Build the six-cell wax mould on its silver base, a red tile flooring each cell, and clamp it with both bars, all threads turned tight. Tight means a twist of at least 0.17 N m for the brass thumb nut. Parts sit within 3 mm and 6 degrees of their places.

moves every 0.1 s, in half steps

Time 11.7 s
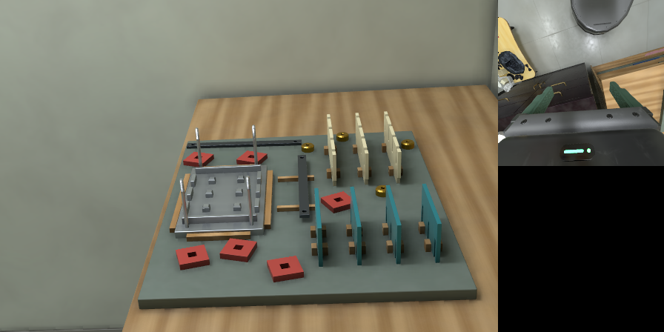C525 R413587363500600500524500597110e357486423

R499498502
B501503500
B503509500
B506518500
B509528500
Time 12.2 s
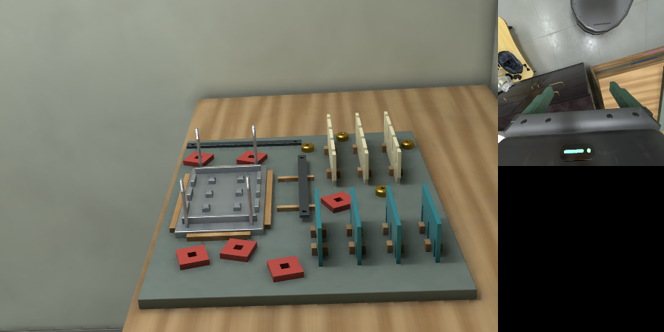C525 R415587366500600500524500597110e359486427

B511537500
B513544500
R499500502 B515550500
B517555500
B519559500
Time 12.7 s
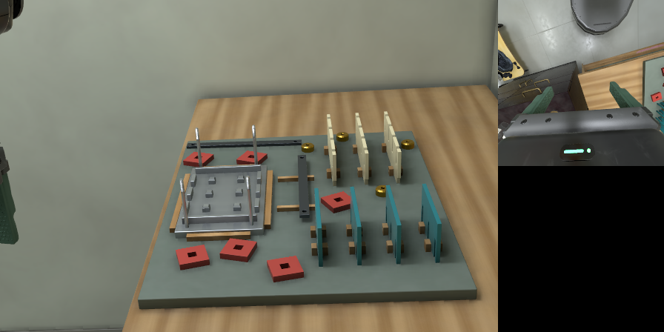C525 R430587393500600500524500597110e372486449

B520562500
B520563500
B519563501
B519562501
B519560500
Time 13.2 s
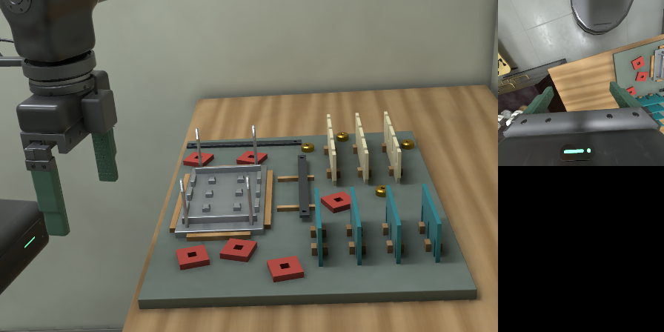C525 R450587424500600500524500597110e392486481

B518556500
B516551500
B514545500
B511537500
B509529500
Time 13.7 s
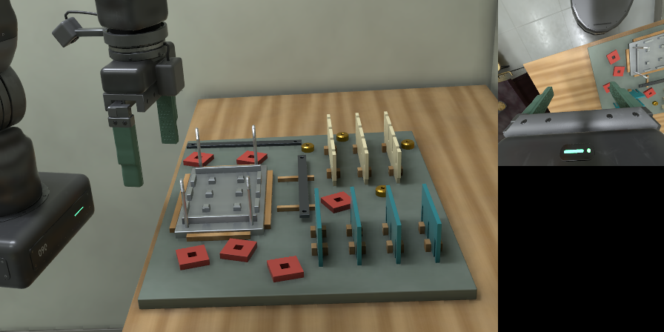C525 R463587446500600500524500597110e406486505

B506521500
B504512500
hold
hold
hold
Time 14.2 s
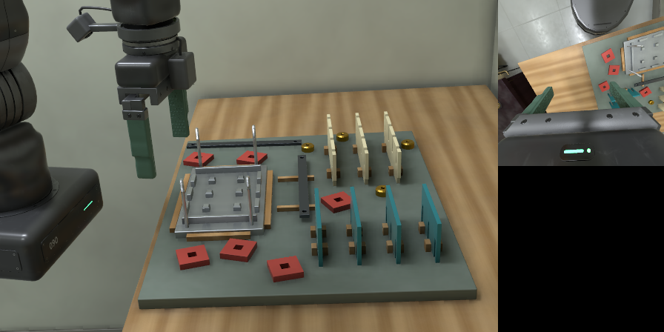C525 R466587451500600500524500597110e410486510

hold
hold
R499506511500496500460
R500516522500490500460
R500532540500482500460
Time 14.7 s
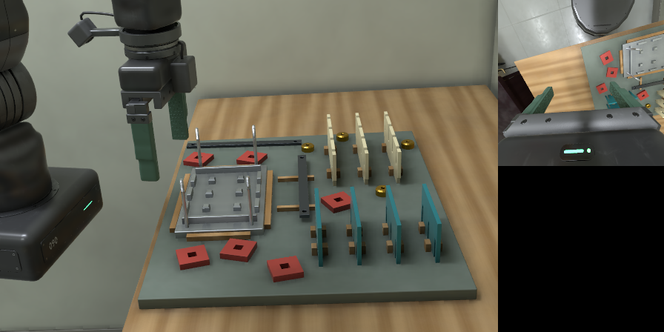C525 R466589453500600500520500598110e410486511

R500548558500476500500
R503564575498468499465
R502578586498462499500
R502592581500464500500
R501600570503468499500
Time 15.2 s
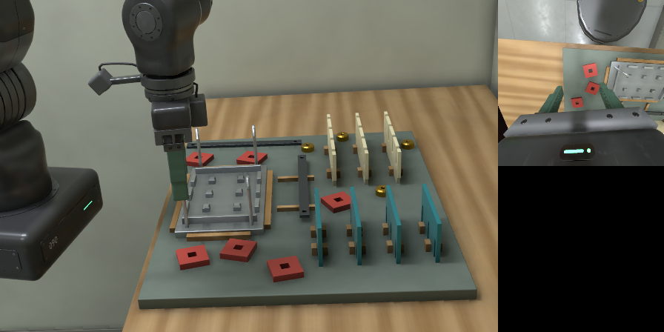C525 R466612474499600500487500599066e414486515

R500604549501476498500
R500600531501486498500
R500582518500492500500
R498558508
R499534502
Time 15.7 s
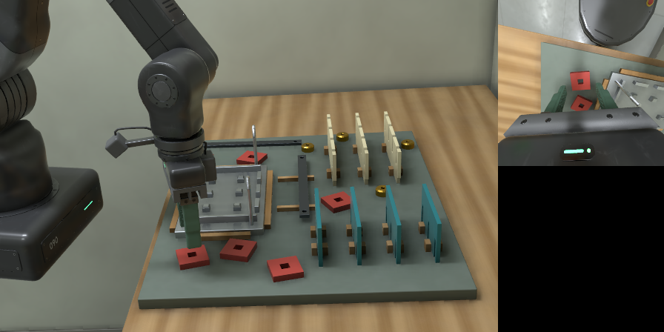C525 R467634481499600500477500597056e432494511

R497518501
R497508501
hold
hold
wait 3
R497496501
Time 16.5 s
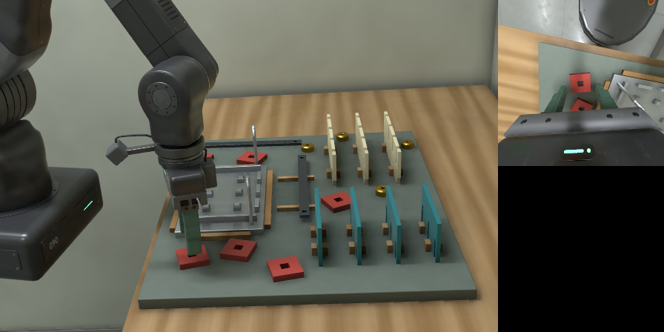C525 R466636481500600500477500597056e434495510

hold
hold
hold
R498506499
R498514499
R498522499
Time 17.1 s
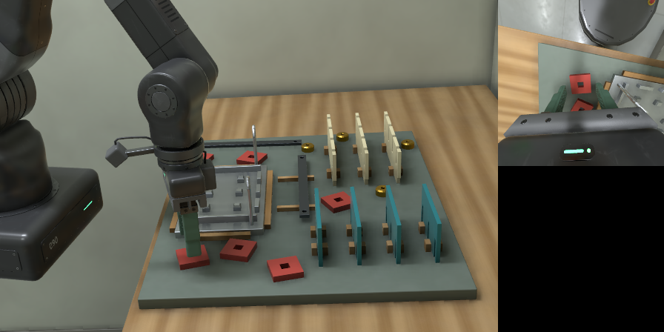C525 R466637481500600500477500597056e435496509

R500528500
R500524500
R500516500
R497508501
hold
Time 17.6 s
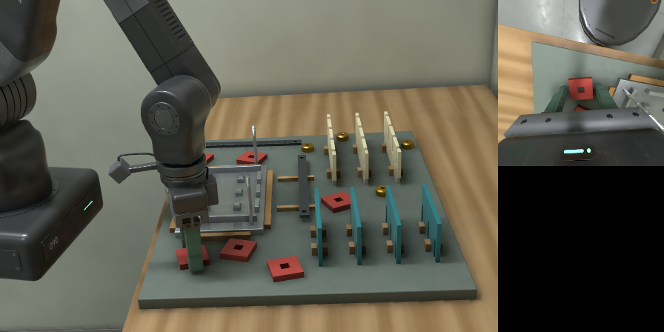C525 R466643480500600500477500597056e440499507

hold
R500498500501500498476
hold
hold
R497500501
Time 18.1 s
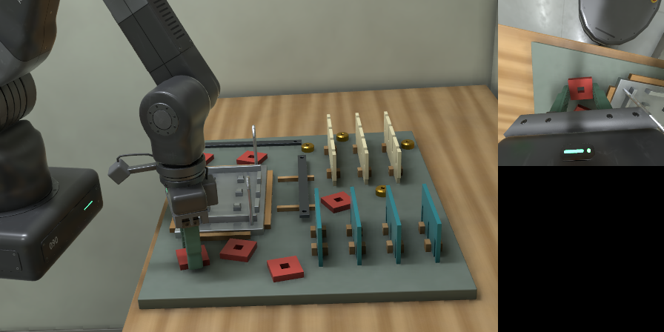C525 R466643480500600500477500597043e440499507

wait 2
R497488501
R497474501
R499450502
R498428504
R500406513500504500500
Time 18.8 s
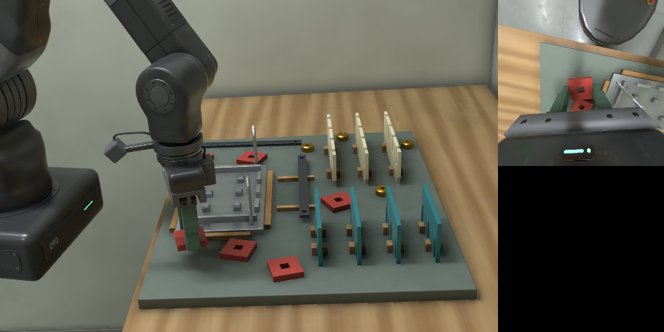C525 R466632481501600500477500597043e431493511

R502398528500508500500
R504412549499512502500
R506436564499514502500
R506464559500514500500
R503482547503512499500
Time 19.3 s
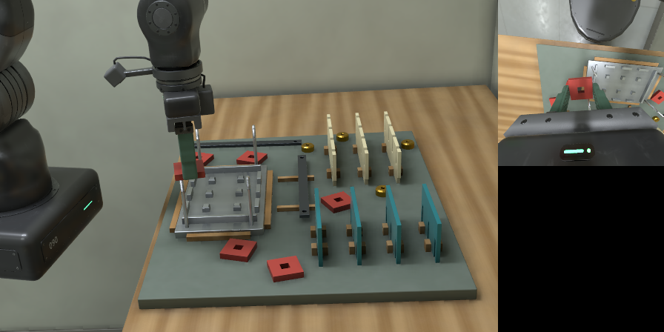C525 R467612493500600499488501599043e412485522

R505492530503508499500
R503496521500504500500
R503500533500508500500
R504504549500512500500
R506530564500514500500
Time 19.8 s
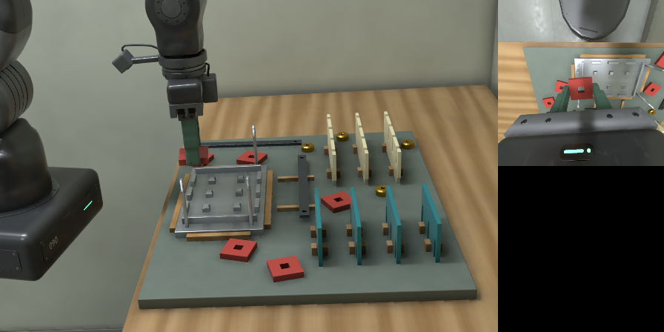C525 R469611502500600499495501600043e410485525

R507558566501516498500
R505580543503510499500
R501586516502504501500
R501572503
R500550500
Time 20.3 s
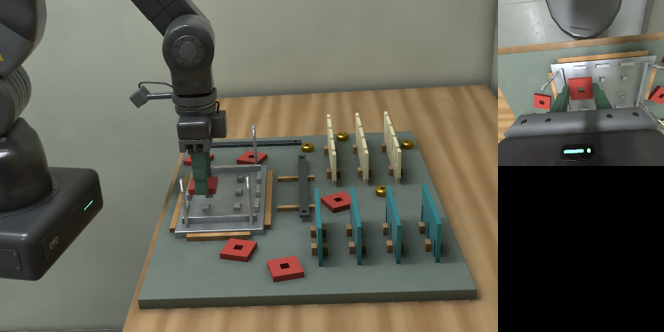C525 R470629513499600500505500600043e429491529

R498528499
R497514501
R497506501
hold
hold
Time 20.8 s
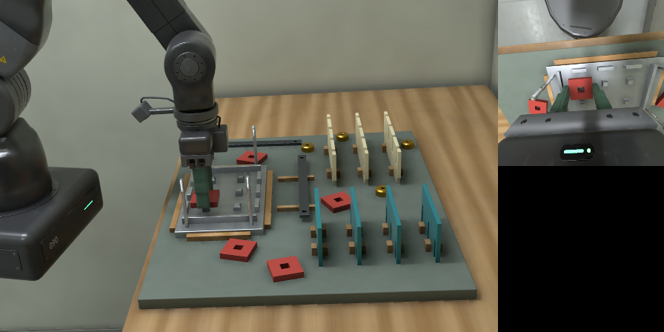C525 R470636513500600500505500600043e434493529

hold
R498504499
R499510497
R497512496
R496512498
R498512499
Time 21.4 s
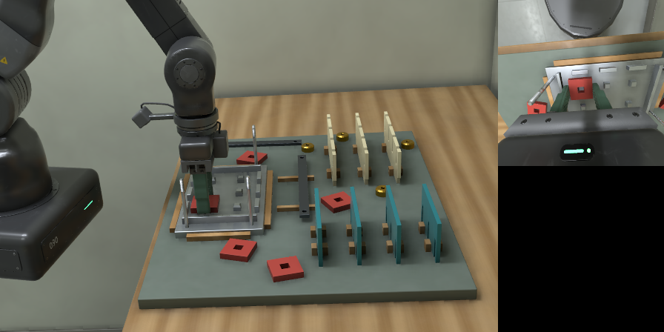C525 R470638513500600500504500600043e436495529

R496512498500500500510
R498506499500500500506
hold
hold
hold
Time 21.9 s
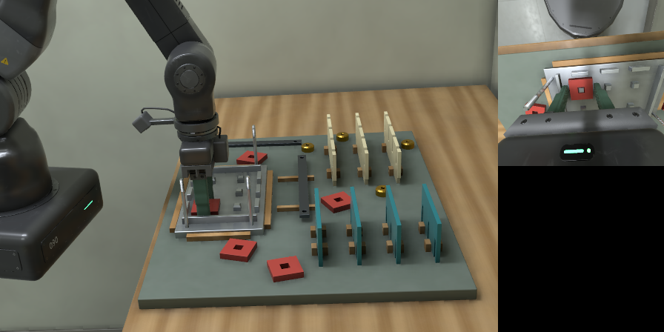C525 R470640513500600500505500600049e438496528

hold
R498488499
R499476497500498500507
R503460490500488500500
R509452478500474500500
R515462461500452500500
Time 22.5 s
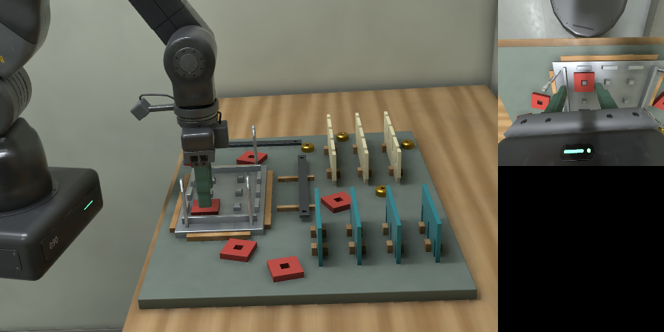C525 R471632510500600500494500600056e430492527

R522478446500432500500
R529492438498424499500
R528498436498422499500
R527500437500420500500
R526502439500422500500
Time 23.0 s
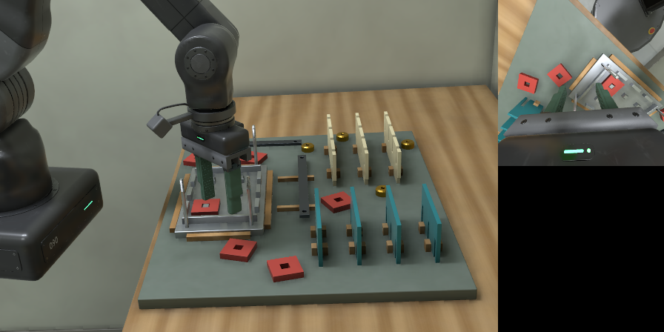C525 R479629494500600501431500572056e433494519

R523510445498430499500
R518520455498442499500
R512530472498462499500
R506534487498482499500
R502526496498494499500
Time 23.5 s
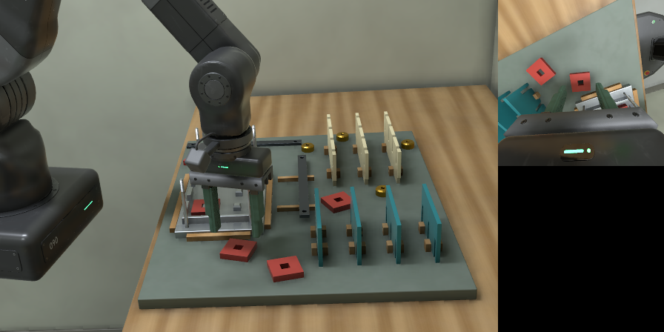C525 R484636483500600500406500534056e442499512

R498514499500498500500
hold
hold
hold
R499508502
R499518502
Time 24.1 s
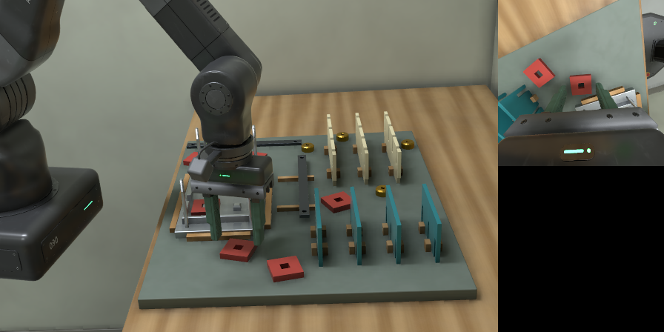C525 R484638483500600500406500533056e444501511

R497522501
R497520501
R497512501
hold
hold
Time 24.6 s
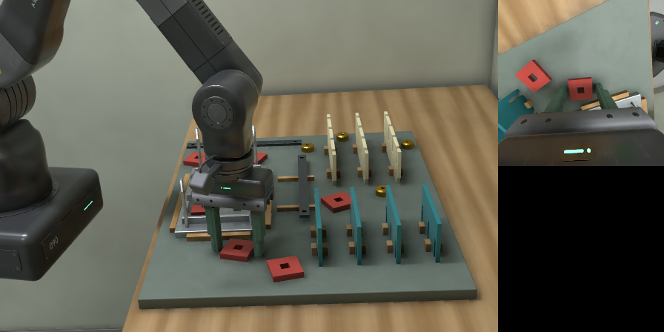C525 R483643483500600500406500533056e447503510

R500498500500502500476
hold
R499500502500500500500
hold
R497500501
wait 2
R497488501
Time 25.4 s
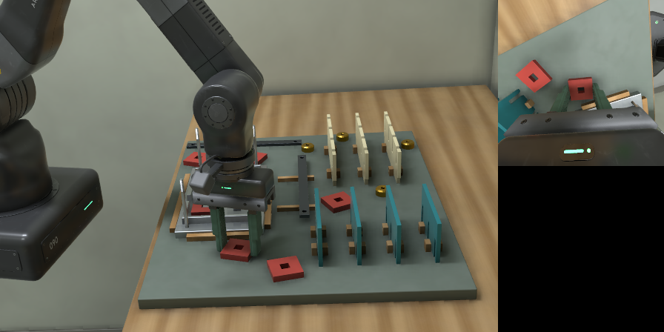C525 R484643483500600500406500534043e447503510

R497472501
R497448501
R499426502500502500500
R499406511500514500500
R499398524500530500500
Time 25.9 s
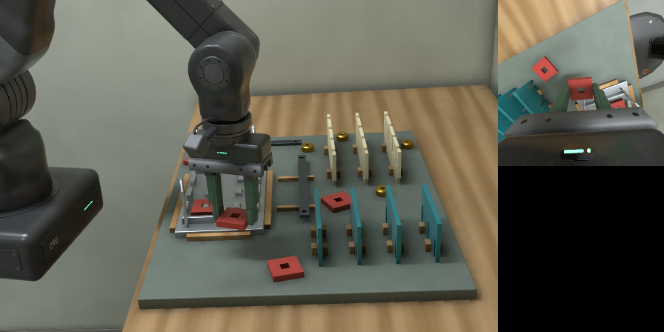C525 R483629484500600500407500536043e435495514

R498414539500550500500
R498440553500564500500
R497466550500560500500
R498482539502548501500
R499492524502534501500
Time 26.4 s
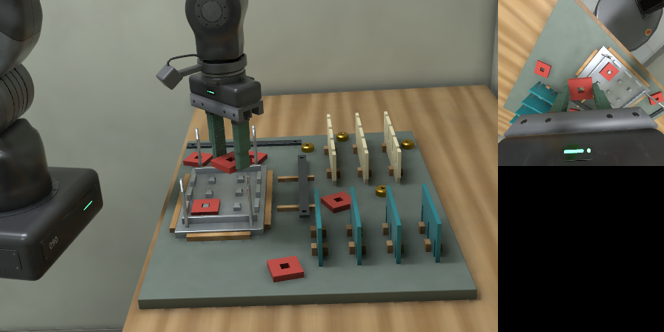C525 R483612496500600500438500578043e422488522

R499496515500520500500
R499496515501518498500
R499496520501526498500
R498498530500540500500
R498506544500554500500
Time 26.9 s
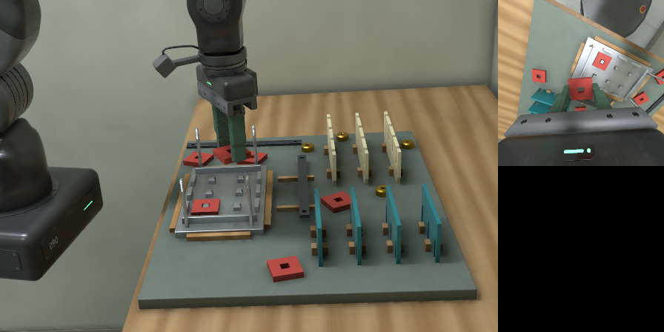C525 R483611501500600500457500590043e420488524

R498530553500564500500
R496556552502564501500
R499578533502544501500
R500586513501518498500
R498572504501504498500
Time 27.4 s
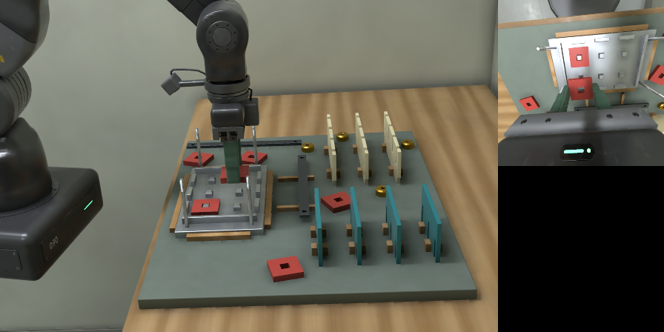C525 R483627512500600500504500600043e433493528

R497550501
R498528499
R498514499
hold
hold
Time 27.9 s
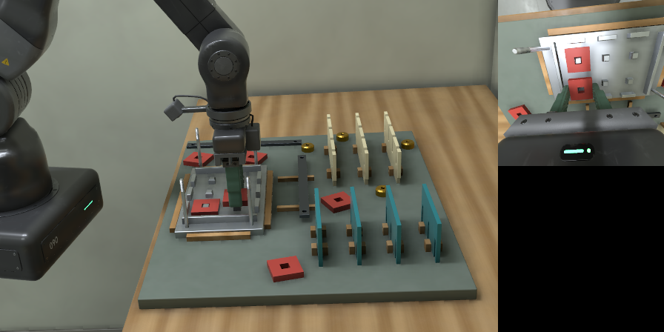C525 R483635512500600500505500600043e439496528

hold
R498504499500502500500
R496510498
R496514498
R498512499
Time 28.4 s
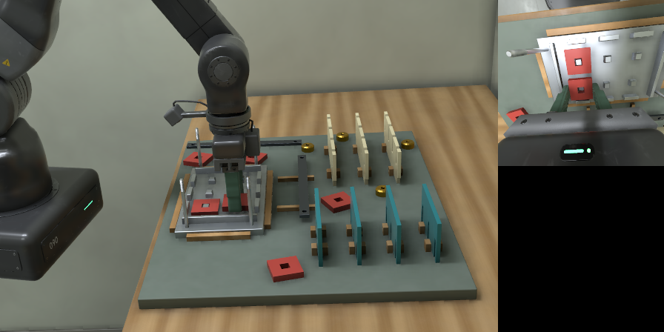C525 R483638512500600500505500600043e441497528

R500510500
R501510498500500500510
R498506499500500500506
hold
hold
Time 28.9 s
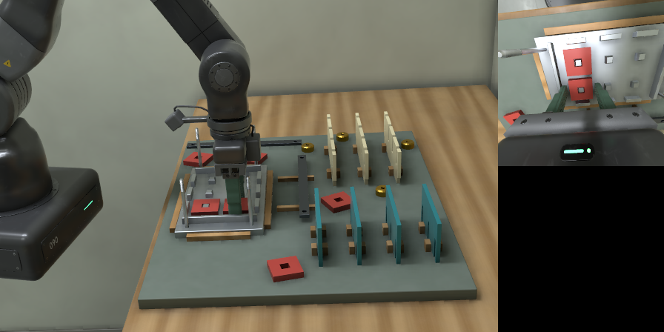C525 R483640512500600500505500600052e443499528

hold
hold
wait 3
R500488500
R502472501
R509448500500496500500
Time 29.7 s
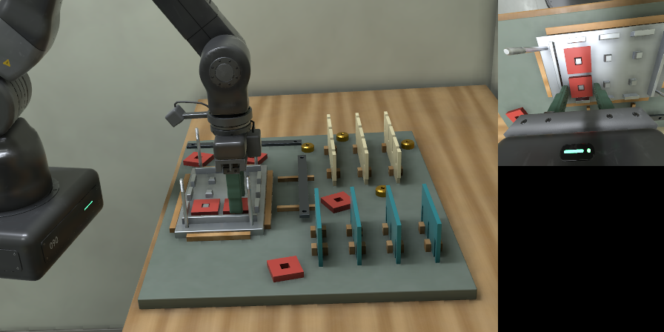C525 R483637512500600500506500600049e441497528

R524434501500492500507
R560448506500480500500
R594476509500470500500
R611504511499464502500
R615520511498464499500
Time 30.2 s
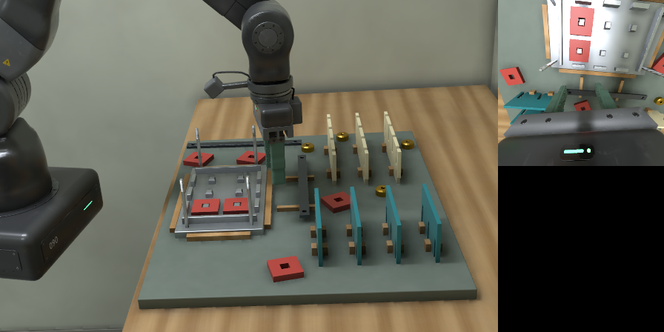C525 R499627514500600500487500599055e444499529

R607526509499466497500
R590526507501470498500
R562530506500480500500
R534532504500488500500
R515524501
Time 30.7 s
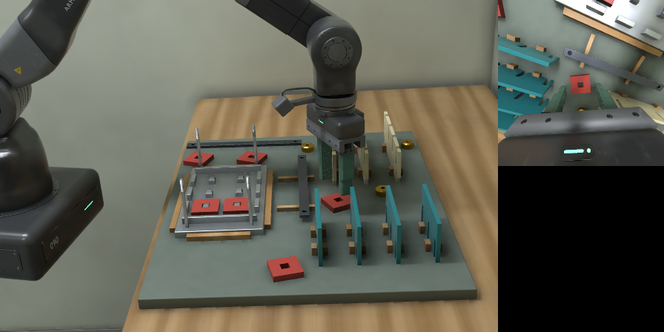C525 R524636516499600500461500592056e460512530

R503514499
R498506499
hold
hold
R498508499
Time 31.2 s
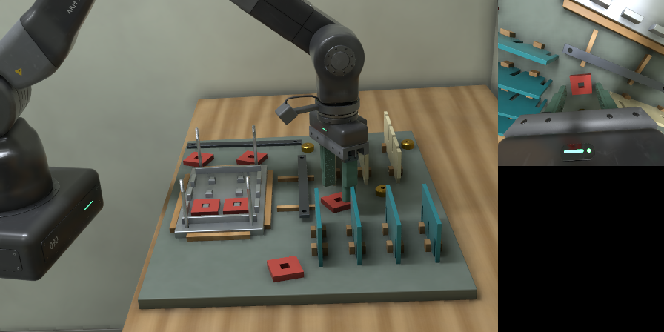C525 R525638516500600500461500592056e461513530

R497518501
R497522501
R498518499
R498510499
hold
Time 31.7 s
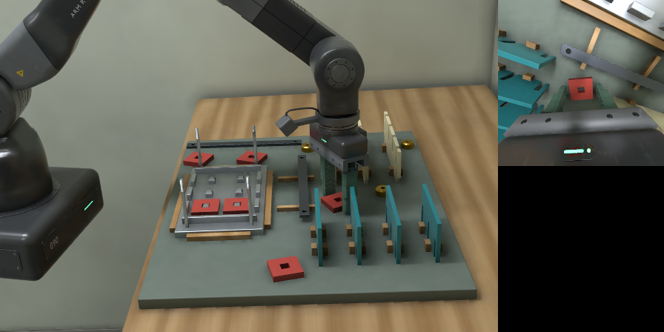C525 R525643516499600500461500592056e464516531

hold
R498498499501500498476
hold
hold
hold
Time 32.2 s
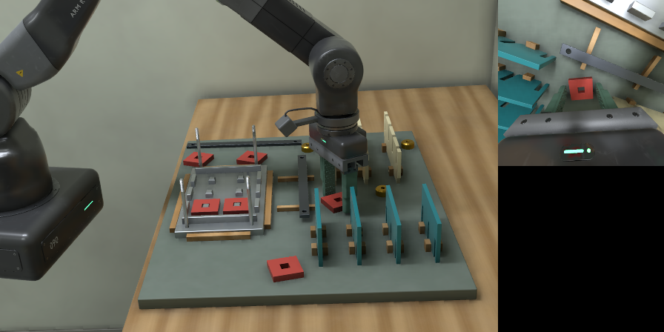C525 R525643516500600500461500592050e463516530

hold
hold
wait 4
R497488501
R495474502
R482456509500504500500
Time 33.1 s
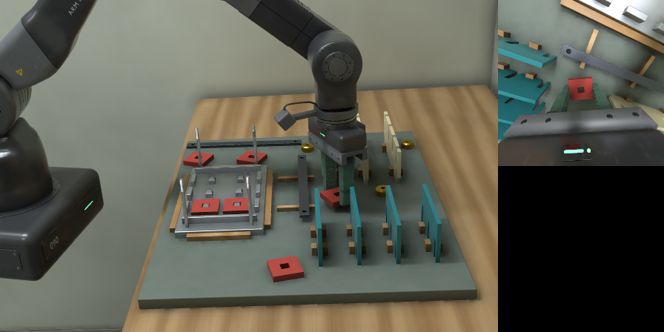C525 R524639517500600500461500592043e462514530

R464446518500512500500
R434460534500522500500
R408482550499528502500
R395494557499532502500
R394498554500534500500
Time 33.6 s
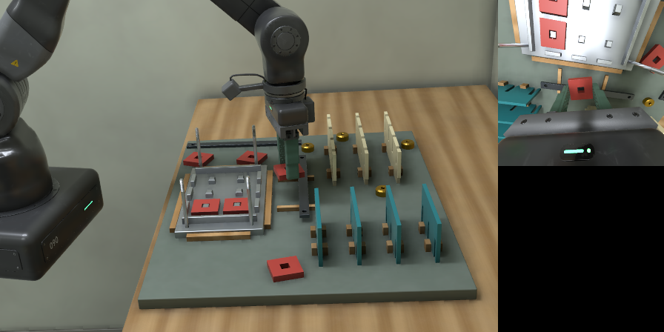C525 R502632529500600499485501599043e447502536

R403500550502532501500
R415502545502526501500
R436508533500520500500
R458512521500514500500
R479512510
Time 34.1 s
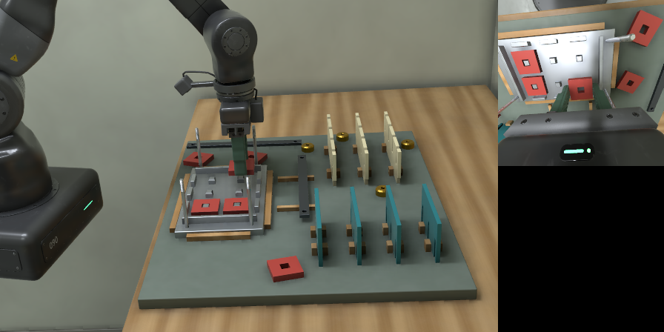C525 R484634538500600499505501600043e437496542

R492510503
hold
R498502499
hold
hold
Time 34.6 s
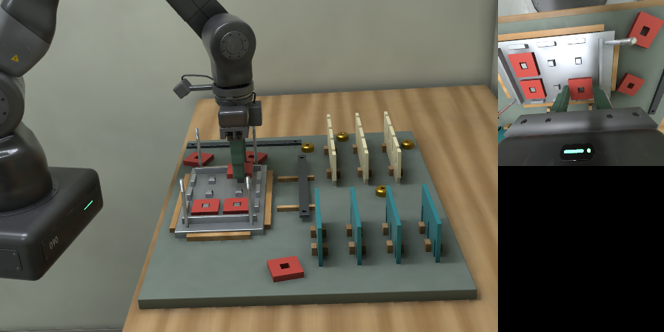C525 R484636538500600500505500600043e438497542

R498504499
R500510500500502500500
R500512500
R500512500
R498510499
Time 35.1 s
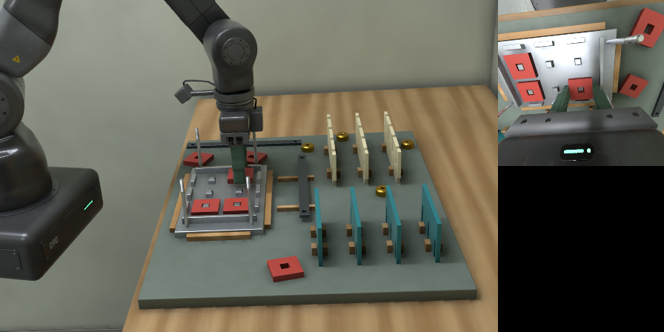C525 R484638538500600499505501600043e440498543

R500510500501500498510
R500506500501500498506
hold
hold
hold
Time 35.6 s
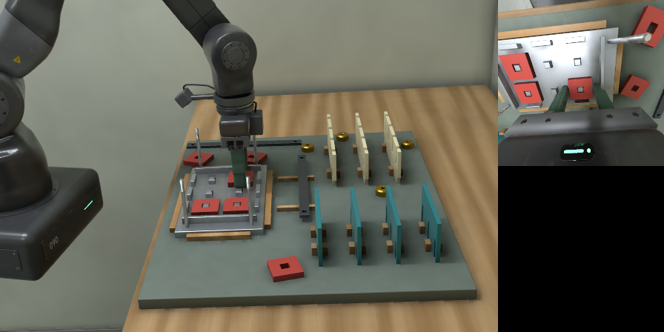C525 R484640538500600500505500600049e441499543

hold
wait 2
R498488499
R497472501
R496448503
R495428506500502500507
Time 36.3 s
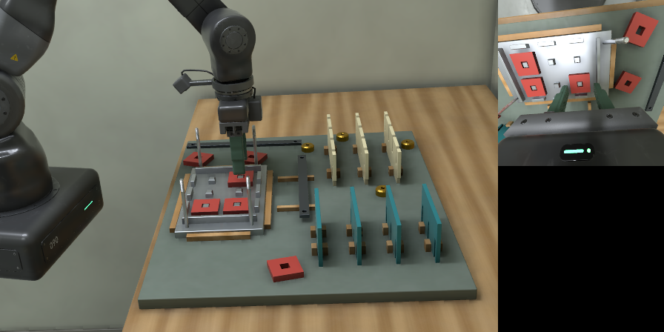C525 R484633539500600500505500600049e436495542

R483412521500508500500
R469408538500514500500
R461426552500520500500
R461454554501520503500
R469476543501516503500
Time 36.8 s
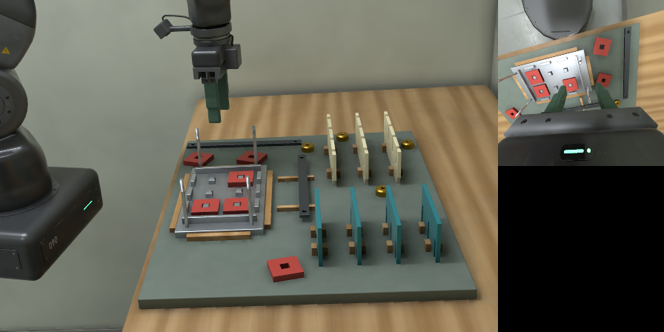C525 R476612551500600500521500598056e414486541

R478488529500512500500
R483494521500508500500
R486496520502506501500
R477500533502512501500
R467508548500518500500
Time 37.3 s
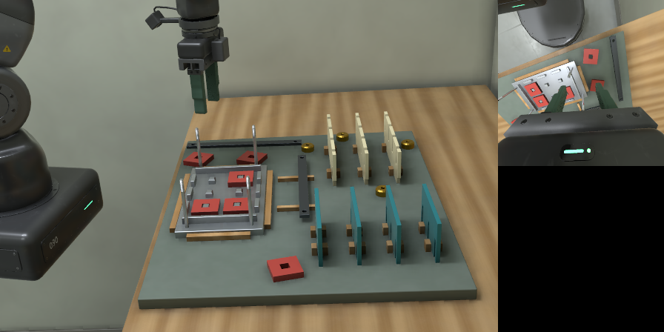C525 R470612559500600500531500595056e409485542

R461534556500520500500
R460566554502520501500
R473586536502514501500
R488590514
R496574503
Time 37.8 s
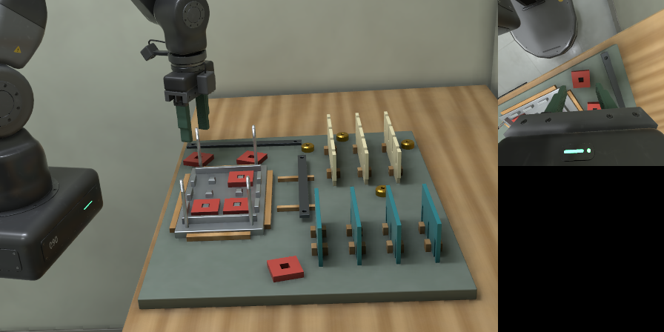C525 R463632569499600499543501590056e419491555

R500550500
R499530497501500498500
R499516497
hold
hold
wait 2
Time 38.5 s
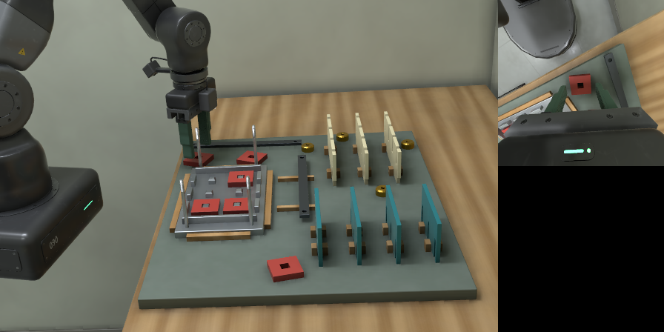C525 R463638569500600500543500590056e425495560

hold
R499500497
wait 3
R499508497
R499518497
R499522497
R499520497
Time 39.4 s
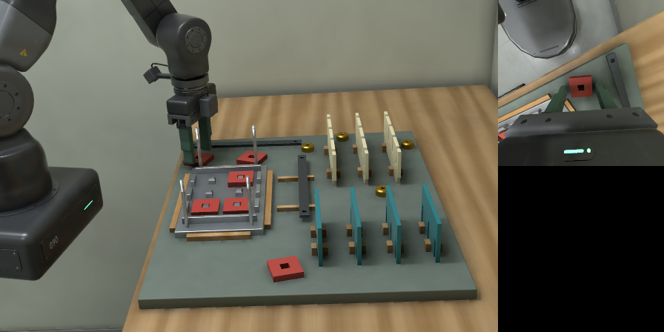C525 R463641568500600500543500590056e428497562

R498512499
R498502499
hold
R499498497500500500476
hold
hold
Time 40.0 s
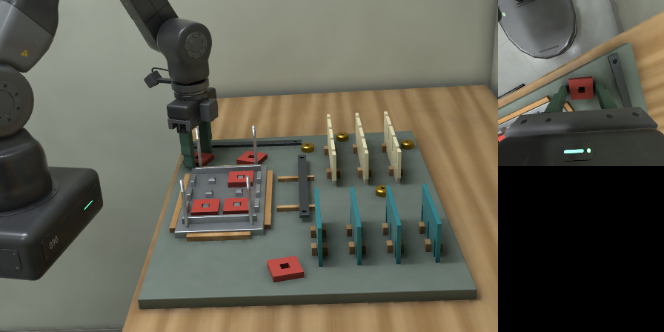C525 R463643568500600500543500590056e430498563

hold
hold
R498500499
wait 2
R498488499
R498472499
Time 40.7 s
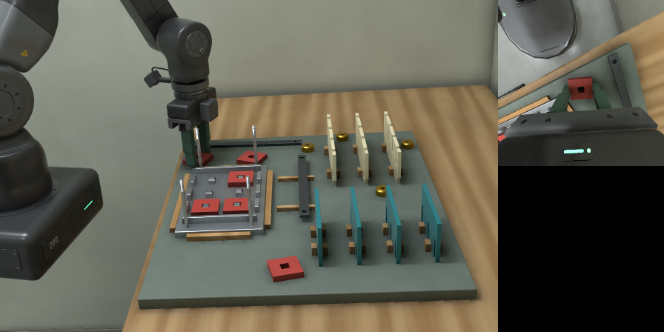C525 R463642568500600500543500590043e429497562

R498448499
R499424497
R502402492500498500500
R503392481500494500500
R508406457500486500500
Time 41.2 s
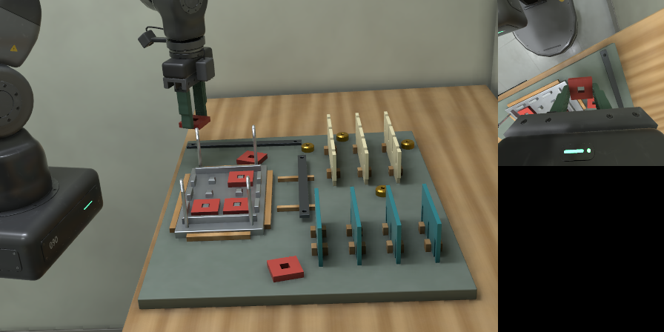C525 R463620567500600500541500591043e411487548

R515430438500478500500
R516460441499478502500
R513484453497482501500
R507496468498488499500
R505498478500492500500
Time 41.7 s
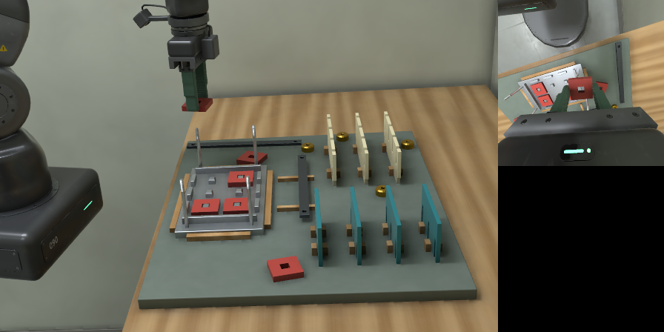C525 R467609553500600500524500597043e404484538

R507500468500490500500
R513508453500484500500
R516534441500478500500
R515562438498478499500
R510582458498484499500
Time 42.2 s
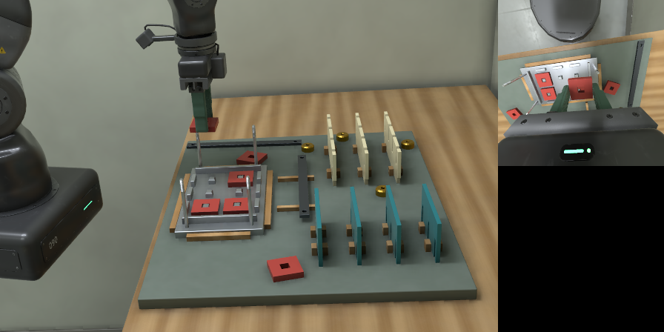C525 R471617540500600500508500600043e413486538

R505590482
R500576496
R498554499
R497530501
R498514499
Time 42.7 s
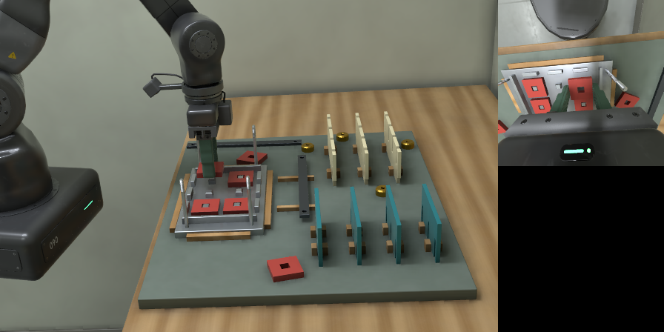C525 R471635538500600500505500600043e431493542

R498506499
hold
hold
hold
R499504502
R499508502
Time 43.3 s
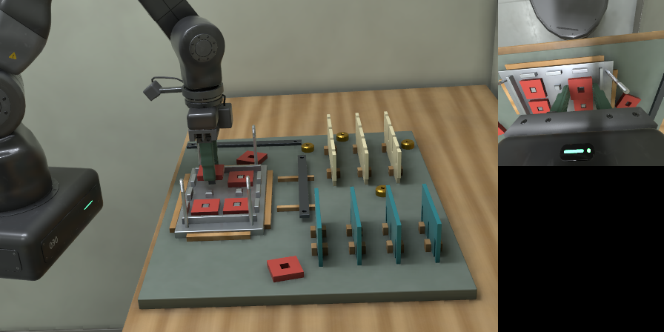C525 R471636538500600500505500600043e432494543

R499512502
R497512501
R498512499
R497510501503500499510
R497504501500500500506
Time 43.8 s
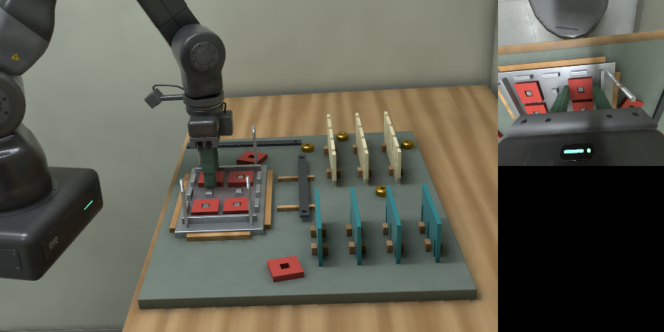C525 R471639539500600500505500600043e435495544

R498500499500500500500
hold
hold
hold
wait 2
R498488499
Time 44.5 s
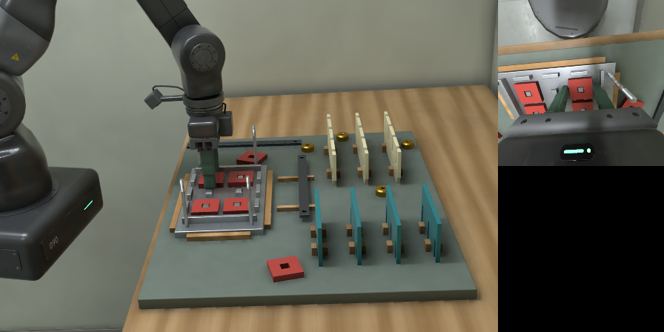C525 R471639539500600500505500600049e435496544

R498470499
R499446502500498500500
R502424505500494500507
R512412520500474500500
R524412537500454500500
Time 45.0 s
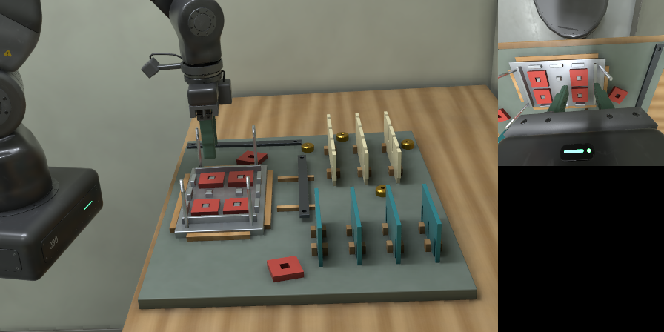C525 R472626540500600500500500600049e420488540

R530436547500444500500
R530466547500444500500
R525486535500456500500
R517494524500468500500
R510496516500478500500
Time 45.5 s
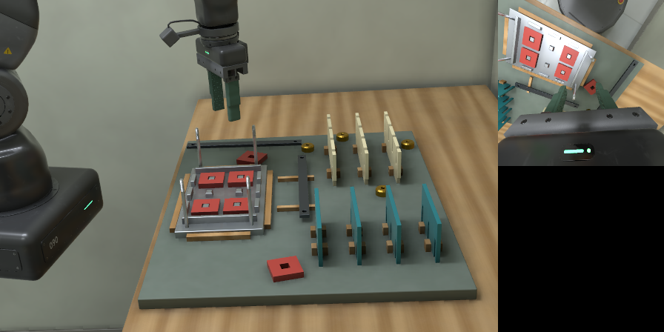C525 R479613551500600500455500589056e417487542

R507498513500484500500
R514500521500474500500
R523506534500458500500
R531524545500444500500
R533546550500438500500
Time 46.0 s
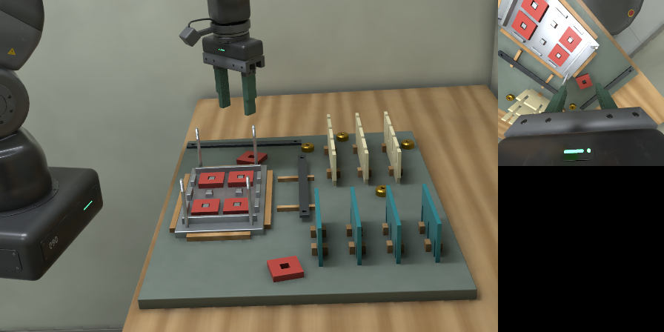C525 R484614558500600500430500572056e422490547

R526572538500454500500
R512588520500476500500
R504576504503490499500
R498554499
R497532496
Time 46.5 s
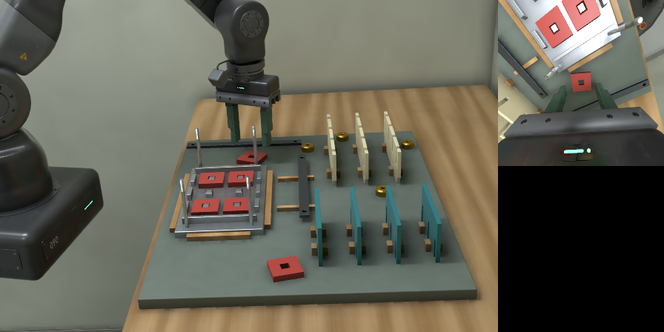C525 R489635565500600500412500547056e438500556

R498516499
R498506499
hold
hold
R498506499
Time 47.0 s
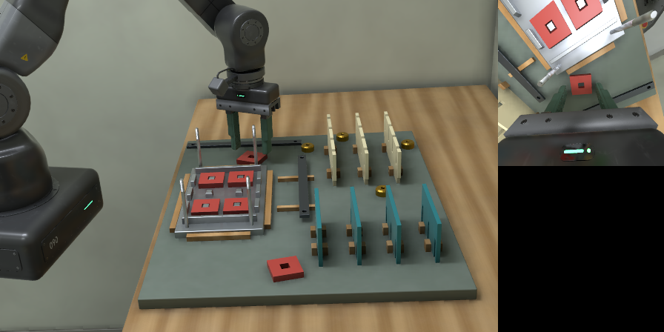C525 R489638565500600500412500548056e439501557

R498516499
R498520499
R499516497
R497508496
hold
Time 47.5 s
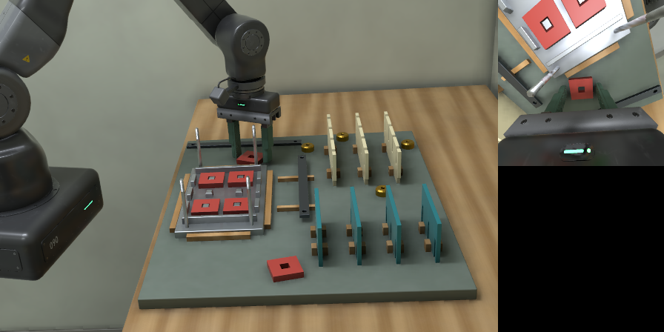C525 R489642565500600500412500548056e442504559

hold
R498498499500500500476
hold
hold
hold
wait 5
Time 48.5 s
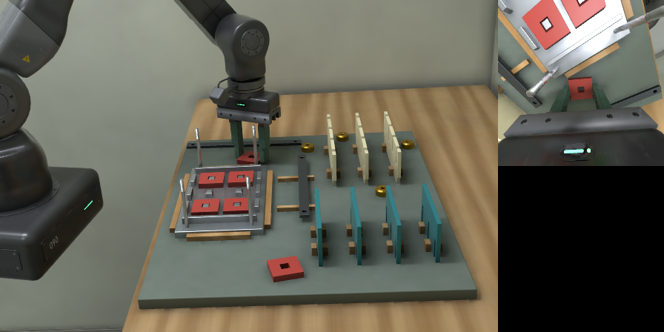C525 R489642565500600500412500548043e442504559

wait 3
R498488499
R498472499
R498446499
R499422497
R498402490500506500500
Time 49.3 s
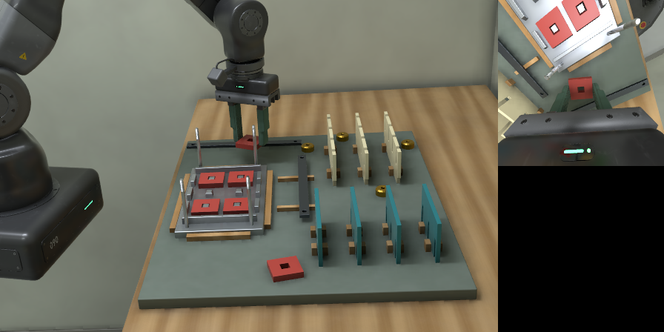C525 R489631565500600500412500548043e435498555

R495392479500516500500
R491404455500536500500
R489426434500552500500
R488458427500556500500
R489484436499550502500
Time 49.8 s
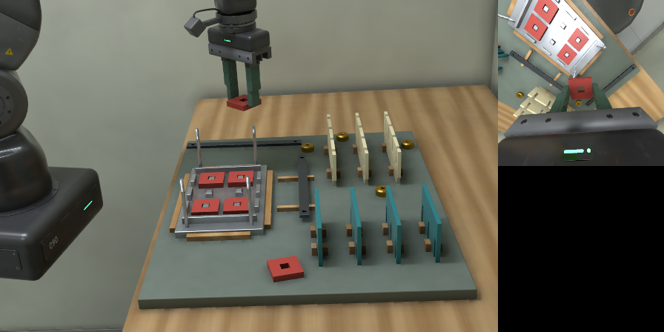C525 R487609552500600501435500576043e419488542

R494498454499536502500
R495502470498522499500
R495502479498516499500
R495502479500516500500
R495506466500526500500
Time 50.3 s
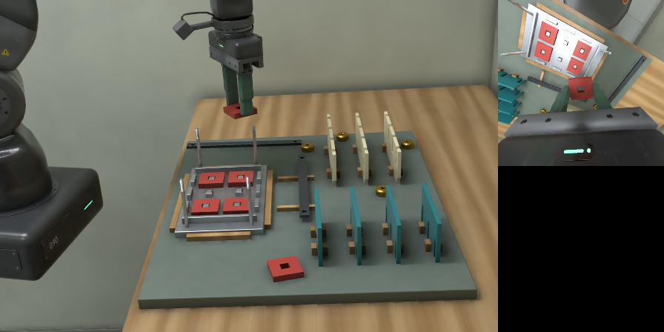C525 R486609544500600500454500589043e418487539

R494514450500540500500
R490534435500550500500
R489554429500556500500
R490574444500546500500
R494584463498528499500
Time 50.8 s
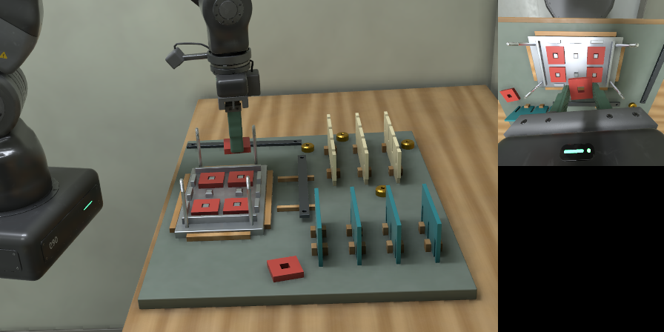C525 R484621527500600501498499600043e427490534

R496572482498514499500
R496552494
R496532498
R498516499
R500504500
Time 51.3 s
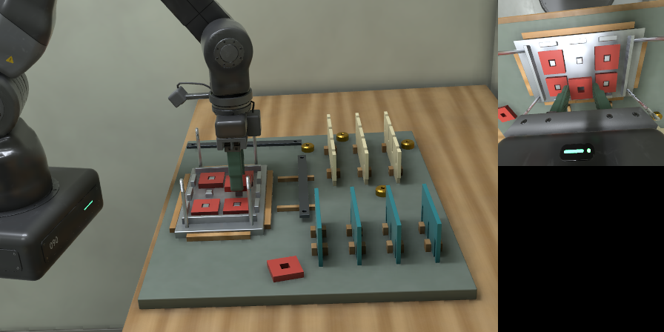C525 R483635525500600500505500600043e438496535

hold
R497500501
hold
hold
R498504499
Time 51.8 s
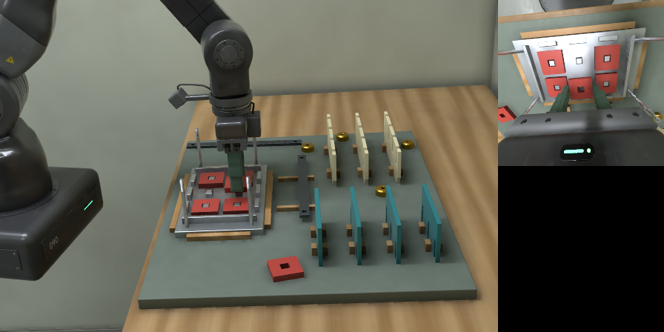C525 R483635525500600500504500600043e438496535

R499510502500502500500
R499514502
R500512500500500500510
R498506499500500500506
hold
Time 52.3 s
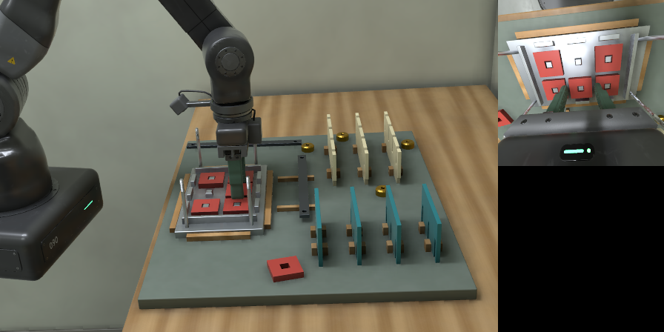C525 R483638525500600500505500600053e441498536

hold
hold
hold
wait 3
R500486500
R499470497
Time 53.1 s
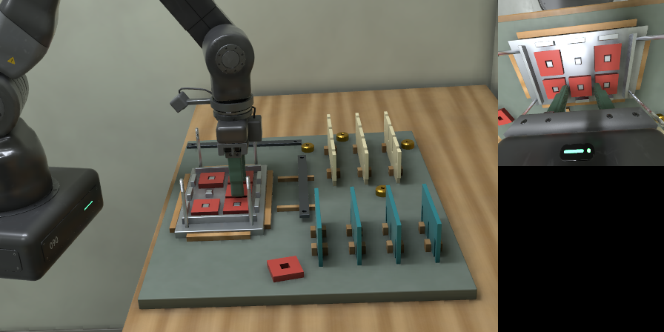C525 R484637525499600500505500600049e440497536

R499444493501498498500
R502422483501498498507
R512412454500494500500
R520420425499490502500
R528448400499488502500
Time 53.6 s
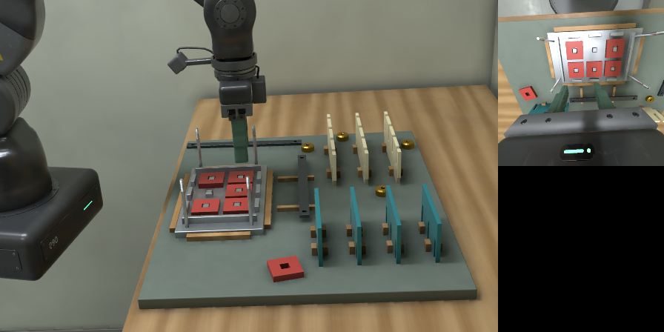C525 R486617515500600500501500600049e426490529

R532476384500488500500
R534494378500486500500
R534504378498486499500
R532520382498486499500
R531538390498486499500
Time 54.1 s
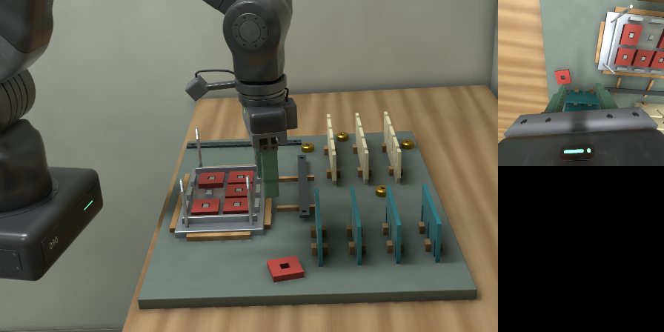C525 R497617480500600501486499599056e435495515

R523566415497490501500
R515586443498494499500
R508580471498496499500
R502560492
R499536502
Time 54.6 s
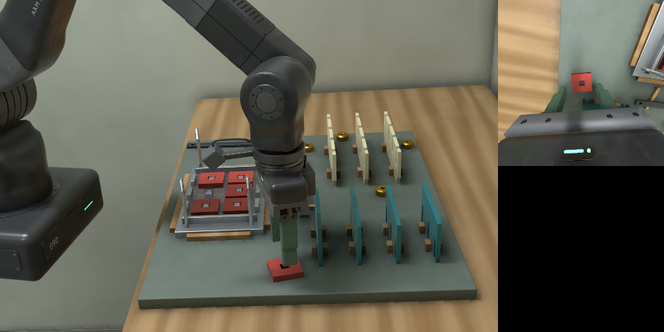C525 R500635468500600500482500598056e450507504

R499520502
R497508501
hold
hold
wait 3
R498498504
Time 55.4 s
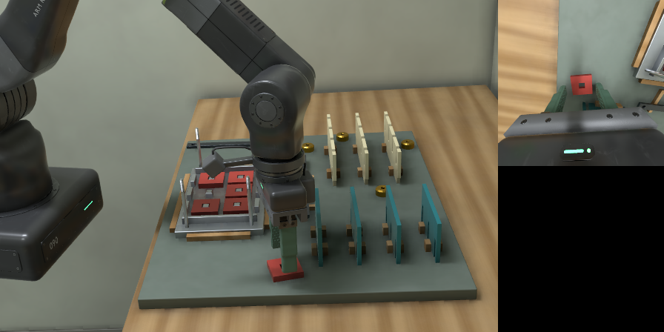C525 R500638469500600500482500598056e451508504

hold
hold
R499500502
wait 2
R499506502
R499516502
R499520502
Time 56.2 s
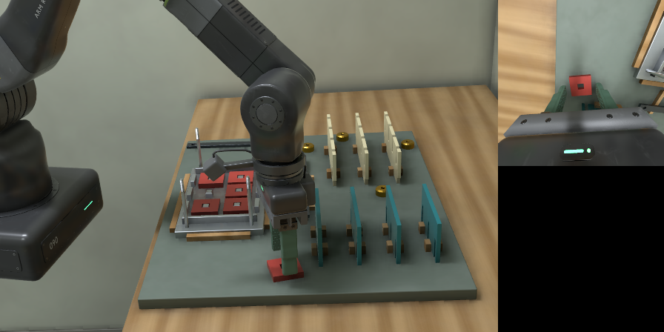C525 R500640469500600500482500598056e453509503

R498518499
hold
R497502501
R499498502500500500476
hold
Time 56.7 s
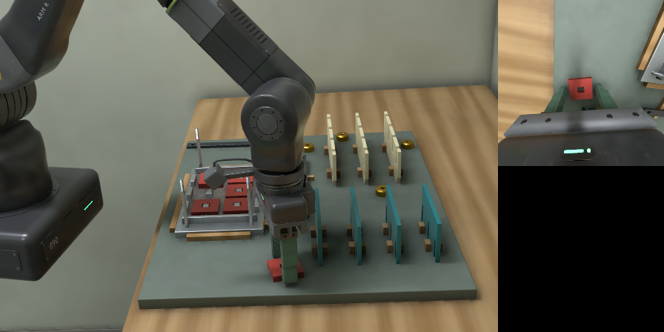C525 R500642469500600500482500598056e454511503

hold
hold
hold
hold
R497488501
R497472501
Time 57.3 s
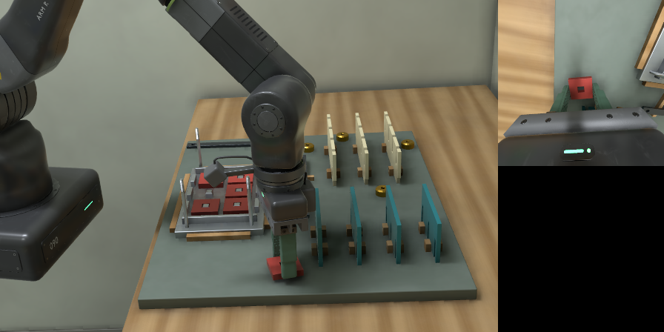C525 R500641469500600500482500598043e453510503

R497448505
R494426513
R484412532500504500500
R471410553500506500500
R459428578500508500500
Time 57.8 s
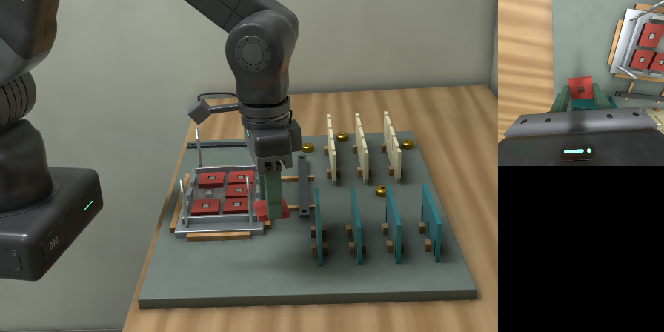C525 R496619478500600500485500599043e440498511

R452450595502512501500
R448470604502512501500
R444484606500512500500
R443490608500512500500
R444494606502512501500
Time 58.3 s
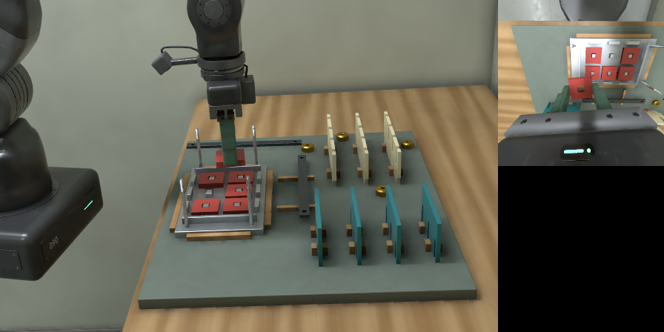C525 R481613507500600499496501600043e421488525

R447514601502512501500
R451540594502512501500
R463566569503508499500
R477580542503506499500
R489574521
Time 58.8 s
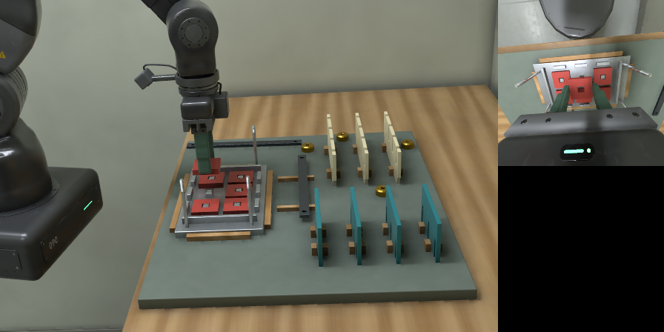C525 R471626525500600500505500600043e423489534

R496554507
R499532502
R498516499
R498506499
R498502499
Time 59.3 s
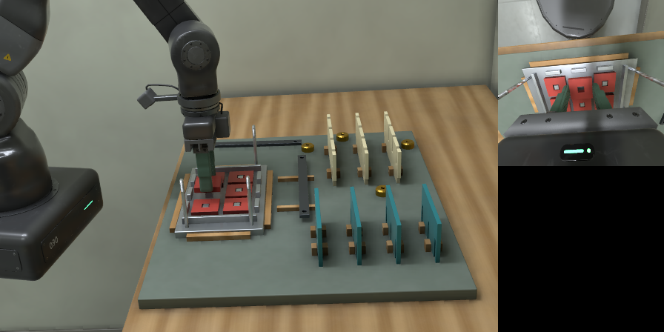C525 R471635526500600500505500600043e432493536

hold
hold
R498504499497500501500
R496512498
R498514499
R499512497500500500510
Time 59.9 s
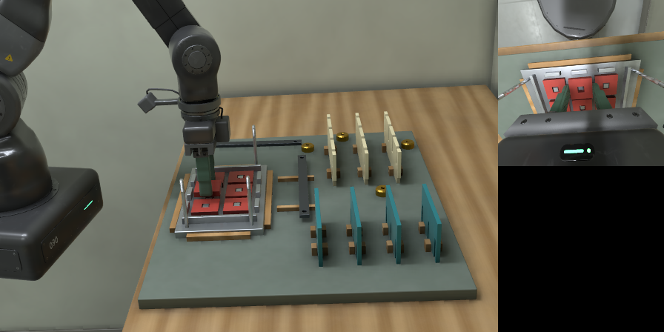C525 R470637526499600499505501600043e434494536

R498506499500500500506
hold
hold
hold
hold
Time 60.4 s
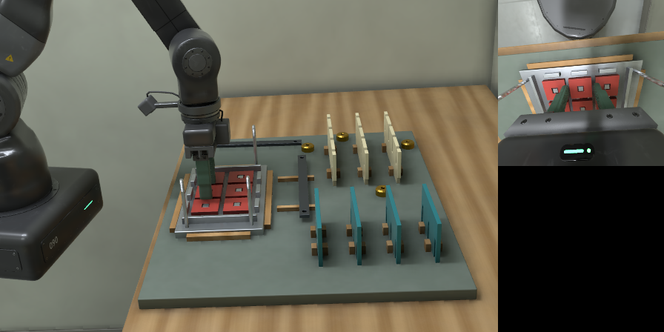C525 R470638526499600499505501600049e435494537

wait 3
R498500499
R499500497
hold
hold
R498500499
hold
R498498499
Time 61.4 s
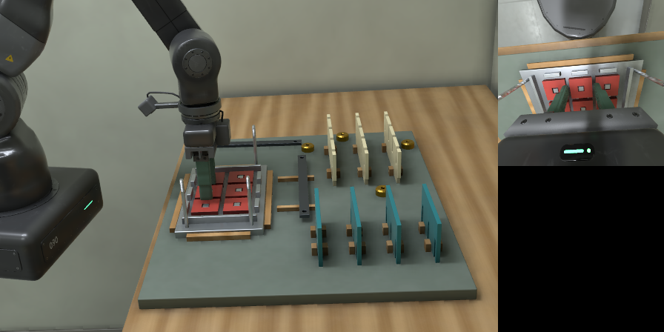C525 R470638526499600499505501600049e435494536

R498488499
R502478501500496500475
R516466508500486500500
R533460519500472500500
R556466531500454500500
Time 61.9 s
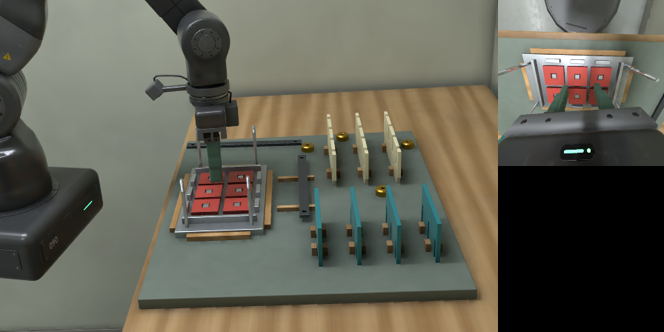C525 R476630529499600499489501599039e430492536

R576476540500440500500
R590480548500428500500
R597478551501422498500
R599478552503420499500
R597480551502418501500
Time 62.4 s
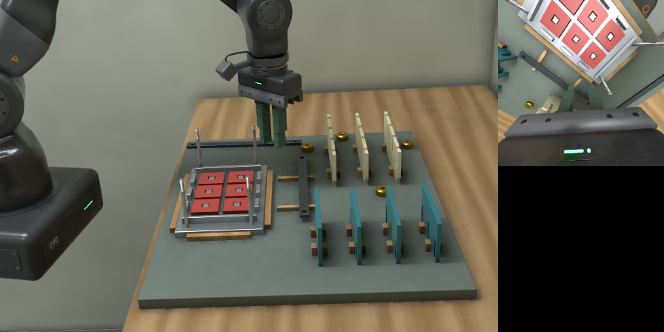C525 R502624542500600500426500567024e438497542

R596480550500420500500
R590480548501426498500
R576482540501436498500
R562488533501446498500
R542502523501462498500
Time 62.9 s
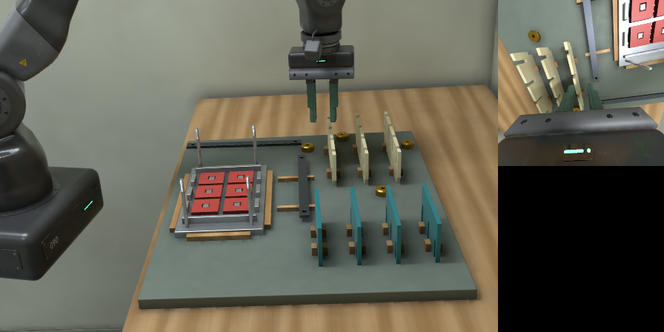C525 R524621554500600500401500512024e449505548

R525516513500478500500
R509518504
R500514500501498498500
hold
hold
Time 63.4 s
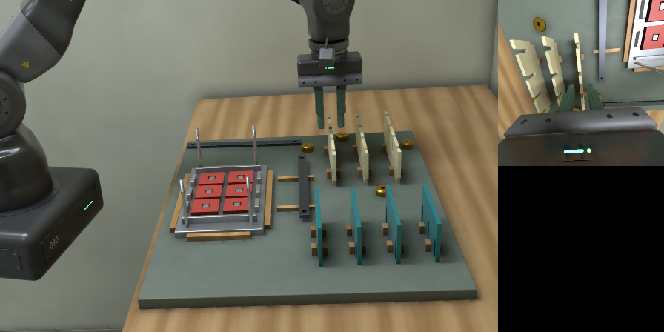C525 R526624556500600500400500505024e453509550

R499498497
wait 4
R496496498
hold
hold
hold
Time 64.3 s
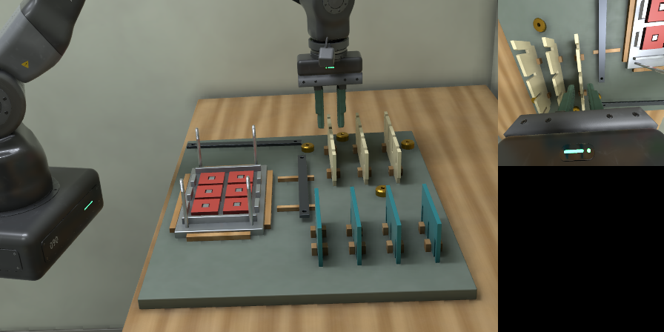C525 R526624555500600500400500505024e453508549

R498508499
R496516500
R496524500
R498526499
R498524499
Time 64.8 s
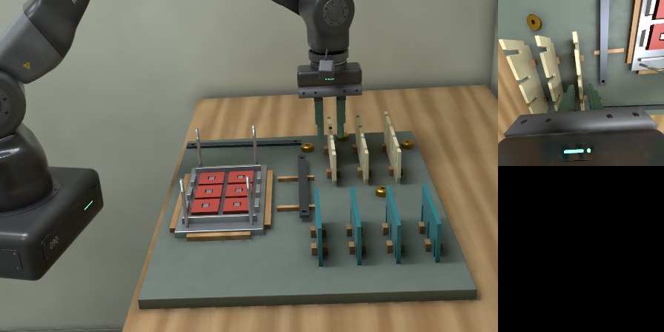C525 R526630556500600500400500505024e455511550

R498520499
hold
hold
R498498499500500500476
hold
hold
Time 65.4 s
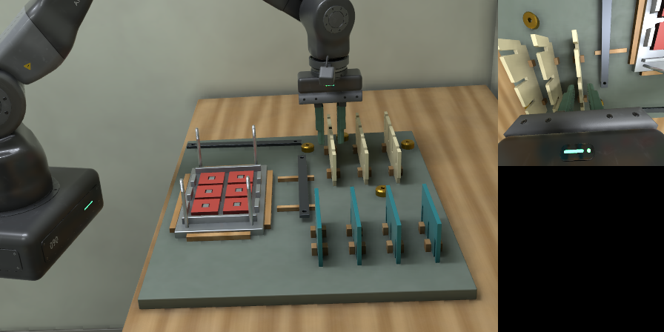C525 R526632556500600500400500505016e456512551

hold
hold
hold
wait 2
R496486498
R496470498
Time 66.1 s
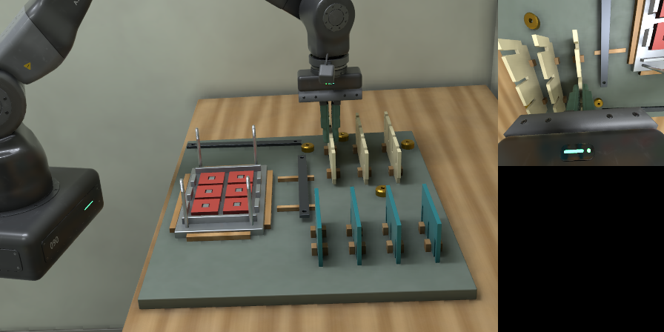C525 R526630556500600500400500505005e456512551

R499444497
R497420496
R489400495
R474394489
R442418473
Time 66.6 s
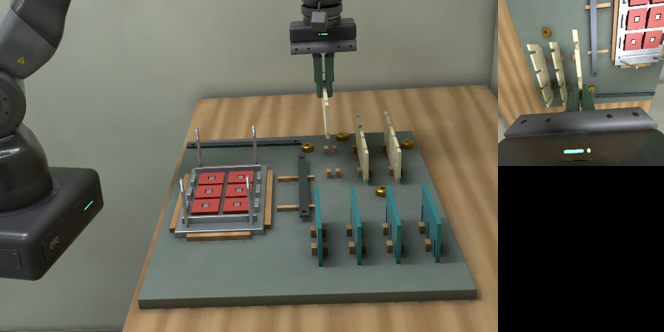C525 R522607554500600500400500505005e444502547

R410452457
R394476449
R388488446
R387492448
R387492448
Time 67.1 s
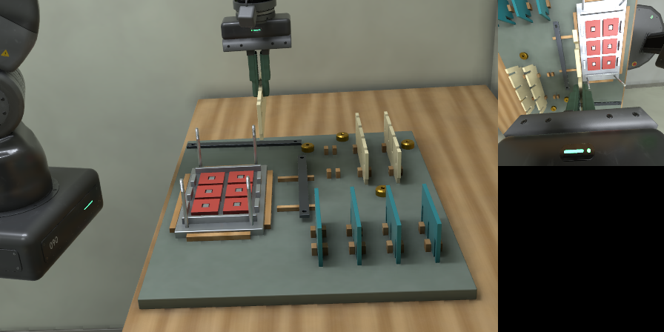C525 R492602539500600500400500505005e421488538

R386492447
R387496448
R397518451
R410542457
R444570474
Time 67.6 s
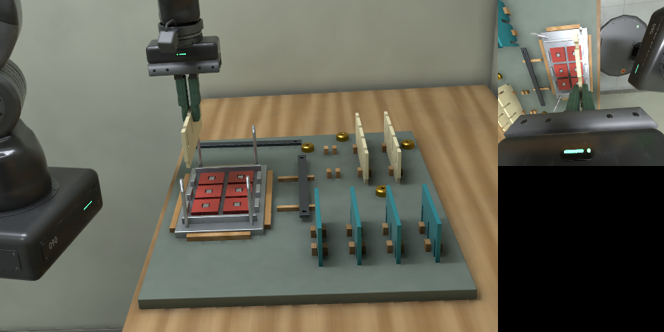C525 R465608526501600500400500505005e400483531

R478588491
R498578499
R500552500
R498530499
R498516499
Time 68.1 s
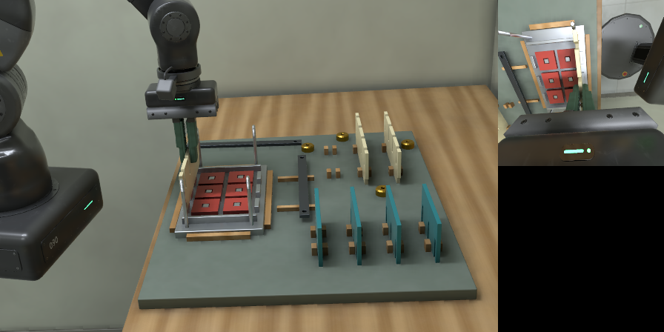C525 R464623526500600500400500505005e415486534

hold
hold
R500498500
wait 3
R500500500
hold
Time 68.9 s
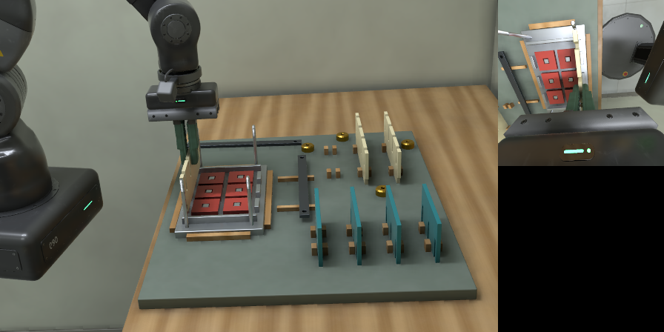C525 R464624526500600500400500505005e417486534

hold
hold
R500506500
R502510501
R500510500
R500506500
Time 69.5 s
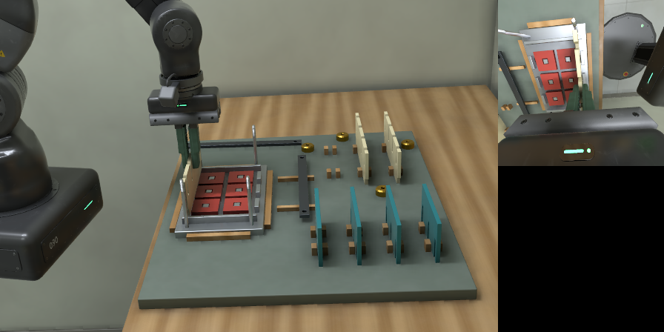C525 R464626526500600500400500505005e419487534

R496502500
hold
R496506500
R497512501
R498512499
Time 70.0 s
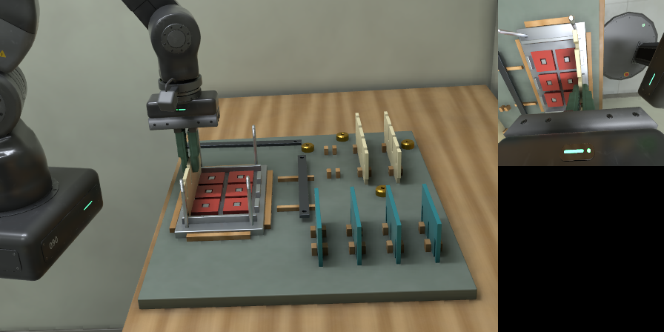C525 R464628526501600500400501505005e420488535

R498510499
hold
hold
R500500500500500500510
R500500500502500501509
hold
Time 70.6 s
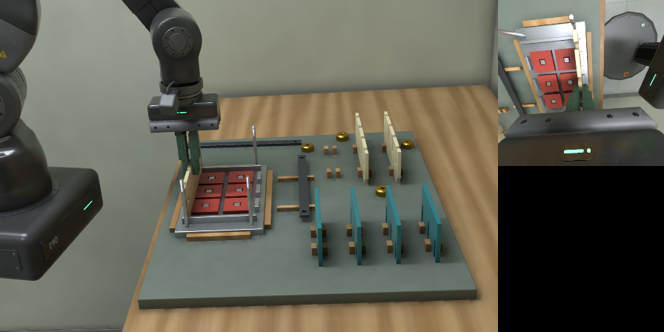C525 R464629526500600500400500505005e422488535

R498502499500500500500
hold
hold
R500498500
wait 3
R498488499
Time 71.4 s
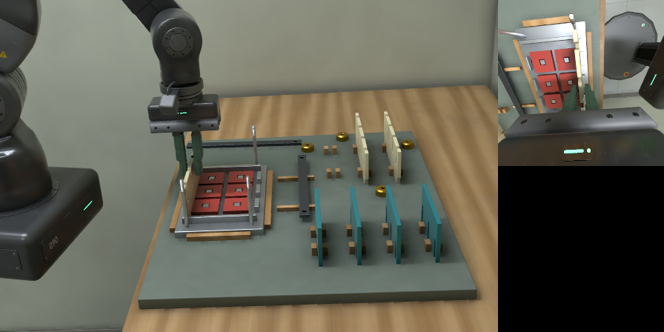C525 R464629526500600500400500505014e422489535

R500472500
R507450504
R521436508500500500510
R551440519
R583456531
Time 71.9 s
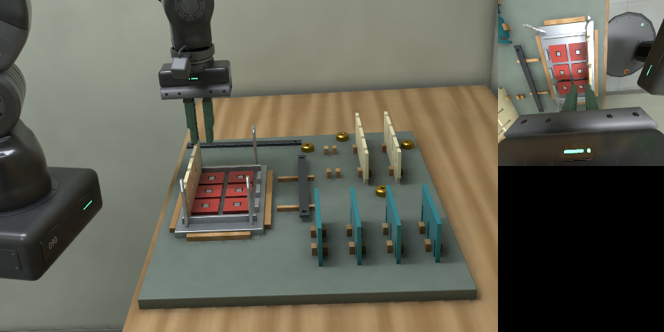C525 R472615529500600500400500505022e413485533

R602480538
R610502540
R612510541
R611512542
R609510541
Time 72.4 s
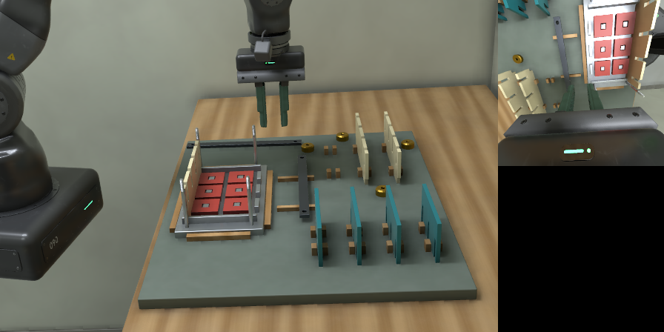C525 R503616541499600500400499505024e433494540

R608510539
R608510539
R607510541
R600510537
R587510532
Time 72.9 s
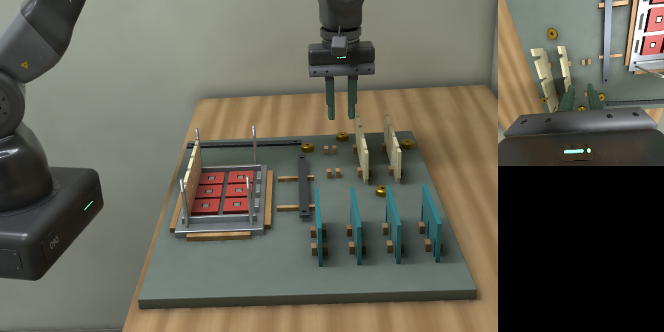C525 R530619551499600500400499505024e454508547

R561518522
R534526513
R513522505
R503514499
hold
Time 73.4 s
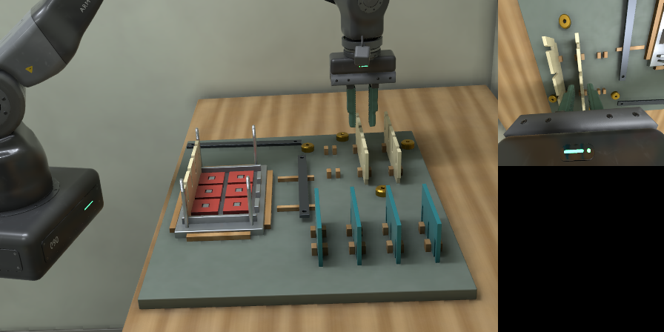C525 R540625555500600500400500505024e461517550

R496500498
hold
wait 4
R496496498
hold
hold
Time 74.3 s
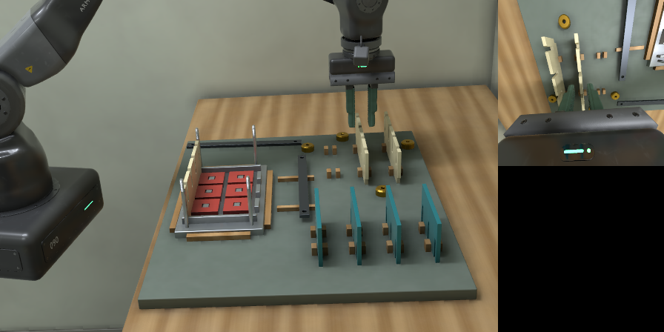C525 R540624555500600500400500505024e461516549

hold
R498506499
R496514498
R496524498
R496528498
R498524499
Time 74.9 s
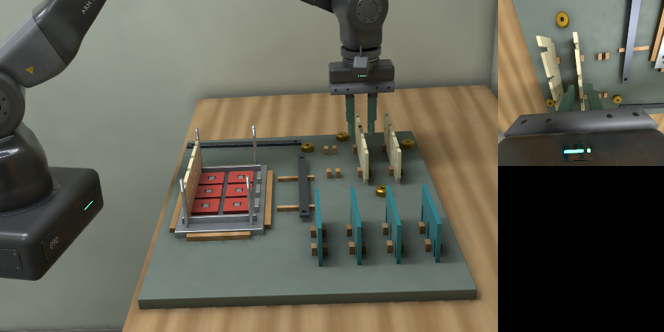C525 R540630555500600500400500505024e463518550

R498518499
hold
hold
R496498498500500500476
hold
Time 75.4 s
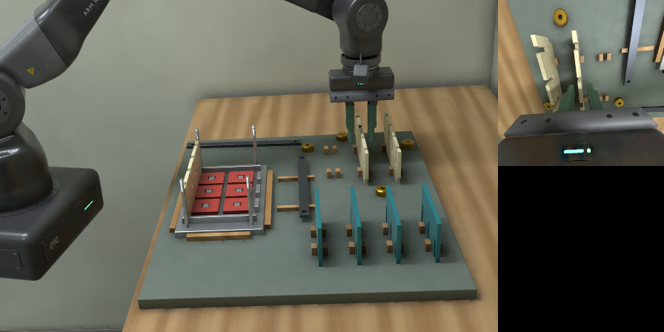C525 R539632555500600500400500505024e464520550

hold
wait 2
R498498499
hold
hold
R498486499
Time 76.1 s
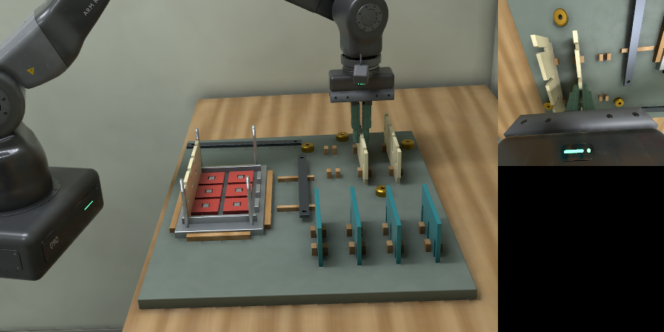C525 R539632555499600500400499505005e464520550

R498468499
R495440497
R489414495
R470400485
R444400474
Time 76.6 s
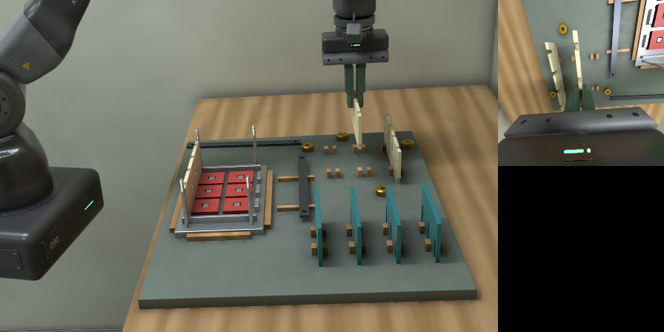C525 R535612553500600500400500505005e456510548

R417422460
R397450451
R387474448
R383486448
R382492445
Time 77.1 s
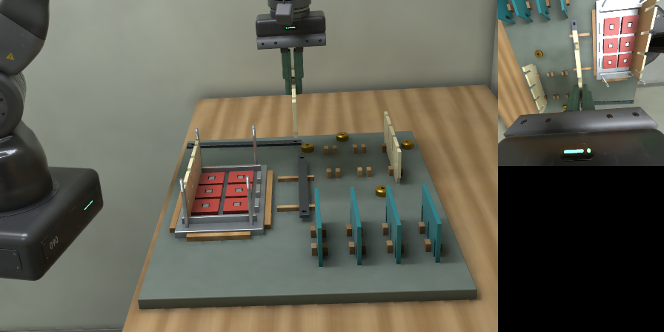C525 R506602539500600500400500505005e431493539

R382496445
R386512447
R393532451
R416562462
R446584475
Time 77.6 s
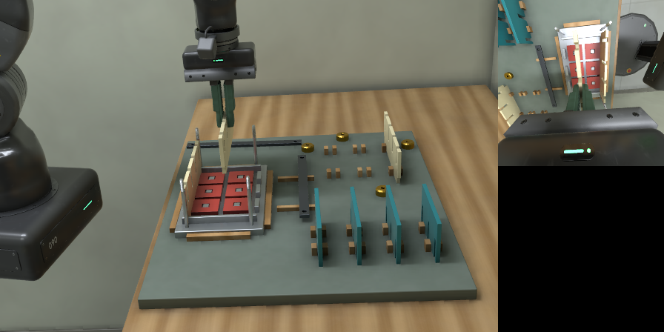C525 R480609527500600500400500505005e414486533

R472578488
R488558496
R496536498
R498520499
hold
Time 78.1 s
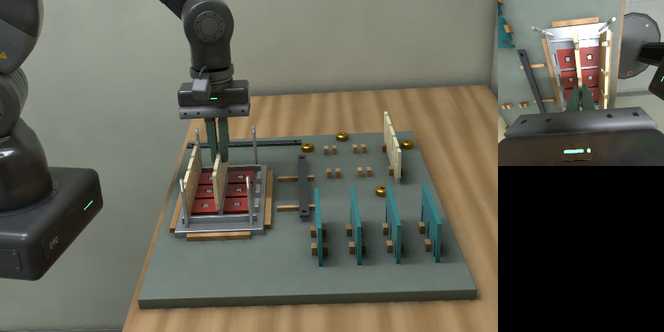C525 R477624525500600500400500505005e424489534

hold
R500498500
hold
hold
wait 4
R500504500
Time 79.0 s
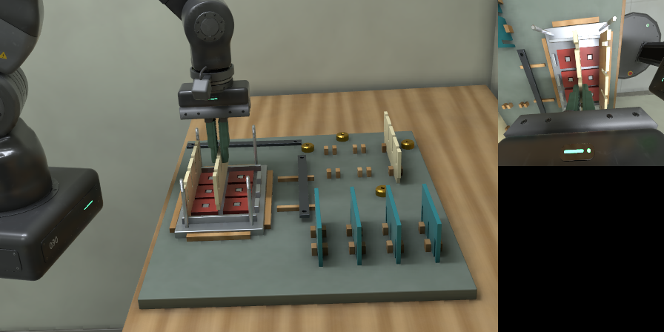C525 R477624525500600500400500505005e425489534

R500510500
R500512500
R498510499
R498508499
R498510499
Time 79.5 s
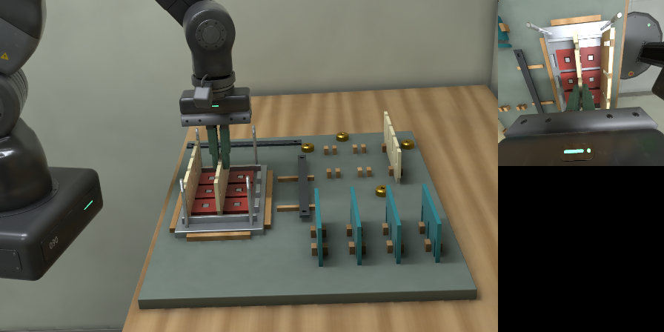C525 R477627525500600500400500505005e428491534

R498510499
R498510499
hold
hold
R500500500500500500510
R499500502500500500509
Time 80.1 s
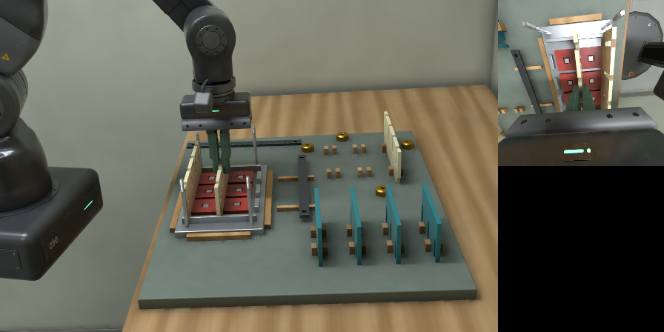C525 R477629525499600500400499505005e430492535

hold
R498500499
hold
hold
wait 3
R498488499
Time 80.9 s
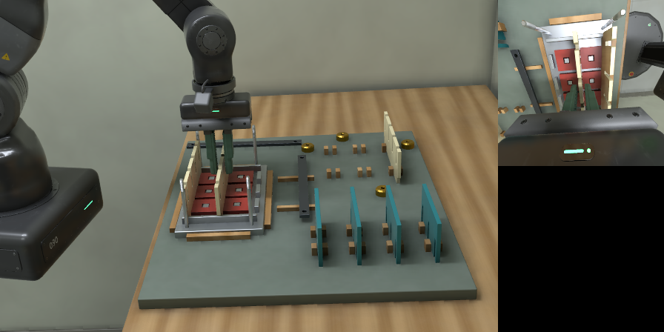C525 R477629525499600500400499505014e430492535

R500472500
R507450504
R521434508500500500510
R553440520
R583456531
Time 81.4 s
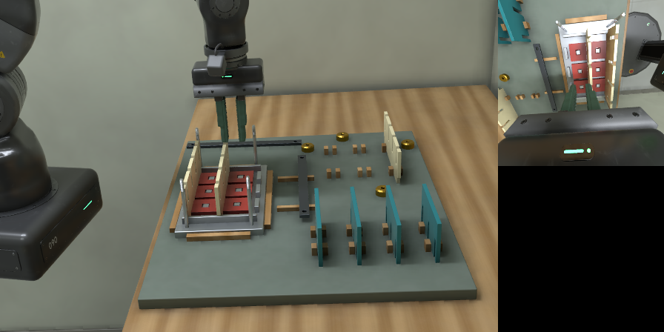C525 R486615529500600500400500505024e422488534

R604480539
R610502540
R612512541
R609512541
R609510541
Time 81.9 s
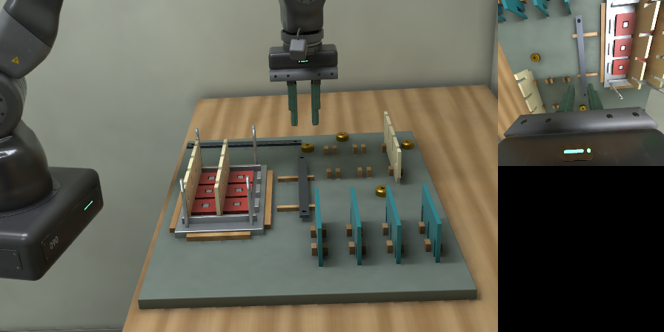C525 R516616540499600500400499505024e442499540

R610510540
R610510540
R607510541
R600508537
R589510532
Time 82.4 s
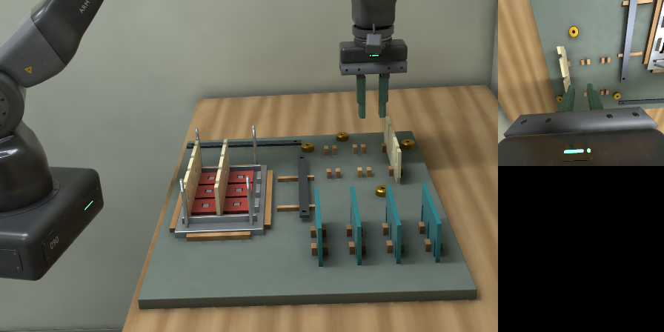C525 R546619552499600500400499505024e462517547

R563518523
R534526513
R513522505
R502512501
R498504499
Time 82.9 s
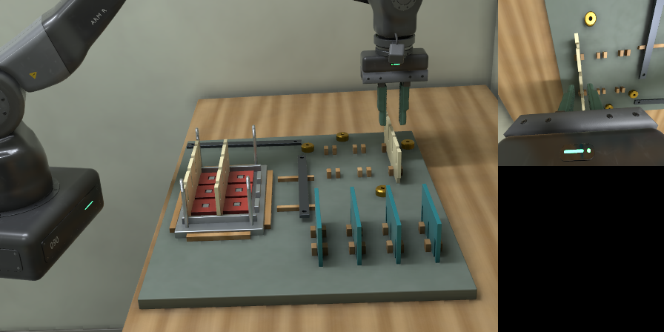C525 R553624554499600500400499505024e470526550

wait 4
R496498498
hold
R496496498
hold
hold
hold
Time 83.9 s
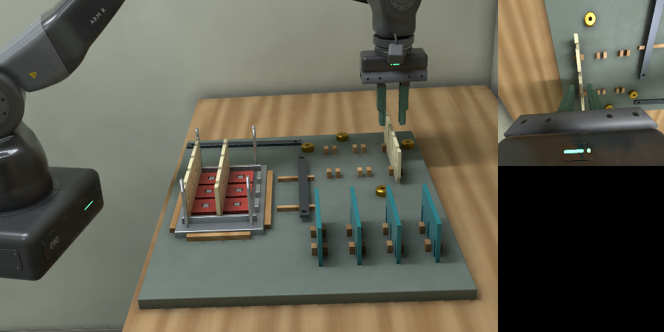C525 R553624554499600500400500505024e469526550

R498506499
R498516499
R496524498
R496526498
R498524499
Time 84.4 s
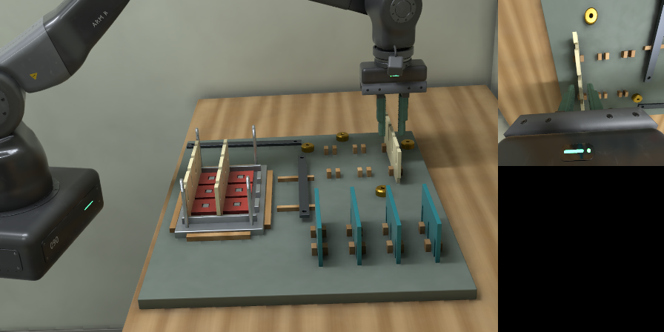C525 R553629554499600500400499505024e471528550

R498518499
R498508499
R498500499
R498498499500500500476
hold
hold
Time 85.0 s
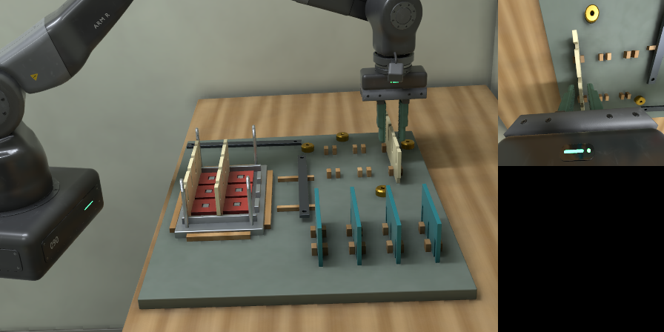C525 R553632554499600500400499505016e472530550

hold
hold
hold
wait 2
R496484498
R496466498
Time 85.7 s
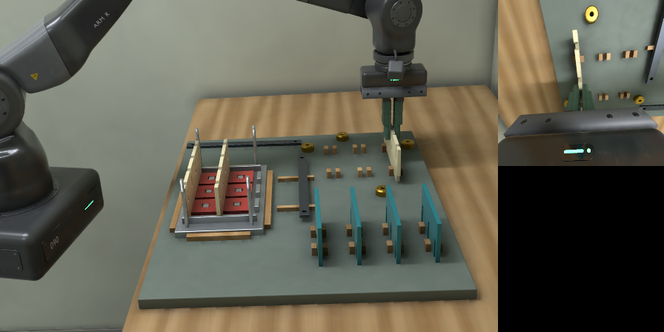C525 R553630554499600500400499505005e471529550

R496438498
R489422495
R449432477
R406454455
R386466447
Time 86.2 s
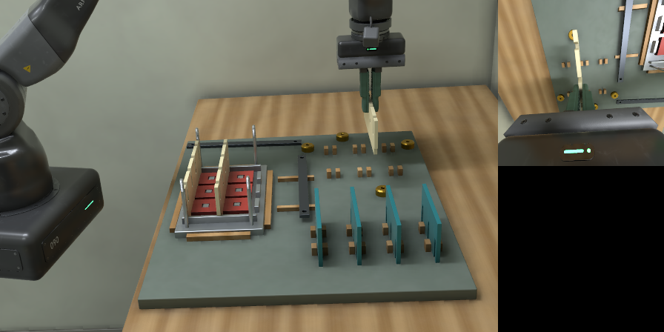C525 R540614548500600500400500505005e460514546

R384472446
R383474448
R383474448
R384474446
R384474446
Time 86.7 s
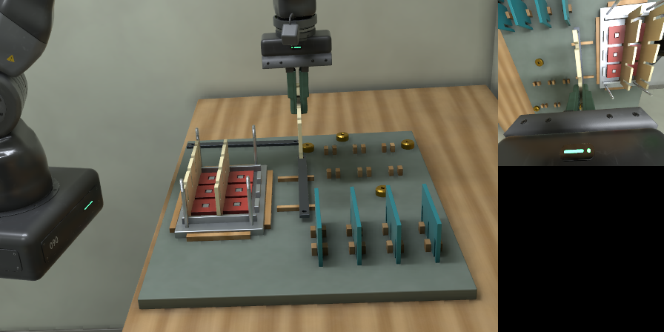C525 R508608533500600500400500505005e436495537

R383478448
R392490452
R435538469
R479582489
R498584499
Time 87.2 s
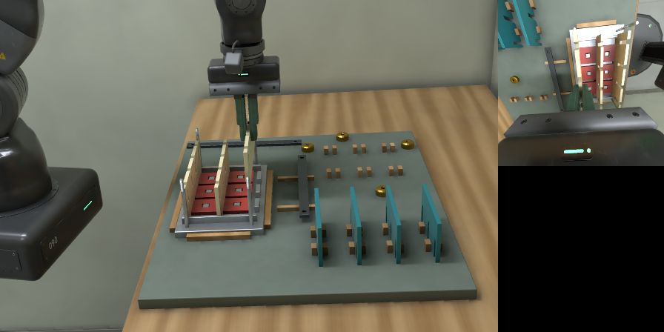C525 R489617525499600500400499505005e426490533

R500558500
R498532499
R497516501
R497506501
hold
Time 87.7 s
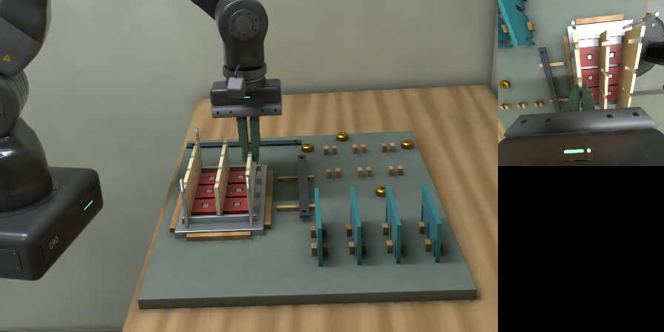C525 R489624525499600500400499505005e433493534

hold
hold
R500504500
R500510500
R498510499
R498506499
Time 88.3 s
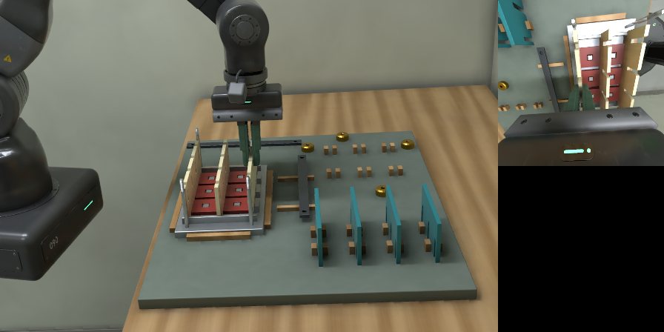C525 R490626525499600500400499505005e434494534

R500502500
R502500501
R500504500
R498510499
R498512499501500498500
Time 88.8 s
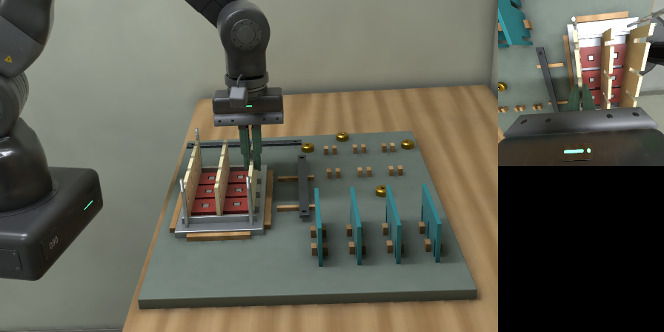C525 R490628525499600500400499505005e436495534

R498508499
R498504499
hold
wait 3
R497498501500500500510
R497498501500500500509
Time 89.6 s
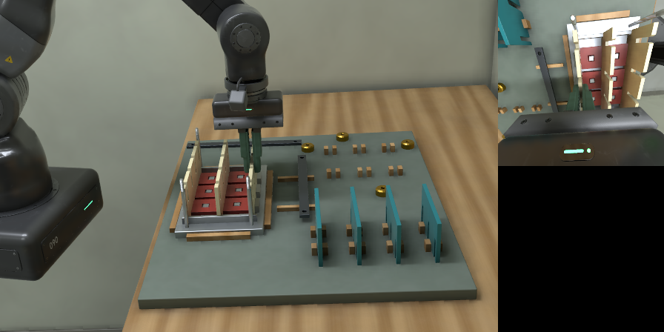C525 R490629525499600500400500505005e437495534

hold
hold
hold
hold
hold
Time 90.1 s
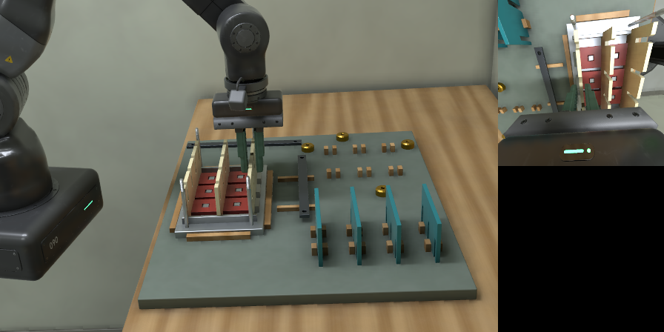C525 R490629525499600500400499505014e437495534

R498500499
hold
hold
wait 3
R500500500
hold
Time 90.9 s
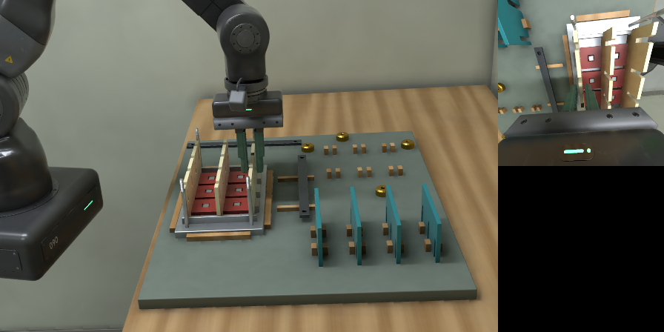C525 R490629525499600500400499505014e437495534

hold
hold
R497488501
R498472499
R504450493
R512438481500500500510
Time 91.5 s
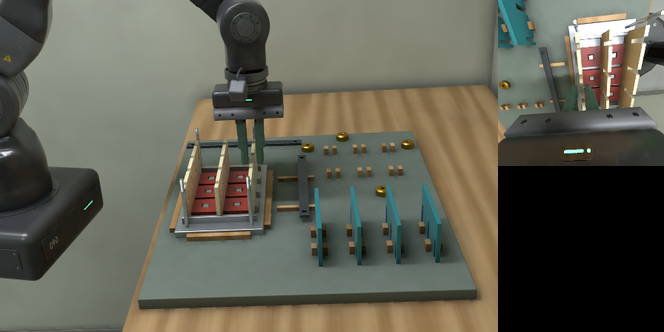C525 R491623524500600500400500505014e433493534

R531444453
R551462425
R563490411
R566512408
R564520413
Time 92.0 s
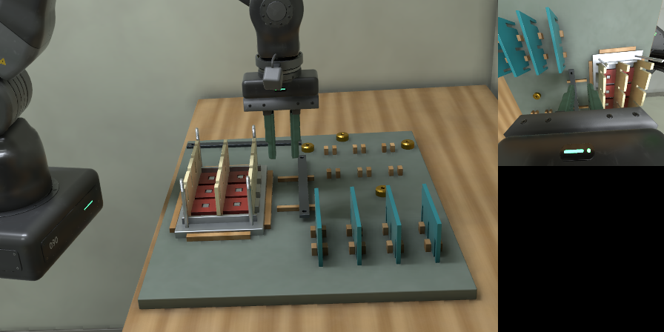C525 R505616505499600500400499505024e439496525

R554520424
R535524448
R518530473
R505524489
R502514496
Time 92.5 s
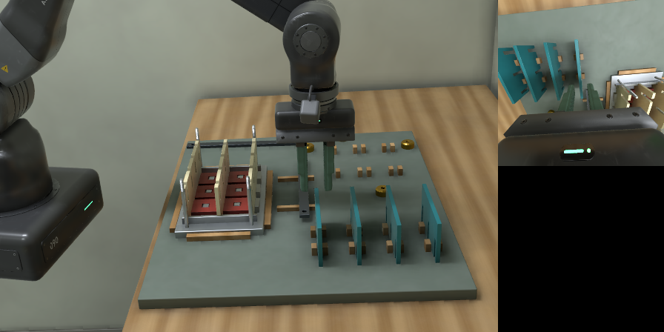C525 R514624492499600500400499505024e450504518

hold
hold
hold
R497508501
R497516501
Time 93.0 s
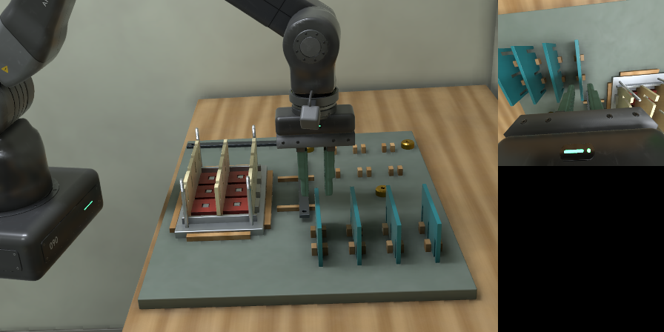C525 R514626492499600500400499505024e450504518

R497524501
R499526502
R499524502
R497520501
hold
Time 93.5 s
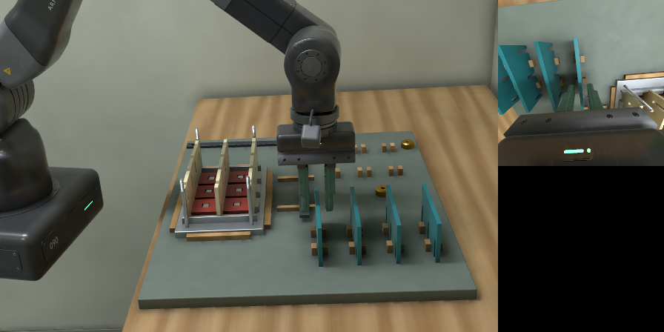C525 R514632493499600500400499505024e454507518

R498502499
R498498499500500500476
hold
hold
hold
hold
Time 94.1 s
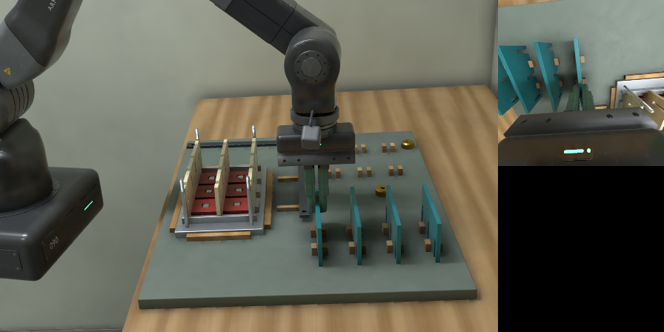C525 R514632492499600500400499505005e454507518

hold
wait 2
R497486501
R497468501
R498440504501502498500
R496418509500508500500
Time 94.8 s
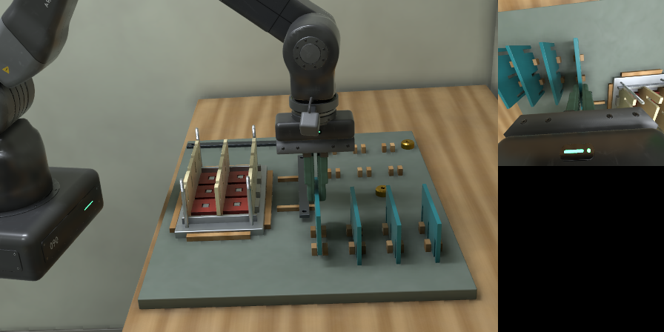C525 R514625493500600500400500506005e450504518

R483404529500524500500
R469404552500544500500
R454428578500566500500
R443460595502582501500
R443484601502588501500
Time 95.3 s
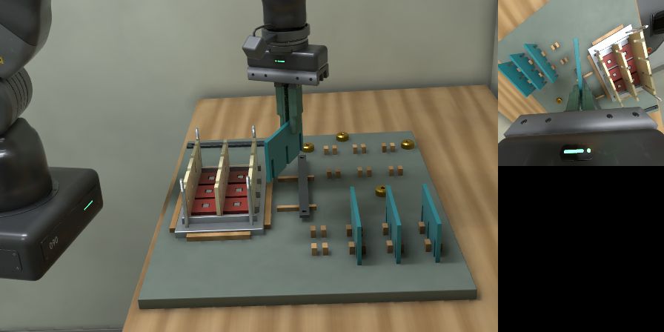C525 R504605509500600500415500552005e431492527

R442498603500590500500
R440502602500590500500
R441502600502586501500
R446504589502578501500
R456510574502566501500
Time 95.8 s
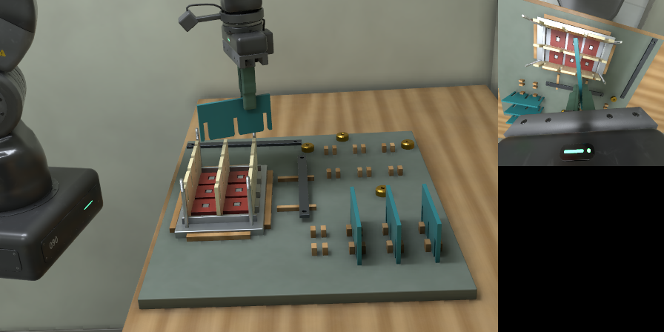C525 R489605536500600499481501598005e417487536

R469522552502546501500
R483532529502526501500
R492528512502512501500
R498518504
hold
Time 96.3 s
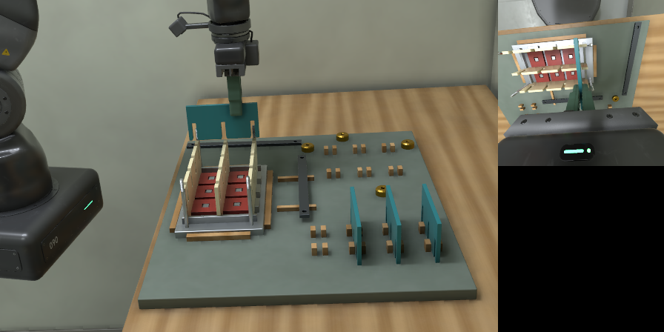C525 R484611544499600500505500600005e419488539

R498502499
hold
hold
R498508499
R498520499
R498534499
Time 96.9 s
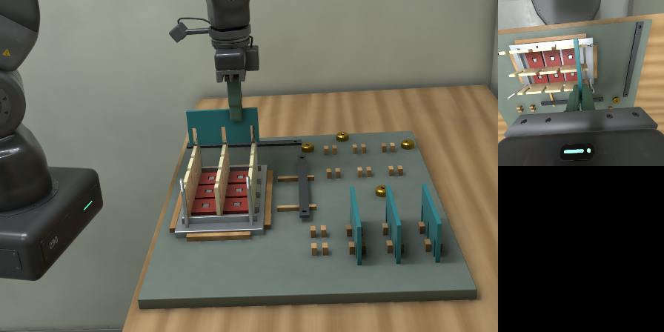C525 R484614544499600500504500600005e421488540

R500544500
R498542499
R498534499
R498530499
R498530499
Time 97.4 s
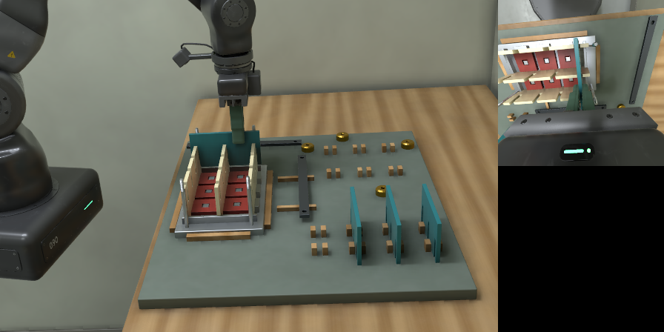C525 R484625544499600500504500600005e429492543

R497526501
R497518501
R498508499
hold
R498500499
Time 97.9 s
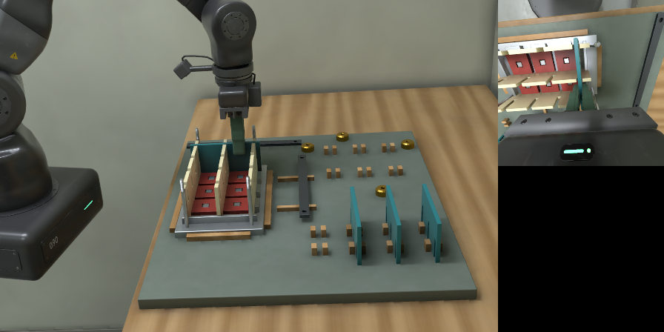C525 R484629545499600500504500600005e432494544

hold
R498500499500500500510
R498500499500500500509
hold
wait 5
R498486499
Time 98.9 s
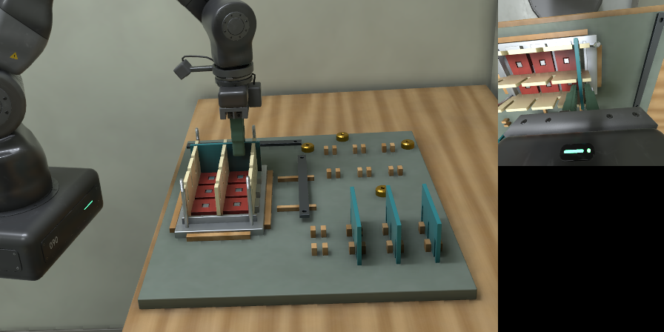C525 R484629545499600500504500600014e432494544

R499470497
R505448489500494500500
R515434479500482500510
R537440454500460500500
R557460428500440500500
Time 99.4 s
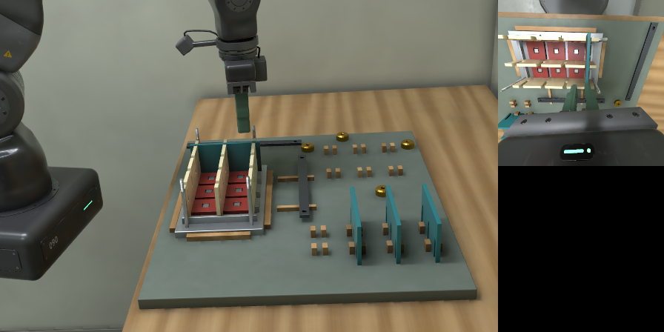C525 R487617541500600500494500600014e425490539

R571486413500428500500
R576506406500420500500
R578514403498418499500
R576514402499418497500
R575514404499418497500
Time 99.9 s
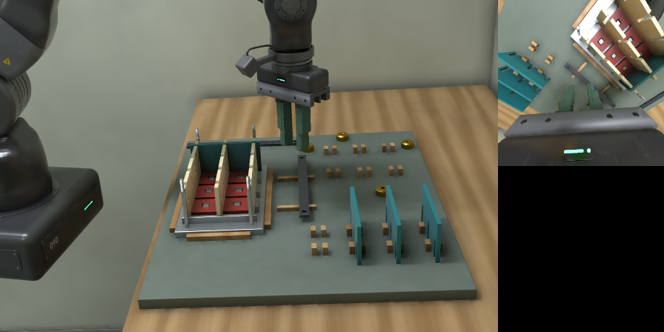C525 R508616516499600500429499571024e441497529

R574514407498420499500
R565512419498428499500
R554512433500440500500
R537518454500458500500
R521526472499476497500
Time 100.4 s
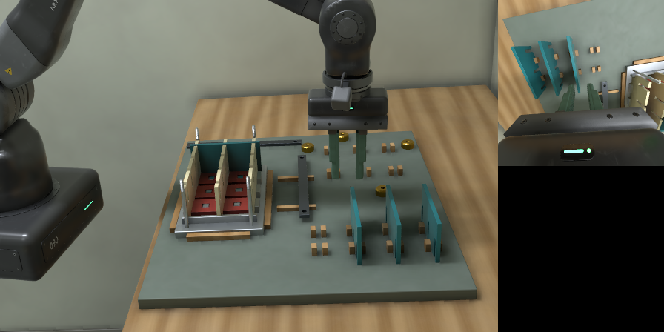C525 R526620494499600501401499512024e456509519

R508524488499488497500
R502514496
R500506500
hold
hold
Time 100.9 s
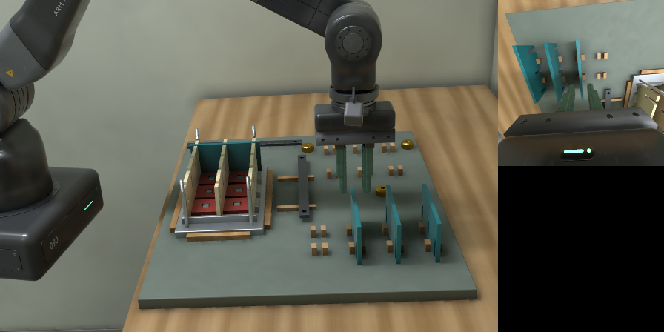C525 R528624492500600500400500504024e458511518

R497506501
R497516501
R497524501
R497526501
R497524501
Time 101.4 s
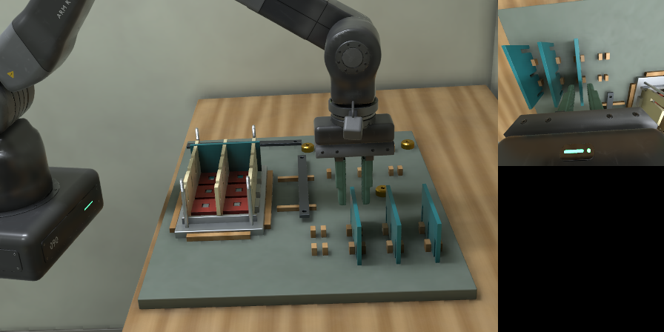C525 R528630492500600500400500504024e460513517

R497518501
R498510499
hold
hold
R497498501500500500476
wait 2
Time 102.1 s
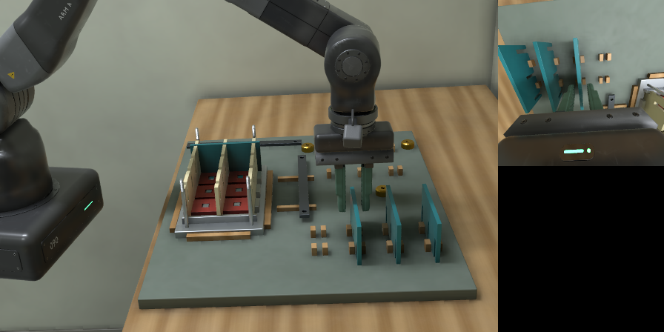C525 R528632492500600500400500504024e461514517

hold
hold
hold
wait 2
R500484500
R497466501
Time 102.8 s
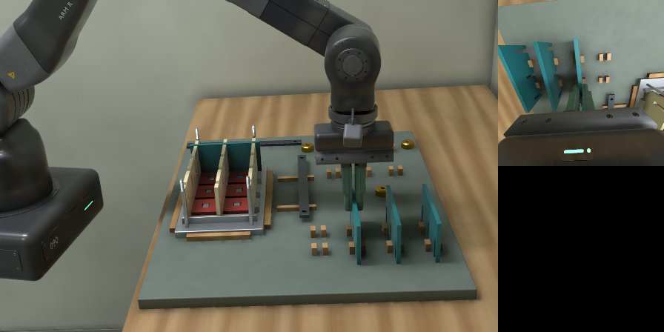C525 R528631492499600500400499504005e461514517

R496440503500502500500
R492418507500508500500
R476404521500526500500
R453404539500546500500
R432428560500566500500
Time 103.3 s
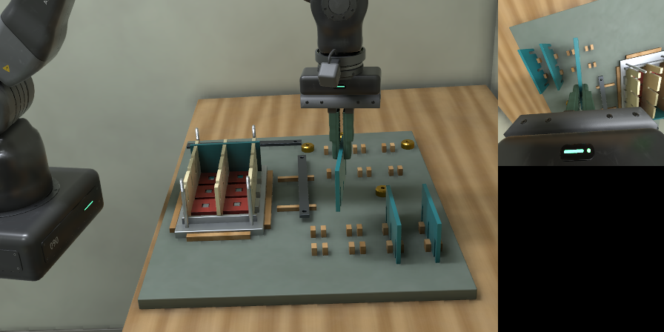C525 R524612495500600500402500519005e447502521

R420460574500582500500
R415484580499588502500
R413496579501588503500
R411502578502588501500
R415502576500586500500
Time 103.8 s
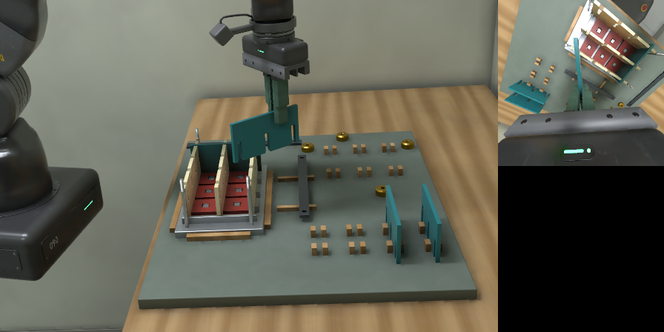C525 R502604516500600500444500583005e426490530

R423504569500578500500
R433508558502566501500
R453520539502546501500
R476530521500528500500
R489528508
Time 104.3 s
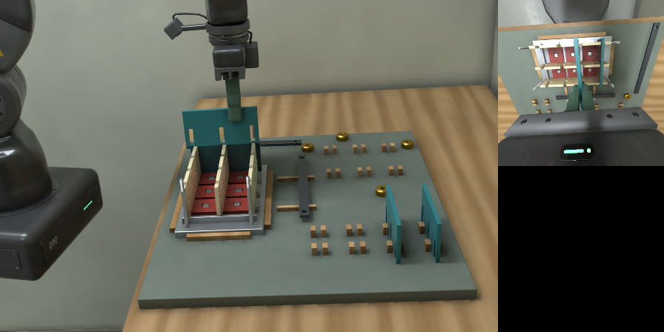C525 R484609531500600500503500600005e417487534

R496518503502504501500
hold
hold
hold
R498510499
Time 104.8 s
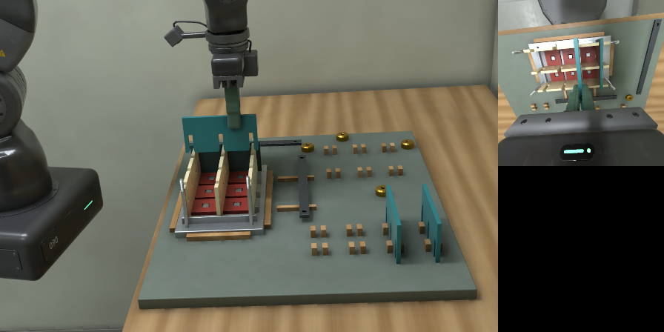C525 R484612532499600500505500600005e419487535

R498522499
R498534499
R498544499
R500542500
R500534500
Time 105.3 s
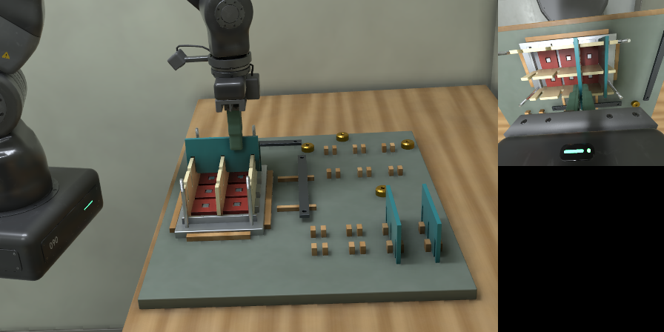C525 R484622532499600500505500600005e426490536

R498532499
R496532498
R498526499
R498518499
R498510499
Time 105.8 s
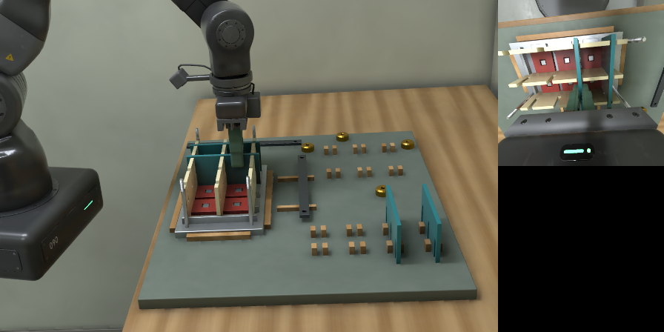C525 R484629531499600500505500600005e433493538

hold
hold
R498500499500500500510
R498500499500500500509
hold
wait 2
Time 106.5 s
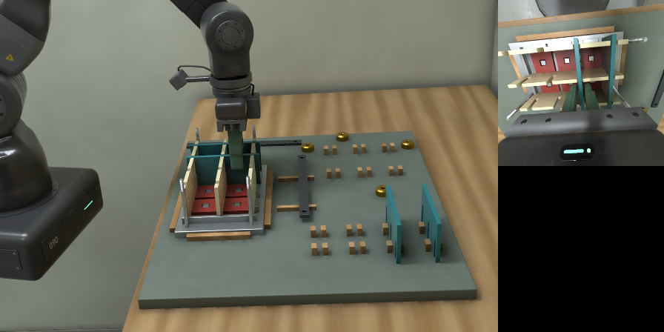C525 R484629531499600500505500600014e433493538

hold
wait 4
R499488502
R500472500500498500510
R509450491500490500500
R523436480500480500500
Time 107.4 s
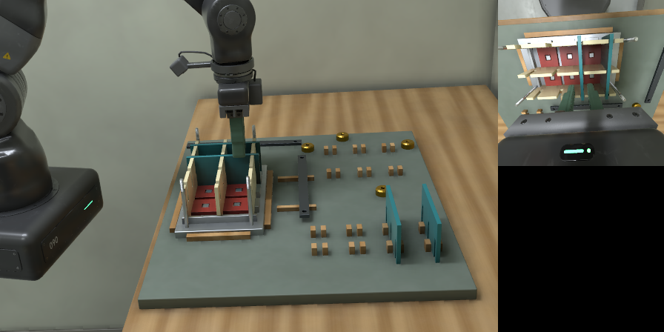C525 R485623531499600500502500600024e429491536

R551452461500460500500
R578476443500438500500
R595496431500426500500
R601504428500422500500
R601506428498420499500
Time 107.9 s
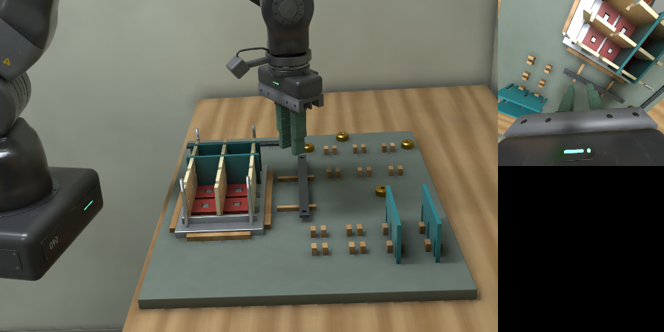C525 R506617516499600501447499585024e439496529

R599506427499420497500
R599506429501420498500
R596506430501422498500
R585506438499430497500
R571506448498442499500
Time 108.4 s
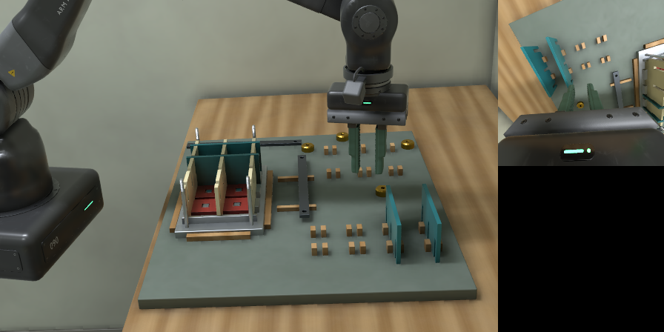C525 R536619495499600501402499522024e459511520

R549514464498458499500
R529524479499474497500
R511522492499488497500
R503514499
R499506502500500500500
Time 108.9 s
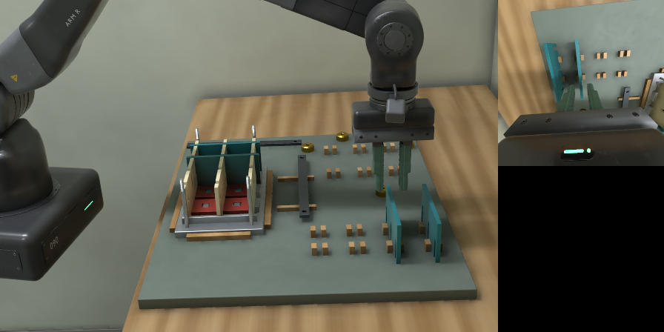C525 R542624491500600500400500505024e466519517

hold
hold
R498506499
R497516501
R497524501
R497526501
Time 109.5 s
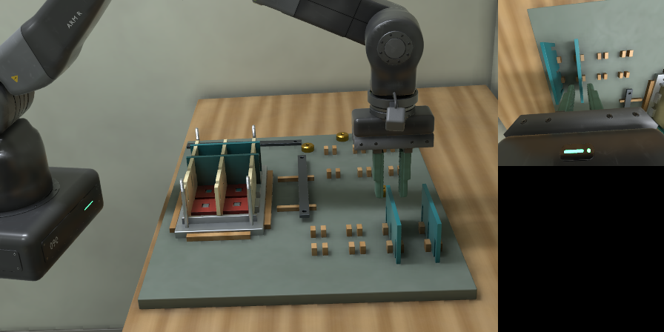C525 R542628491500600500400500505024e467520517

R497524501
R498518499
R498508499
R497502501
R497500501500500500476
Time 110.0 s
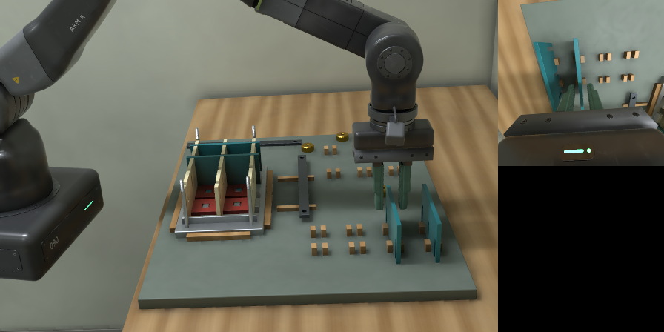C525 R542632491500600500400499505024e469522517

hold
hold
hold
hold
hold
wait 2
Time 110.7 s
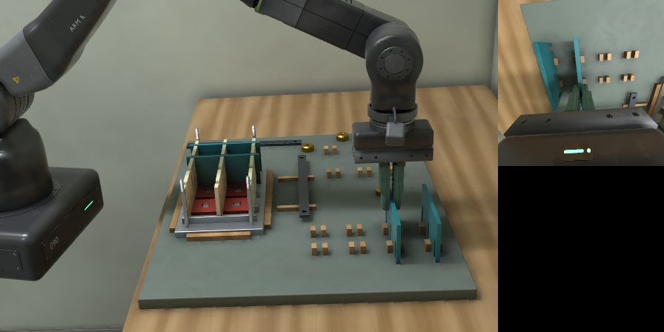C525 R542632491499600500400499505005e469522517

R497484501
R497466501
R496438500500502500500
R489414504500508500500
R468402515500524500500
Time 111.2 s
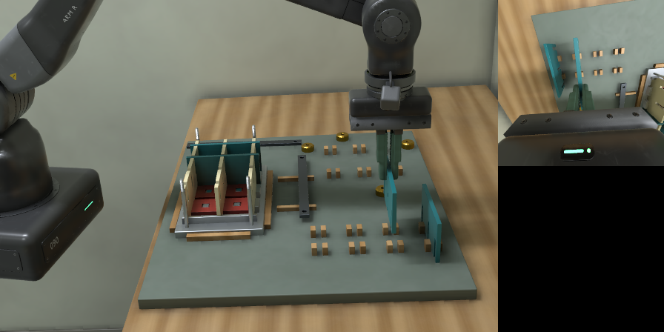C525 R540617492500600500401500510005e464516518

R441404528500544500500
R411430543500566500500
R393460552500580500500
R385484554500588500500
R383498555501590503500
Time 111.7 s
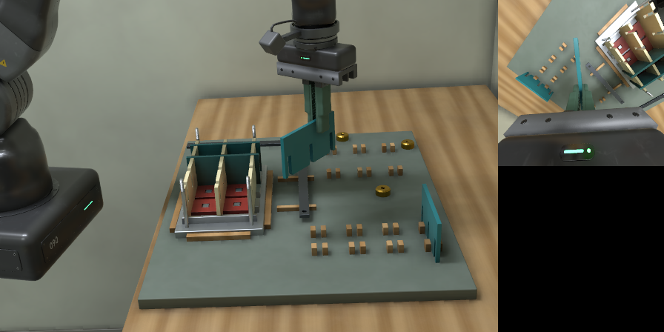C525 R513604505501600500431501572005e440497524

R383502555501590503500
R385502554500588500500
R397504549500578500500
R415508540502566501500
R442520527502546501500
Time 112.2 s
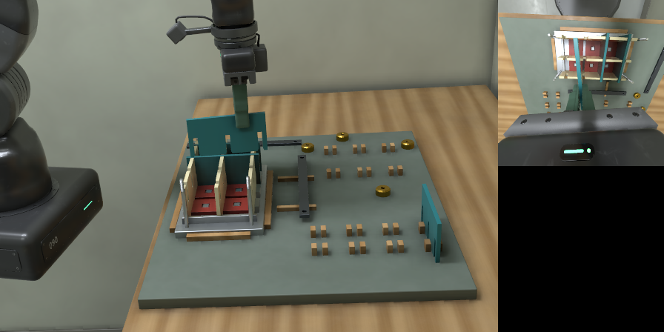C525 R487605517500600500492500600005e418487529

R465530516502526501500
R485528508502512501500
R495518502
R498508499
hold
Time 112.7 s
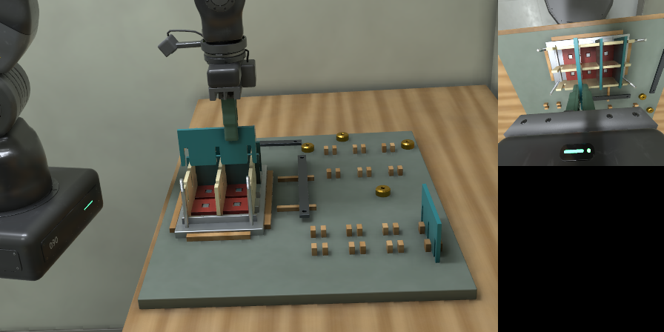C525 R483611519500600501505499600005e419487530

hold
R500508500
R500522500
R498536499
R498544499
R500540500
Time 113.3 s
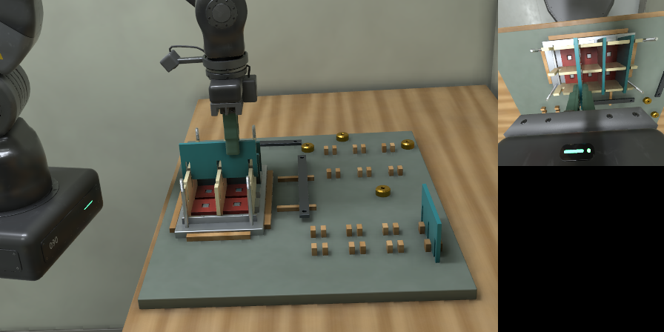C525 R483619519500600501505499600005e425489531

R498534499
R498532499
R498532499
R498526499
R498518499
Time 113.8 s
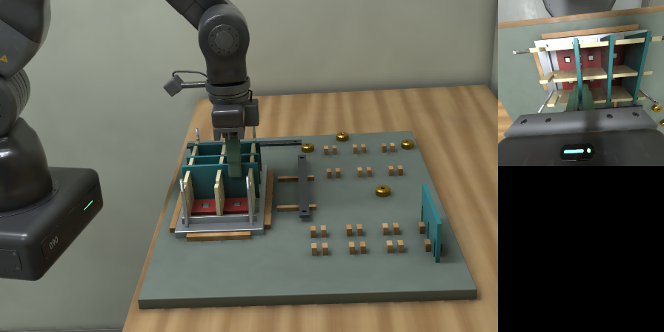C525 R483628519500600501505499600005e433493531

R498510499
hold
hold
R498500499498500499510
R498500499498500499509
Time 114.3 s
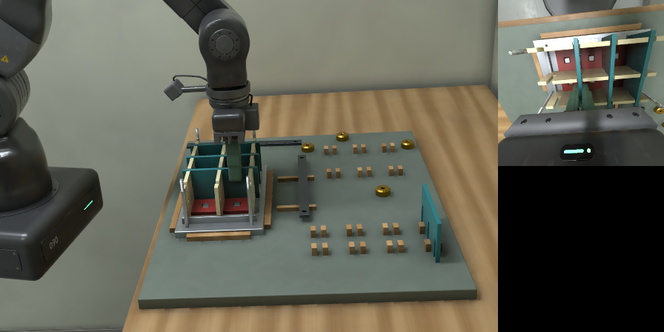C525 R483629519500600500505500600005e434493531

R497500501500500500500
hold
R500500500
hold
hold
hold
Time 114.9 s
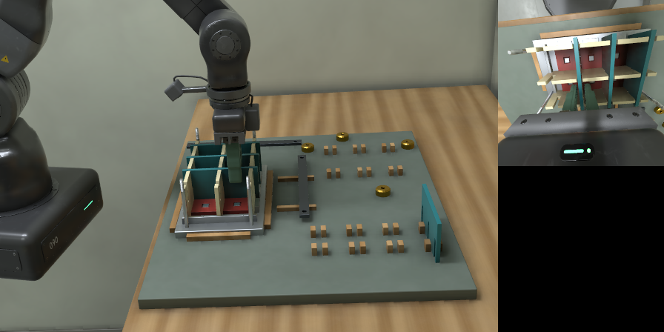C525 R483630519500600500505500600014e434493531

R498488499
R498472499
R506452496500494500500
R521440490500486500510
R551450479500468500500
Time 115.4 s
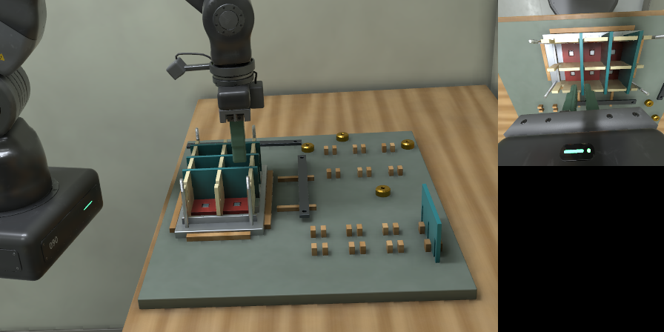C525 R487619517500600500496500600014e427490530

R581470467500450500500
R600492461500438500500
R607502457500432500500
R607504456500430500500
R607506456499432497500
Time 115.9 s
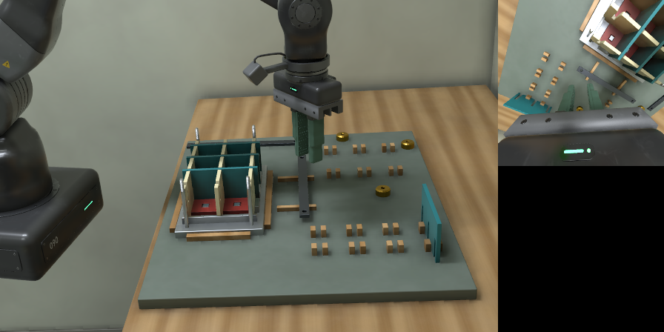C525 R516617506499600501439499579024e444499526

R607506456499432497500
R607504457498430499500
R607504457501432498500
R604504458501434498500
R590504463499442497500
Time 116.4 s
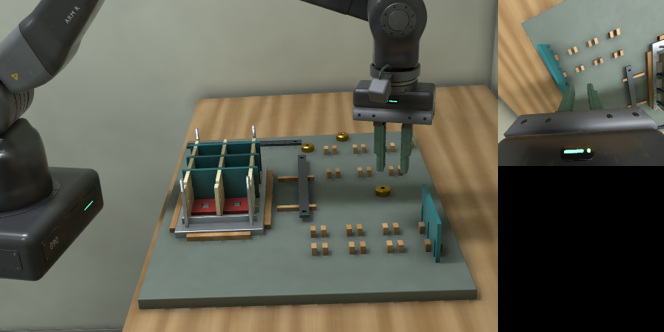C525 R545619494499600501404499527024e465517519

R573506472499452497500
R548516480499468497500
R528524489498482499500
R511520496500490500500
R503512499
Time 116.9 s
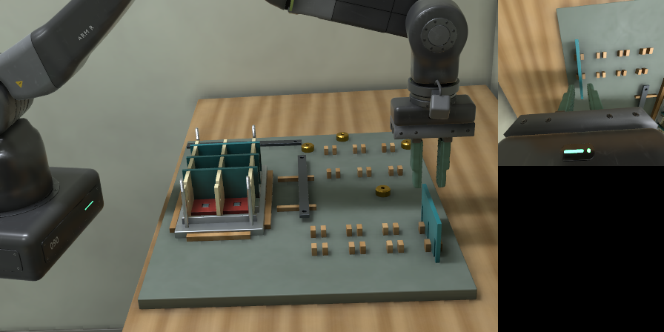C525 R555624490499600500400499504024e474529517

R498506499
hold
hold
hold
R497506501
R497516501
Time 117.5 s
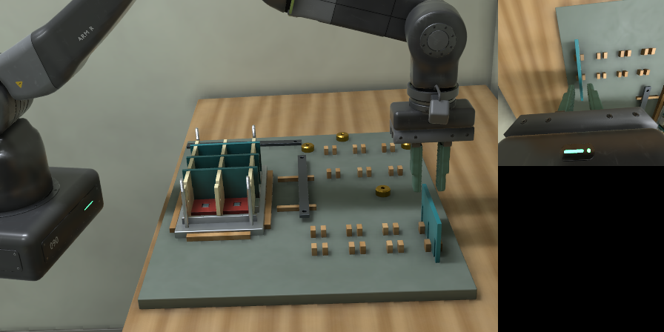C525 R555626490499600500400499504024e474530517

R497524501
R500526500
R498524499
R497518501
hold
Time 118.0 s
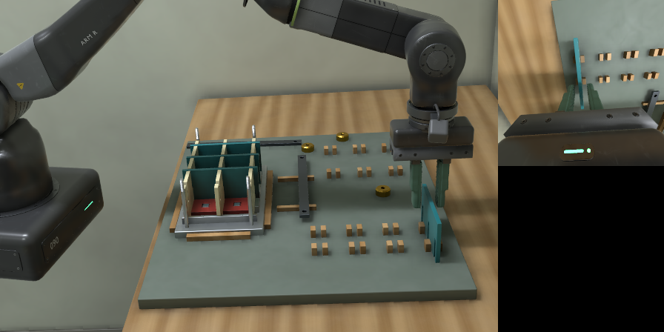C525 R555632491499600500400499504024e476533517

R497500501
R498498499500500500476
hold
hold
hold
hold
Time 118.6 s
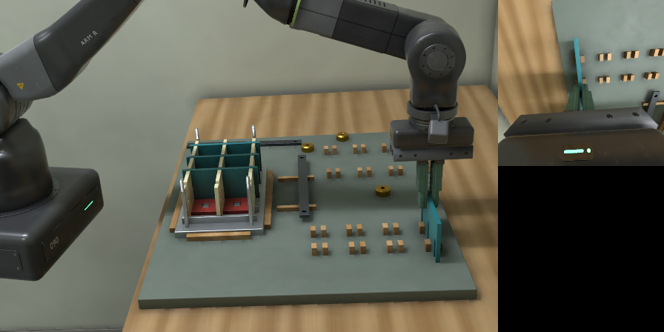C525 R555632490499600500400499504005e476533517

hold
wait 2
R497486501
R497470501
R496446500500502500500
R487428503500508500500
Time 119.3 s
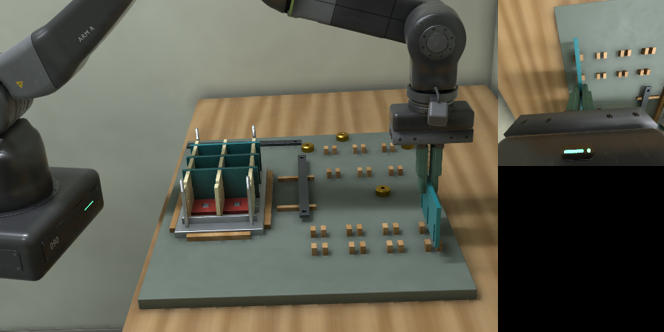C525 R555624491499600500400499506005e474530517

R457422510500526500500
R422430517500546500500
R398450520500560500500
R387470524500570500500
R382478526499572502500
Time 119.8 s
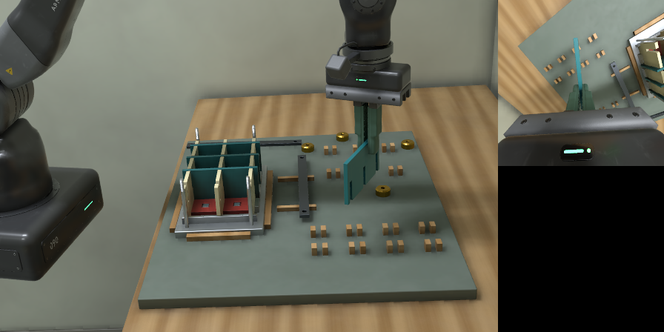C525 R534610495501600500413500549005e455508520

R379478527499572502500
R380478525500574500500
R382478526502574501500
R382478526502572501500
R386482526501570503500
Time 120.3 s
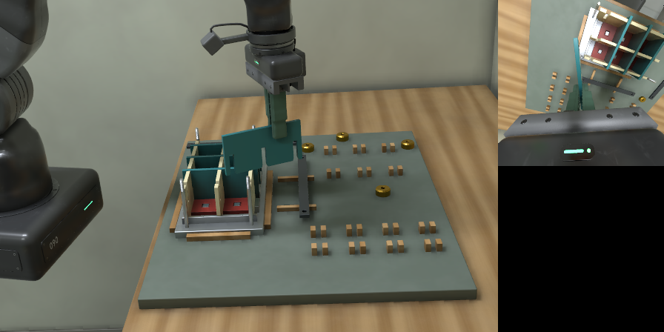C525 R498604503501600500472500596005e429491524

R399494523501562503500
R419510518499550502500
R450528511500532500500
R475538505500514500500
R491530500
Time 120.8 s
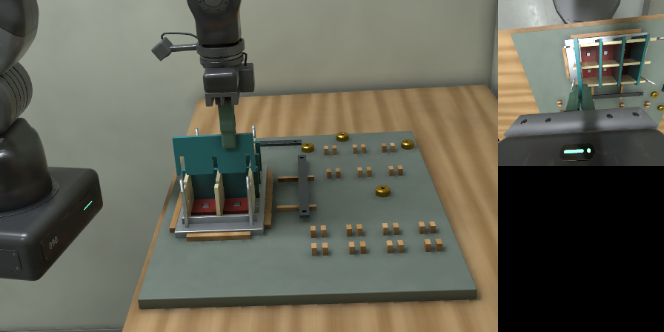C525 R482610506500600500504500600005e418487526

R498516499
R500506500500500500500
hold
hold
R499508502
R499520502
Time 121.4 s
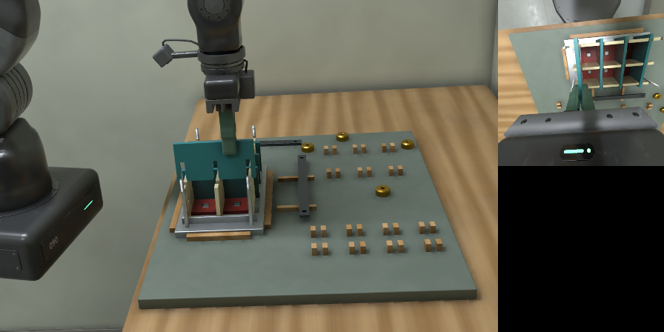C525 R482612506500600500504500600005e420488526

R498536499
R498544499
R500540500
R500534500
R497532501
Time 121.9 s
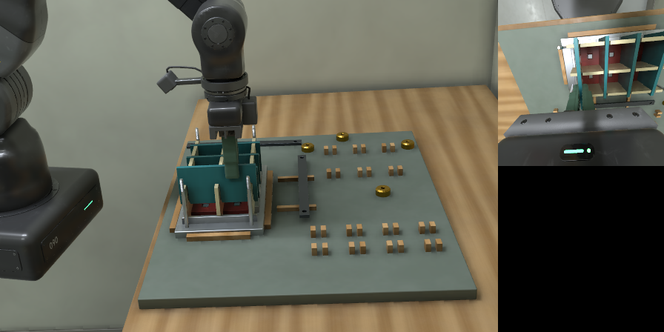C525 R482623506500600500504500600005e429491525

R497530501
R497526501
R498520499
R498510499
hold
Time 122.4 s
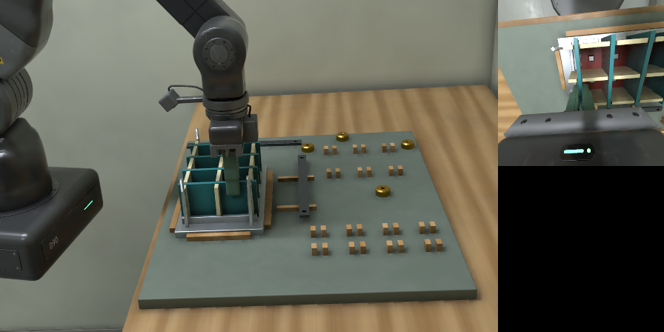C525 R482629506500600500504500600005e434494525

hold
R500500500500502500510
R500500500500502500509
hold
hold
hold
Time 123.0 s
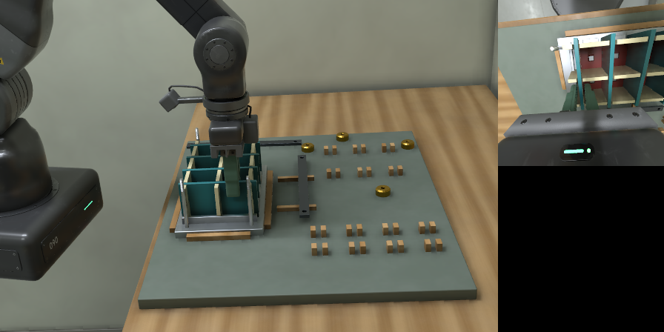C525 R482629506500600500505500600014e435494525

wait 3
R497488501
R499474502
R504456506500510500500
R513444513500524500516
R529456528500546500500
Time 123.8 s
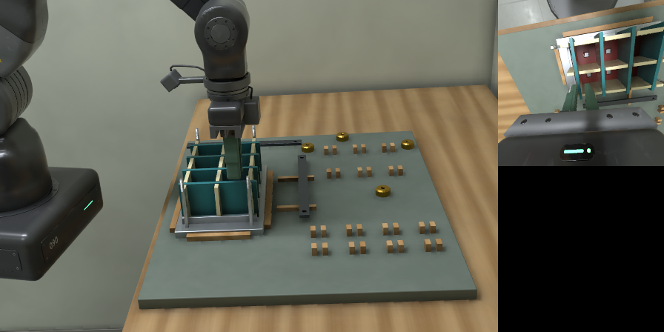C525 R484620507500600500514500599014e428491526

R543480539500568500500
R549502545500578500500
R551512546501580498500
R550516548501582498500
R550516548500584500500
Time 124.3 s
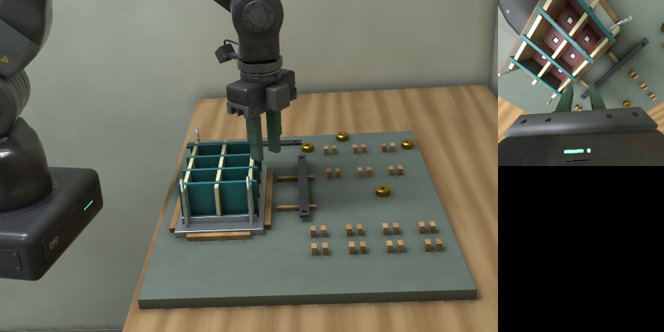C525 R497620520500600500576500565030e435494532

R550518548500582500500
R549524545501580498500
R543536539501570498500
R531548531501554498500
R518550518501532498500
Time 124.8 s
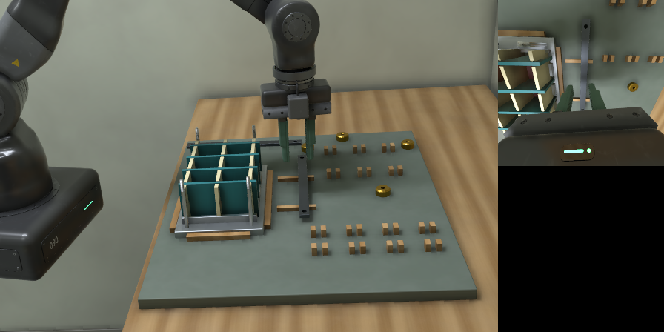C525 R510630531500600500600500502030e448502538

R507542508501514498500
R501528503
R498516499
R496506498500500500500
hold
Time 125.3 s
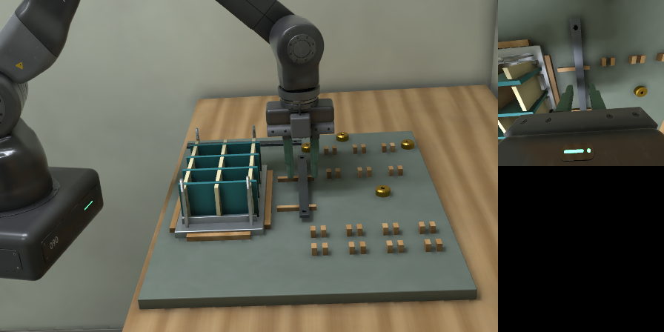C525 R511637532500600500600500495030e453506539

hold
R498506499
R499516497
R499520497
R498516499500502500500
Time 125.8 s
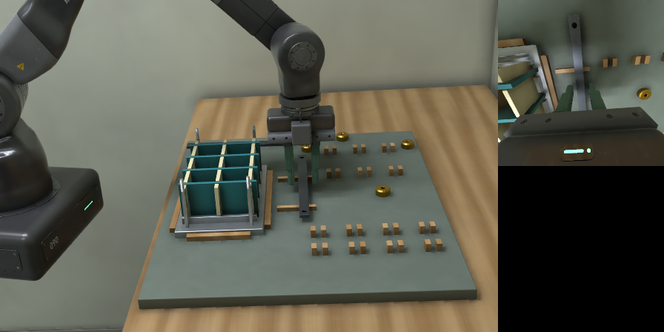C525 R511640532500600500600500495030e455508539

R497510501
hold
R498498499
R498498499500500500477
R498498499
hold
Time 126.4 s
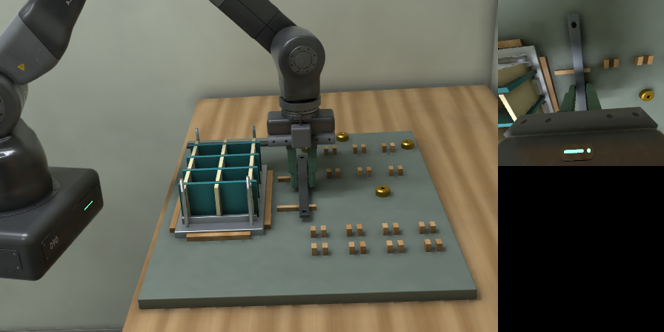C525 R511641532500600500600500494019e456509540

hold
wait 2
R498486499
R498472499
R496450498
R488430496
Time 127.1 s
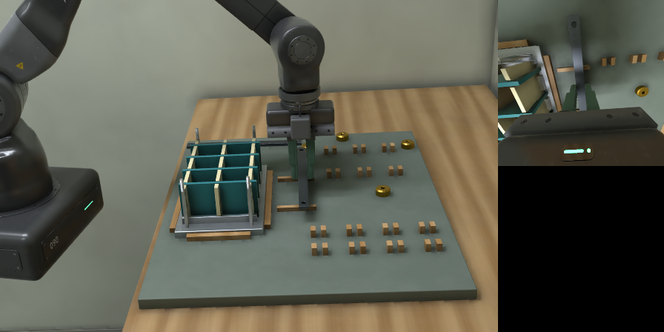C525 R511636532500600500600500495015e452506539

R466416487
R441416479
R425434476
R421456474
R437478477
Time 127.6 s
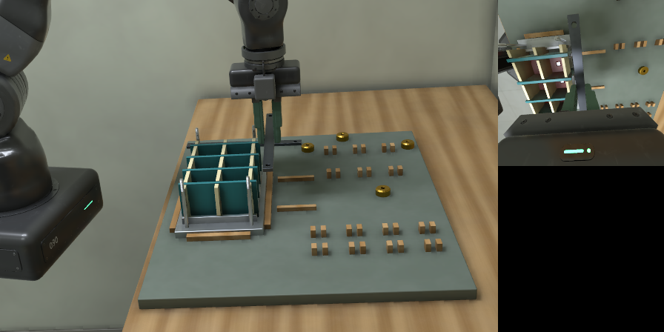C525 R498618528500600500600500495015e431492534

R456492485
R477504493
R490508497
hold
hold
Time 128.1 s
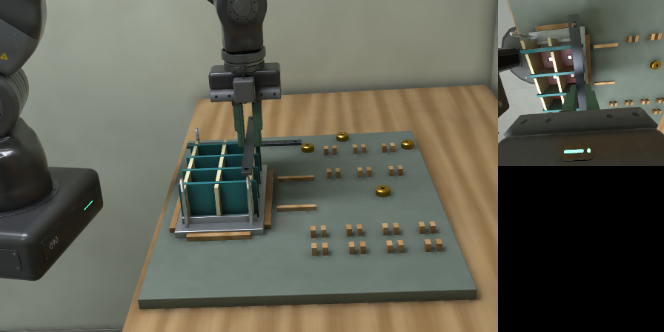C525 R490618525499600500600501495015e428491533

R500498500
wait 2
R498502499
R498508499
R498512499
R498512499
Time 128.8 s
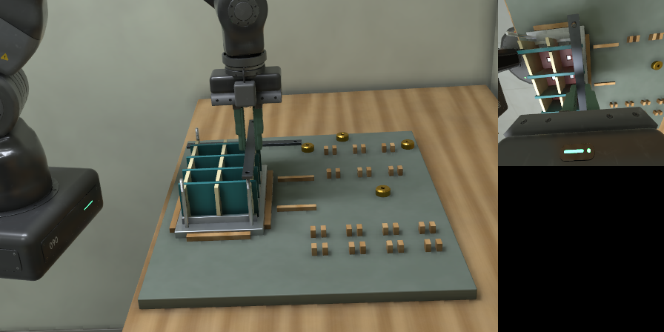C525 R490619525500600500600500495015e429491534

R498514499
R498516499
R497516501
R497514501
R498508499
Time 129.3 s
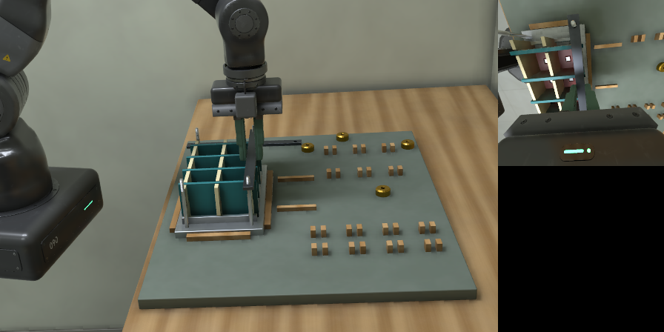C525 R490624525500600500600500494015e433493534

hold
hold
hold
R497500501500500500510
R497500501500500500508
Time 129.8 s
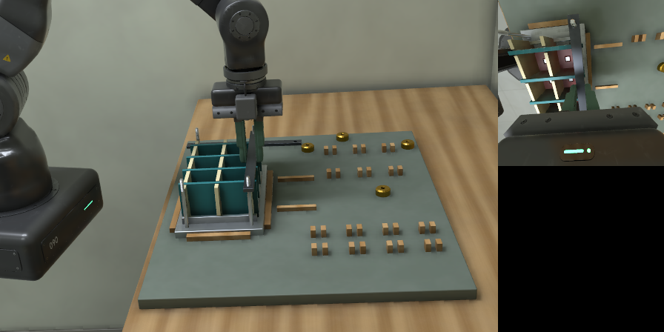C525 R490624525500600500600500494015e433493534

hold
R498500499
hold
hold
hold
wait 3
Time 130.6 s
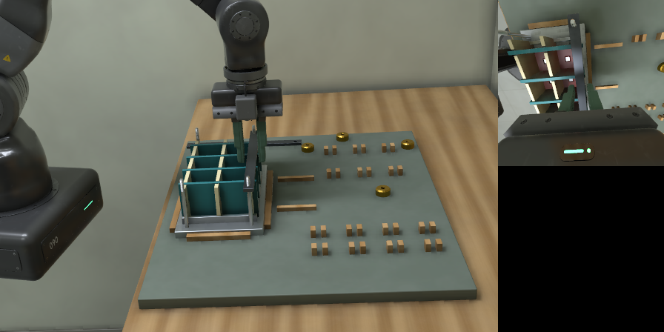C525 R490625525499600500600501495023e433493534

R497486501
R497474505500496500507
R497468523501482498500
R495466546500466500500
R493476572500446500500
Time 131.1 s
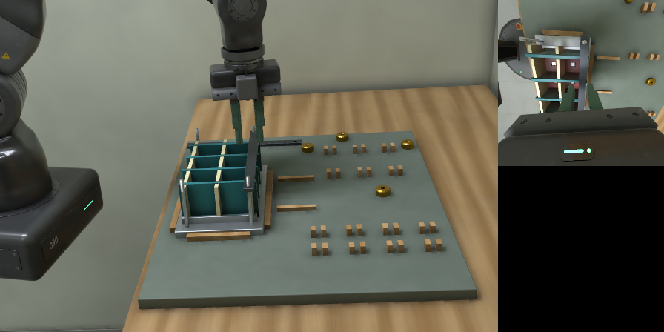C525 R489618532500600500599500514028e428491536

R493490595500430500500
R491498607500422500500
R490498614500418500500
R489496615502414501500
R489500615502414501500
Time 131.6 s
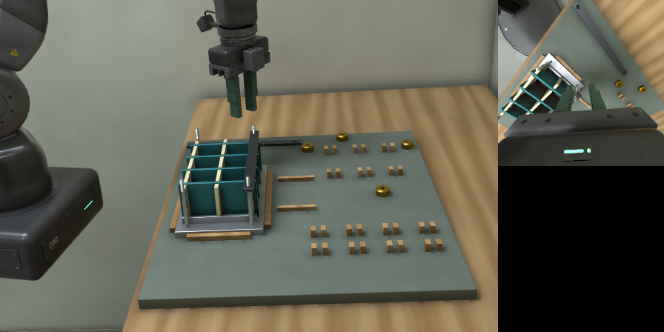C525 R487617563500600499560501580030e424491547

R491518612502418501500
R493538604502424501500
R494562578503442499500
R495578546503464499500
R496572521502482501500
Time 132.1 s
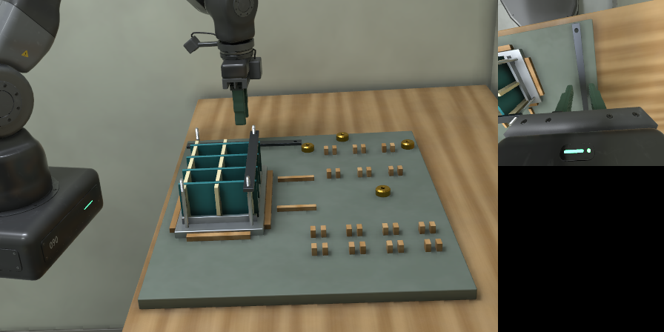C525 R485632585500600500510500599030e431499563

R499554506500494500500
R498534499
R498518499
R498506499
hold
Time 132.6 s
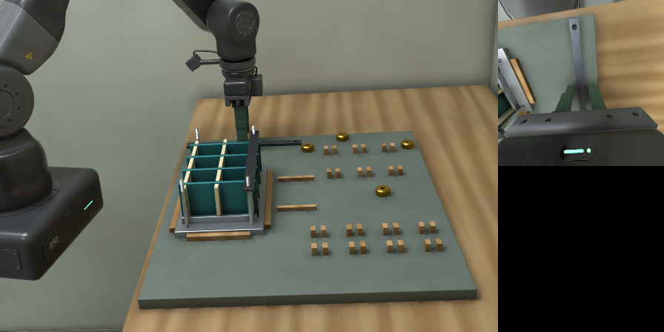C525 R485639585500600500509500600030e436503568

hold
hold
R498508499
R498516499
R498520499
R496518498
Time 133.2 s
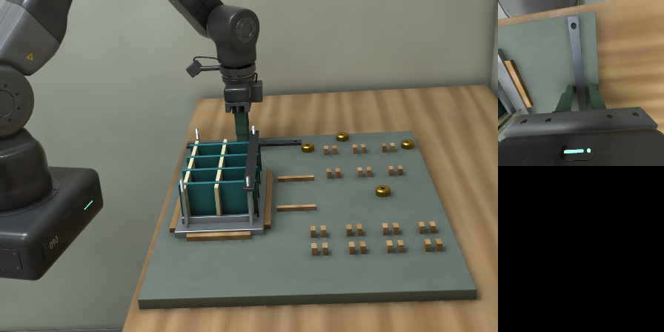C525 R485643585500600500509501600030e438505569

R498510499
hold
R499498497
R499498497502500501477
hold
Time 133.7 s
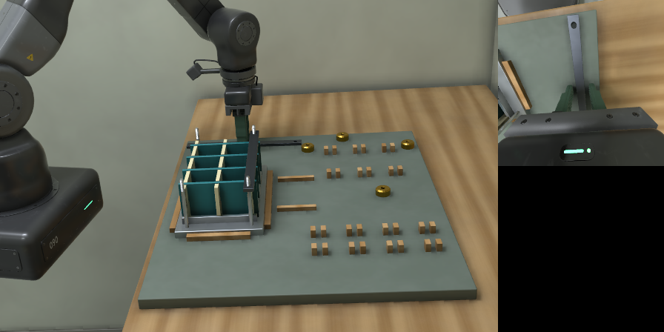C525 R485643585499600500509500600030e439506570

hold
hold
hold
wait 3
R498486499
R496468498501498498500
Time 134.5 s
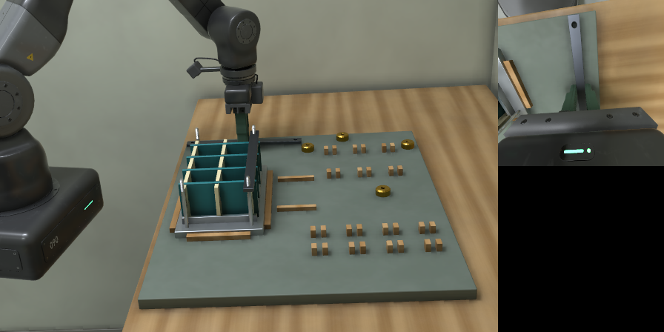C525 R485642585499600500509500600015e438505569

R495442493501494498500
R493418483500488500500
R485404459500470500500
R475408434498450499500
R467430410498432499500
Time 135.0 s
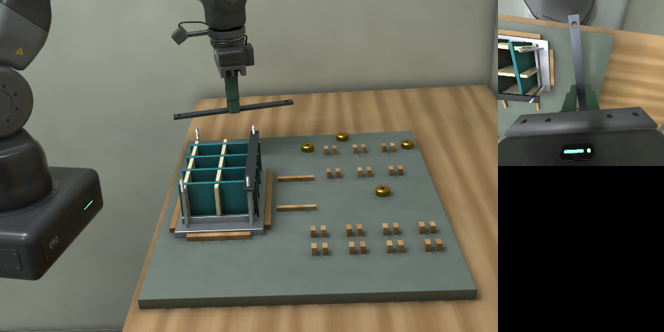C525 R482621576500600500485500599015e424493555

R462454393500418500500
R458474387499412502500
R459484385497412501500
R459486385498412499500
R459486390498414499500
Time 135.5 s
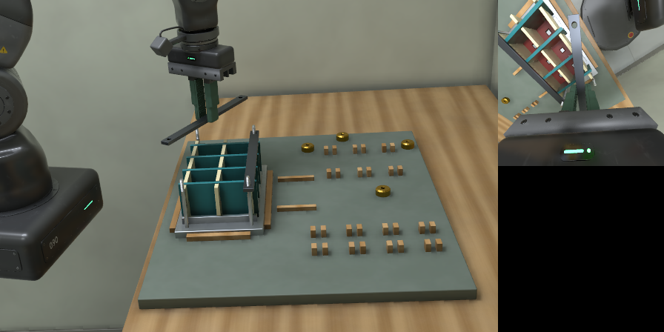C525 R470613543500600501413500549015e410485538

R463490401498422499500
R471496416498434499500
R480512441498456499500
R488526467497474501500
R494526486499488502500
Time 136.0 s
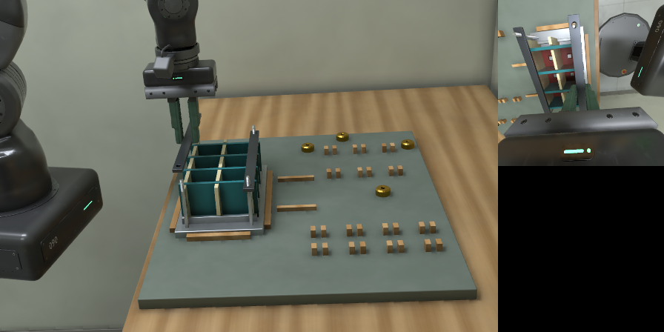C525 R464616526500600500400500505015e407484532

R498518495500496500500
hold
hold
hold
R500504500
R500510500
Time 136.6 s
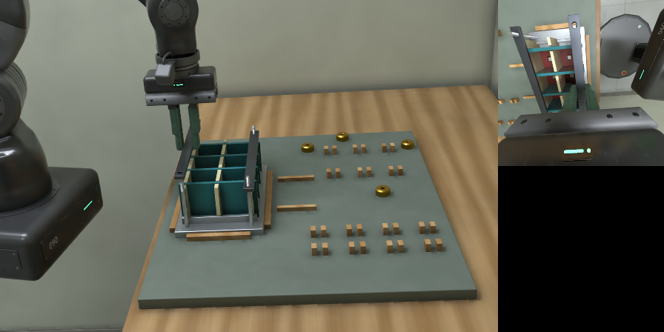C525 R464618526500600500400500505015e410485532

R500510500
R500510500
R498514499
R498518499
R500518500
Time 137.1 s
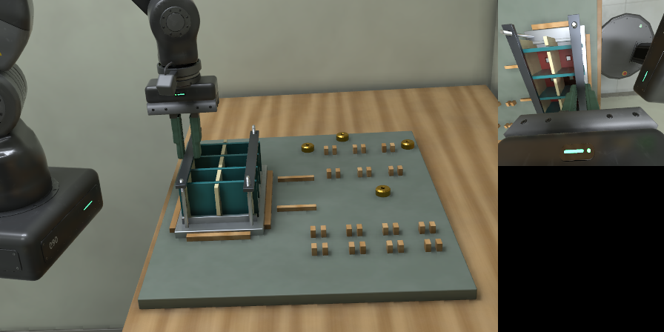C525 R464622526500600500400500505015e414486533

R500514500
R498506499
R498502499
hold
hold
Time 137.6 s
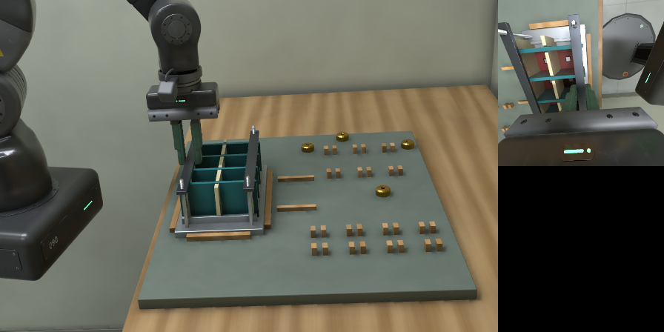C525 R464624526500600500400500505015e417487534

hold
R500500500500500500510
R500500500500500500508
hold
R498500499
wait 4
R500486500
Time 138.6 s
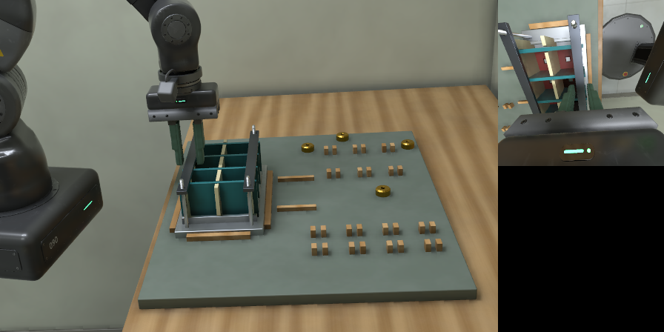C525 R464624526500600500400500505023e417487534

R504474504500498500515
R524466523501494498500
R546466543500488500500
R569478564500480500500
R587490577502476501500
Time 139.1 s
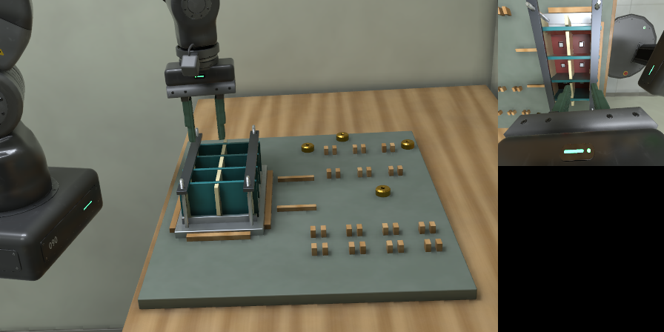C525 R474617535500600500400500495038e415486536

R594496585502474501500
R594496585500474500500
R592494584500474500500
R592498584501474498500
R590510583501476498500
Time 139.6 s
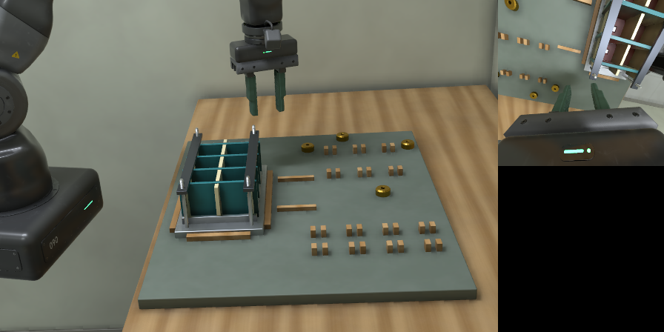C525 R500616559499600499404499471038e433495548

R585528576501478498500
R566558560503482499500
R543580539502486501500
R521576520
R506558505501498498500
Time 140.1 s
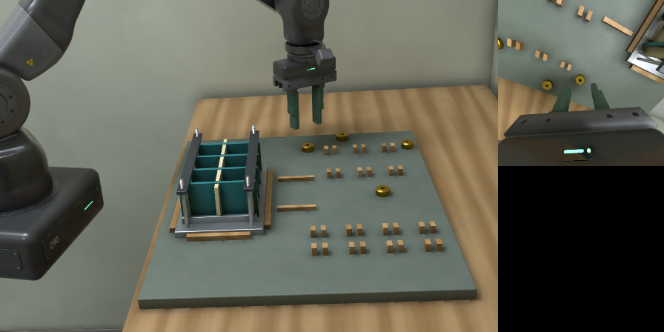C525 R516632574498600499410498456038e450510560

R498534499
R497518496
hold
hold
hold
hold
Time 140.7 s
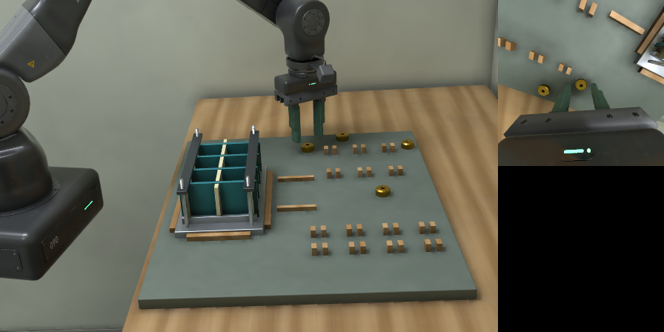C525 R516637574499600500410499456038e453512561

R498510499
R498522499
R498526499
R496520498
R496512498
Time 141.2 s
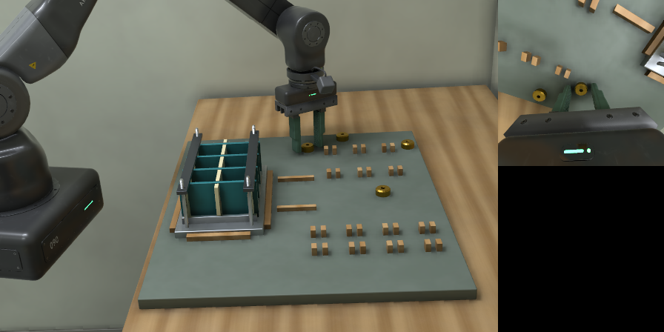C525 R516643574499600500410499456038e455515562

hold
hold
R498496499500500500475
hold
R498498499
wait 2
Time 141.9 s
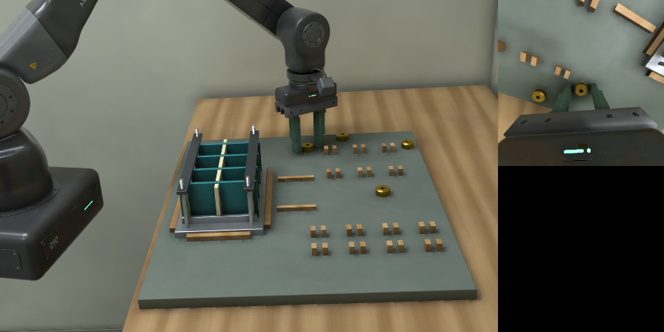C525 R516643574499600500410499456038e455516562

hold
hold
hold
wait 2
R498488499
R496474498
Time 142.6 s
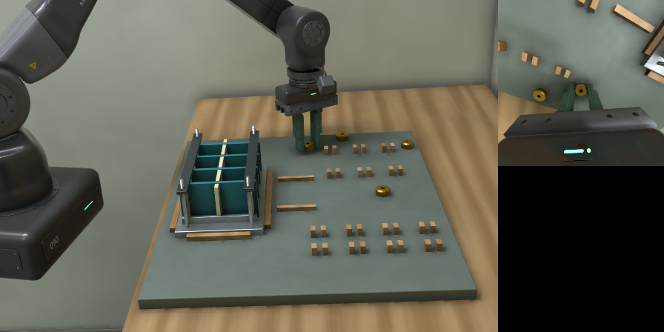C525 R516642574499600500410499456023e455515562

R494452495501494498500
R488434489500486500500
R473424478500466500500
R460424464500446500500
R449440454500432500500
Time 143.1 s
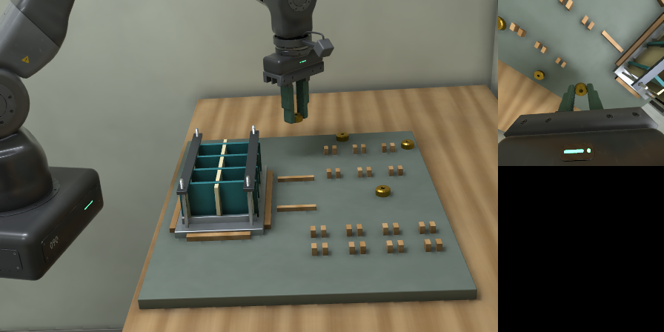C525 R511625569500600500424500435023e444504556

R445458450500424500500
R443468449500420500500
R443474449499420502500
R447478453499428502500
R455482460500440500500
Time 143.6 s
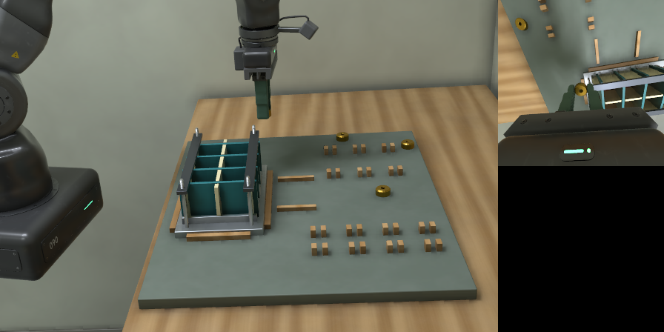C525 R496617556499600500487500401023e430493546

R468492470500456500500
R479502480500470500500
R488508489500484500500
R494508495
R498506499
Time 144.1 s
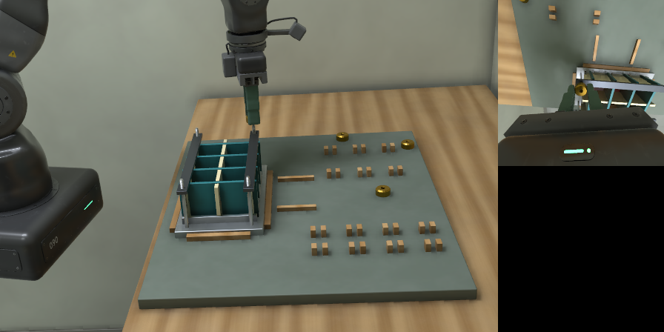C525 R491617551500600500512500401023e427492544

R498502499500500500500
hold
R498498499
hold
R498504499499500497500
R498510499
R498512499
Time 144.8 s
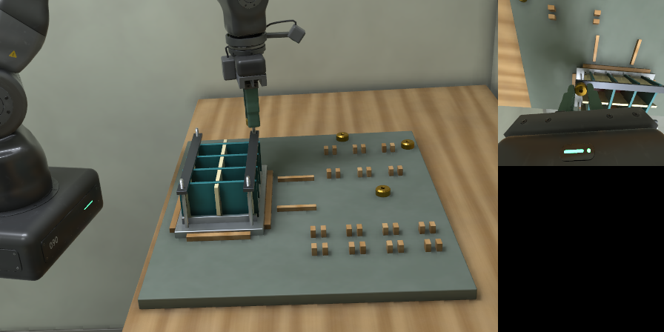C525 R491619551501600499512499401023e428492544

R498512499
R498512499
R498510499500508500500
R498504499500550500500
R498500499501594498500
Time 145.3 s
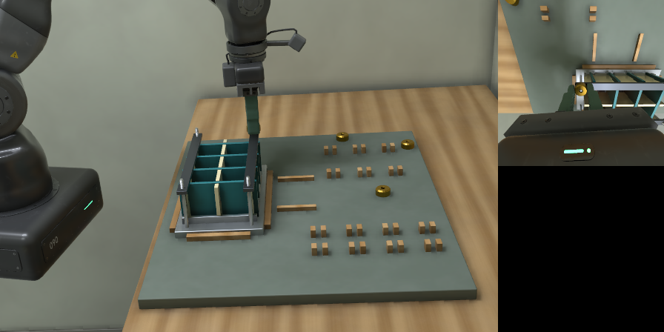C525 R491622551500600499496499400023e430493545

R498500499501612498500
R498500499501616498500
R498500499503618499500
R498500499503618499500
R498500499501616498500
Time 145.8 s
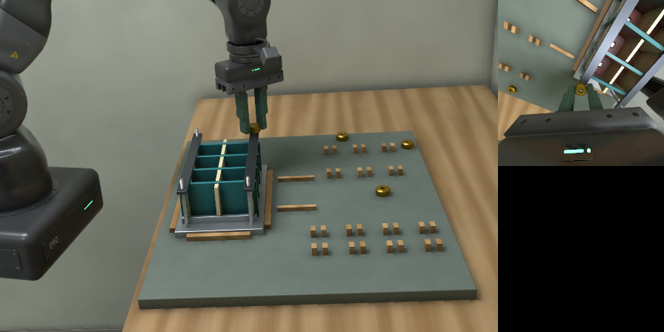C525 R491622551500600499409500459023e430493545

R498500499501616498500
R498500499501618498500
R498500499501618498500
R498500499502616496500
R498500499502616496500
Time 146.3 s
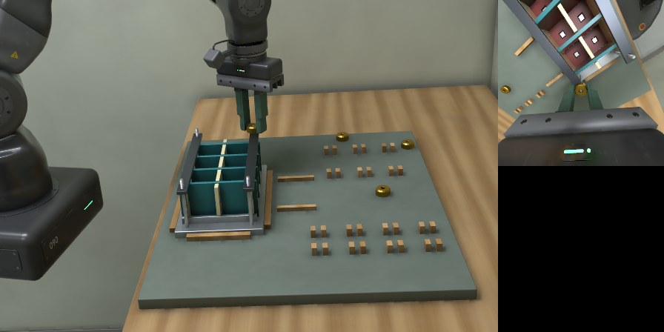C525 R491622551500600499424501564023e430493545

R499500497501618498500
R499500497500618500500
R498500499501616498500
R498500499501616498500
R498500499503618499500
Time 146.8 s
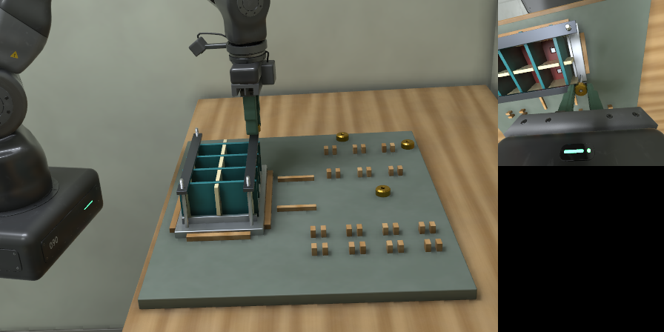C525 R491622551501600499525501597023e430493545

R498500499503618499500
R498500499501616498500
R498500499501616498500
R498500499504618497500
R498500499502618496500
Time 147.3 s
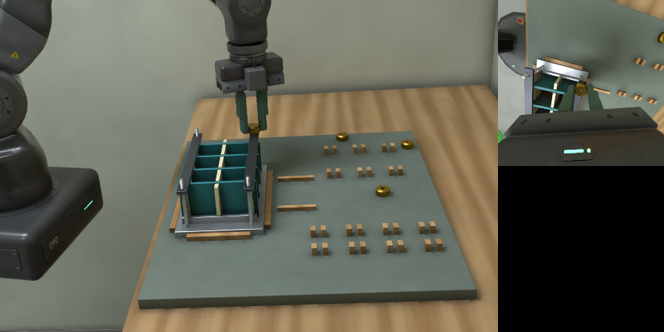C525 R491622551500600499598500519023e430493545

R498500499501616498500
R498500499501608498500
R498500499501568498500
hold
hold
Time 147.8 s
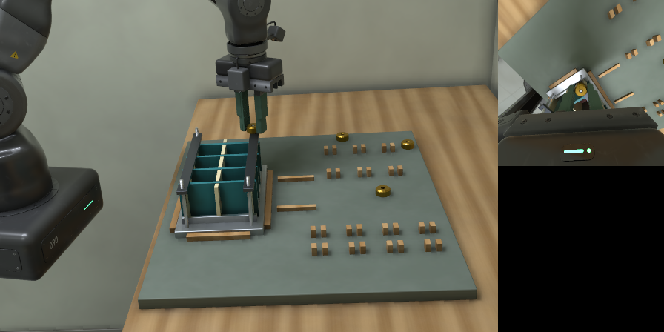C525 R491622551500600499585500447023e430493545

hold
R498498499500504500510
R498498499502498501507
R498498499502454501500
R498498499500406500500
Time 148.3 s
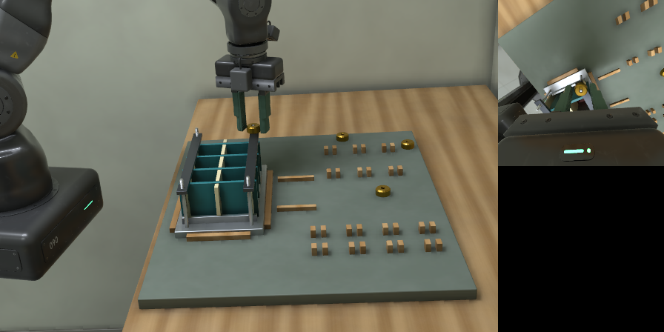C525 R491622551500600500595500469031e430493545

R500498500500386500500
R500498500500384500500
R498498499500384500500
R496498498500382500500
R498500499500382500500
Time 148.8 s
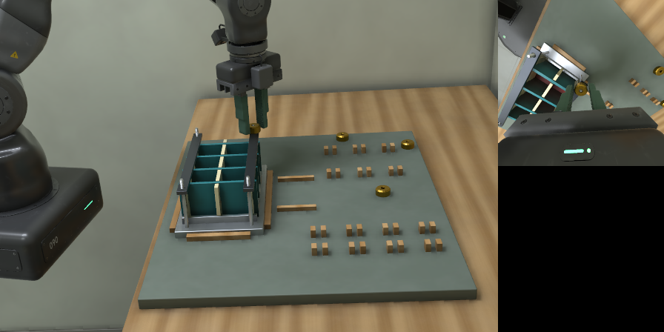C525 R491622551500600500569500572030e430493545

R498500499500384500500
R498498499500384500500
R498498499500384500500
R498500499500384500500
R498500499500382500500
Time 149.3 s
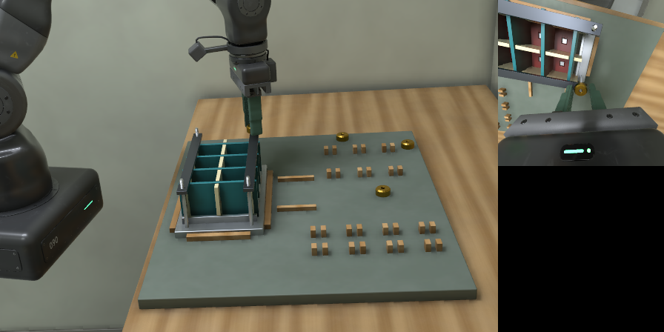C525 R491622551500600500476500597030e430493545

R498498499500382500500
R498498499500384500500
R498498499500384500500
R499498497500382500500
R499500497498382499500
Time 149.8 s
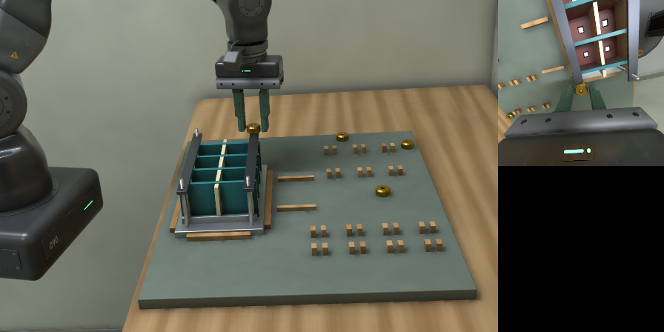C525 R491622551500600500400500509030e430493545

R498500499498384499500
R497498501500384500500
R498498499500384500500
R499498497500384500500
R498500499500382500500
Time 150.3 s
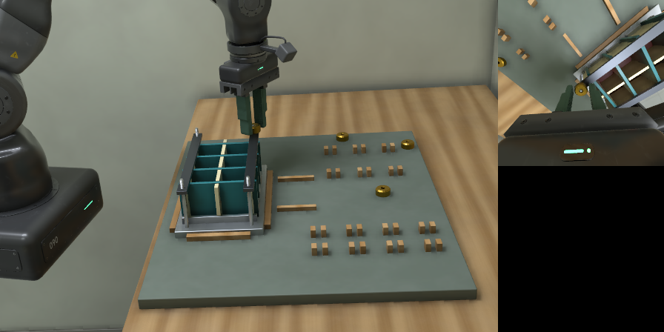C525 R491622551500600500439500421030e430493545

R498500499500382500500
R498498499500392500483
R498498499500430500500
R498498499500480500500
R498500499500544500500
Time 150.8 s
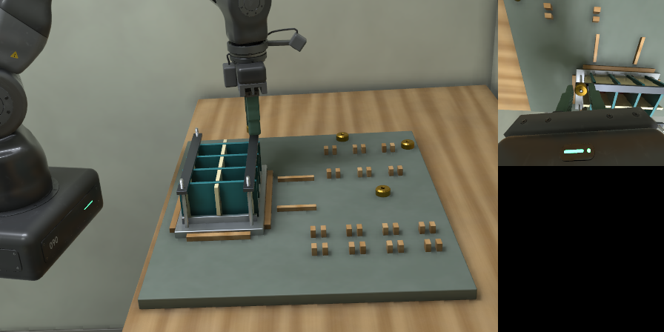C525 R491622551500600499504499400024e430493545

R498500499501594498500
R498500499501614498500
R498500499500616500500
R498500499502616501500
R498500499503618499500
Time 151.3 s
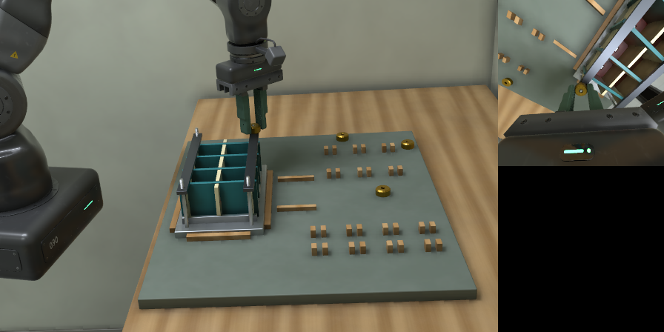C525 R491622551500600500414500449023e430493545

R498500499500618500500
R498500499500616500500
R498500499501616498500
R498500499500618500500
R498500499500618500500
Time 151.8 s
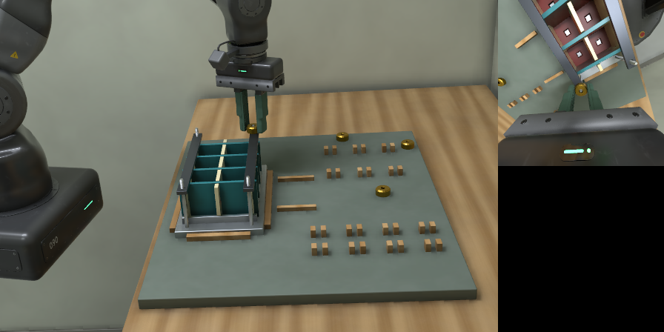C525 R491622551500600500417500556023e430493545

R498500499501616498500
R500500500500616500500
R500500500500618500500
R500500500501618498500
R498500499501616498500
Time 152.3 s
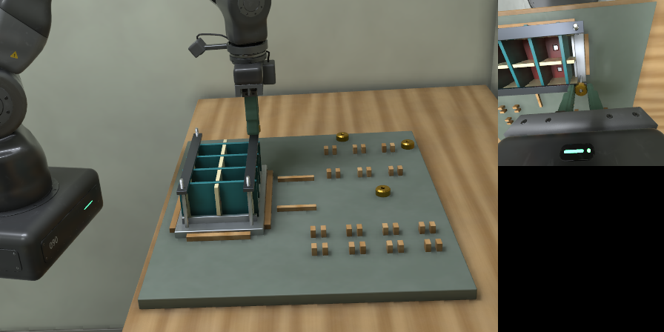C525 R491622551500600500503500600023e430493545

R498500499500616500500
R498500499500616500500
R498500499500618500500
R498500499500618500500
R498500499500616500500
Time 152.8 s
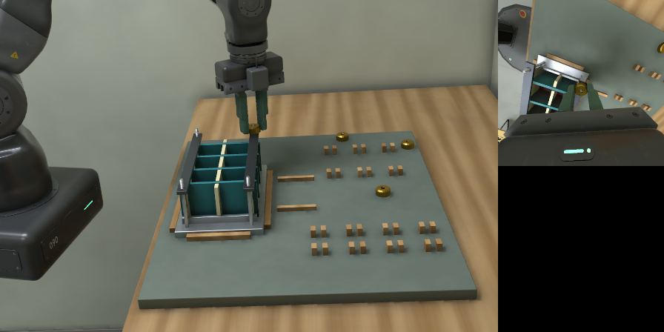C525 R491622551500600500595500530023e430493545

R498500499500616500500
R498500499501618498500
R498500499500610500510
R498500499500570500507
R498500499501520498500
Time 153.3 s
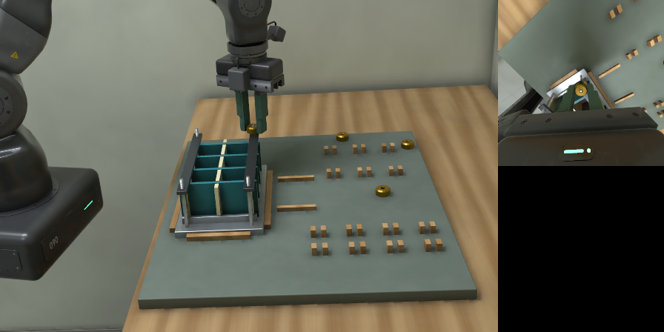C525 R491622551500600500585500447025e431493545

R498500499500458500500
R498498499500406500500
R498498499500386500500
R499498497500384500500
R498498499500382500500
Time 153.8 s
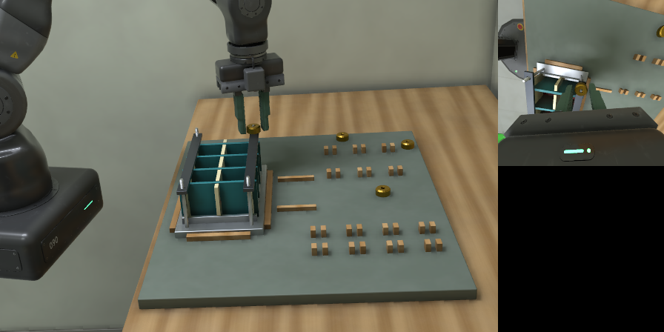C525 R491622551500600500594500534030e431493545

R498498499500382500500
R498500499500384500500
R498500499500384500500
R498498499500384500500
R498498499500382500500
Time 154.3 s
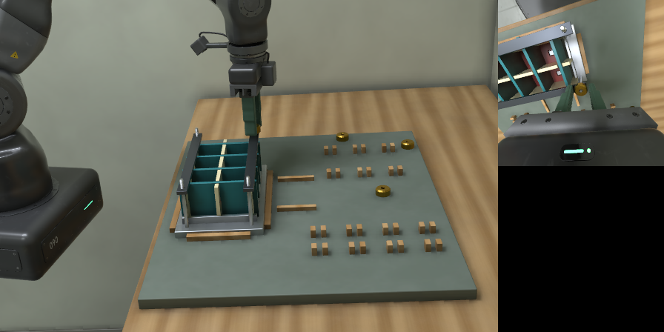C525 R491622551500600500521500598030e430493545

R498498499500382500500
R498500499500384500500
R498500499500384500500
R498498499500384500500
R499498497500382500500
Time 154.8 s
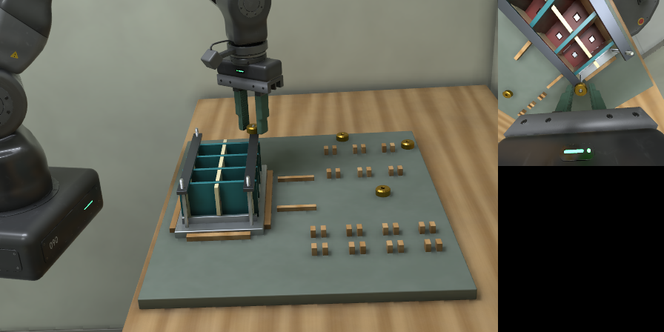C525 R491622551500600500414500552030e430493545

R499498497500382500500
R498500499500384500500
R498500499500384500500
R498498499500384500500
R498498499501384498500
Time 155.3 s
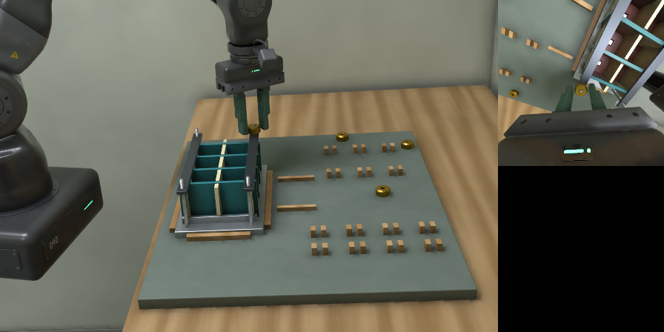C525 R491622551500600500416500445030e431493545

R498498499501382498500
R498498499500382500500
R498500499500384500500
R498500499500392500483
R498498499500430500500
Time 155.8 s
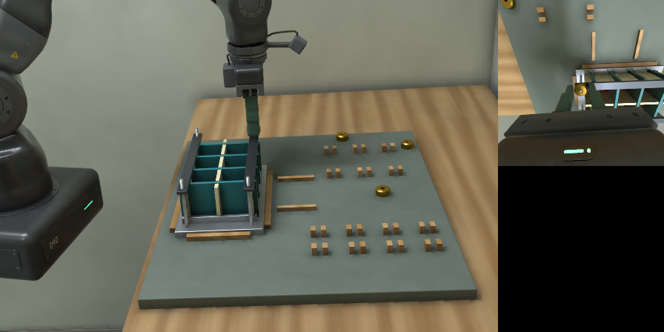C525 R491622551500600500506500400030e431493545

R498498499500472500500
hold
hold
R498498499501500498500
hold
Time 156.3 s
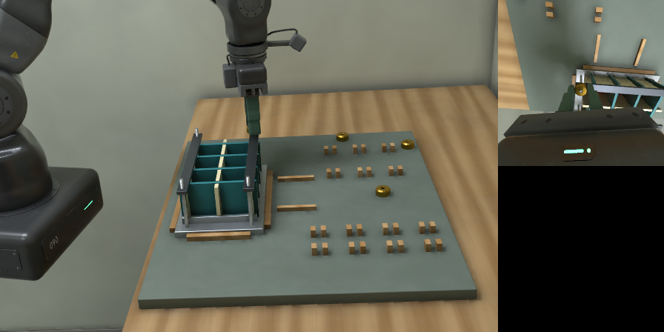C525 R491622551500600500512500401024e430493545

R498498499500500500500
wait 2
R498500499500550500500
R498500499500600500500
R498500499500614500500
R498500499500616500500
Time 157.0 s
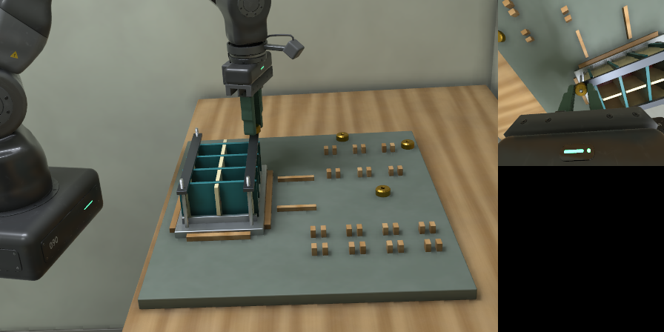C525 R491622551500600500454500411024e430493545

R498500499500618500500
R498500499500618500500
R498500499500616500500
R498500499500616500500
R498500499500618500500
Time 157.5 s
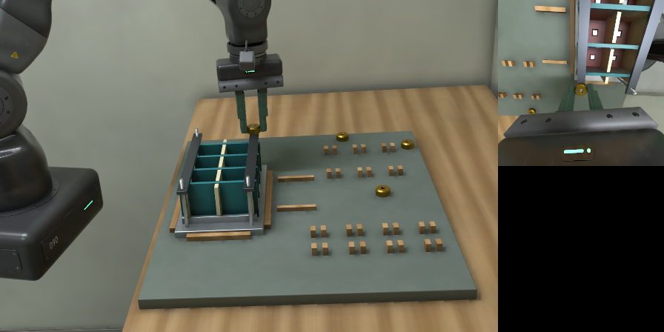C525 R491622551500600500400500503024e431493545

R498500499500618500500
R498500499500616500500
R498500499501616498500
R498500499501618498500
R498500499500618500500
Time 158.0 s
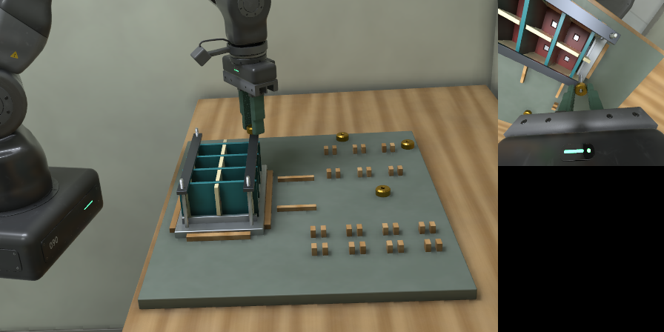C525 R491622551500600500460500591024e430493545

R498500499500616500500
R498500499500616500500
R498500499500616500500
R498500499500618500500
R498500499500618500500
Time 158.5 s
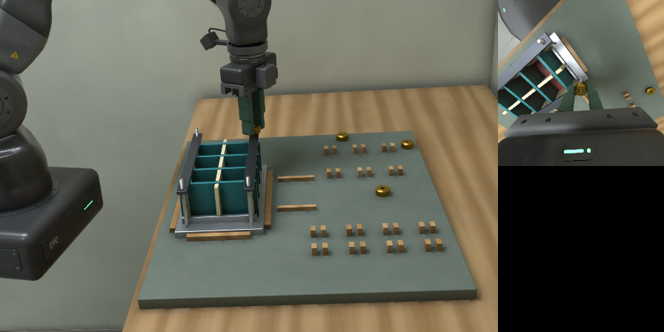C525 R491622551500600500565500576023e431493545

R498500499501616498500
R498500499501616498500
R498500499501618498500
R498500499501618498500
R498500499501608498510
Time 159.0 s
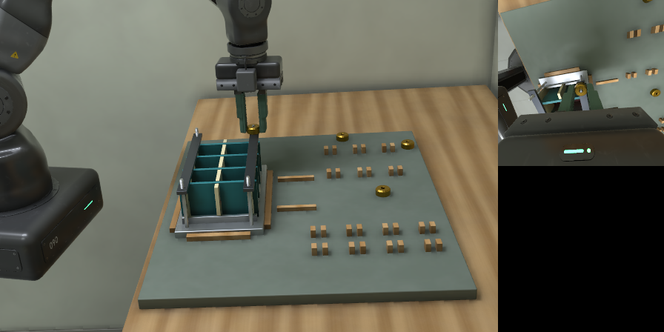C525 R491622551500600500599500485023e431493545

R498500499501570498506
R498500499500520500500
R498500499500458500500
R498498499501406498500
R498498499501386498500
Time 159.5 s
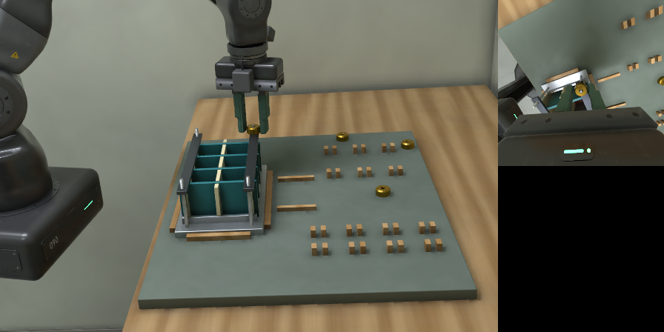C525 R491622551500600500598500479030e431493545

R498498499500384500500
R498500499500384500500
R500498500500382500500
R499498497498382499500
R498500499500384500500
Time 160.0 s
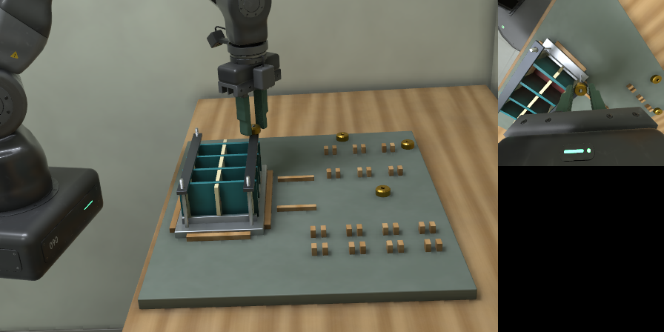C525 R491622551500600500561500579029e431493545

R498500499500384500500
R498498499500384500500
R498498499500382500500
R498498499500382500500
R498498499500384500500
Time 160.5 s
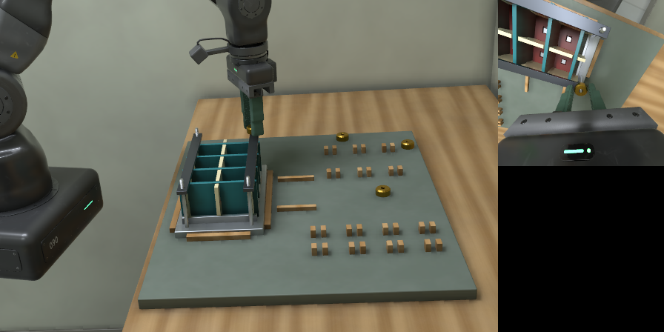C525 R491622551500600500455500589029e431493545

R498498499500384500500
R498500499500382500500
R498500499500382500500
R498498499501384498500
R498498499501384498500
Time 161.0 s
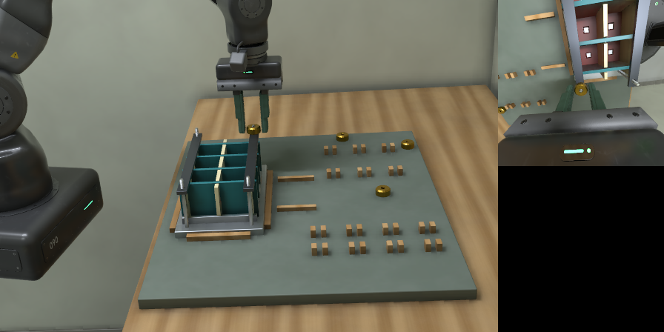C525 R491622551500600500400500498029e431493545

R499498497498384499500
R499500497498384499500
R498500499500382500500
R498498499500382500500
R498498499500384500500
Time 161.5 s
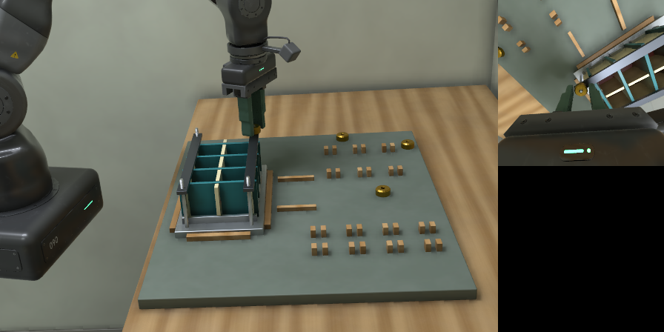C525 R491622551500600500459500409029e431493545

R498498499500392500483
R498500499500430500500
R498500499500480500500
R498498499500542500500
R498498499501594498500
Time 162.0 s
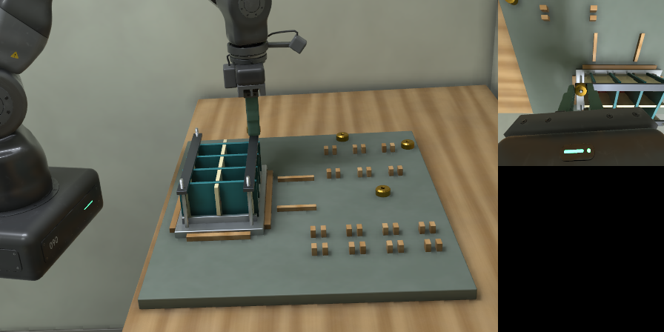C525 R491622551500600500496500400024e431493545

R498498499501614498500
R498498499500616500500
R498498499502616501500
R498498499502618501500
R498498499500618500500
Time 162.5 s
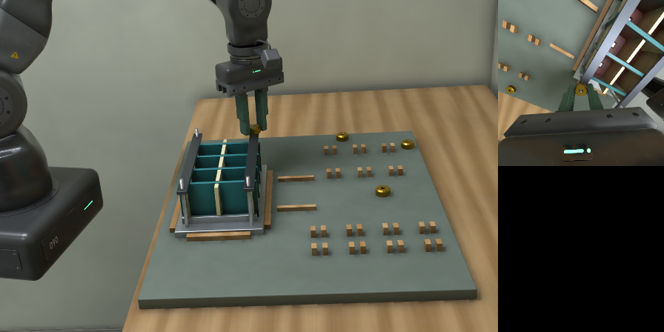C525 R491622551500600500409500459024e431493545

R498498499500616500500
R498498499500616500500
R498498499500618500500
R498498499500618500500
R498498499500616500500
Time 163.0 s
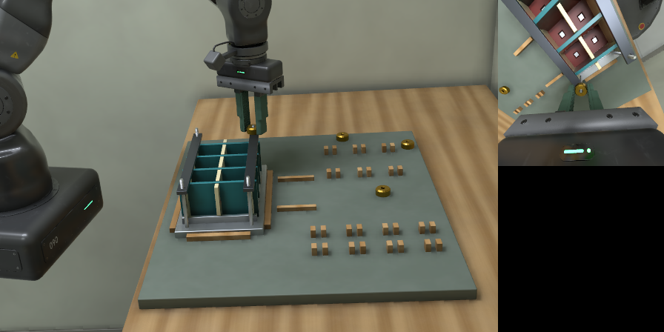C525 R491622551500600500424500565024e431493545

R498498499500616500500
R498498499500618500500
R498498499500618500500
R498498499500616500500
R498498499500616500500
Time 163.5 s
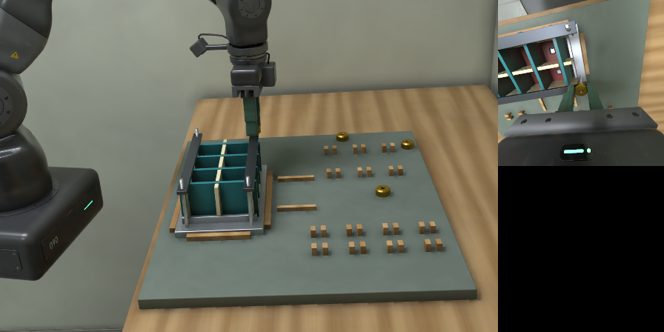C525 R491622551500600500514500599024e431493545

R498498499500618500500
R498498499500618500500
R498498499500616500500
R498498499500616500500
R498498499500618500500
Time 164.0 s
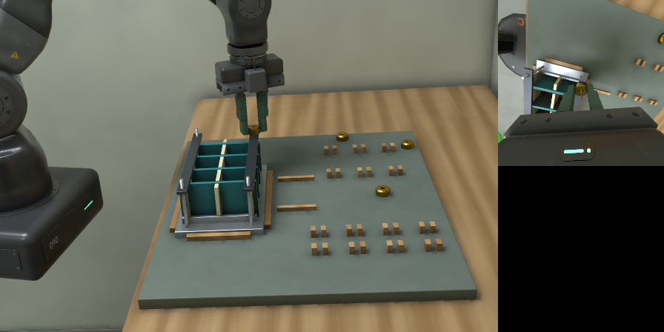C525 R491622551500600500598500519024e431493545

R498498499500618500500
R498498499500608500510
R498498499500570500506
R498498499500528500500
hold
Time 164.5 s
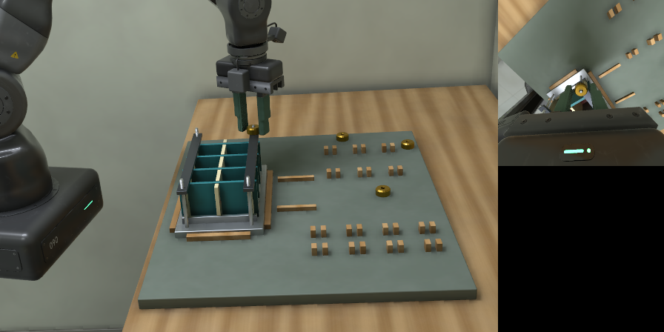C525 R491622551500600500584500445034e431493545

hold
R498498499500500500500
hold
hold
R498500499500450500500
R498500499500400500500
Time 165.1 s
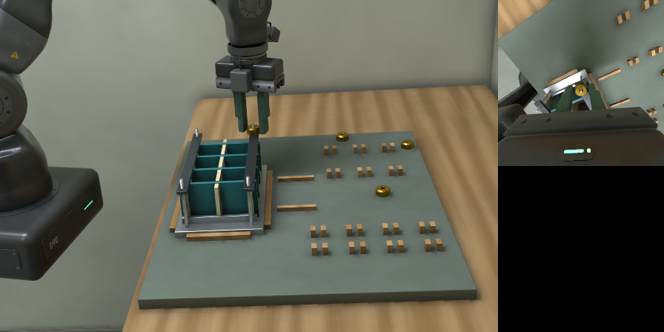C525 R491622551500600500595500469030e431493545

R498498499500384500500
R498498499500384500500
R499498497500384500500
R499500497500384500500
R498500499500382500500
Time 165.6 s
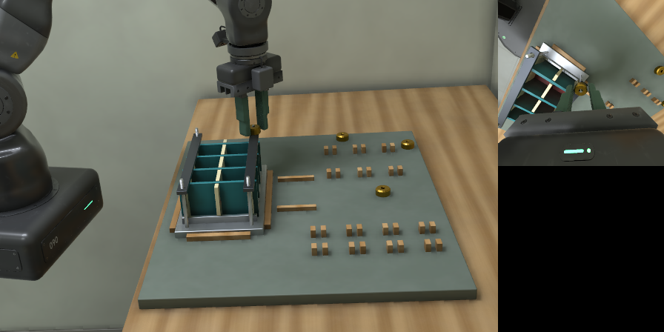C525 R491622551500600500577500563030e431493545

R498498499500382500500
R498498499500384500500
R498498499500384500500
R498500499500384500500
R498500499500384500500
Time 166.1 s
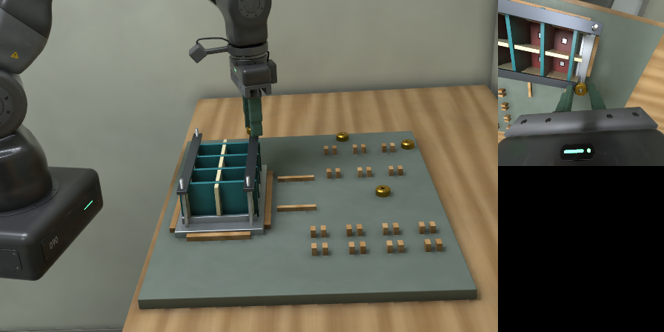C525 R491622551500600500476500597030e431493545

R498498499500382500500
R498498499500382500500
R498498499500384500500
R498498499500384500500
R498498499500382500500
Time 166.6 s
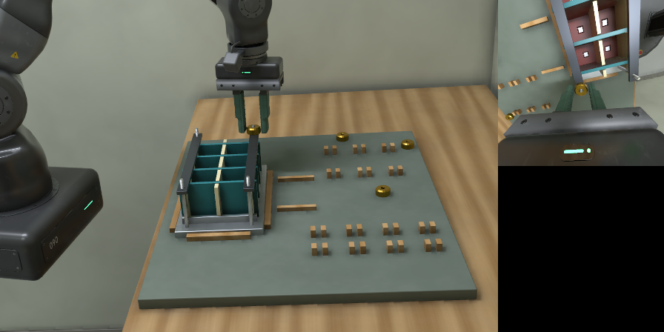C525 R491622551500600500400500509030e431493545

R498500499500382500500
R498500499501384498500
R498498499501384498500
R498498499498384499500
R498498499498384499500
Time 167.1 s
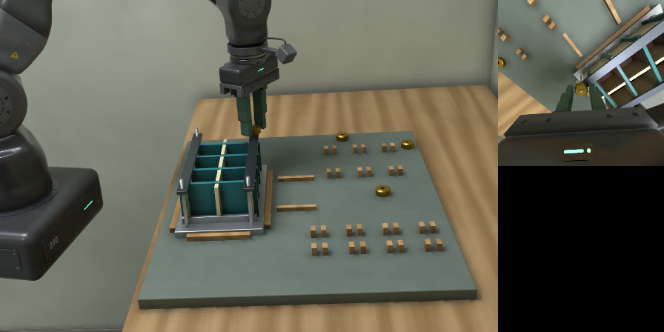C525 R491622551500600500448500414030e431493545

R498500499500382500500
R499500497500390500470
R499498497500430500500
R498498499500480500500
R498498499500540500500
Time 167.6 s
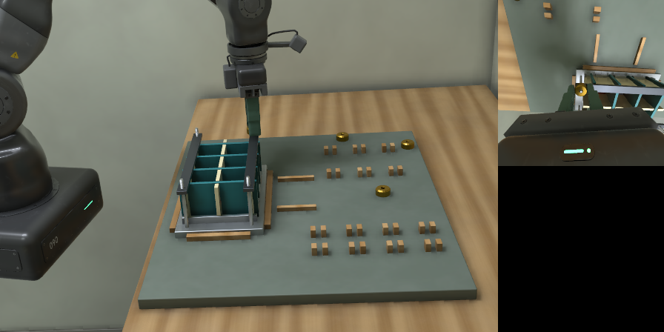C525 R491622551500600500505500400024e431493545

R498498499500588500500
R498498499500608500500
R498498499501612498500
R498498499501612498500
R498498499500610500500
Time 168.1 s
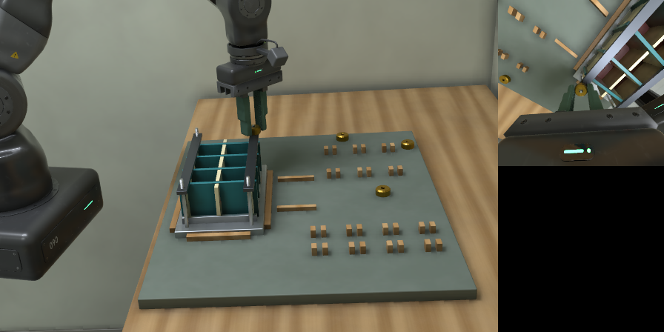C525 R491622551500600499423500436023e431493545

R498498499502610501500
R498498499501612498500
R498498499501612498500
R500498500501610498500
R500498500500610500500
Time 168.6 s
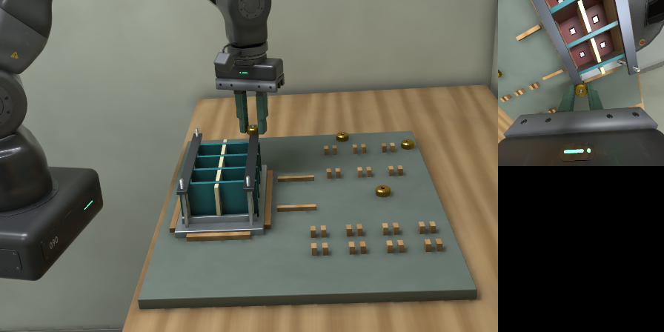C525 R491622551500600500407500536023e431493545

R500498500501610498500
R500498500501610498500
R500498500501612498500
R500498500500612500500
R500498500500610500500
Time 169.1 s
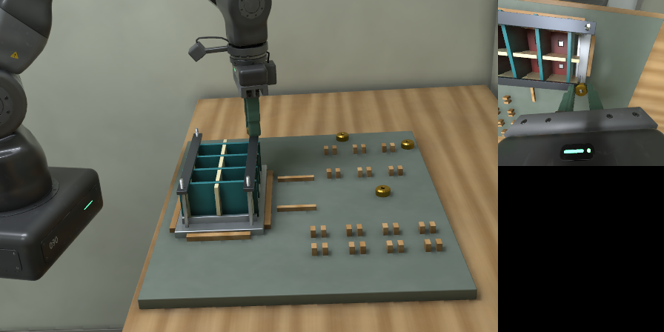C525 R491623551499600500497500600023e431494545

R500498500501610498500
R500498500501612498500
R500498500501612498500
R500498500501610498500
R498498499500612500500
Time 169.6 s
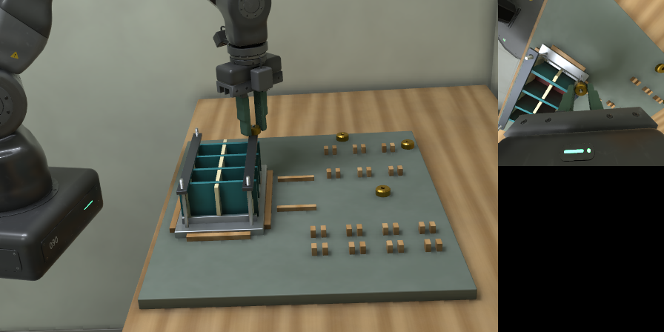C525 R491623551500600500585500552024e431493545

R498498499500614500500
R498500499501614498500
R498500499501604498500
R498500499500566500500
hold
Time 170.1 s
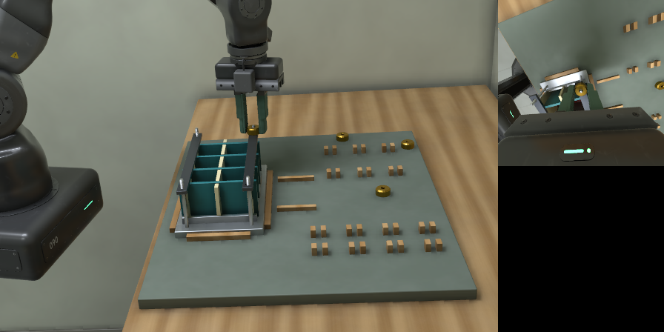C525 R491623551500600500597500475024e431494546

hold
hold
R498498499501502498511
hold
hold
hold
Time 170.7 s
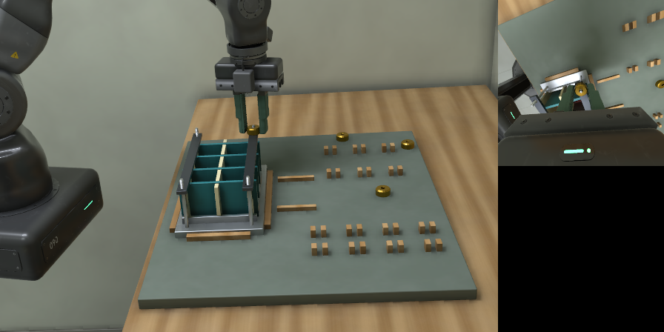C525 R491623551500600500596500473027e431493545

hold
R498500499500500500500
hold
hold
hold
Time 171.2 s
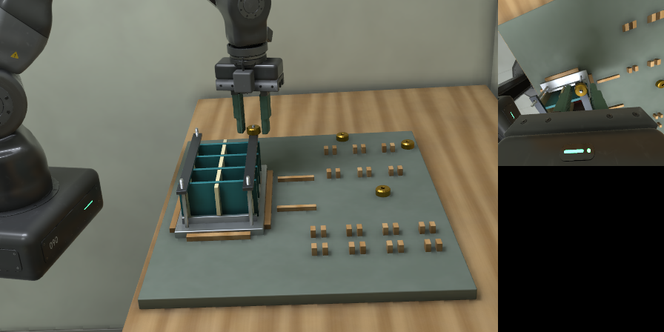C525 R491623551500600500596500473034e431493545

hold
hold
hold
R499484497
R502470496500496500504
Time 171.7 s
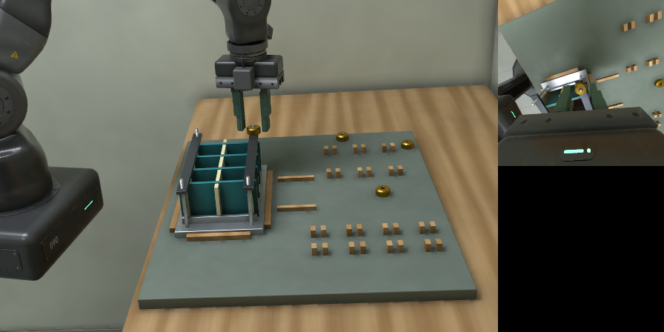C525 R491621551500600500596500473034e430493545

R514462489500478500500
R531464482500458500500
R550484471500436500500
R564510465500420500500
R570524463500414500500
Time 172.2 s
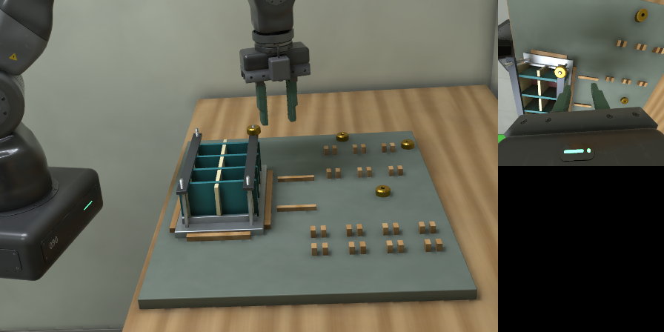C525 R502616545500600500598500519038e434495542

R569526461500412500500
R569524461498410499500
R569524461498410499500
R568526463500410500500
R568526463500410500500
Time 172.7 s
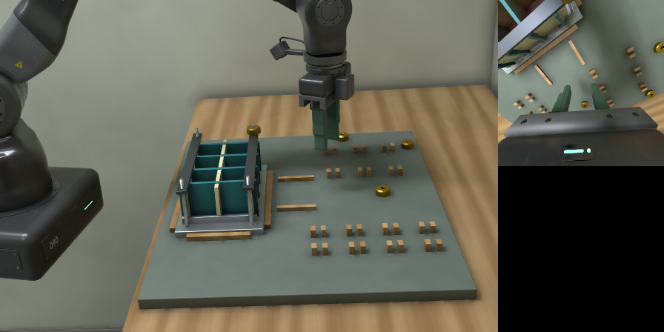C525 R524625534499600500542500591038e451505539

R568526463501410498500
R568524463501412498500
R563524464498416499500
R556524468498426499500
R540528478501446498500
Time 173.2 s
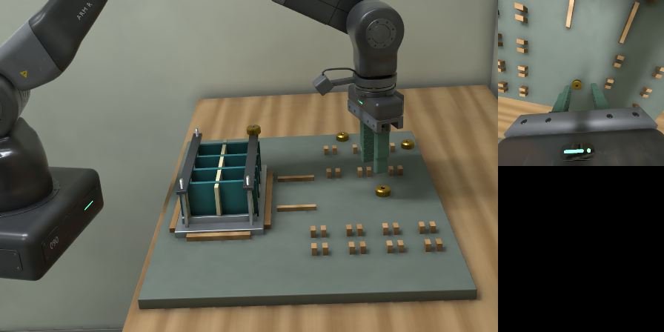C525 R542632525499600500467500594038e466519535

R523530485501466498500
R511524492498484499500
R504514497
R497508501
R496502500501500498500
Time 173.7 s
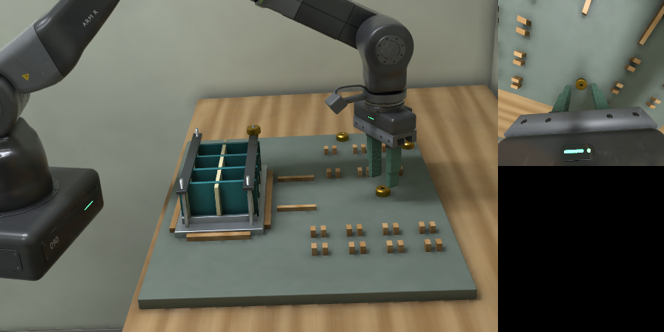C525 R544637523500600500457500590038e470524534

hold
R498496499
hold
hold
R498510499
R498522499
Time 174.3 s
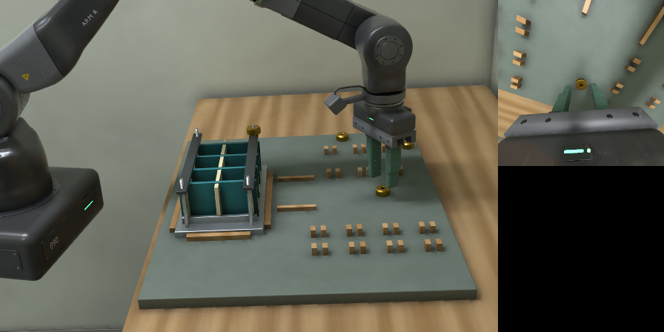C525 R544638523500600500457500590038e470524534

R498526499
R498522499
R497514501
hold
hold
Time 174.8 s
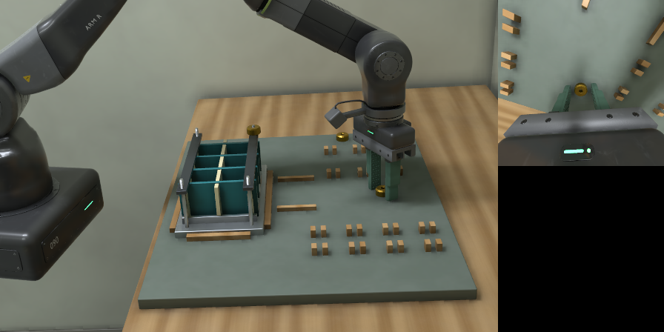C525 R544643524500600500457500590038e472527534

R498496499500500500475
hold
hold
hold
hold
hold
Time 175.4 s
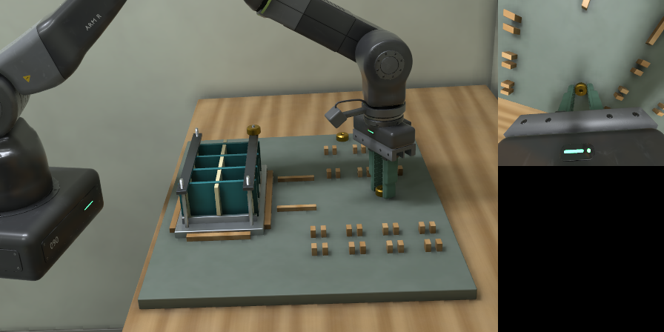C525 R544643523500600500457500590023e472526534

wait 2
R498486499
R495470497500496500500
R484450492500482500500
R469438487500464500500
R448444478500442500500
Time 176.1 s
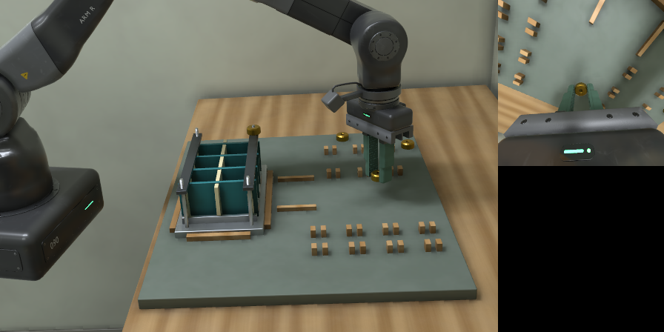C525 R542635522500600500448500585023e467519533

R431460472500422500500
R425470467500412500500
R423474466499410502500
R424474469499410502500
R424474469500410500500
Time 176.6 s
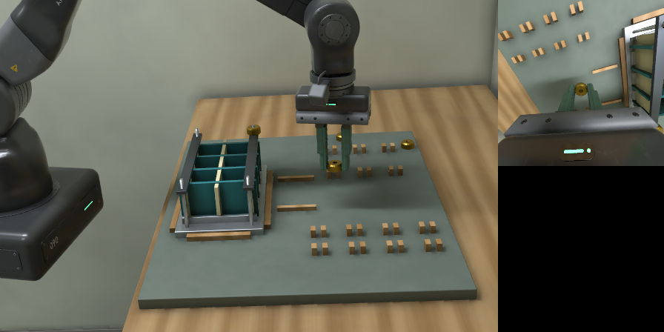C525 R521625513500600500401500516023e452505529

R424476469500410500500
R424476469499410502500
R425476467499410502500
R424476469500410500500
R428476470500414500500
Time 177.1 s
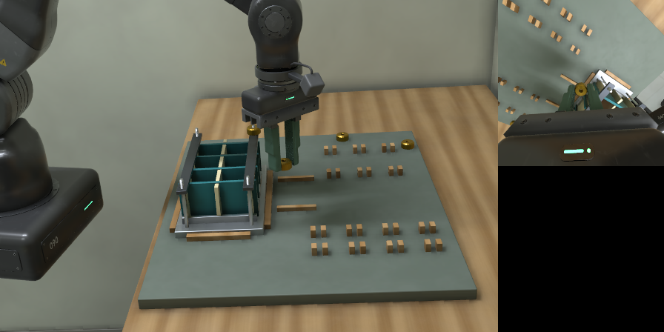C525 R501618504500600500424500435023e437495524

R435478474500424500500
R450488479500440500500
R465498485500458500500
R479508492499478502500
R492510498499492502500
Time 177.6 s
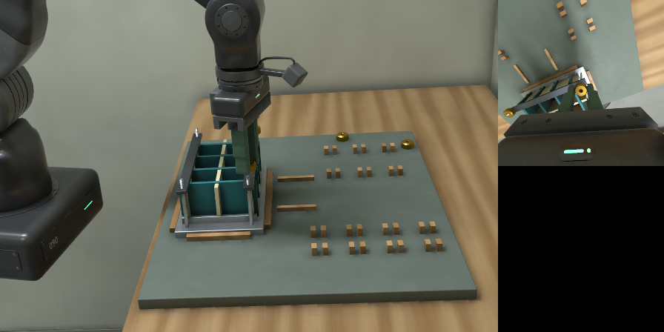C525 R488616499500600500464500407023e429491522

R500506500
R500502500
hold
hold
R497504501499500497500
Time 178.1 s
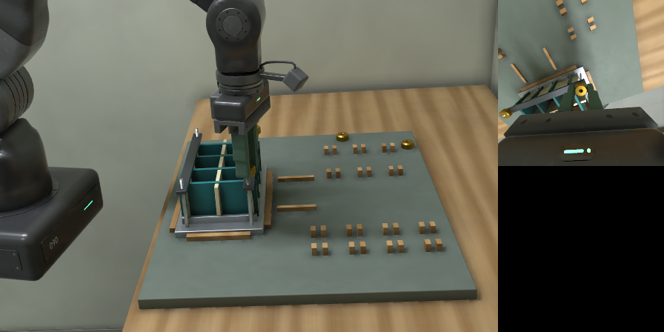C525 R489618499500600500465500406023e430492522

R497510501
R497512501
R497512501501500498500
R497512501
R497510501500508500500
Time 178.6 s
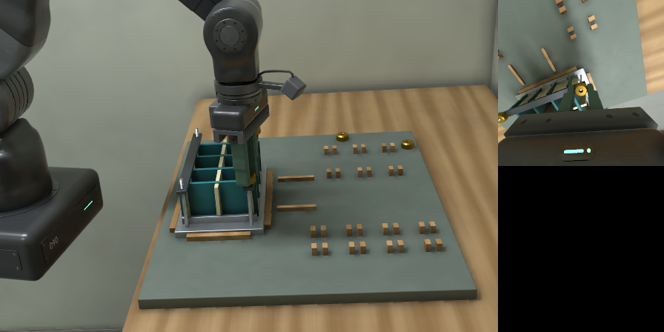C525 R488621499501600500464501407023e432492522

R497506501500550500500
R497502501500594500500
R499502502502614501500
R499502502503618499500
R499502502503618499500
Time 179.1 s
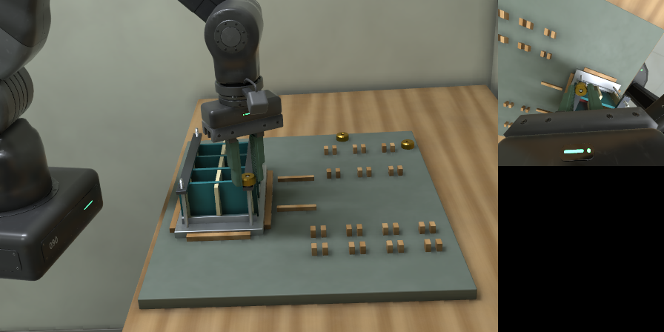C525 R488622499501600500404501472023e432493522

R499502502503618499500
R499502502503618499500
R499502502503618499500
R499502502503618499500
R499502502501618498500
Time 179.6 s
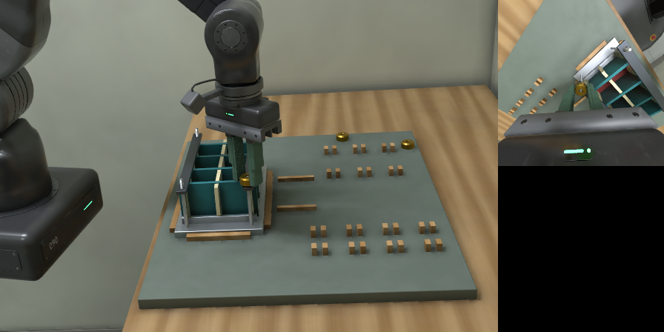C525 R489622499501600500433501575023e432493522

R499502502503618499500
R499502502503618499500
R497502501502618501500
R497502501503618499500
R497502501503620499500
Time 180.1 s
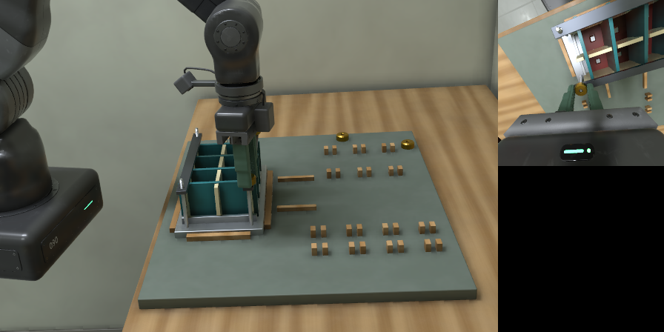C525 R489622499501600499538500592023e432493522

R497502501503620499500
R497502501503618499500
R497502501503618499500
R497502501503618499500
R497502501503618499500
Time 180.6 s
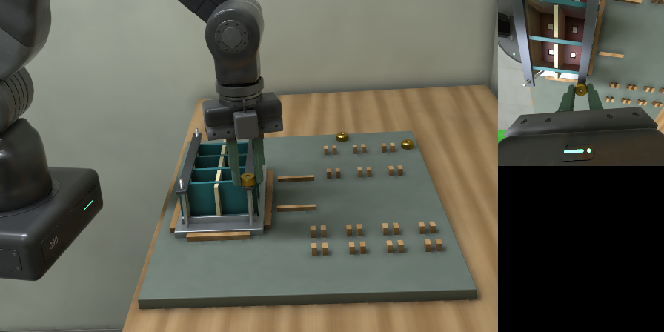C525 R488622499500600499600500505023e432493522

R497502501503618499500
R497502501501618498500
R497502501501618498500
R497502501501610498500
R497502501501568498500
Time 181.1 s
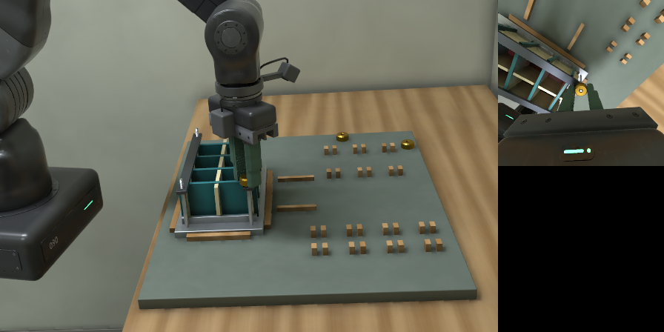C525 R488622499501600500555499416023e432493522

R497502501501524498500
hold
hold
R497500501499504502510
R498498499499496502507
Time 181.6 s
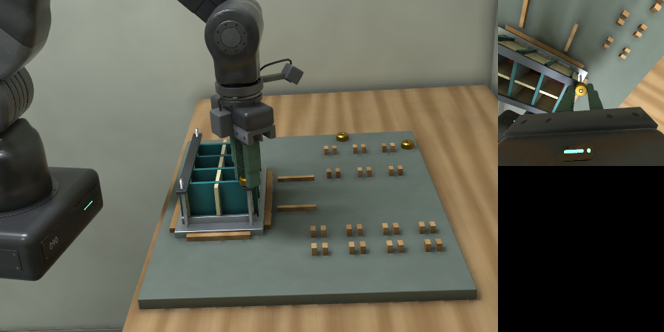C525 R488622499501600500550499413023e432493522

R500498500499454502500
R500498500499408502500
R497498501500386500500
R497498501500384500500
R498500499500384500500
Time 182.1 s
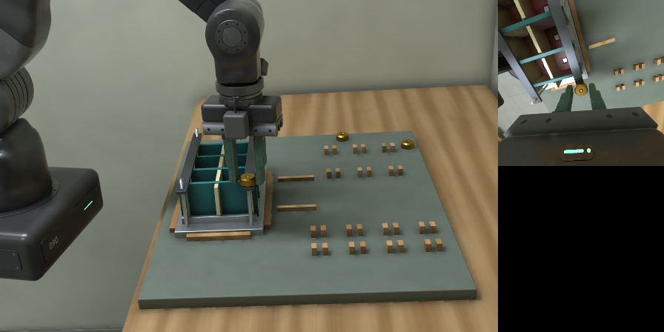C525 R488622499500600499599500487030e432493522

R498500499500382500500
R497498501499382502500
R497498501499384502500
R500500500500384500500
R500500500500384500500
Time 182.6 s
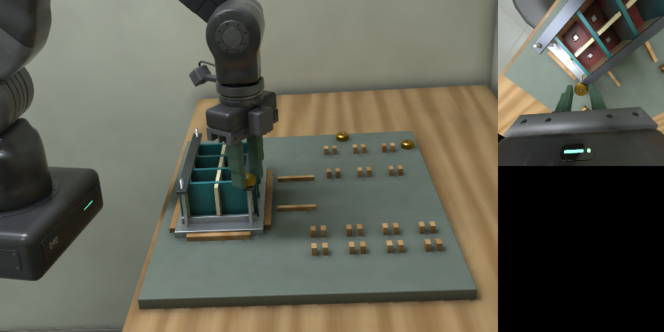C525 R488622499500600500564500577030e433493522

R497498501500384500500
R497498501500382500500
R498498499500382500500
R498500499499384502500
R497500501499384502500
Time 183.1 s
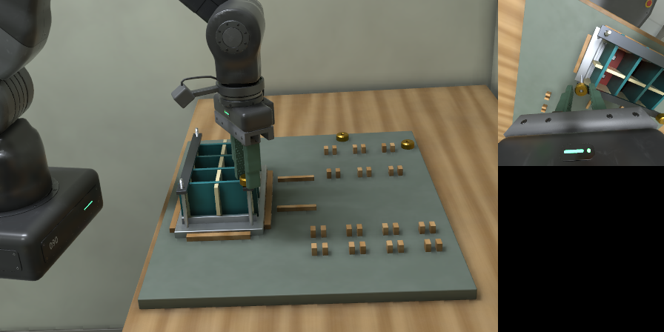C525 R488622499500600500448500585030e433493522

R499498502500384500500
R500498500500384500500
R498500499500382500500
R497500501500382500500
R497498501500384500500
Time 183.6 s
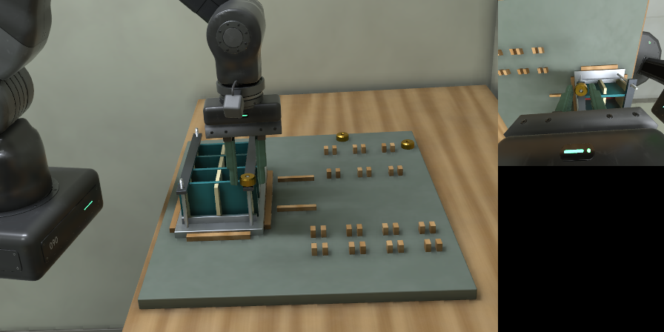C525 R488622499500600500401500490030e433493522

R497498501500384500500
R498498499500384500500
R498500499500384500500
R500500500500390500483
R499498502500430500500
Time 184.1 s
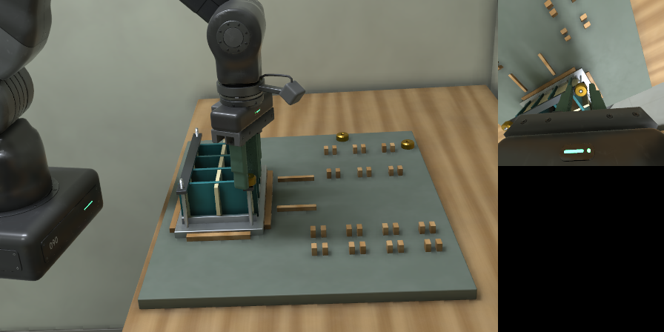C525 R489622499500600500459500409030e433493522

R497498501500480500500
R497500501501542498500
R497500501501594498500
R497500501500614500500
R497500501500616500500
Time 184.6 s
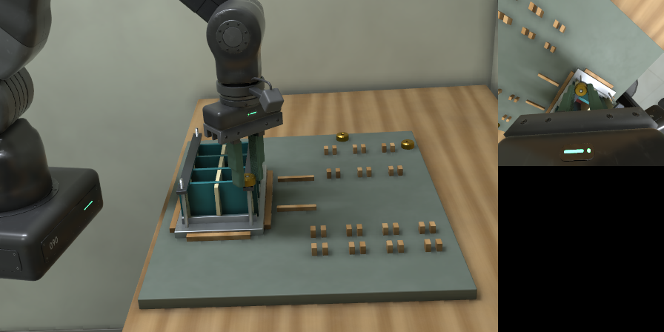C525 R489622499500600500412500452024e433493522

R497500501500618500500
R497500501500618500500
R497500501501616498500
R497500501501616498500
R497500501500618500500
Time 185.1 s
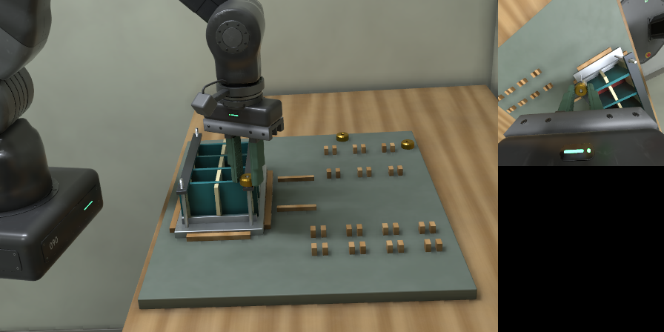C525 R488622499500600500413500549024e433493522

R497500501500618500500
R500500500500616500500
R500500500500616500500
R500500500499618497500
R500500500498618499500
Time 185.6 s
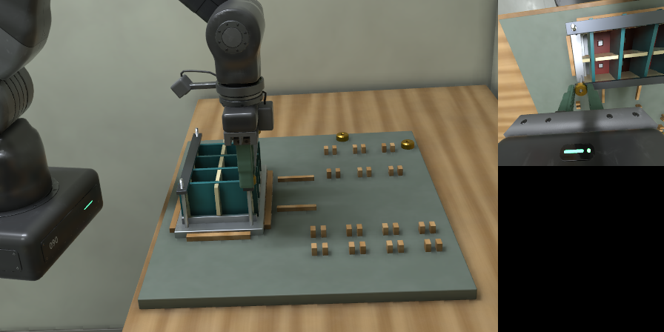C525 R488622499500600500518500598024e433493522

R498500499500616500500
R498500499500616500500
R498500499498618499500
R498500499498618499500
R498500499500616500500
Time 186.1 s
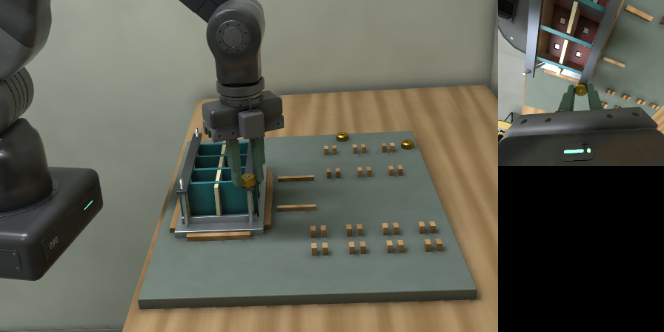C525 R488622499500600500596500526024e433493522

R498500499501616498500
R498500499499616497500
R498500499500618500500
R498500499500618500500
R498500499498608499510
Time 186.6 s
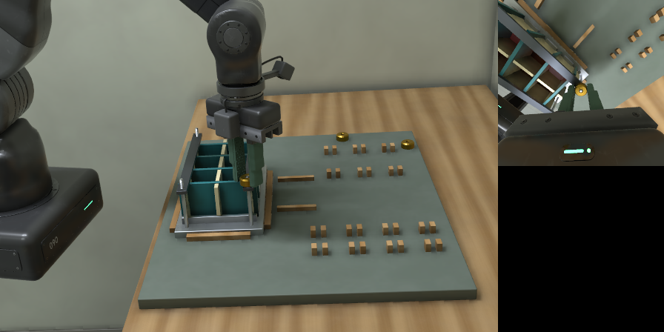C525 R489622499500600500566500425024e433493522

R498500499498570499506
R498500499500520500500
R498500499500458500500
R498500499500406500500
R497498501500386500500
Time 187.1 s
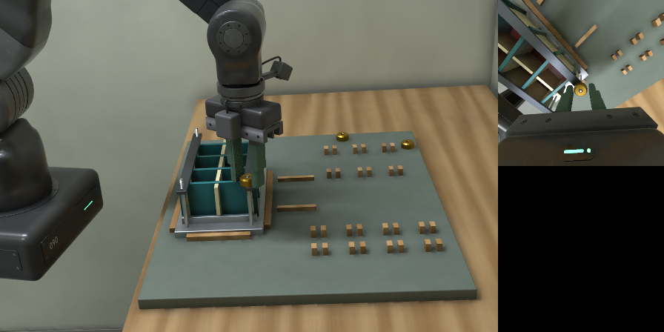C525 R489622499499600500584500445030e433493522

R497498501500384500500
R497498501500382500500
R500498500500382500500
R500498500500384500500
R497500501500384500500
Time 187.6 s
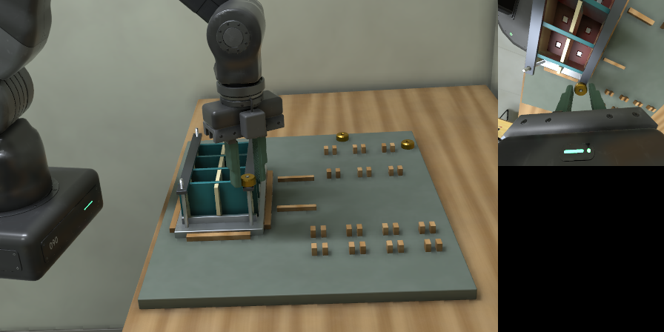C525 R489622499500600500586500551030e433493522

R497500501500384500500
R498498499500382500500
R498498499500382500500
R497500501500384500500
R497500501500384500500
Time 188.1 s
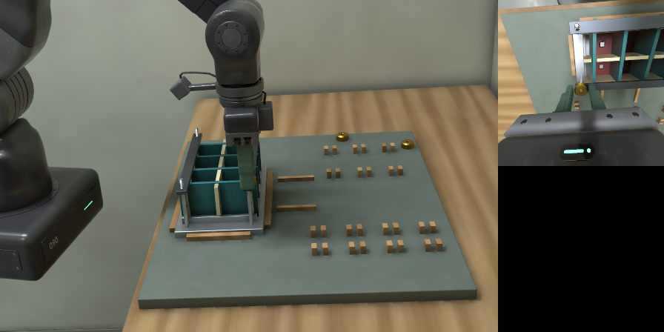C525 R488622499500600500491500600030e433493522

R500498500499384502500
R500498500499382502500
R497500501500382500500
R497500501500384500500
R498498499500384500500
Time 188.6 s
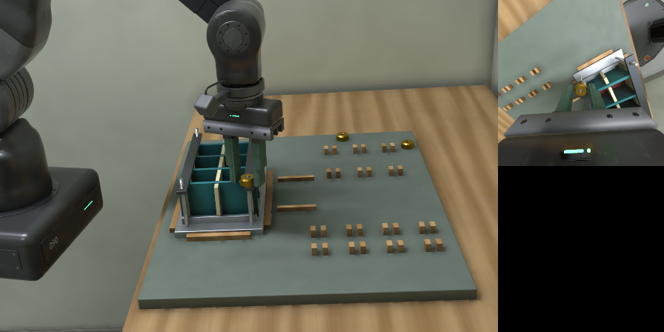C525 R488622499500600500411500545030e433493522

R498498499500384500500
R497498501500384500500
R497498501500382500500
R500500500500382500500
R500500500500384500500
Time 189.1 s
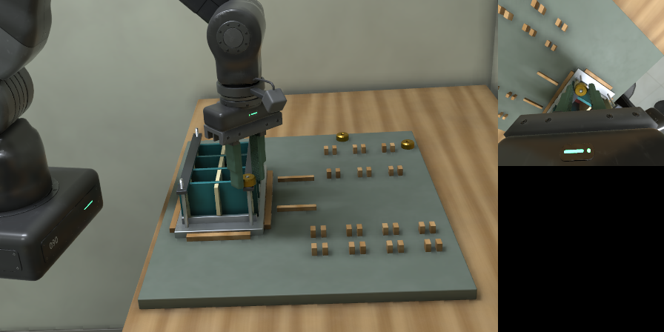C525 R489622499500600500428499430030e433493522

R497498501500392500483
R497498501500430500500
R498500499500472500500
hold
R498498499501498498500
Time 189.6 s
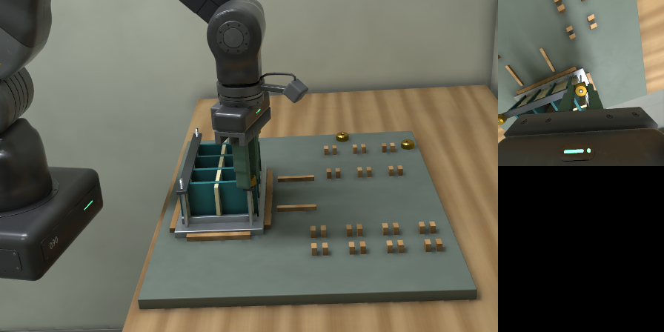C525 R488622499500600500465500406024e433493522

hold
hold
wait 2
R498498499500550500500
R498498499500600500500
R498498499500616500500
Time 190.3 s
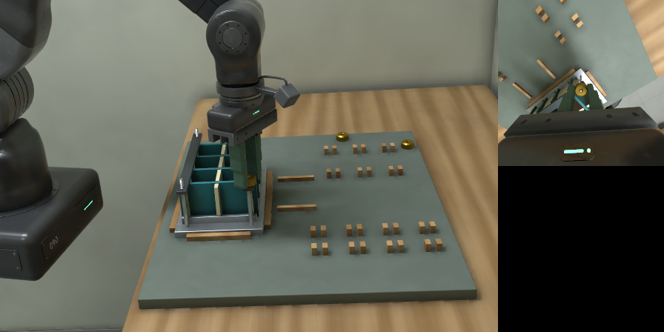C525 R488622499500600500433500426024e433493522

R498498499500618500500
R498498499500618500500
R498498499501616498500
R498498499501616498500
R498498499498618499500
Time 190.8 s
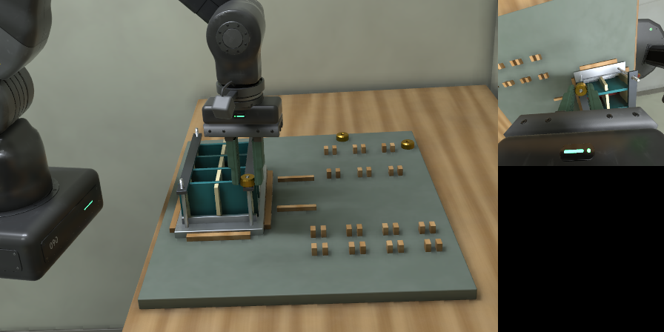C525 R488622499500600500402500517024e433493522

R498498499498618499500
R498498499501616498500
R498498499501616498500
R498498499498616499500
R498498499498616499500
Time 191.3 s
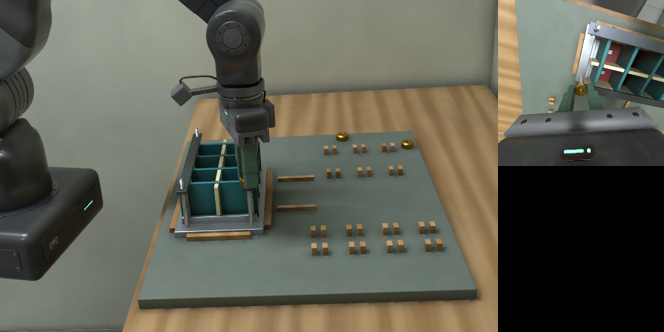C525 R488622499500600500484500599024e433493522

R498498499500618500500
R498498499500618500500
R498498499498616499500
R498498499498616499500
R498498499498618499500
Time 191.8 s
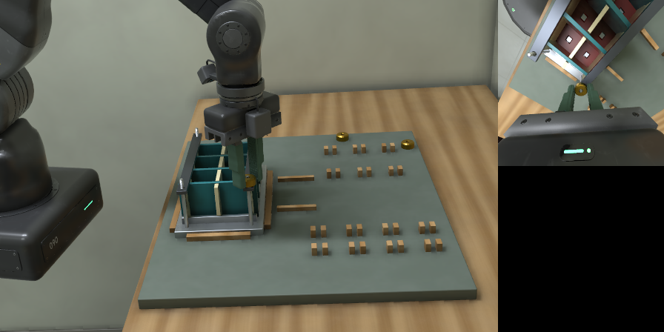C525 R488622499500600500582500557024e433493522

R498498499498618499500
R498498499500616500500
R498498499501616498500
R498498499498618499500
R498498499498618499500
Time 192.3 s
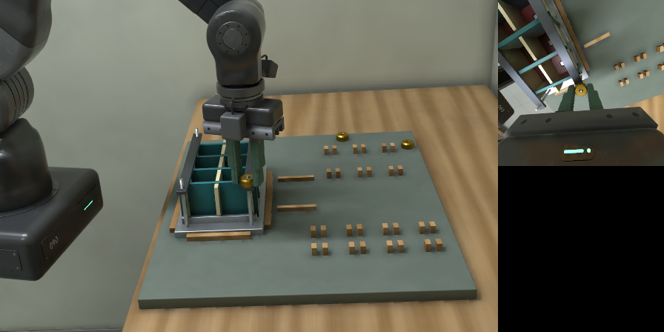C525 R488622499500600500592500461024e433493522

R498498499501608498510
R498498499501570498506
R498498499498520499500
R498498499498458499500
R497498501500406500500
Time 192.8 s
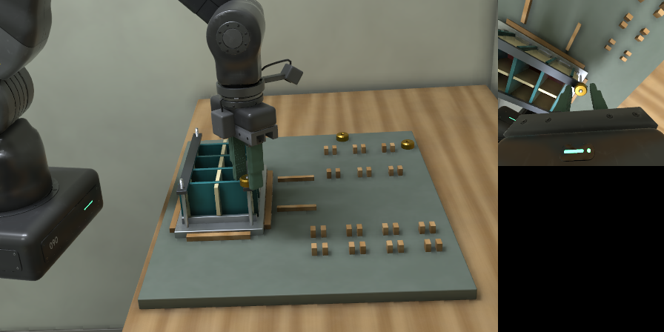C525 R489622499500600500562500421029e433493522

R497500501500386500500
R499500502500384500500
R497500501500384500500
R498498499500382500500
R498498499499382502500
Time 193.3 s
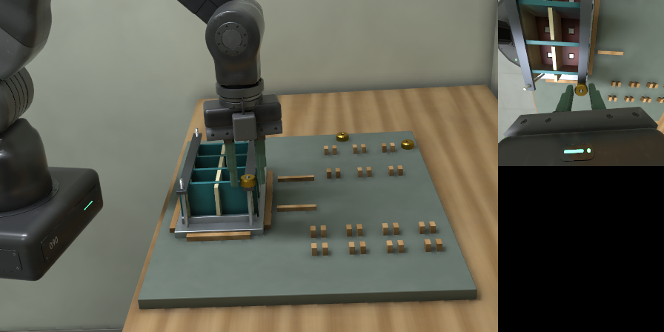C525 R488622499500600500598500520029e433493522

R497498501499384502500
R499500502500384500500
R500500500500382500500
R498498499500382500500
R497498501500384500500
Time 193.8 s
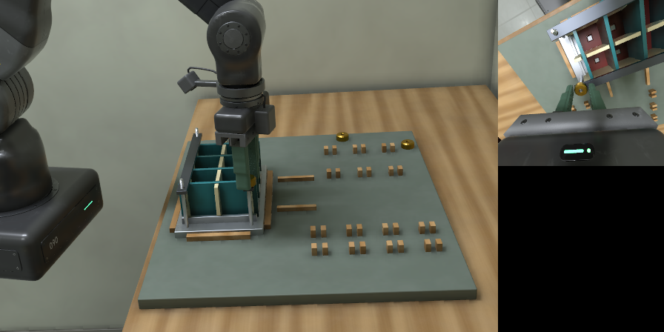C525 R489622499500600500524500597029e433493522

R497498501500384500500
R498500499500384500500
R498500499500384500500
R497498501500382500500
R499498502498382499500
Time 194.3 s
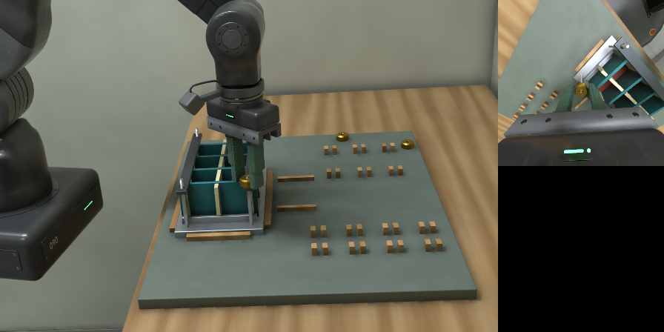C525 R488622499500600500431500572029e433493522

R500498500498384499500
R498498499499384502500
R497500501499384502500
R497500501500382500500
R498498499500382500500
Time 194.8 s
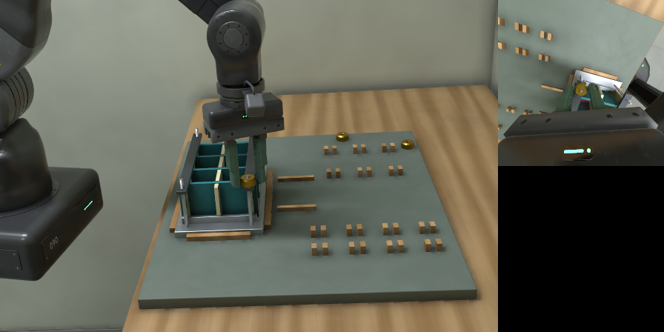C525 R488622499500600500409500458029e433493522

R498498499500384500500
R497498501500392500483
R497500501500430500500
R500500500500480500500
R500498500500542500500
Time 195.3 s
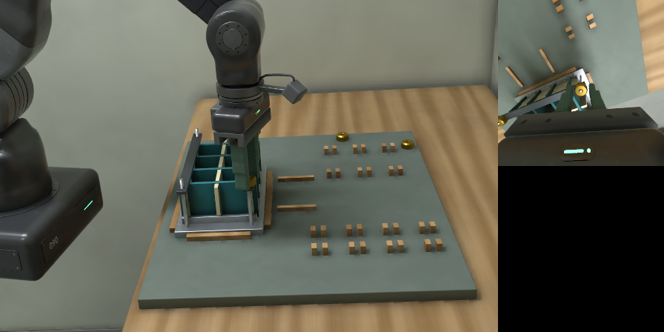C525 R489622499500600500462500408026e433493522

R497498501500594500500
R497498501501614498500
R497498501501616498500
R497498501500616500500
R497498501500618500500
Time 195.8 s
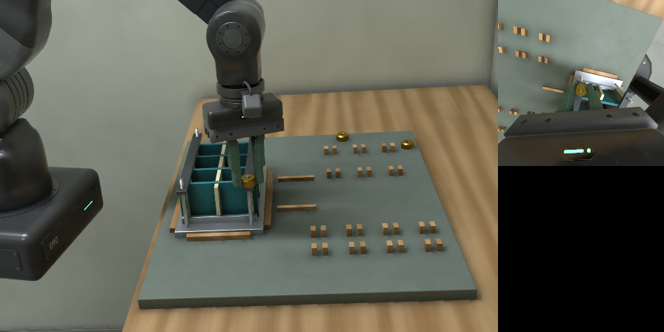C525 R488622499500600500401500484023e433493522

R497498501500618500500
R497498501500616500500
R497498501501616498500
R499498502501618498500
R500498500500618500500
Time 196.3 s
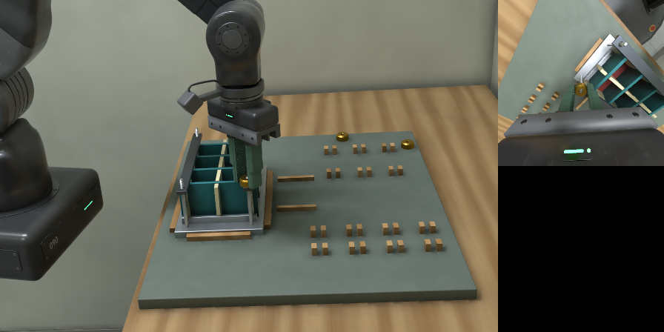C525 R488622499500600500443500582023e433493522

R500498500500616500500
R500498500498616499500
R500498500498618499500
R498498499499618497500
R498498499499616497500
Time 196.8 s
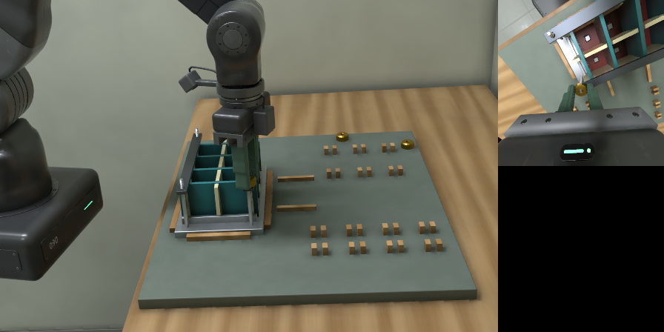C525 R488622499500600500550500587023e433493522

R498498499500616500500
R498498499500616500500
R498498499500618500500
R498498499501618498500
R498498499501616498500
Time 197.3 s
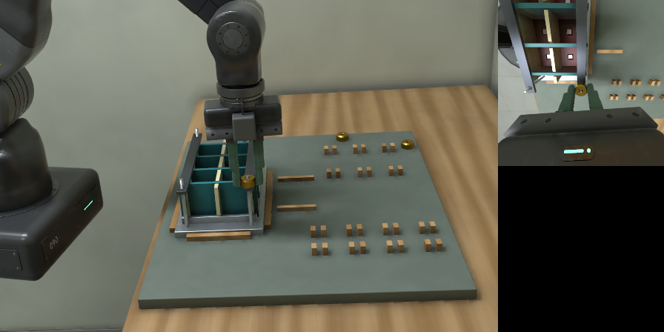C525 R488622499500600500600500504023e433493522

R498498499500616500500
R498498499498618499500
R498498499498610499510
R498498499500570500507
R498498499500528500500
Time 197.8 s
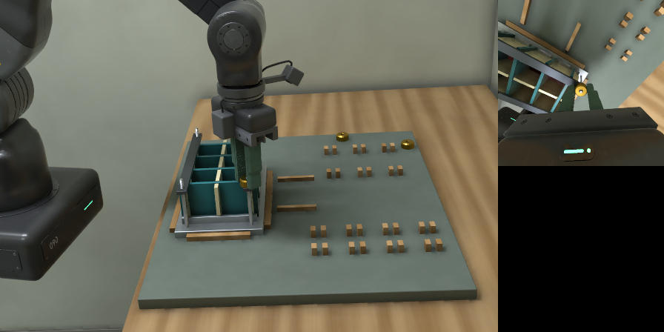C525 R489622499499600500551500414023e433493522

hold
hold
hold
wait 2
R497498501500450500500
R497498501500400500500
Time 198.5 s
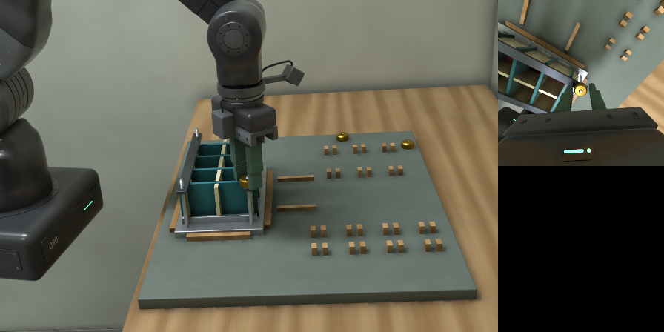C525 R489622499499600500561500421030e433493522

R497500501500386500500
R498500499500384500500
R498498499500382500500
R497498501500384500500
R497500501500384500500
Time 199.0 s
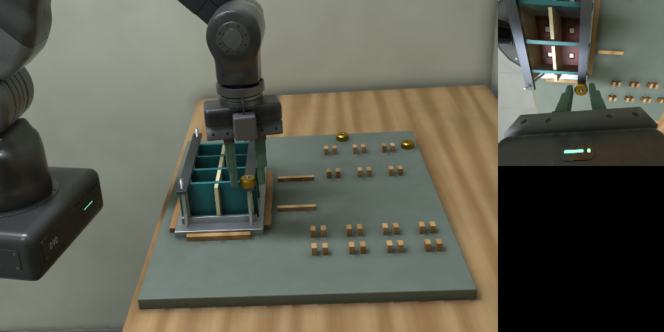C525 R488622499500600500598500520030e433493522

R500500500500382500500
R500498500500382500500
R497498501500384500500
R497498501499384502500
R498500499499384502500
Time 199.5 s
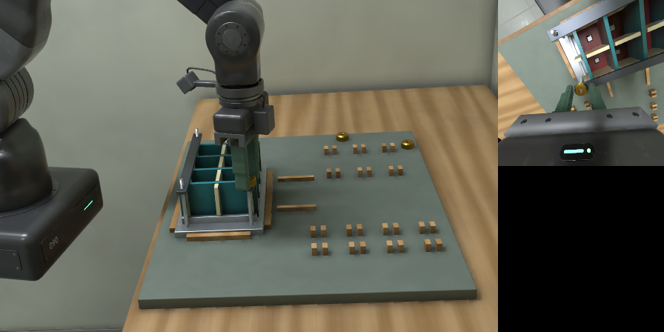C525 R488622499500600500524500597030e433493522

R498500499500384500500
R497498501500382500500
R497498501500382500500
R499498502500384500500
R500500500500384500500
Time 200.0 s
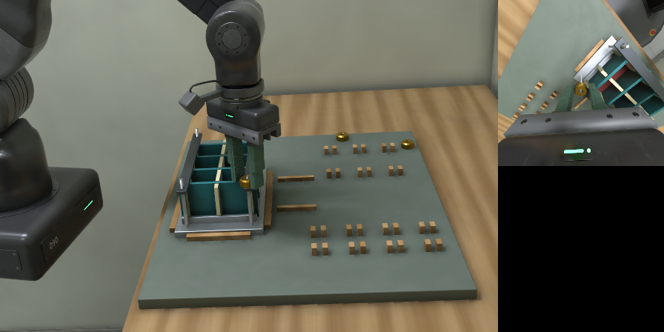C525 R488622499500600500423500564030e433493522

R498500499500382500500
R498498499500382500500
R497498501500384500500
R497498501498384499500
R497500501498384499500
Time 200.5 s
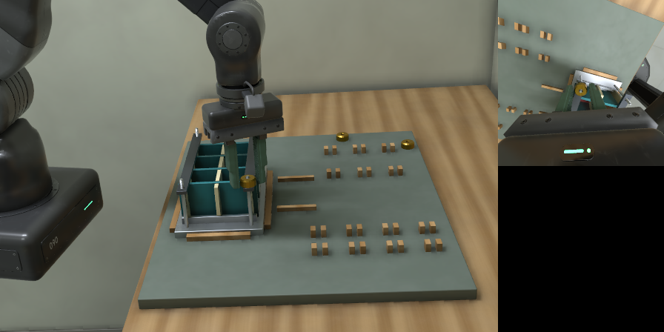C525 R488622499500600500409500458030e433493522

R499498502500384500500
R500498500500390500470
R498498499500430500500
R498500499500480500500
R498500499500540500500
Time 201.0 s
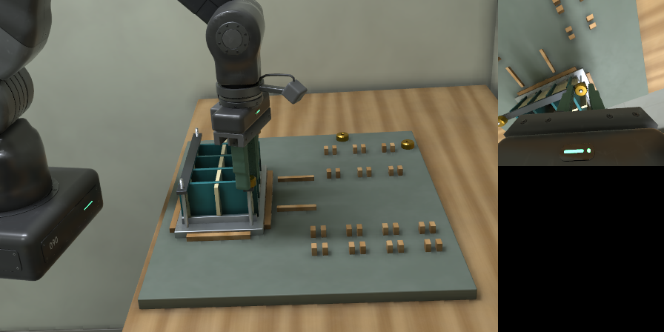C525 R488622499500600500462500407024e433493522

R498500499500588500500
R497500501500608500500
R497500501500612500500
R497500501500610500500
R498500499500610500500
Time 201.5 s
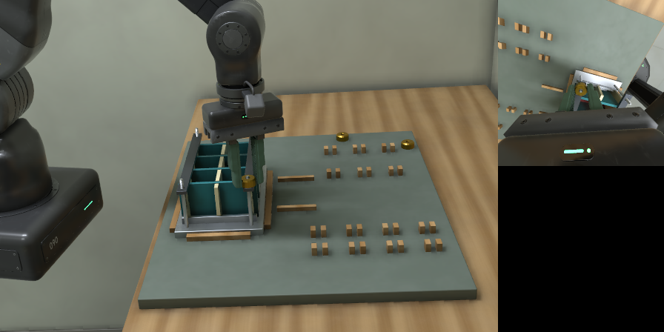C525 R488622499500600500405500468023e433493522

R498500499500612500500
R498500499500612500500
R498500499501610498500
R498500499499610497500
R498500499500612500500
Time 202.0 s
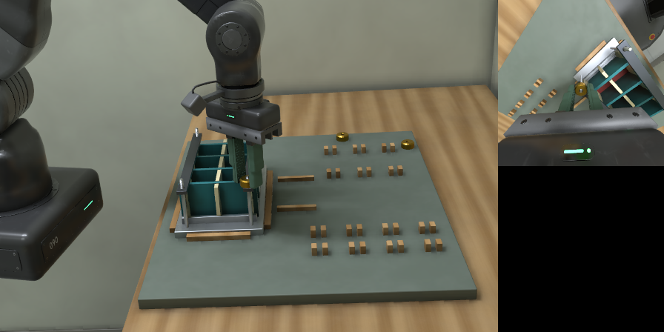C525 R488622499500600500426500568023e433493522

R497500501500612500500
R497500501500610500500
R497500501500610500500
R498500499500610500500
R498500499500612500500
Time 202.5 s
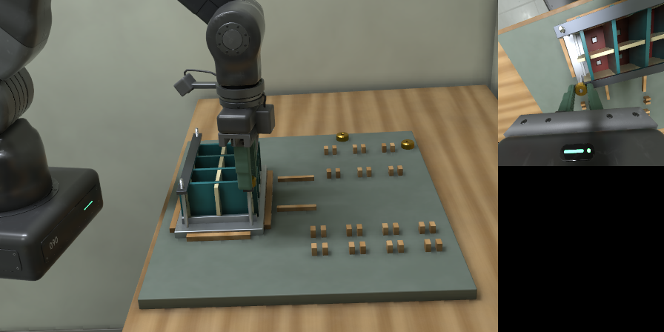C525 R488622499500600500533500594023e433493522

R498500499500612500500
R498500499500610500500
R498500499500610500500
R498500499498612499500
R497500501498614499500
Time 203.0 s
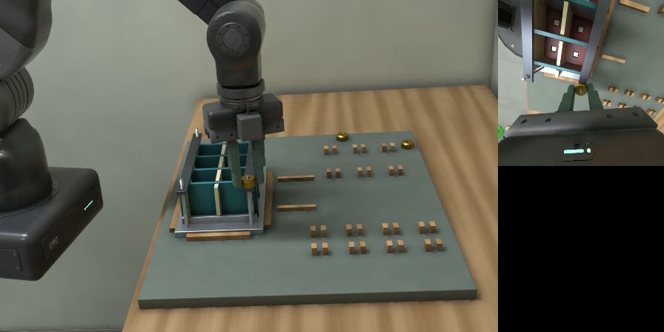C525 R489622499500600500596500528024e433493522

R497498501501614498500
R498498499501612498500
R498498499500604500500
R499500502500566500500
hold
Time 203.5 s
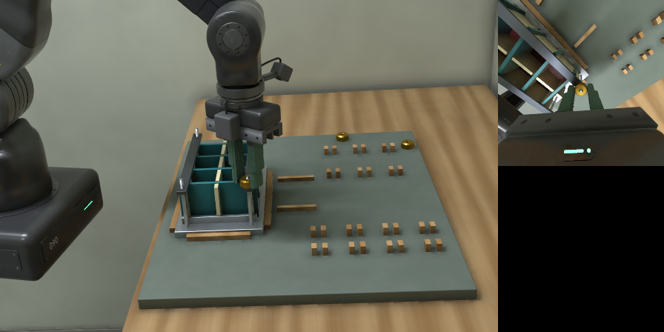C525 R488622499500600500574500433024e433493522

R498500499500506500500
hold
hold
R498500499500502500510
hold
hold
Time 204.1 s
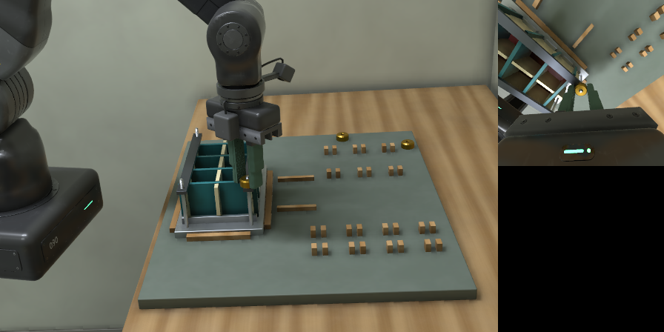C525 R488623499500600500572500431029e433493522

hold
R499498502
hold
hold
hold
R498486499
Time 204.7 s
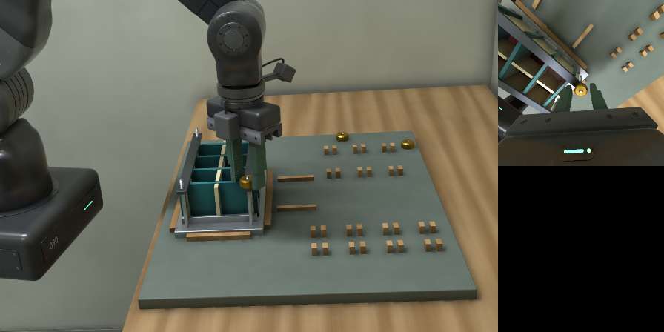C525 R489622499499600500572500431034e433493522

R499472502500498500504
R504456511500488500500
R512446526500476500500
R523460547500454500500
R536484567500432500500
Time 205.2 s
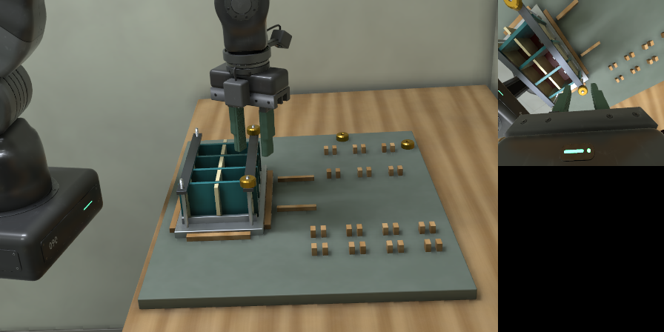C525 R492612505500600500585500447038e427490525

R543506580500422500500
R544518582500418500500
R544522582500416500500
R545524583502416501500
R545524583502418501500
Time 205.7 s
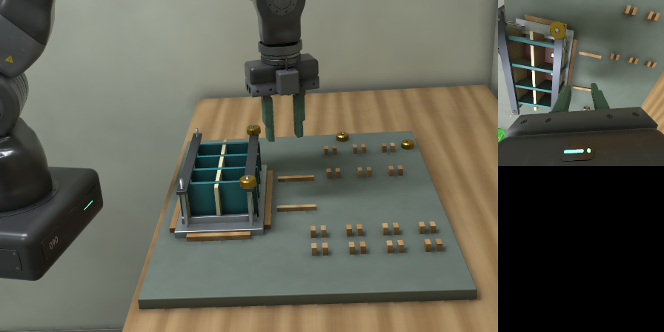C525 R505617530499600499595501531038e437495535

R544522582501418498500
R542522581501416498500
R544522582502416501500
R544522582502418501500
R544520582501418498500
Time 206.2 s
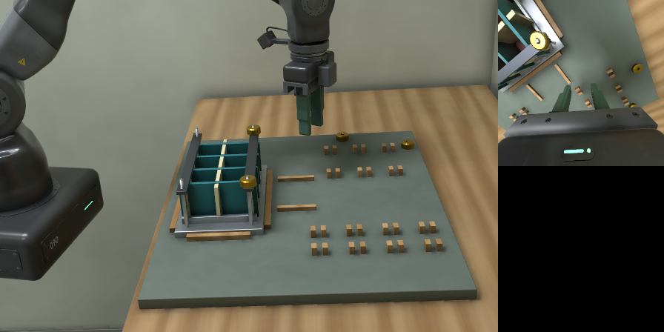C525 R518624553499600499544501590038e447504547

R544520582501416498500
R545522581500416500500
R543522580500418500500
R541520579502420501500
R537518570502428501500
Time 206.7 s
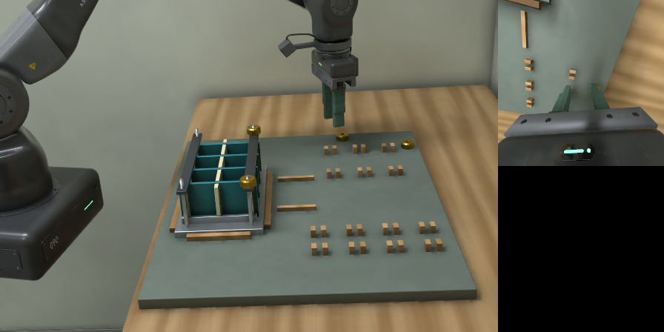C525 R529630574499600499474501597038e456515560

R531520558501438498500
R520524539501458498500
R511528523501476498500
R504522509501488498500
R500514500
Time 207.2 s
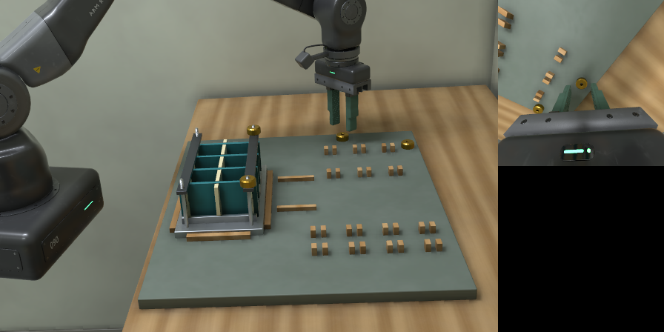C525 R535637584500600499441501581038e461524566

hold
hold
hold
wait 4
R496508498
R496520500502500501500
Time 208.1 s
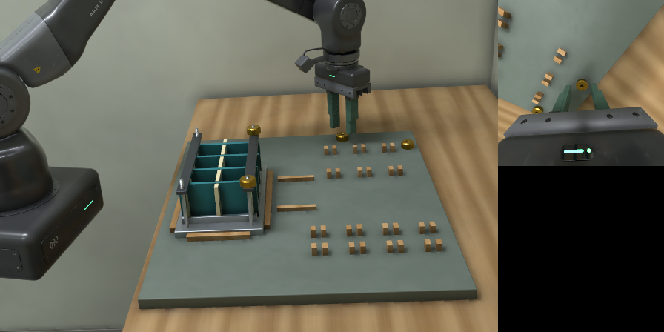C525 R535638584500600499442501581038e462524566

R496524500
R496522500
R496512498
R498502499
hold
R498498499500500500475
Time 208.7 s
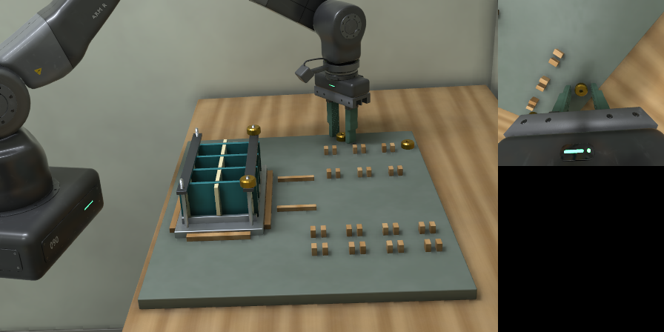C525 R534643584500600500442500581038e463527567

hold
hold
hold
hold
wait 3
R496486498
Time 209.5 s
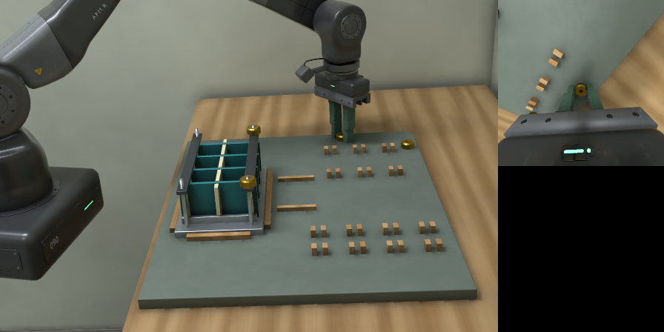C525 R534643584500600500442500581023e463527567

R495472497500496500500
R484460492500482500500
R467456486500466500500
R449460477500444500500
R437468470500428500500
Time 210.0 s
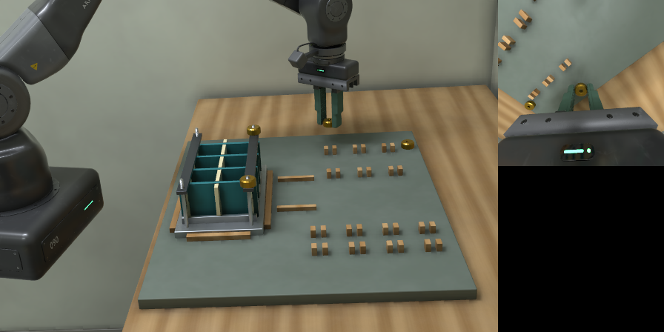C525 R526633580500600500418500557023e457518564

R429474467500420500500
R426476465500418500500
R425476467500416500500
R425476467500416500500
R426476465500416500500
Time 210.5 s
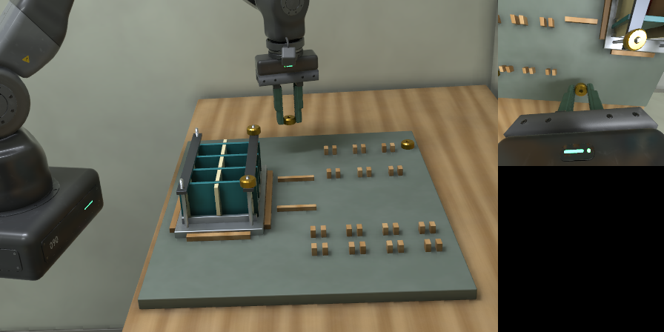C525 R506627571500600500402500481023e443504557

R426476465500416500500
R426476465500416500500
R425476467497416501500
R425476467498418499500
R426476465500418500500
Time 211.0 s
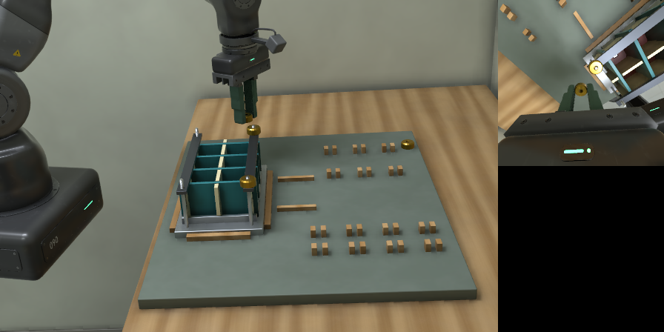C525 R485621562500600500446500416023e427493550

R426478465499416502500
R428478466499418502500
R435478469500424500500
R444482474500434500500
R456494480499452502500
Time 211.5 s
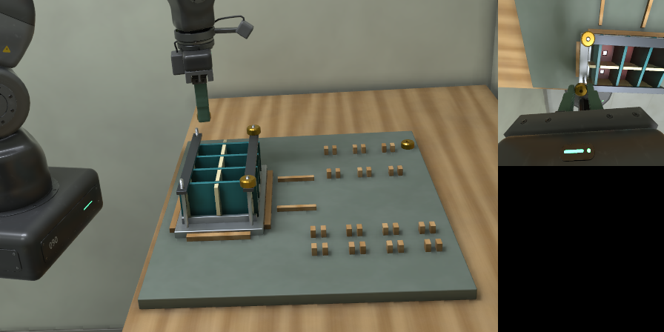C525 R468615553500600500513500401023e411486542

R471502486499468502500
R486508493500482500500
R495510497
hold
hold
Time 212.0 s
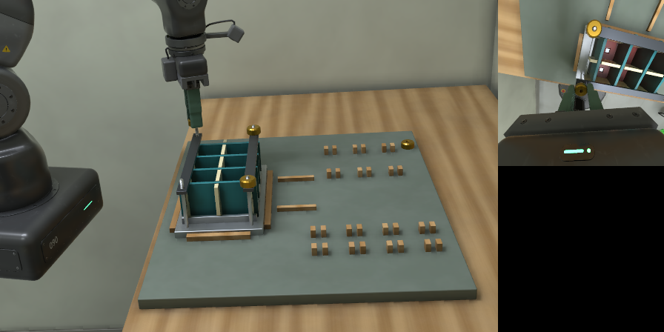C525 R465617552500600500524500403023e410485541

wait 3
R501500498
hold
R500500500
hold
hold
R499506497
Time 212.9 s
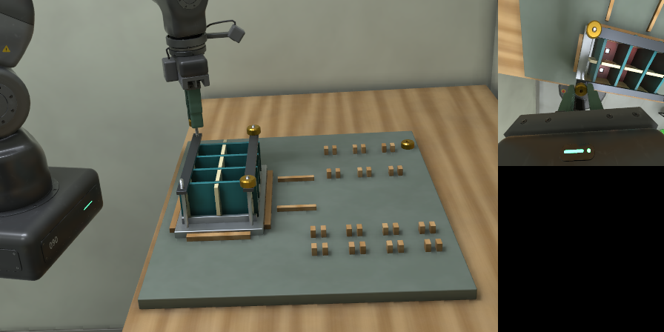C525 R465617552500600500524500403023e410485541

R499510497
R501512498
R500514500
R498514499
R498510499500508500500
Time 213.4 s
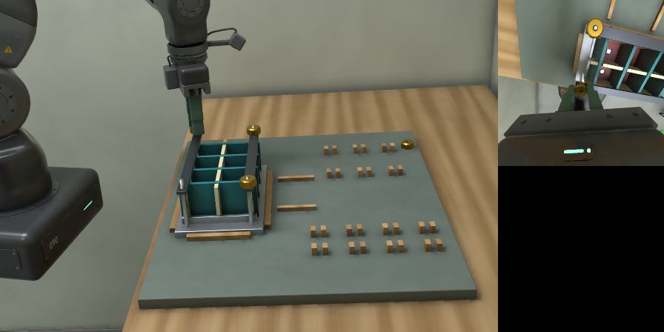C525 R465621552500600500524500403023e413486543

R498504499502550501500
R501500498500594500500
R501500498500612500500
R500500500500616500500
R500502500500618500500
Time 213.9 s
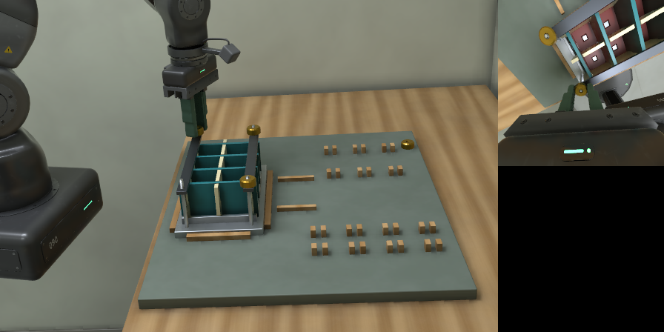C525 R465622552500600500455500411023e414487543

R500502500501618498500
R500500500500616500500
R500500500500616500500
R500500500500618500500
R500500500500618500500
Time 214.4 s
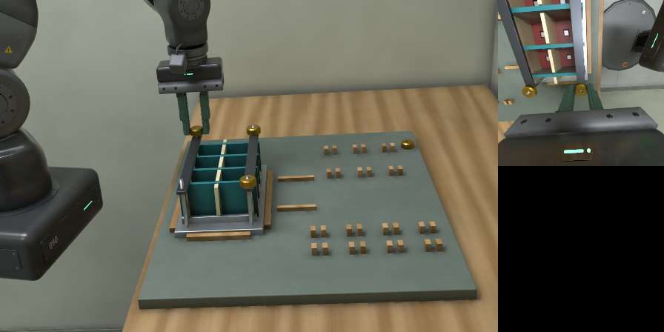C525 R465622552500600500400500502023e414487543

R500500500500616500500
R500500500500616500500
R500502500500618500500
R500502500500618500500
R500500500500616500500
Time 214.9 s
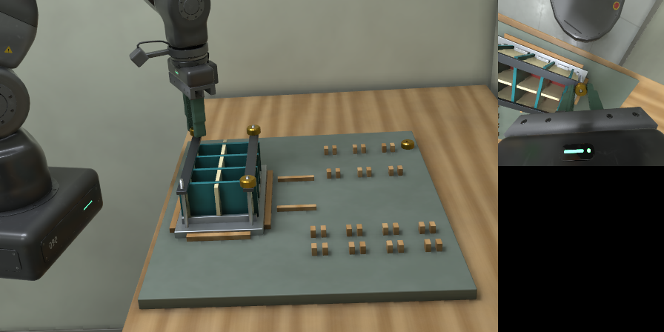C525 R465622552500600500469500595023e414487543

R500500500500616500500
R500500500501618498500
R500500500500618500500
R500500500500616500500
R500500500500616500500
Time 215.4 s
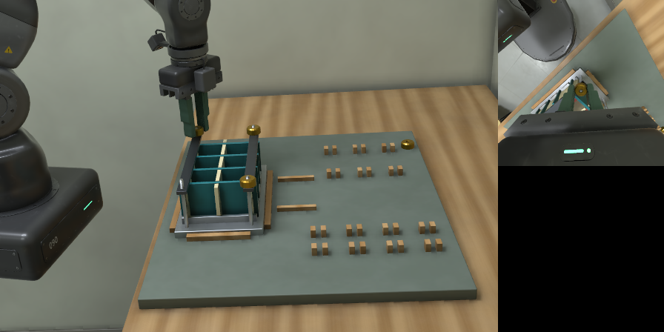C525 R465622552500600500572500569023e414487543

R500500500500618500500
R501500498500618500500
R501500498500616500500
R500500500500608500500
R500500500500568500500
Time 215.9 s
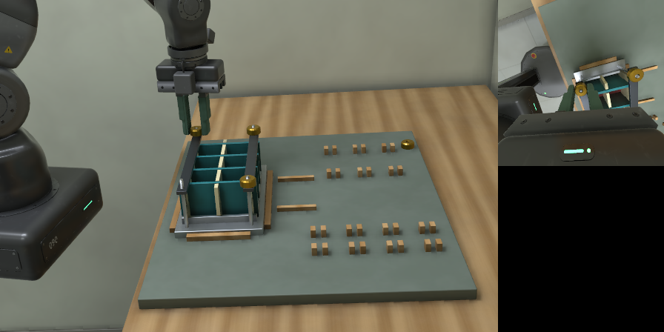C525 R465622552500600500594500467023e414487543

hold
hold
R500500500500500500500
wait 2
R501500498500502500510
R501498498500498500506
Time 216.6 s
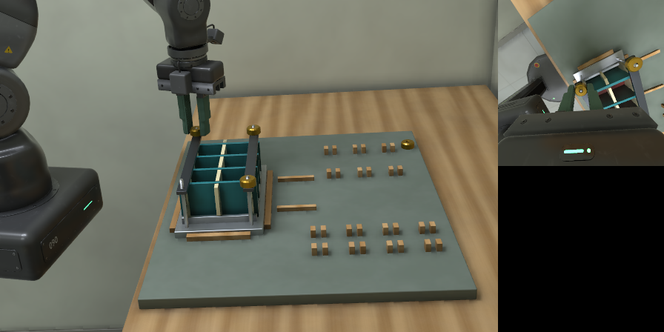C525 R465622552500600500590500457023e414487543

R501498498500454500500
R501498498500406500500
R498500499500386500500
R498500499500384500500
R498500499500384500500
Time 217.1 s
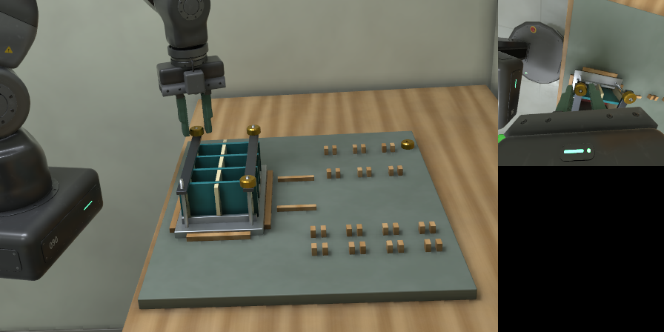C525 R466622552500600500594500535029e414487543

R498500499500384500500
R498498499500384500500
R498498499500382500500
R499500497500382500500
R501500498500384500500
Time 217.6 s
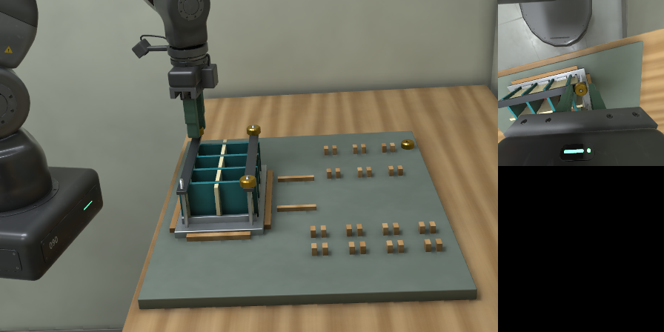C525 R465622552500600500509500600029e414487543

R500500500500384500500
R498500499500382500500
R498498499499382497500
R498498499499384497500
R498500499500384500500
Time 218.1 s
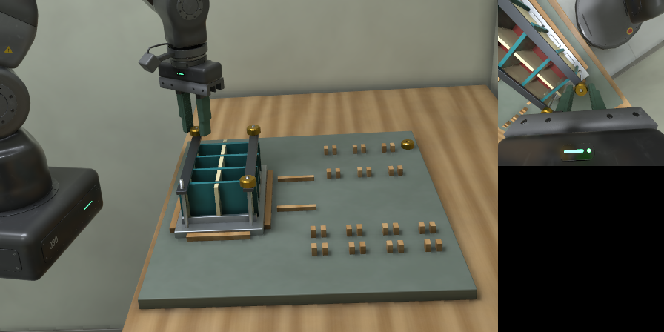C525 R465622552501600500414501551029e414487543

R501500498499384502500
R501500498500384500500
R498500499500382500500
R498498499498382499500
R500498500501384498500
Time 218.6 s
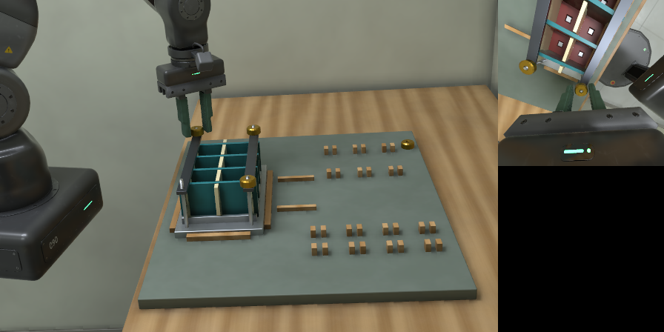C525 R466622552500600500417500444029e414487543

R498500499500384500500
R499500497500382500500
R498500499500382500500
R498498499500392500483
R498498499500430500500
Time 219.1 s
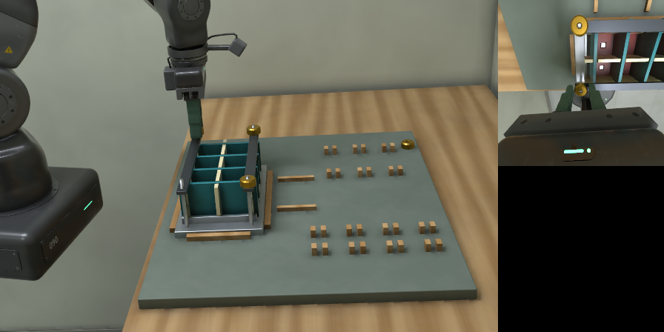C525 R465622552500600500512500401029e414487543

R500500500501480498500
R500500500501544498500
R501500498500594500500
R501500498500614500500
R500500500500616500500
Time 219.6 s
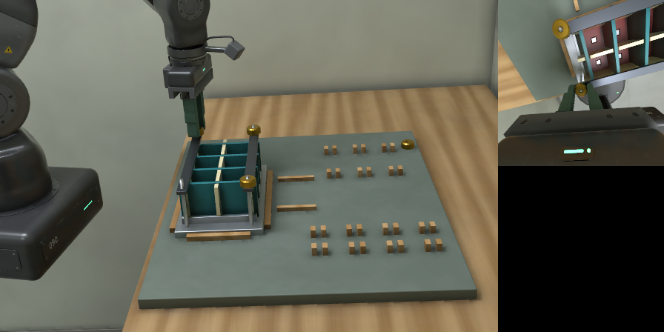C525 R465622552500600500465500406023e414487543

R500500500500616500500
R500500500501618498500
R500500500501618498500
R500500500502616501500
R500500500503616499500
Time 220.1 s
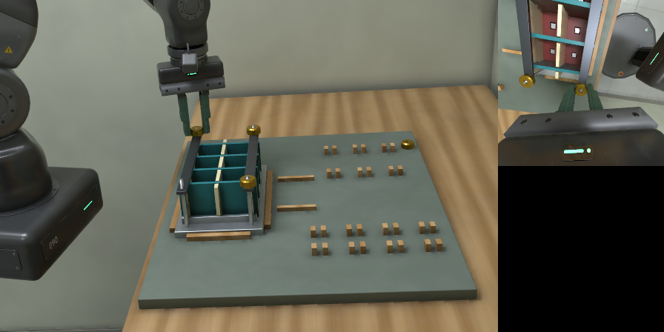C525 R465622552500600500400500491023e414487543

R500500500501618498500
R500500500500618500500
R500500500500616500500
R500500500501616498500
R500500500501618498500
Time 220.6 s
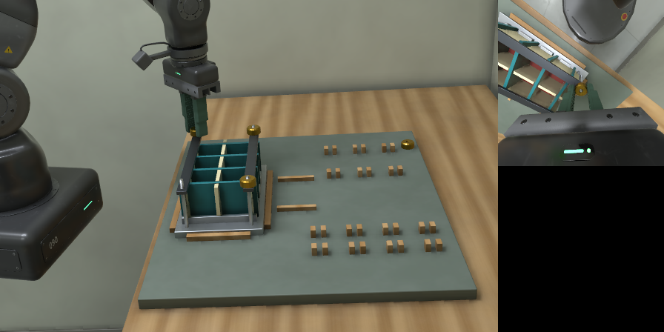C525 R465622552500600500449500586023e414487543

R500500500500618500500
R500500500500616500500
R501500498501616498500
R501500498501618498500
R501500498502618501500
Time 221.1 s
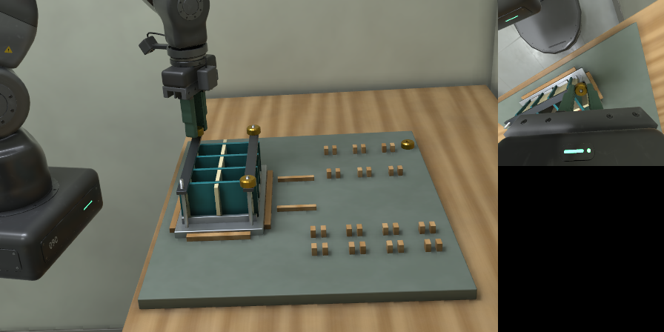C525 R465622552500600500545500589023e414487543

R500500500502616501500
R501500498500616500500
R501500498501618498500
R501500498501618498500
R501500498500608500510
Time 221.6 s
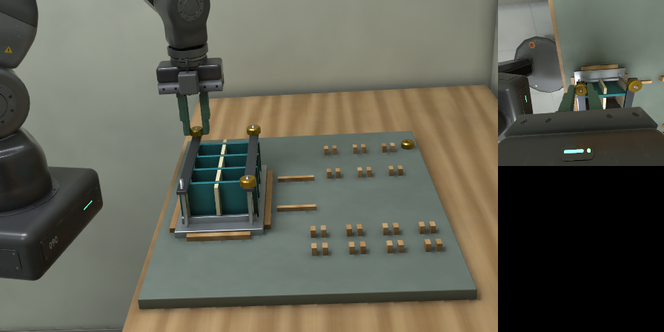C525 R465622552500600500599500486023e414487543

R500500500500570500507
R500500500500520500500
R501500498500458500500
R501500498500406500500
R498500499500386500500
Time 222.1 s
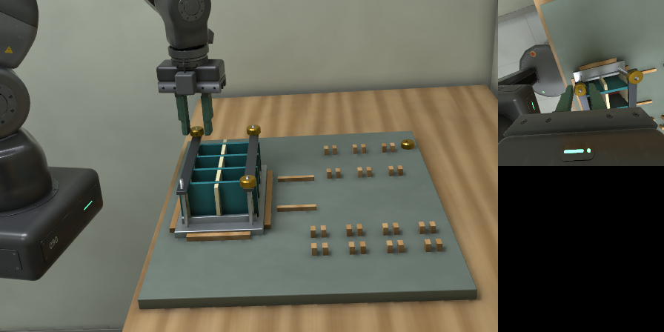C525 R466622552500600500598500480030e414487543

R498498499501384498500
R498498499501384498500
R498500499498382499500
R498500499498382499500
R498500499500384500500
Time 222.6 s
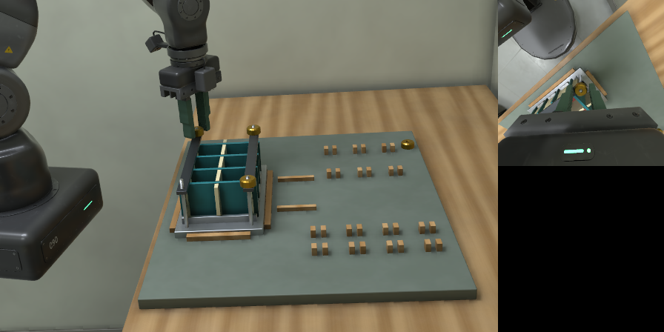C525 R465622552501600500560500580030e414487543

R499500497500384500500
R501500498500382500500
R500498500498382499500
R498498499498384499500
R498500499500384500500
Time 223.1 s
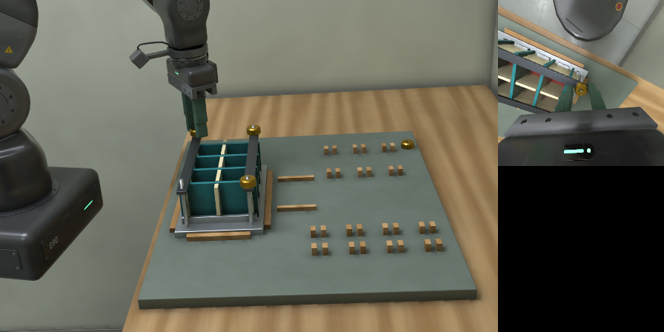C525 R465622552501600500445500583030e414487543

R498500499500384500500
R500500500498384499500
R498498499498382499500
R498498499500382500500
R499500497500384500500
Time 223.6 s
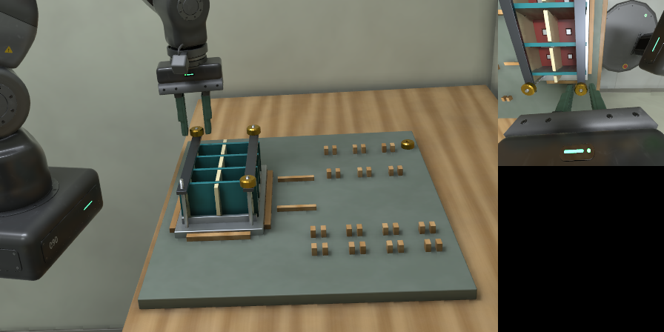C525 R465622552500600500401500486030e414487543

R501500498500384500500
R500500500500382500500
R498498499498382499500
R498498499498384499500
R498500499500384500500
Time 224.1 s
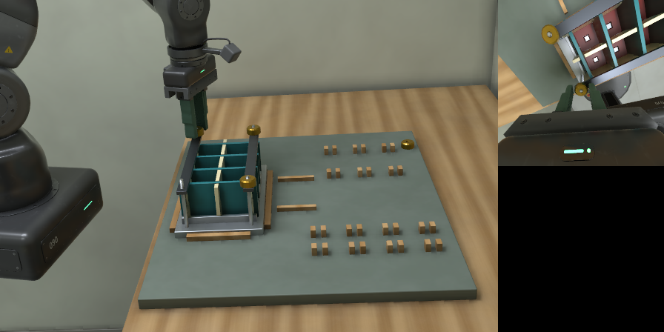C525 R465622552500600500470500405030e414487543

R501500498500390500483
R501500498500430500500
R498498499500472500500
hold
hold
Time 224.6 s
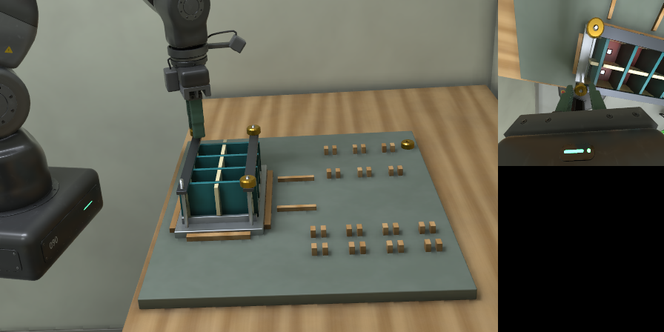C525 R465622552500600500524500403030e414487543

hold
hold
hold
hold
hold
hold
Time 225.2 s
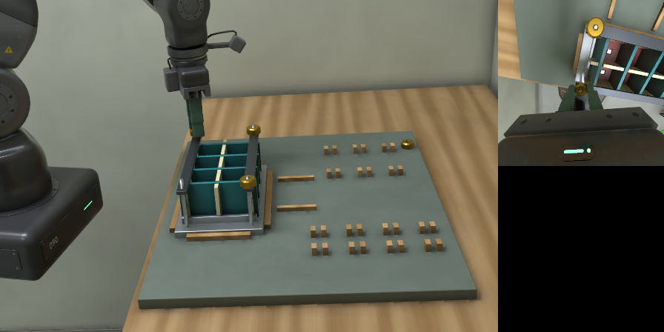C525 R465622552500600500524500403023e414487543

R500500500500550500500
R500500500500600500500
R500500500500616500500
R500500500501616498500
R500500500501616498500
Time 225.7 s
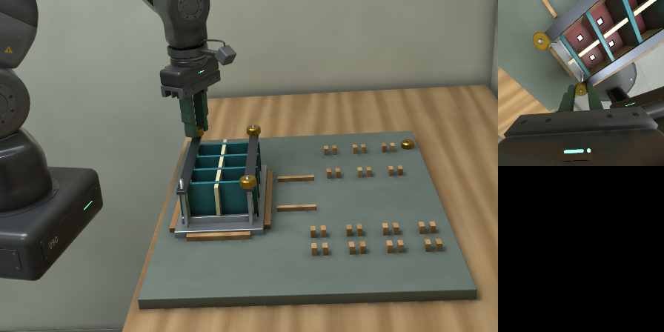C525 R465622552500600500436500423023e414487543

R500500500502616501500
R500500500502618501500
R500500500501618498500
R500500500501616498500
R500500500501616498500
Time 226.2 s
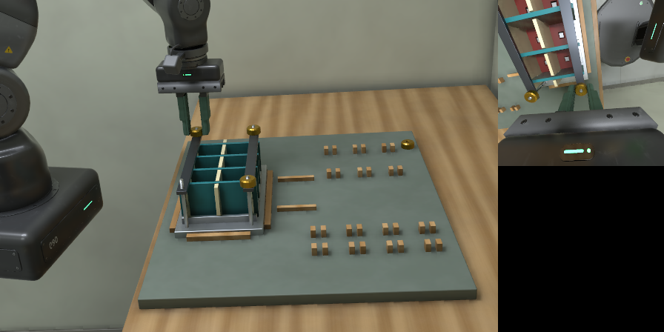C525 R465622552500600500403500524023e414487543

R500500500501618498500
R500500500501618498500
R500500500501616498500
R500500500501616498500
R500500500500618500500
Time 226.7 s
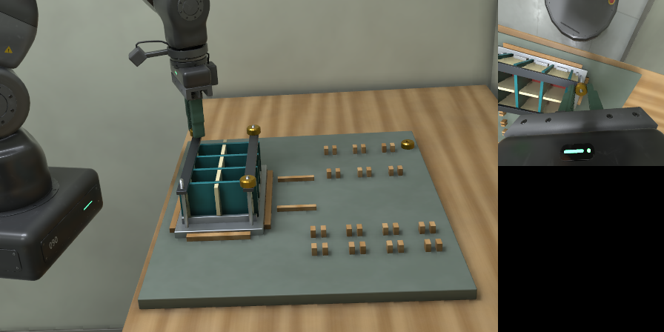C525 R465622552500600500480500598023e414487543

R500500500500618500500
R501500498501616498500
R501500498501616498500
R501500498500618500500
R501500498500618500500
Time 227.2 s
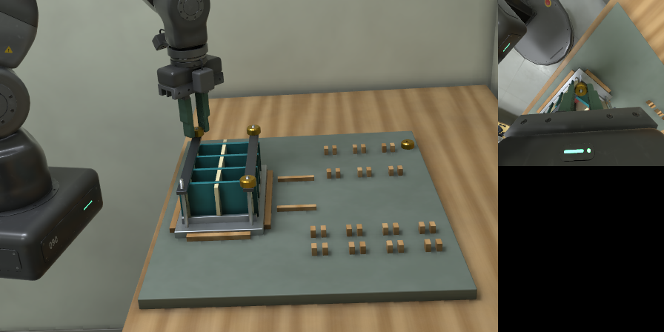C525 R465622552500600500580500560023e414487543

R501500498501616498500
R501500498501616498500
R501500498501618498500
R501500498501610498510
R501500498501570498507
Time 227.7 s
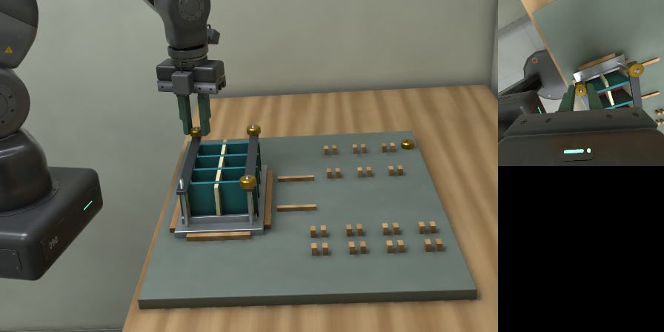C525 R465622552500600500592500461024e414487543

R501500498501520498500
R498500499500458500500
R498500499500406500500
R498500499500386500500
R498500499500384500500
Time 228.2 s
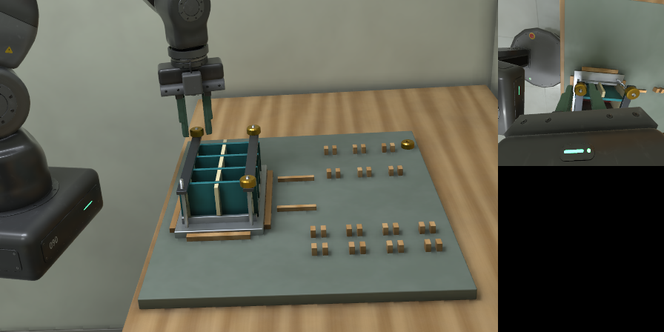C525 R465622552500600500597500524030e414487543

R498498499500382500500
R498498499500382500500
R498500499500384500500
R501500498500384500500
R501500498500382500500
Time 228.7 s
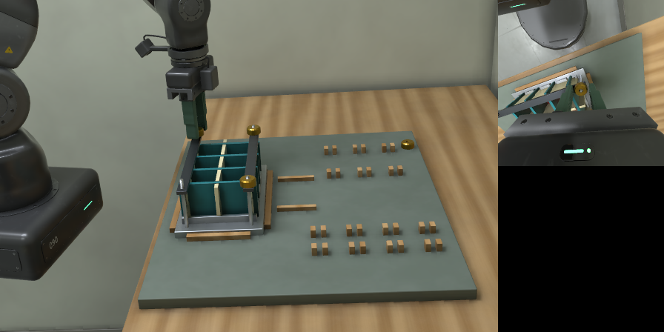C525 R466622552500600500520500598030e414487543

R498500499500382500500
R498498499500384500500
R500498500501384498500
R500500500501384498500
R498500499498384499500
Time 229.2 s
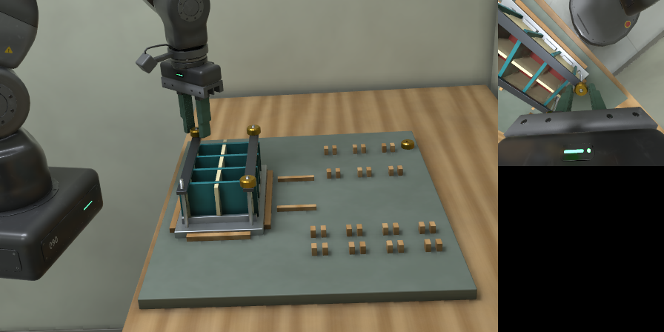C525 R466622552500600501428500569030e414487543

R499500497498382499500
R499498497500382500500
R498498499500384500500
R500500500500384500500
R498500499498382499500
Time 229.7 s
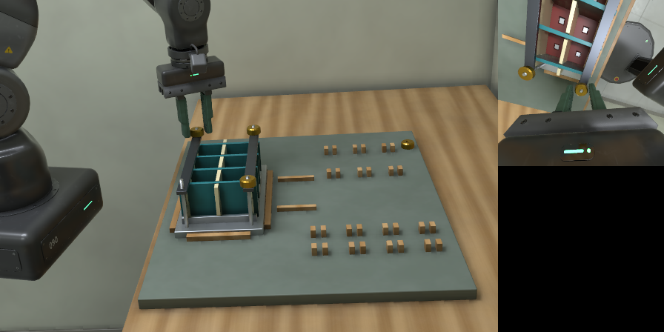C525 R466622552500600500411500454030e414487543

R498500499498382499500
R498498499500384500500
R501498498500384500500
R501500498500384500500
R498500499500390500483
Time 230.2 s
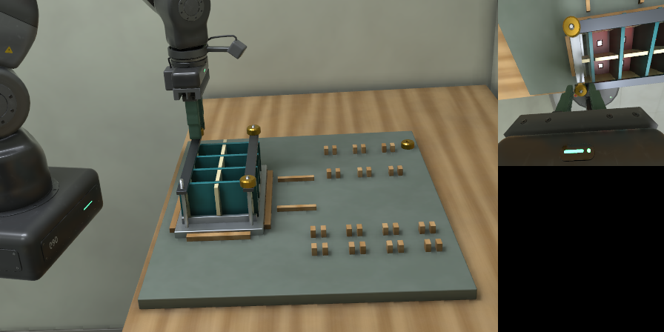C525 R466622552500600500502500400030e414487543

R498500499500430500500
R498498499500480500500
R500498500500542500500
R500498500501594498500
R500498500501614498500
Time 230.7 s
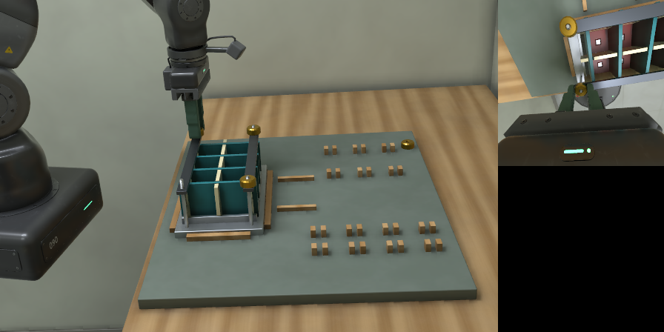C525 R465622552500600500476500403023e414487543

R500498500502616501500
R500498500502618501500
R500498500500618500500
R500498500500616500500
R500498500500616500500
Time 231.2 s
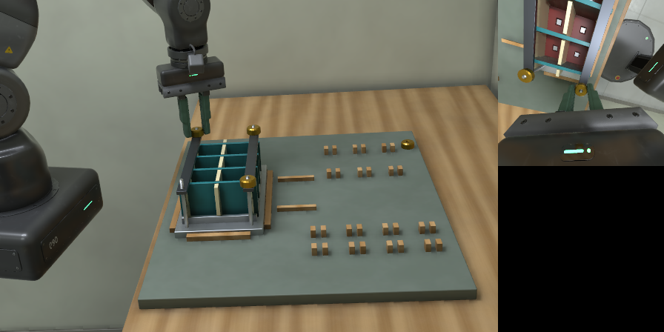C525 R465622552500600500402500480023e414487543

R500498500501618498500
R500498500501618498500
R500498500500616500500
R500498500500616500500
R500498500501618498500
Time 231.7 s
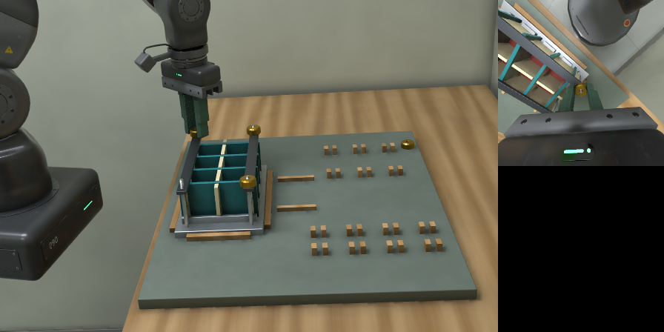C525 R465622552500600500439500580023e414487544

R500498500501618498500
R501498498501616498500
R501498498501616498500
R501498498501618498500
R501498498503618499500
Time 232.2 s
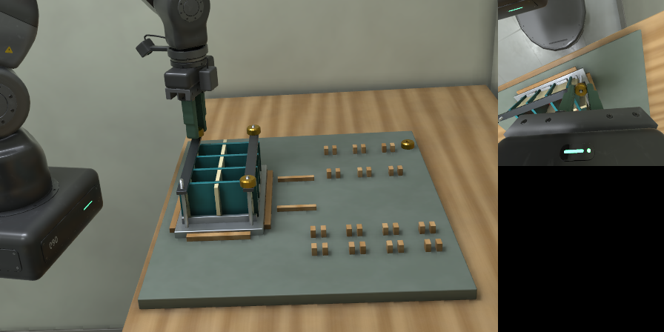C525 R465622552500600500546500589023e414487544

R501498498503616499500
R501498498501616498500
R501498498500618500500
R501498498500618500500
R501498498501616498500
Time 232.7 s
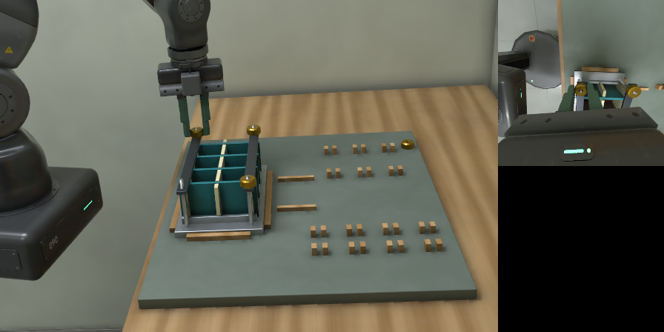C525 R465622552500600500600500497023e415487544

R501498498501608498510
R501498498500570500507
R501498498500528500500
hold
hold
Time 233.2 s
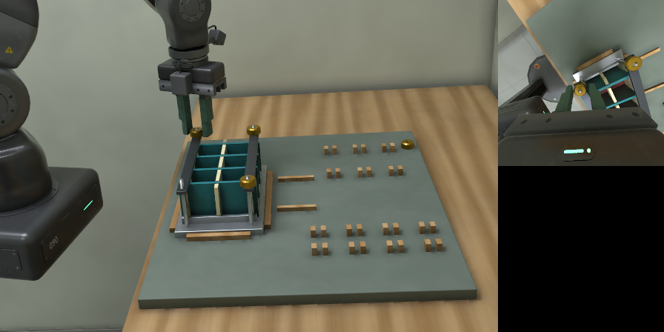C525 R466622552500600500589500455030e415487543

R498500499501500498500
hold
R498500499500500500500
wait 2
R498498499500450500500
R498498499500400500500
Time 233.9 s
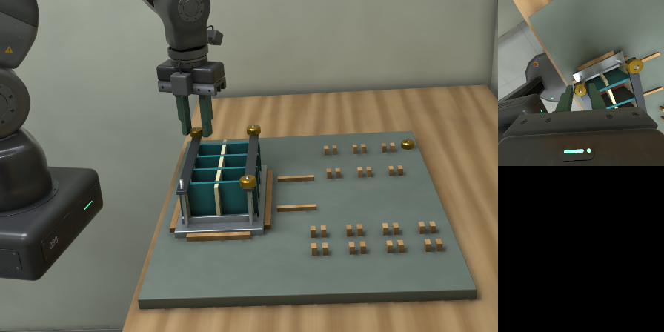C525 R466622552500600500595500470030e414487543

R498500499500384500500
R498500499500384500500
R498500499500384500500
R501498498498384499500
R501498498498382499500
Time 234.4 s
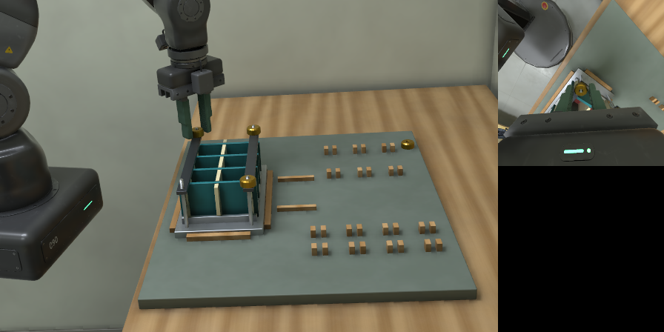C525 R465622552500600500577500564030e414487543

R498500499500382500500
R498500499500384500500
R498500499500384500500
R498500499500382500500
R498498499500384500500
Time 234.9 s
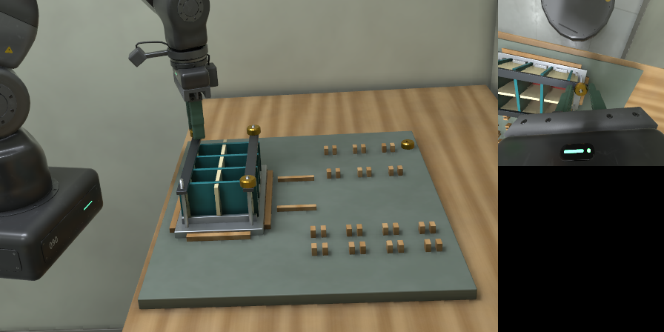C525 R465622552500600500465500594030e414487543

R500498500500384500500
R501500498498382499500
R499500497498382499500
R498498499500384500500
R498498499500384500500
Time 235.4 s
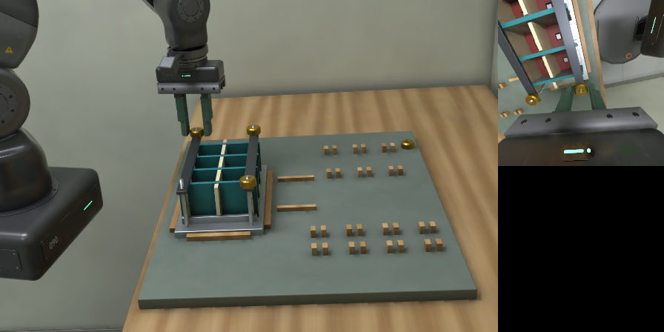C525 R465622552500600500400500509030e414487543

R500500500500384500500
R500500500500384500500
R498500499500382500500
R499498497501382498500
R499498497501384498500
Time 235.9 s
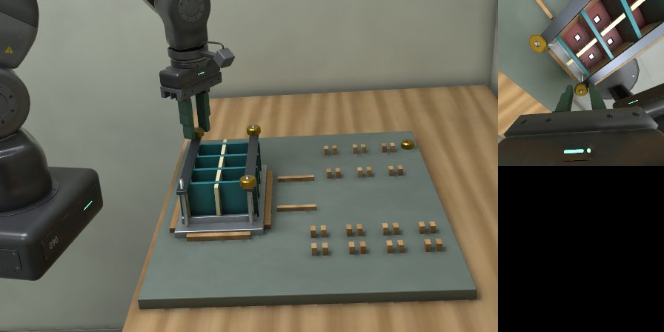C525 R465622552500600500449500414030e414487543

R498500499498384499500
R500500500498390499470
R500500500500430500500
R498500499500480500500
R498498499500540500500
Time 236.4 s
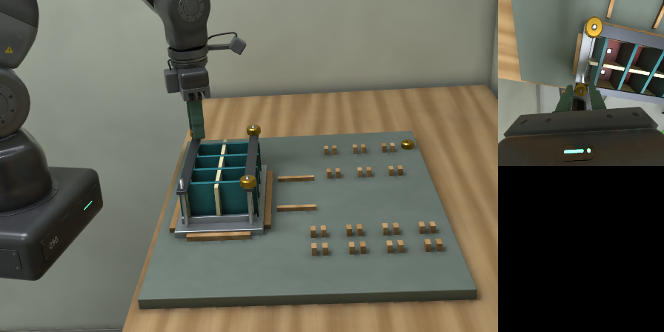C525 R466622552500600500522500402030e414487544

R498498499500588500500
R501498498502608501500
R500498500503610499500
R500498500501610498500
R500498500500612500500
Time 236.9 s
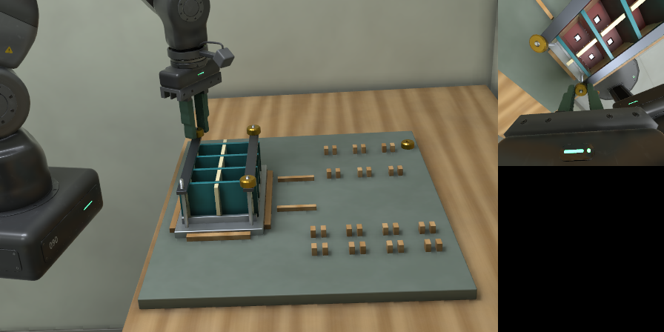C525 R465623552500600500432500427024e414487544

R500498500500612500500
R500498500500610500500
R500498500502610501500
R500498500502612501500
R500498500500612500500
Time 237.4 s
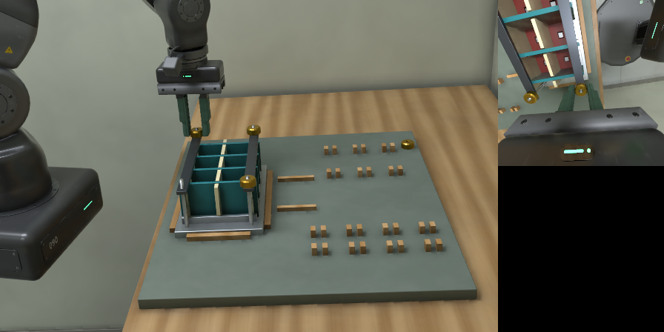C525 R465623552500600500401500514024e415487544

R500498500500610500500
R500498500500610500500
R500498500501610498500
R501498498501612498500
R501498498500612500500
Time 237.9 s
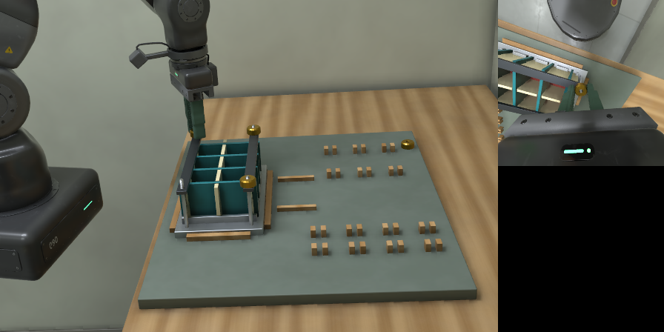C525 R465623552500600500475500597024e415487544

R501498498500610500500
R501498498501610498500
R501498498501612498500
R501498498501612498500
R501498498503610499500
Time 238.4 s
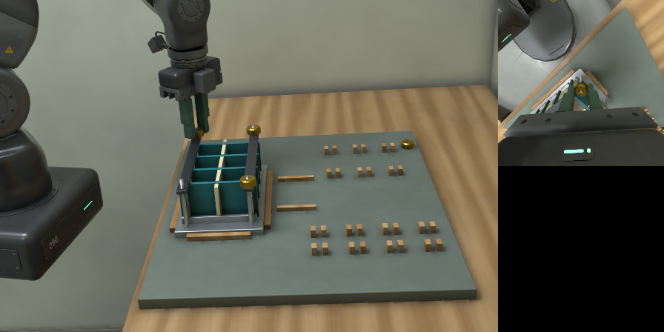C525 R465623552500600500564500576024e415487544

R500498500503612499500
R500498500500612500500
R500498500500604500500
R500500500501566498500
R500500500501524498500
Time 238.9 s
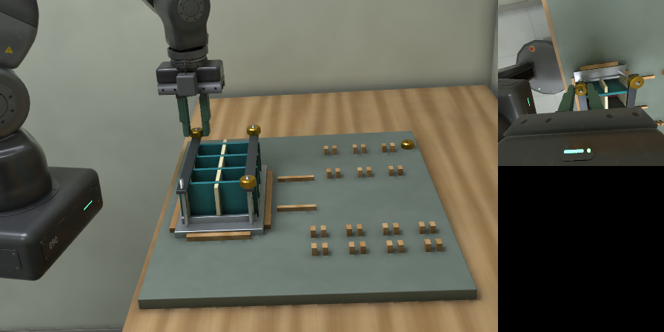C525 R465623552500600500599500487024e415487544

R500500500500506500500
hold
R500500500500502500510
hold
hold
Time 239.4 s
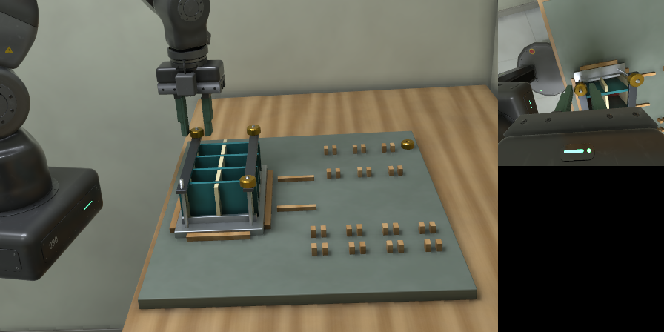C525 R466623552500600500599500485034e415487544

hold
hold
R499498497
hold
hold
R498500499
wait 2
R498486499
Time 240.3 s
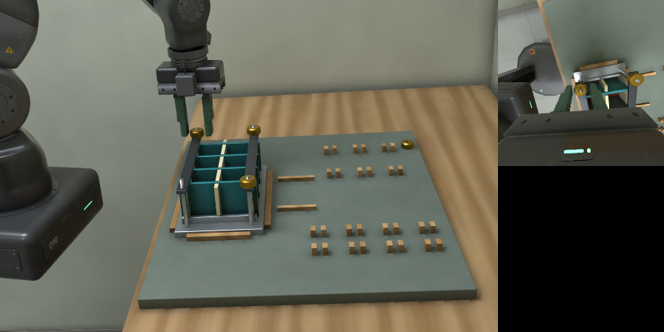C525 R465622552500600500599500484034e415487544

R503470499500498500504
R517452502500492500500
R538444505500484500500
R571466511500470500500
R603496518500456500500
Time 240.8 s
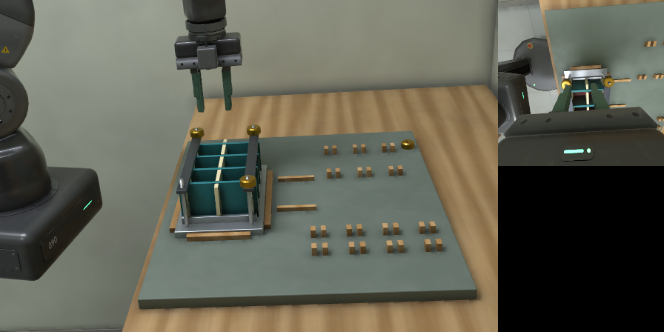C525 R477612554500600500600500502038e412486541

R619518522500450500500
R620526520500448500500
R618528519500448500500
R620528520501448498500
R620528520501448498500
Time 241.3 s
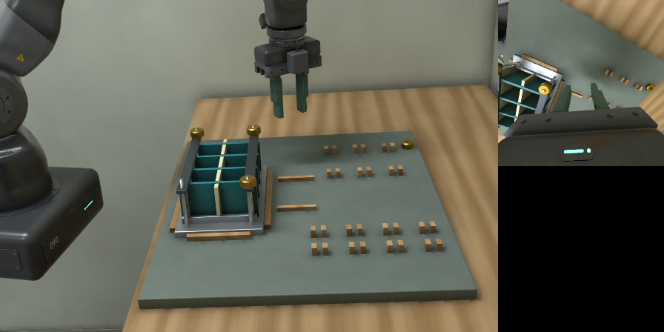C525 R508619560500600500589500546038e439499550

R617528521501448498500
R617528521499448497500
R618526519499448497500
R618526519501448498500
R615526520501448498500
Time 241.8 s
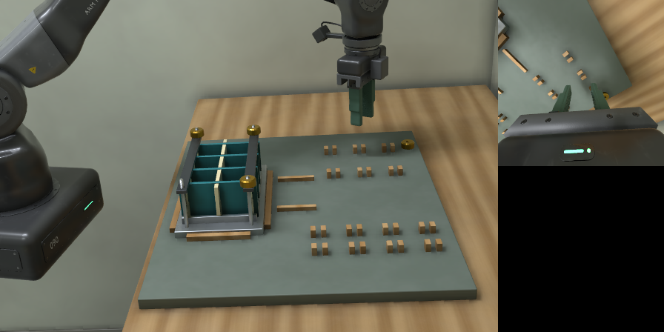C525 R545627567500600500551500586038e463520555

R607524518501452498500
R593524515501458498500
R564528510501472498500
R537530507499484497500
R516522504499492497500
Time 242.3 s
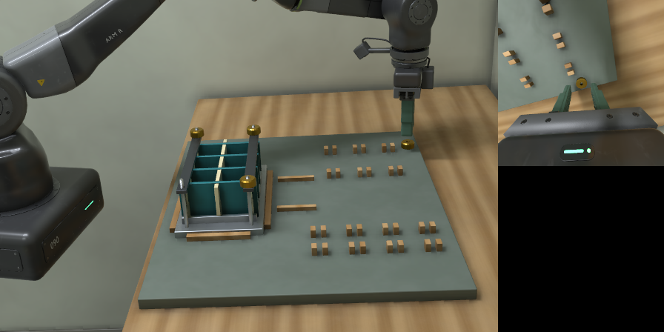C525 R564635570500600500525500597038e477543558

R504514502
hold
hold
hold
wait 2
R496496498
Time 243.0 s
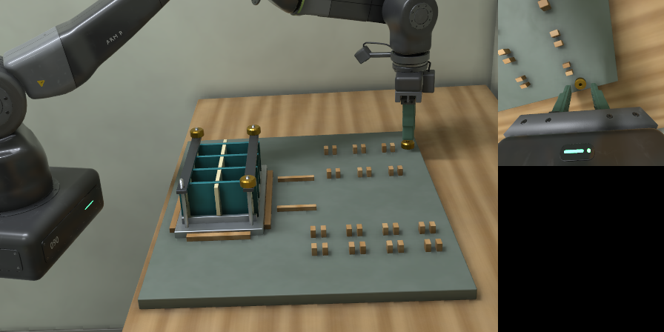C525 R564637570500600500524500597038e478545559

hold
hold
hold
R498504499
R498510499
R496518498
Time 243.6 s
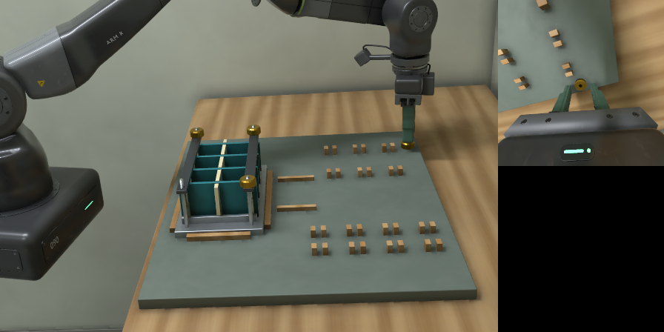C525 R564639570501600500524500597038e478545559

R496522498
R496520498
R498514499
R498506499
hold
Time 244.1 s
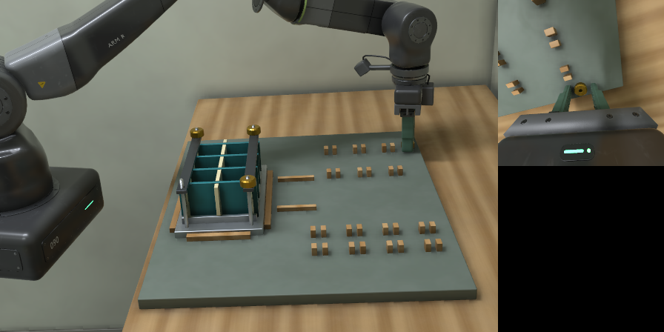C525 R564643570500600500524500597038e479547559

R496498498500500500475
hold
hold
hold
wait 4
R498484499
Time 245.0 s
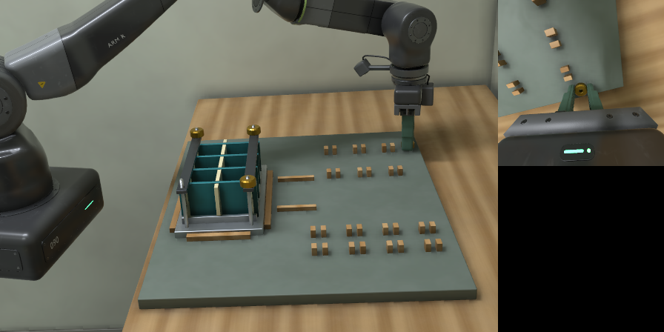C525 R564643570500600500524500597023e479547559

R495470497500498500500
R485452490500488500500
R471442478500476500500
R446448461500456500500
R420466446499436502500
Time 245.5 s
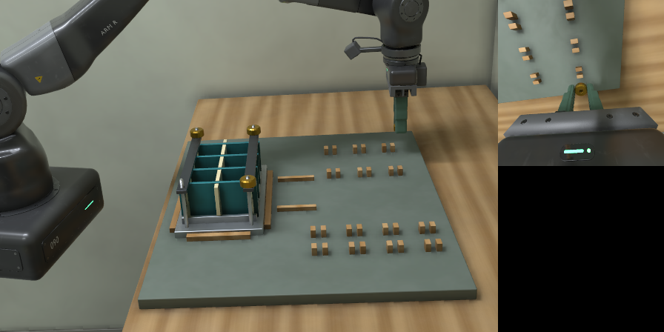C525 R557632566501600500505500600023e473534556

R406476437499422502500
R400478432500416500500
R398480431500416500500
R396480430499414502500
R398482431499414502500
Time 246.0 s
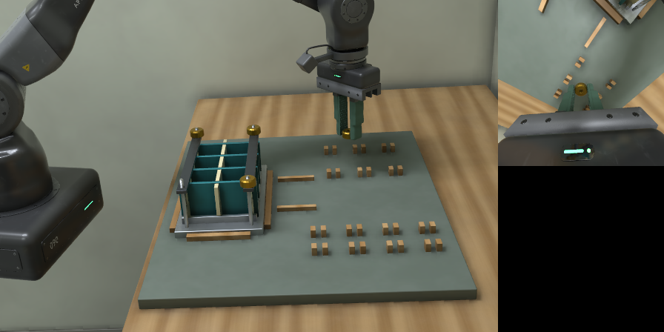C525 R530626547500600500432500573023e457511545

R398482431499414502500
R398480431499414502500
R398480431500414500500
R398480431500414500500
R398482431497414501500
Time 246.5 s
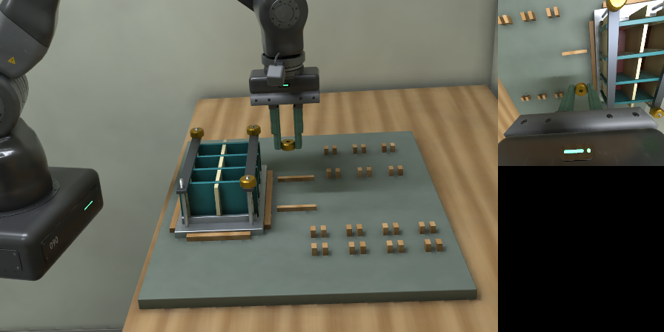C525 R505622530500600501400500508023e438496535

R398482431497414501500
R400482432500414500500
R402480433500416500500
R404482434499420502500
R414484443497428501500
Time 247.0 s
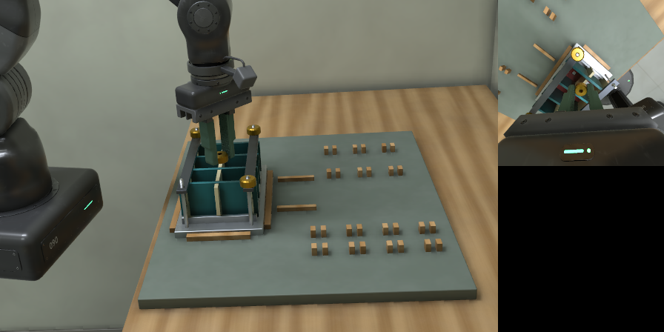C525 R475617509500600501431500428023e418487527

R431488454498440499500
R450496466499456502500
R467504477499470502500
R483510489500484500500
R493512496
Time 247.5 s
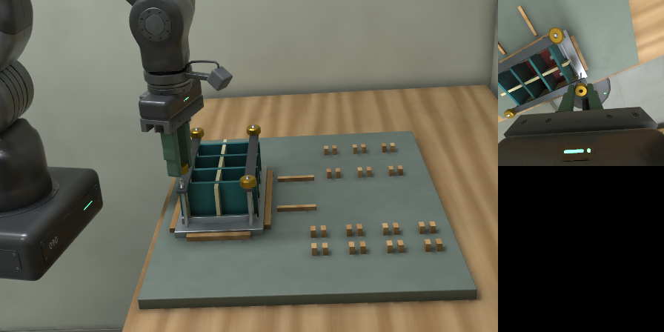C525 R463616500500600500462500408023e411485524

hold
hold
hold
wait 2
R502500501
hold
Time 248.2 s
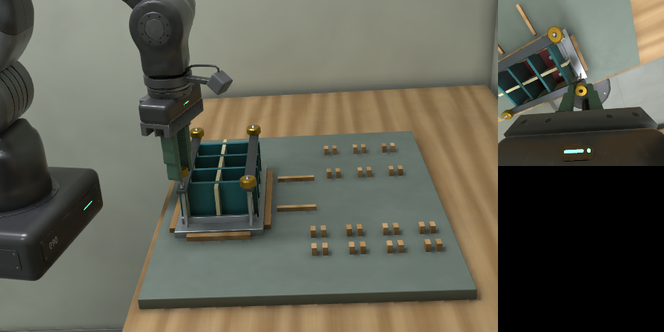C525 R463617500500600500462500407023e412485524

hold
R499500502
hold
hold
R498504499
R498510499
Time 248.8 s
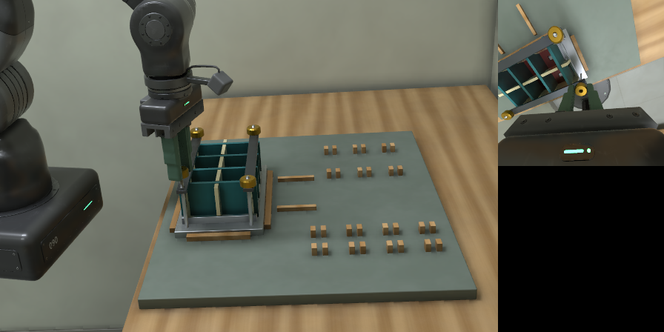C525 R463618500500600500462500407023e413485524

R500514500
R499514502
R499512502
R498510499500508500500
R498506499500550500500
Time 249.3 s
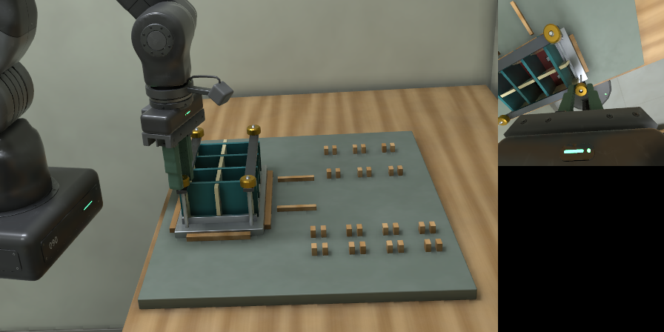C525 R463621500500600500461500408023e416486523

R500502500500594500500
R500502500500612500500
R500502500500616500500
R500502500500618500500
R500502500500618500500
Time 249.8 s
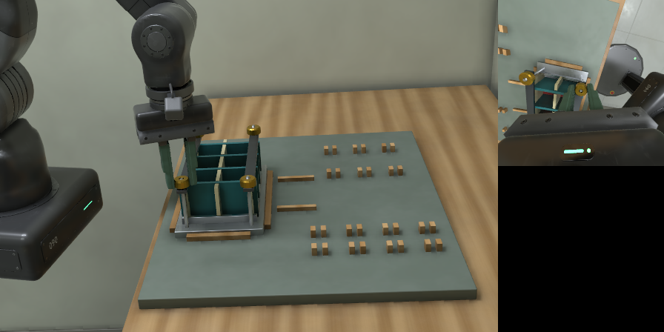C525 R463622500500600500401500486023e417486523

R500502500500618500500
R500502500500618500500
R500502500500616500500
R500502500500616500500
R500502500500618500500
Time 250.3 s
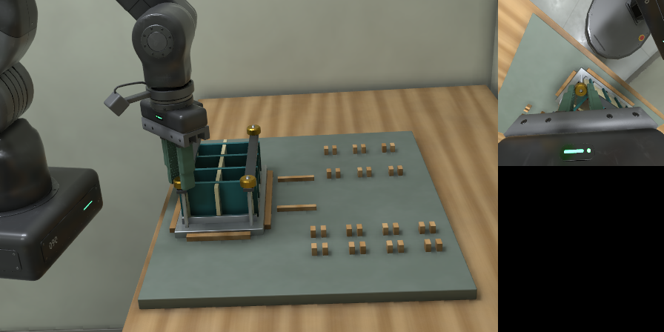C525 R463622500500600500445500583023e417486523

R500502500500618500500
R500502500500616500500
R500502500501616498500
R500502500501618498500
R500502500500618500500
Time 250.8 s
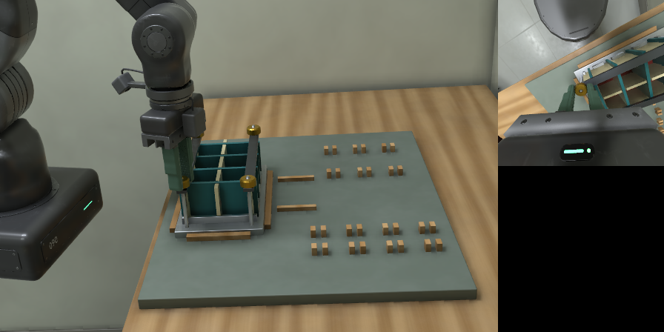C525 R463622500500600500541500591023e417486523

R500502500500618500500
R500502500500618500500
R500502500500616500500
R500502500501616498500
R500502500500618500500
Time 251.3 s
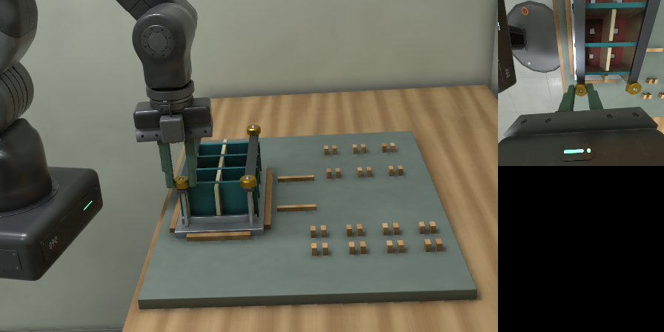C525 R463622500500600500600500491023e417486523

R500502500500618500500
R500502500500618500500
R500502500500608500500
R500502500500566500500
R500502500500524500500
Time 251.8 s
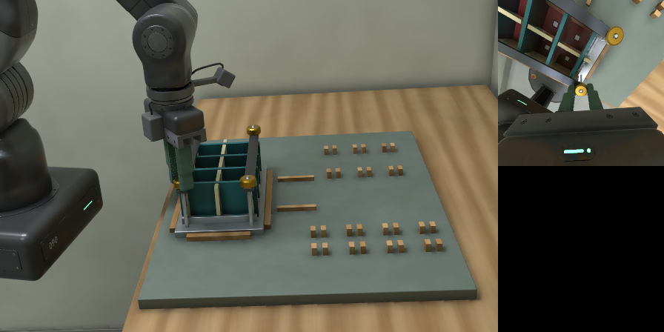C525 R463622500500600500550500413023e417487523

hold
hold
R500500500500502500510
R500498500500498500507
R500498500500454500500
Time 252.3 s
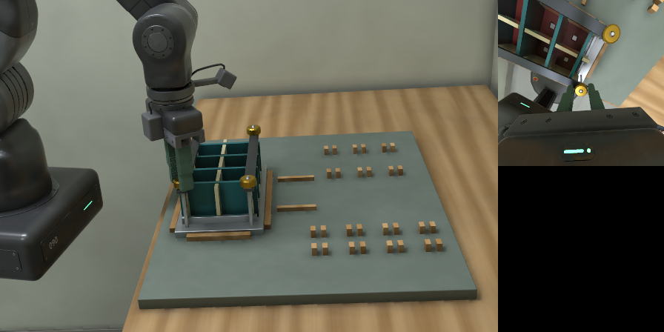C525 R463622500500600500548500412033e417487523

R500498500500406500500
R500500500500386500500
R499500502500384500500
R497500501500384500500
R498498499500384500500
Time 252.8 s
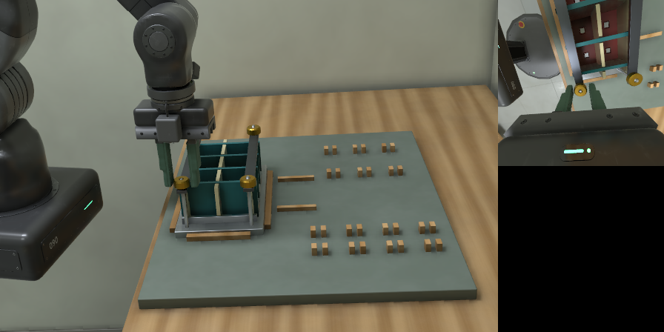C525 R463622500500600500599500484030e417486523

R498498499500384500500
R500500500500382500500
R500500500500382500500
R500500500500384500500
R497500501500384500500
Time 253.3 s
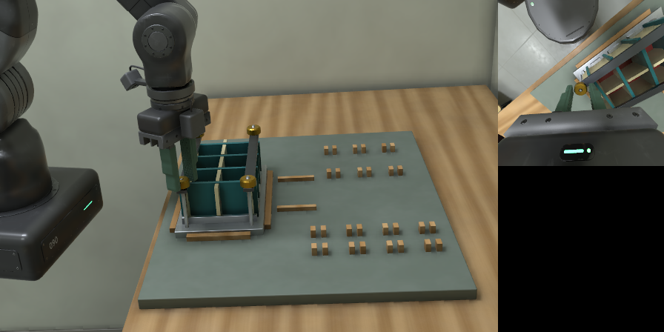C525 R463622500500600500548500588030e417486523

R497500501500382500500
R500498500500382500500
R500498500499384502500
R500500500499384502500
R498500499500384500500
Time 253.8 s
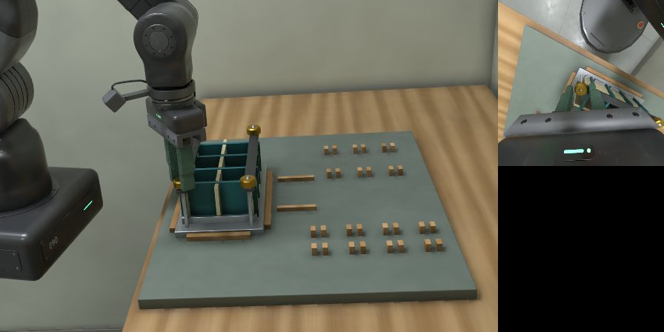C525 R463622500499600500451500587030e417487523

R498500499500384500500
R497500501500382500500
R499500502500382500500
R500498500500384500500
R500498500500384500500
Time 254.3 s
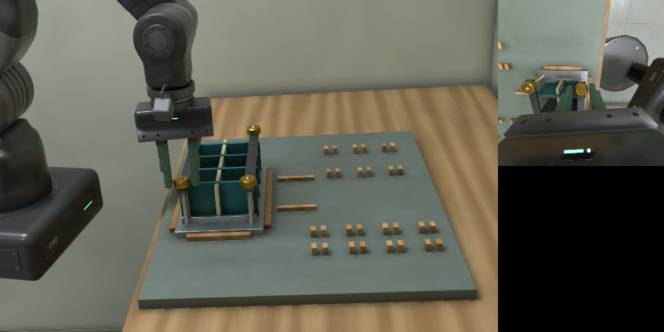C525 R463622500500600500402500482030e417486523

R498500499500384500500
R497500501500382500500
R499500502500390500483
R500498500500430500500
R498500499500480500500
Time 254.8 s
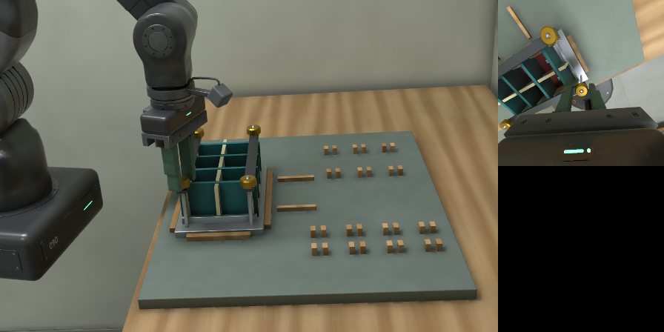C525 R463622500500600500459500409029e417486523

R498500499500544500500
R500500500500594500500
R499500502500614500500
R499500502500616500500
R499500502500616500500
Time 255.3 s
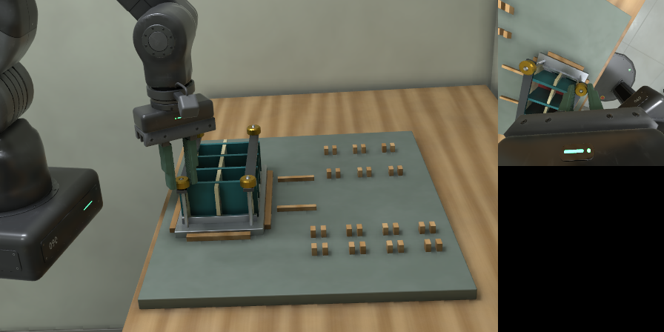C525 R463622500499600500406499465023e417486523

R499500502500618500500
R501500503500618500500
R502500501498618499500
R502500501498616499500
R502500501501616498500
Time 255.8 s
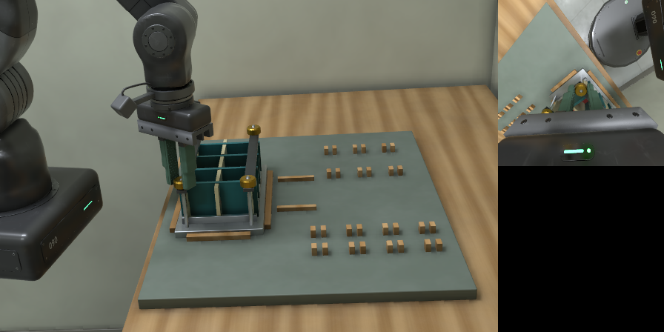C525 R463622500499600500428500569023e417487523

R502500501499618497500
R502500501498618499500
R502500501499616497500
R502500501499616497500
R503500499500618500500
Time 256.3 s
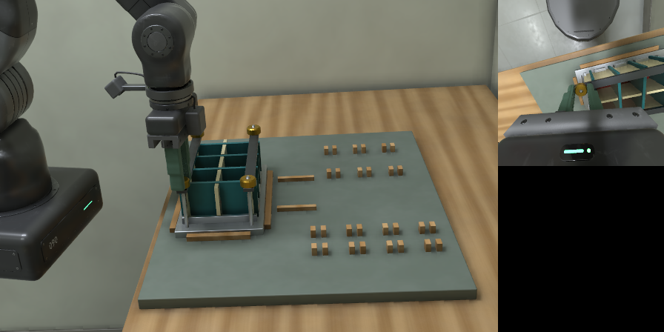C525 R463622500500600500521500598023e417486523

R503500499500618500500
R503500499498616499500
R503500499498616499500
R501500498498616499500
R501500498498618499500
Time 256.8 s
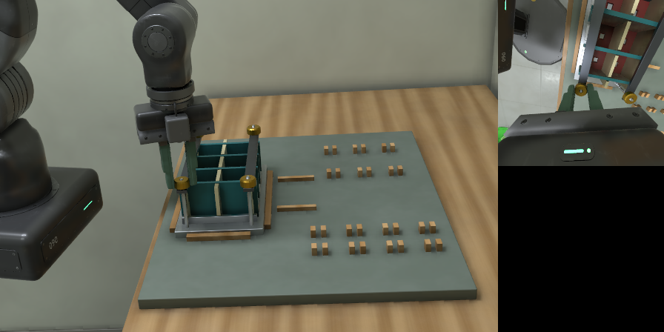C525 R463622500500600500599500513023e417487523

R501500498498618499500
R501500498498616499500
R501500498500616500500
R501500498500610500510
R500500500498570499507
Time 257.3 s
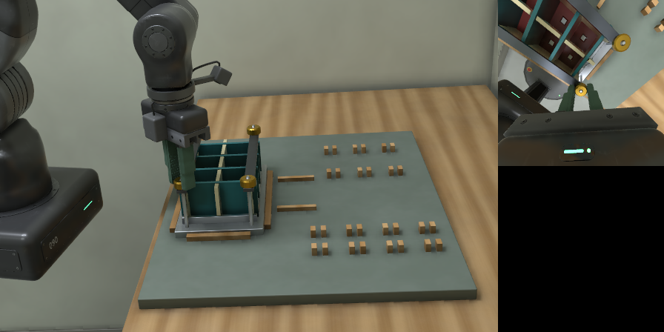C525 R463622500499600500556501417023e417487523

R498500499498520499500
R498500499500458500500
R498500499500406500500
R500500500500386500500
R500500500500384500500
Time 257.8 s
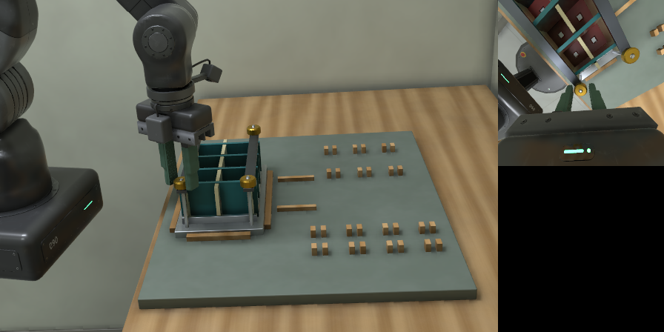C525 R463622500500600500588500452030e417487523

R500498500500384500500
R497498501500382500500
R497500501500382500500
R500500500500384500500
R500500500500384500500
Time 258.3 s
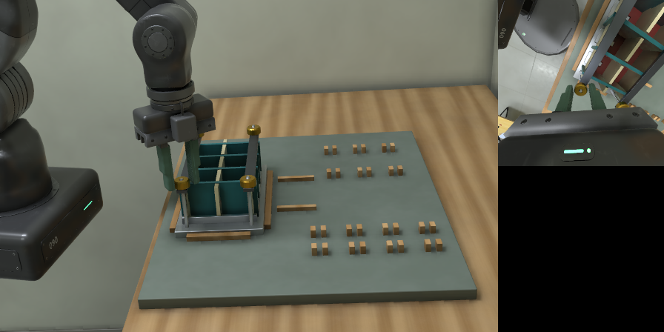C525 R463622500500600500581500558030e417487523

R498500499500382500500
R498500499500382500500
R500498500500384500500
R499498502499384502500
R499500502499384502500
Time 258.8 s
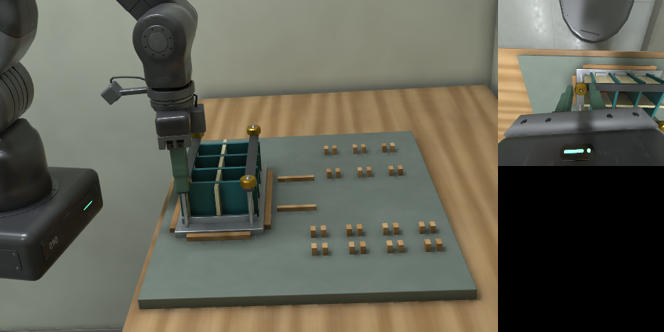C525 R463622500500600500483500598030e417487523

R498500499500384500500
R498500499500382500500
R498498499500382500500
R500498500500384500500
R500500500500384500500
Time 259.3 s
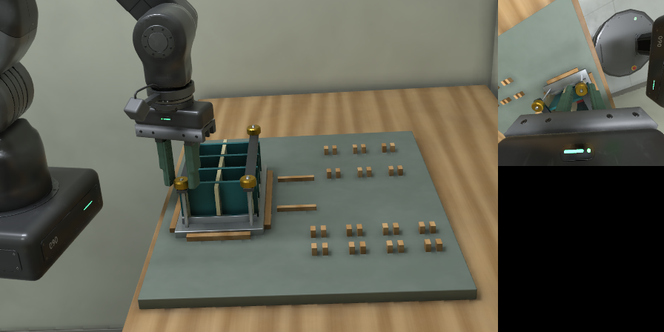C525 R463622500500600500404500527030e417487523

R499500502500382500500
R499500502500384500500
R498500499500384500500
R498500499500382500500
R500498500500390500483
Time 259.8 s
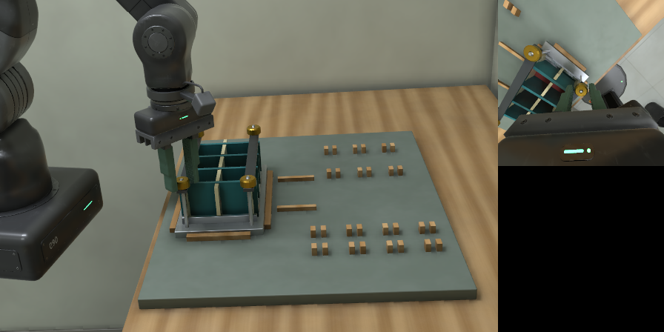C525 R463622500500600500434500425030e417487523

R499498502500430500500
R497500501500472500500
R498500499
hold
hold
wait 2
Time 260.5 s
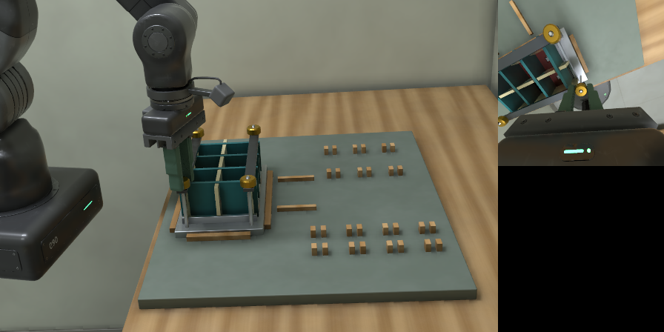C525 R463622500500600500462500408023e417487523

R500500500500550500500
R500500500500600500500
R500500500500616500500
R500500500500616500500
R500500500500616500500
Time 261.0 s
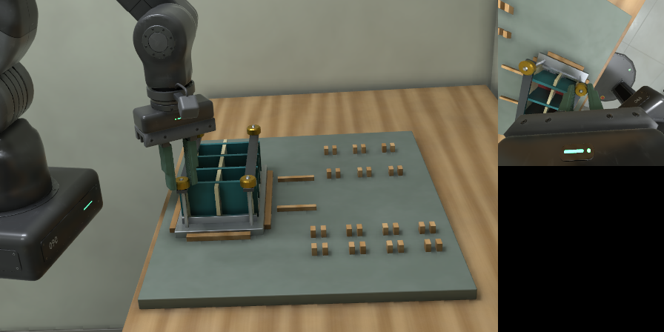C525 R463622500499600500406499465023e417487523

R500500500500618500500
R500500500498618499500
R500500500498616499500
R502500501501616498500
R502500501501618498500
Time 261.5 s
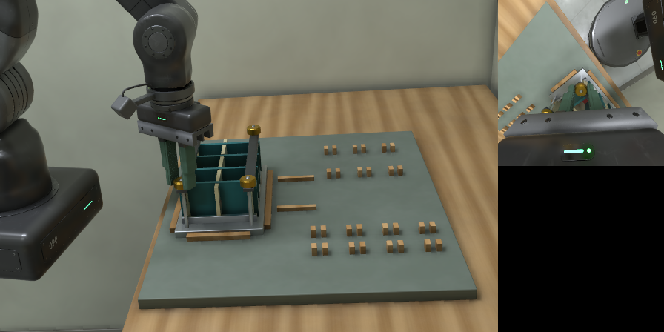C525 R463622500499600500428499569023e417487523

R502500501498618499500
R502500501498616499500
R502500501499616497500
R502500501499618497500
R503500499498618499500
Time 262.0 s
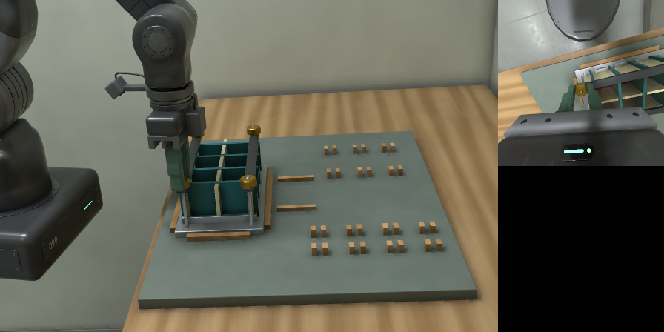C525 R463622500499600500521500598023e417487523

R503500499500616500500
R501500498498616499500
R501500498498618499500
R501500498498618499500
R501500498498616499500
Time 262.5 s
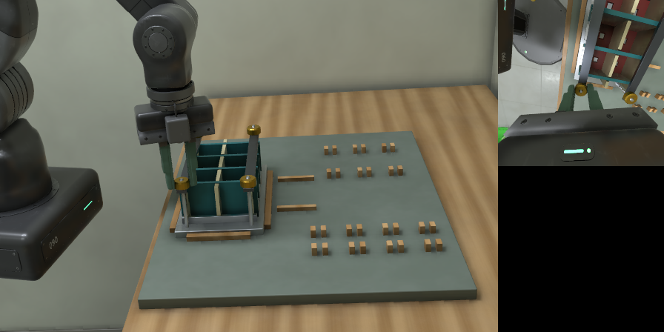C525 R463622500499600500599501512023e417487523

R501500498498616499500
R501500498498618499500
R501500498498618499500
R501500498498608499510
R500500500498570499507
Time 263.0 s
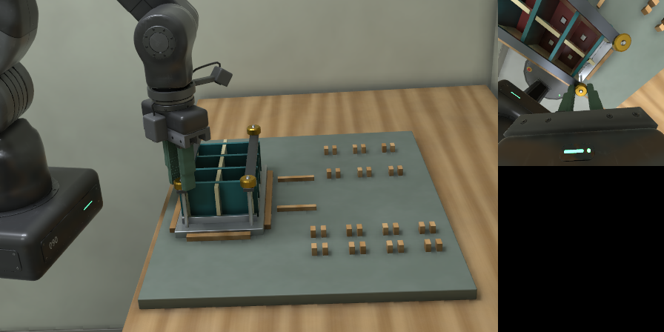C525 R463622500499600500564501423023e417487523

R500500500499520497500
R498500499501458498500
R498500499500406500500
R500500500498386499500
R500500500500384500500
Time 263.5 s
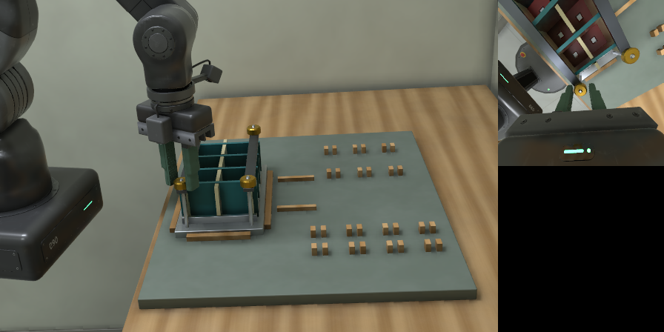C525 R463622500500600500582500443030e417487523

R498498499500384500500
R498498499500382500500
R497500501500382500500
R499500502500384500500
R500500500500384500500
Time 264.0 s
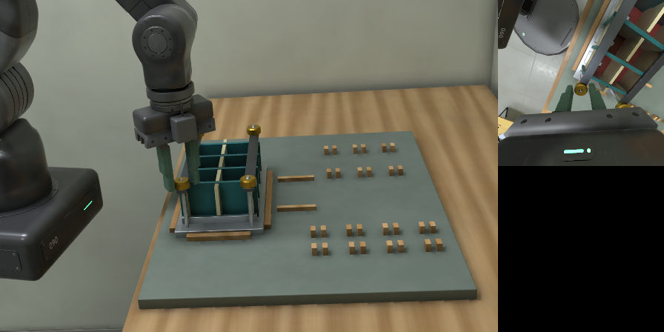C525 R463622500500600500581500558030e417487523

R500498500500384500500
R498498499499384502500
R497500501499382502500
R499500502500382500500
R500500500500384500500
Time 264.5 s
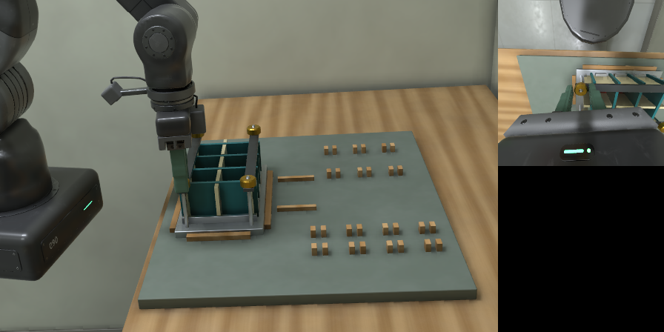C525 R463622500500600500482500598030e417487523

R498500499500384500500
R500500500500382500500
R500498500500382500500
R500498500500384500500
R497500501500384500500
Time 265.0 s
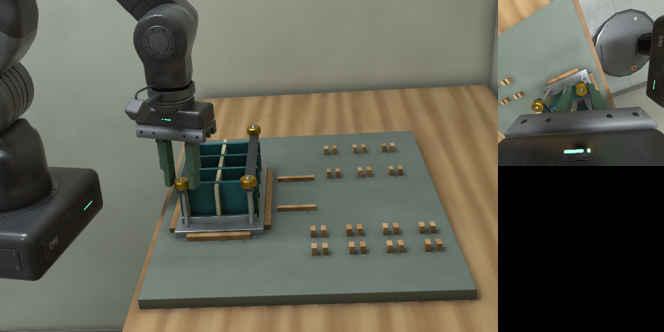C525 R463622500500600500407500537030e417487523

R497500501500384500500
R500498500500384500500
R500498500500382500500
R498500499500382500500
R498500499500392500483
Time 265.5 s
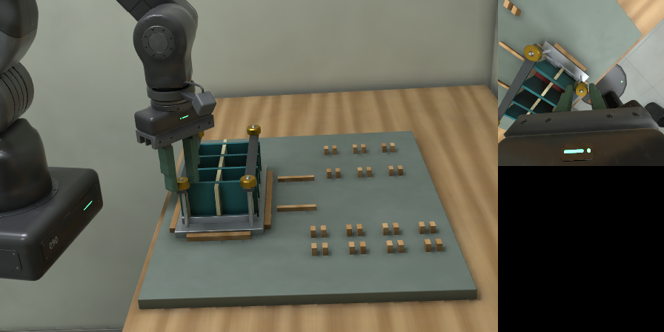C525 R463622500500600500434500425030e417487523

R500500500500430500500
R499500502500480500500
R497500501500544500500
R498498499500594500500
R500498500500612500500
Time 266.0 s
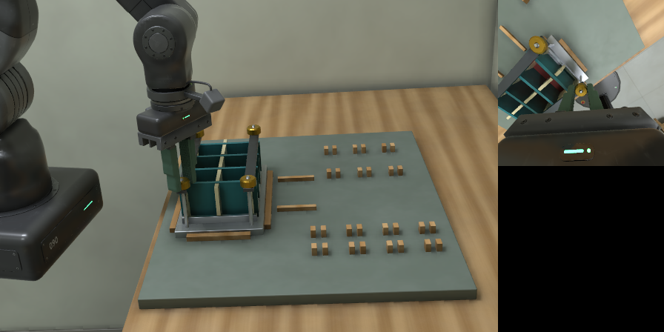C525 R463622500500600500430499428023e417487523

R499498502500616500500
R499498502500618500500
R499498502500618500500
R499498502498616499500
R502498501498616499500
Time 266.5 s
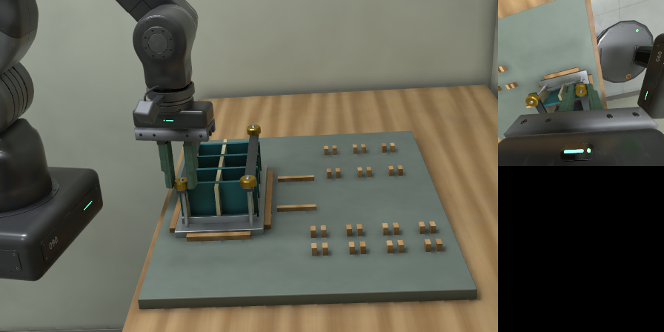C525 R463622500499600500402499521023e417487523

R502498501501618498500
R502498501501618498500
R502498501498616499500
R502498501498616499500
R502498501499618497500
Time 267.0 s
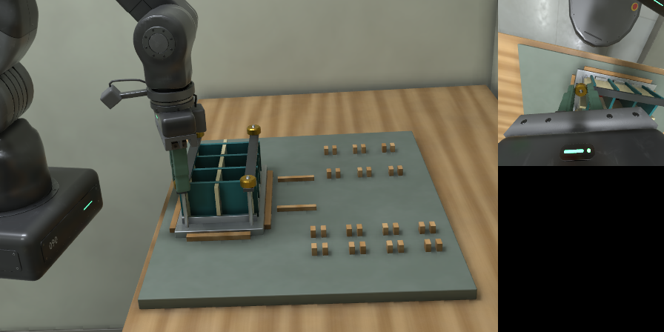C525 R463622500499600500487500599023e417487523

R503498499499618497500
R503498499498616499500
R503498499498616499500
R503498499498618499500
R501498498498618499500
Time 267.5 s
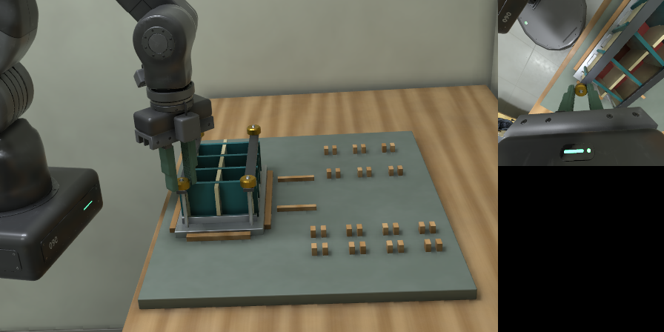C525 R463622500499600500577501564023e417487523

R501498498498618499500
R501498498498618499500
R501498498498616499500
R501498498498616499500
R501498498498618499500
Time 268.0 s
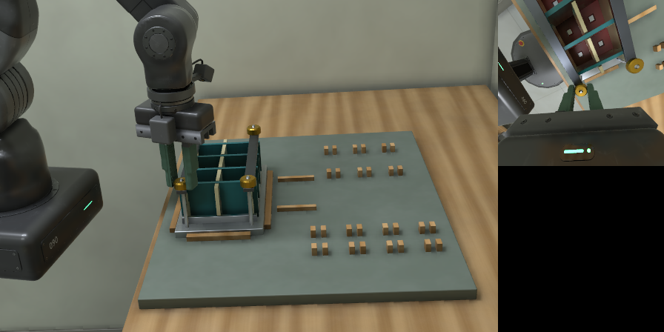C525 R463622500499600500585501448023e418487523

R499498497498610499510
R499498497498570499506
R498498499498528499500
hold
hold
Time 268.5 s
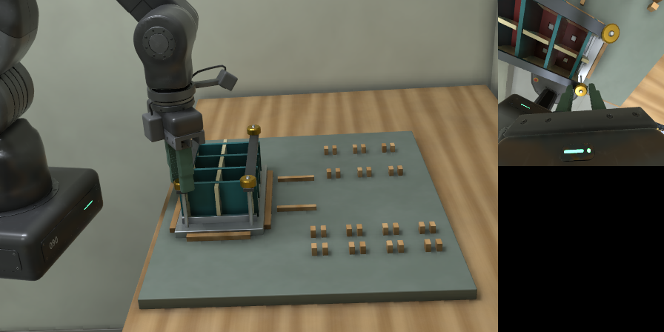C525 R463622500499600500545500411029e417487523

R500500500500500500500
hold
hold
hold
R497500501500450500500
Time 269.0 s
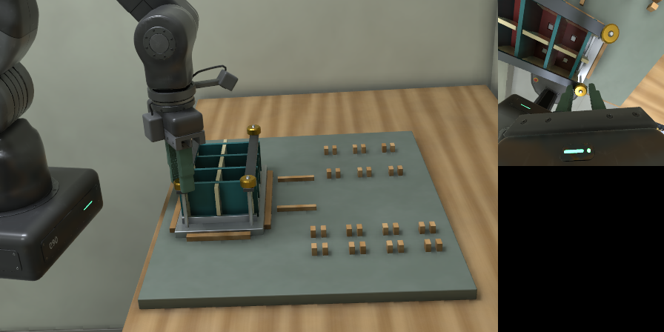C525 R463622500499600500545500411029e418487523

R498500499500400500500
R500498500500384500500
R500498500500384500500
R497500501500384500500
R497500501500384500500
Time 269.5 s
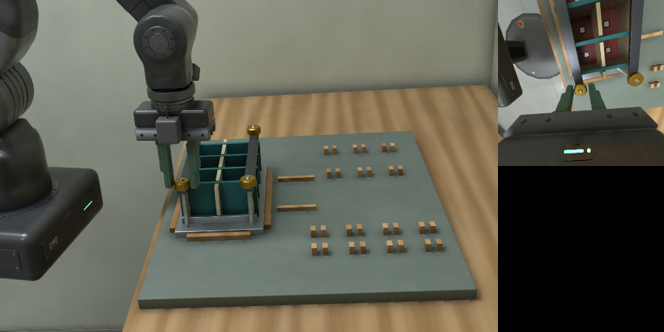C525 R463622500500600500600500495029e417487523

R500498500500382500500
R500498500500382500500
R498500499500384500500
R498500499499384502500
R500500500499382502500
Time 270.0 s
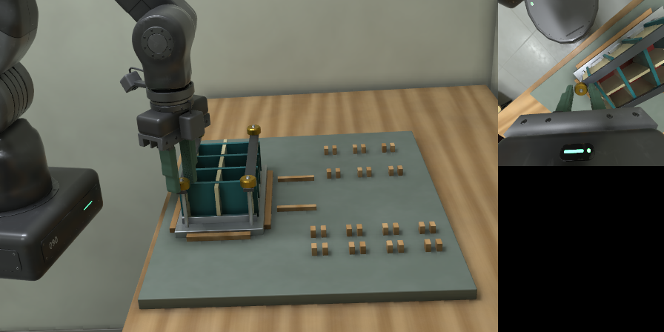C525 R463622500500600499548501588029e417487523

R499500502502382501500
R497500501502384501500
R498498499500384500500
R500498500500384500500
R500500500500384500500
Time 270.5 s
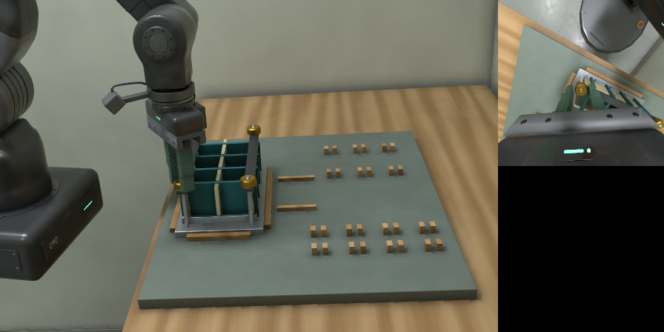C525 R463622500500600500442500581029e417487523

R500500500500382500500
R497500501500382500500
R497498501500384500500
R500498500500384500500
R500500500500382500500
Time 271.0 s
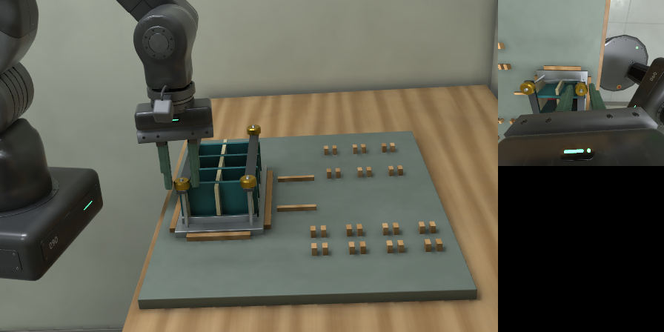C525 R463622500499600500400499494029e417487523

R498500499500382500500
R498500499500384500500
R500498500500392500470
R499498502500430500500
R499500502500480500500
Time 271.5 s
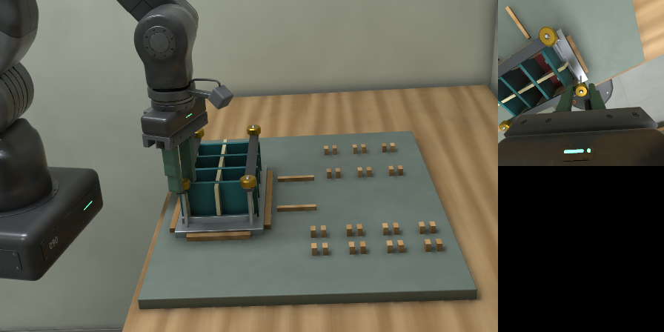C525 R463622500499600499459499409029e417487523

R498500499501540498500
R500500500501588498500
R500500500500608500500
R500500500500612500500
R500500500500612500500
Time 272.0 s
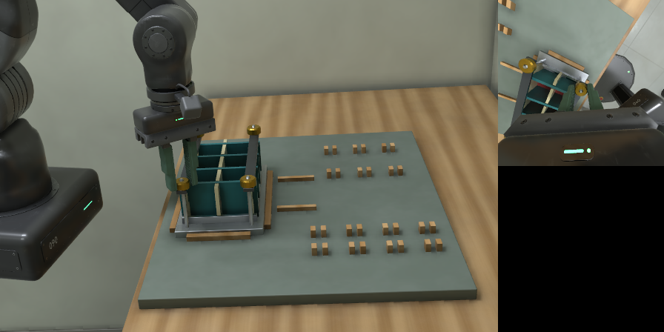C525 R463622500500600500408499461024e417487523

R500500500500612500500
R500500500500612500500
R500500500500610500500
R500500500500610500500
R502500501500612500500
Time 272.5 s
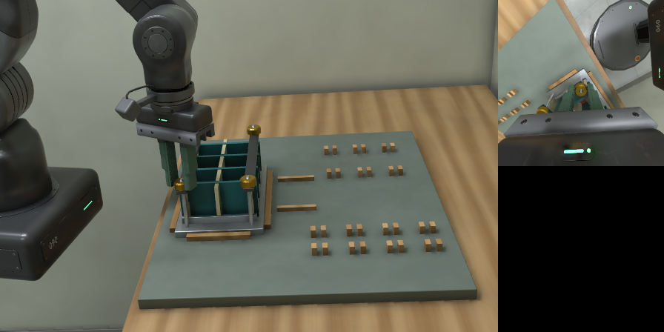C525 R463622500499600500421500561024e417487523

R502500501498612499500
R502500501498612499500
R502500501499612497500
R502500501499612497500
R503500499500612500500
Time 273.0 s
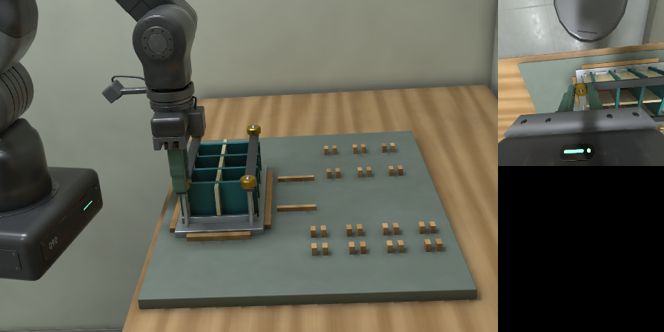C525 R463622500500600500505500600024e417487523

R503500499500610500500
R501500498498610499500
R501500498498612499500
R501500498498612499500
R500500500498612499500
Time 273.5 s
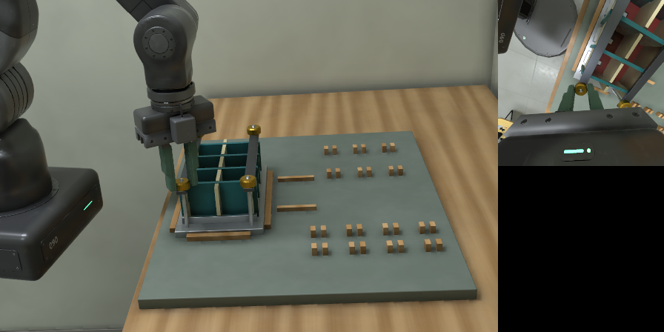C525 R463622500499600500594501535024e418487523

R499500502501614498500
R500500500501614498500
R500500500500614500500
R500500500500604500500
R502500501498566499500
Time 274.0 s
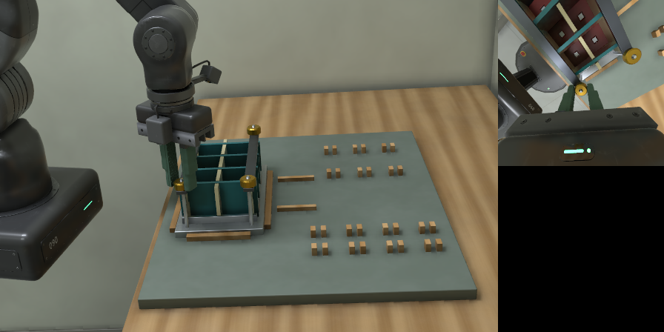C525 R463623500499600500577501437024e418487523

hold
hold
R500500500501502498500
hold
hold
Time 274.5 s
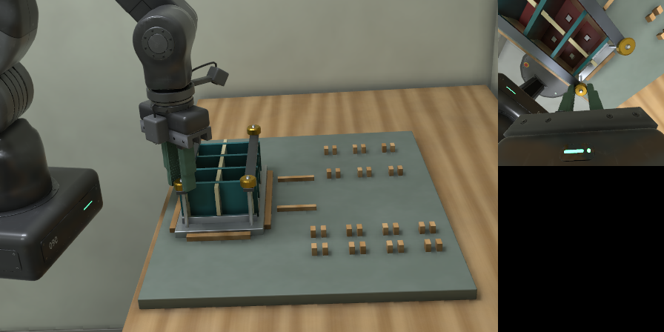C525 R463623500500600500571500429023e417487523

R500500500500502500510
hold
hold
hold
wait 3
R498488499
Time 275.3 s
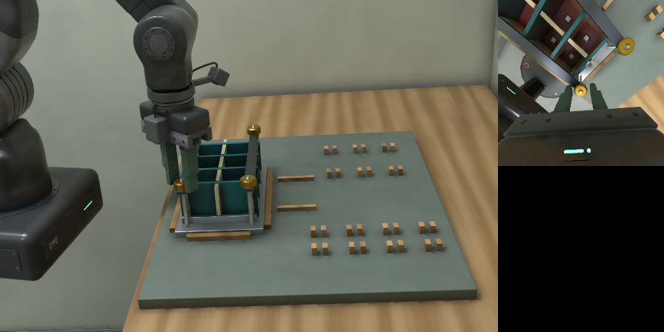C525 R463623500500600500570500429033e418487523

R498476499500500500536
R499456502
R500434500
R500414500
R497404501
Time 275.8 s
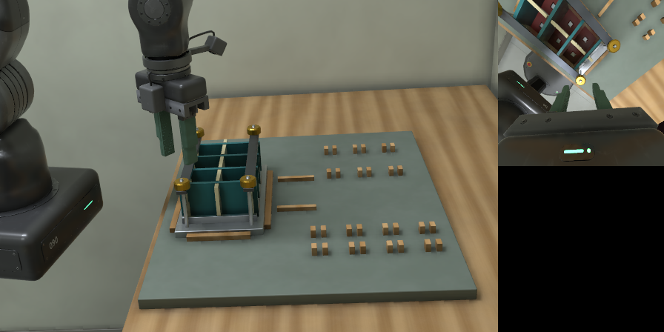C525 R463608500500600500570500429054e403483525

R499412502
R500428500
R500450500
R500470500
R500488500
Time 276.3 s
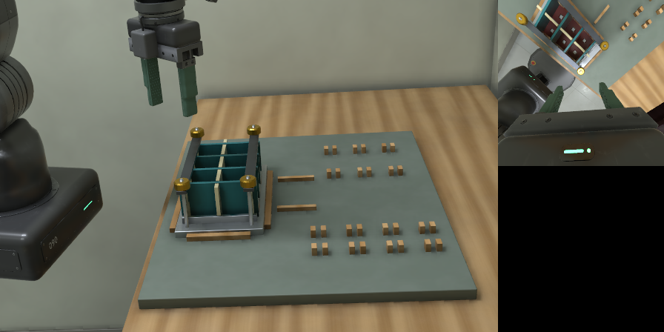C525 R463590500500600500570500429069e390482527

hold
R500500500
hold
hold
hold
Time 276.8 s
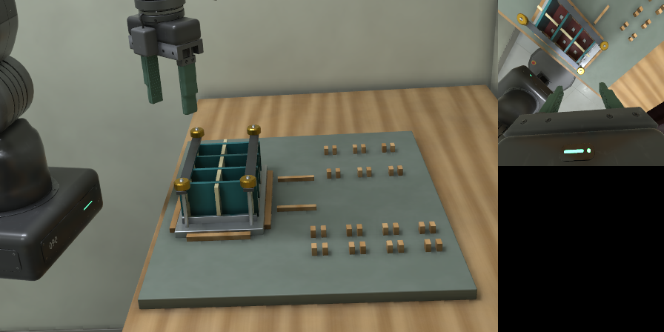C525 R463590500500600500570500429069e390482527

hold
hold
hold
hold
hold
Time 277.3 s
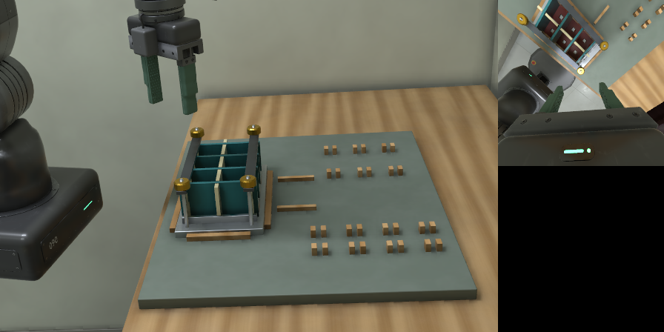C525 R463590500500600500570500429069e390482527

done
